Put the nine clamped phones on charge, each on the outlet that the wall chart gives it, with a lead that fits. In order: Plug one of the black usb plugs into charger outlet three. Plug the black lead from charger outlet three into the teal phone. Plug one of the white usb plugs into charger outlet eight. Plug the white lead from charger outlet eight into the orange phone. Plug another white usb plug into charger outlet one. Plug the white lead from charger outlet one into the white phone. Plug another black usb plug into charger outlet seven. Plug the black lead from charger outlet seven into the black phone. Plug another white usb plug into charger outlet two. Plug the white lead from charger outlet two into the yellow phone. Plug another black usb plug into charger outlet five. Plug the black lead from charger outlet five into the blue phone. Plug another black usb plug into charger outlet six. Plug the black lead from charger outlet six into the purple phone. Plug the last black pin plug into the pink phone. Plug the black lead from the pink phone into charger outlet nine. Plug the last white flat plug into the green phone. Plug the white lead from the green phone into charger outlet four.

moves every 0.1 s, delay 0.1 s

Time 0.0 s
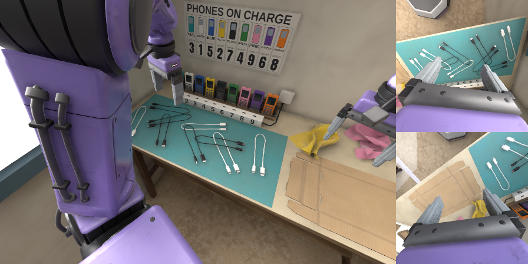C546 R592585316500600500433500575094e570528235 L478583368500600500434500575094e480507287 E548546

hold
B500500505
B499500516
B498500533
R498500501 L498500500 B497500550
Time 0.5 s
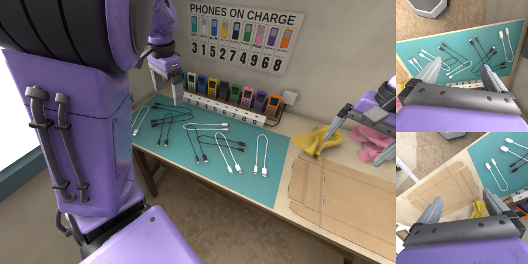C546 R591585316500600500433500575094e570528234 L478583369500600500434500575094e480507288 E548546

L496500500 B496500563
R497499502 B496500572
B495500577
B495500577
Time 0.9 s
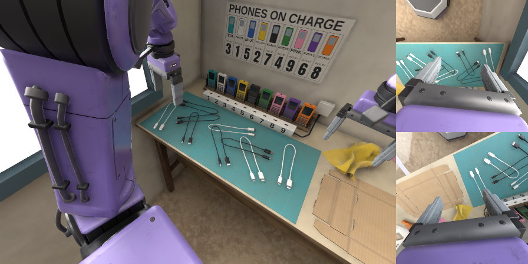C546 R591585316500600500433500575094e570528233 L477584368500600500434500575094e482507288 E548546

B495500572
B496500564
B497500552
R501501499 B498500537
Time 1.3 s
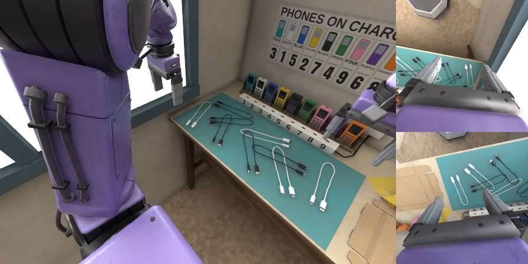C546 R591585316500600500433500575094e571528234 L477584368500600500434500575094e482507287 E548546

R502501499 L502500500 B499500519
R502501498 B504500505
R503500498 L503500500 B515500497
L503500500 B529500495
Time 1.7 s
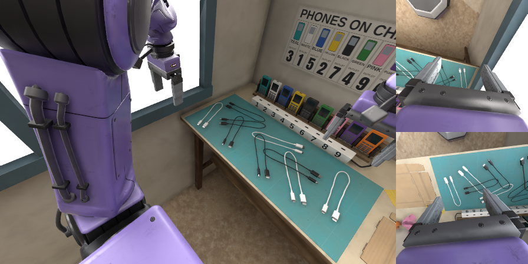C546 R592585316500600500433500575094e570528235 L478583369500600500434500575094e480507287 E548546

B543500494
B554499493
B562499492
B566499492
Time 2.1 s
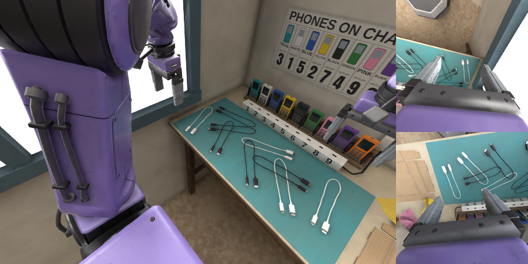C546 R592585316500600500433500575094e568528233 L478584368500600500434500575094e478507285 E548546

B568499494
B566499493
B560500494
B551500495
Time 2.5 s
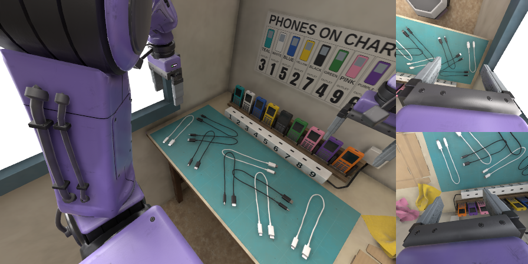C546 R591585316500600500433500575094e567528233 L478584368500600500434500575094e477507285 E548546

B540500496
B527500496
hold
hold
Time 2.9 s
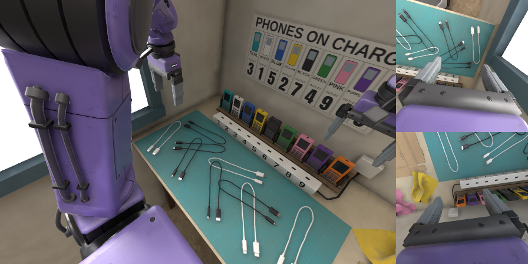C546 R591586316500600500433500575094e569528234 L477584368500600500434500575094e479507286 E548546

hold
hold
hold
hold
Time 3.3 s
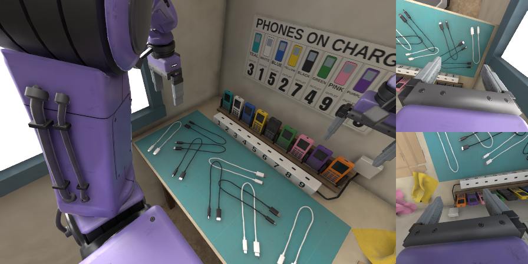C546 R592585316500600500433500575094e571528235 L478583369500600500434500575094e481507288 E548546

hold
R499499499
hold
hold
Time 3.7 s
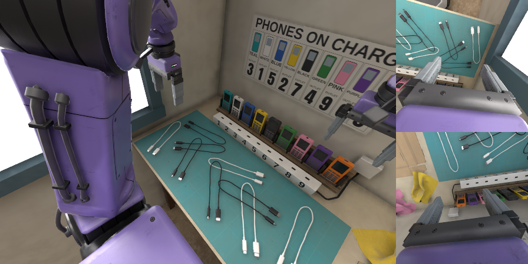C546 R592585316500600500433500575094e570528235 L478584368500600500434500575094e480507287 E548546

hold
E498501
E481506
E454515
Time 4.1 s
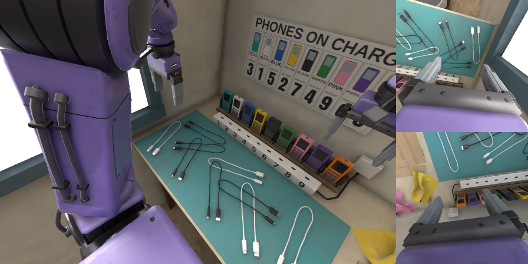C546 R591585316500600500433500574094e570528235 L477584368500600500433500575094e480507287 E548546

E427524
E417527
E430523
hold
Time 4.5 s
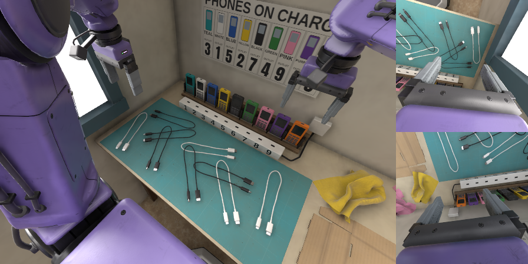C551 R566583338500600500416500554094e566526254 L442582358500600500416500555094e466505281 E533551

hold
hold
hold
hold
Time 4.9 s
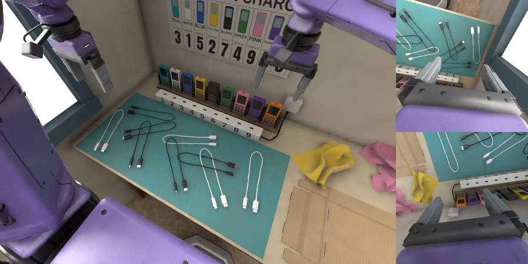C553 R554583345500600500411500545094e563526261 L428581352500600500411500545094e460504277 E527553

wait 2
R515500483 L518504509502501499460e516505506
R530500467 L538509520503502498460e524508510
R544499452 L558515530506503497460e529510512
R551499445 L570517535508504497469
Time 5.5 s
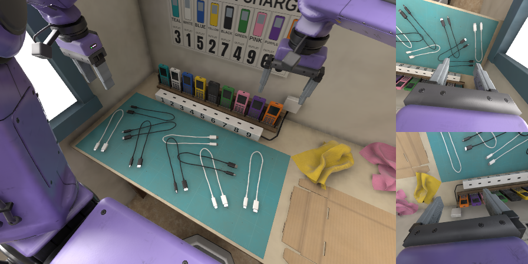C553 R558583340500600500411500545094e566523258 L434583355501600501411500546048e464505278 E527553

R552500443 L576518538510505496500
R550500442 L577519540511505495500
R549500442 L577519542512506494500
R550500443 L578519542513506494500
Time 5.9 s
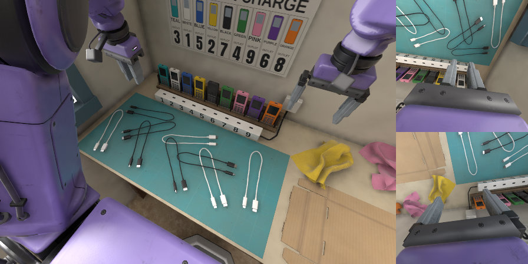C553 R573583323500600501411500545094e574513242 L456588367505599511413499550027e471508282 E527553

R551500442e529490447 L579519542513507494500
R552500443e528494447 L580519541514507494500
R551500442e527498447 L579519541513507494500e512513521
R551500443e540509444 L579518541513506494500e508514524
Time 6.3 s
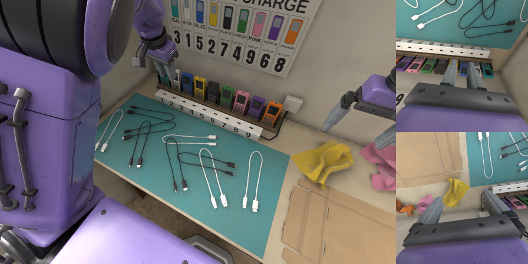C553 R588583306500600501411499545094e583509226 L479594379511597523417497556027e476512287 E527553

R550500443e562529439 L577518540512505495500e506516528
R551500443e581552437 L575517539511505496500e509520528
R552501443e585573438 L569515535510504496500
R552501446e574582445 L560513530508503497500
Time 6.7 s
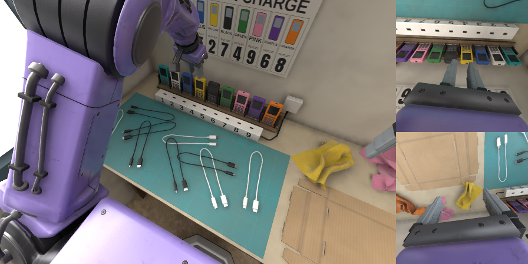C553 R603582288499600500410499545094e599514207 L502600391517593533420494560027e480517295 E527553

R539501460e549566462 L541509521e510517516
R524500477
L508501506
hold
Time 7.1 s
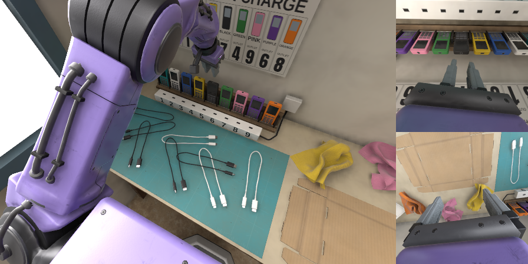C553 R614583277499600501411499545094e617535193 L514603397519591537421492561027e482523301 E527553

hold
R501500499
hold
hold
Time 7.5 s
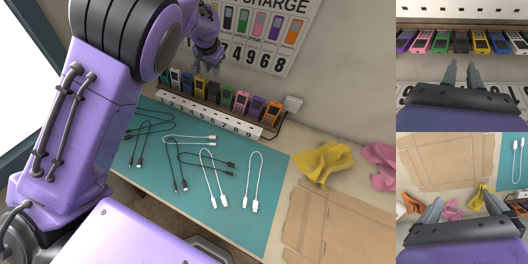C553 R615583276500600500411500545094e618536193 L515603398520591538421492561027e483523301 E527553

L491496487
L483492472500501501500
L472489452499504504500e481467463
L463490440497509510500e479466457
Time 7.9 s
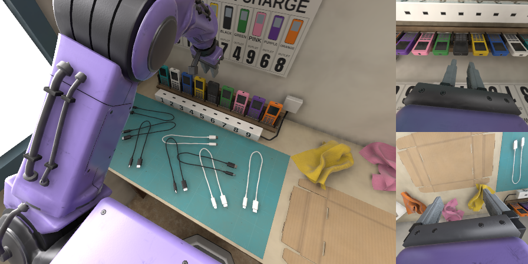C553 R615583276500600500411500545094e618536192 L513601393520590538421492561027e482521298 E527553

L448501442494515517500
L434514453491521524500
L422528473489526531500
L415535491486530536500
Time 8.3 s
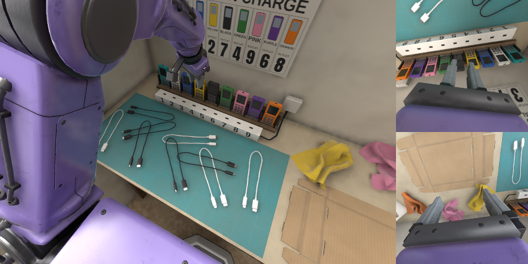C553 R615583276500600500411500545094e618536193 L497602378510595531434483573027e476512288 E527553

L412539504484532540500
L411539512482532544500
L412539516481531546500e526539542
L414539519481530547500e531548542
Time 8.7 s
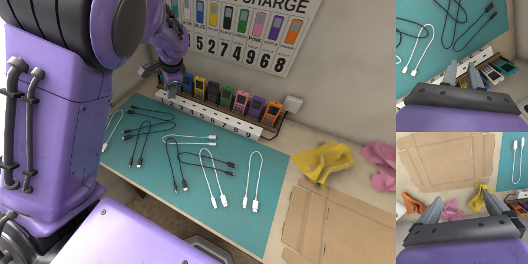C553 R615583276500600500411500545094e618536193 L472613378478596518470476592027e476515295 E527553

L418541520481528545500e530554542
L424543519482525541500e526558541
L437545516485519533500
L453544512489514524500
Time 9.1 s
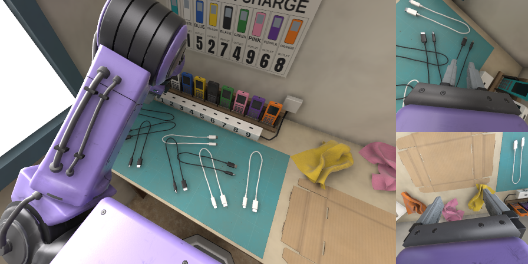C553 R615583276500600500411500545094e618536193 L447625384442581511506490599027e484530308 E527553

L471533508
L485520504497505508500
hold
hold
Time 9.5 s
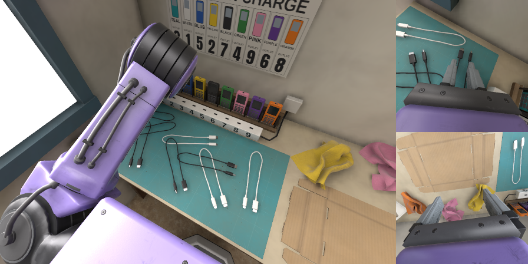C553 R615583276500600500411500545094e618536193 L438635386431571511516499599027e487542315 E527553

hold
L500500500500500500500
L497501500
L484508500500503500500
L470516500499506500500
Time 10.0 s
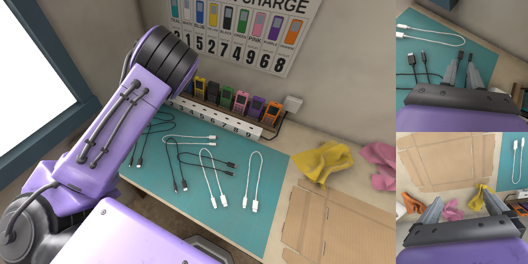C553 R615583276500600500411500545094e618536193 L437636386430571512516500599027e487543316 E527553

L465522501
L468524502
L480522502
L489518501
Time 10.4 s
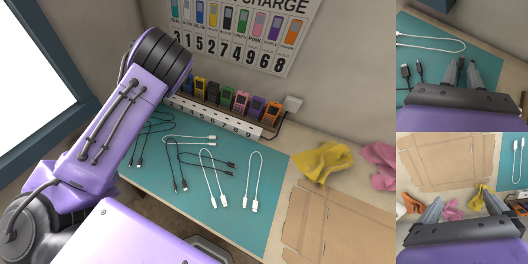C553 R615583276500600500411500545094e618536193 L429641387431571515521501598027e485546319 E527553

L496511501
L498506500
hold
L499501500500500500473
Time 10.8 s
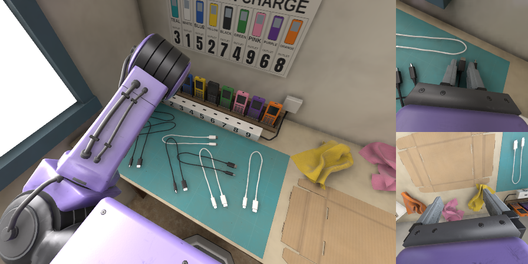C553 R615583276500600500411500545094e618536193 L426646387431571515522501598027e484549321 E527553

hold
hold
hold
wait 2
L503487500502500499500
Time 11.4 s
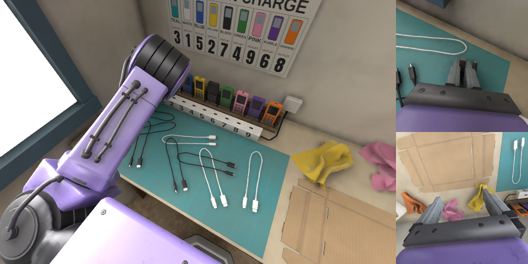C553 R615583276500600500411500545094e618536193 L426646387431571515522500598015e484549321 E527553

L507473500505500496500
L517461501515498487500
L527458501526496477500
L536463501534494467500
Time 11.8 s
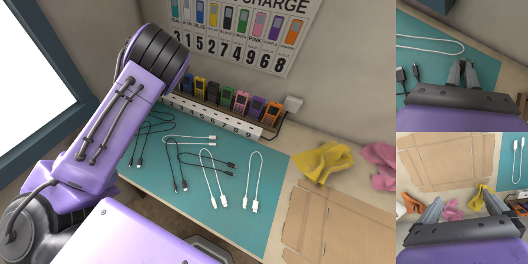C553 R615583276500600500411500545094e618536193 L429639387435574520521492597015e484544318 E527553

L540469501537493461500
L544476502536491456500
L545480501533490453500
L548484500528488450500
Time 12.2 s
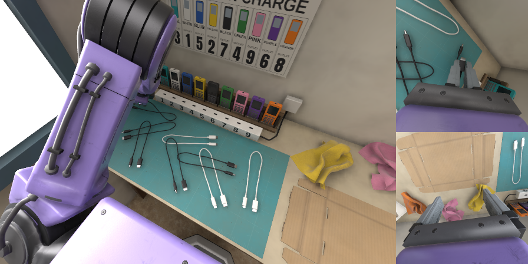C553 R615583276500600500411500545094e618536193 L440629388464581546502451587015e481527307 E527553

L550486499523486448500
L552489498517484446500
L554491497510482445500
L557495497503479445500
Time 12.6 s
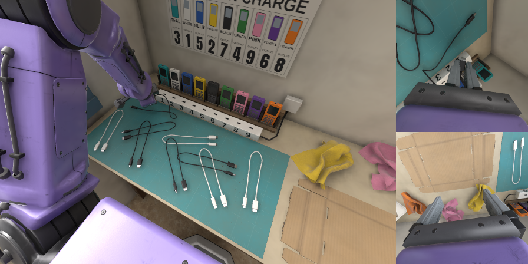C553 R615583276500600500411500545094e618536193 L455625387499578563460442571015e462515303 E527553

L560500499496478446500
L561507507491477450500
L559513517488478455500
L549518525489484467500
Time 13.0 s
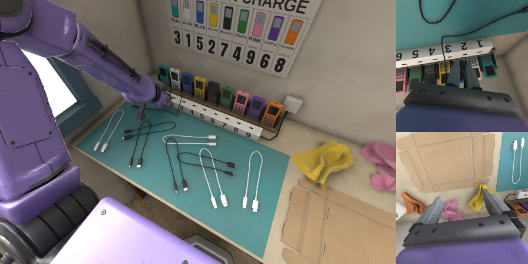C553 R615583276500600500411500545094e618536193 L473626387525573564421477557015e439517306 E527553

L537519528
L522514522
hold
L504504505500499499500
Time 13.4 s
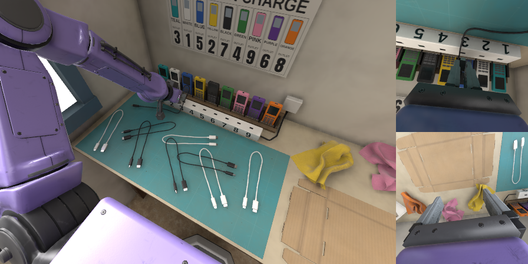C553 R615583276500600500411500545094e618536192 L484631394534571562413499549015e434527316 E527553

hold
hold
hold
L500500500
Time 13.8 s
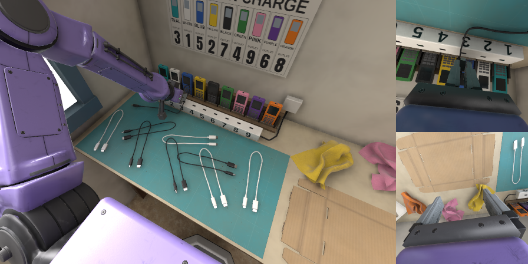C553 R615583276500600500411500545094e618536193 L485631395534571562413500549015e434528317 E527553

hold
hold
hold
L501503499
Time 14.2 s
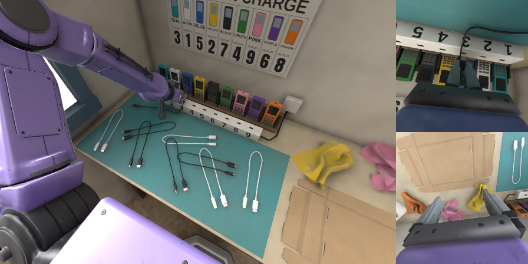C553 R615583276500600500411500545094e618536193 L485631395534571562413500549015e435528317 E527553

L501507498
L501509498
L500509499
L500508500
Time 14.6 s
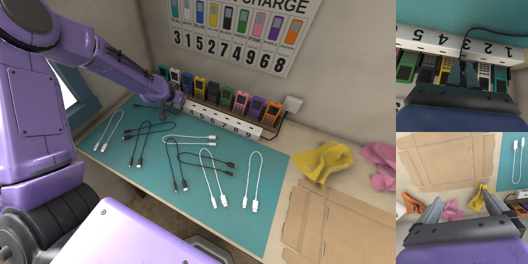C553 R615583276500600500411500545094e618536193 L485633395534571562413500549015e435529318 E527553

L500507500
L500506500
L501504501
L501503500
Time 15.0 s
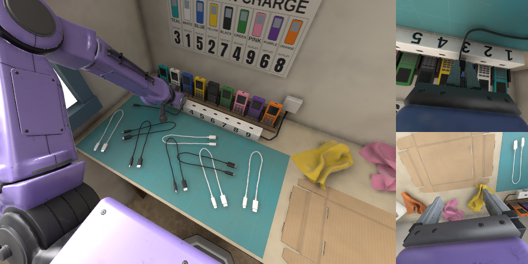C553 R615583276500600500411500545094e618536193 L485635395534570562413500549015e434530319 E527553

L501503498499501500500
L500503499
L498503499
L499502500
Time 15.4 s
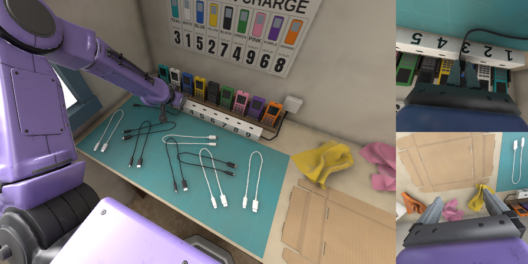C553 R615583276500600500411500545094e618536193 L485635395535570562413500549015e434530319 E527553

L500502500
hold
hold
L501507500499497500500
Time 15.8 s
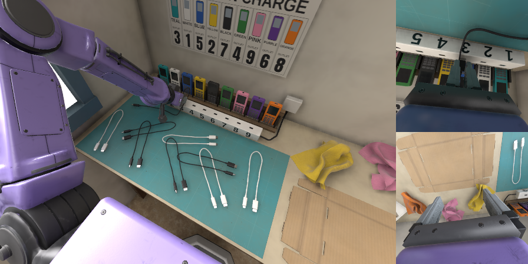C553 R615583276500600500411500545094e618536193 L485635395535570562413500549015e434531320 E527553

L501512500499496500500e506506505
L501512499499500500500
L501511499499505500500
L500508499499503500500
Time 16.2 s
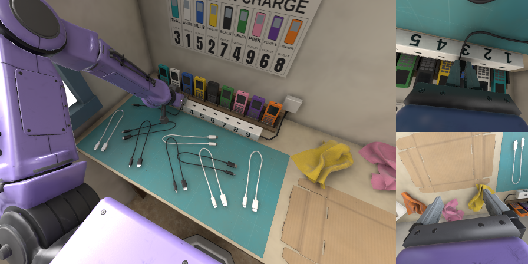C553 R615583276500600500411500545094e618536193 L485636395534570563412500547015e435531321 E527553

L499507499498498500500
L499505499498497501500
L500503500498500501500
hold
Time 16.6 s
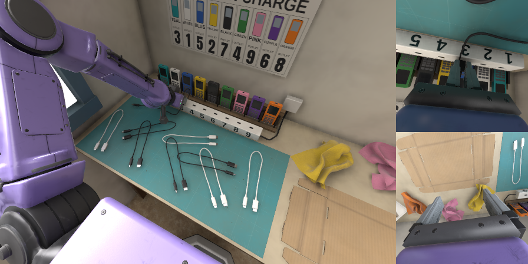C553 R615583276500600500411500545094e618536193 L485636395534569563412500547015e433532321 E527553

hold
hold
hold
hold
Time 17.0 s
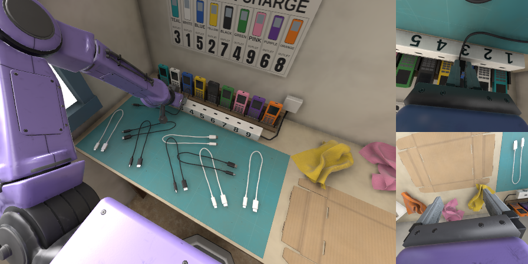C553 R615582276500600500411500545094e618536193 L485636395535570562413500549015e433532320 E527553

L501501499499500501514
L499499497499500500512
L493494487
L485490473499502501500
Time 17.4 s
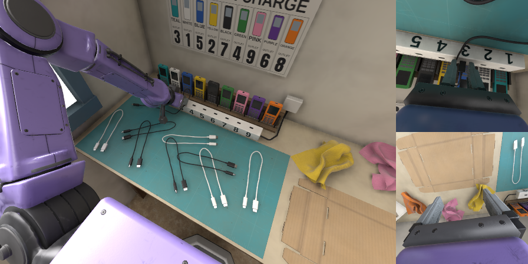C553 R615582276500600500411500545094e618536193 L485636394535571562413500549027e433531320 E527553

L478484459498512509500
L473482452496523518494
L469482459493533529500
L465486472490538536500
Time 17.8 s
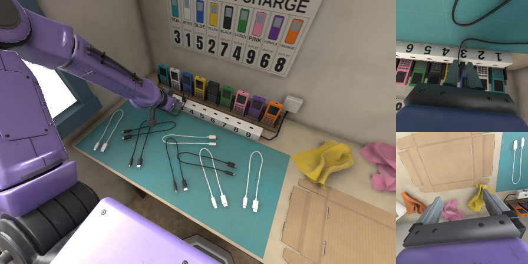C553 R615582276500600500411500545094e618536193 L479632383536575556420494560021e429525313 E527553

L461491489487539541500
L459495503485537545500
L458498512484535547500
L458499517483533549500
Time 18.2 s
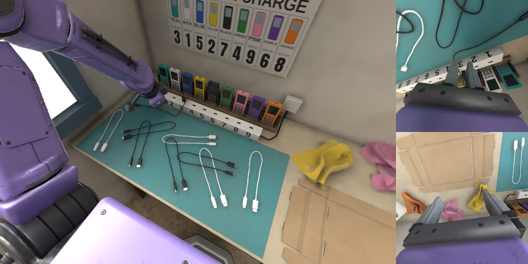C553 R615582276500600500411500545094e618536193 L468629379519592534456477587021e436517306 E527553

L459499520484531550500
L459499523485529552500
L459501527487528553500
L458504530488527553500
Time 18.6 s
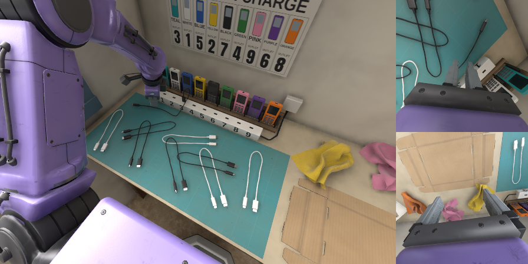C553 R615582276500600500411500545094e618536193 L455629385478596519499481598021e455520311 E527553

L462514529491524548500
L468522526494520541500
L479521518498514528500
hold
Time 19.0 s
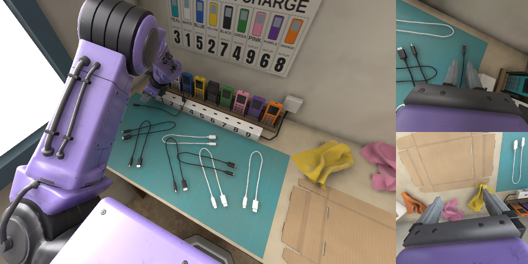C553 R615583276500600500411500545094e618536193 L443633393440577520528497596021e473533318 E527553

hold
L499502501
L500501500500500501500
hold
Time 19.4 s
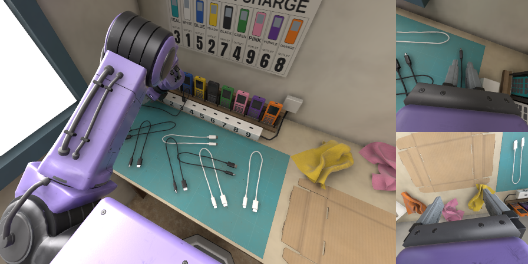C553 R615582276500600500411500545094e618536193 L441635395434571524533500594021e478540320 E527553

hold
hold
L490504503500495500500
L481508505500490500500
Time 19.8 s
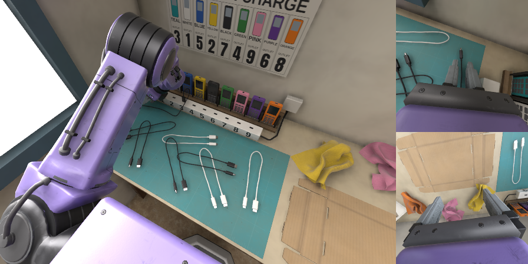C553 R615582276500600500411500545094e618536193 L441635395434571523533500594021e478540320 E527553

L472512508500485501500
L469514509500483501500
L471517508
L475519505501492500500
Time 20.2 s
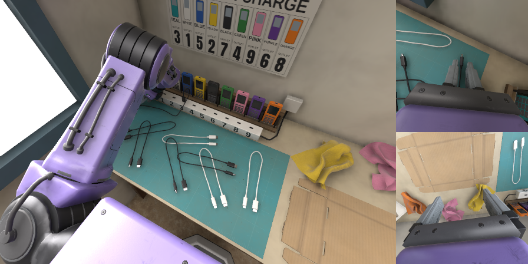C553 R615582276500600500411500545094e618536193 L434639397430571513519500598021e475545324 E527553

L483519503
L490517502
L495512501500500500500
hold
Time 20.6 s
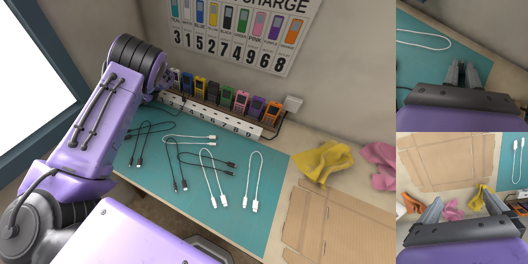C553 R615582276500600500411500545094e618536193 L429644398430571510514500599021e472551328 E527553

hold
L500500499500500500479
hold
L500500500
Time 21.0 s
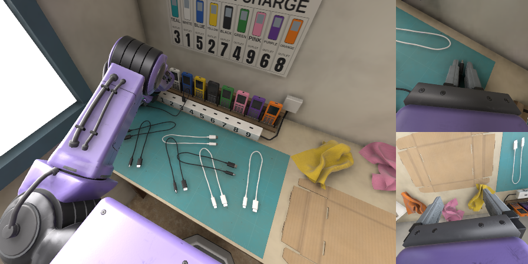C553 R615583276500600500411500545094e618536193 L428645398430571510514500599010e471553329 E527553

hold
hold
hold
L499487497501500499500
L498473495503500497500
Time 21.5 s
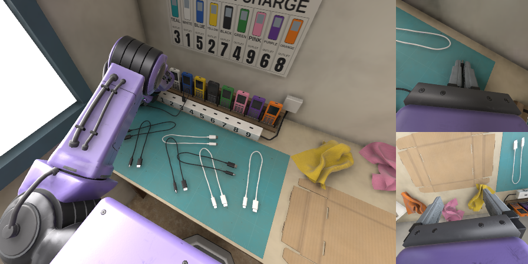C553 R615582276500600500411500545094e618536193 L428645398430571510514500599009e471553329 E527553

L500456494511499487500
L504447495519496475500
L508444497525493464500
L512446500528491457500
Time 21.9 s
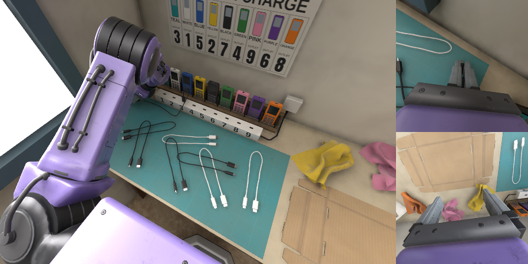C553 R615583276500600500411500545094e618536193 L428636397437576516513490599009e469540324 E527553

L515449503527488453500
L518451506525485451500
L521452510521482450500
L525454514518480450500
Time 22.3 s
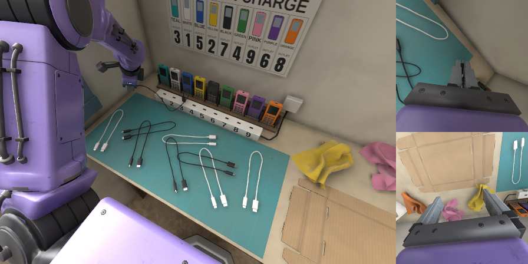C553 R615583276500600500411500545094e618536193 L432620398473590535491461592009e450520311 E527553

L531459523515477450500
L537466533512474450500
L543478544509471451500
L546490553506470452500
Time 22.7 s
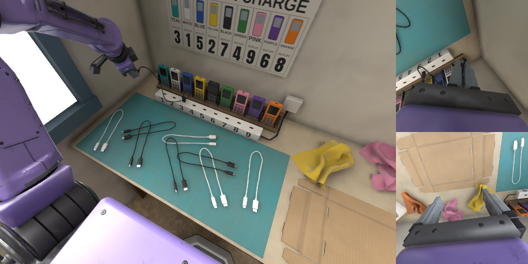C553 R615582276500600500411500545094e618536193 L441607403509587549450462578009e429517304 E527553

L546502558503471457500
L542511559501475464500
L534516552500483475500
L526518542
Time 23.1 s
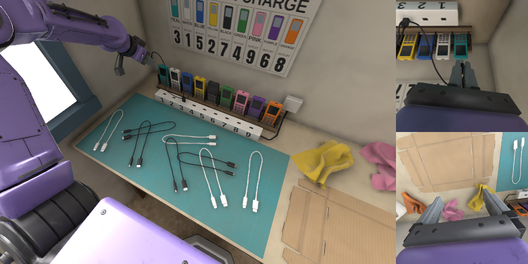C553 R615582276500600500411500545094e618536193 L454605419531575559418490556009e424527313 E527553

L516513528
L508508515
hold
hold
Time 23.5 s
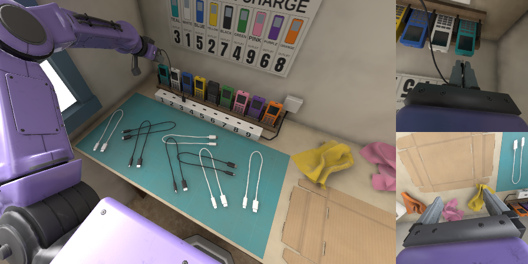C553 R615583276500600500411500545094e618536193 L461609430535571561413500549009e427536321 E527553

hold
hold
L500505500500499500500
L499509500
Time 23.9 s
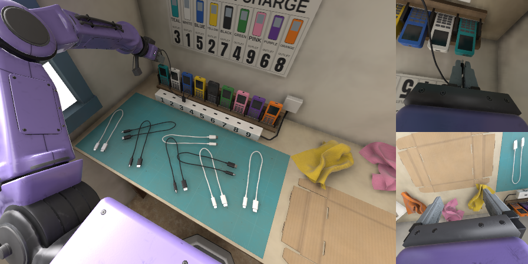C553 R615582276500600500411500545094e618536193 L461610430535571561413500549009e427536321 E527553

L499511499
L499510500
L500509500
L500509500
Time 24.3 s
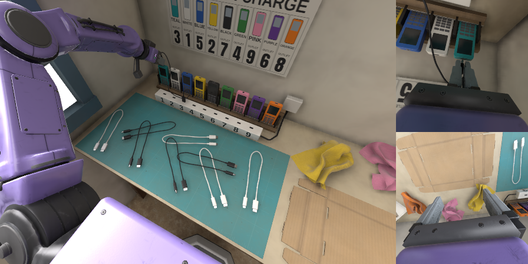C553 R615582276500600500411500545094e618536193 L461613430534571562413500549009e427537322 E527553

L501512500
L501515501
L501514500
L501512499
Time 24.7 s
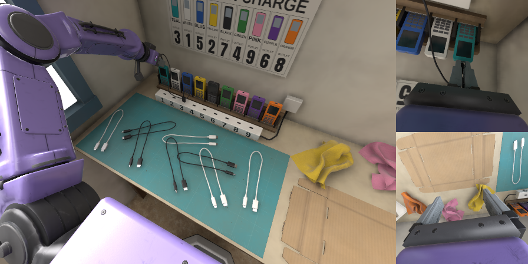C553 R615582276500600500411500545094e618536194 L461615431534570563412499548009e426538323 E527553

L500509499
L499508500
L500506500
L500504500
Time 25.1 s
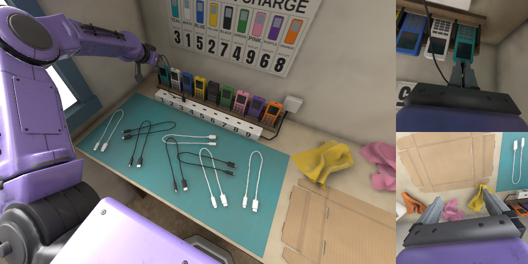C553 R615583276500600500411500545094e618536193 L461615431534569563412500548009e426539323 E527553

hold
L501503500
hold
hold
L501502500499500500518
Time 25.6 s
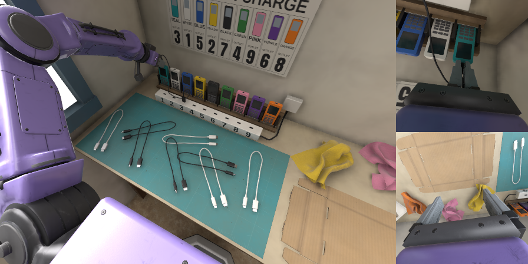C553 R615582276500600500411500545094e618536193 L461615430534570563412500548009e426539323 E527553

L500501498
L494498488
L486493474499500500500
L476490455494501497500
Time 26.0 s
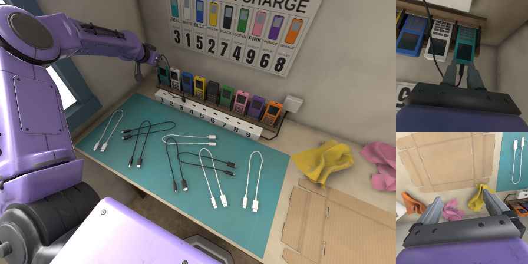C553 R615583276500600500411500545094e618536193 L461616429534571562412500548027e426538322 E527553

L473490440489502493500
L485496428480504488500
L504502421473505484500
L528507420467506482500
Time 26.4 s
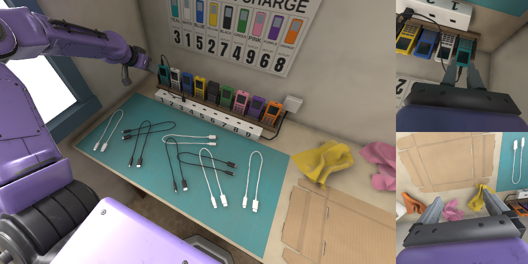C553 R615582276500600500411500545094e618536193 L454613415539573556413508549027e416532313 E527553

L545508421462507481500
L556508423458508482500
L561508424456509484500
L563507426455510487500
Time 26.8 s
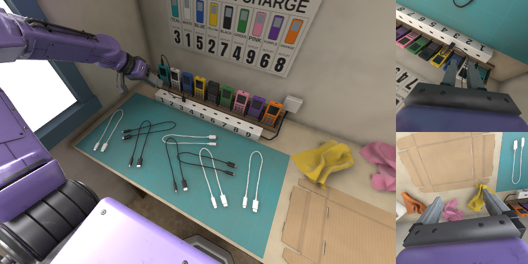C553 R615582276500600500411500545094e618536193 L464615391556579526421541545027e412529308 E527553

L564507427454511490500
L564506428455513494500
L563505429457514498500e539511530
L562505431461515504500
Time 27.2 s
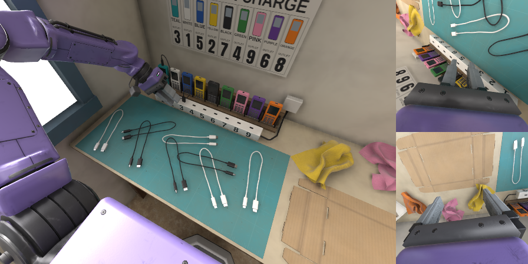C553 R615582276500600500411500545094e618536193 L483617369565574483431567527027e418531314 E527553

L561506432466516509500
L561507433471517515500
L560509434476517520500
L560510436482517524500
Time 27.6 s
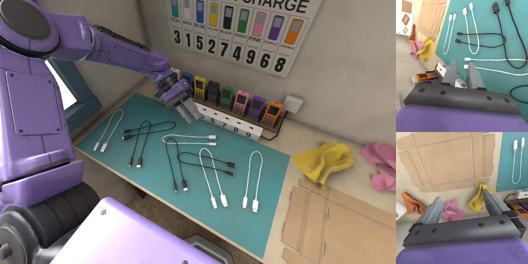C553 R615583276500600500411500545094e618536193 L501619349555565447429570512027e433533321 E527553

L559511437487516527500
L558512439492515530500
L557513440496514531500
L556515441500512532500
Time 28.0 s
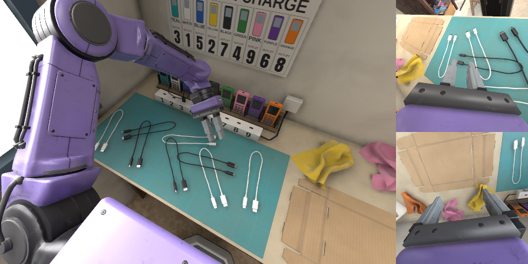C553 R615583276500600500411500545094e618536193 L519622330527566429415550515027e457534323 E527553

L556517442503511530500
L555519444505509528500
L553521448505508525500
L545525455505506520500e552536481
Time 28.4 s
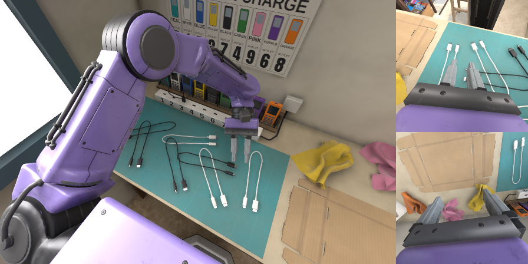C553 R615583276500600500411500545094e618536193 L536627313495570429406520526027e482538316 E527553

L537527464504504514500e536538491
L523521477503502508500e519529499
L512513489
hold
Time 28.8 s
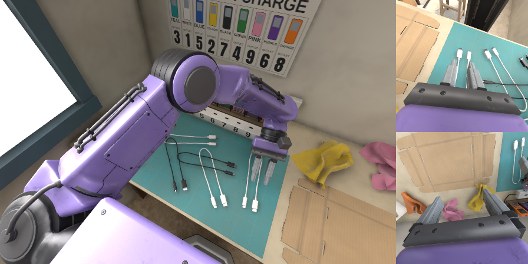C553 R615583276500600500411500545094e617536193 L548634300477570433405501533027e496549311 E527553

hold
hold
hold
L495507484e494498505
L490515469499499500500e493496505
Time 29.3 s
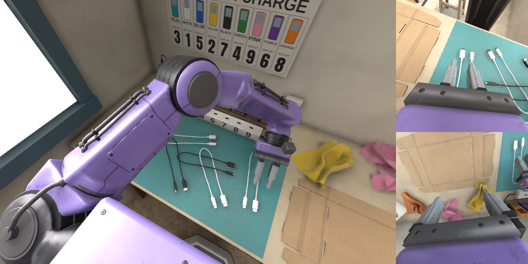C553 R615583276500600500411500545094e618536193 L549636299477571433405500532027e497550311 E527553

L488521463e491498507
L489523468e494503507
L493521480e496508507
L497518489
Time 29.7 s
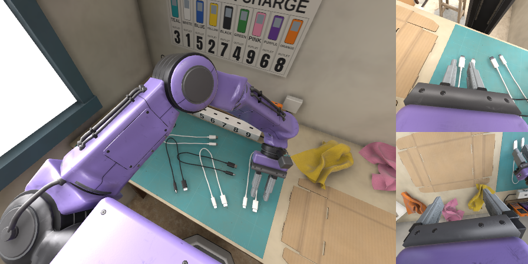C553 R615583276500600500411500545094e618536193 L547641291477570433405500532027e495550313 E527553

L499512496
L500506498
hold
L499500500500500499473
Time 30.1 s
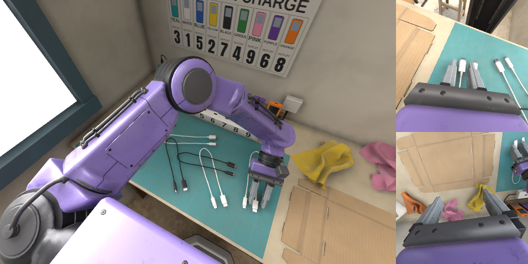C553 R615583276500600500411500545094e618536193 L546645288477570432405500532027e495553314 E527553

L499500500
hold
L500500500
hold
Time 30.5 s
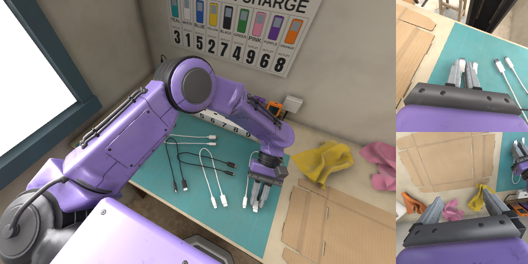C553 R615583276500600500411500545094e618536193 L546645288478570432405501532015e495552314 E527553

hold
L500487503
L499474506500499496500
L500464514499496482500
L501461520497493467500
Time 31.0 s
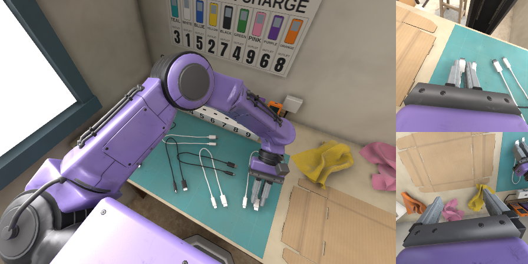C553 R615583276500600500411500545094e618536193 L546641289480571432405502531015e494551314 E527553

L502465526497490455500
L503470530499489448500
L503475533502488447500
L503478535506486447500
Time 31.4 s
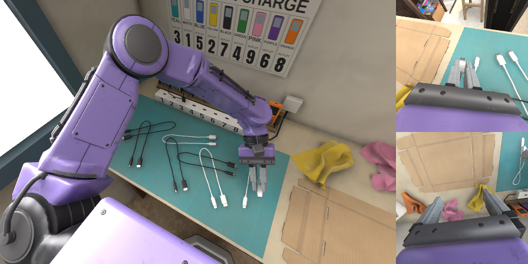C553 R615583276500600500411500545094e618536193 L547631296518570430413544522015e474542323 E527553

L502481537510483448500
L501482539514480450500
L499484543520477454500
L497485547525473460500
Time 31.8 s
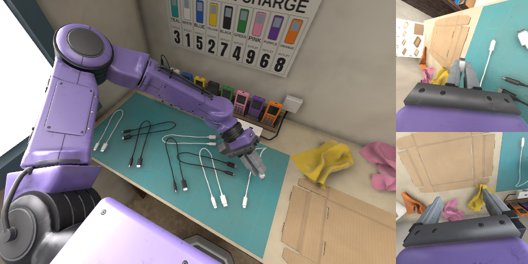C553 R615583276500600500411500545094e618536193 L548625307563553444445582516015e446549331 E527553

L494489553532470470500
L492492556536467481500
L489497557540467495500
L488500556541469508500
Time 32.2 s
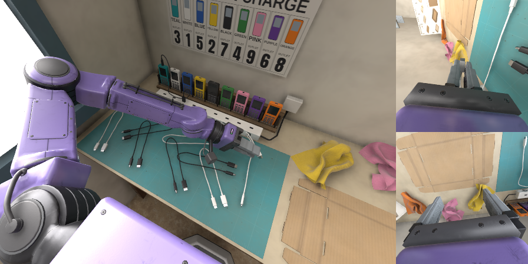C553 R615583276500600500411500545094e618536193 L546622322590540482466589531015e422564330 E527553

L487503554540472520500
L486506553539475530500e563408488
L485509554536479538500
L485512555534481543500
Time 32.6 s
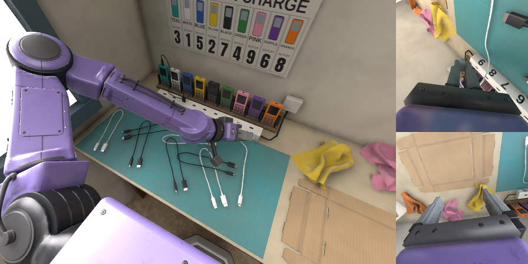C553 R615583276500600500411500545094e618536193 L543623338581553526442564550015e426551329 E527553

L487514558530484547500
L492514557526486546500e628443433
L500514552518490534500e602474449
L507512543511494520500e567499472
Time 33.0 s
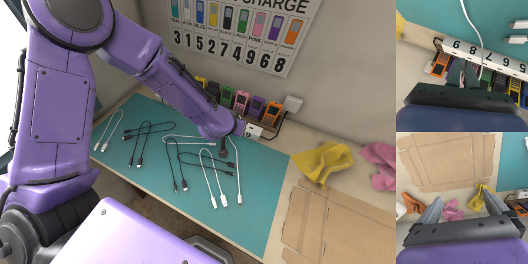C553 R615583276500600500411500545094e618536193 L539628354545570555415514551015e459525316 E527553

L508509528
hold
L502502507
hold
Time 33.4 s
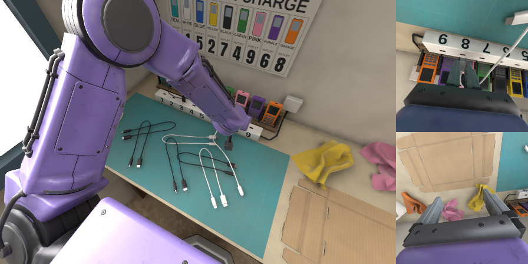C553 R615583276500600500411500545094e618536193 L541631363534571561412501548015e475525309 E527553

hold
hold
hold
hold
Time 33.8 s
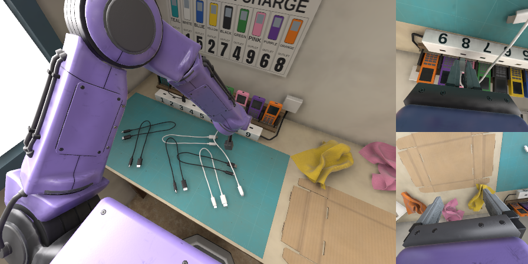C553 R615583276500600500411500545094e618536193 L541631363534571561412500548015e475525309 E527553

hold
hold
hold
L501503500
L501506500500500501500
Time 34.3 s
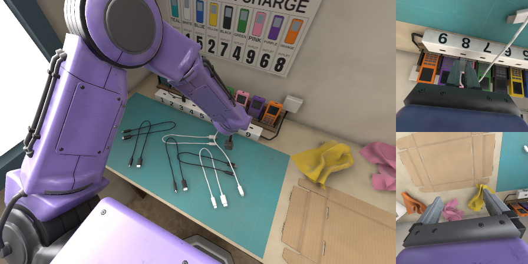C553 R615583276500600500411500545094e618536193 L541631363534571561412500548015e476525309 E527553

L501508500
L500509500
L500509500
L500509500
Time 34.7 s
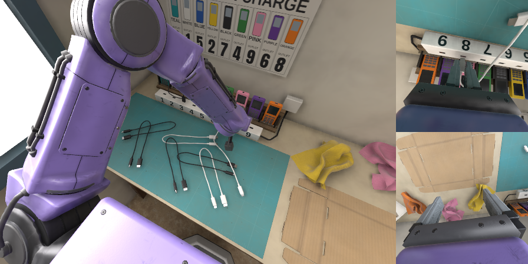C553 R615583276500600500411500545094e618536193 L542633363534571561412500548015e477527310 E527553

L500510501500497500500
L501512501500495500500
L501512500500501500500
L500510499499508500500
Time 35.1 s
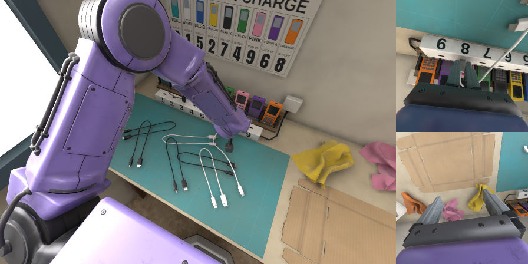C553 R615582276500600500411500545094e618536193 L542635364533571563411500546015e479528311 E527553

L499508499499505500500
L498506500498497500500
L499504500498495501500
L500502500498498501500
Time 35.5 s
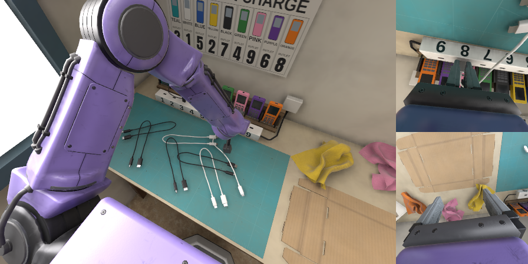C553 R615582276500600500411500545094e618536193 L542636364535570562413500549014e478529312 E527553

L500502500499502501500
hold
hold
hold
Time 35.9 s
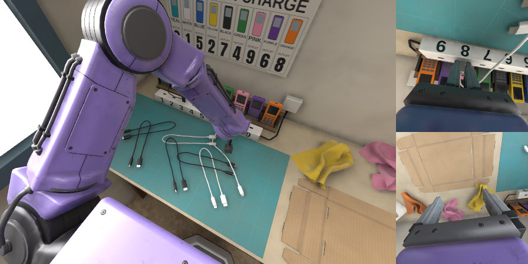C553 R615582276500600500411500545094e618536193 L542636364534571562412500548014e478529311 E527553

hold
hold
L500501500499500500514
L499499498499500500512
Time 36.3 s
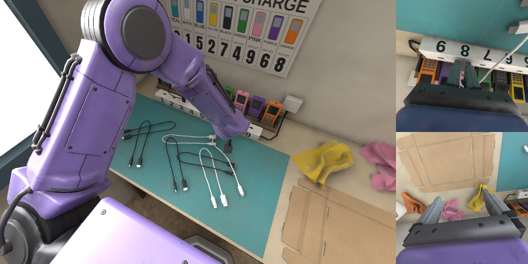C553 R615582276500600500411500545094e618536193 L542636364534571562413500548014e478529311 E527553

L493496488
L486489475500498500500
L478483465504488499500
L473479460509475498496
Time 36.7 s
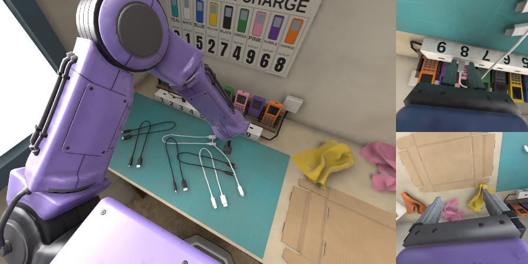C553 R615583276500600500411500545094e618536193 L540635361534571562412500548026e477527310 E527553

L472479460508462497500
L474482460503453496500e522490469
L479489458488453496500e501495492
L485497455473458496500e480500517
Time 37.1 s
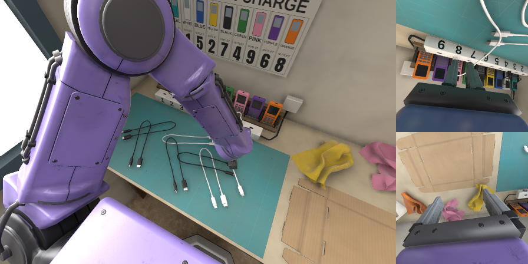C553 R615582276500600500411500545094e618536193 L533629349516566574402501520022e481521300 E527553

L492504455459469496500e459507539
L498507456450480495500
L503507458445489494500
L506506461443495492500
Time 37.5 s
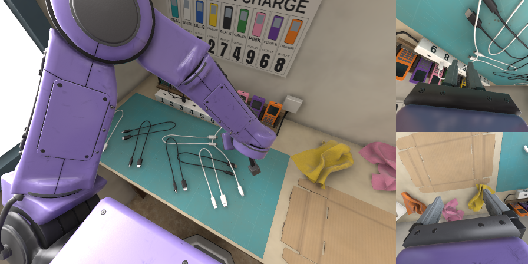C553 R615583276500600500411500545094e618536193 L529629336494586551402504481022e473522307 E527553

L507505462442499491500
L507504464442502490500
L507503464442503488500
L507504465443503487500
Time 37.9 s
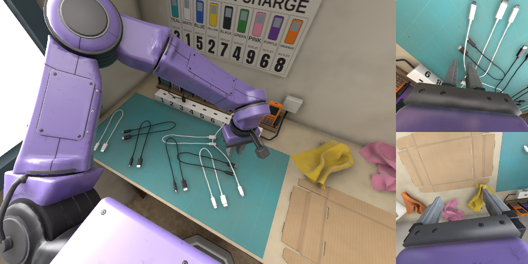C553 R615583276500600500411500545094e618536193 L531631324499600495403498476022e458535324 E527553

L507510468447503487500
L506515472454502488500
L504514481468501491500
L502509489481500494500
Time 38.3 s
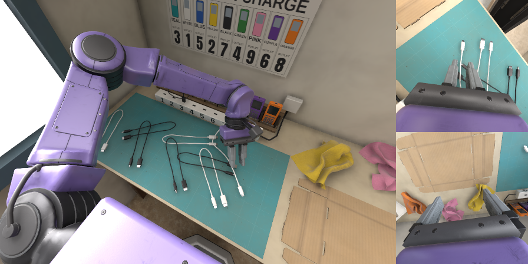C553 R615583276500600500411500545094e618536193 L533633314509582443402498481022e451555333 E527553

hold
hold
hold
hold
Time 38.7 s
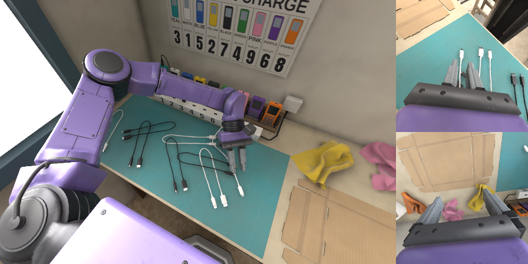C553 R615583276500600500411500545094e618536193 L533635311513571430402500481022e450563335 E527553

L505508483501497500500
L508517467501494500500e502502500
L509523459e503507501
L508524465500495500500e507508501
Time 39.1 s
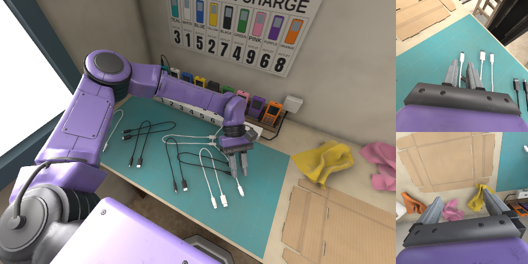C553 R615583276500600500411500545094e618536193 L535638306515571431402500478022e451563335 E527553

L505522478
L503518489
L501513495
L500507498500500500500
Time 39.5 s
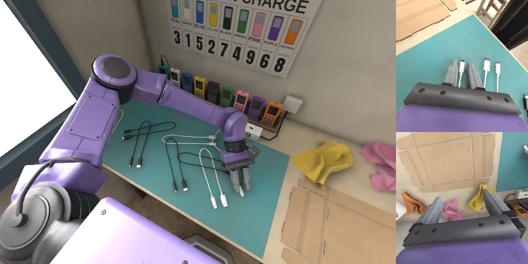C553 R615583276500600500411500545094e618536193 L536645299517571432403500475022e452566335 E527553

hold
L500500500500500500477
hold
hold
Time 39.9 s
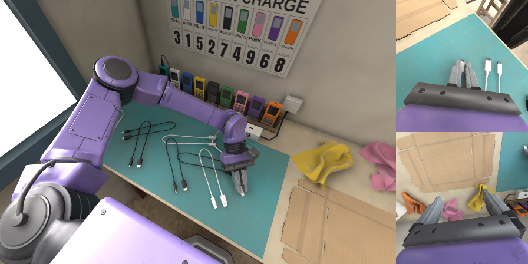C553 R615583276500600500411500545094e618536193 L536646299517571432403500475011e453567336 E527553

hold
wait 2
L501487502501500500500
L502474505503500500500
L506457513513501502500
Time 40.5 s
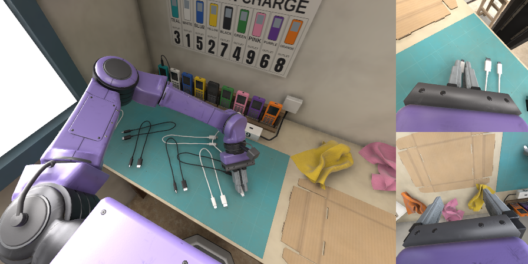C553 R615583276500600500411500545094e618536193 L536646299517571432403500475010e453567335 E527553

L510447522524502504500
L515442532537503506500
L519442540546505507500e528418464
L521444547551507508500e536419454
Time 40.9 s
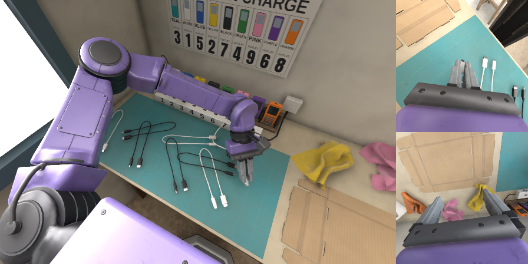C553 R615583276500600500411500545094e618536193 L539632304515583446403502477010e454553332 E527553

L523447551553510509500e541427446
L526450557554512508500e544440443
L530453563554514507500e545454443
L536460570552516505500e546469449
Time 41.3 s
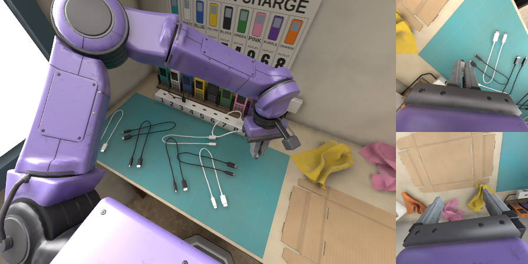C553 R615583276500600500411500545094e618536193 L545615319504600494401504487010e465530319 E527553

L541468576550516503500
L545480579545515501500
L547491579540514500500
L545502574532511499500
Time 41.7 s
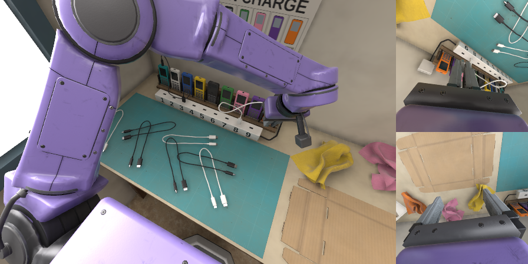C553 R615583276500600500411500545094e618536193 L556605340503590544400501504010e478523305 E527553

L540510567525508498500
L533515555516505498500
L525516543
L516513527504502499500
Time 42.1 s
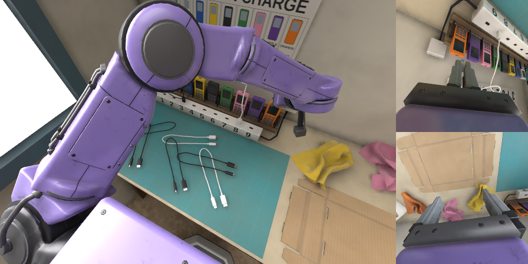C553 R615583276500600500411500545094e618536193 L569606361509573568401500513010e490532304 E527553

hold
hold
hold
hold
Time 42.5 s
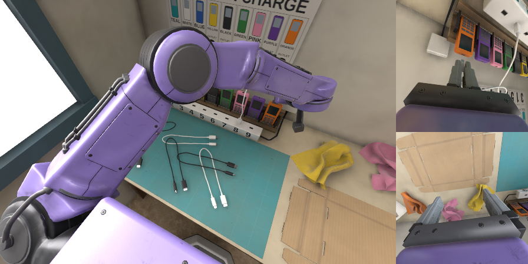C553 R615583276500600500411500545094e618536193 L573609368511571570401500515010e494538306 E527553

hold
hold
L500506501
L500510502
L500512502
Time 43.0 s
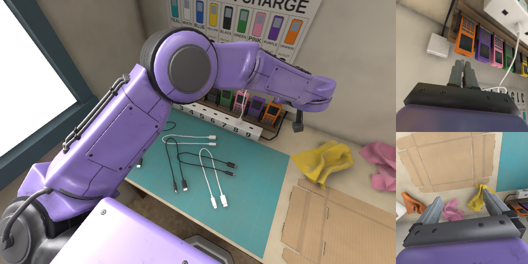C553 R615583276500600500411500545094e618536193 L573610368511571570401500515010e494538306 E527553

L500511501e500508506
L500509500
L500508500
hold
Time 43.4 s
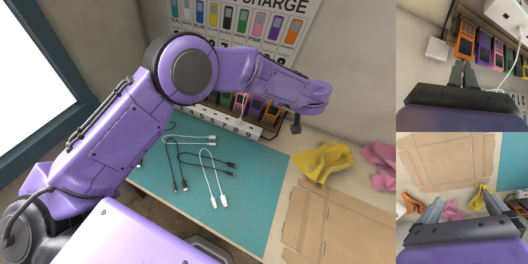C553 R615583276500600500411500545094e618536193 L573613369511570570401500515010e494540307 E527553

L500507501
L500507500
L500507499
L499507499
L498507500
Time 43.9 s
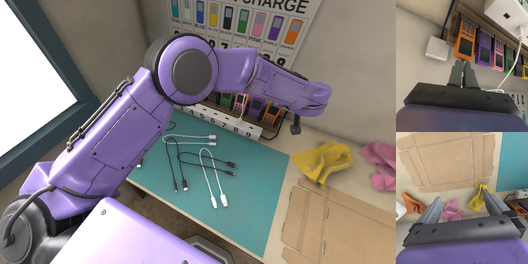C553 R615583276500600500411500545094e618536193 L574613369511569571401500515010e494540308 E527553

hold
L499507500
hold
L500507500498500501500
hold
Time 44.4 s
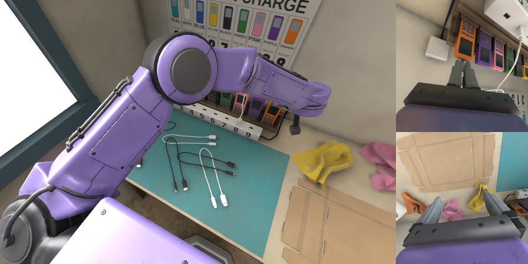C553 R615583276500600500411500545094e618536193 L573613369511569571401500515010e494540308 E527553

hold
L500503500
L499499500498501501500
L499498501498506501500
L499498501499513501500
L498498500499518500500
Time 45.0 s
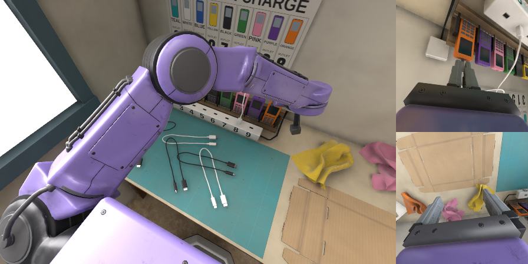C553 R615583276500600500411500545094e618536193 L573613369512570570401500517010e493540308 E527553

L498499499500521500500
L498499499500522499500
L499500499500521500500
L499502499500516500500
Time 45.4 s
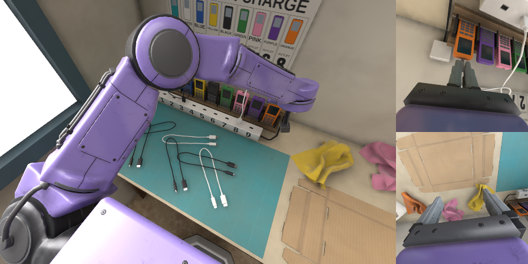C553 R615583276500600500411500545094e618536193 L573612369525571566407500536010e487536312 E527553

L500504499
L500506499
L500507500
L500507501
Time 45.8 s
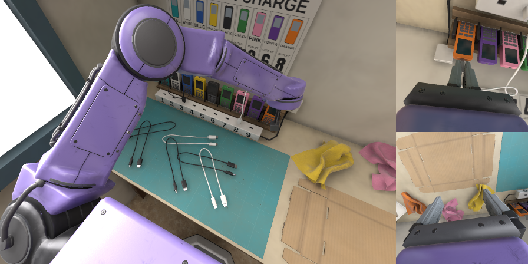C553 R615583276500600500411500545094e618536193 L573613369534570563412500548010e482536314 E527553

L501507501
L501506500
L501506499
L499506499
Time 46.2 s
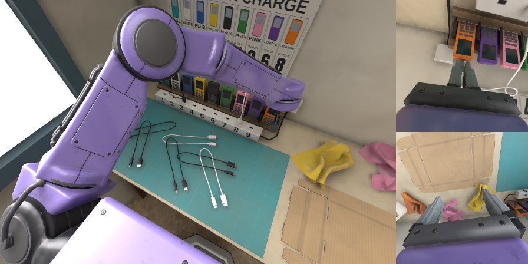C553 R615583276500600500411500545094e618536193 L573613369534570563412499548010e483536315 E527553

L498506500
L499506500
hold
L500506500498500501500
hold
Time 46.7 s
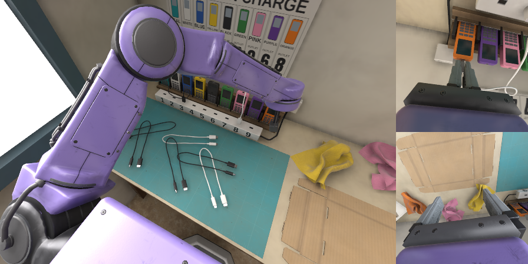C553 R615583276500600500411500545094e618536193 L573613369535569563412500548010e482536315 E527553

hold
hold
L500502500
L500499500498499501500
L501498501498493501500
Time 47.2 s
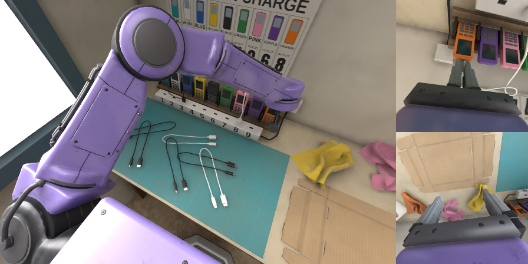C553 R615583276500600500411500545094e618536193 L573613369535570563413500549010e482536315 E527553

L501498501499487500500
L502498502500482500500
L502499502501479499500
L503499503501478500500
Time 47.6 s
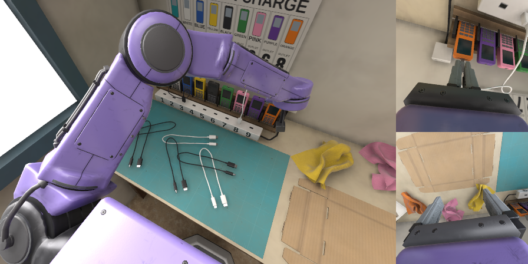C553 R615582276500600500411500545094e618536193 L573612369526571565407500537010e485536313 E527553

L502500503501479500500
L502502503500484500500
L502504502
L501506502
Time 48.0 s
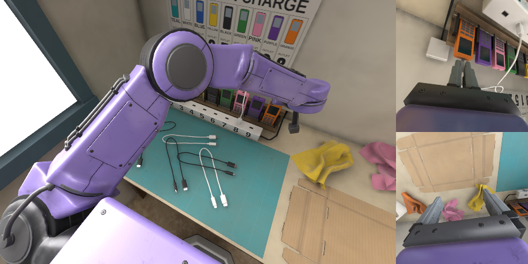C553 R615583276500600500411500545094e618536193 L573612369512571569402499518010e492540309 E527553

L501508502501499499500
L501507503
hold
L502505502
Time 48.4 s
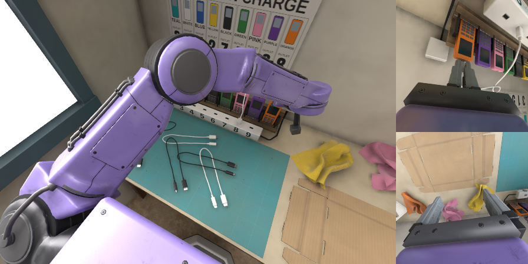C553 R615582276500600500411500545094e618536193 L574613369511570570401500516010e494541309 E527553

L501505501
R501501502 L500505501
L499505502
hold
L501505503
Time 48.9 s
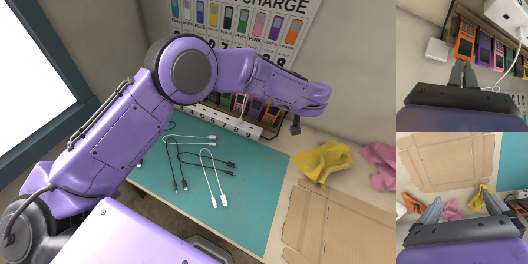C553 R615583276500600500411500545094e618536193 L574613369511570571401500516010e494541309 E527553

hold
hold
hold
hold
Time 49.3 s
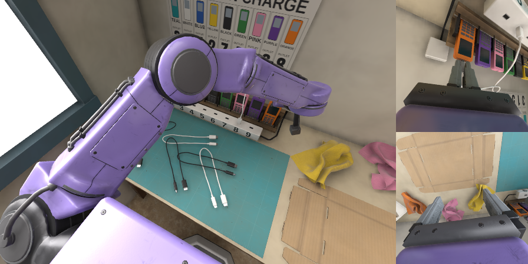C553 R615582276500600500411500545094e618536194 L574613369511570570401500515010e494541309 E527553

L501509503
L501512503
L501513502
L501512501
hold
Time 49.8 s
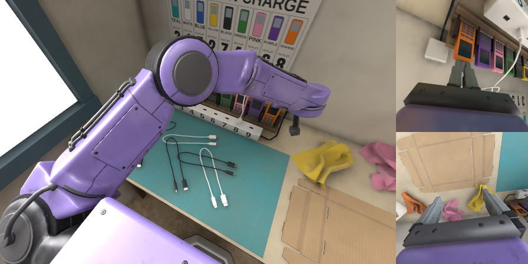C553 R615582277500600500411500545094e618536194 L574614369511570571401500515010e495542309 E527553

L500509502
L500507502
L501505502
hold
L501504502
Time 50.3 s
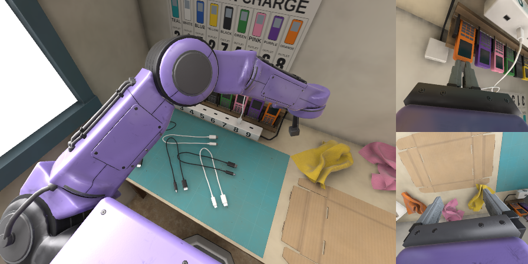C553 R615583277500600500411500545094e618536194 L574614369511569571401500515010e495541309 E527553

hold
hold
L502504503499490500500e511514499
L502504503499481500500e519525497
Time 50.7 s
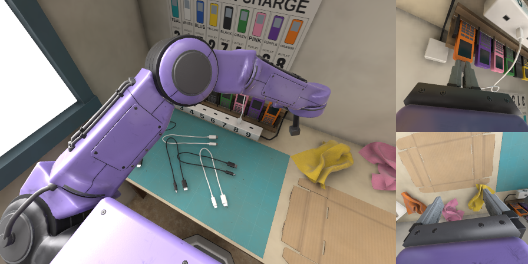C553 R615582276500600500411500545094e618536193 L574614369511570571401500515010e495541309 E527553

L501504502499483500500e515523500
L500504501500496499500e500509507
L500505504499525499500e467487524
L499505504499548499500e441478537
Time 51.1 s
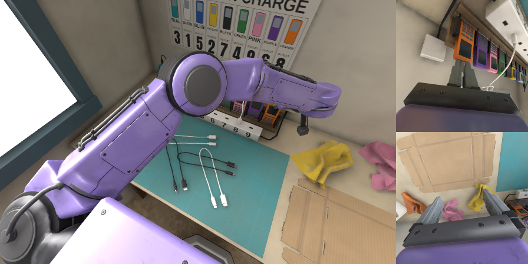C553 R615583276500600500411500545094e618536193 L573614369501570571400499502010e498547308 E527553

L498505502499549500500e440481536
L498505500499535500500
L499506500499507502500
L500506500499488502500
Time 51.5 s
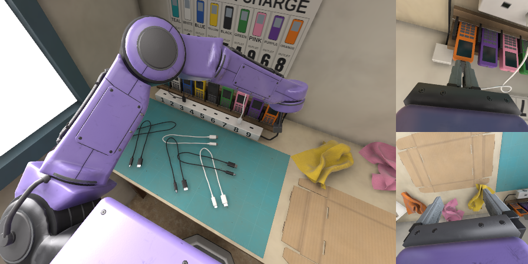C553 R615582276500600500411500545094e618536193 L574614369533570564411501545010e483540317 E527553

L500506499499492502500
L499507498499507501500
L498507498499514500500
L498507499
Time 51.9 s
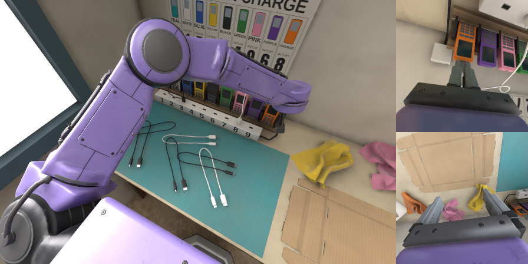C553 R615583276500600500411500545094e618536193 L573614370529570565409500541010e484540317 E527553

L498507499498506501500
hold
hold
hold
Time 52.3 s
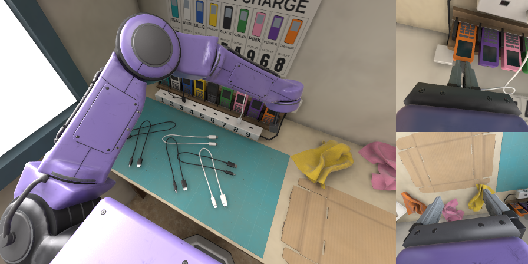C553 R615583276500600500411500545094e618536193 L573614369535569563412500548010e480540319 E527553

hold
hold
L499508500
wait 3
L499505500
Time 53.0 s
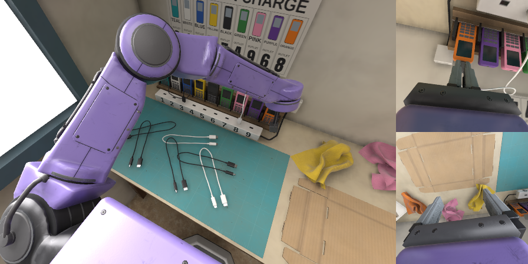C553 R615582276500600500411500545094e618536193 L573614369535569563412500548010e480540319 E527553

L499502500
hold
hold
hold
hold
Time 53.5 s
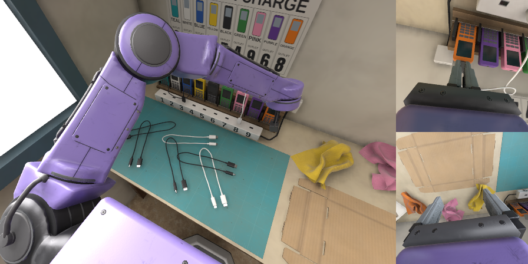C553 R615583276500600500411500545094e618536193 L573614369535570562412500548010e480540319 E527553

hold
L499501500500500501517
hold
L499500500
hold
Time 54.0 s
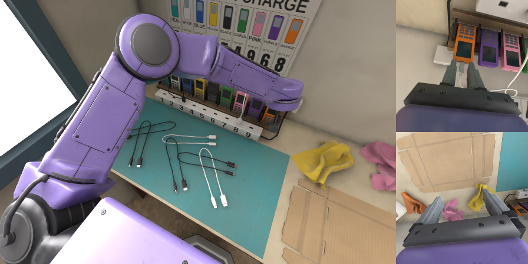C553 R615582276500600500411500545094e618536193 L573615369534571562412500548027e480540318 E527553

L496497493
L489494481
L481491465500501496500
L474488449499502490500
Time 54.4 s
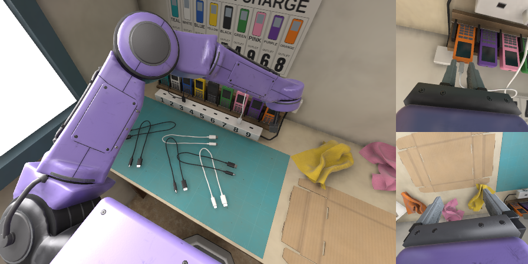C553 R615583276500600500411500545094e618536193 L572614367534571562412500548027e479539318 E527553

L463490445498504482500
L450494450497506475500e427484512
L439499463494509470500e402507525
L431503476490512467500e378534531
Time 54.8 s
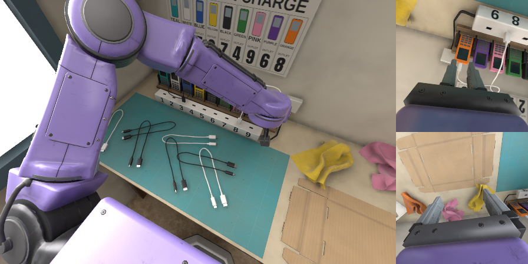C553 R615583276500600500411500545094e618536193 L562611353545565561415512551027e466530318 E527553

L428504486487515466500e363556522
L426505491484518468500
L425506494482519471500
L426507495479521477500
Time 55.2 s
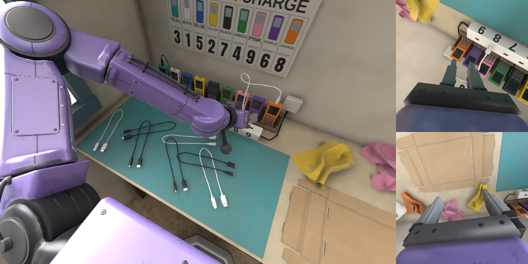C553 R615583276500600500411500545094e618536193 L542611347572551546432545558027e429542325 E527553

L427507496477523481500
L429507496475525487500
L429507498473526493500
L424508500471526502500
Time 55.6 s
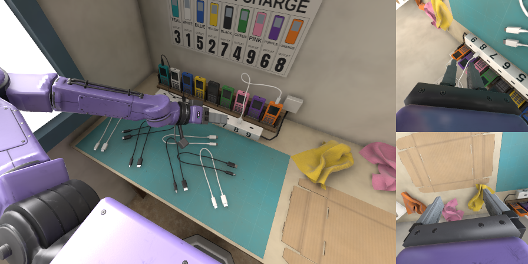C553 R615582276500600500411500545094e618536193 L520614347590541517457570557027e398556313 E527553

L416510502469526512500
L409512503468526522500
L405514504468524531500
L404515505470522539500
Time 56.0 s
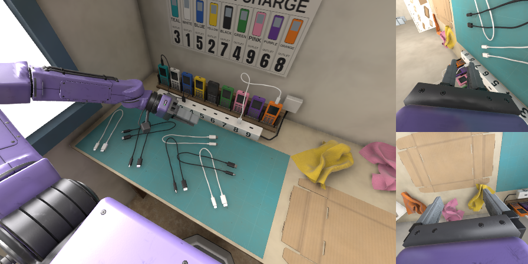C553 R615582276500600500411500545094e618536193 L496617347587545480466584544027e398546308 E527553

L404516506472519545500
L404515507476516550500
L404515508480512553500
L404515509484510554500
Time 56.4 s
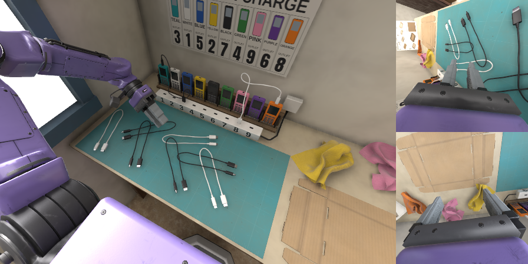C553 R615582276500600500411500545094e618536193 L467621348556564448440575529027e412536314 E527553

L404515510488508554500
L405517511491506551500
L408518512494505548500
L419521511497504540500
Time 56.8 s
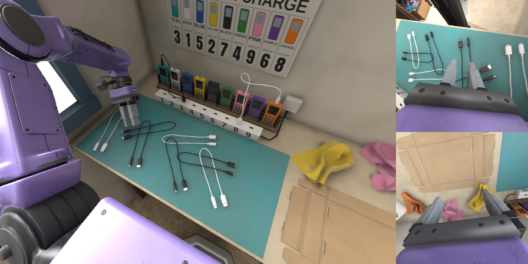C553 R615583276500600500411500545094e618536193 L439626351512574434411538526027e428534320 E527553

L433525510499504531500e517525520
L453522507500503521500
L472516505
hold
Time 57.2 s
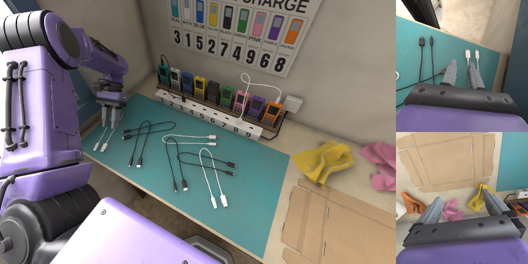C553 R615583276500600500411500545094e618536193 L417633354483571432404505528027e434541326 E527553

hold
hold
hold
L499501498500500500505
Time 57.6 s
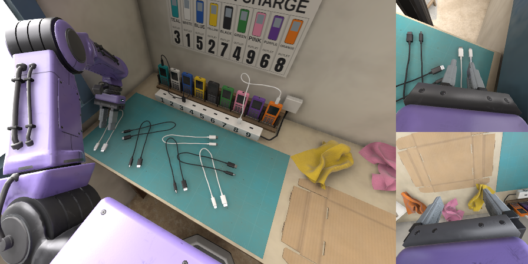C553 R615583276500600500411500545094e618536193 L414635355479571433404500529027e435543328 E527553

L497504490
L496508480500499500500
L494511472
L494513468500498500500
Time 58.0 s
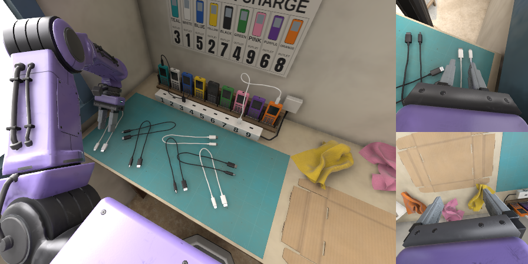C553 R615583276500600500411500545094e618536193 L413636352479571432404500529032e434542327 E527553

L493516470
L494519475500499500503
L495520483
L497518490500500500494
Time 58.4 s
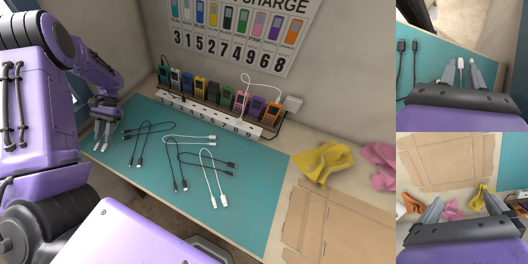C553 R615583276500600500411500545094e618536193 L411641343480571432404500528035e432540325 E527553

hold
hold
L500502499
L500501500500500500471
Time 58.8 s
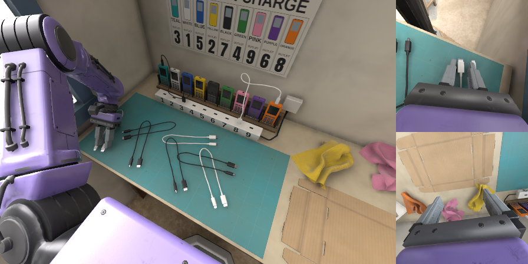C553 R615583276500600500411500545094e618536193 L410645341480571432404500528029e432541326 E527553

hold
hold
hold
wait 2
L502487502
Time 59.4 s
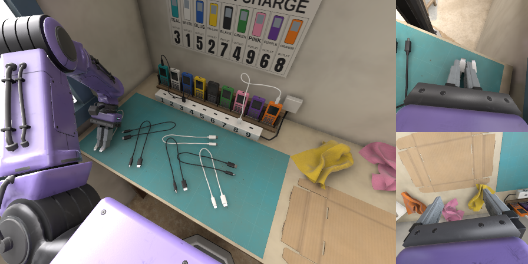C553 R615583276500600500411500545094e618536193 L410646341480571432404500528015e432542326 E527553

L506474507503500498500
L516461519511501494500e495467478
L528456532520501488500e488459468
L541460547532502483500e481458461
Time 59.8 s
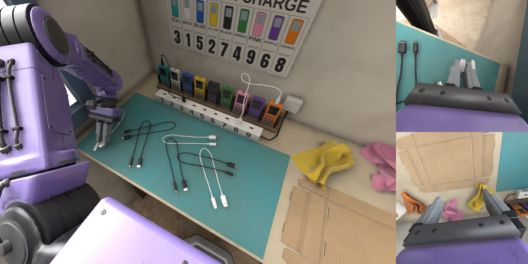C553 R615583276500600500411500545094e618536193 L413639344482575436404501528015e432537323 E527553

L549467559541503478500
L554477565547504476500
L555483569551505476500
L556487569553505477500
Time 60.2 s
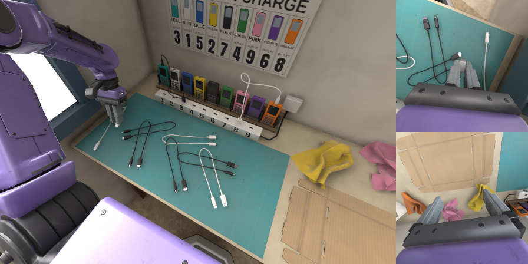C553 R615583276500600500411500545094e618536193 L427629361499596471406509533015e425525312 E527553

L556490570554505478500
L557494572555505480500
L558498574554505482500
L555503573549504485500
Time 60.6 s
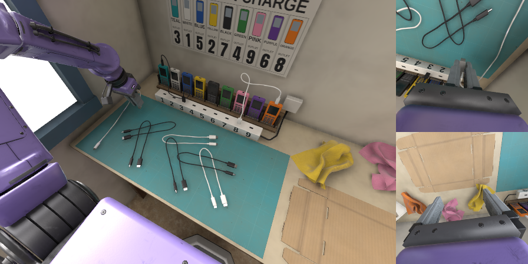C553 R615583276500600500411500545094e618536193 L444627382521595525410509544014e417523304 E527553

L549508568541503488500
L539512557528501491500
L529515544
L517513528
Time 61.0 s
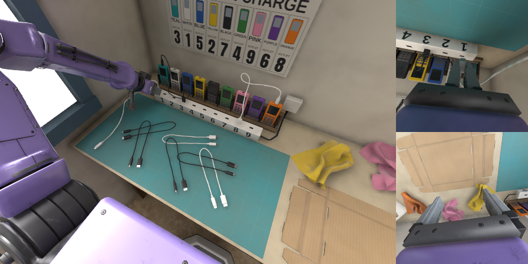C553 R615583276500600500411500545094e618536193 L459629402533574559412501548014e416530311 E527553

L509508515503500499500
L503504506
hold
hold
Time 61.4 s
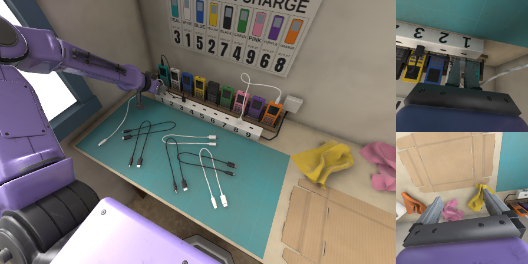C553 R615583276500600500411500545094e618536193 L462631407534571562412500548014e418535317 E527553

hold
hold
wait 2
L500505499
L499509500
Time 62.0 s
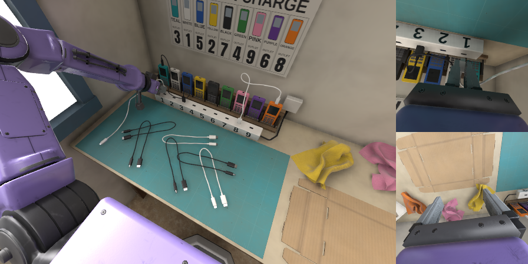C553 R615583276500600500411500545094e618536193 L462631407534571562412500548014e418536317 E527553

L499511500
L499511500
L500509500
L500509500
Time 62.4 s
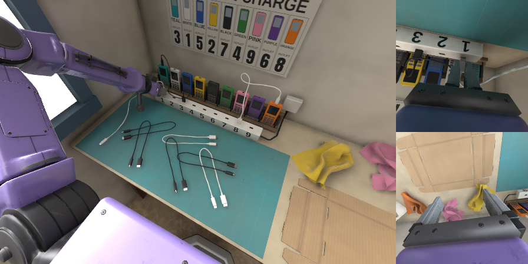C553 R615583276500600500411500545094e618536193 L462634407534571562412500548014e418537318 E527553

L501512500500498500500
L501515500500496500500
L500514500499500501500
L500512499499505501500
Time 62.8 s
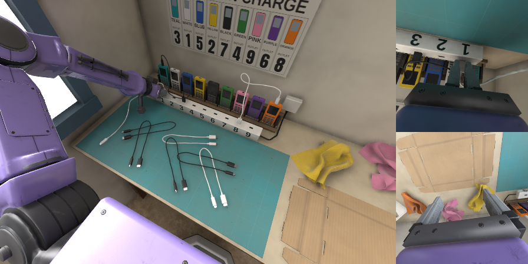C553 R615583277500600500411500545094e618536194 L462636408533570563412500547014e419538320 E527553

L499509499498503501500
L498509500498499501500
L499507500
L499505500497499501500
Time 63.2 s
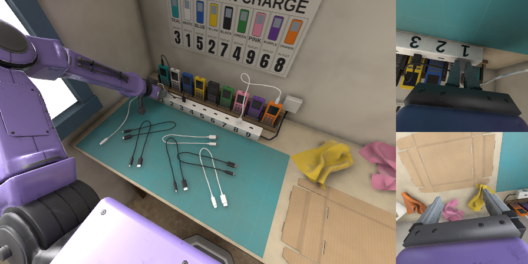C553 R615583277500600500411500545094e618536194 L462637408535569563413500548014e417540320 E527553

L500505500498501501500
hold
hold
hold
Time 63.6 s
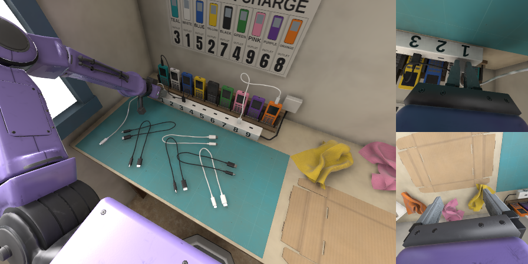C553 R615583276500600500411500545094e618536193 L462637408534570563412500547014e418539319 E527553

hold
L500503500498501501515
L499501498498501501512
L494495489
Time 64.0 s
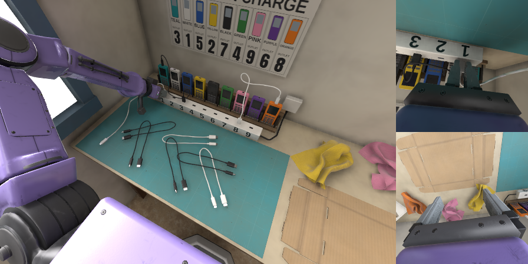C553 R615583276500600500411500545094e618536193 L462637407534570563412500548026e418539320 E527553

L500501501500500500500
hold
hold
L500501501500500500503
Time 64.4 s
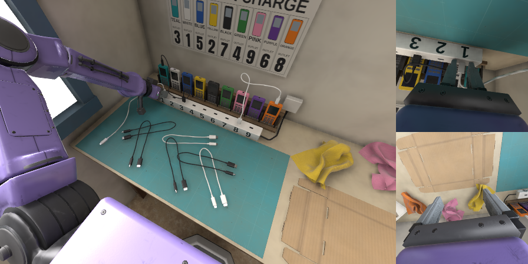C553 R615583276500600500411500545094e618536193 L462637407534570562412500548026e418539319 E527553

hold
L501500502500500500497
L502498503500501500500
L503497504
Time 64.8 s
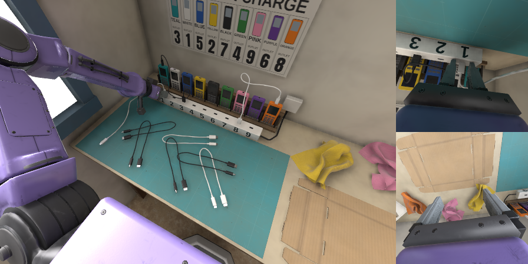C553 R615583276500600500411500545094e618536193 L462637407534570563412500548028e418539319 E527553

L502497503
hold
hold
hold
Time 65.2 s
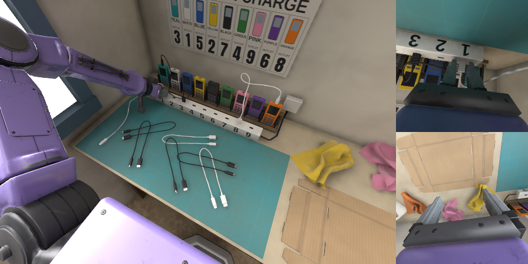C553 R615583276500600500411500545094e618536193 L462636408534570562413500548027e418539319 E527553

hold
L500500500500500500473
hold
hold
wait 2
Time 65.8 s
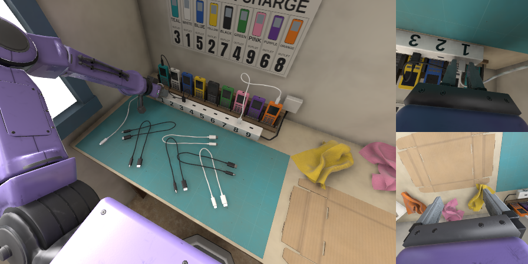C553 R615583276500600500411500545094e618536193 L462636408534570562413500548015e418539319 E527553

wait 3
L500503500499497500500
L500506499499495500500
L500506499499500500500
L500506498499505500500
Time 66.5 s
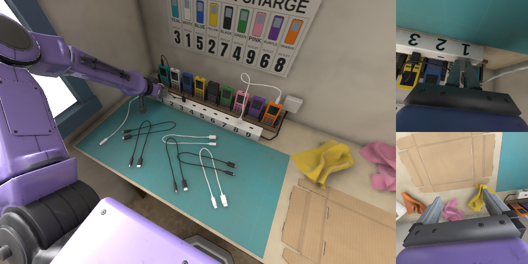C553 R615583276500600500411500545094e618536193 L462636408533570563411500546015e419538320 E527553

L499506498498503500500
L498506498498497500500
L498504499498496501500
L499502499498499502500
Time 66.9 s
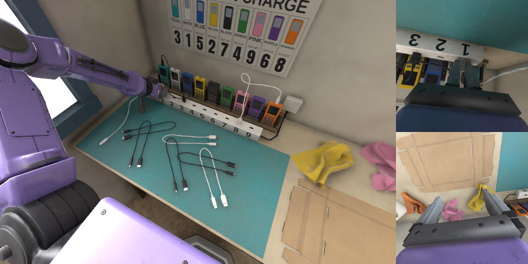C553 R615583276500600500411500545094e618536193 L463636408534570563412501547014e418540319 E527553

L499501499498502501500
hold
hold
hold
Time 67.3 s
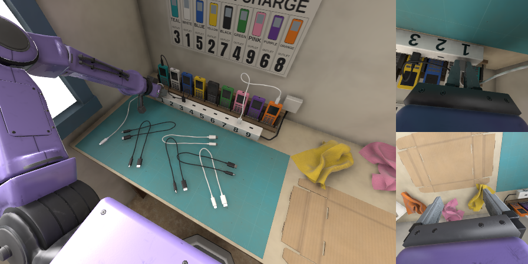C553 R615583276500600500411500545094e618536193 L462636408534571562412501548014e418539319 E527553

L499501499500500501500
hold
hold
hold
L499501499499500500514
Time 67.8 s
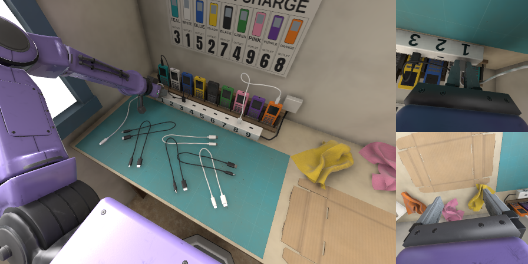C553 R615583276500600500411500545094e618536193 L462636408534570562412500548014e418539319 E527553

L498500497499500500512
L492495486
L486489473498500502500
L477483456490501507500
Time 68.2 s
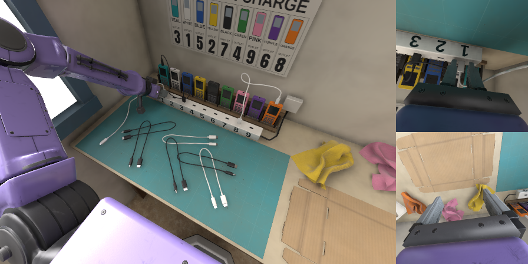C553 R615583276500600500411500545094e618536193 L461636406534571562412501548026e418539318 E527553

L469480444479501514496
L460482440467501521500
L453486441458500527500
L449491446452501530500
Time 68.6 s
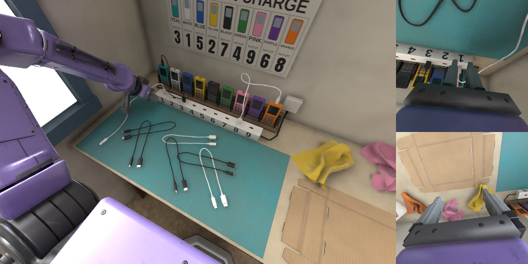C553 R615583276500600500411500545094e618536193 L452631391524586545413498549022e419527310 E527553

L447494450450501531500
L446496453449501530500
L445496454448501530500
L444498454448501530500
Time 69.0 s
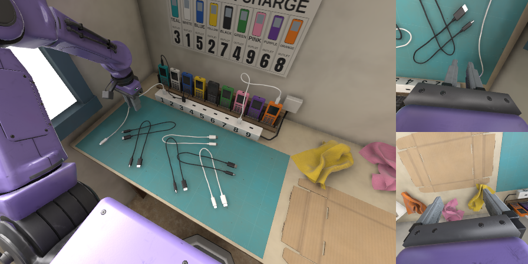C553 R615583276500600500411500545094e618536193 L436629375495600497414497551022e430522310 E527553

L444502455449502528500
L450513462456502524500
L460522470466501519500
L474521481478501512500
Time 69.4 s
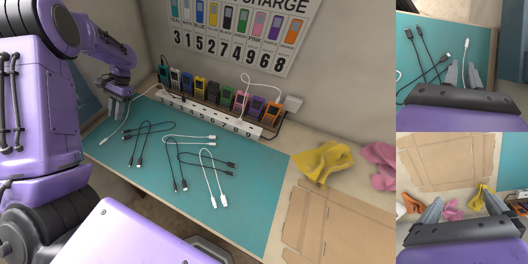C553 R615583276500600500411500545094e618536193 L420631363468581451416499554022e440532322 E527553

L486514489
hold
hold
hold
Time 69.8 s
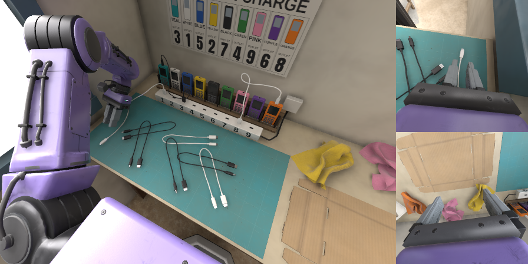C553 R615583276500600500411500545094e618536193 L415635359462571440416500554022e443542328 E527553

hold
L490509484500503500500e492493496
L482517469500505500500e488489493
L479523463500505500500e486490493
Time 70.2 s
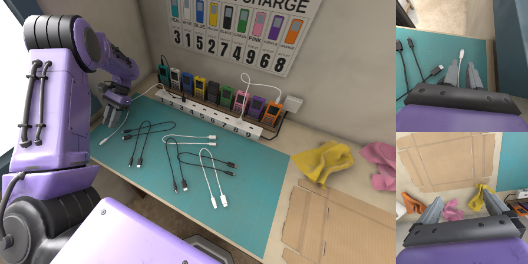C553 R615583276500600500411500545094e618536193 L414636357461570441416500555022e443542328 E527553

L482524469
L489522481
L494519491
L497513496
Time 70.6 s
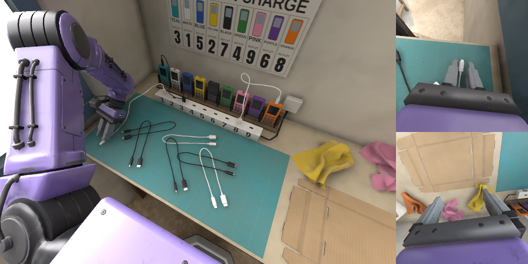C553 R615583276500600500411500545094e618536193 L409643348459571442419500558022e439540327 E527553

hold
hold
L500501499500500500477
hold
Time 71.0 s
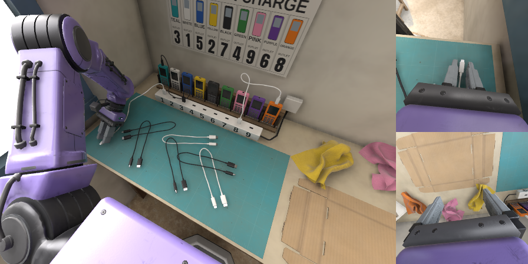C553 R615583276500600500411500545094e618536193 L408646348459571442419500558022e439541327 E527553

hold
hold
hold
hold
L502486502501500500500
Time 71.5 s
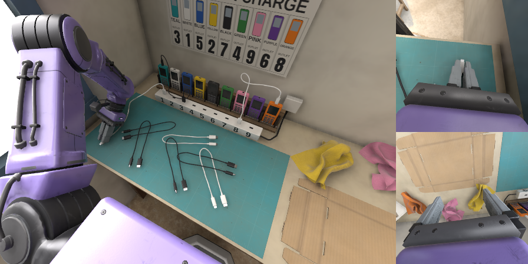C553 R615583276500600500411500545094e618536193 L408645348459570442419500558011e439541327 E527553

L506471506503500499500
L515453516509500496500
L525442526516500492500
L536437537524499487500e489450458
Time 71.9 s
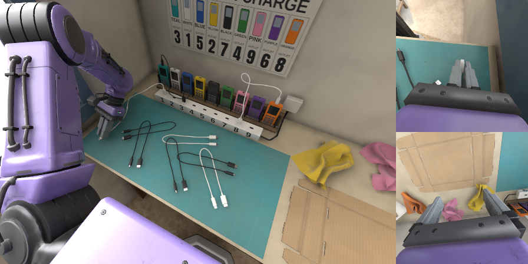C553 R615583276500600500411500545094e618536193 L410637350460574446419499558011e439536324 E527553

L543437546531499482500
L550441554537498479500
L555445560540498476500
L561452565543498474500
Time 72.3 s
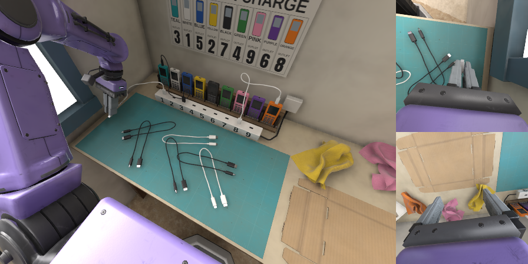C553 R615583276500600500411500545094e618536193 L423619364476593472417495556011e435522312 E527553

L566458570544498472500
L569469573545498471500
L571477576544498471500
L571487577542498472500
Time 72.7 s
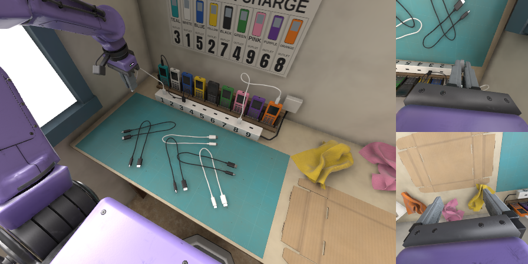C553 R615583276500600500411500545094e618536193 L443607385503599516415494552010e429516302 E527553

L570495577538498474500
L564503574533498477500
L557510569527499481500
L545515558519499486500
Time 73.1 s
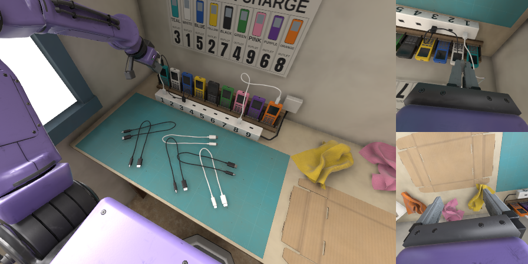C553 R615583276500600500411500545094e618536193 L464605407527582551413498549010e427520307 E527553

L533517546
L519514530
L510509516
hold
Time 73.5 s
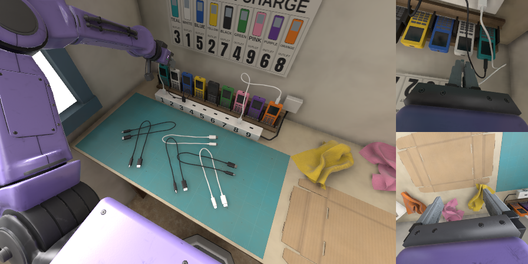C553 R615583276500600500411500545094e618536193 L474609421533572561412500548010e430530317 E527553

hold
hold
hold
hold
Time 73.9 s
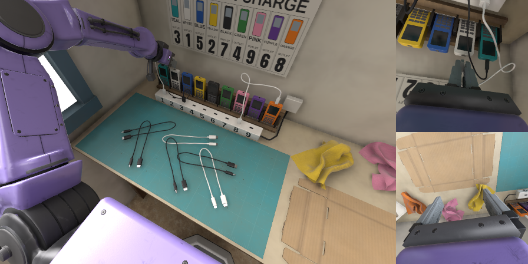C553 R615583276500600500411500545094e618536193 L475610422534571562412500548010e430531319 E527553

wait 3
L499504500
L499507500501501500500
L499509500
L499509500
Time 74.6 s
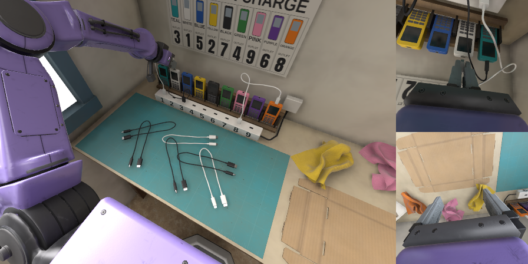C553 R615583276500600500411500545094e618536193 L474611422534571562412500548010e430531319 E527553

L500509500
L500508500
hold
L501506501
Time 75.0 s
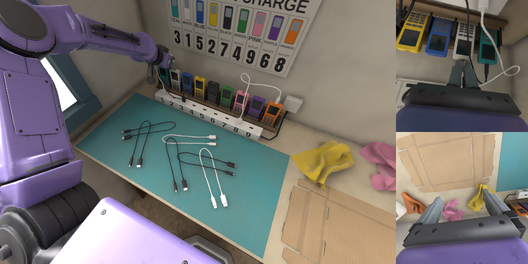C553 R615583276500600500411500545094e618536193 L474613422534570562413499549010e429533320 E527553

L501505499
L500504498
L499504499
L498504499
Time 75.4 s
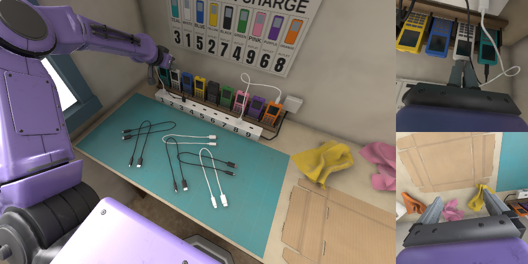C553 R615583276500600500411500545094e618536193 L475613422534570563413499549010e430533320 E527553

L498504500
L499504500
L500504500
hold
hold
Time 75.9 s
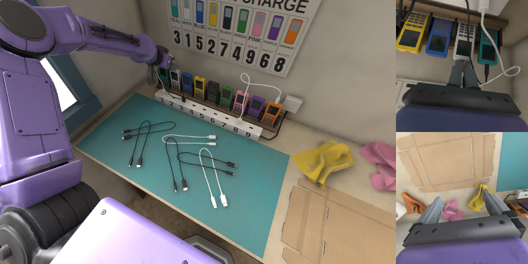C553 R615583276500600500411500545094e618536193 L474613422535570563413500549010e429533320 E527553

hold
L500508500
L500512501
L500512500
L500511499
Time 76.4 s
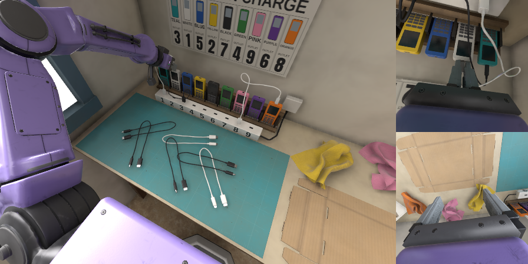C553 R615583276500600500411500545094e618536193 L475614423534570563413499549010e429533321 E527553

L499509499
L498508500
L498506500
L499504500
hold
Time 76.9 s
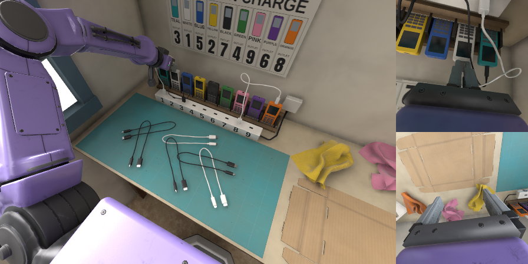C553 R615583276500600500411500545094e618536193 L474614423535569563413500549010e429534321 E527553

hold
hold
L501504500498489500500
L501504500498480500500
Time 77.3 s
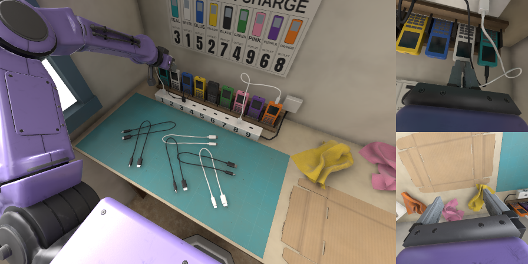C553 R615583276500600500411500545094e618536193 L474614422535570563413500549010e429534321 E527553

L500504499499479500500
L500504499499489501500
L500505500498510500500
L500505501498531500500e431536510
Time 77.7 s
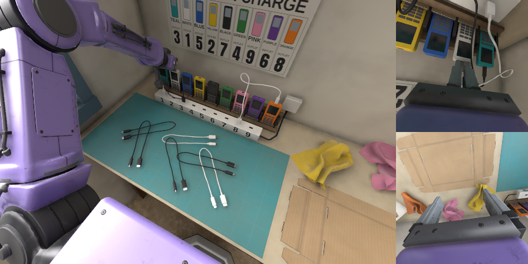C553 R615583276500600500411500545094e617536193 L474614422523570568405499533010e442528319 E527553

L498505501499538500500
L496505500500530500500
R502501501 L499506500500510501500
L502507500499485502500
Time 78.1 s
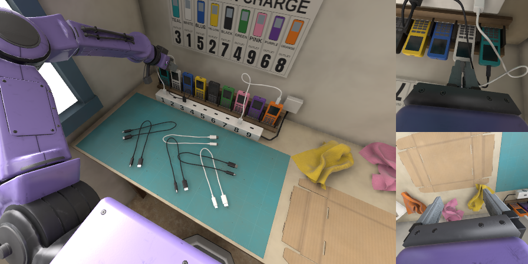C553 R615582276500600500411500545094e619536193 L475614422544570556421501562010e424539322 E527553

L501506500499476502500
L500507499499487501500
R501501503 L499507499498500500500
L499507500498504499500
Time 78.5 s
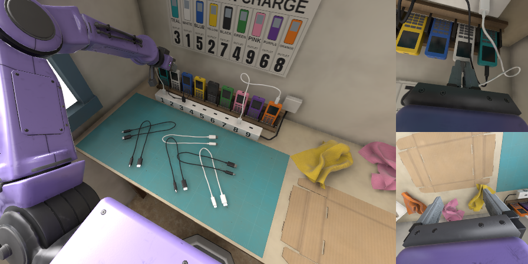C553 R615583276500600500411500545094e617536193 L474614423533570563412499547010e432532321 E527553

L499507500498500500500
R499500501 L499507500
hold
hold
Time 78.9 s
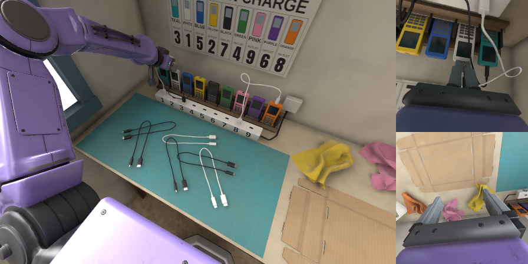C553 R615583277500600500411500545094e618536194 L475614423535570563413499549010e430533321 E527553

hold
hold
hold
hold
L499508500
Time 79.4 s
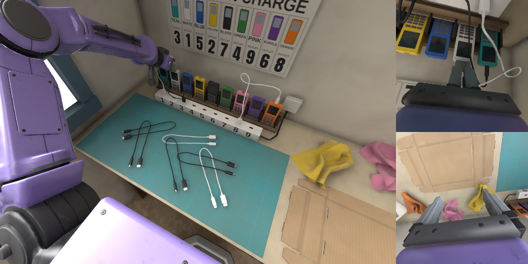C553 R615583276500600500411500545094e618536193 L475614423534570563412500548010e430533321 E527553

hold
hold
L499505500
L499502500
L499501500
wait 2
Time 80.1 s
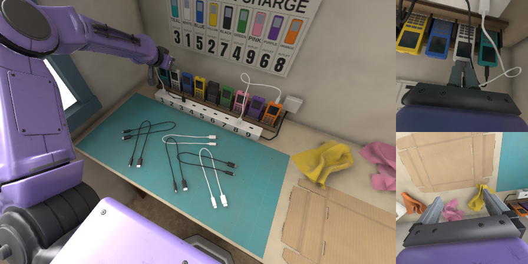C553 R615583276500600500411500545094e618536193 L475614422534570562412500548010e431533320 E527553

hold
L499501500500500500516
hold
hold
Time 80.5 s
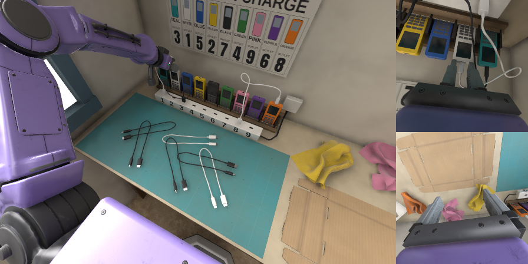C553 R615583276500600500411500545094e618536193 L474615422534571562412500548026e431533320 E527553

L500499500
L496497493
L489494480
L480491463496500501500
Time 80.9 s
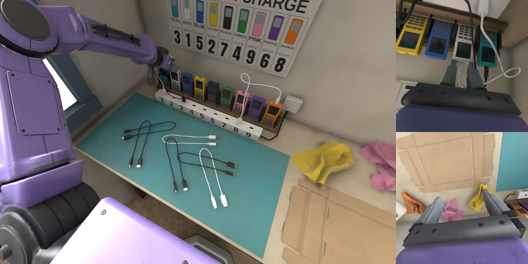C553 R615583276500600500411500545094e618536193 L474614421534571562412500548026e430533320 E527553

L471491446490499502500
L470495431481497505500
L475503419471494508500
L487511411463490510500
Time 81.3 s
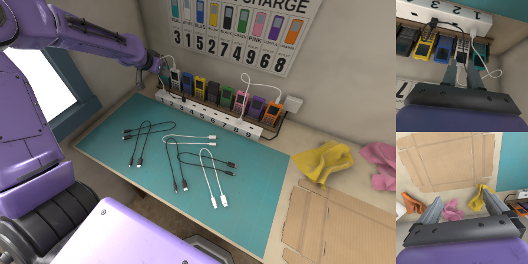C553 R615583276500600500411500545094e618536193 L466612406532577555412503547026e426525311 E527553

L500517407456485512500
L511519405452481513500
L519520404450478513500
L524519404449476512500
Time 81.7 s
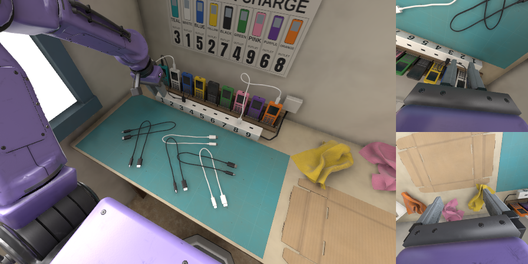C553 R615583276500600500411500545094e618536193 L466617378516597520405510531026e437514302 E527553

L528518405449476510500
L531517406450477507500
L533518407452479505500
L534520411456482503500
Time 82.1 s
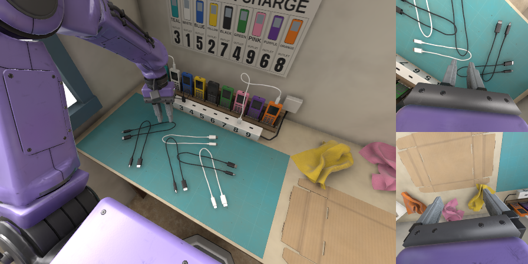C553 R615583276500600500411500545094e618536193 L474622350508596473400508501026e451514303 E527553

L533523415460485502500
L529527426467489501500
L523531440475493501500
L516529458483496500500
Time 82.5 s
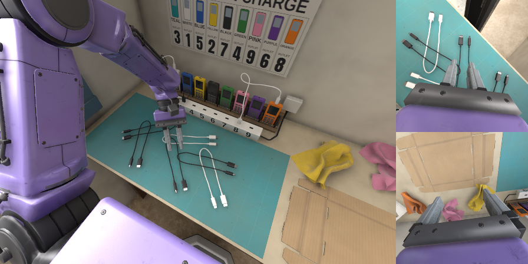C553 R615583276500600500411500545094e618536193 L483629325512578439401502484026e455520310 E527553

L509521476
hold
L502504496
hold
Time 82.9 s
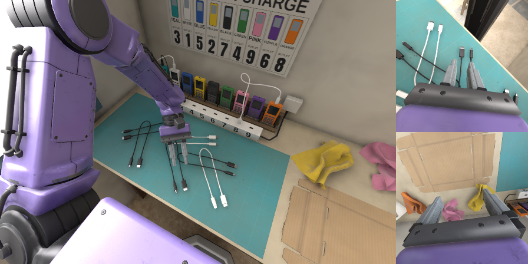C553 R615583276500600500411500545094e618536193 L486636317514571431402500481026e457526316 E527553

hold
hold
L504507482500496501500
L507514466500492501500
L508521460
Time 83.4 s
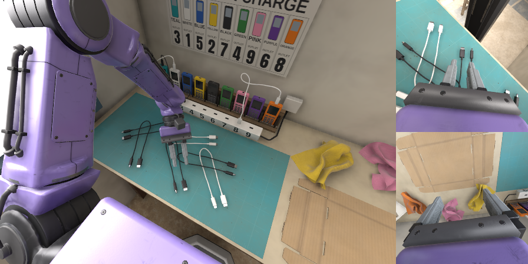C553 R615583276500600500411500545094e618536193 L487636316514571431402500480026e457526316 E527553

L507522466
L505521479500498500500
L503518489
L501512496
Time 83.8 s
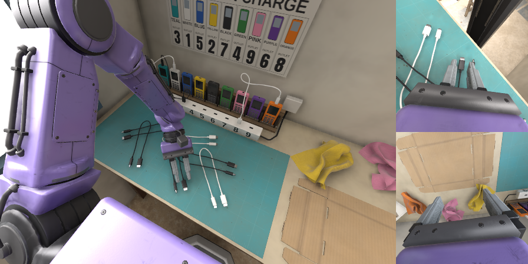C553 R615583276500600500411500545094e618536193 L489642306518571432403500474026e458527317 E527553

L500507498
hold
L500501499500500500473
hold
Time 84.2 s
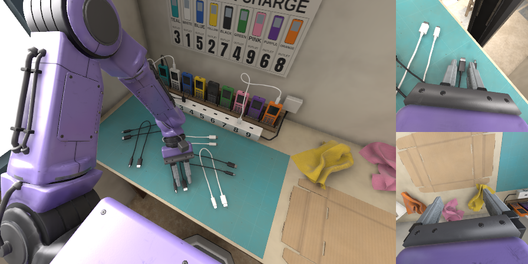C553 R615583276500600500411500545094e618536193 L489646304518571432403500474026e459529319 E527553

hold
hold
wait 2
L502486503501500500500
L505472507504501498500
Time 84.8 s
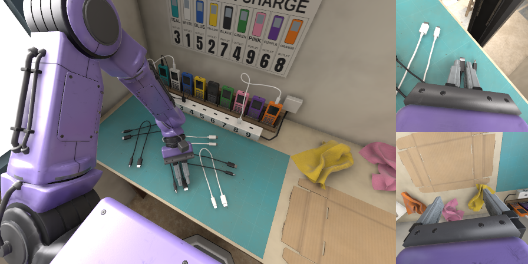C553 R615583276500600500411500545094e618536193 L489646304518571432403500474015e459529319 E527553

L515459521514503493500
L524454535526505487500
L534460549539509483500
L539468558547512481500
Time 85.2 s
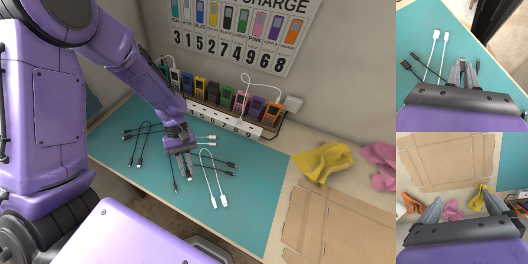C553 R615583276500600500411500545094e618536193 L494634311522579443403511478015e455520311 E527553

L541477562552514483500
L541483564555515486500
L540488565557516491500
L540491565558516495500
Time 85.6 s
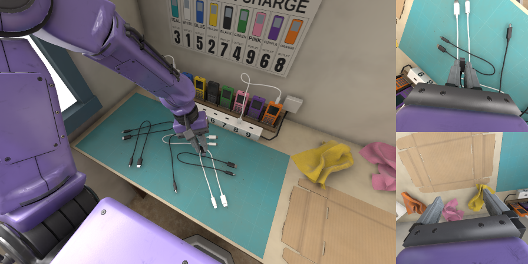C553 R615583276500600500411500545094e618536193 L506627329532594485406533504015e452511299 E527553

L540495567558516499500
L541499569558515503500
L541504570554513506500
L540510568548511508500
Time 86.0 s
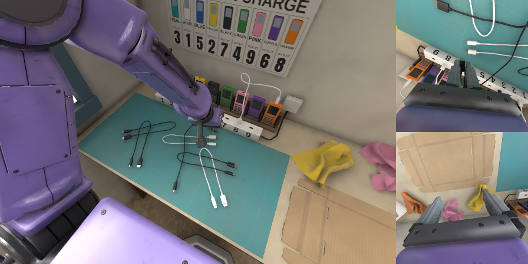C553 R615583276500600500411500545094e618536193 L518626350535587535409521537015e463510294 E527553

L536514558534508506500
L529516546
L519513529509502501500
hold
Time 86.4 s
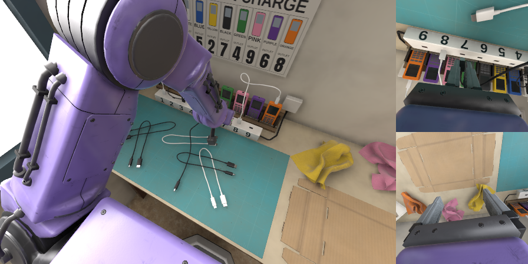C553 R615583276500600500411500545094e617536193 L528630367534572561412501548015e484519293 E527553

hold
L501502501
hold
hold
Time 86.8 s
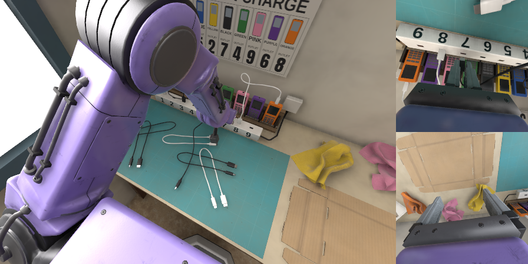C553 R615583276500600500411500545094e618536193 L530631370534571562412500548015e487523295 E527553

hold
hold
hold
Le495499504
Le489498509
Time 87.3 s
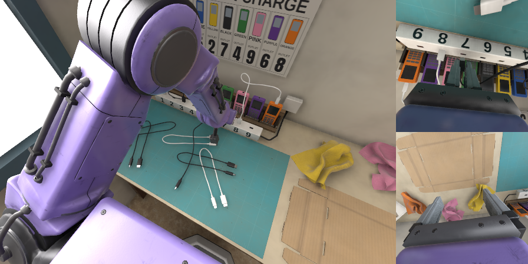C553 R615583276500600500411500545094e618536193 L530631370534571562412500548015e488523295 E527553

Le484498514
Le480498518
Le478499520
L499502500
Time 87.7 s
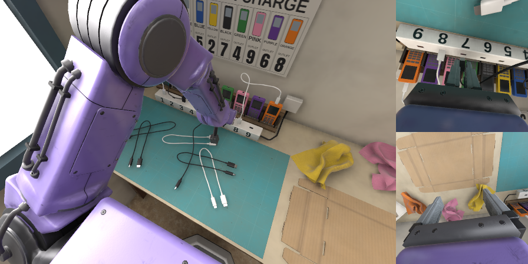C553 R615583276500600500411500545094e618536193 L530631370534571562412500548015e484522299 E527553

L499505500e486503516
L499507500e492505512
L499508500e496505510
L500508500e499505507
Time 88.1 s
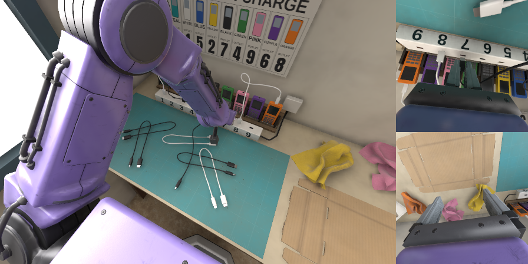C553 R615583276500600500411500545094e618536193 L530633370534571562412500548015e479523304 E527553

L500508500e501505506
L500510500500502500500
L500513501500504500500
L500513500500501500500
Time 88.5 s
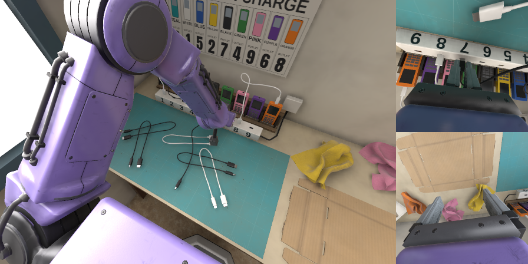C553 R615583276500600500411500545094e618536193 L530635370534571562412500548015e479524306 E527553

L500511499499496500500
L500508499499496500500
L498507500498501501500
L498505500
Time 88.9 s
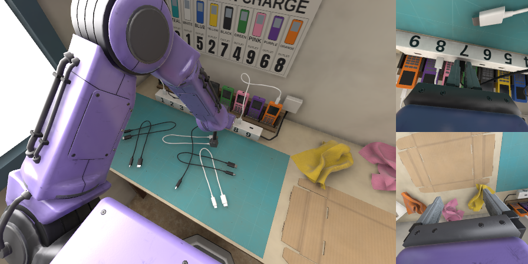C553 R615583276500600500411500545094e618536193 L530636370534569564412500547015e480526307 E527553

L499503500498502501500
L499502500498499501500
hold
hold
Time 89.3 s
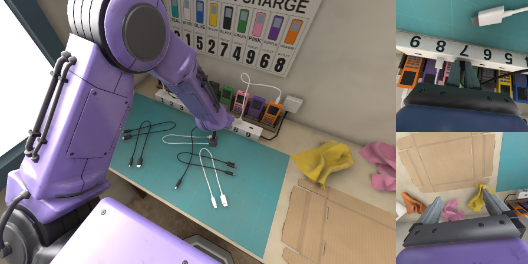C553 R615583276500600500411500545094e618536193 L530636370535570562413500549014e478526308 E527553

hold
hold
L499501500499500500515
L498500498499500501512
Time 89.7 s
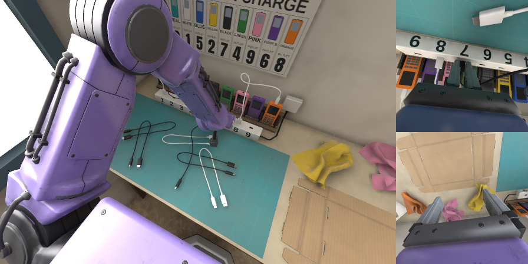C553 R615583276500600500411500545094e618536193 L530636370534570562412500548014e479525307 E527553

L493496488
L487491476498500500500
L480485460490502497500
L475481449479505495494
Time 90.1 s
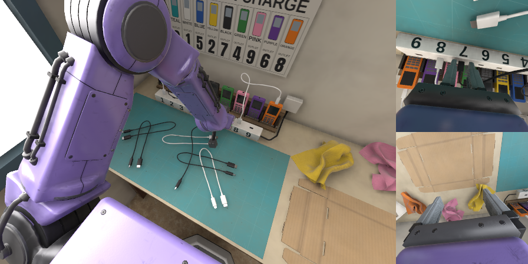C553 R615583276500600500411500545094e618536193 L528636367534571562412500548026e478524305 E527553

L473482444466507494500
L472485443456509495500
L471490445450510500500
L469493446448510506500
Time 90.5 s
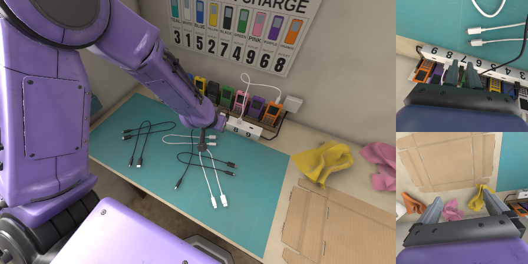C553 R615583276500600500411500545094e618536193 L521631352540583539415517551020e462515303 E527553

L467495449449510514500
L463496452451510522500
L460497455455510530500
L457498457459510536500
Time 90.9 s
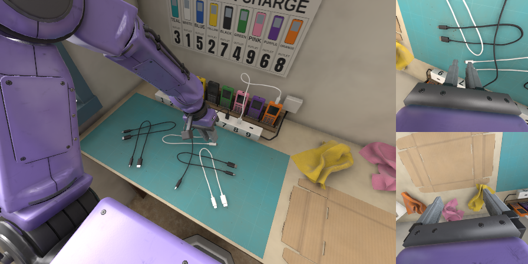C553 R615583276500600500411500545094e618536193 L512629336534593488418535545020e460513300 E527553

L455501458464511541500
L455505460468511543500
L460515465475511540500
L467523473481509534500
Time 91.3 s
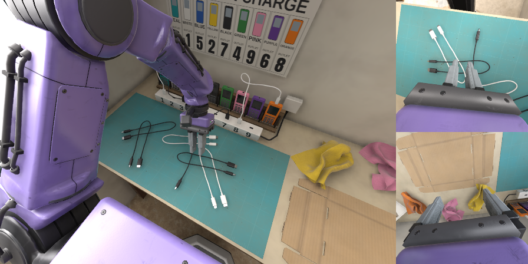C553 R615583276500600500411500545094e618536193 L499629323495586450412520542020e473519303 E527553

L478522483489507523500
L488514491
L495506496498502505500
hold
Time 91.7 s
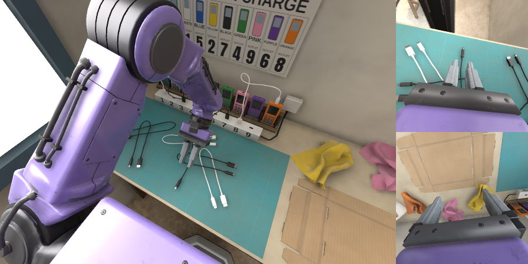C553 R615583276500600500411500545094e618536193 L490635316467571438412501548020e483528306 E527553

hold
hold
L492508482
L484516466
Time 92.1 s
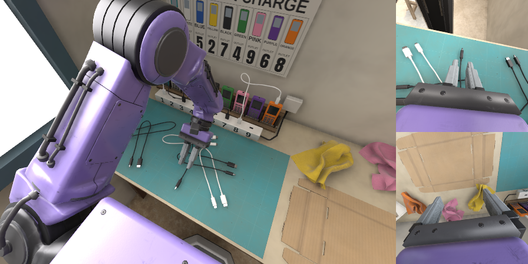C553 R615583276500600500411500545094e618536193 L490636316466571438412500548020e484529307 E527553

L480522459e493496501
L483523466
L489521479
L494518490
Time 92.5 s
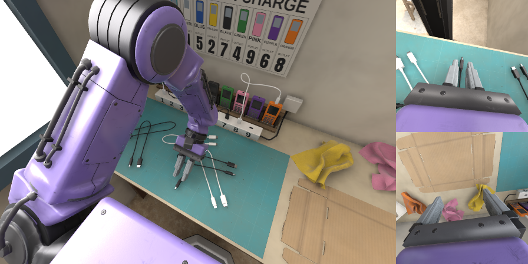C553 R615583276500600500411500545094e618536193 L485641306466571438412500548020e483528307 E527553

L498512496
L500507498500499500500
hold
L500501499500499500479
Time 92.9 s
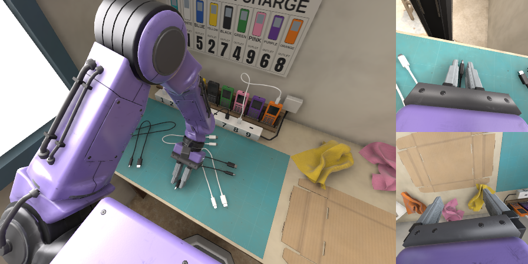C553 R615583276500600500411500545094e618536193 L484645303466571438412500548020e483530308 E527553

hold
hold
hold
hold
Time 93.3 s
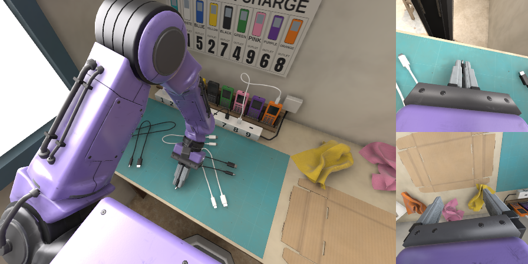C553 R615583276500600500411500545094e618536193 L484645303466571438412500548009e483530309 E527553

hold
L500488503
L501474507501500499500
L505458517506500496500
L508448528512500493500
L512444541520501489500
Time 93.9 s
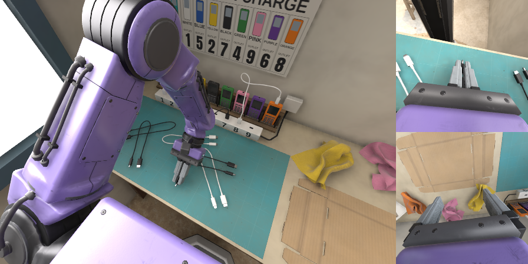C553 R615583276500600500411500545094e618536193 L485640305467572439412500547009e481526306 E527553

L515443552526500486500
L519445561532500483500
L522448568535500481500
L523452574538500480500
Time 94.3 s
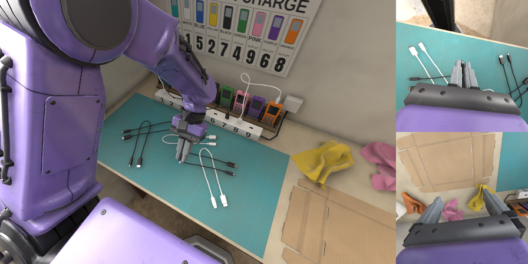C553 R615583276500600500411500545094e618536193 L489623319478588458412501548009e472513294 E527553

L525457579540500478500
L526464584542500478500
L527471588543500477500
L528479591542500478500
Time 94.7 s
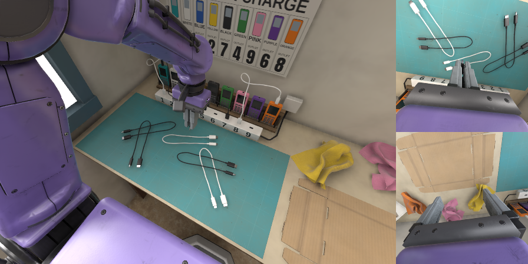C553 R615583276500600500411500545094e618536193 L496610342499600496412501548009e464507284 E527553

L529487591541500478500
L529494591538500480500
L529501588535500481500
L528506582530500484500
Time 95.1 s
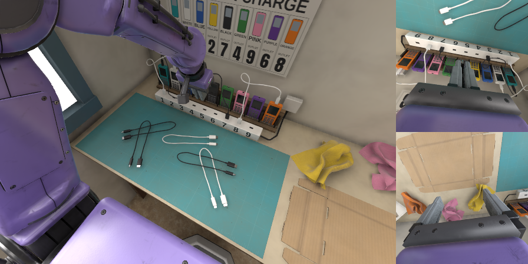C553 R615583276500600500411500545094e618536193 L505605369521591536412501548009e463507287 E527553

L527511572524500487500
L523515559516500492500
L520516545
L513513528
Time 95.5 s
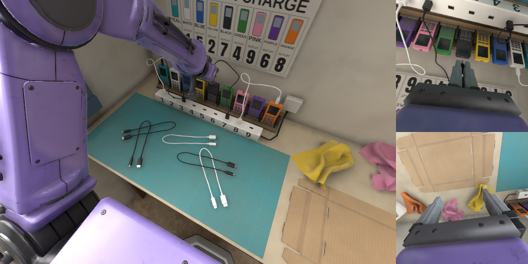C553 R615583276500600500411500545094e618536193 L513607392533574559412501548009e464515301 E527553

hold
hold
hold
hold
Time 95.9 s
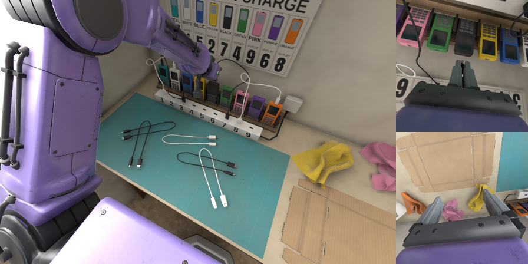C553 R615583276500600500411500545094e618536193 L517610399534571561412500548009e466519306 E527553

hold
L501505500
L501509500501499500500
L501511500
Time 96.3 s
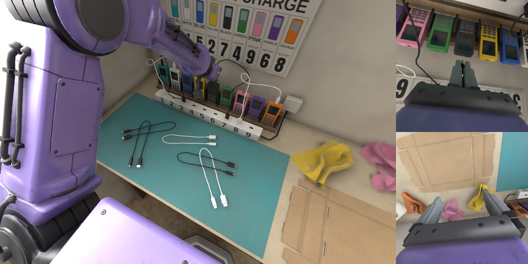C553 R615583276500600500411500545094e618536193 L517610399534571561412500548009e467519307 E527553

L500511499
L500510500
L500509500
L501512500
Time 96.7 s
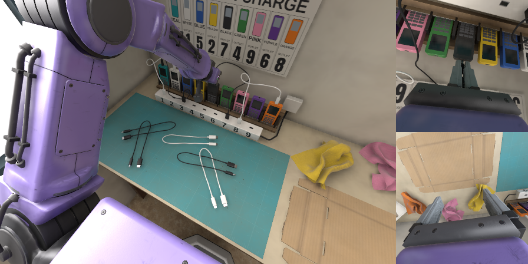C553 R615583276500600500411500545094e618536193 L517613399533570563412499548009e468521308 E527553

L501514501
L501514500
L501513499
L500509499498501500500
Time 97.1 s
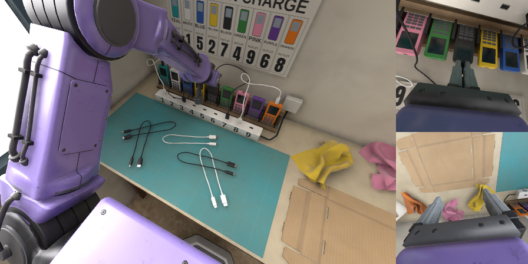C553 R615583277500600500411500545094e618536194 L517615400534569564412499547009e469522310 E527553

L499508500
L500506500
L500504500
hold
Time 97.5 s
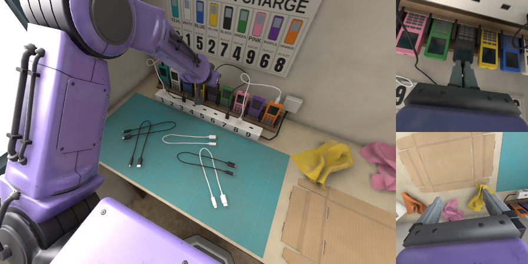C553 R615583276500600500411500545094e618536193 L517615400535569563412500548009e468522310 E527553

L501504500
hold
hold
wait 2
L501503500499500501518
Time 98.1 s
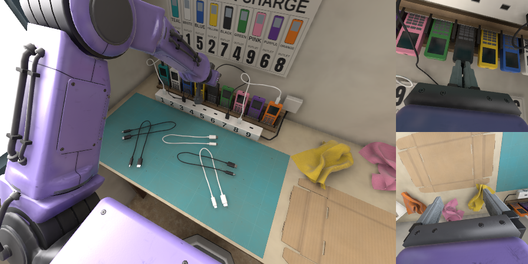C553 R615583276500600500411500545094e618536193 L517615400534570563412500548009e468522310 E527553

L500501498
L494498488
L486493475498499499500
L478491461493492494500
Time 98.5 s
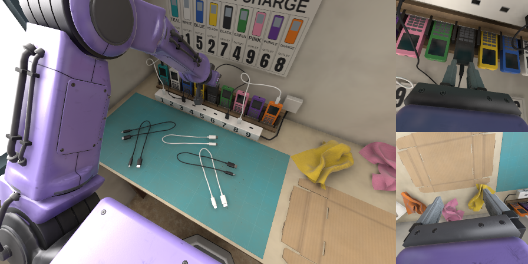C553 R615583276500600500411500545094e618536193 L516616398534571562412500548027e468521308 E527553

L475491454486483489500
L475495454479473483500
L478499457473467479500
L481503462471462477500
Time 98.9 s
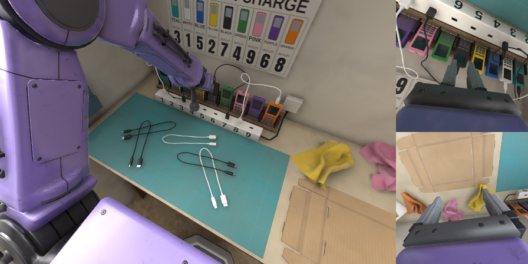C553 R615583276500600500411500545094e618536193 L509613385532575558406516531027e464514301 E527553

L484505465470461476500
L487508468470460476500
L490510469470460475500
L493513471469461474500
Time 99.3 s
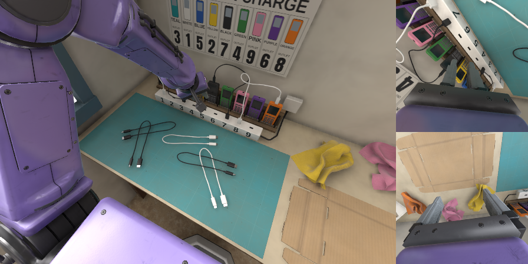C553 R615583276500600500411500545094e618536193 L504615374530583546410541484027e461511295 E527553

L495515473469462473500
L497517474468464472500
L498518475468465472500
L500519475466467472500e462512524
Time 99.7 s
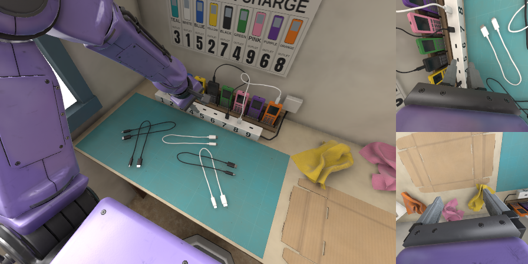C553 R615583276500600500411500545094e618536193 L503619366539586532440550438027e456510296 E527553

L502520475465469472500e460517527
L502523475463471472500
L502526476462473473500
L502531479463477476500
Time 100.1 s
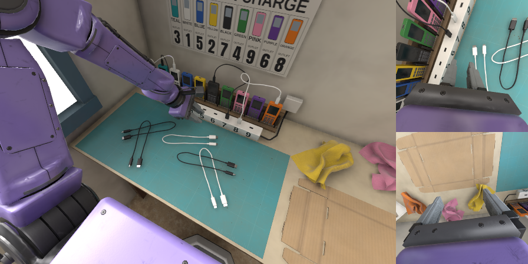C553 R615583276500600500411500545094e618536193 L503625358556581516479533408027e444515304 E527553

L501534483467482480500
L501528488477488487500
hold
L500507497495497497500
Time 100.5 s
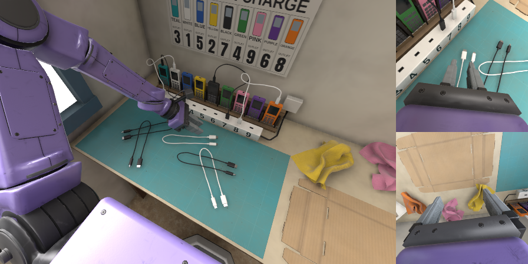C553 R615583276500600500411500545094e618536193 L504635353570572503501503400027e434526315 E527553

hold
hold
hold
L516507500500505500497
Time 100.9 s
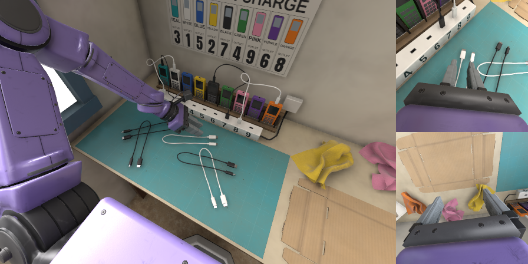C553 R615583276500600500411500545094e618536193 L503636353571571502503500400027e432528317 E527553

L531514499500509500507
L537521499500509500500
L533524499
L521522499
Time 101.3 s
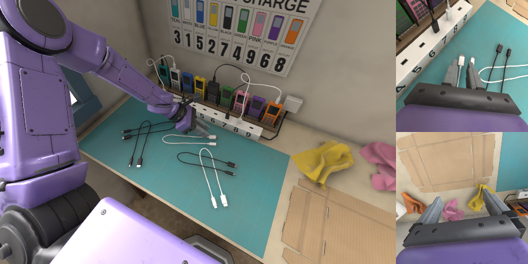C553 R615583276500600500411500545094e618536193 L511640353571571497495500400024e437531320 E527553

L511518499
L504511499
hold
hold
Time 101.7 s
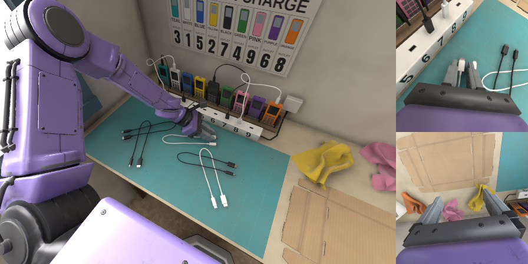C553 R615583276500600500411500545094e618536193 L515645352571571496494500400024e440536325 E527553

L501500500500500500476
hold
hold
hold
hold
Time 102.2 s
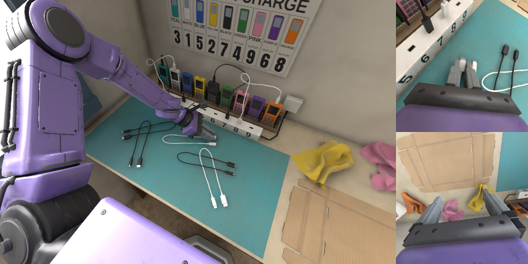C553 R615583276500600500411500545094e618536193 L515645352571571496494500400015e440537325 E527553

hold
L497487501501501500500
L492473502505502501500
L482460509516509502500
L473456515529516505500
L466461523540523507500
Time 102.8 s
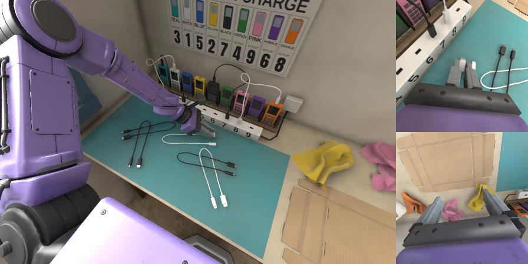C553 R615583276500600500411500545094e618536193 L513640353570571498492504400015e439532321 E527553

L462469528546527510500
L461477530547529513500
L462483530547530516500
L463487530546530518500
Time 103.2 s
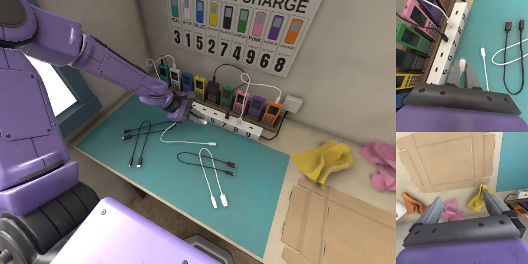C553 R615583276500600500411500545094e618536193 L503629360566574512467543416015e430524313 E527553

L464490530546531521500
L464492530545531523500
L464494531544531525500
L463495531542530527500
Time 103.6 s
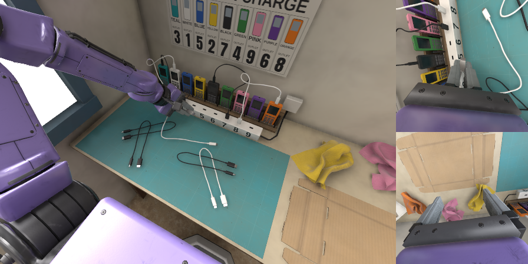C553 R615583276500600500411500545094e618536193 L492625369557577530435564460015e422523308 E527553

L463497533540530530500
L463499536539529532500
L464503540537529534500
L470508547534528535500
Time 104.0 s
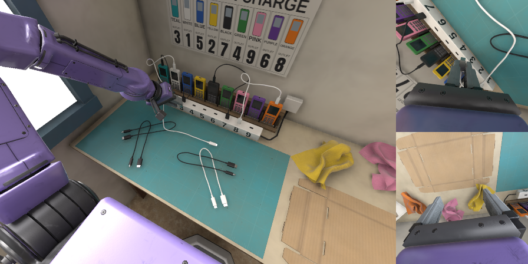C553 R615583276500600500411500545094e618536193 L481624379547575546413548511015e419524306 E527553

L477514552530525533500
L489517551522518525500
L500519544513510515500
L505514529
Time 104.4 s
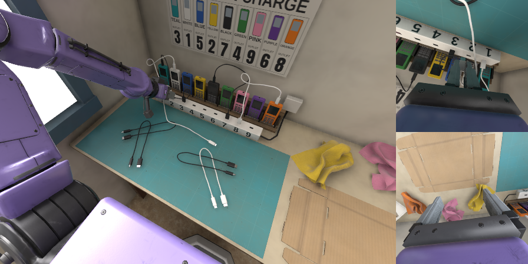C553 R615583276500600500411500545094e618536193 L473627394536572559411508545015e422527312 E527553

hold
hold
hold
L500501500500500500500
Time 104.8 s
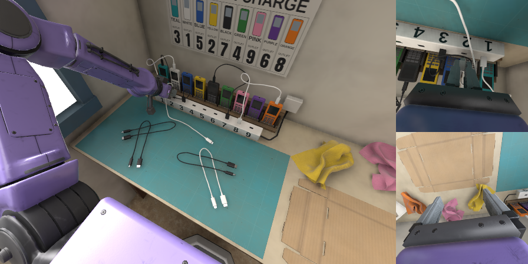C553 R615583276500600500411500545094e618536193 L474631401534571562413500549015e426531317 E527553

hold
hold
hold
L499504499
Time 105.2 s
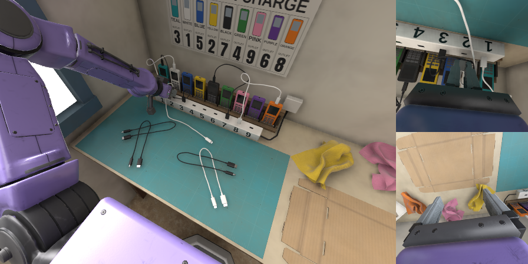C553 R615583276500600500411500545094e618536193 L474631401534571562413500549015e426531317 E527553

L498507499
L498510499
L499509500
L500509500
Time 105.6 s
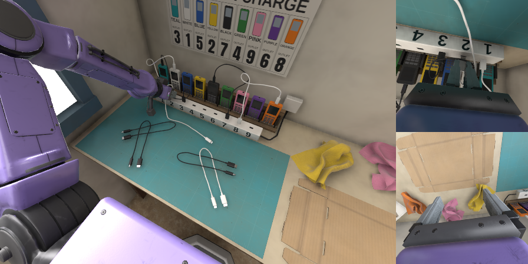C553 R615583276500600500411500545094e618536193 L473633401534571562413500549015e426532318 E527553

L500508500
L501506501
hold
L501504500499500500500
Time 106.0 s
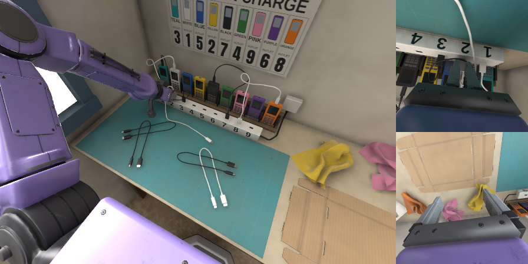C553 R615583276500600500411500545094e618536193 L473635401534570562413500549014e425534319 E527553

L501503499
L499503499
L498503500
L499503500
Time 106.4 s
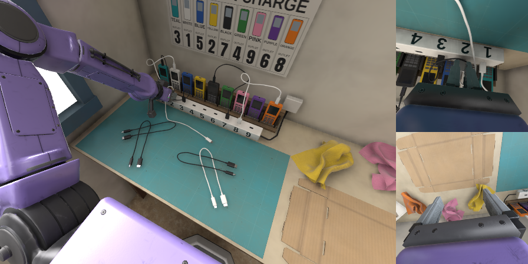C553 R615583276500600500411500545094e618536193 L473635401534570562412500548014e425534319 E527553

L500503500
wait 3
L501508501499498500500
L501513501499496500500
L501513500499500500500
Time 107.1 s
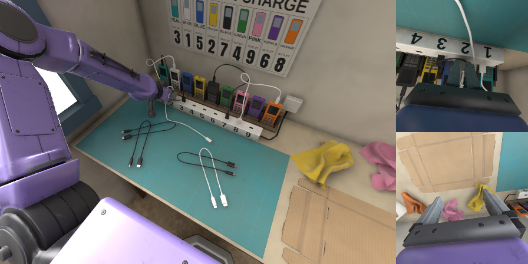C553 R615583276500600500411500545094e618536193 L473635401534570562412500548014e425534319 E527553

L500511499499505501500
L499509499498503501500
L498508500498499501500
L499506500
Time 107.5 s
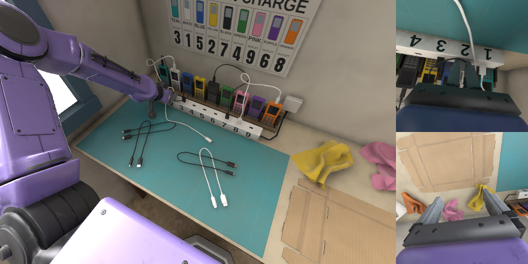C553 R615583277500600500411500545094e618536194 L474636402535569563413500549014e424536320 E527553

L500504500498499501500
L500504500
hold
hold
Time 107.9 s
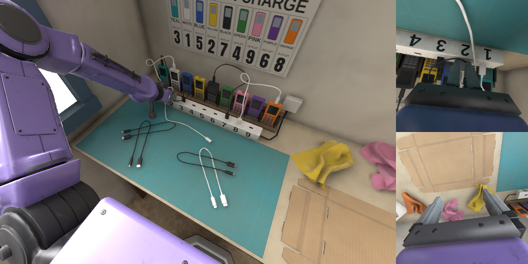C553 R615583276500600500411500545094e618536193 L473636401534570563412500547014e425535320 E527553

hold
hold
L500504500499498501500
L500504501499496500500
L500504500499501500500
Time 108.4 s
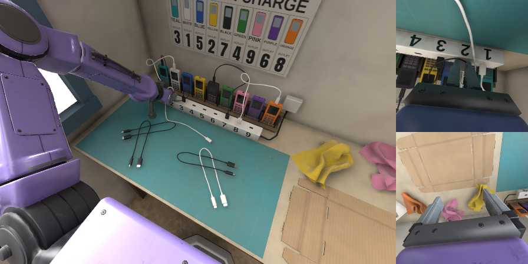C553 R615583276500600500411500545094e618536193 L473636401534570563412500548014e425535320 E527553

L499505499499507500500
L500505500499504501500
L500505501499499501500
L500506500498498501500
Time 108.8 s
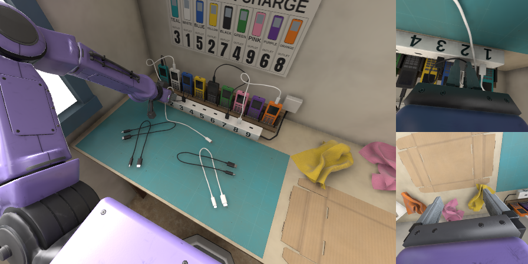C553 R615583276500600500411500545094e618536193 L473636401536570562413500550014e423536320 E527553

L499506499498502501500
L499507499498503500500
L500507500499501500500
hold
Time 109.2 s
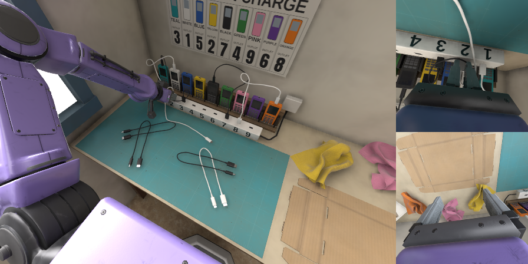C553 R615583276500600500411500545094e618536193 L473636402535570562413500549014e423535320 E527553

L500507500498498501500
hold
hold
hold
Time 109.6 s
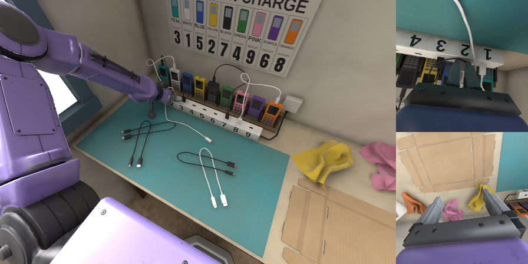C553 R615583277500600500411500545094e618536194 L473636402535570563412500548014e424535320 E527553

hold
L500508500
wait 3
L500505500
L500502500
hold
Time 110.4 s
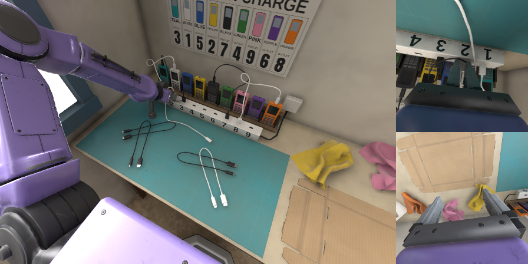C553 R615583277500600500411500545094e618536194 L473636402535570563412500548014e425535321 E527553

hold
hold
hold
L500502500500500500514
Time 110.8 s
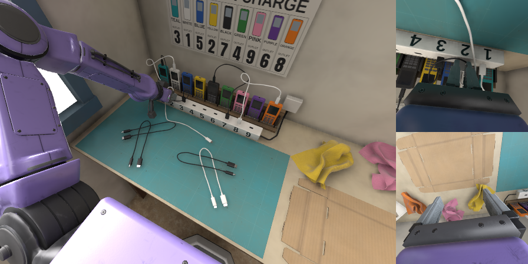C553 R615583276500600500411500545094e618536193 L473636401534571562412500548014e425535320 E527553

L500501500500500500512
hold
hold
L496497493
L489492480
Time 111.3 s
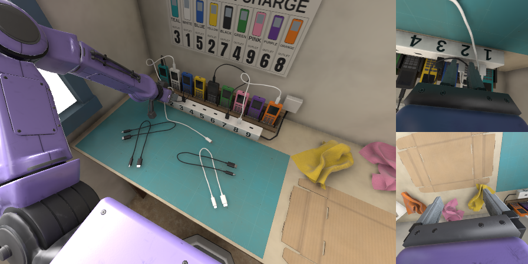C553 R615583276500600500411500545094e618536193 L473636401534570562412500548026e425535320 E527553

L481486464493497498500
L474481450481490494500
L480480444469482490496
L495483445459475487500
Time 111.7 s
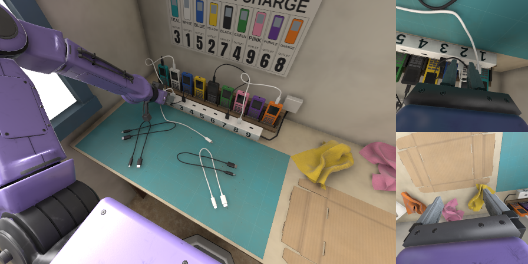C553 R615583276500600500411500545094e618536193 L469633393534573559411504546026e422529313 E527553

L514488452454470486500e553466483
L528493460452467486500e563477496
L537496466451466486500
L541498469451466487500
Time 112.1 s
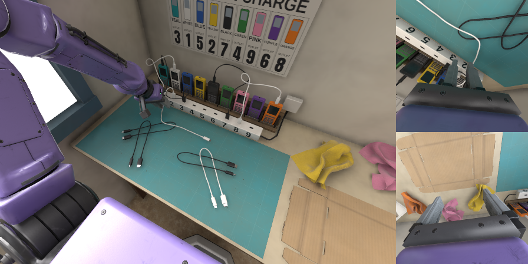C553 R615583276500600500411500545094e618536193 L469629378532589533405530512022e433518306 E527553

L543499471450466488500
L545499472449467489500
L548501472448469490500
L552503471447472490500
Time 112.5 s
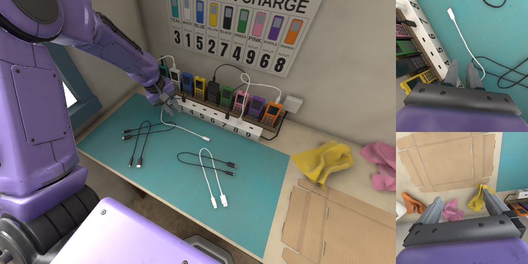C553 R615583276500600500411500545094e618536193 L481629369539592499415535461022e447519311 E527553

L551510472450476492500
L546521475456482494500
L534524481467488496500
L521519488480493497500
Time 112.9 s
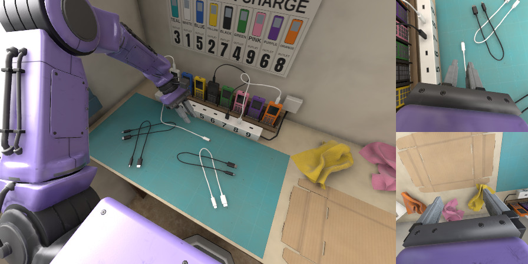C553 R615583276500600500411500545094e618536193 L496631360551579466432512427022e450530321 E527553

hold
hold
hold
hold
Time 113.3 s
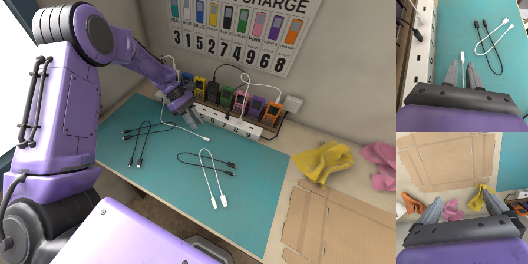C553 R615583276500600500411500545094e618536193 L501636357555571456437500422022e451537326 E527553

hold
hold
L505504495500496501500
L510508489500492501500
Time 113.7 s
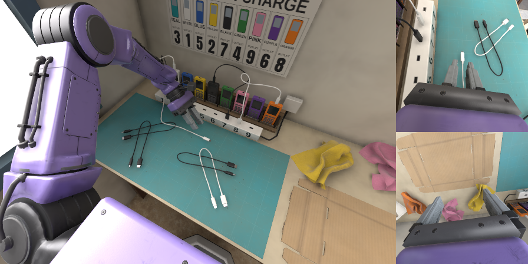C553 R615583276500600500411500545094e618536193 L502636357555571456437500422022e451537326 E527553

L515512484500488501500
L517513483500487500500
L517516484500490500500
L516519487
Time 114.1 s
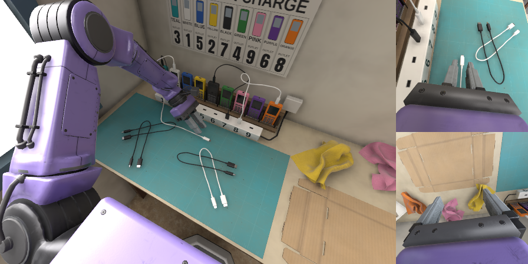C553 R615583276500600500411500545094e618536193 L505638354559571461445500416022e452536325 E527553

L513520491
L508518495
L504512497
L501506499
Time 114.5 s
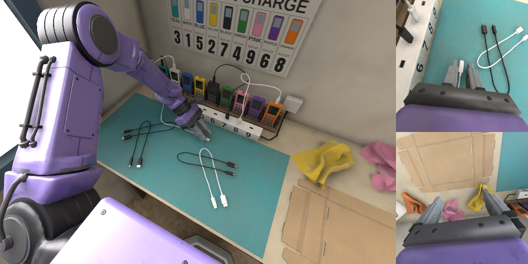C553 R615583276500600500411500545094e618536193 L510644350561571464449500414022e453538326 E527553

hold
L500501500500499500477
hold
hold
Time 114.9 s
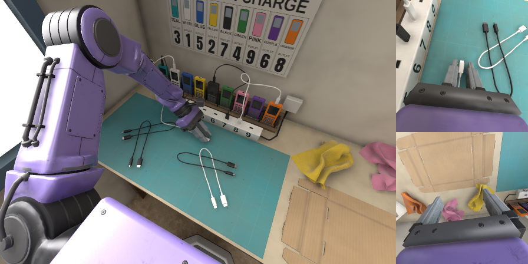C553 R615583276500600500411500545094e618536193 L510646350561571464449500414017e454539326 E527553

hold
hold
hold
L499487501500501500500e503491494
L497472502501503502500
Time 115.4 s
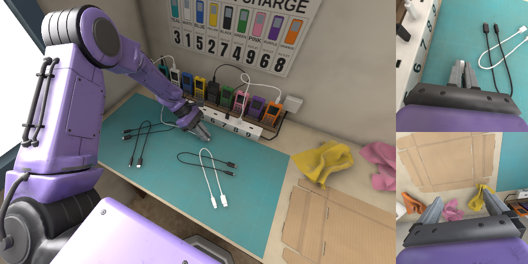C553 R615583276500600500411500545094e618536193 L510646350561571465450500413010e453539326 E527553

L493453505507510506500
L488441507514518512500
L483437512523525518500
L480438517530529522500
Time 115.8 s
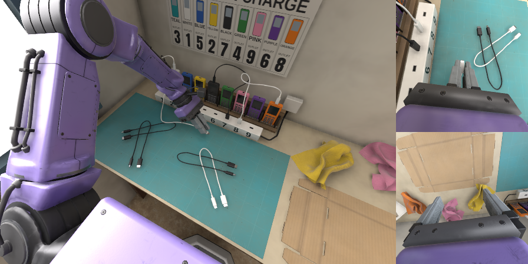C553 R615583276500600500411500545094e618536193 L508633352553577465441503419010e455530320 E527553

L478442524537529524500
L479446530541528523500
L480452538545527522500
L483458546547526521500
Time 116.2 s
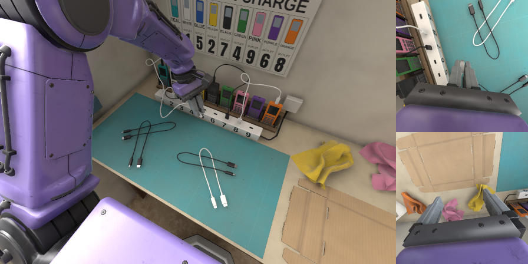C553 R615583276500600500411500545094e618536193 L501615359525596486419513443010e464516303 E527553

L486467555548526520500
L491476563548526518500
L496486570548528517500
L502494574546530517500
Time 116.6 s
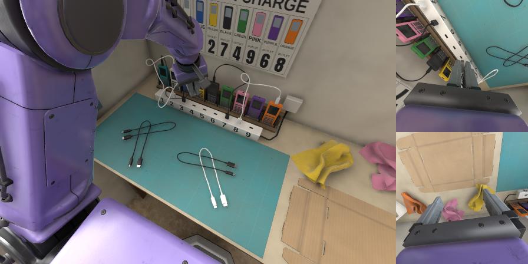C553 R615583276500600500411500545094e618536193 L497606375508595529405515474010e473511289 E527553

L508502575542530515500
L514509572536527513500
L517514561525520509500
L517516548
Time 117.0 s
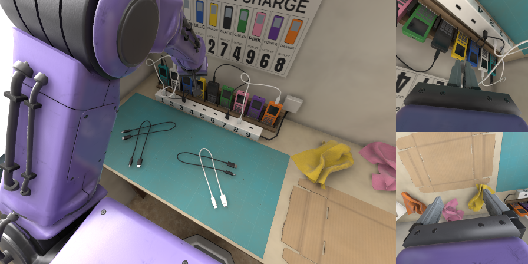C553 R615583276500600500411500545094e618536193 L499606397508577564400504508010e479516293 E527553

L513512530
L507508516
L503503506
hold
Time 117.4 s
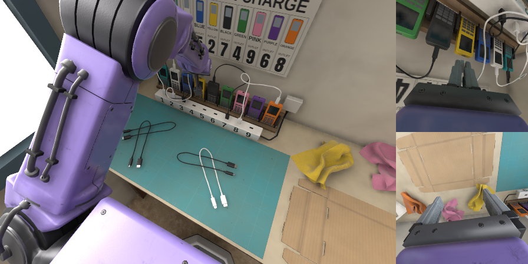C553 R615583276500600500411500545094e618536193 L503610406511571570401500515010e482522301 E527553

hold
hold
L499505500
L499508500
L498510500
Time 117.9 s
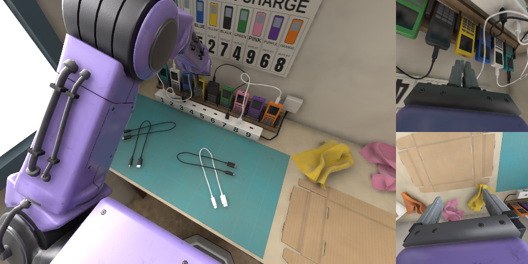C553 R615583276500600500411500545094e618536193 L503610407511571570401500516010e482523301 E527553

L499510501
L499509501
L500508500
L501506501
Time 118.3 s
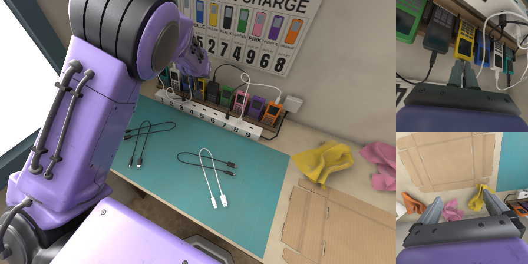C553 R615583276500600500411500545094e618536193 L503613407511571570401500516011e482524303 E527553

hold
L501506500
L501506499
L500506499
L498505500499500500500
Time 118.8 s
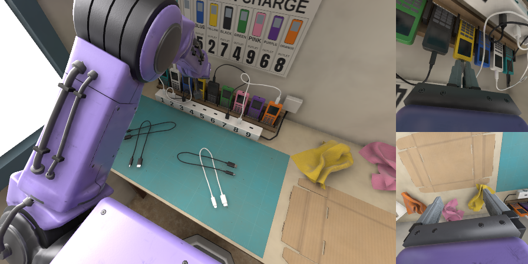C553 R615583276500600500411500545094e618536193 L503613407511570571401500515010e483525303 E527553

L499505500
L500505501
hold
hold
hold
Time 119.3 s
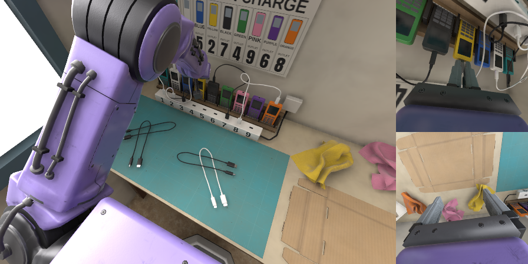C553 R615583276500600500411500545094e618536193 L503613407511570571401500515010e483524303 E527553

L500501501
L500498501499501501500
L500497501499506501500
L499497500499513500500
L499497500500518500500
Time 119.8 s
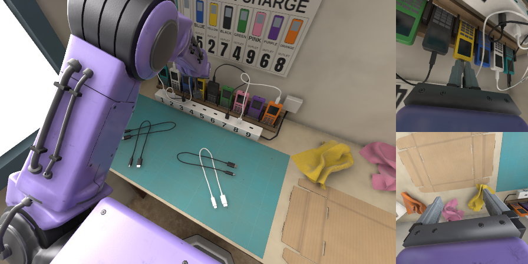C553 R615583276500600500411500545094e618536193 L503613407512571569402499518010e482524303 E527553

L499498500500521499500
L499499500500522500500
L499500500500521500500
L499501500500516500500
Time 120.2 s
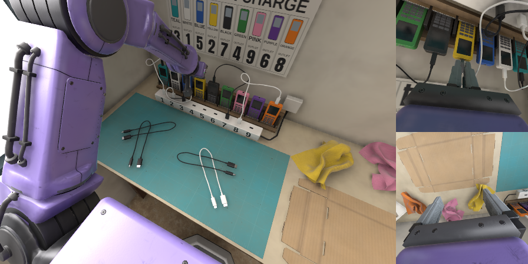C553 R615583276500600500411500545094e618536193 L503613407527571565408500538010e466521309 E527553

L499502499
L499505499
L500507499
L500506500
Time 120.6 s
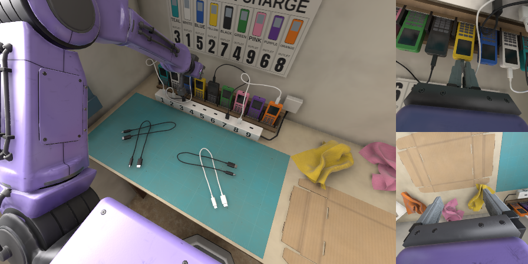C553 R615583276500600500411500545094e618536193 L503613407534571562412500548010e455522313 E527553

L500505501
L500505500499500500500
L500504498
L499504499
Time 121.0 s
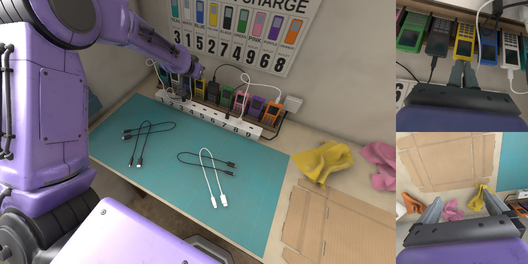C553 R615583276500600500411500545094e618536193 L503614407534570563412500548010e454523314 E527553

L498504499
L498504500
L499504500
hold
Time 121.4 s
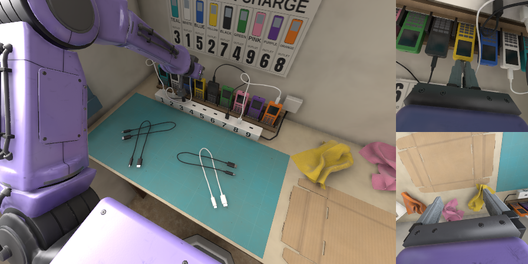C553 R615583276500600500411500545094e618536193 L502614407535570563412500548010e454523314 E527553

hold
L500508500
L500512501
L500512500
L500511499
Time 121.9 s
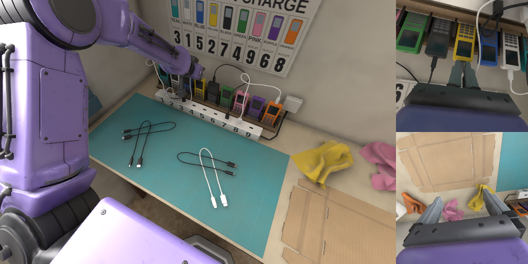C553 R615583276500600500411500545094e618536193 L503614407534570563412500548010e454523315 E527553

L499509499
L498508500
L498506500
L499504500
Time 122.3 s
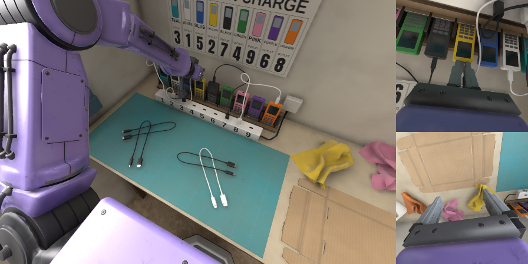C553 R615583276500600500411500545094e618536193 L503615407535569564412500548010e454523315 E527553

hold
hold
hold
L500504500499489501500
L500504500499480501500
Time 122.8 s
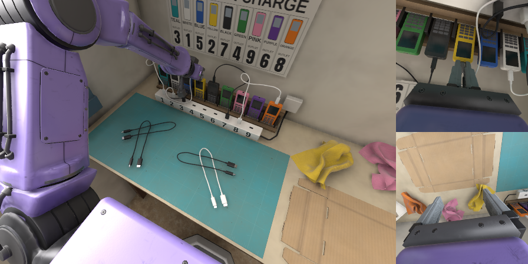C553 R615583276500600500411500545094e618536193 L503615407534570563412500548010e454523315 E527553

L500504500499479501500
L500504499499489500500
L500505500498509500500
L500506501498528499500
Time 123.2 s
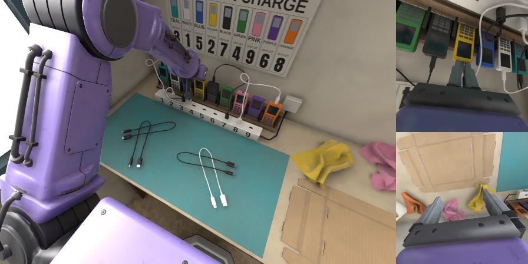C553 R615583276500600500411500545094e617536193 L502615407522570568405498533010e469522309 E527553

L499505502498537500500
L497505501499530500500
L498506500500514501500
L501507501499489502500
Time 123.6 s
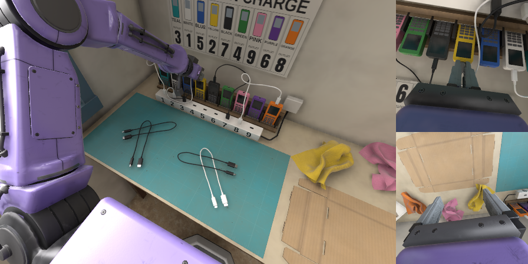C553 R615582276500600500411500545094e619536193 L504615407542570557419501559010e445527318 E527553

L501506501499475502500
L500506501499482502500
L500507500499497500500
L499507501498504500500
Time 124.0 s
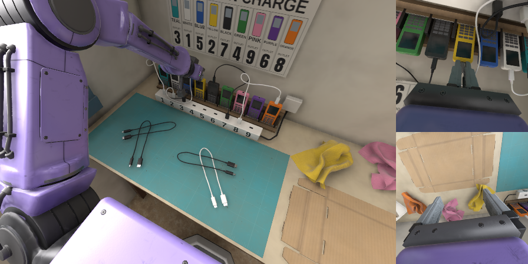C553 R615583277500600500411500545094e618536194 L503615408533570563412499547010e456523315 E527553

L499507501498502499500
hold
L500507502499497501500
hold
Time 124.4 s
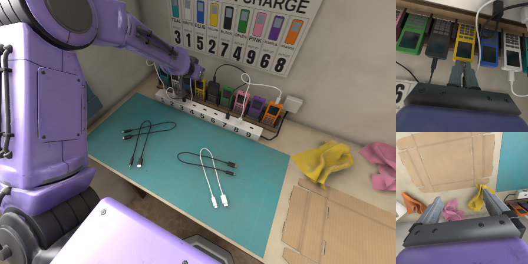C553 R615582276500600500411500545094e618536193 L503615407536569562413500550010e453524316 E527553

hold
hold
hold
hold
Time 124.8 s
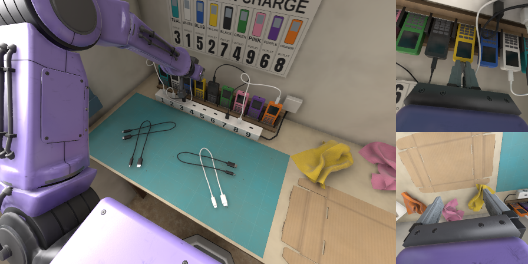C553 R615583277500600500411500545094e618536194 L503615408535569563413500548010e454524315 E527553

L500508502
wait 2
L499505502
L499502502
hold
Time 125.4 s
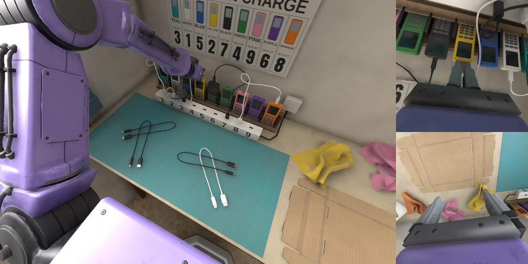C553 R615583277500600500411500545094e618536194 L503615408535569563412500548010e454524316 E527553

L500501501
hold
hold
hold
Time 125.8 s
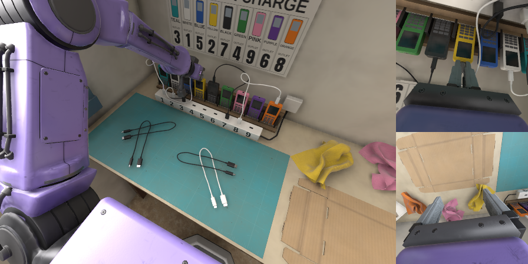C553 R615583276500600500411500545094e618536193 L503615407534570562412500548010e454523315 E527553

L500501501500500501516
hold
hold
L500500501
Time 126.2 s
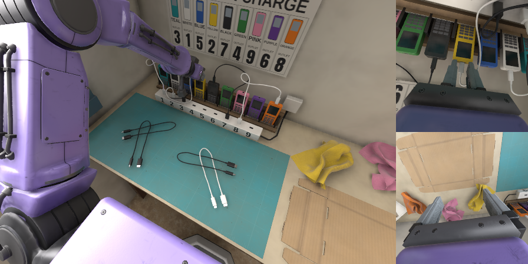C553 R615583276500600500411500545094e618536193 L503615407534571562412499548026e455523314 E527553

L498499498
L493496487
L485493474498499499500
L478491458488496497500
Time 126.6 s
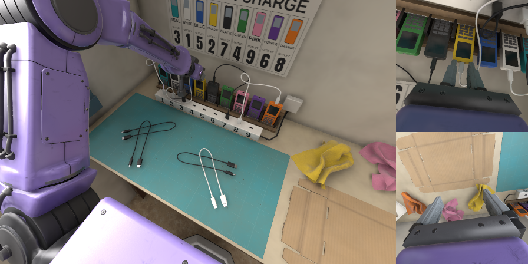C553 R615583276500600500411500545094e618536193 L502615407534571562412499548026e454523314 E527553

L473492447477493495488
L471497443464488493500e467484479
L472503445455484493500
L473511452450481495500
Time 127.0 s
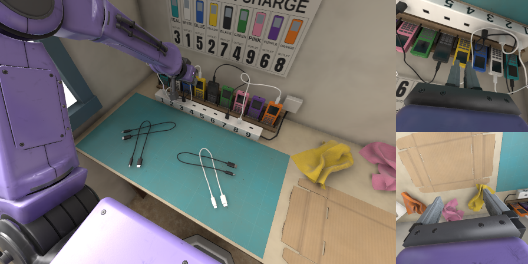C553 R615583276500600500411500545094e618536193 L495612393533579552410510542014e446516307 E527553

L473517459448480498500
L472524470447478502500
L472529479448477506500
L472535487449477511500
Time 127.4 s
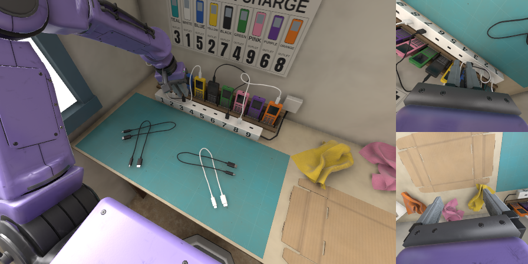C553 R615583276500600500411500545094e618536193 L487616380530595512405528512014e443518309 E527553

L473539492451478514500
L476544494457481515500
L481544496466485514500
L487534496478491510500
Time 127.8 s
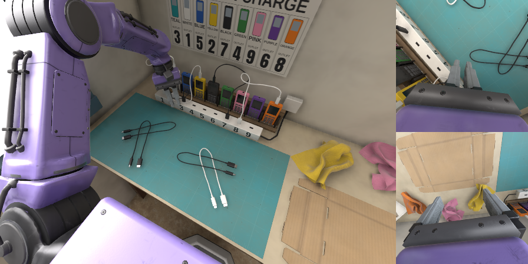C553 R615583276500600500411500545094e618536193 L478627376521593469404514477014e450534323 E527553

L493521497
hold
L499502499
hold
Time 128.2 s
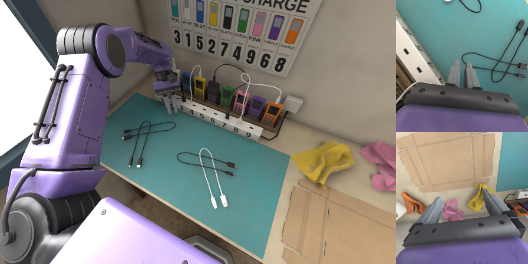C553 R615583276500600500411500545094e618536193 L475636375516587453405500468014e452546330 E527553

hold
L504508489
L507516478
L509522472
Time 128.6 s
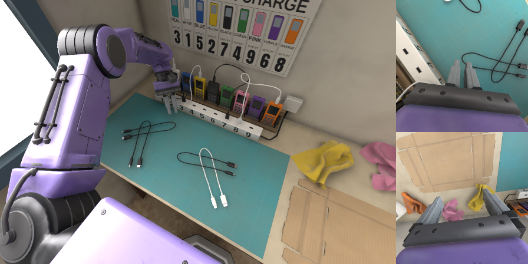C553 R615583276500600500411500545094e618536193 L475636375516587453405500468014e452546330 E527553

L508524476
L505521485
L502519492
L501512497500499500500
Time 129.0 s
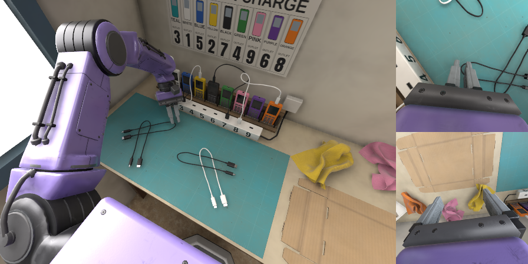C553 R615583276500600500411500545094e618536193 L478643368516587453405500468014e454544329 E527553

L500507499
hold
L500501500500500500485
hold
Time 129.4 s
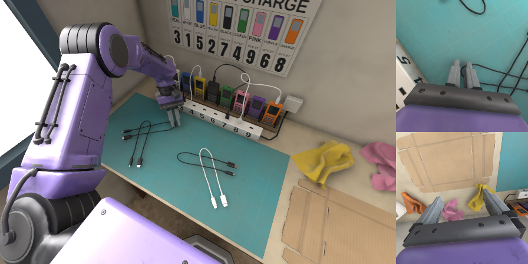C553 R615583276500600500411500545094e618536193 L478646367516587453405500468014e454545330 E527553

hold
L500500500
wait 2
L502483500
L503464501
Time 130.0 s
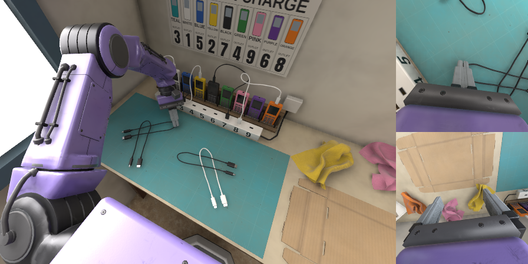C553 R615583276500600500411500545094e618536193 L478646367516587453405500468001e454546330 E527553

L504442501
L502428501
L500419500
L497415499
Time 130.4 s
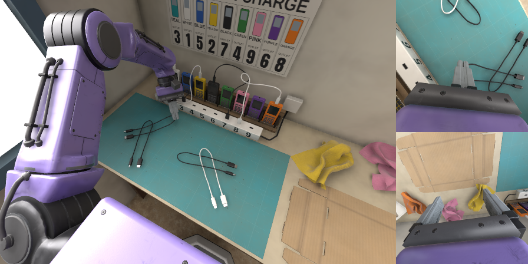C553 R615583276500600500411500545094e618536193 L479633367516587453405500468001e453538326 E527553

L495413498
L492412497
L491412496
L489413495
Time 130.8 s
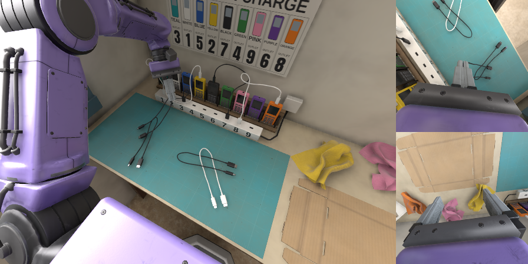C553 R615583276500600500411500545094e618536193 L478607367516587453405500468000e449527318 E527553

L488417496
L488426496
L491447497
hold
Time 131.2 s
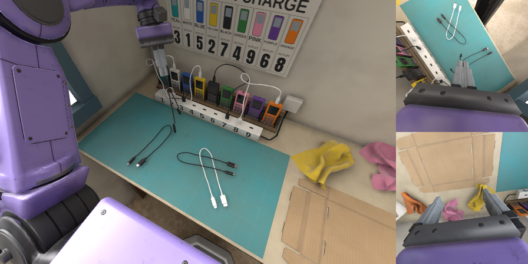C553 R615583276500600500411500545094e618536193 L475582366516587453405500468001e445520312 E527553

hold
L499496500
hold
hold
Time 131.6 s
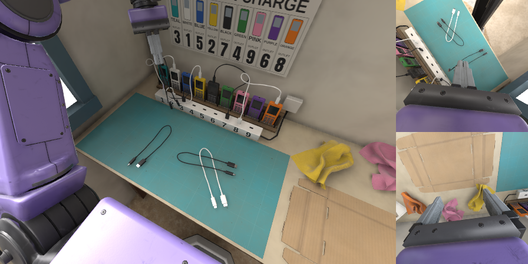C553 R615583276500600500411500545094e618536193 L473574366516587453405500468000e444519310 E527553

hold
hold
hold
hold
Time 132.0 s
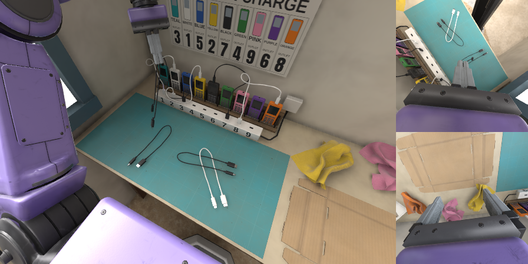C553 R615583276500600500411500545094e618536193 L473574366516587453405500468000e444519310 E527553

hold
hold
hold
hold
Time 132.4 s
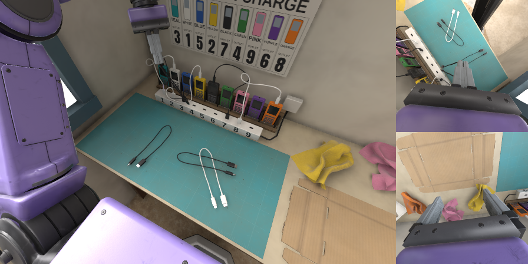C553 R615583276500600500411500545094e618536193 L473574366516587453405500468000e444519310 E527553

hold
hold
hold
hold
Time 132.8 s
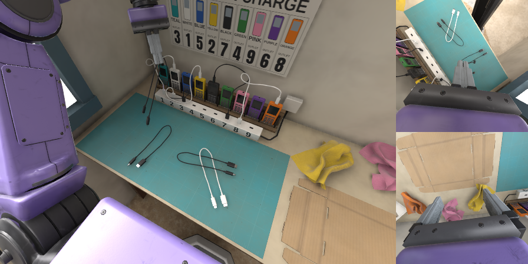C553 R615583276500600500411500545094e618536193 L473574366516587453405500468000e444519310 E527553

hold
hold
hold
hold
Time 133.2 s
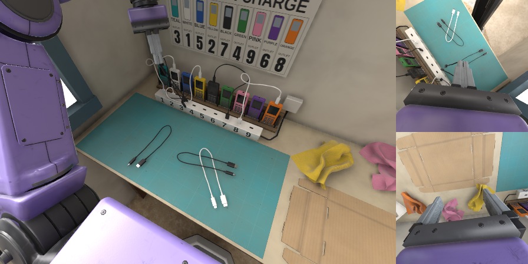C553 R615583276500600500411500545094e618536193 L473574366516587453405500468000e444519310 E527553

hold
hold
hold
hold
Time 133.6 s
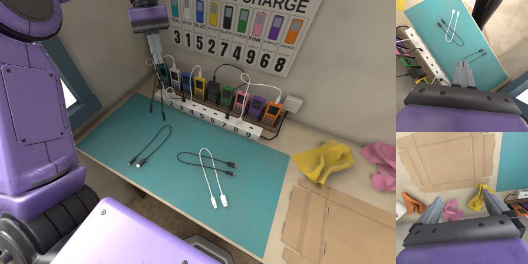C553 R615583276500600500411500545094e618536193 L473574366516587453405500468000e444519310 E527553

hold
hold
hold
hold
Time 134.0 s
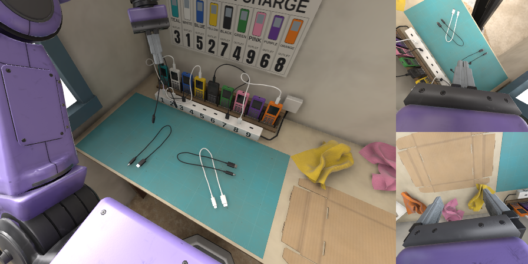C553 R615583276500600500411500545094e618536193 L473574366516587453405500468000e444519310 E527553

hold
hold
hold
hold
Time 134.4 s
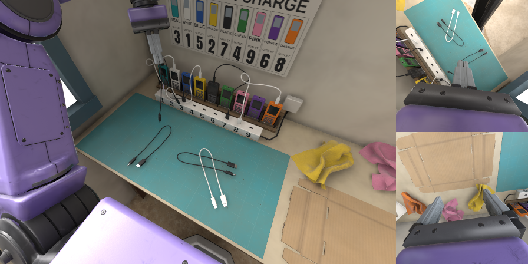C553 R615583276500600500411500545094e618536193 L473574366516587453405500468000e444519310 E527553

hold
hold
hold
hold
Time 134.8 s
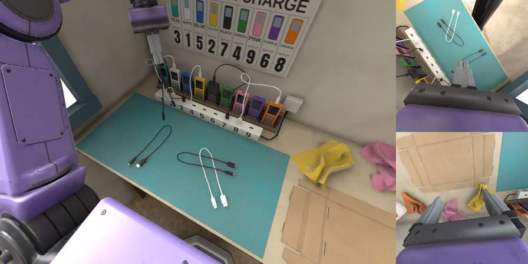C553 R615583276500600500411500545094e618536193 L473574366516587453405500468000e444519310 E527553

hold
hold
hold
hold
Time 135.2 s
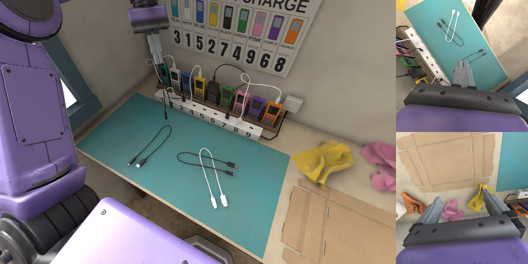C553 R615583276500600500411500545094e618536193 L473574366516587453405500468000e444519310 E527553

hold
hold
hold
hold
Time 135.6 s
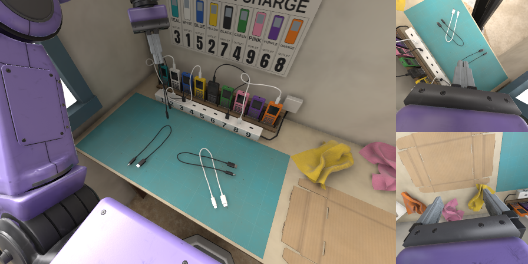C553 R615583276500600500411500545094e618536193 L473574366516587453405500468000e444519310 E527553

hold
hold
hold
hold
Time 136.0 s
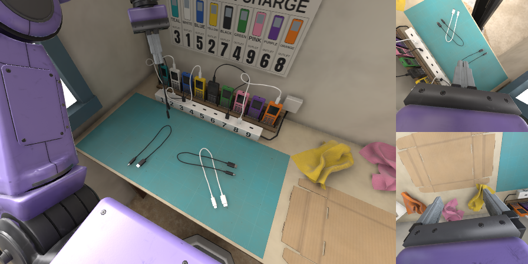C553 R615583276500600500411500545094e618536193 L473574366516587453405500468000e444519310 E527553

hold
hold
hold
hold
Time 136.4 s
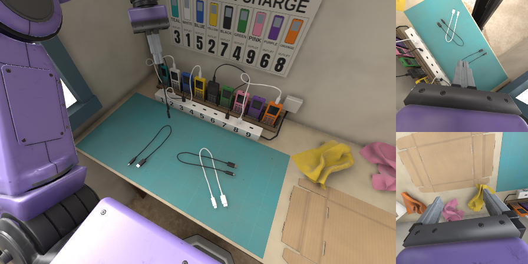C553 R615583276500600500411500545094e618536193 L473574366516587453405500468000e444519310 E527553

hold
L515507488500506500500
L530514476501513500500
L546525464501524500500
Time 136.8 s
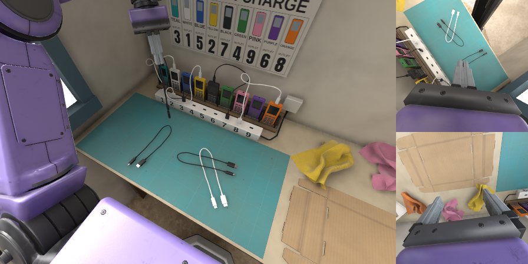C553 R615583276500600500411500545094e618536193 L475575364515587452405500470000e445519310 E527553

L553534460501532501500
L553546462500536501500
L550558469499534500500
L546568477499526500500
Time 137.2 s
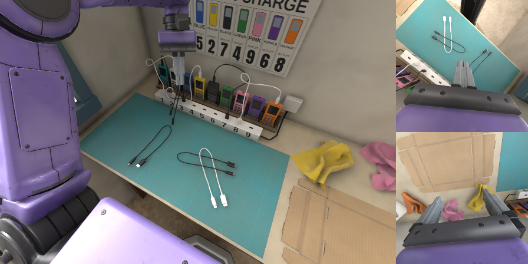C553 R615583276500600500411500545094e618536193 L490585353499587451400499501000e453517308 E527553

L544574484499516499500
L546575487
L550574489
L554572489
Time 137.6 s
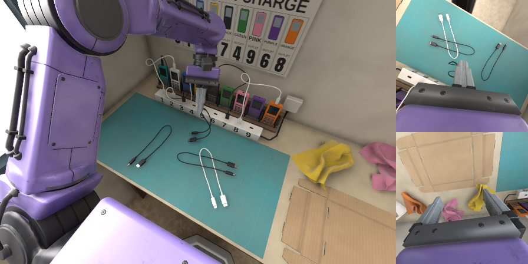C553 R615583276500600500411500545094e618536193 L504607348490586450402500520000e464523312 E527553

L557570489
L556568488
L555564489
L549557490
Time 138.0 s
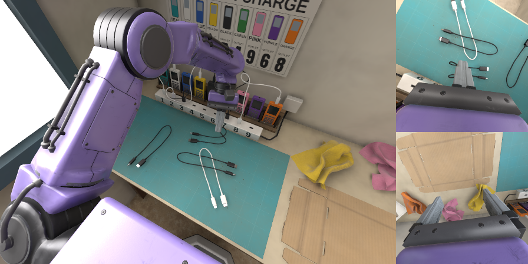C553 R615583276500600500411500545094e618536193 L521628344489586450402499520000e477536317 E527553

L542547492501499499515
L528531494
L516517497
hold
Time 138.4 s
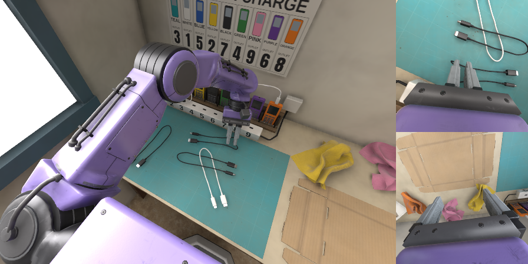C553 R615583276500600500411500545094e618536193 L532642341490586451402500520015e487549319 E527553

hold
hold
hold
hold
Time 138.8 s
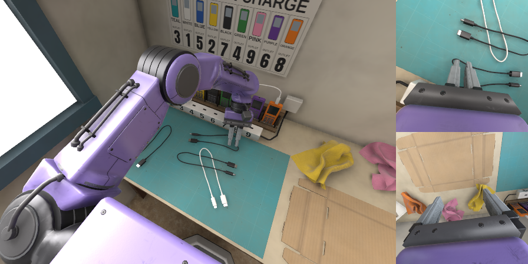C553 R615583276500600500411500545094e618536193 L534643341490587451402500519015e488551319 E527553

hold
hold
hold
hold
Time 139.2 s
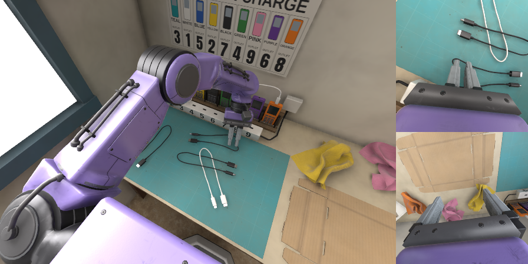C553 R615583276500600500411500545094e618536193 L534643342490587451402500519015e488550319 E527553

hold
hold
hold
hold
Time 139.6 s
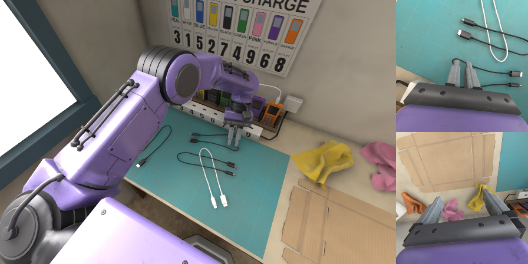C553 R615583276500600500411500545094e618536193 L534643342490587451402500519015e488550319 E527553

hold
hold
hold
hold
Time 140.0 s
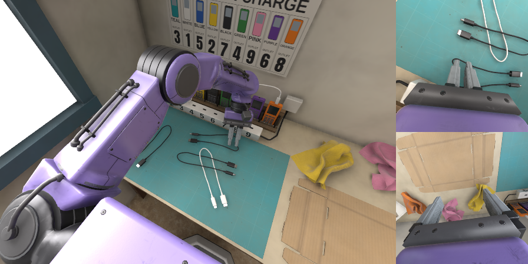C553 R615583276500600500411500545094e618536193 L534643342490587451402500519015e488550319 E527553

L494487502502516500500
L488475504505532499512
L480469506506546499500
L474471507505553500500
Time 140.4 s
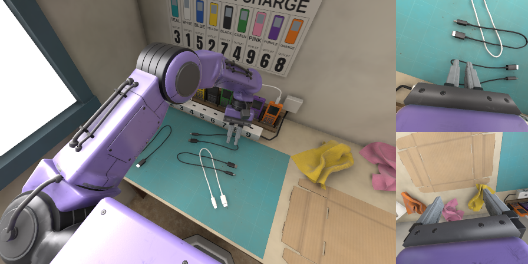C553 R615583276500600500411500545094e618536193 L532639342483588456407500536027e489549318 E527553

L469479508503556502500
L465485510500557505500
L463491511497556508500
L461495511495555510500
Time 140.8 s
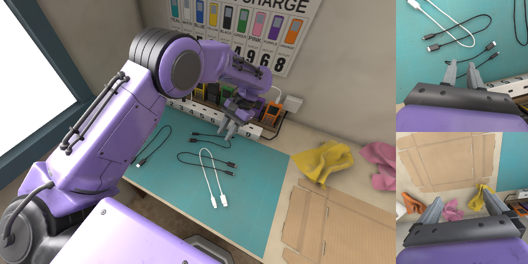C553 R615583276500600500411500545094e618536193 L523633345461589475441497581027e489541313 E527553

L461505510494549511500
L464512510494542511500
L474514507495529509500
L485509504
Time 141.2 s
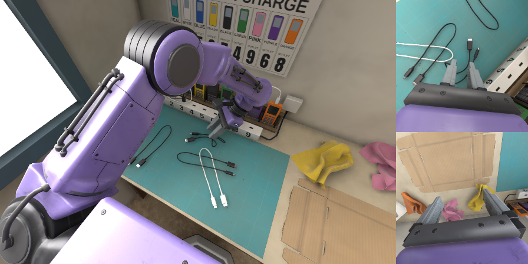C553 R615583276500600500411500545094e618536193 L511634348444583494488499599027e489538311 E527553

hold
L498501500
hold
hold
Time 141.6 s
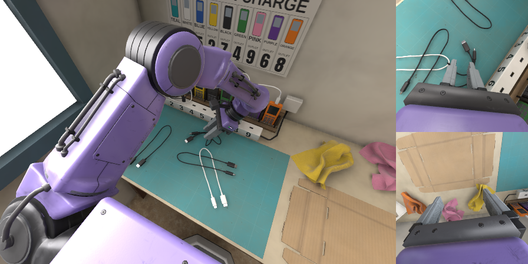C553 R615583276500600500411500545094e618536193 L509636348441581498498501600027e489538311 E527553

hold
hold
L493498504499487501500
L487496508498474504500
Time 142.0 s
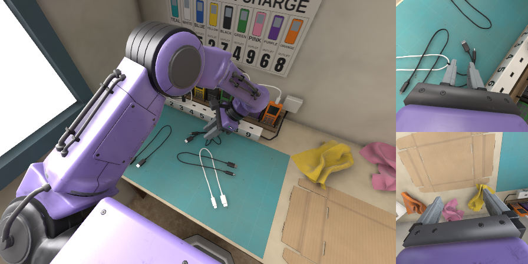C553 R615583276500600500411500545094e618536193 L509636348441581498498501600027e489538311 E527553

L483495512497463507500
L482496514497460509500
L482500515497463510500
L482503514497469510500
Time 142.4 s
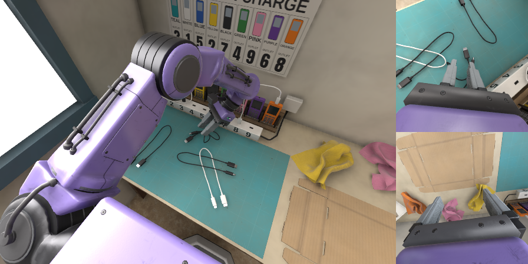C553 R615583276500600500411500545094e618536193 L504634352440576475463502593027e489544315 E527553

L486504511498479507500
hold
hold
hold
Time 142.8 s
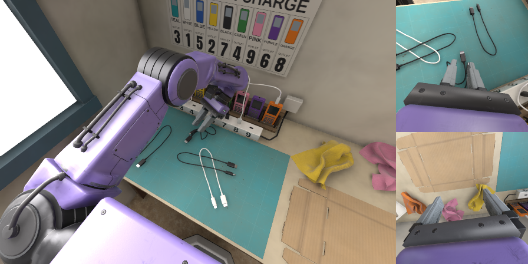C553 R615583276500600500411500545094e618536193 L500635355443571460443500582027e487553320 E527553

hold
hold
L496503499500494500500
L492505497500488500500
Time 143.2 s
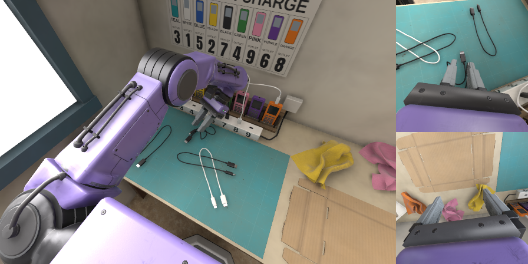C553 R615583276500600500411500545094e618536193 L500635355442571460443500582027e487553321 E527553

L489508496500483501500
L487508496500480500500
L487509496500480500500
L487509495500480500500
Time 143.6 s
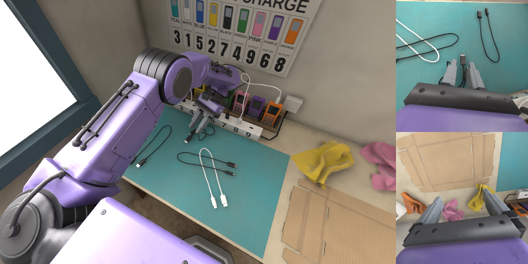C553 R615583276500600500411500545094e618536193 L497638354450571451430500571027e485554322 E527553

L487513492500486500500
L488517489500491500500
L491519489
L494517492
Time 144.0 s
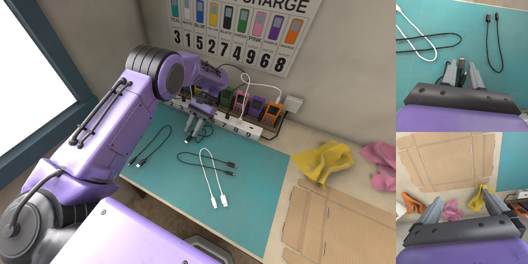C553 R615583276500600500411500545094e618536193 L493642352458571444420500560027e481553325 E527553

L497512496
hold
hold
L500501500500500500473
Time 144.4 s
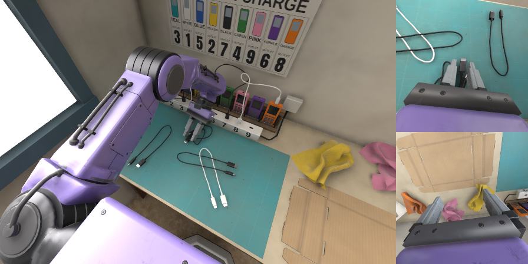C553 R615583276500600500411500545094e618536193 L492645350458571443419500559027e481554325 E527553

hold
hold
hold
hold
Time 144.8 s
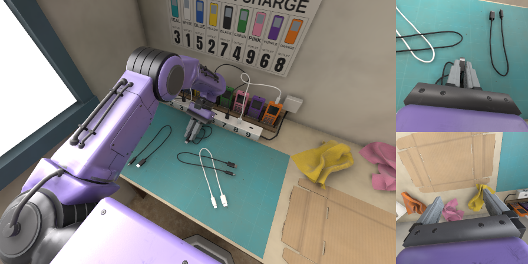C553 R615583276500600500411500545094e618536193 L492645350458571443419500559014e481555325 E527553

hold
L500487501501500499500
L501474503504499497500e490474495
L504465506514494489500
L507464510526490480500
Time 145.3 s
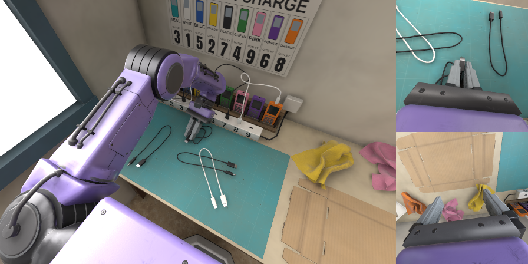C553 R615583276500600500411500545094e618536193 L492643350459572444419500559014e480552324 E527553

L510468514536488472500
L511472518542489468500
L512475522544492468500
L512477525545494470500
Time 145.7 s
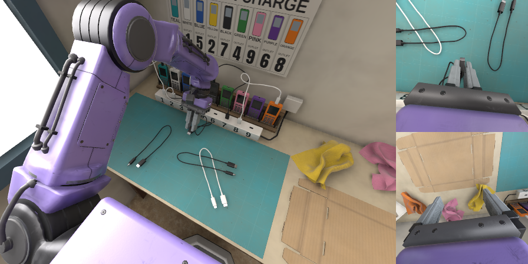C553 R615583276500600500411500545094e618536193 L494633354483592466414503551014e469530317 E527553

L513480529545496473500
L513484532544497475500
L514490535543498478500
L514496537542498480500
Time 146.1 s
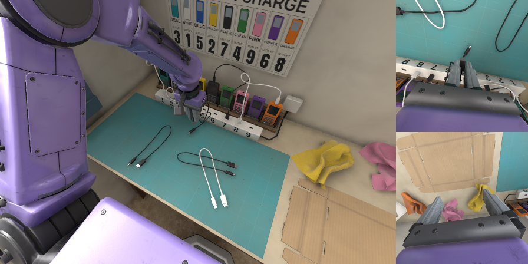C553 R615583276500600500411500545094e618536193 L498627362513598511413506548014e459515304 E527553

L516502539541498483500
L517507540539498485500
L518512538529498490500
L517515534
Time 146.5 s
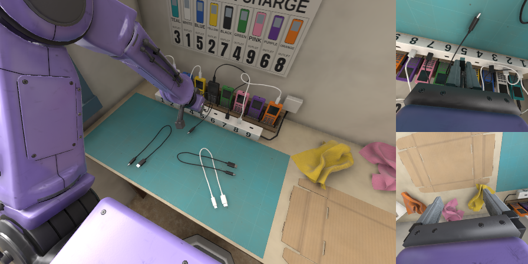C553 R615583276500600500411500545094e618536193 L503627373530581550413502549014e461515303 E527553

L513513525
hold
L503504506501500499500
hold
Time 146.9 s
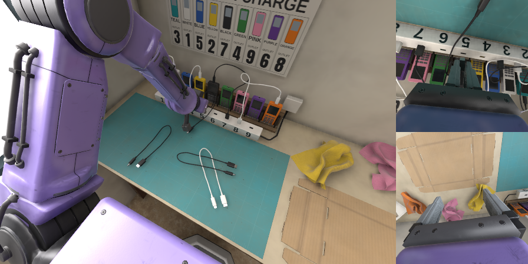C553 R615583276500600500411500545094e618536193 L507631382534571562412499548014e468521307 E527553

hold
hold
L500504501
L500506501
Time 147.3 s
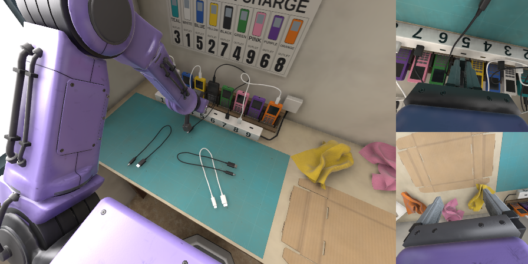C553 R615583276500600500411500545094e618536193 L507631382534570562412500548014e468521308 E527553

L500508501
L500508500
L500508500
L500509500499501500500
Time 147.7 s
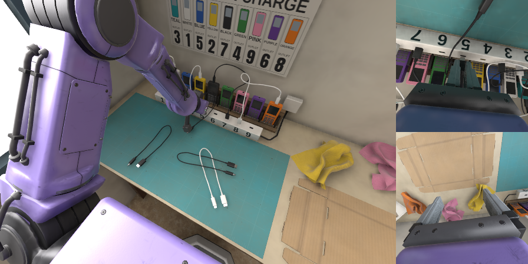C553 R615583276500600500411500545094e618536193 L507633382534570562412500548014e468522310 E527553

L500511500499504500500
L500513501499506500500
L500513500499499500500
L500512499499492501500
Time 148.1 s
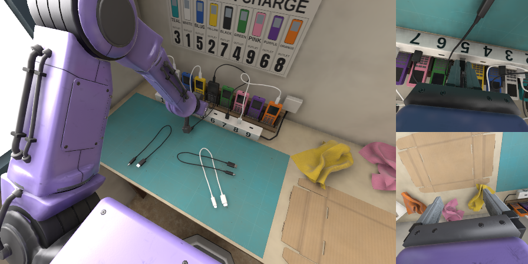C553 R615583277500600500411500545094e618536194 L508635383536570562414500550014e467524313 E527553

L499511499498495501500
L498509500498503502500
L498505500498505501500
L499503500498501500500
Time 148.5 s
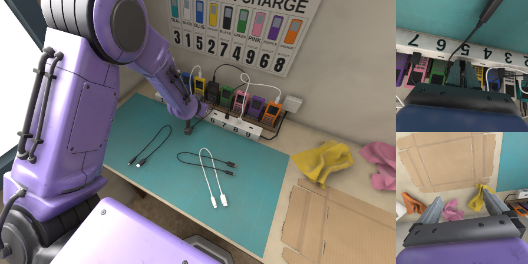C553 R615583277500600500411500545094e617536194 L507636383534569564412499548015e469525312 E527553

hold
L500501500499497501500
hold
hold
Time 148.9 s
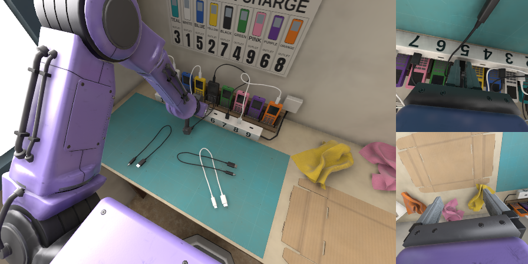C553 R615583276500600500411500545094e618536193 L507636383535570562413500549015e469525312 E527553

hold
hold
L499501500499500500515
L499501500499500500512
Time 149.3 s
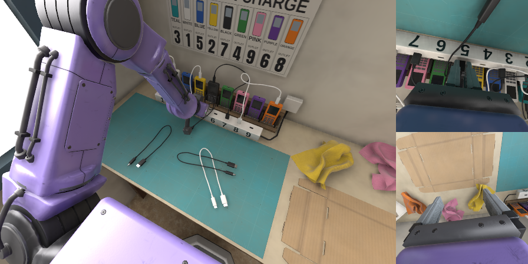C553 R615583276500600500411500545094e618536193 L508636383535570562413500549015e469524312 E527553

hold
L500499500
L499498498
L493494487500500500507
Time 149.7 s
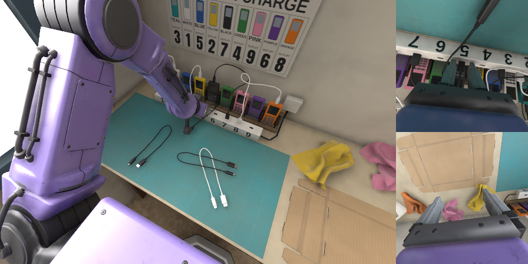C553 R615583276500600500411500545094e618536193 L507636382535571562413500549030e469524312 E527553

L486491475499500501500
L480488465491500506500
L478488460482501512494
L479489462473502517500
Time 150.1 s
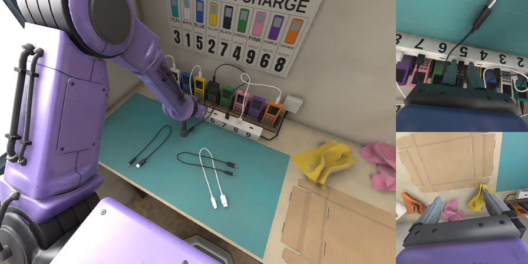C553 R615583276500600500411500545094e618536193 L504634377534572561413500549027e467521308 E527553

L482491465467502521500
L485492472463503522500
L488493479462503523500
L493496489461504523500
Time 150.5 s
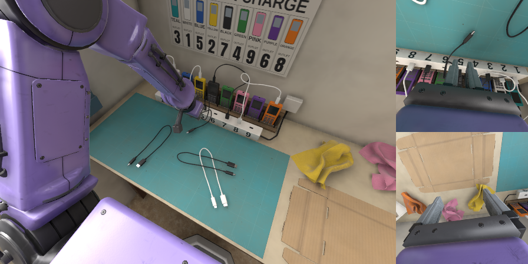C553 R615583276500600500411500545094e618536193 L499631366519591536414498551021e464515302 E527553

L498500499462506524500
L502503507463508524500
L504507511465509524500
L505513513468510522500
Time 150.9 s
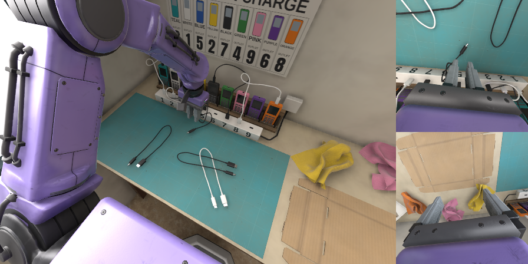C553 R615583276500600500411500545094e618536193 L497631364496600497417499555021e467522310 E527553

L505519513473510519500
L503517510482508513500
L502512506490505507500
hold
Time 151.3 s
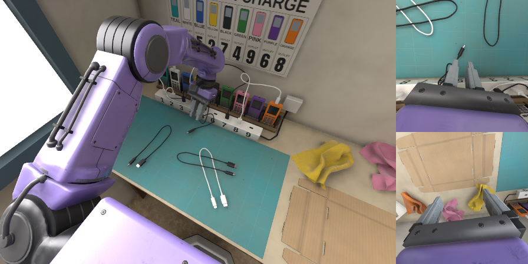C553 R615583276500600500411500545094e618536193 L498635368474592469423500564021e476542322 E527553

hold
hold
hold
L498505495500508500500
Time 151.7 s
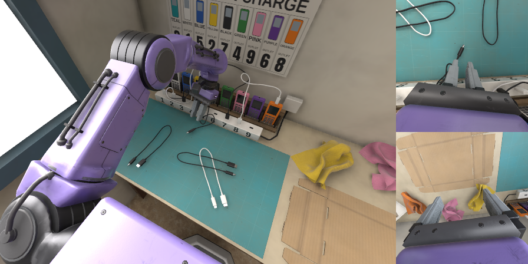C553 R615583276500600500411500545094e618536193 L499636369471590467424500565021e477546324 E527553

L497509489500516500500
L496512483500522500500
L495513481500523500500
L491516482500518500500
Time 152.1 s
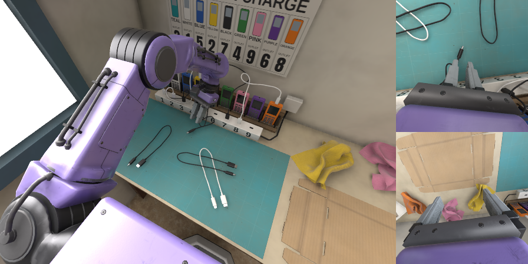C553 R615583276500600500411500545094e618536193 L498638366468590470432500574021e478545322 E527553

L488519485
L489520490
L492518494
hold
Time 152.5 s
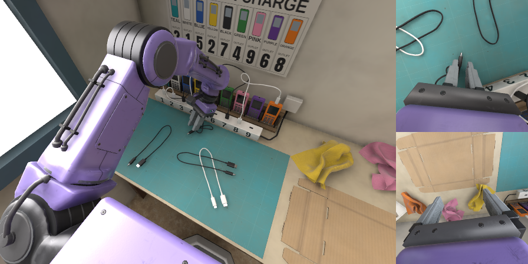C553 R615583276500600500411500545094e618536193 L495643362464590475444500583021e479542321 E527553

L498506499
hold
L499502500500500500479
hold
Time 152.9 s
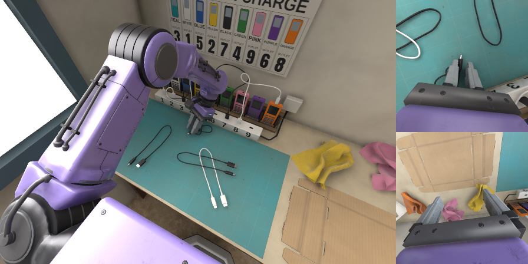C553 R615583276500600500411500545094e618536193 L494646361464590475445500583020e479543321 E527553

hold
hold
hold
hold
L497489498
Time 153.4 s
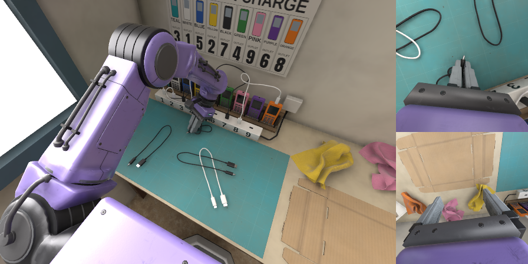C553 R615583276500600500411500545094e618536193 L494646361464590475445501583009e479543321 E527553

L494475496501500499500
L491457497502499491500
L490443500503498480500
L488434506505495468500
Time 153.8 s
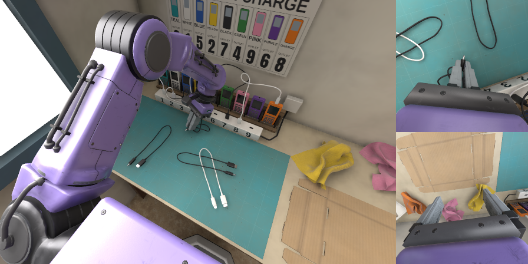C553 R615583276500600500411500545094e618536193 L493639360467591477445501583009e476538319 E527553

L488429513507491460500
L488431522512485456500
L488436532517479456500
L489446543523475461500
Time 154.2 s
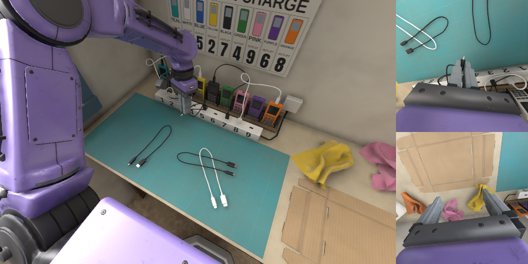C553 R615583276500600500411500545094e618536193 L489618364507598484440517578009e452522313 E527553

L490457553529472467500
L492470561535472473500
L493480567540473477500
L495489570545475481500
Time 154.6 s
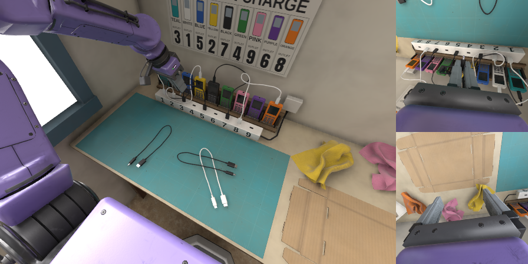C553 R615583276500600500411500545094e618536193 L487606380541589519427520565009e430518305 E527553

L497494572547478484500
L502500570546482486500
L507505567541486489500
L511511556530491492500
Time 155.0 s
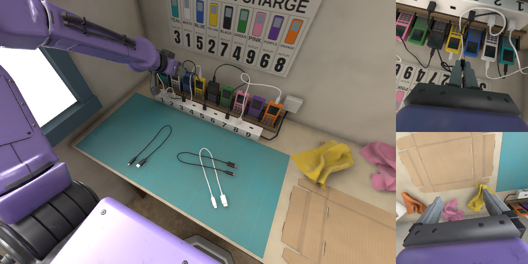C553 R615583276500600500411500545094e618536193 L486604402545561565416506553009e425521307 E527553

L511514544
L509512528
hold
hold
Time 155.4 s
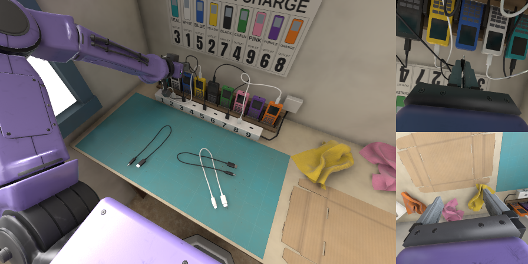C553 R615583276500600500411500545094e618536193 L489608415544544578413500549009e427530317 E527553

hold
hold
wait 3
L500503500500499500500
L500507500
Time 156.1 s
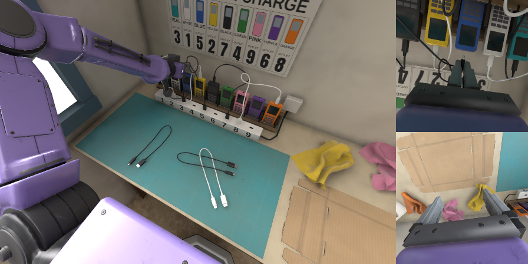C553 R615583276500600500411500545094e618536193 L490608415544544578413500549009e427532318 E527553

L499509501
L500509501
L500508501
L500509500
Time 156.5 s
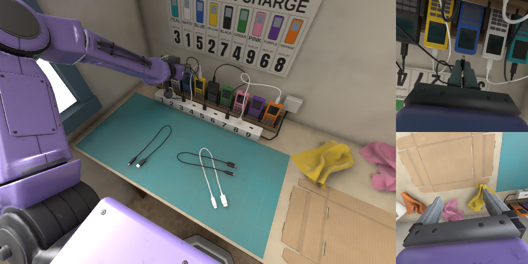C553 R615583276500600500411500545094e618536193 L489610416543544579412500548009e428533319 E527553

L500511500
L500515500
L501514500
L501513499
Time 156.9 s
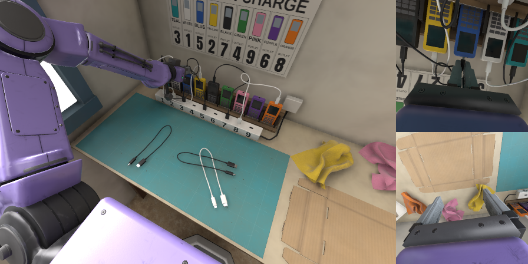C553 R615583276500600500411500545094e618536193 L490612416543543579412500548009e428534321 E527553

L500509500
L499508500
L499506500
L500504500498500501500
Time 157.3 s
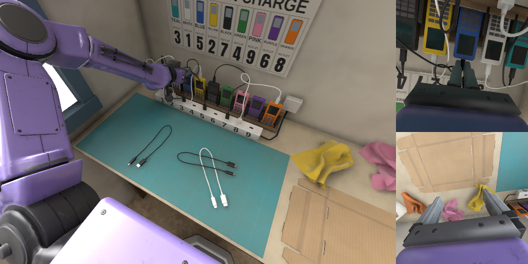C553 R615583276500600500411500545094e618536194 L490613416543542580412500548009e428536322 E527553

L500503500
hold
hold
hold
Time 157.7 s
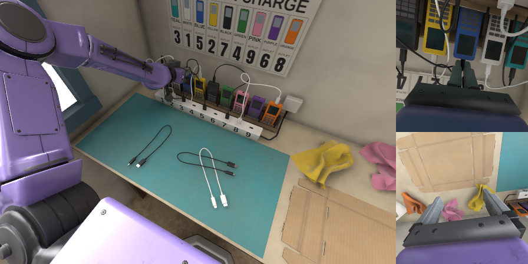C553 R615583276500600500411500545094e618536193 L489613416543543580412500548009e428535321 E527553

L500502500499500501517
L500500499
L495497490
L489492480
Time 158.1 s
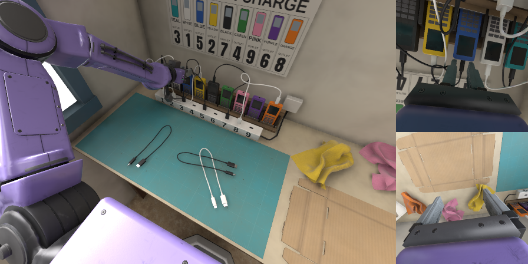C553 R615583276500600500411500545094e618536193 L489614415543544579412500548026e428535321 E527553

L481489465
L475488455
L470489445
L468490440
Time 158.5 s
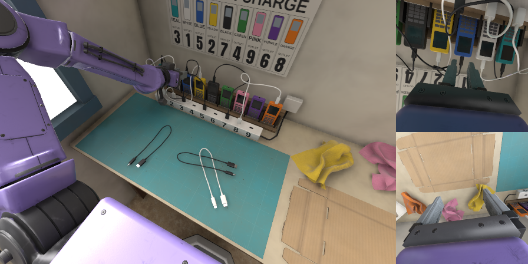C553 R615583276500600500411500545094e618536193 L484610406543544579412500548026e424530315 E527553

L470488443e470479455
L474485450e502465456
L477481457e544450457
L479478461e582443455
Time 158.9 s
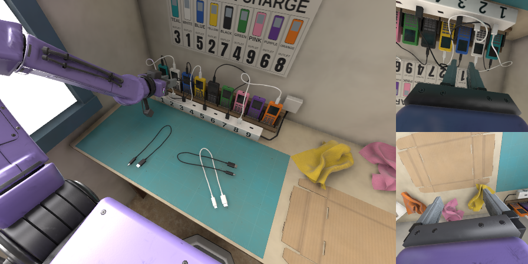C553 R615582276500600500411500545094e618536193 L475607389543543579412500548026e415523302 E527553

L482476465e594451456
L488481474e574469466
Le545485480
hold
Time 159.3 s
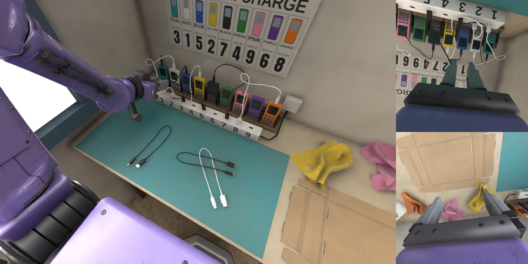C553 R615583276500600500411500545094e617536193 L469600379543544579412499548027e437507289 E527553

L496498498500500499500
hold
L498498498
hold
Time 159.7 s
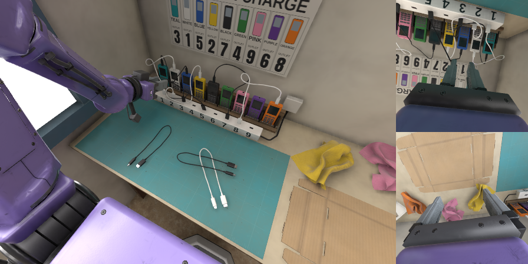C553 R615583276500600500411500545094e618536192 L469600378543544579412500548027e443506287 E527553

L499498499500500500539
L502501505e511502506
L508504511e524504513
L515508517e531507520
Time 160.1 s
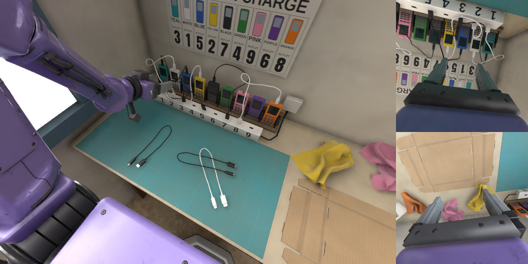C553 R615583276500600500411500545094e618536193 L470600379543544579412500548066e443506287 E527553

L520509521e528509521
L517508517
hold
hold
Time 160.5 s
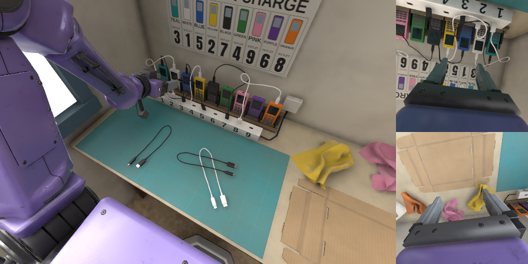C553 R615583276500600500411500545094e618536193 L474602384543544579412500548066e451508293 E527553

hold
hold
hold
hold
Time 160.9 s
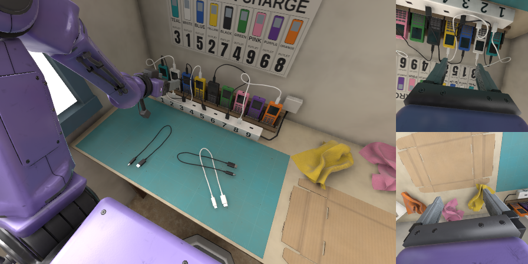C553 R615583276500600500411500545094e618536193 L475603385543544579412500548066e453509294 E527553

hold
L500509500495500503500
L500519500490500505500
L500527500485500508500
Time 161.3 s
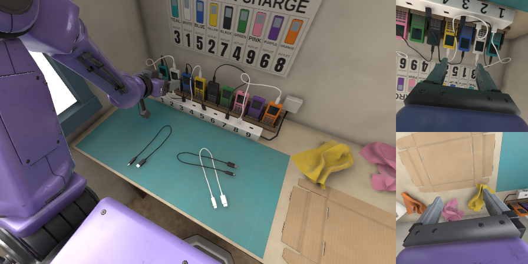C553 R615583276500600500411500545094e618536193 L475604385542546578412500548066e453509294 E527553

L500531500483500509500
L500532500482501510500
L499530499482500510500
L499522499487500508500
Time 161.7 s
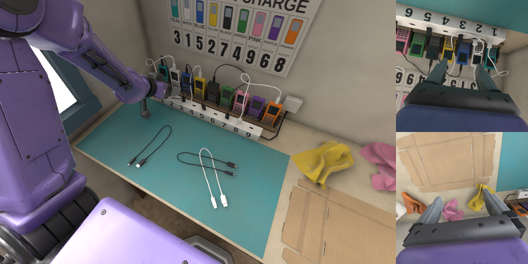C553 R615583276500600500411500545094e618536193 L475613385538562568412500548066e451510297 E527553

hold
L499505500497500502500
hold
hold
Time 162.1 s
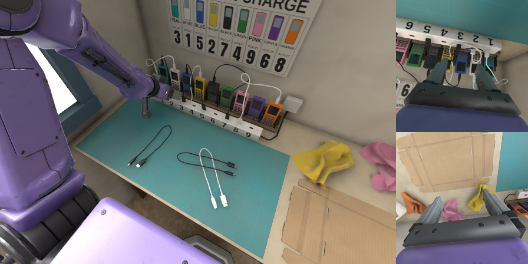C553 R615583276500600500411500545094e618536193 L475617385534570563412500548066e448512300 E527553

hold
L508500496
L516500491
L524500487
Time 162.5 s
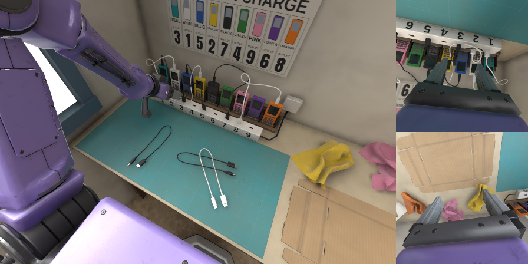C553 R615583276500600500411500545094e618536193 L476617385534570562412500548066e448512300 E527553

L527499485
L527500485
L527500485
L527500485
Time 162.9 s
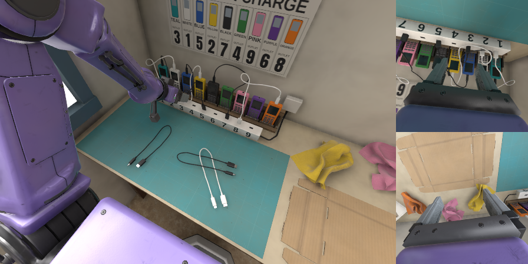C553 R615583276500600500411500545094e618536193 L483617380534570563412500548066e456511297 E527553

L525500485
L519500489
hold
hold
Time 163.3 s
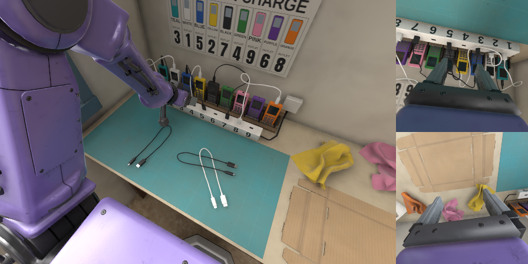C553 R615583276500600500411500545094e618536193 L491617376534570563412500548066e465510293 E527553

hold
hold
hold
L506500496
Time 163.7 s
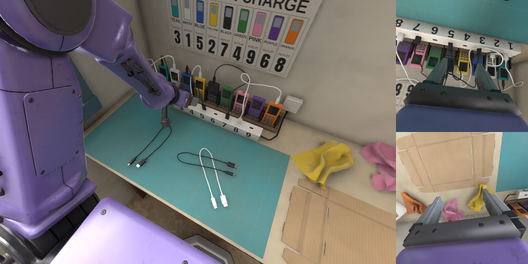C553 R615583276500600500411500545094e618536193 L491617376534570562412500548066e466510292 E527553

L510500492
L514500489
L515499488
L512499490
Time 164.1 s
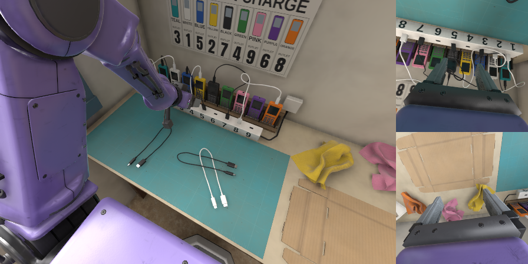C553 R615583276500600500411500545094e618536193 L494617374534570563412500548065e468510291 E527553

hold
L503500497
hold
hold
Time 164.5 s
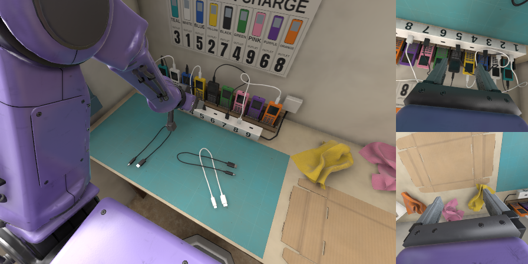C553 R615583276500600500411500545094e618536193 L496617372534570563412500548066e471510289 E527553

hold
hold
hold
hold
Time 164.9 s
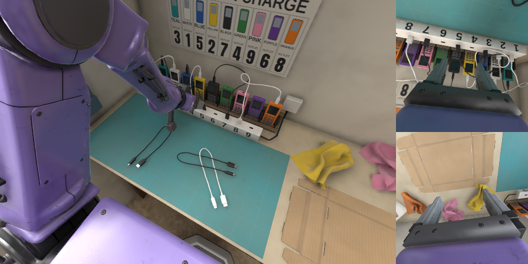C553 R615583276500600500411500545094e618536193 L496617372534570562412500548066e471510289 E527553

hold
hold
L507512504500500500470
L515525508
L524540516499500500500
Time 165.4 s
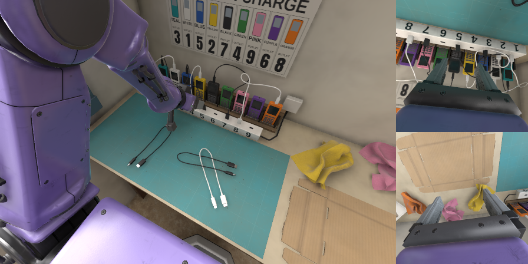C553 R615583276500600500411500545094e618536193 L497617372534570562412500548064e471511289 E527553

L528547523e534537536
L527545526e527538536
L522538526
L514524518
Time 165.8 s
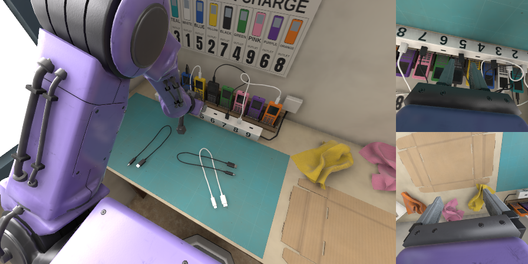C553 R615583276500600500411500545094e618536193 L504630378534571562412500548036e481520298 E527553

L508512511
L503504504
hold
hold
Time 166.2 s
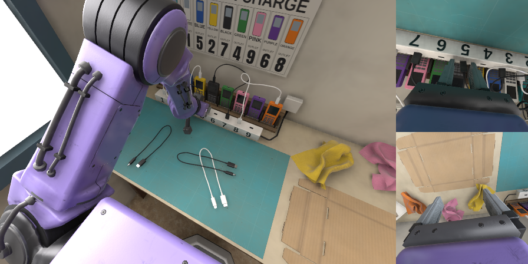C553 R615583276500600500411500545094e618536193 L508636382534571562412500548036e484526303 E527553

hold
L500500500500500500464
hold
hold
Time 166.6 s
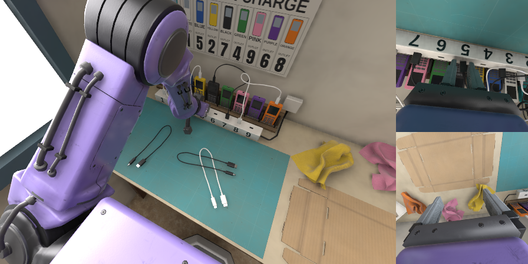C553 R615583276500600500411500545094e618536193 L508636383534571562412500548015e484526303 E527553

hold
hold
hold
hold
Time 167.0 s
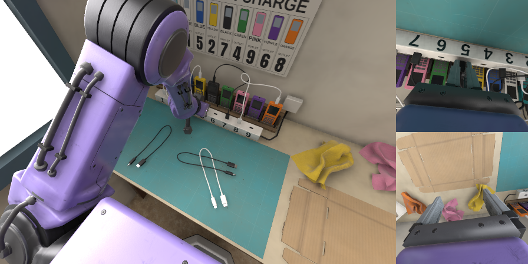C553 R615583276500600500411500545094e618536193 L508636383534571562412500548015e484526303 E527553

L500503501500497500500
L500506501500496500500e507505500
L500507500500501500500e495503508
L500507500499506500500e482500515
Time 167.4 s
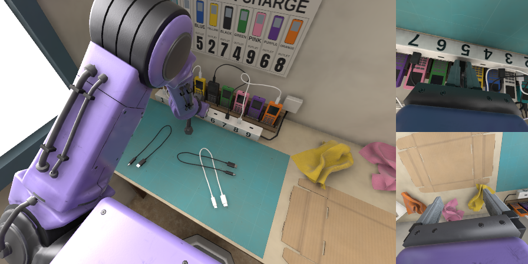C553 R615583276500600500411500545094e618536193 L508636383533570563411500546015e486527303 E527553

L500506500499503500500e489500509
L499505500499497500500
L499502500499496501500
L500500500499499501500
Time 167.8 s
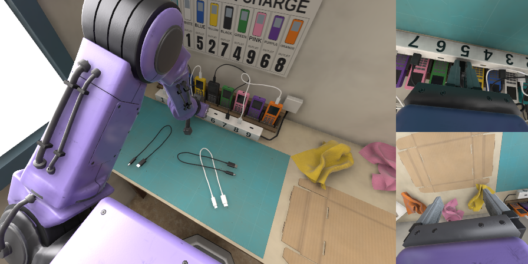C553 R615583276500600500411500545094e618536193 L508637383534570563412500548015e483526305 E527553

L500500500499502501500
hold
L500500500
hold
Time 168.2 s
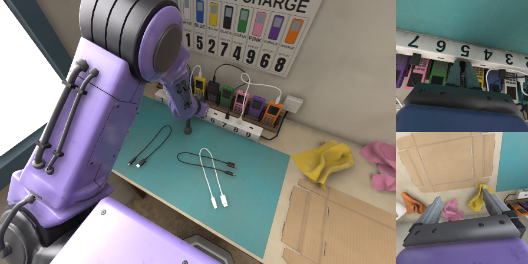C553 R615582276500600500411500545094e618536193 L508636383534571562412500548014e483526305 E527553

hold
hold
L500500500500500500514
L500500500500500500512
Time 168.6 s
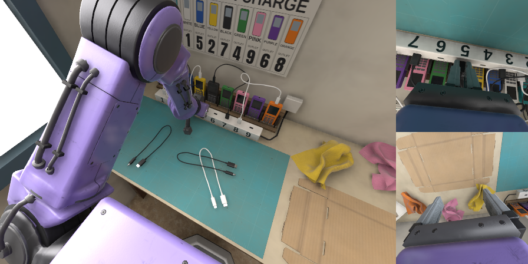C553 R615583276500600500411500545094e618536193 L508636383534571562412500548014e483526305 E527553

hold
hold
L499499498
L493495488
L486490476499500501500
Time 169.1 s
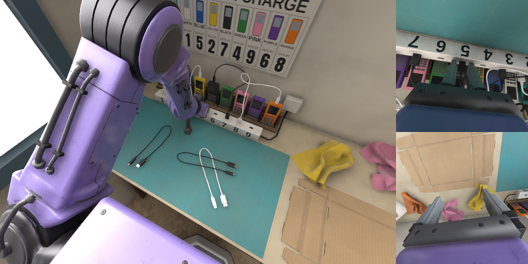C553 R615583276500600500411500545094e618536193 L508637383534571562412500548026e483526305 E527553

L478485462495498509500
L470481452489495519500
L463482450482492530500
L458485452476490538500
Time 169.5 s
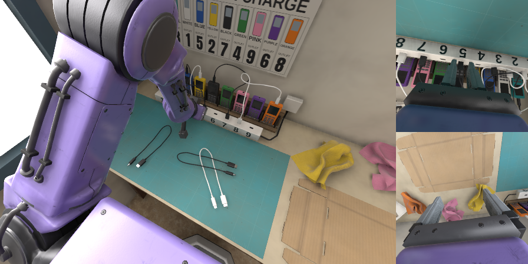C553 R615583276500600500411500545094e618536193 L503633374529575560412496547026e482520297 E527553

L454489456470490541500
L452493459465490541500
L451494461460491537500
L451496461456492533500
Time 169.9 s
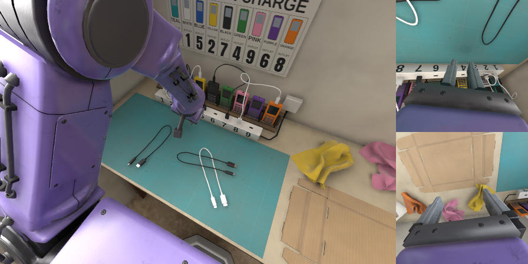C553 R615583276500600500411500545094e618536193 L490629360490592538414473542026e477513290 E527553

L451496460452493526500
L451497459449496520500
L450500458447499513500
L449506459447501507500
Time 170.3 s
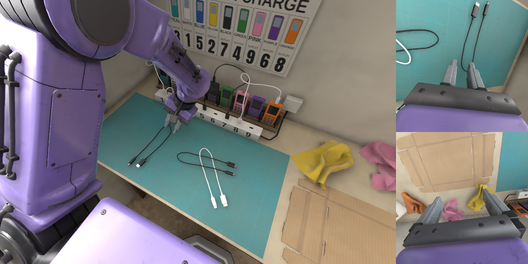C553 R615583276500600500411500545094e618536193 L475628348460592493419469550026e470517301 E527553

L456516465454502502500
L464524473464503499500
L478522483478502498500
L488514491
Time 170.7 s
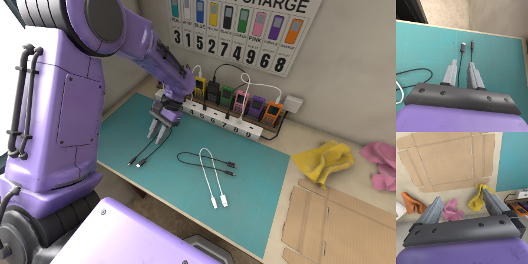C553 R615583276500600500411500545094e618536193 L462632337455575452421493562026e462526315 E527553

hold
hold
L500500499499500500500
L500500500
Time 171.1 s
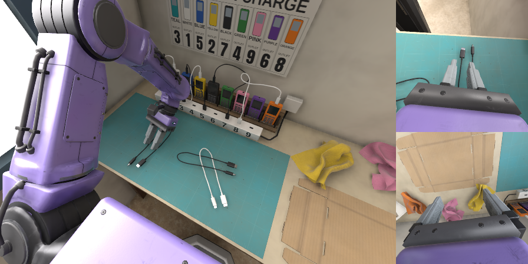C553 R615583276500600500411500545094e618536193 L458635335456571445422500563026e461529319 E527553

hold
hold
L488508486501501500500
L478516473501503500500e490495498
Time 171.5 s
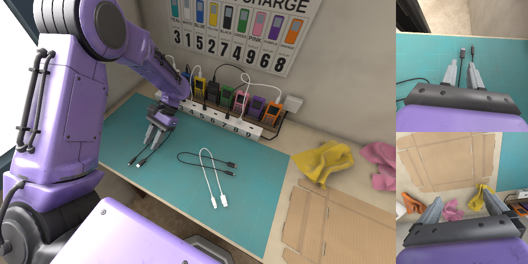C553 R615583276500600500411500545094e618536193 L458635335456570444422500563026e461530319 E527553

L474523468
L478524473
L486522483
L493518491
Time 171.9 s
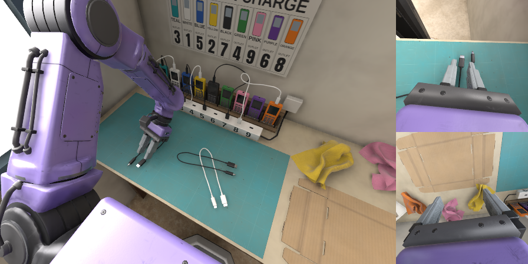C553 R615583276500600500411500545094e618536193 L452641327454571446424500565026e458529319 E527553

L497512496
hold
hold
L499501500500500500473
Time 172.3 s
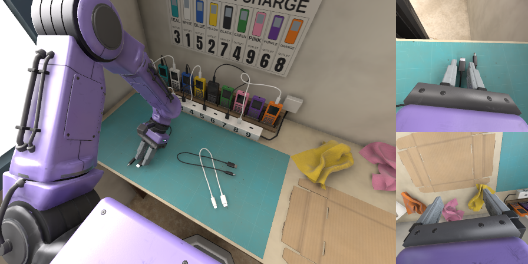C553 R615583276500600500411500545094e618536193 L450645325454571446424500565026e458531321 E527553

hold
hold
hold
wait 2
L503487502501500500500
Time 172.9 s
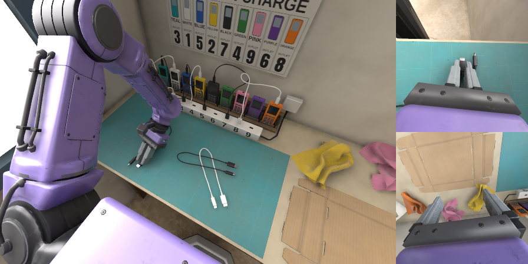C553 R615583276500600500411500545094e618536193 L450645325454571446424500565015e458531321 E527553

L508473505503500499500
L522461514511500494500
L538456523520499489500
L554461534532498482500e485457455
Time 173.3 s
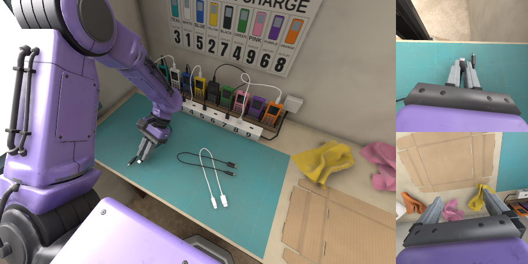C553 R615583276500600500411500545094e618536193 L454638327456575450424498565015e458527317 E527553

L566468542540497477500e486460453
L572477548545496473500e488467455
L575482550548496470500
L577487551548496468500
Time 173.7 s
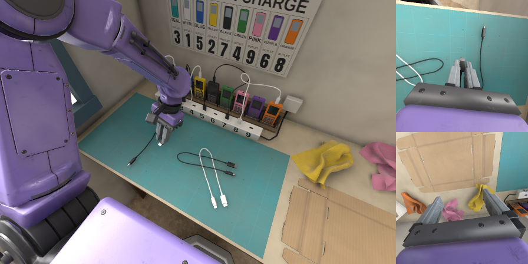C553 R615583276500600500411500545094e618536193 L472629339476596484421491560015e454514304 E527553

L578490551548496466500
L579493553547496464500
L579497555545497464500
L573502556539498467500
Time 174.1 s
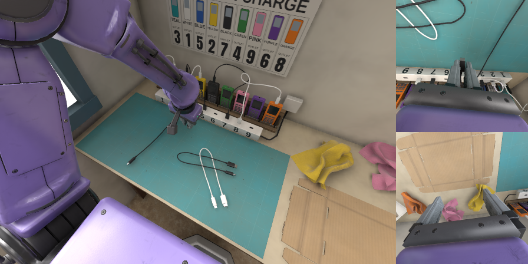C553 R615582276500600500411500545094e618536193 L496626355509594532415491551015e460509293 E527553

L565508555532499472500
L550513549522500481500e554536517
L536515540
L521512527
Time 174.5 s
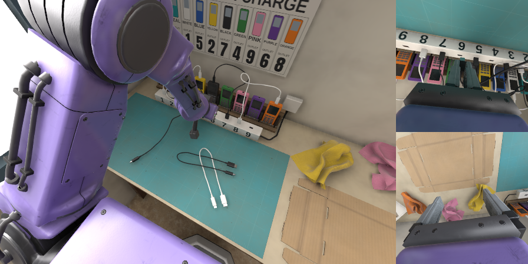C553 R615583276500600500411500545094e617536193 L515628371532574560412499548015e481517292 E527553

hold
L504504505501500499500
hold
hold
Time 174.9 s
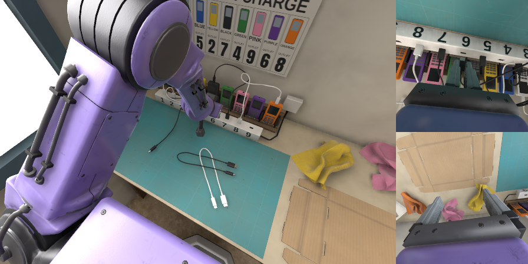C553 R615583276500600500411500545094e618536193 L519631376534571562412500548015e486522297 E527553

hold
hold
hold
hold
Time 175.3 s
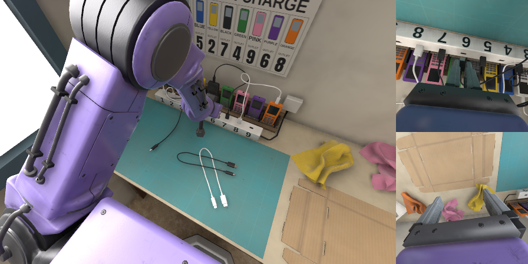C553 R615583276500600500411500545094e618536193 L519631376534571562412500548015e486522297 E527553

hold
hold
Le493498505
Le487497510
Le481496514
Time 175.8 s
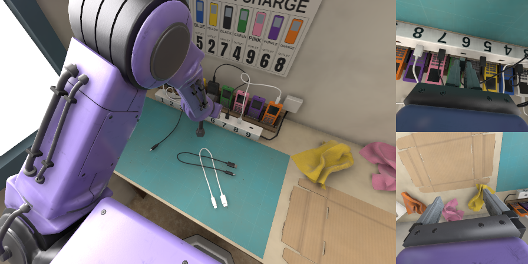C553 R615583276500600500411500545094e618536193 L519631376534571562412500548015e485522297 E527553

Le479497515
L499501500e480498514
L499505500e486501513
L499508499
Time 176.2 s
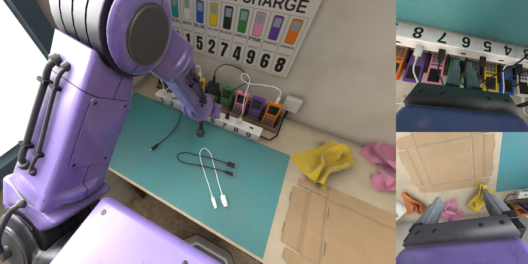C553 R615583276500600500411500545094e618536193 L519631376534571562412500548015e480521301 E527553

L499510499
L500509499
L500509500
L500509500499502500500
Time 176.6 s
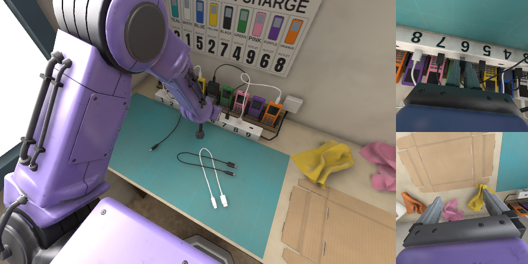C553 R615583276500600500411500545094e618536193 L518634376534571562412500548015e478523304 E527553

L500512501499505500500
L500513501
L500513500499496500500
L500510499499492501500
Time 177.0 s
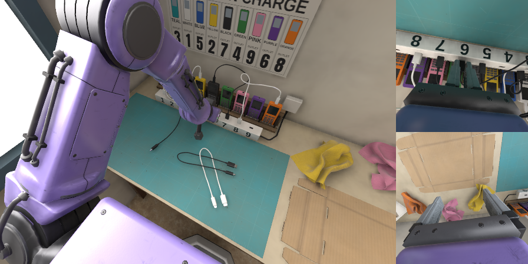C553 R615583276500600500411500545094e618536193 L519636377537570561414500551015e477524308 E527553

L499508499499498501500
L498507500499505501500
L498504500498505501500
L499503500498501501500
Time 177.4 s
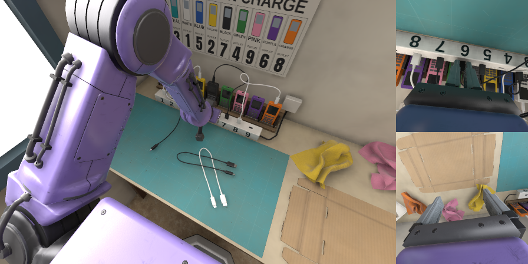C553 R615583277500600500411500545094e617536194 L518636377536569563413500549014e479525307 E527553

L499503500498497502500
hold
hold
hold
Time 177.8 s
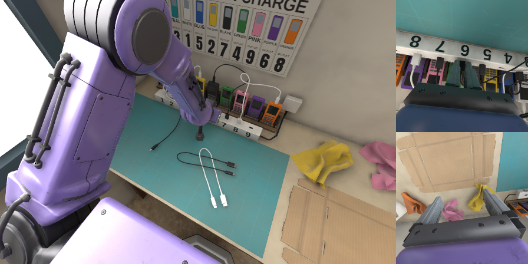C553 R615583276500600500411500545094e618536193 L518636376534570563412500548014e479525306 E527553

hold
hold
L499502500499500501514
L498500498499500501512
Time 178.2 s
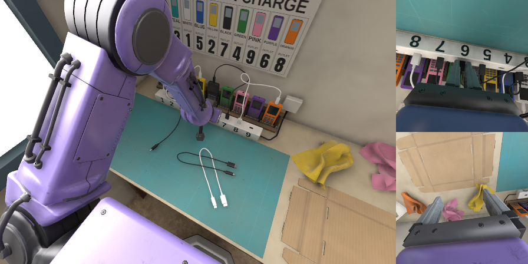C553 R615583276500600500411500545094e618536193 L519636376534570562412500548014e479525306 E527553

L492496488
L485490474498500501500
L476484457490500508500
L468481446480501516494
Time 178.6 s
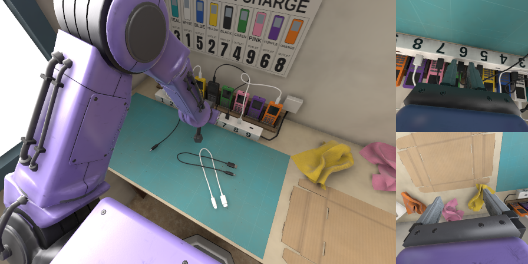C553 R615583276500600500411500545094e618536193 L516635372534571561412500548026e478523304 E527553

L458482449469502525500
L449486457461503530500
L443491470456503533500
L441494479453503534500
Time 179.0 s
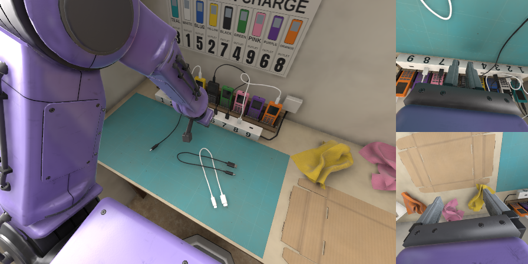C553 R615583276500600500411500545094e618536193 L504630358515592537414494551020e474513293 E527553

L439496486451504533500
L438496490450504533500
L436498493449504532500
L435502495451504530500
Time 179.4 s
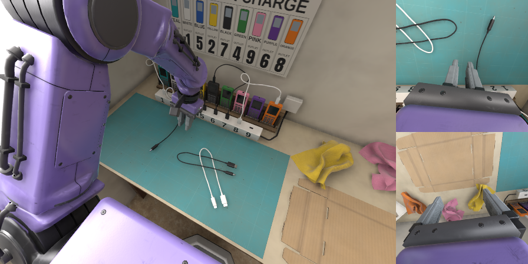C553 R615583276500600500411500545094e618536193 L486629352483598488419493558020e473517300 E527553

L442513497457503525500
L452522498466502520500
L468522499478501513500
hold
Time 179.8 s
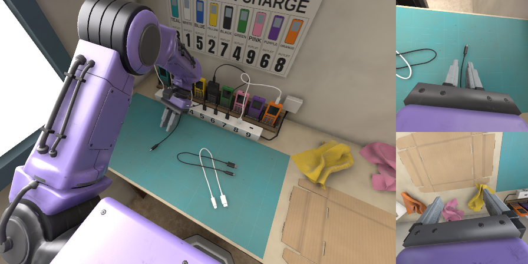C553 R615583276500600500411500545094e618536193 L470633351459576450422499562020e473533317 E527553

hold
hold
hold
hold
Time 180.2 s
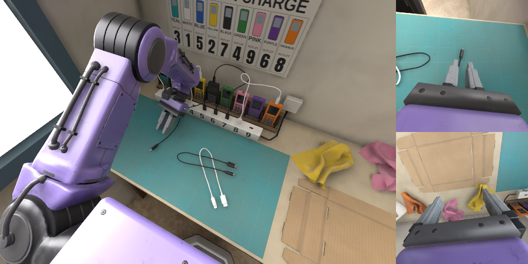C553 R615583276500600500411500545094e618536193 L467635351456571445422500563020e474540322 E527553

L494504491499502500500
L488508482499504500500
L483511474499506500500
L481513472500507500500
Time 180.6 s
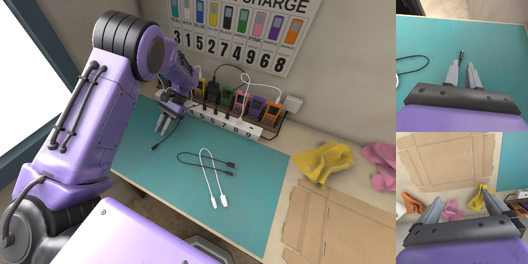C553 R615583276500600500411500545094e618536193 L465637348454570446423500564020e474539321 E527553

L482516475
L484520479
L488520486
L493518492
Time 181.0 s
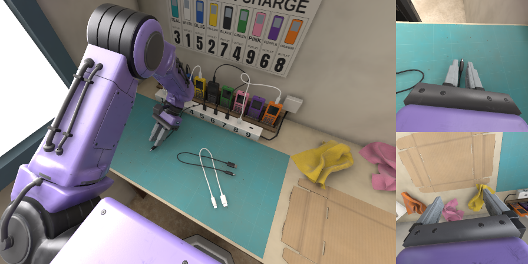C553 R615583276500600500411500545094e618536193 L459642341452570448427500568020e474536320 E527553

L497512497
hold
hold
L500500500500500500479
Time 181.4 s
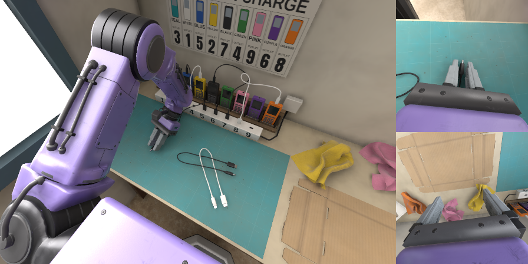C553 R615583276500600500411500545094e618536193 L458646340452570448427500568020e474538321 E527553

hold
hold
hold
hold
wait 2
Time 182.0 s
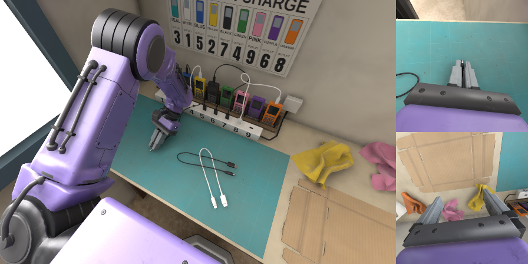C553 R615583276500600500411500545094e618536193 L458646340452570448427500568009e474538321 E527553

hold
L503487501
L508472502502500501500
L519455506508502504500
L531444509515503508500
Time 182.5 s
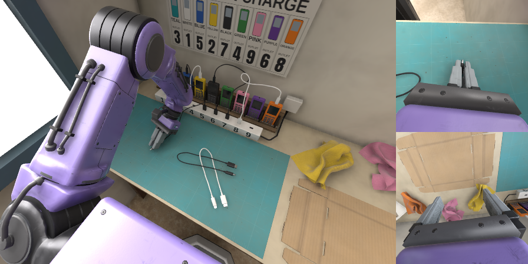C553 R615583276500600500411500545094e618536193 L459643340452571448427500568009e474537319 E527553

L544440513524505510500e529465448
L554440517531506511500e522465448
L562443520538507507500e508466452
L568447523542507502500e496468460
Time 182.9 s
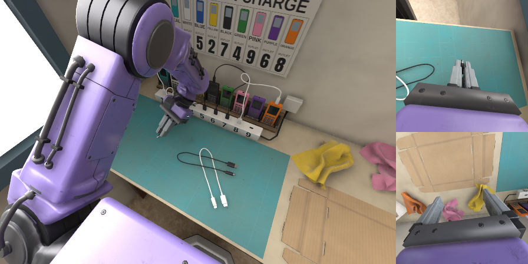C553 R615583276500600500411500545094e618536193 L470626344444575466431480569009e481526306 E527553

L574454525545507493500e488471465
L581460526546507484500e486475469
L587468527545507474500e485479473
L593474527543507465500e487483477
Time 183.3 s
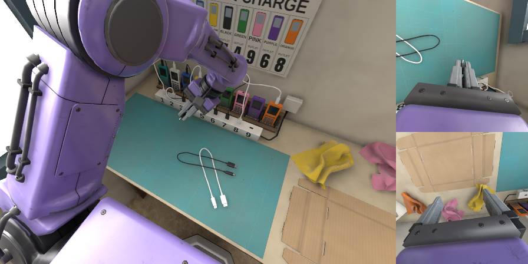C553 R615583276500600500411500545094e618536193 L491611351444583506435452558009e479517295 E527553

L597483526538507457500e492487480
L599489525532508452500e496493488
L600496526526509450500e505500494
L598501527520510451500e513508503
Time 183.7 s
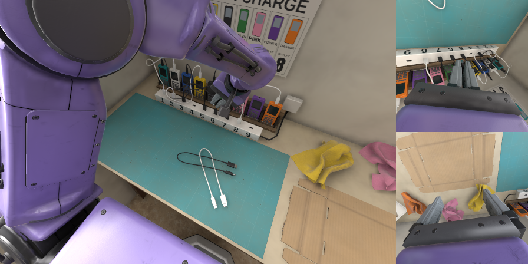C553 R615583276500600500411500545094e618536193 L520605359478587545420458542009e477513288 E527553

L591507531514510456500e521516512
L580512533509509463500e528524517
L561516534505507475500e527528522
L543518531e523528523
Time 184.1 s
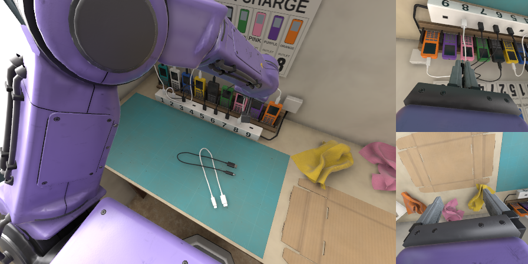C553 R615583276500600500411500545094e618536193 L548605368522576561411490545009e482516291 E527553

L524514523e515521518
L511508514501501497500e508512510
L503504506
hold
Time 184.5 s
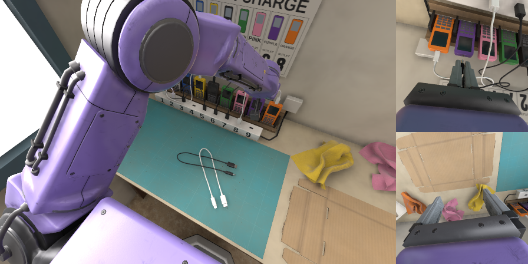C553 R615583276500600500411500545094e618536193 L559610375533572561412500548009e487523297 E527553

hold
hold
hold
hold
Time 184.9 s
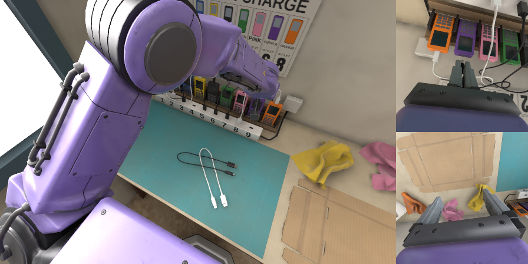C553 R615583276500600500411500545094e618536193 L559610376534571561412500548009e488524297 E527553

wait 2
L500503500
L500506500
L500508500e502504503
L500508500e501504504
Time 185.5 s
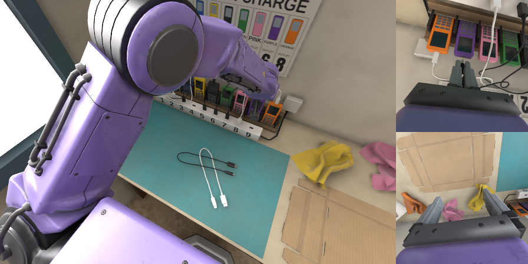C553 R615583276500600500411500545094e618536193 L559611376534571561412500548009e488524297 E527553

L500508500e500504505
L500509500e502504504
L500511500e504505504
L501514500e505507504
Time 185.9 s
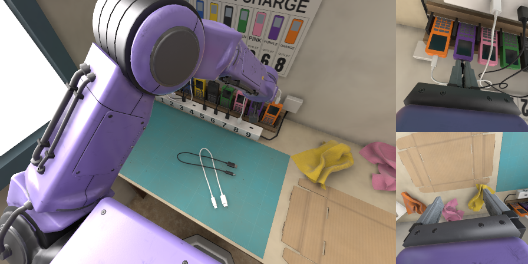C553 R615582276500600500411500545094e618536193 L559613376534571562412500548009e489525298 E527553

L501514500e504506504
L501512499e501505505
L500509499e497502506
L499507500e495502508
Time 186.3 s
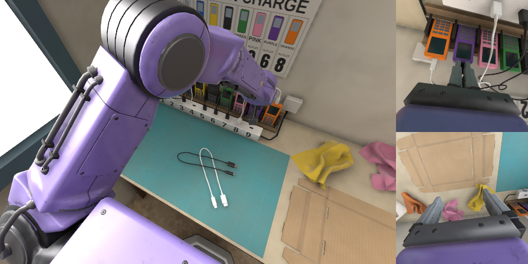C553 R615583276500600500411500545094e618536193 L559615377534570562412500548009e490526298 E527553

L499505500e493501509
L500503500e492501509
Le494501508
hold
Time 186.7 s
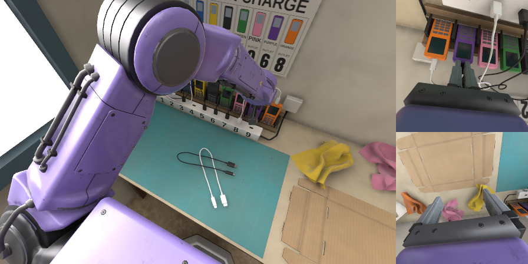C553 R615583276500600500411500545094e618536193 L559615376534570562412500548009e489526299 E527553

hold
hold
hold
L500502500499500501518
L499500498
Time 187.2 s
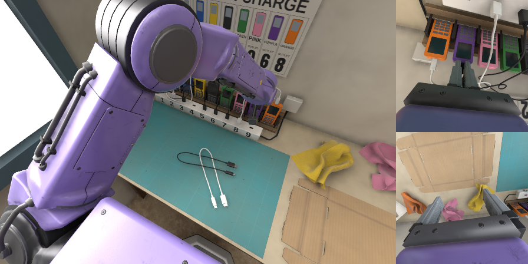C553 R615583276500600500411500545094e618536193 L559615376534571562412500548009e488526300 E527553

L493495488e492490495
L485492473e485481489
L475491456497499504500e473474489
L466492444493498508500e464472491
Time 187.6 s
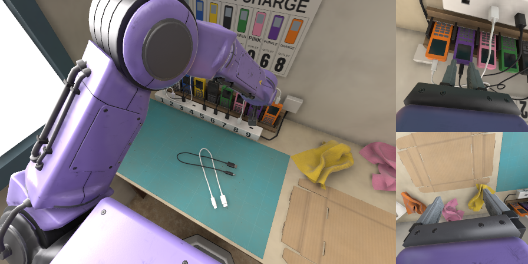C553 R615583276500600500411500545094e618536193 L557615373534572561412500548027e486524299 E527553

L453498440487495514500e455476501
L440506442480492519488e452483510
L427514450474488523500e448493523
L419519459467486524500
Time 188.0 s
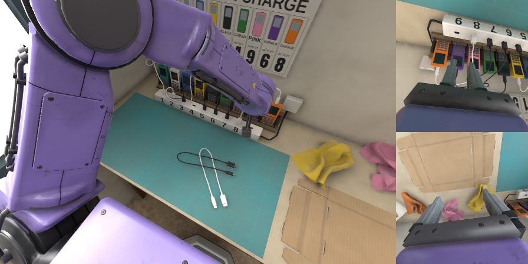C553 R615583276500600500411500545094e618536193 L545613357523580556411495545019e474516297 E527553

L414522467461485522500
L412523472455485518500
L412524475451486514500e438530545
L414524477448487510500e438538544
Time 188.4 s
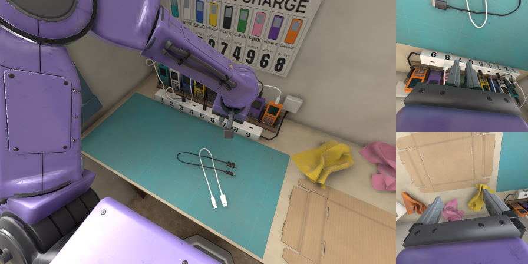C553 R615583276500600500411500545094e618536193 L521619346497597526407488534015e458518307 E527553

L418526479449490507500e443543540
L424529481453492505500e452545533
L438534485463496503500
L453536488473497502500
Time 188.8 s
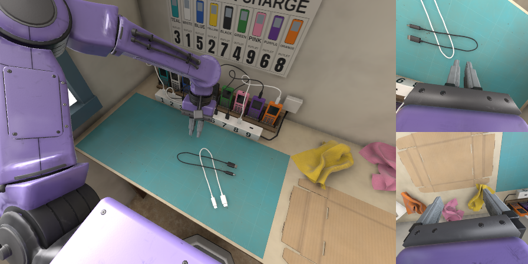C553 R615583276500600500411500545094e618536193 L496626340488596474404495527015e440529319 E527553

L471528493483499501500
hold
L494507498
hold
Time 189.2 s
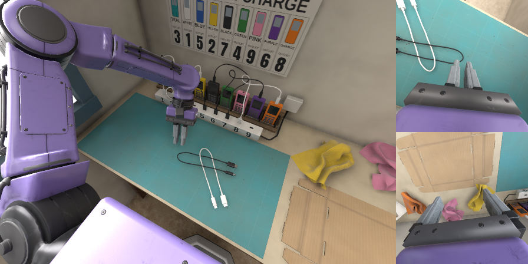C553 R615582276500600500411500545094e618536193 L484635337488587452403500525015e435538325 E527553

hold
hold
L497508489
L494516479501500500500
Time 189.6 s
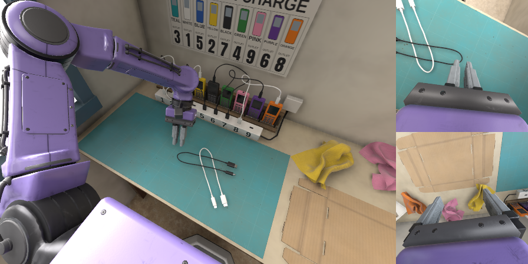C553 R615582276500600500411500545094e618536193 L483636337487586451403500525015e435538325 E527553

L493523474
L494524477e494506503
L496522485
L498518492
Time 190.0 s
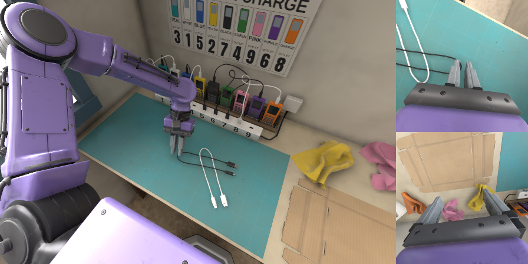C553 R615582276500600500411500545094e618536193 L482642330487587452403500525015e434539325 E527553

L499512497
L500507499
hold
L500501500500500500485
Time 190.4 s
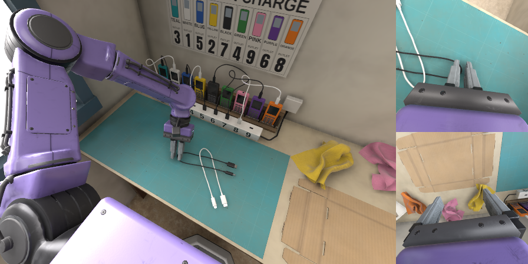C553 R615583276500600500411500545094e618536193 L481646329487587452403500525015e434541326 E527553

hold
hold
hold
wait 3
L498483500
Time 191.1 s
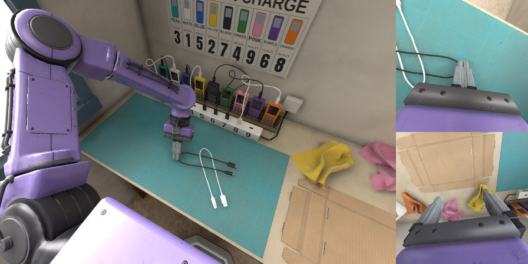C553 R615583276500600500411500545094e618536193 L481646329487587452403500525000e434542327 E527553

L497464500
L497442501e482472477
L498428500e480468472
L500419499e482467469
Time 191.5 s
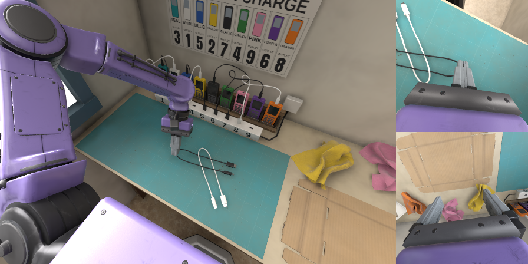C553 R615583276500600500411500545094e618536193 L481636329488587452403500525000e432537323 E527553

L502414499e487466467
L505412498e493466466
L508412497e499468467
L510412497e504469468
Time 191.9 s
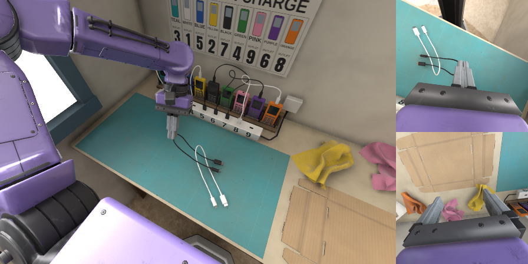C553 R615583276500600500411500545094e618536193 L481610329488587452403500525000e426527314 E527553

L511413496e509471469
L512417496e513474471
L512425496e515477474
L509447497
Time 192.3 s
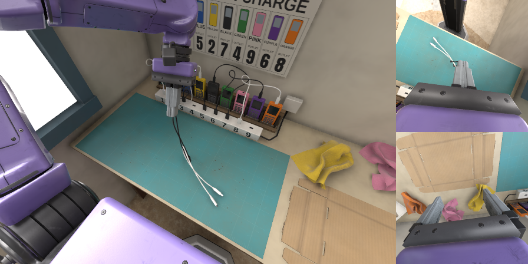C553 R615583276500600500411500545094e618536193 L484585328488587452403500525000e427518304 E527553

L506469498
hold
hold
hold
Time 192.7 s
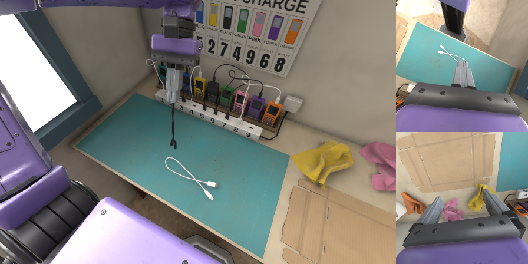C553 R615583276500600500411500545094e618536193 L486574328487587452403500525000e430514299 E527553

hold
hold
hold
hold
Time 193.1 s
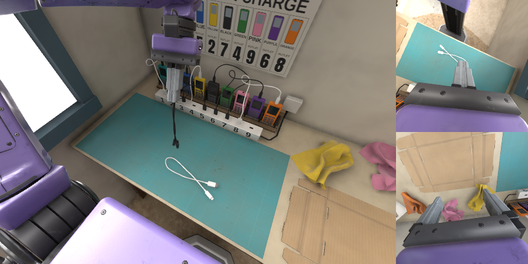C553 R615583276500600500411500545094e618536193 L486574327487587452403500525000e431514299 E527553

hold
hold
hold
hold
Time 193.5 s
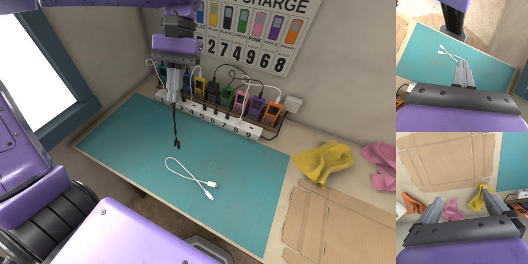C553 R615583276500600500411500545094e618536193 L486574327487587452403500525000e431514299 E527553

hold
hold
hold
hold
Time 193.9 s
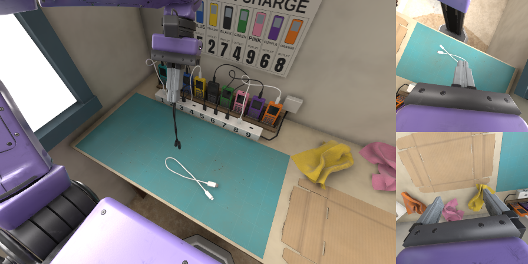C553 R615583276500600500411500545094e618536193 L486574327487587452403500525000e431514299 E527553

hold
hold
hold
L511511507501509500500
L522524514502520499500
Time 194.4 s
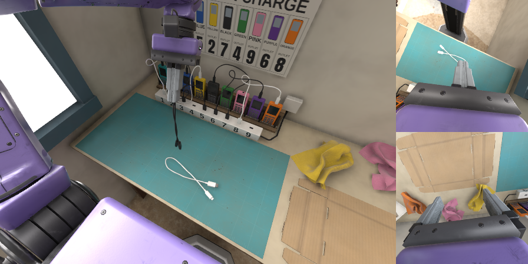C553 R615583276500600500411500545094e618536193 L486574327487587452403500525000e431514299 E527553

L526540522503534499500
L523550526502544499500e534524539
L510559529501550500500e525531541
L496564531499550501500e516536541
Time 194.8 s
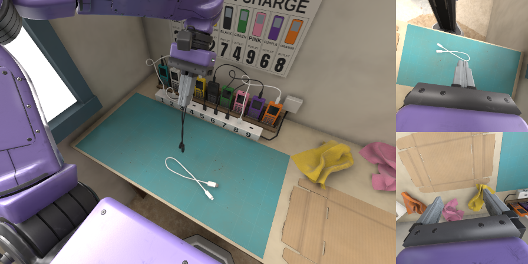C553 R615583276500600500411500545094e618536193 L492583333476588458413500550000e439517307 E527553

L485567534499540501500e506539538
L479569537499528501500e499540535
L476569541e495542532
L474568543500507500500e494542529
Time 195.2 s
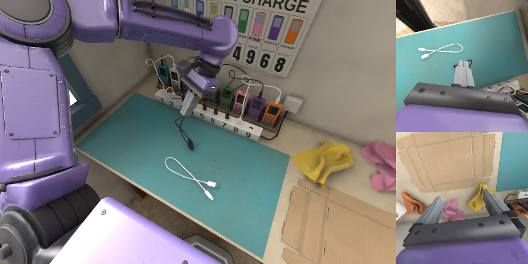C553 R615583276500600500411500545094e618536193 L491603342459587472444500583000e444528319 E527553

L472566545e494543526
L471564546e496543523
L471562545e498543520
L473558544e500541517
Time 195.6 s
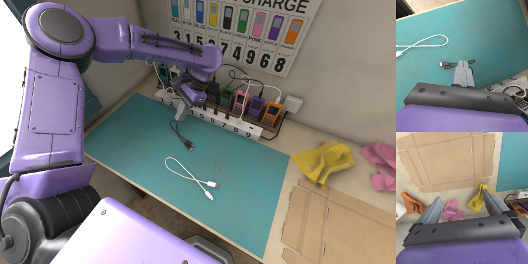C553 R615583276500600500411500545094e618536193 L483623355457586474449500586000e442541328 E527553

L476551539e502537514
L480542533501500500515e503532511
L486529522
hold
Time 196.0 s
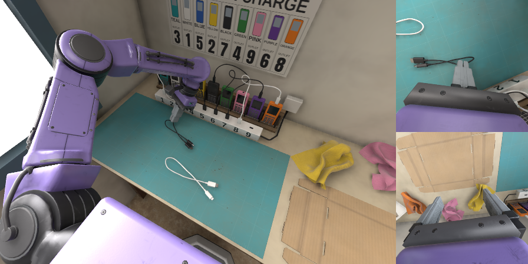C553 R615583276500600500411500545094e618536193 L476639368457586474449501586014e443553332 E527553

L496507505
hold
hold
hold
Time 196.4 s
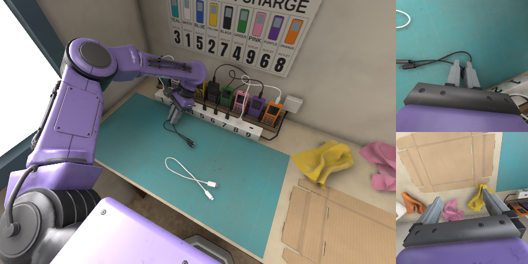C553 R615583276500600500411500545094e618536193 L474643371457586474449500586015e444556334 E527553

hold
hold
hold
hold
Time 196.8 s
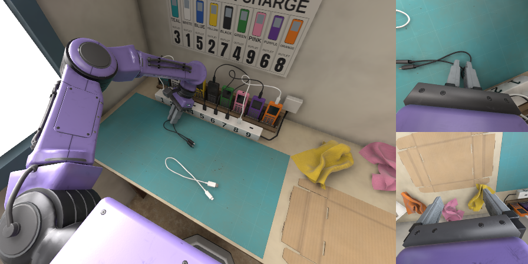C553 R615583276500600500411500545094e618536193 L473643371457586475449500586015e444556334 E527553

L500489500
L500478500
L500468500
L500465500
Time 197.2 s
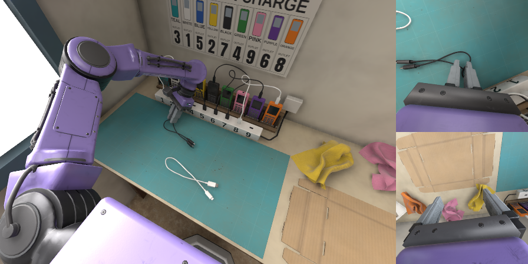C553 R615583276500600500411500545094e618536193 L474641371457587475449500586015e443555333 E527553

L500474499
L500484500
hold
hold
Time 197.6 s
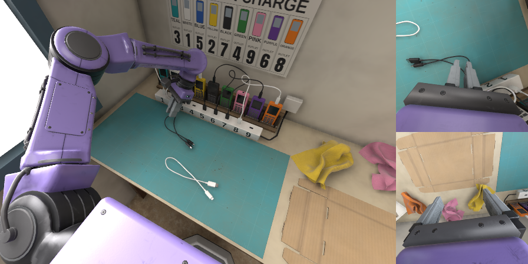C553 R615583276500600500411500545094e618536193 L474632371457587475449500586015e442550332 E527553

hold
hold
hold
hold
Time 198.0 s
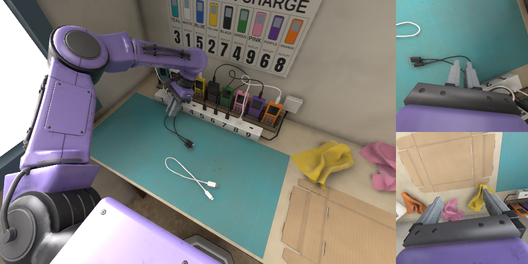C553 R615583276500600500411500545094e618536193 L474632371457587475449500586015e442550331 E527553

hold
L503501493503484496500e487499498
L506502487507468492506e475496495
L508502482508453489500
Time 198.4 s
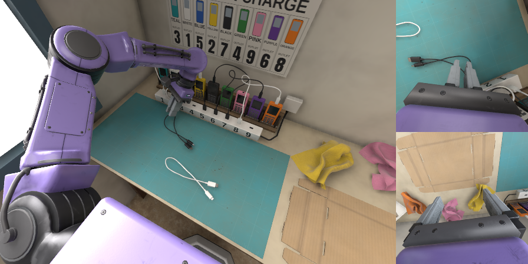C553 R615583276500600500411500545094e618536193 L474632371458587474448500585015e442550331 E527553

L509502481506446489500
L510501483503444489500
L511501485499443490500e464499490
L511501486495443491500e463502489
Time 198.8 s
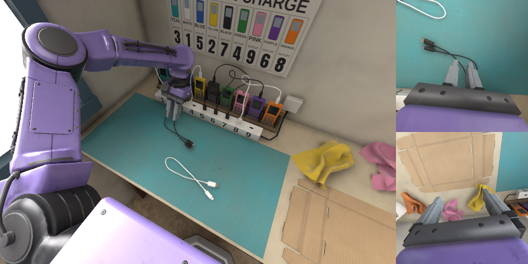C553 R615583276500600500411500545094e618536193 L476633365483592466413502549021e432548329 E527553

L510500486491443492500e463506489
L509500486487444493500
L509500486484445493500
L509500486480446493500
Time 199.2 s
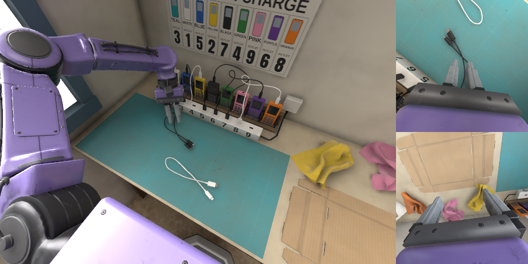C553 R615583276500600500411500545094e618536193 L479633361514590459401511491021e421548326 E527553

L510500486477448493500
L509505485475453494500e470516488
L508508485476460495500e473517489
L506509488483473497500
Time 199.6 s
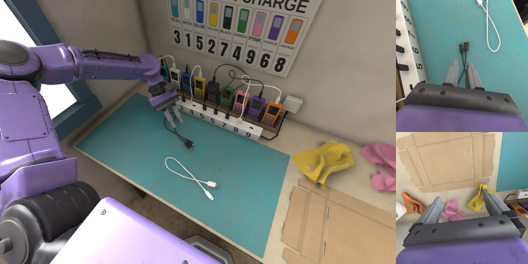C553 R615583276500600500411500545094e618536193 L482633357544579457422509438021e412551322 E527553

L503506492490485498500
hold
hold
hold
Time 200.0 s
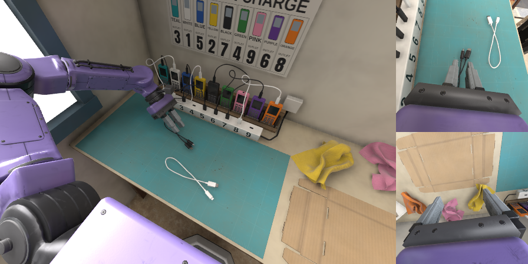C553 R615583276500600500411500545094e618536193 L484635354556571458440500420021e407555320 E527553

hold
L508510497500503500500
L515519494500506500500
L519526492
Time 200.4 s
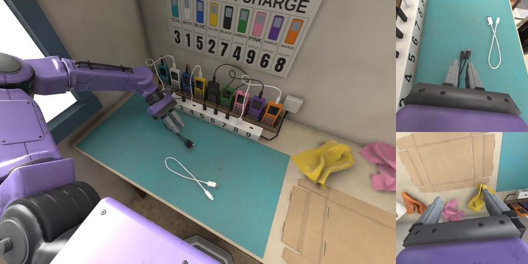C553 R615583276500600500411500545094e618536193 L485636353556571457439500421021e407555320 E527553

L517526491500504500500
L516519490
L515511487
L516504486
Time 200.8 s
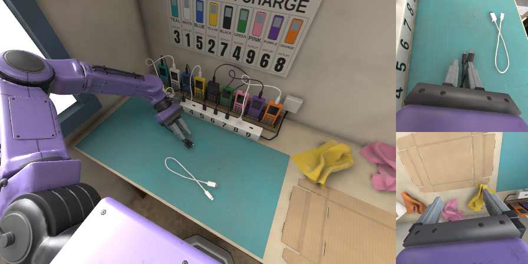C553 R615583276500600500411500545094e618536193 L490644350554571454435500424021e413556324 E527553

L516501486
L513502489
L508503494
L503504497
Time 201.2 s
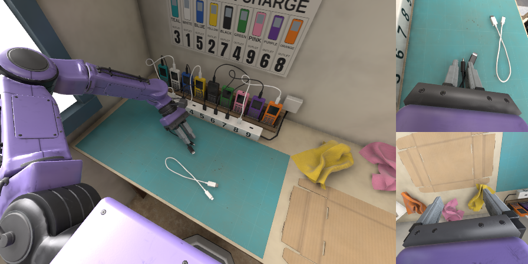C553 R615583276500600500411500545094e618536193 L494645346554571454435500424021e415556325 E527553

hold
hold
L500502500500500500479
hold
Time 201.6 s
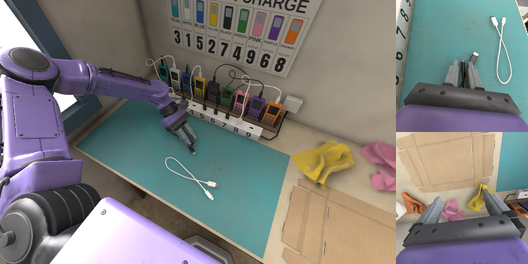C553 R615583276500600500411500545094e618536193 L495645346554571454435500424021e416556326 E527553

hold
hold
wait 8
L501499500
L502488501501500500500
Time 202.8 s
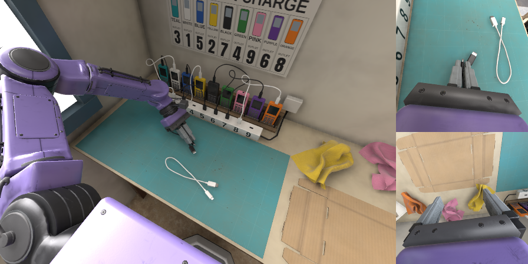C553 R615583276500600500411500545094e618536193 L495645346554571454435500424009e416556326 E527553

L504473502504501501500e494486492
L509456505515506505500e497468486
L514444508528511510500e504450480
L519441512541515514500
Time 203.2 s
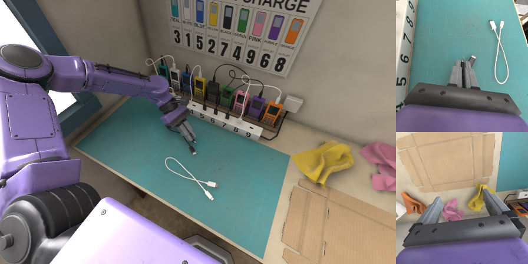C553 R615583276500600500411500545094e618536193 L496639346553573456435502424009e414552324 E527553

L522442515548518517500
L524447518551520519500
L526450521551521520500
L530453523550523521500e563437459
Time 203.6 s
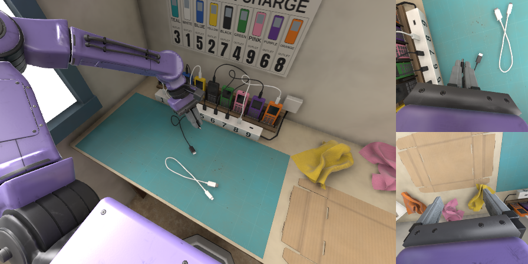C553 R615583276500600500411500545094e618536193 L502622351535593487421521443009e421532316 E527553

L536457525548526521500e568449459
L544463528546530520500e570464465
L552471532544535519500e570477472
L561481537540540516500e566491484
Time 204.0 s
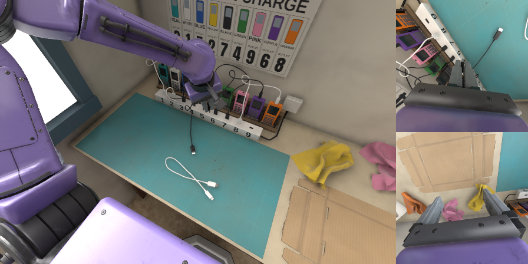C553 R615583276500600500411500545094e618536193 L512609358516594530405523478009e441515304 E527553

L567492541537543513500e561503497
L568502545531542509500
L564511547525538505500
L551517544516528502500
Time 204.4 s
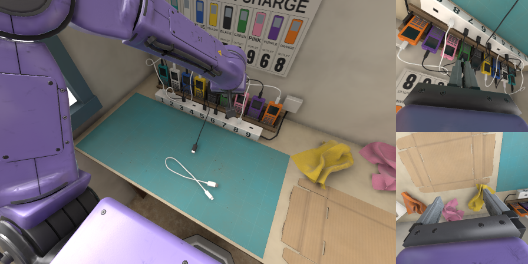C553 R615583276500600500411500545094e618536193 L530604370521579558403507525009e460514301 E527553

L537518539
L521514527
hold
hold
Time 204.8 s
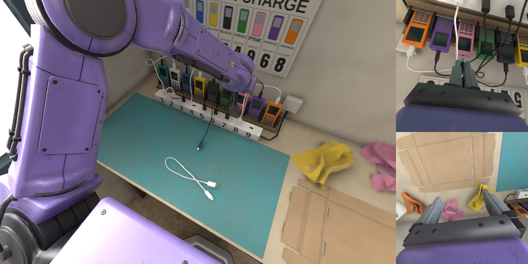C553 R615583276500600500411500545094e618536193 L544609382534571562412500548009e469521308 E527553

hold
hold
hold
hold
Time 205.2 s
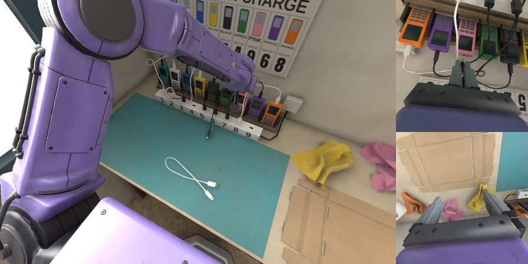C553 R615583276500600500411500545094e618536193 L545610384534571562413500548009e470523309 E527553

hold
L500505500e502502502
L500509500e505503501
L500511501501500500500e506504501
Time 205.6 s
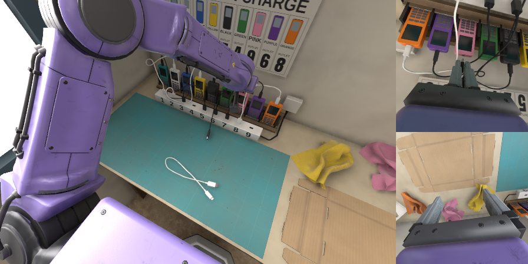C553 R615583276500600500411500545094e618536193 L545610384534571562412500548009e470523309 E527553

L500510501e506504500
L500509500e506503500
L500509500e506503500
L500513501e508505501
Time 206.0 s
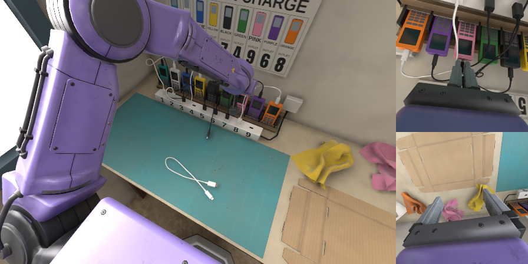C553 R615583276500600500411500545094e618536193 L545613384534570562412500548009e472524310 E527553

L500516501
L501516500
hold
L499512500
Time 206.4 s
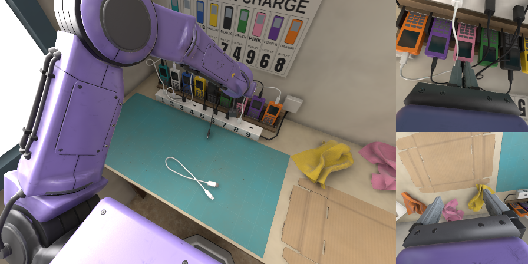C553 R615582277500600500411500545094e618536194 L545614385535569564412500548009e474524310 E527553

hold
L499509500
L499507500
L500507500
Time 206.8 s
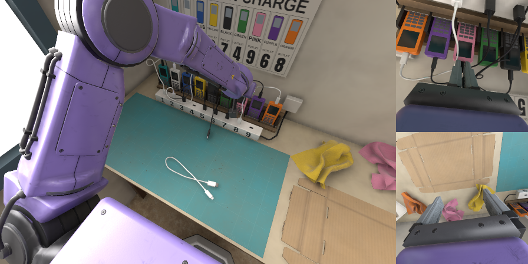C553 R615583277500600500411500545094e618536194 L545614385535569564412500548009e475524309 E527553

hold
hold
hold
hold
L500505501
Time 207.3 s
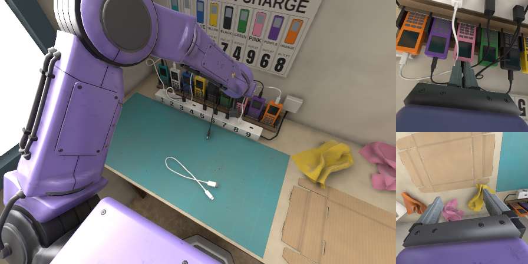C553 R615582276500600500411500545094e618536193 L545614384535569563412500548009e475524309 E527553

L500504501
L500504500
L499505499
L500506500
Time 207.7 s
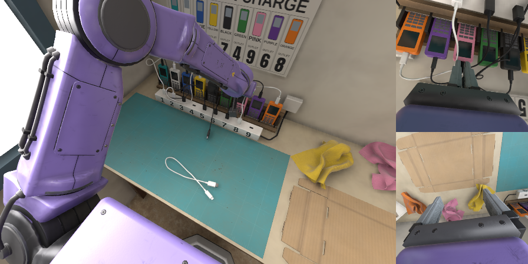C553 R615582276500600500411500545094e618536193 L545614384534570563412500548009e474524309 E527553

L500507501
L500507500
L499508499
L499509500
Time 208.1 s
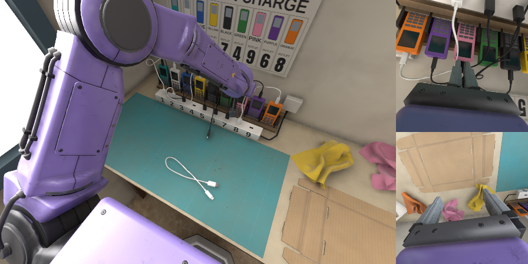C553 R615582276500600500411500545094e618536194 L545614384535569563412500548009e475524309 E527553

L500510500
hold
hold
hold
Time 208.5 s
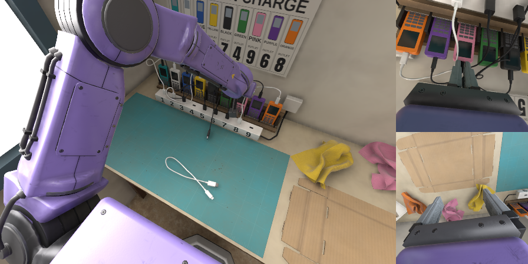C553 R615582277500600500411500545094e618536194 L545614384535569564412500548009e475524309 E527553

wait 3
L500509500
L500506500
L500502500
hold
hold
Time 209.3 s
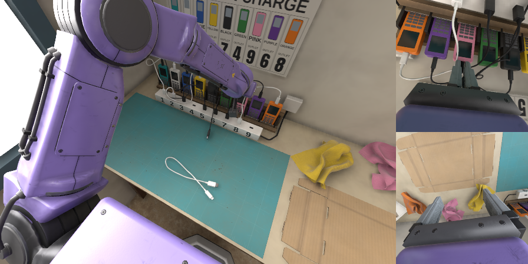C553 R615582276500600500411500545094e618536193 L545614384534570563412500548009e475524309 E527553

hold
hold
hold
L500502500499500500518
L500501500
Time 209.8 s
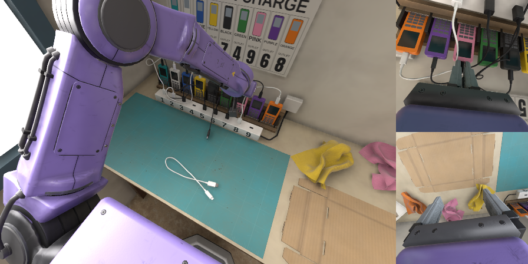C553 R615582276500600500411500545094e618536193 L545614384534570563412500548009e474524309 E527553

hold
hold
L499499498
L493496489
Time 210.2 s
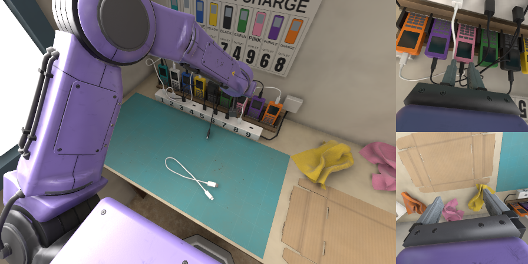C553 R615582276500600500411500545094e618536193 L545614384534570562412500548027e474524309 E527553

L487493476500499501500
L477491461500497503500
L469491449499494507500e492470463
L459497442497487513500e494473461
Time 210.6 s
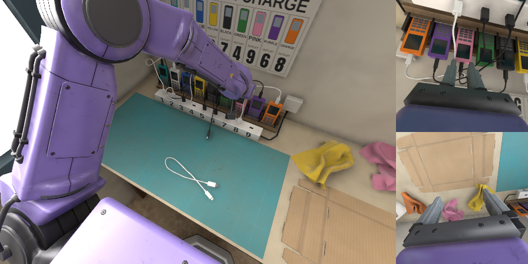C553 R615583276500600500411500545094e618536193 L542613378533571562412500548027e473520304 E527553

L451506440493481518500e495479468
L443520446484479518500e485489489
L438533454475481514500e470499515
L442547466467487507500e451513543
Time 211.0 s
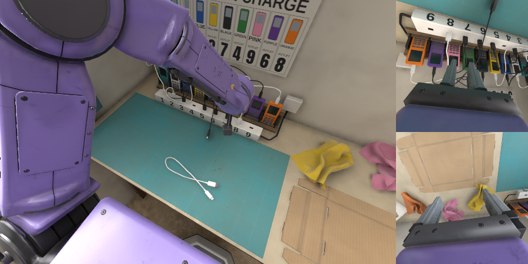C553 R615583276500600500411500545094e618536193 L529613362514577562407489534027e471513294 E527553

L450555477463493500500e441527560
L465557488469497497500e452535560
L479553496477500496500
L490538500
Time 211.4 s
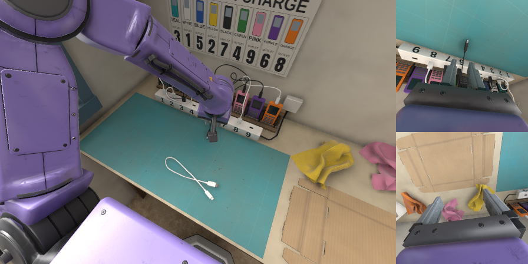C553 R615582276500600500411500545094e618536193 L513627353504594534404495527027e456518308 E527553

hold
L499508500498500499500
hold
hold
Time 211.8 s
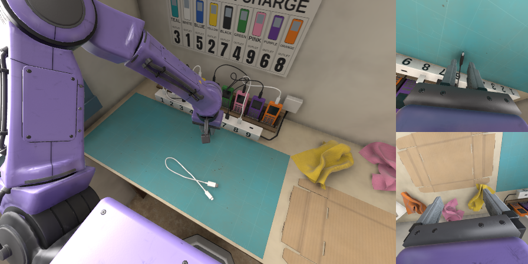C553 R615583276500600500411500545094e618536193 L511637353506597524404500528027e453524315 E527553

hold
L501508501
L502516503
L502523504499500501500
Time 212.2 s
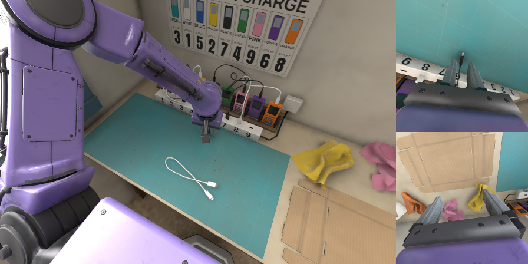C553 R615583276500600500411500545094e618536193 L511637353507597524404500527027e453524316 E527553

L502525505
L502519504
hold
hold
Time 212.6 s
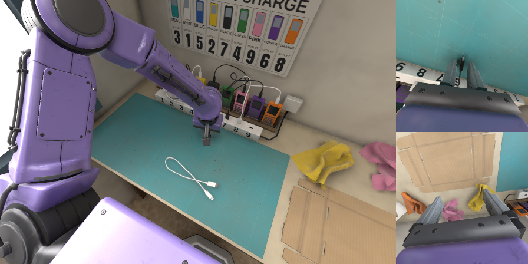C553 R615583276500600500411500545094e618536193 L511644354506597523404500527027e457528318 E527553

L500501500501500500473
hold
hold
hold
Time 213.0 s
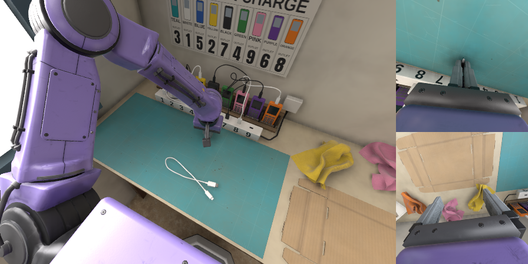C553 R615583276500600500411500545094e618536193 L511645355506597523404499527007e458529319 E527553

hold
hold
L498499498500500506500
L497498494500500512500
L494497489501501518500
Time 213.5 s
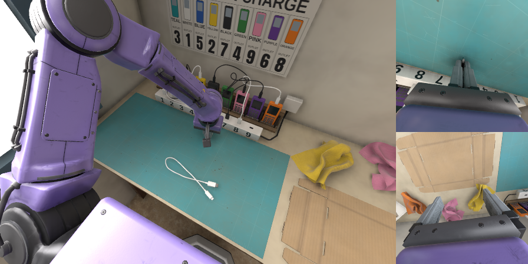C553 R615583276500600500411500545094e618536193 L511645355504597523404497527007e459528318 E527553

L492496483501501521500e530497489
L490497477501501522500e533497486
L488497473501501523500e533498485
L486499471501501523500
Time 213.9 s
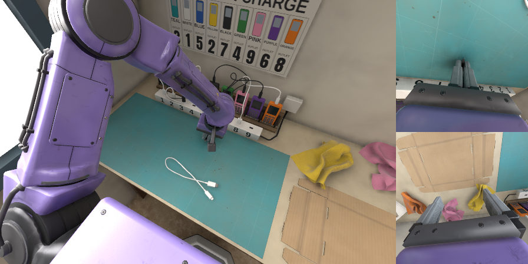C553 R615583276500600500411500545094e618536193 L509644350484596525407477528007e467527315 E527553

L486499471501501523500
L487501472501501522500
L489501474501501522500
L491503478501501522500
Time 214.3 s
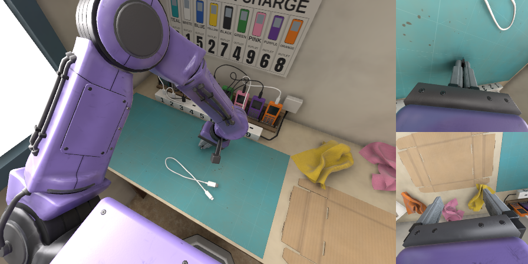C553 R615583276500600500411500545094e618536193 L505644341462589526415456529007e477527310 E527553

L493503483501501523500e536518489
L495504490501501523500e532525496
L498504495501501521500e526528502
L499503498501501516500e517523504
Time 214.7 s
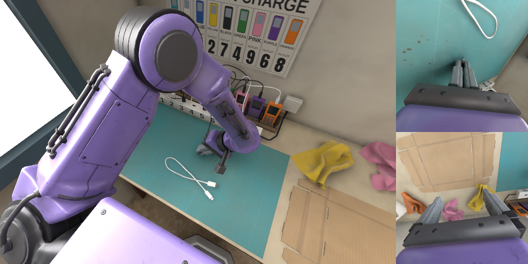C553 R615583276500600500411500545094e618536193 L503645336443577528428437529007e488532306 E527553

L500502499501500509515
L501500499501500504507
L504501498500500500500e498504505
L511502496e497507508
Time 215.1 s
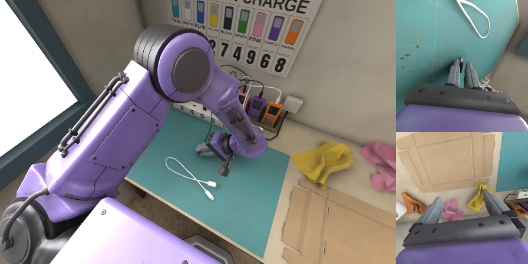C553 R615582276500600500411500545094e618536193 L503645336435570529436429528013e493537307 E527553

L516498495499500499514e495506510
L521487492e495499504
L520476492e496491497
L518479494e497490495
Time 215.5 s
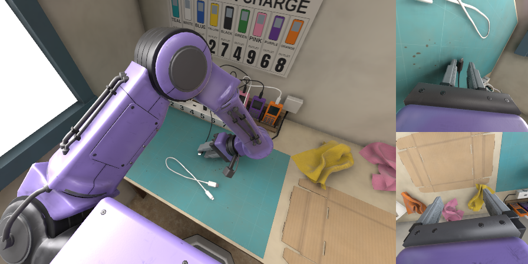C553 R615582276500600500411500545094e619536193 L507643334434570528436429529027e492538309 E527553

L510484497e497491496
Le498496498
hold
L499499500
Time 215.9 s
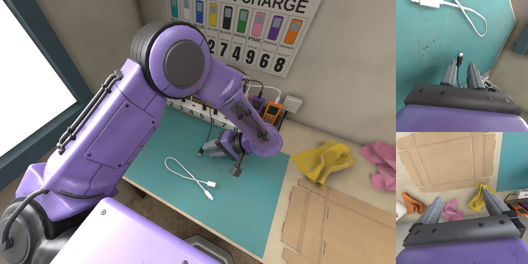C553 R615583276500600500411500545094e618536193 L510638333435571528436429529027e491536308 E527553

hold
hold
hold
hold
L498498507485495496500
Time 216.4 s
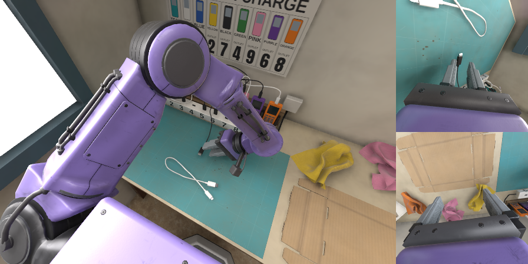C553 R615583276500600500411500545094e618536193 L509638333435571528436429529027e491536307 E527553

L497495513470490492500
L496493518457486488500e447520552
L496493518451485484500e445529551
L497493517450484481500e450537546
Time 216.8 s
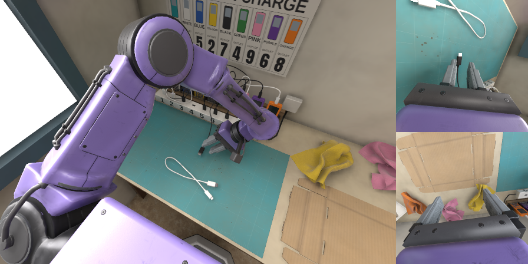C553 R615583276500600500411500545094e618536193 L509637335438578507429440538027e483538315 E527553

L498493517451484479500e458543538
L499496519456485479500e469547531
L499500522462487481500e480550524
L498503519474491486500
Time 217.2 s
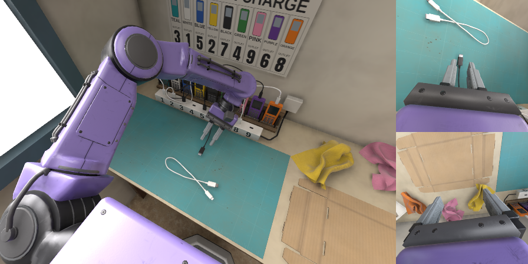C553 R615582276500600500411500545094e618536193 L509634340457579456414479546027e469549328 E527553

hold
hold
hold
hold
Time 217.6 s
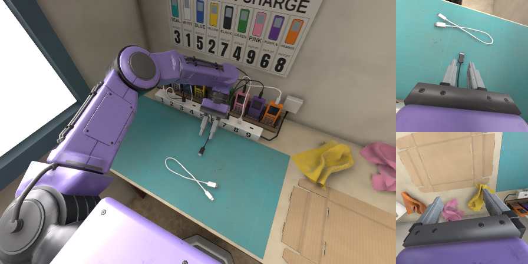C553 R615583276500600500411500545094e618536193 L508636345470571436409500542027e466559332 E527553

hold
L496508491500502500500
L493516483499503500500
L491522477
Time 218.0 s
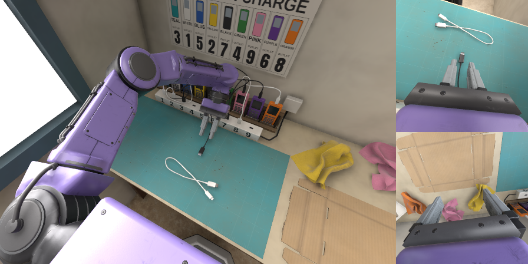C553 R615583276500600500411500545094e618536193 L508636345470571436409500542027e466559332 E527553

L490524478
L493522484
L495519491
L498512496
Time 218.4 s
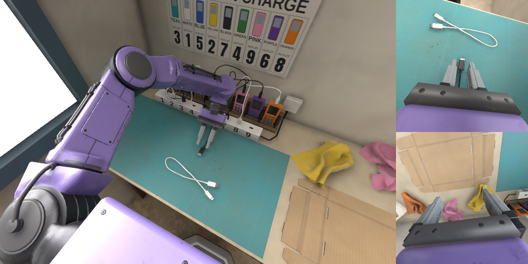C553 R615583276500600500411500545094e618536193 L505643338469570436410500544027e464560333 E527553

hold
hold
L500501500500500500473
hold
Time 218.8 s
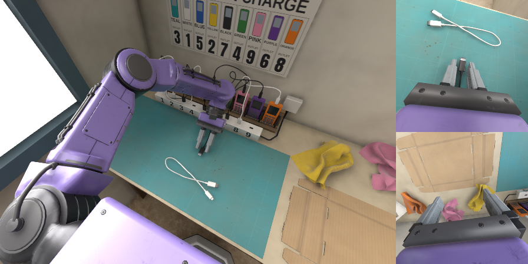C553 R615583276500600500411500545094e618536193 L505646337469570436410500544027e464561333 E527553

L500500500500500500500
hold
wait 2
L502487500501500500500
L505475501505500500500
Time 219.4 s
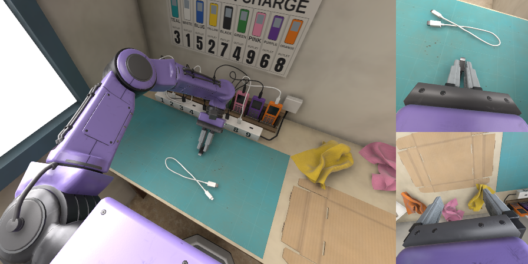C553 R615583276500600500411500545094e618536193 L505646337469570436410500544014e464561333 E527553

L511465503518500498500e488460491
L517464506533499497500e484445484
L523468508545497494500e483437478
L527473511551496491500e488436471
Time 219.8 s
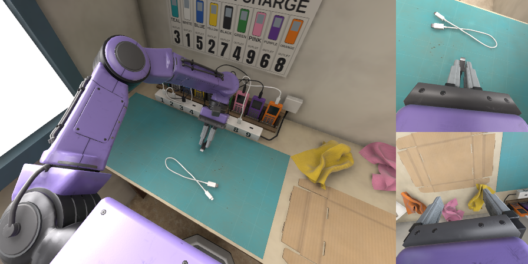C553 R615583276500600500411500545094e618536193 L507638338469579446410495544014e461552331 E527553

L530479512553495488500e494439466
L533482513553494485500e503442460
L535484513553494483500e516446453
L538484513552495481500e531449443
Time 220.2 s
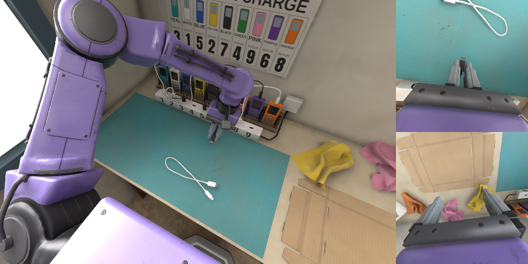C553 R615583276500600500411500545094e618536193 L516630342479598494407482533014e459533322 E527553

L542484512551499479500e548456432
L546486511548504479500e561467425
L551490510540511480500e557484441
L555497509530518482500e541502472
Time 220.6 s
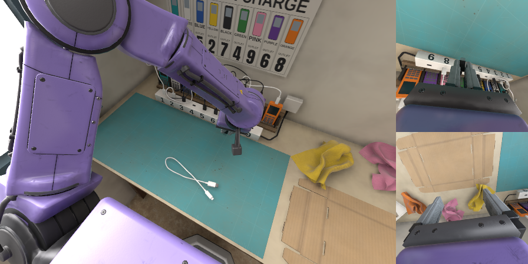C553 R615583276500600500411500545094e618536193 L528626346498589546403487521014e471519304 E527553

L557506515518524484500e519517510
L555515522508527487500e505527534
L546519528502521491500e502529538
L534519529e505528531
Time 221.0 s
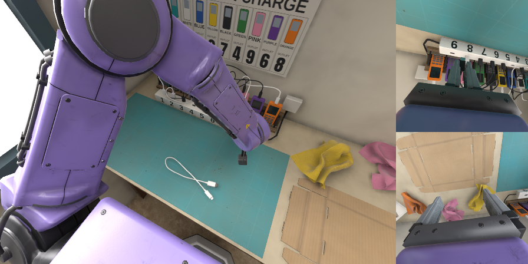C553 R615583276500600500411500545094e618536193 L544626350524572565408496538014e480521300 E527553

L520513522
L511507513
hold
hold
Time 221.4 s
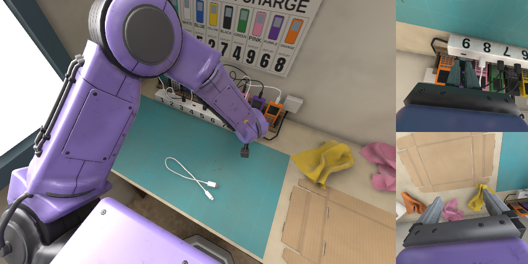C553 R615583276500600500411500545094e618536193 L553631356534572561412500548014e482527307 E527553

hold
hold
L499504501
L499507501501500500500
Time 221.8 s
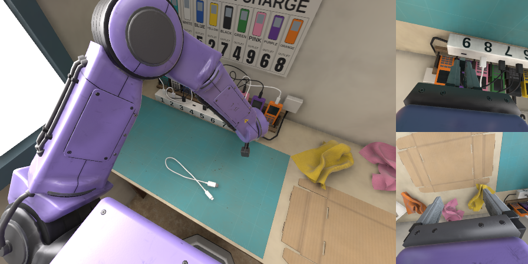C553 R615583276500600500411500545094e618536193 L553631357534571561412500548014e482528307 E527553

L499509501
L499508500
L500508500
L500509500500501500500
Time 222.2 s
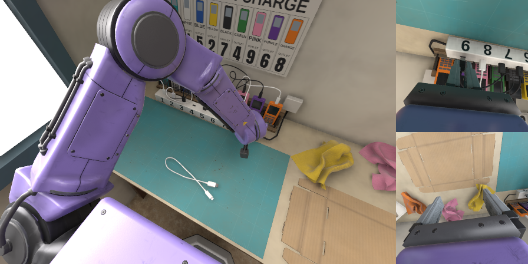C553 R615583276500600500411500545094e618536193 L553633357534571562412500548014e483529308 E527553

L500511500500503500500
L500513501500504500500
L500513500499499500500
L500511499499495501500
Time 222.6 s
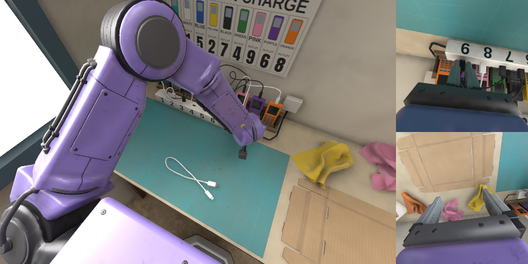C553 R615582276500600500411500545094e618536193 L553635358536570562414500550014e483531311 E527553

L499507499499497501500
L498507500498502501500
L498505500
L499503500497501501500
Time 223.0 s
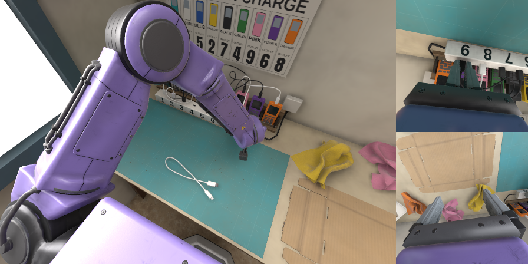C553 R615583276500600500411500545094e618536193 L553636358535569563413500549014e484532310 E527553

hold
hold
hold
hold
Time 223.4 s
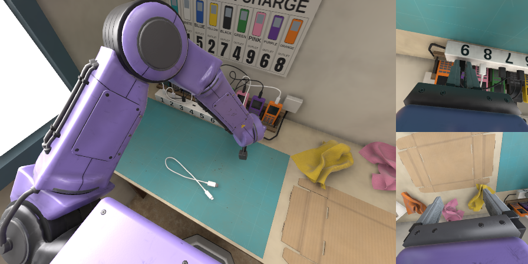C553 R615583276500600500411500545094e618536193 L553636358535570562413500549014e483531310 E527553

hold
L499502500499500501515
L498500498499499501512
L492496487
L485489472499499499500
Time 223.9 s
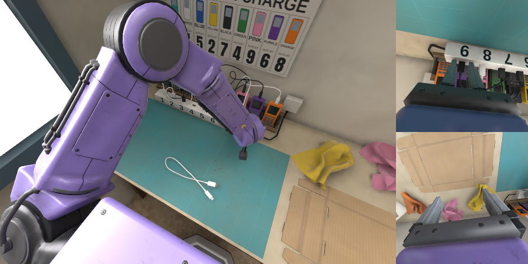C553 R615583276500600500411500545094e618536193 L553636357534571562413500548026e484532310 E527553

L474482454492494496500
L465477442483486492496
L455479440472477488500
L449485443463471485500
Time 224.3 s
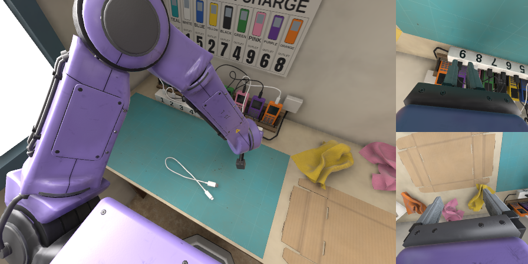C553 R615583276500600500411500545094e618536193 L545631344533575558409508542022e478525306 E527553

L447493449457468484500
L449497454453467484500e418497519
L452500458450468485500e408516530
L455501461448470486500e397537538
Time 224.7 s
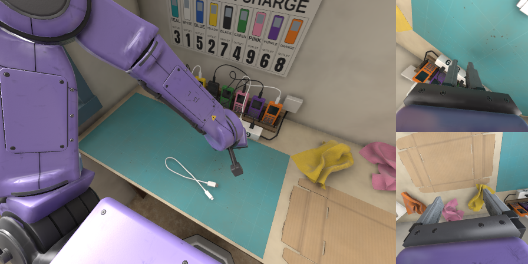C553 R615583276500600500411500545094e618536193 L529628329531589533405533502022e459517306 E527553

L456501462446473488500e391559538
L457502461444476489500e391575530
L455504460442480492500e399586518
L454507459442484494500
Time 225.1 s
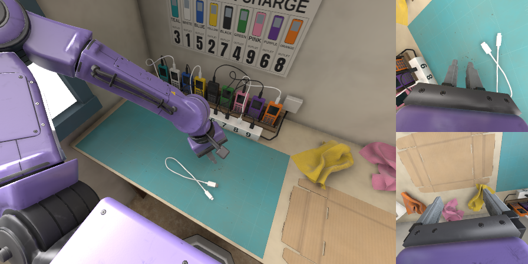C553 R615583276500600500411500545094e618536193 L516629318539592492416532456022e428530317 E527553

L457515463448488497500
L463522469458492499500
L475521479472496500500
L486515488484498500500
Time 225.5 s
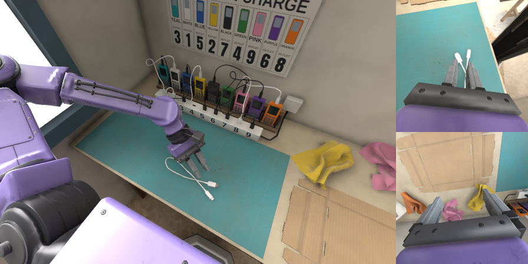C553 R615583276500600500411500545094e618536193 L504633307546576453424507435022e405553318 E527553

hold
hold
hold
hold
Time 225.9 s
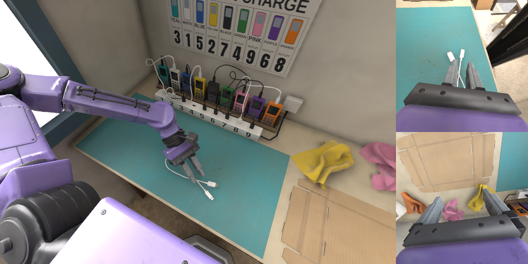C553 R615583276500600500411500545094e618536193 L501636305547571447425500434022e403558318 E527553

L513507486500502501500
L524514474500504501500
L529521468500505501500e541496527
L525523473500503500500e536503523
L515522482
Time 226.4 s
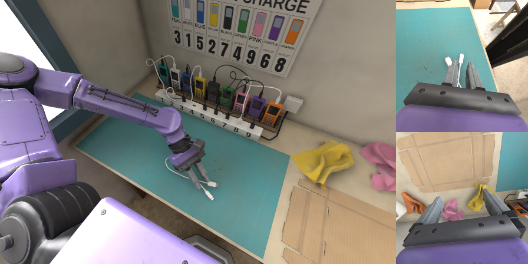C553 R615583276500600500411500545094e618536193 L506639300544571445423499437022e411556323 E527553

L507518490
L502512496
hold
hold
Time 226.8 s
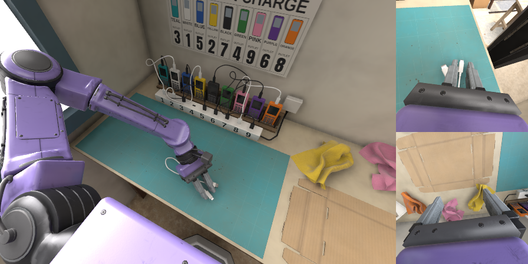C553 R615583276500600500411500545094e618536193 L510645295544571445422500438022e417558327 E527553

L500501500500500500477
hold
hold
hold
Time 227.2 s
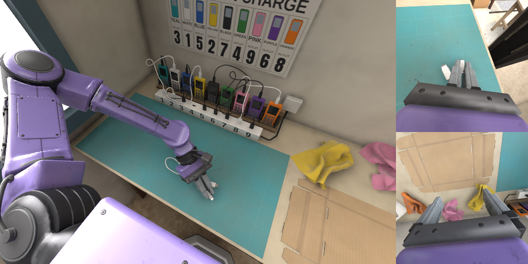C553 R615583276500600500411500545094e618536193 L510646295544571445422500437011e417558327 E527553

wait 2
L501487503
L502473507502501499500
L504456518509503497500
L506446529517505494500e481475480
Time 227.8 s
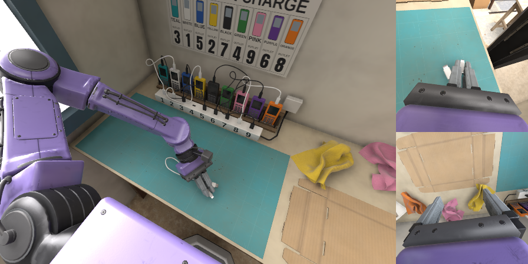C553 R615583276500600500411500545094e618536193 L510641296544571445422501438010e416557326 E527553

L509441543527508491500e482474478
L511440553535512490500e484474478
L513442563543515490500
L514445569548517491500
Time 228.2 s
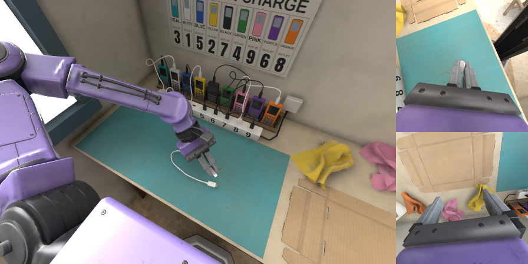C553 R615583276500600500411500545094e618536193 L513624309547580462418523448010e411549320 E527553

L514451573551519494500
L514457576552520498500e510474491
L514465579552521502500e518475496
L514472583552521506500e524477500
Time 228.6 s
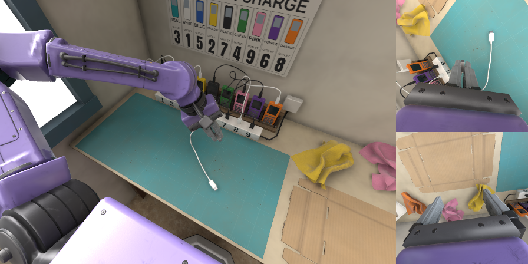C553 R615583276500600500411500545094e618536193 L517610331548588497413547484010e410540315 E527553

L515480587552521510500e532478503
L516487590551520513500e538481507
L517494591548518516500e546485511
L519500590544516517500e551491515
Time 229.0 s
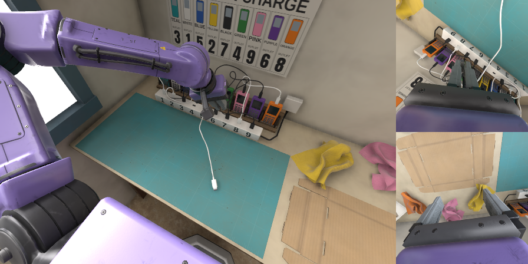C553 R615583276500600500411500545094e618536193 L521604356543584533410535526010e419534316 E527553

L520507584537513517500e553498517
L521513575530510515500e552506519
L521516561520506510500e545512518
L518517546
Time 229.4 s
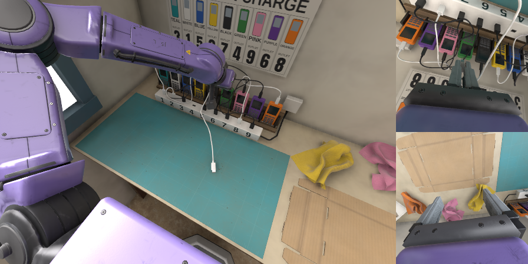C553 R615583276500600500411500545094e618536193 L527605382535574558412506546010e433532320 E527553

L513513529505502502500
L507508515502501501500
hold
hold
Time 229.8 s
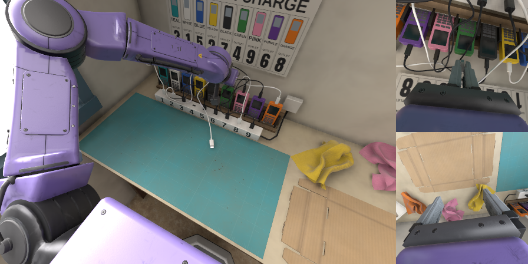C553 R615583276500600500411500545094e618536193 L531609391534571562412500548010e442535324 E527553

hold
hold
L500506500
L499510500
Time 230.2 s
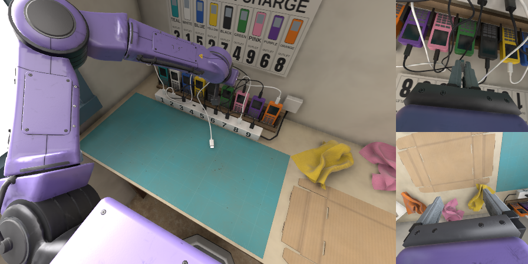C553 R615583276500600500411500545094e618536193 L531609391534571562412500548010e443536324 E527553

L499512500
L499511500
L499509500
L500508500
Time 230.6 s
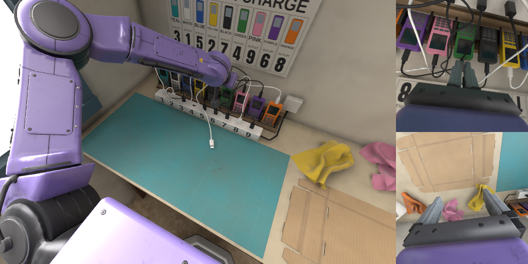C553 R615583276500600500411500545094e618536193 L531612391534571562412500548010e443537325 E527553

L500507501
hold
L501505500
L501504499
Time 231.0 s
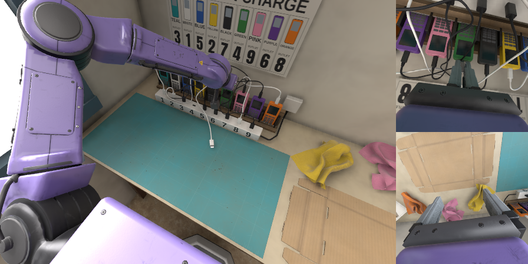C553 R615583276500600500411500545094e618536193 L531613392534570563413500548010e444537326 E527553

L499504500
L498504500499500500500
hold
L500504501
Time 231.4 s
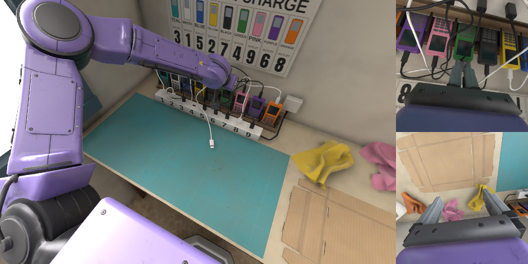C553 R615583276500600500411500545094e618536193 L531613391534570563413500548010e444537326 E527553

hold
hold
hold
L500508501
L500512501
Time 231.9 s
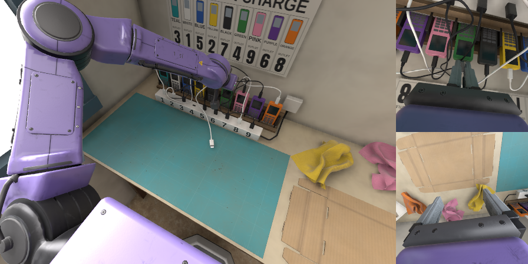C553 R615583276500600500411500545094e618536193 L531613392534570563412500548010e444537326 E527553

L500512500
L500511500
hold
L498508500
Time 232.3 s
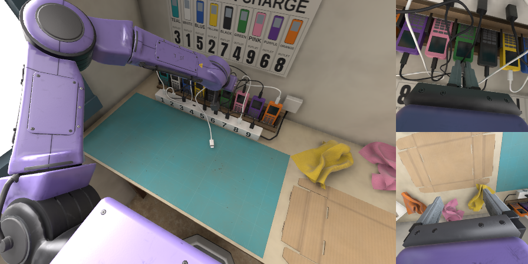C553 R615583276500600500411500545094e618536193 L531614392535569563412500548010e444538326 E527553

L499506500
L499504501
L500504501
hold
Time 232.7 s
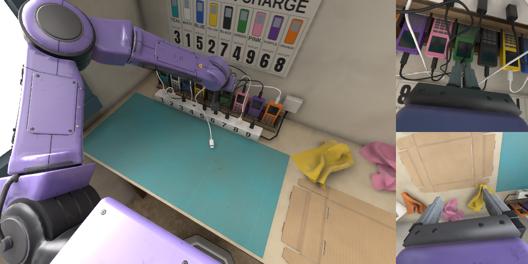C553 R615583276500600500411500545094e618536193 L531614392535569563412500548010e444537326 E527553

hold
hold
L500502500499500500516
L499501498
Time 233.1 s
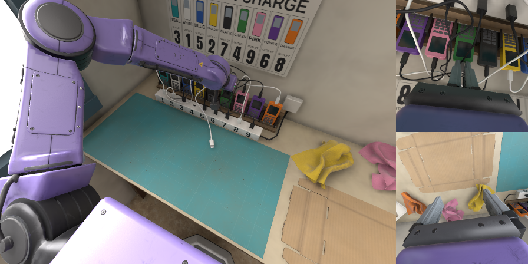C553 R615583276500600500411500545094e618536193 L531614392535570563412500548010e444537326 E527553

L494497489e489497497
L486493475500499502500e483490493
L476491460500494507500e487479485
L467491449499486514500e501468478
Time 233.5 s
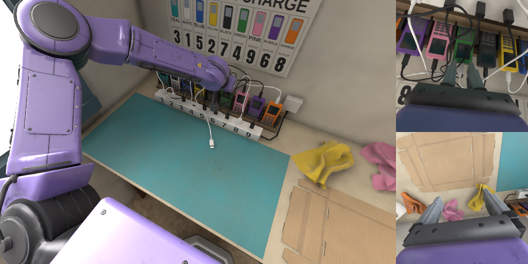C553 R615583276500600500411500545094e618536193 L529614389534571562412500548026e442537325 E527553

L462497444494476519500e521463474
L461505443487468522500e534467475
L468517448475467517500e532484488
L477528455465469510500e520504503
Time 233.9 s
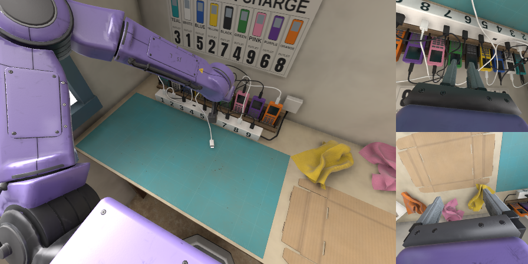C553 R615583276500600500411500545094e618536193 L519613374512577563406488532026e444527319 E527553

L488535463456475502500e505523519
L495537470451480497500e496538529
L501537475448486493500
L503536478447490492500
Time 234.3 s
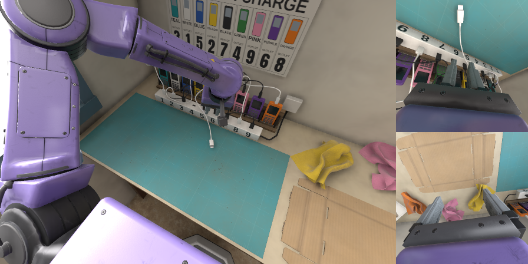C553 R615583276500600500411500545094e618536193 L513622361491595530401488508026e448530321 E527553

L504537481451493492500
L503537485458496494500
L503528490471498495500
L501517495
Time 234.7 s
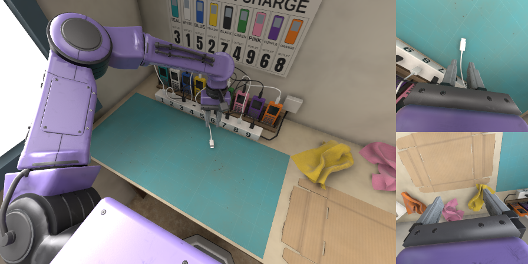C553 R615583276500600500411500545094e618536193 L514633355497598478400497502026e448546330 E527553

L501507497
hold
L500500499499500500500
L500500500
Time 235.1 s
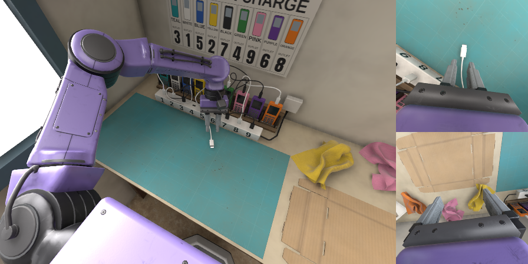C553 R615583276500600500411500545094e618536193 L515637354500594465400500502026e450552332 E527553

hold
hold
L499503496493499500500
L499506492486498500500e505518505
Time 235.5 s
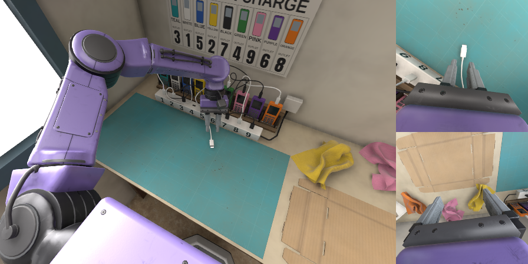C553 R615583276500600500411500545094e618536193 L515637354499593464400500502026e450552332 E527553

L499509489479497500500e508528507
L499511488477497500500
L499514485482498500500
L499518483
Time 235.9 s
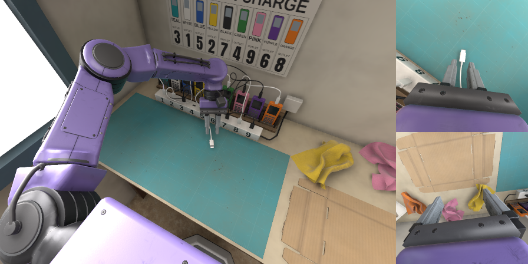C553 R615583276500600500411500545094e618536193 L514639351500586449400500499026e452558334 E527553

L500519485
L500517490
L500512495
hold
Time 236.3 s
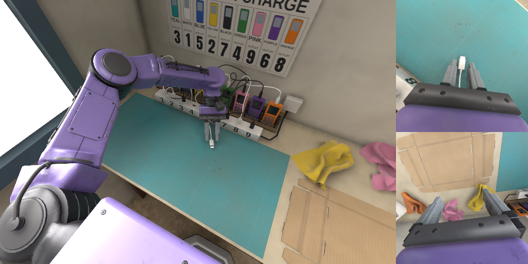C553 R615583276500600500411500545094e618536193 L514644347501581441400500498026e453563335 E527553

hold
L500501500500499500473
hold
hold
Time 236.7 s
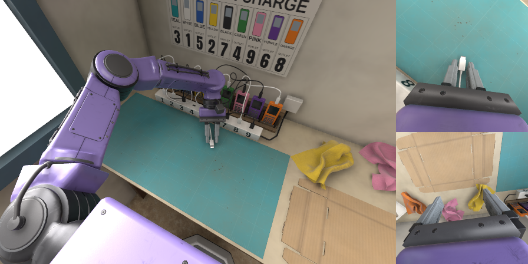C553 R615583276500600500411500545094e618536193 L514646346501581441400500498015e453563335 E527553

hold
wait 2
L497487499501500500500
L495475500503501499500
L489462507514503493500e463468493
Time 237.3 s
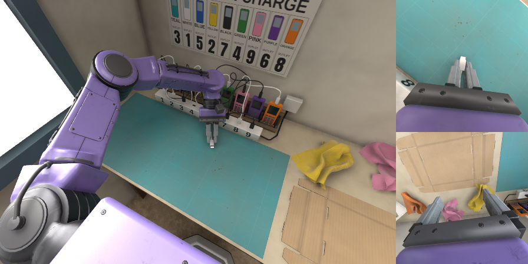C553 R615583276500600500411500545094e618536193 L514646346501581441400500498014e453563335 E527553

L484457514526505486500
L479461523537508480500
L475467529544510479500e420472475
L474475534548511480500e421485471
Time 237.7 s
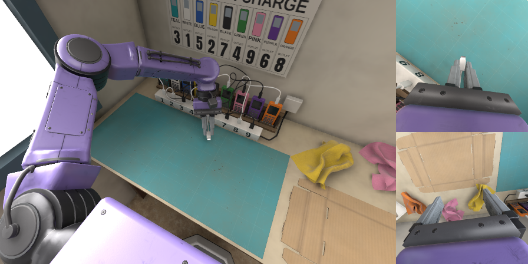C553 R615583276500600500411500545094e618536193 L510634350508591459401510502014e439553332 E527553

L475480537550512482500e425498470
L475485539551512485500e431508469
L475488540552512488500e437519470
L475492542553511491500e444528472
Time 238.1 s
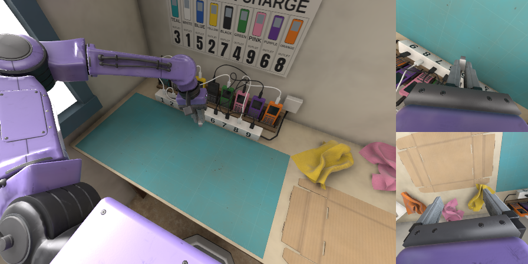C553 R615583276500600500411500545094e618536193 L502628360525597505406524523014e416550323 E527553

L477495546554509493500e453536476
L484501551552507496500
L492507554548505498500
L501512550534504499500
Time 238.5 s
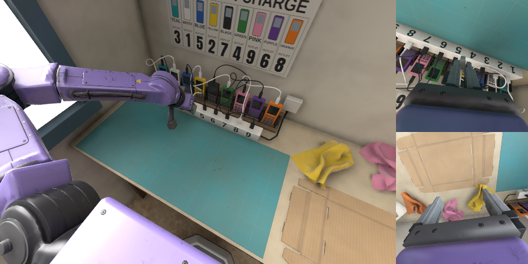C553 R615583276500600500411500545094e618536193 L495626374536578551411513543014e401559316 E527553

L507515541
L507512527509501500500
L504508515
L501504507
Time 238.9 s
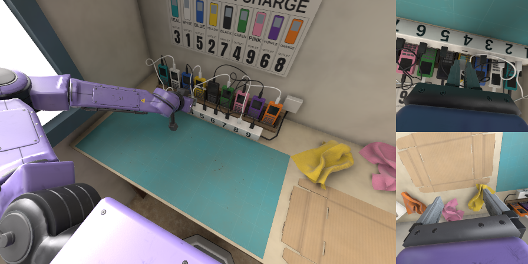C553 R615583276500600500411500545094e618536193 L496630387539560570413501549014e403562319 E527553

hold
hold
hold
hold
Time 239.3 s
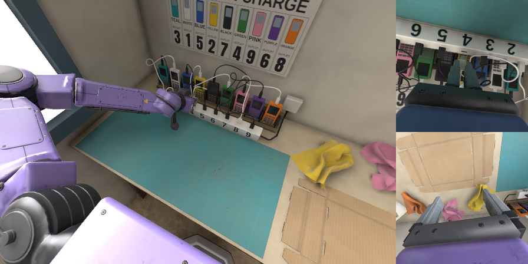C553 R615583276500600500411500545094e618536193 L496630389539559571412500548014e405562321 E527553

hold
L499504500
L499507500500500499500
L499510500
L500509500
L500509500
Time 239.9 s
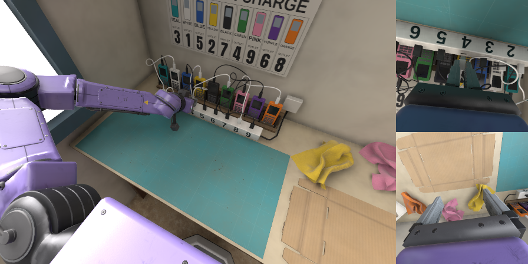C553 R615583276500600500411500545094e618536193 L496632389539559571412500548014e405563321 E527553

L500509500
L500511500500496500500
L500513500500494500500
L500513500499501501500
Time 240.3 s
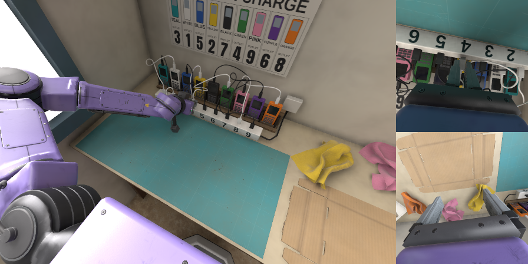C553 R615583276500600500411500545094e618536193 L496634389539558571412500548014e406564322 E527553

L500511499499508501500
L499508499498505501500
L498507500498497500500
L499505500498495501500
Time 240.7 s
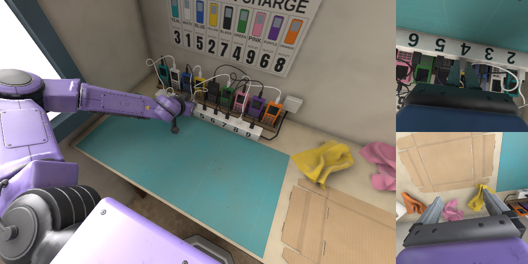C553 R615583276500600500411500545094e618536193 L496636389541557571413500550014e406565322 E527553

L499503500498498501500
L500503500498502501500
hold
hold
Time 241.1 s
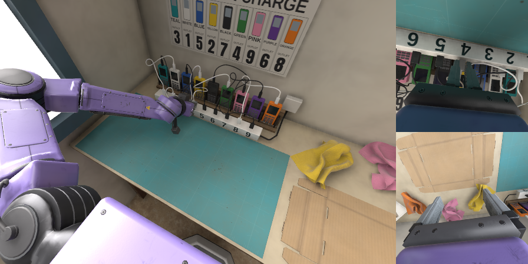C553 R615583276500600500411500545094e618536193 L496636389538558572412500547014e406565322 E527553

hold
hold
hold
L499502500499500500514
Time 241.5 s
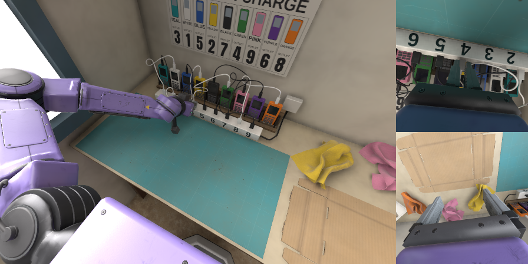C553 R615583276500600500411500545094e618536193 L496636389539558571412500548014e406565322 E527553

L498500498499500500512
L494494489
L487488476
L478481461
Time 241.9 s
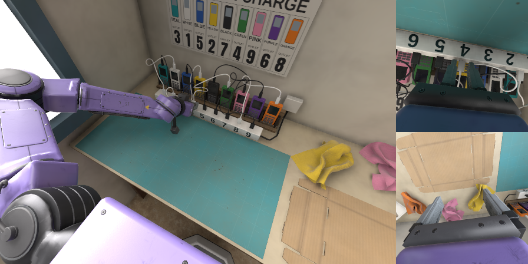C553 R615583276500600500411500545094e618536193 L496636388539559571412500548026e405565321 E527553

L471474449500500501540
L468466442500500500540
L469461441500500500540
L476466452500500500527
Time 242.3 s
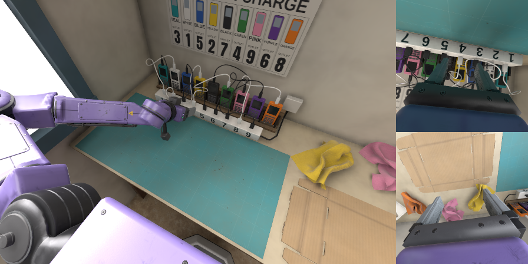C553 R615583276500600500411500545094e618536193 L488629375539559571412500548066e392571309 E527553

L486477469
hold
L498496496
hold
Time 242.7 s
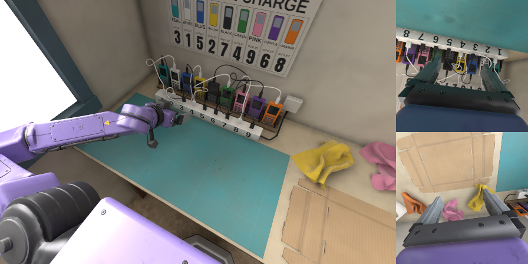C553 R615582276500600500411500545094e618536193 L482620363539559571412500548093e383584294 E527553

hold
hold
hold
hold
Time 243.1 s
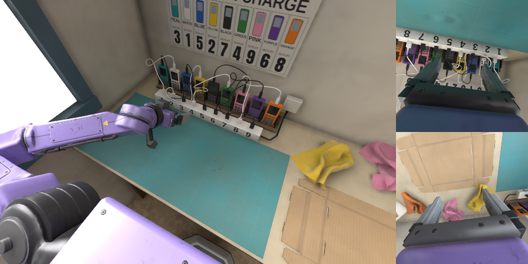C553 R615583276500600500411500545094e618536193 L482620363539559571412500548093e383585293 E527553

hold
hold
hold
hold
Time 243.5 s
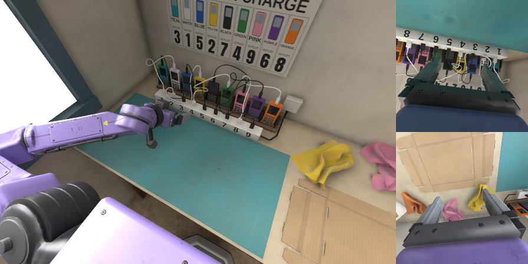C553 R615583276500600500411500545094e618536193 L482620363539559571412500548093e382585293 E527553

hold
hold
hold
hold
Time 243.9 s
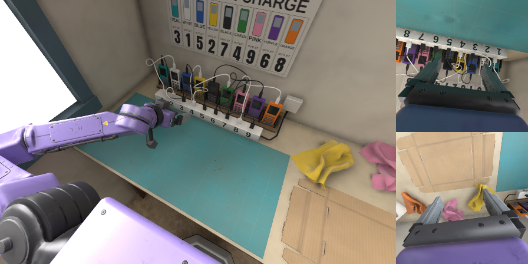C553 R615583276500600500411500545094e618536193 L482620363539559571412500548093e382585293 E527553

done
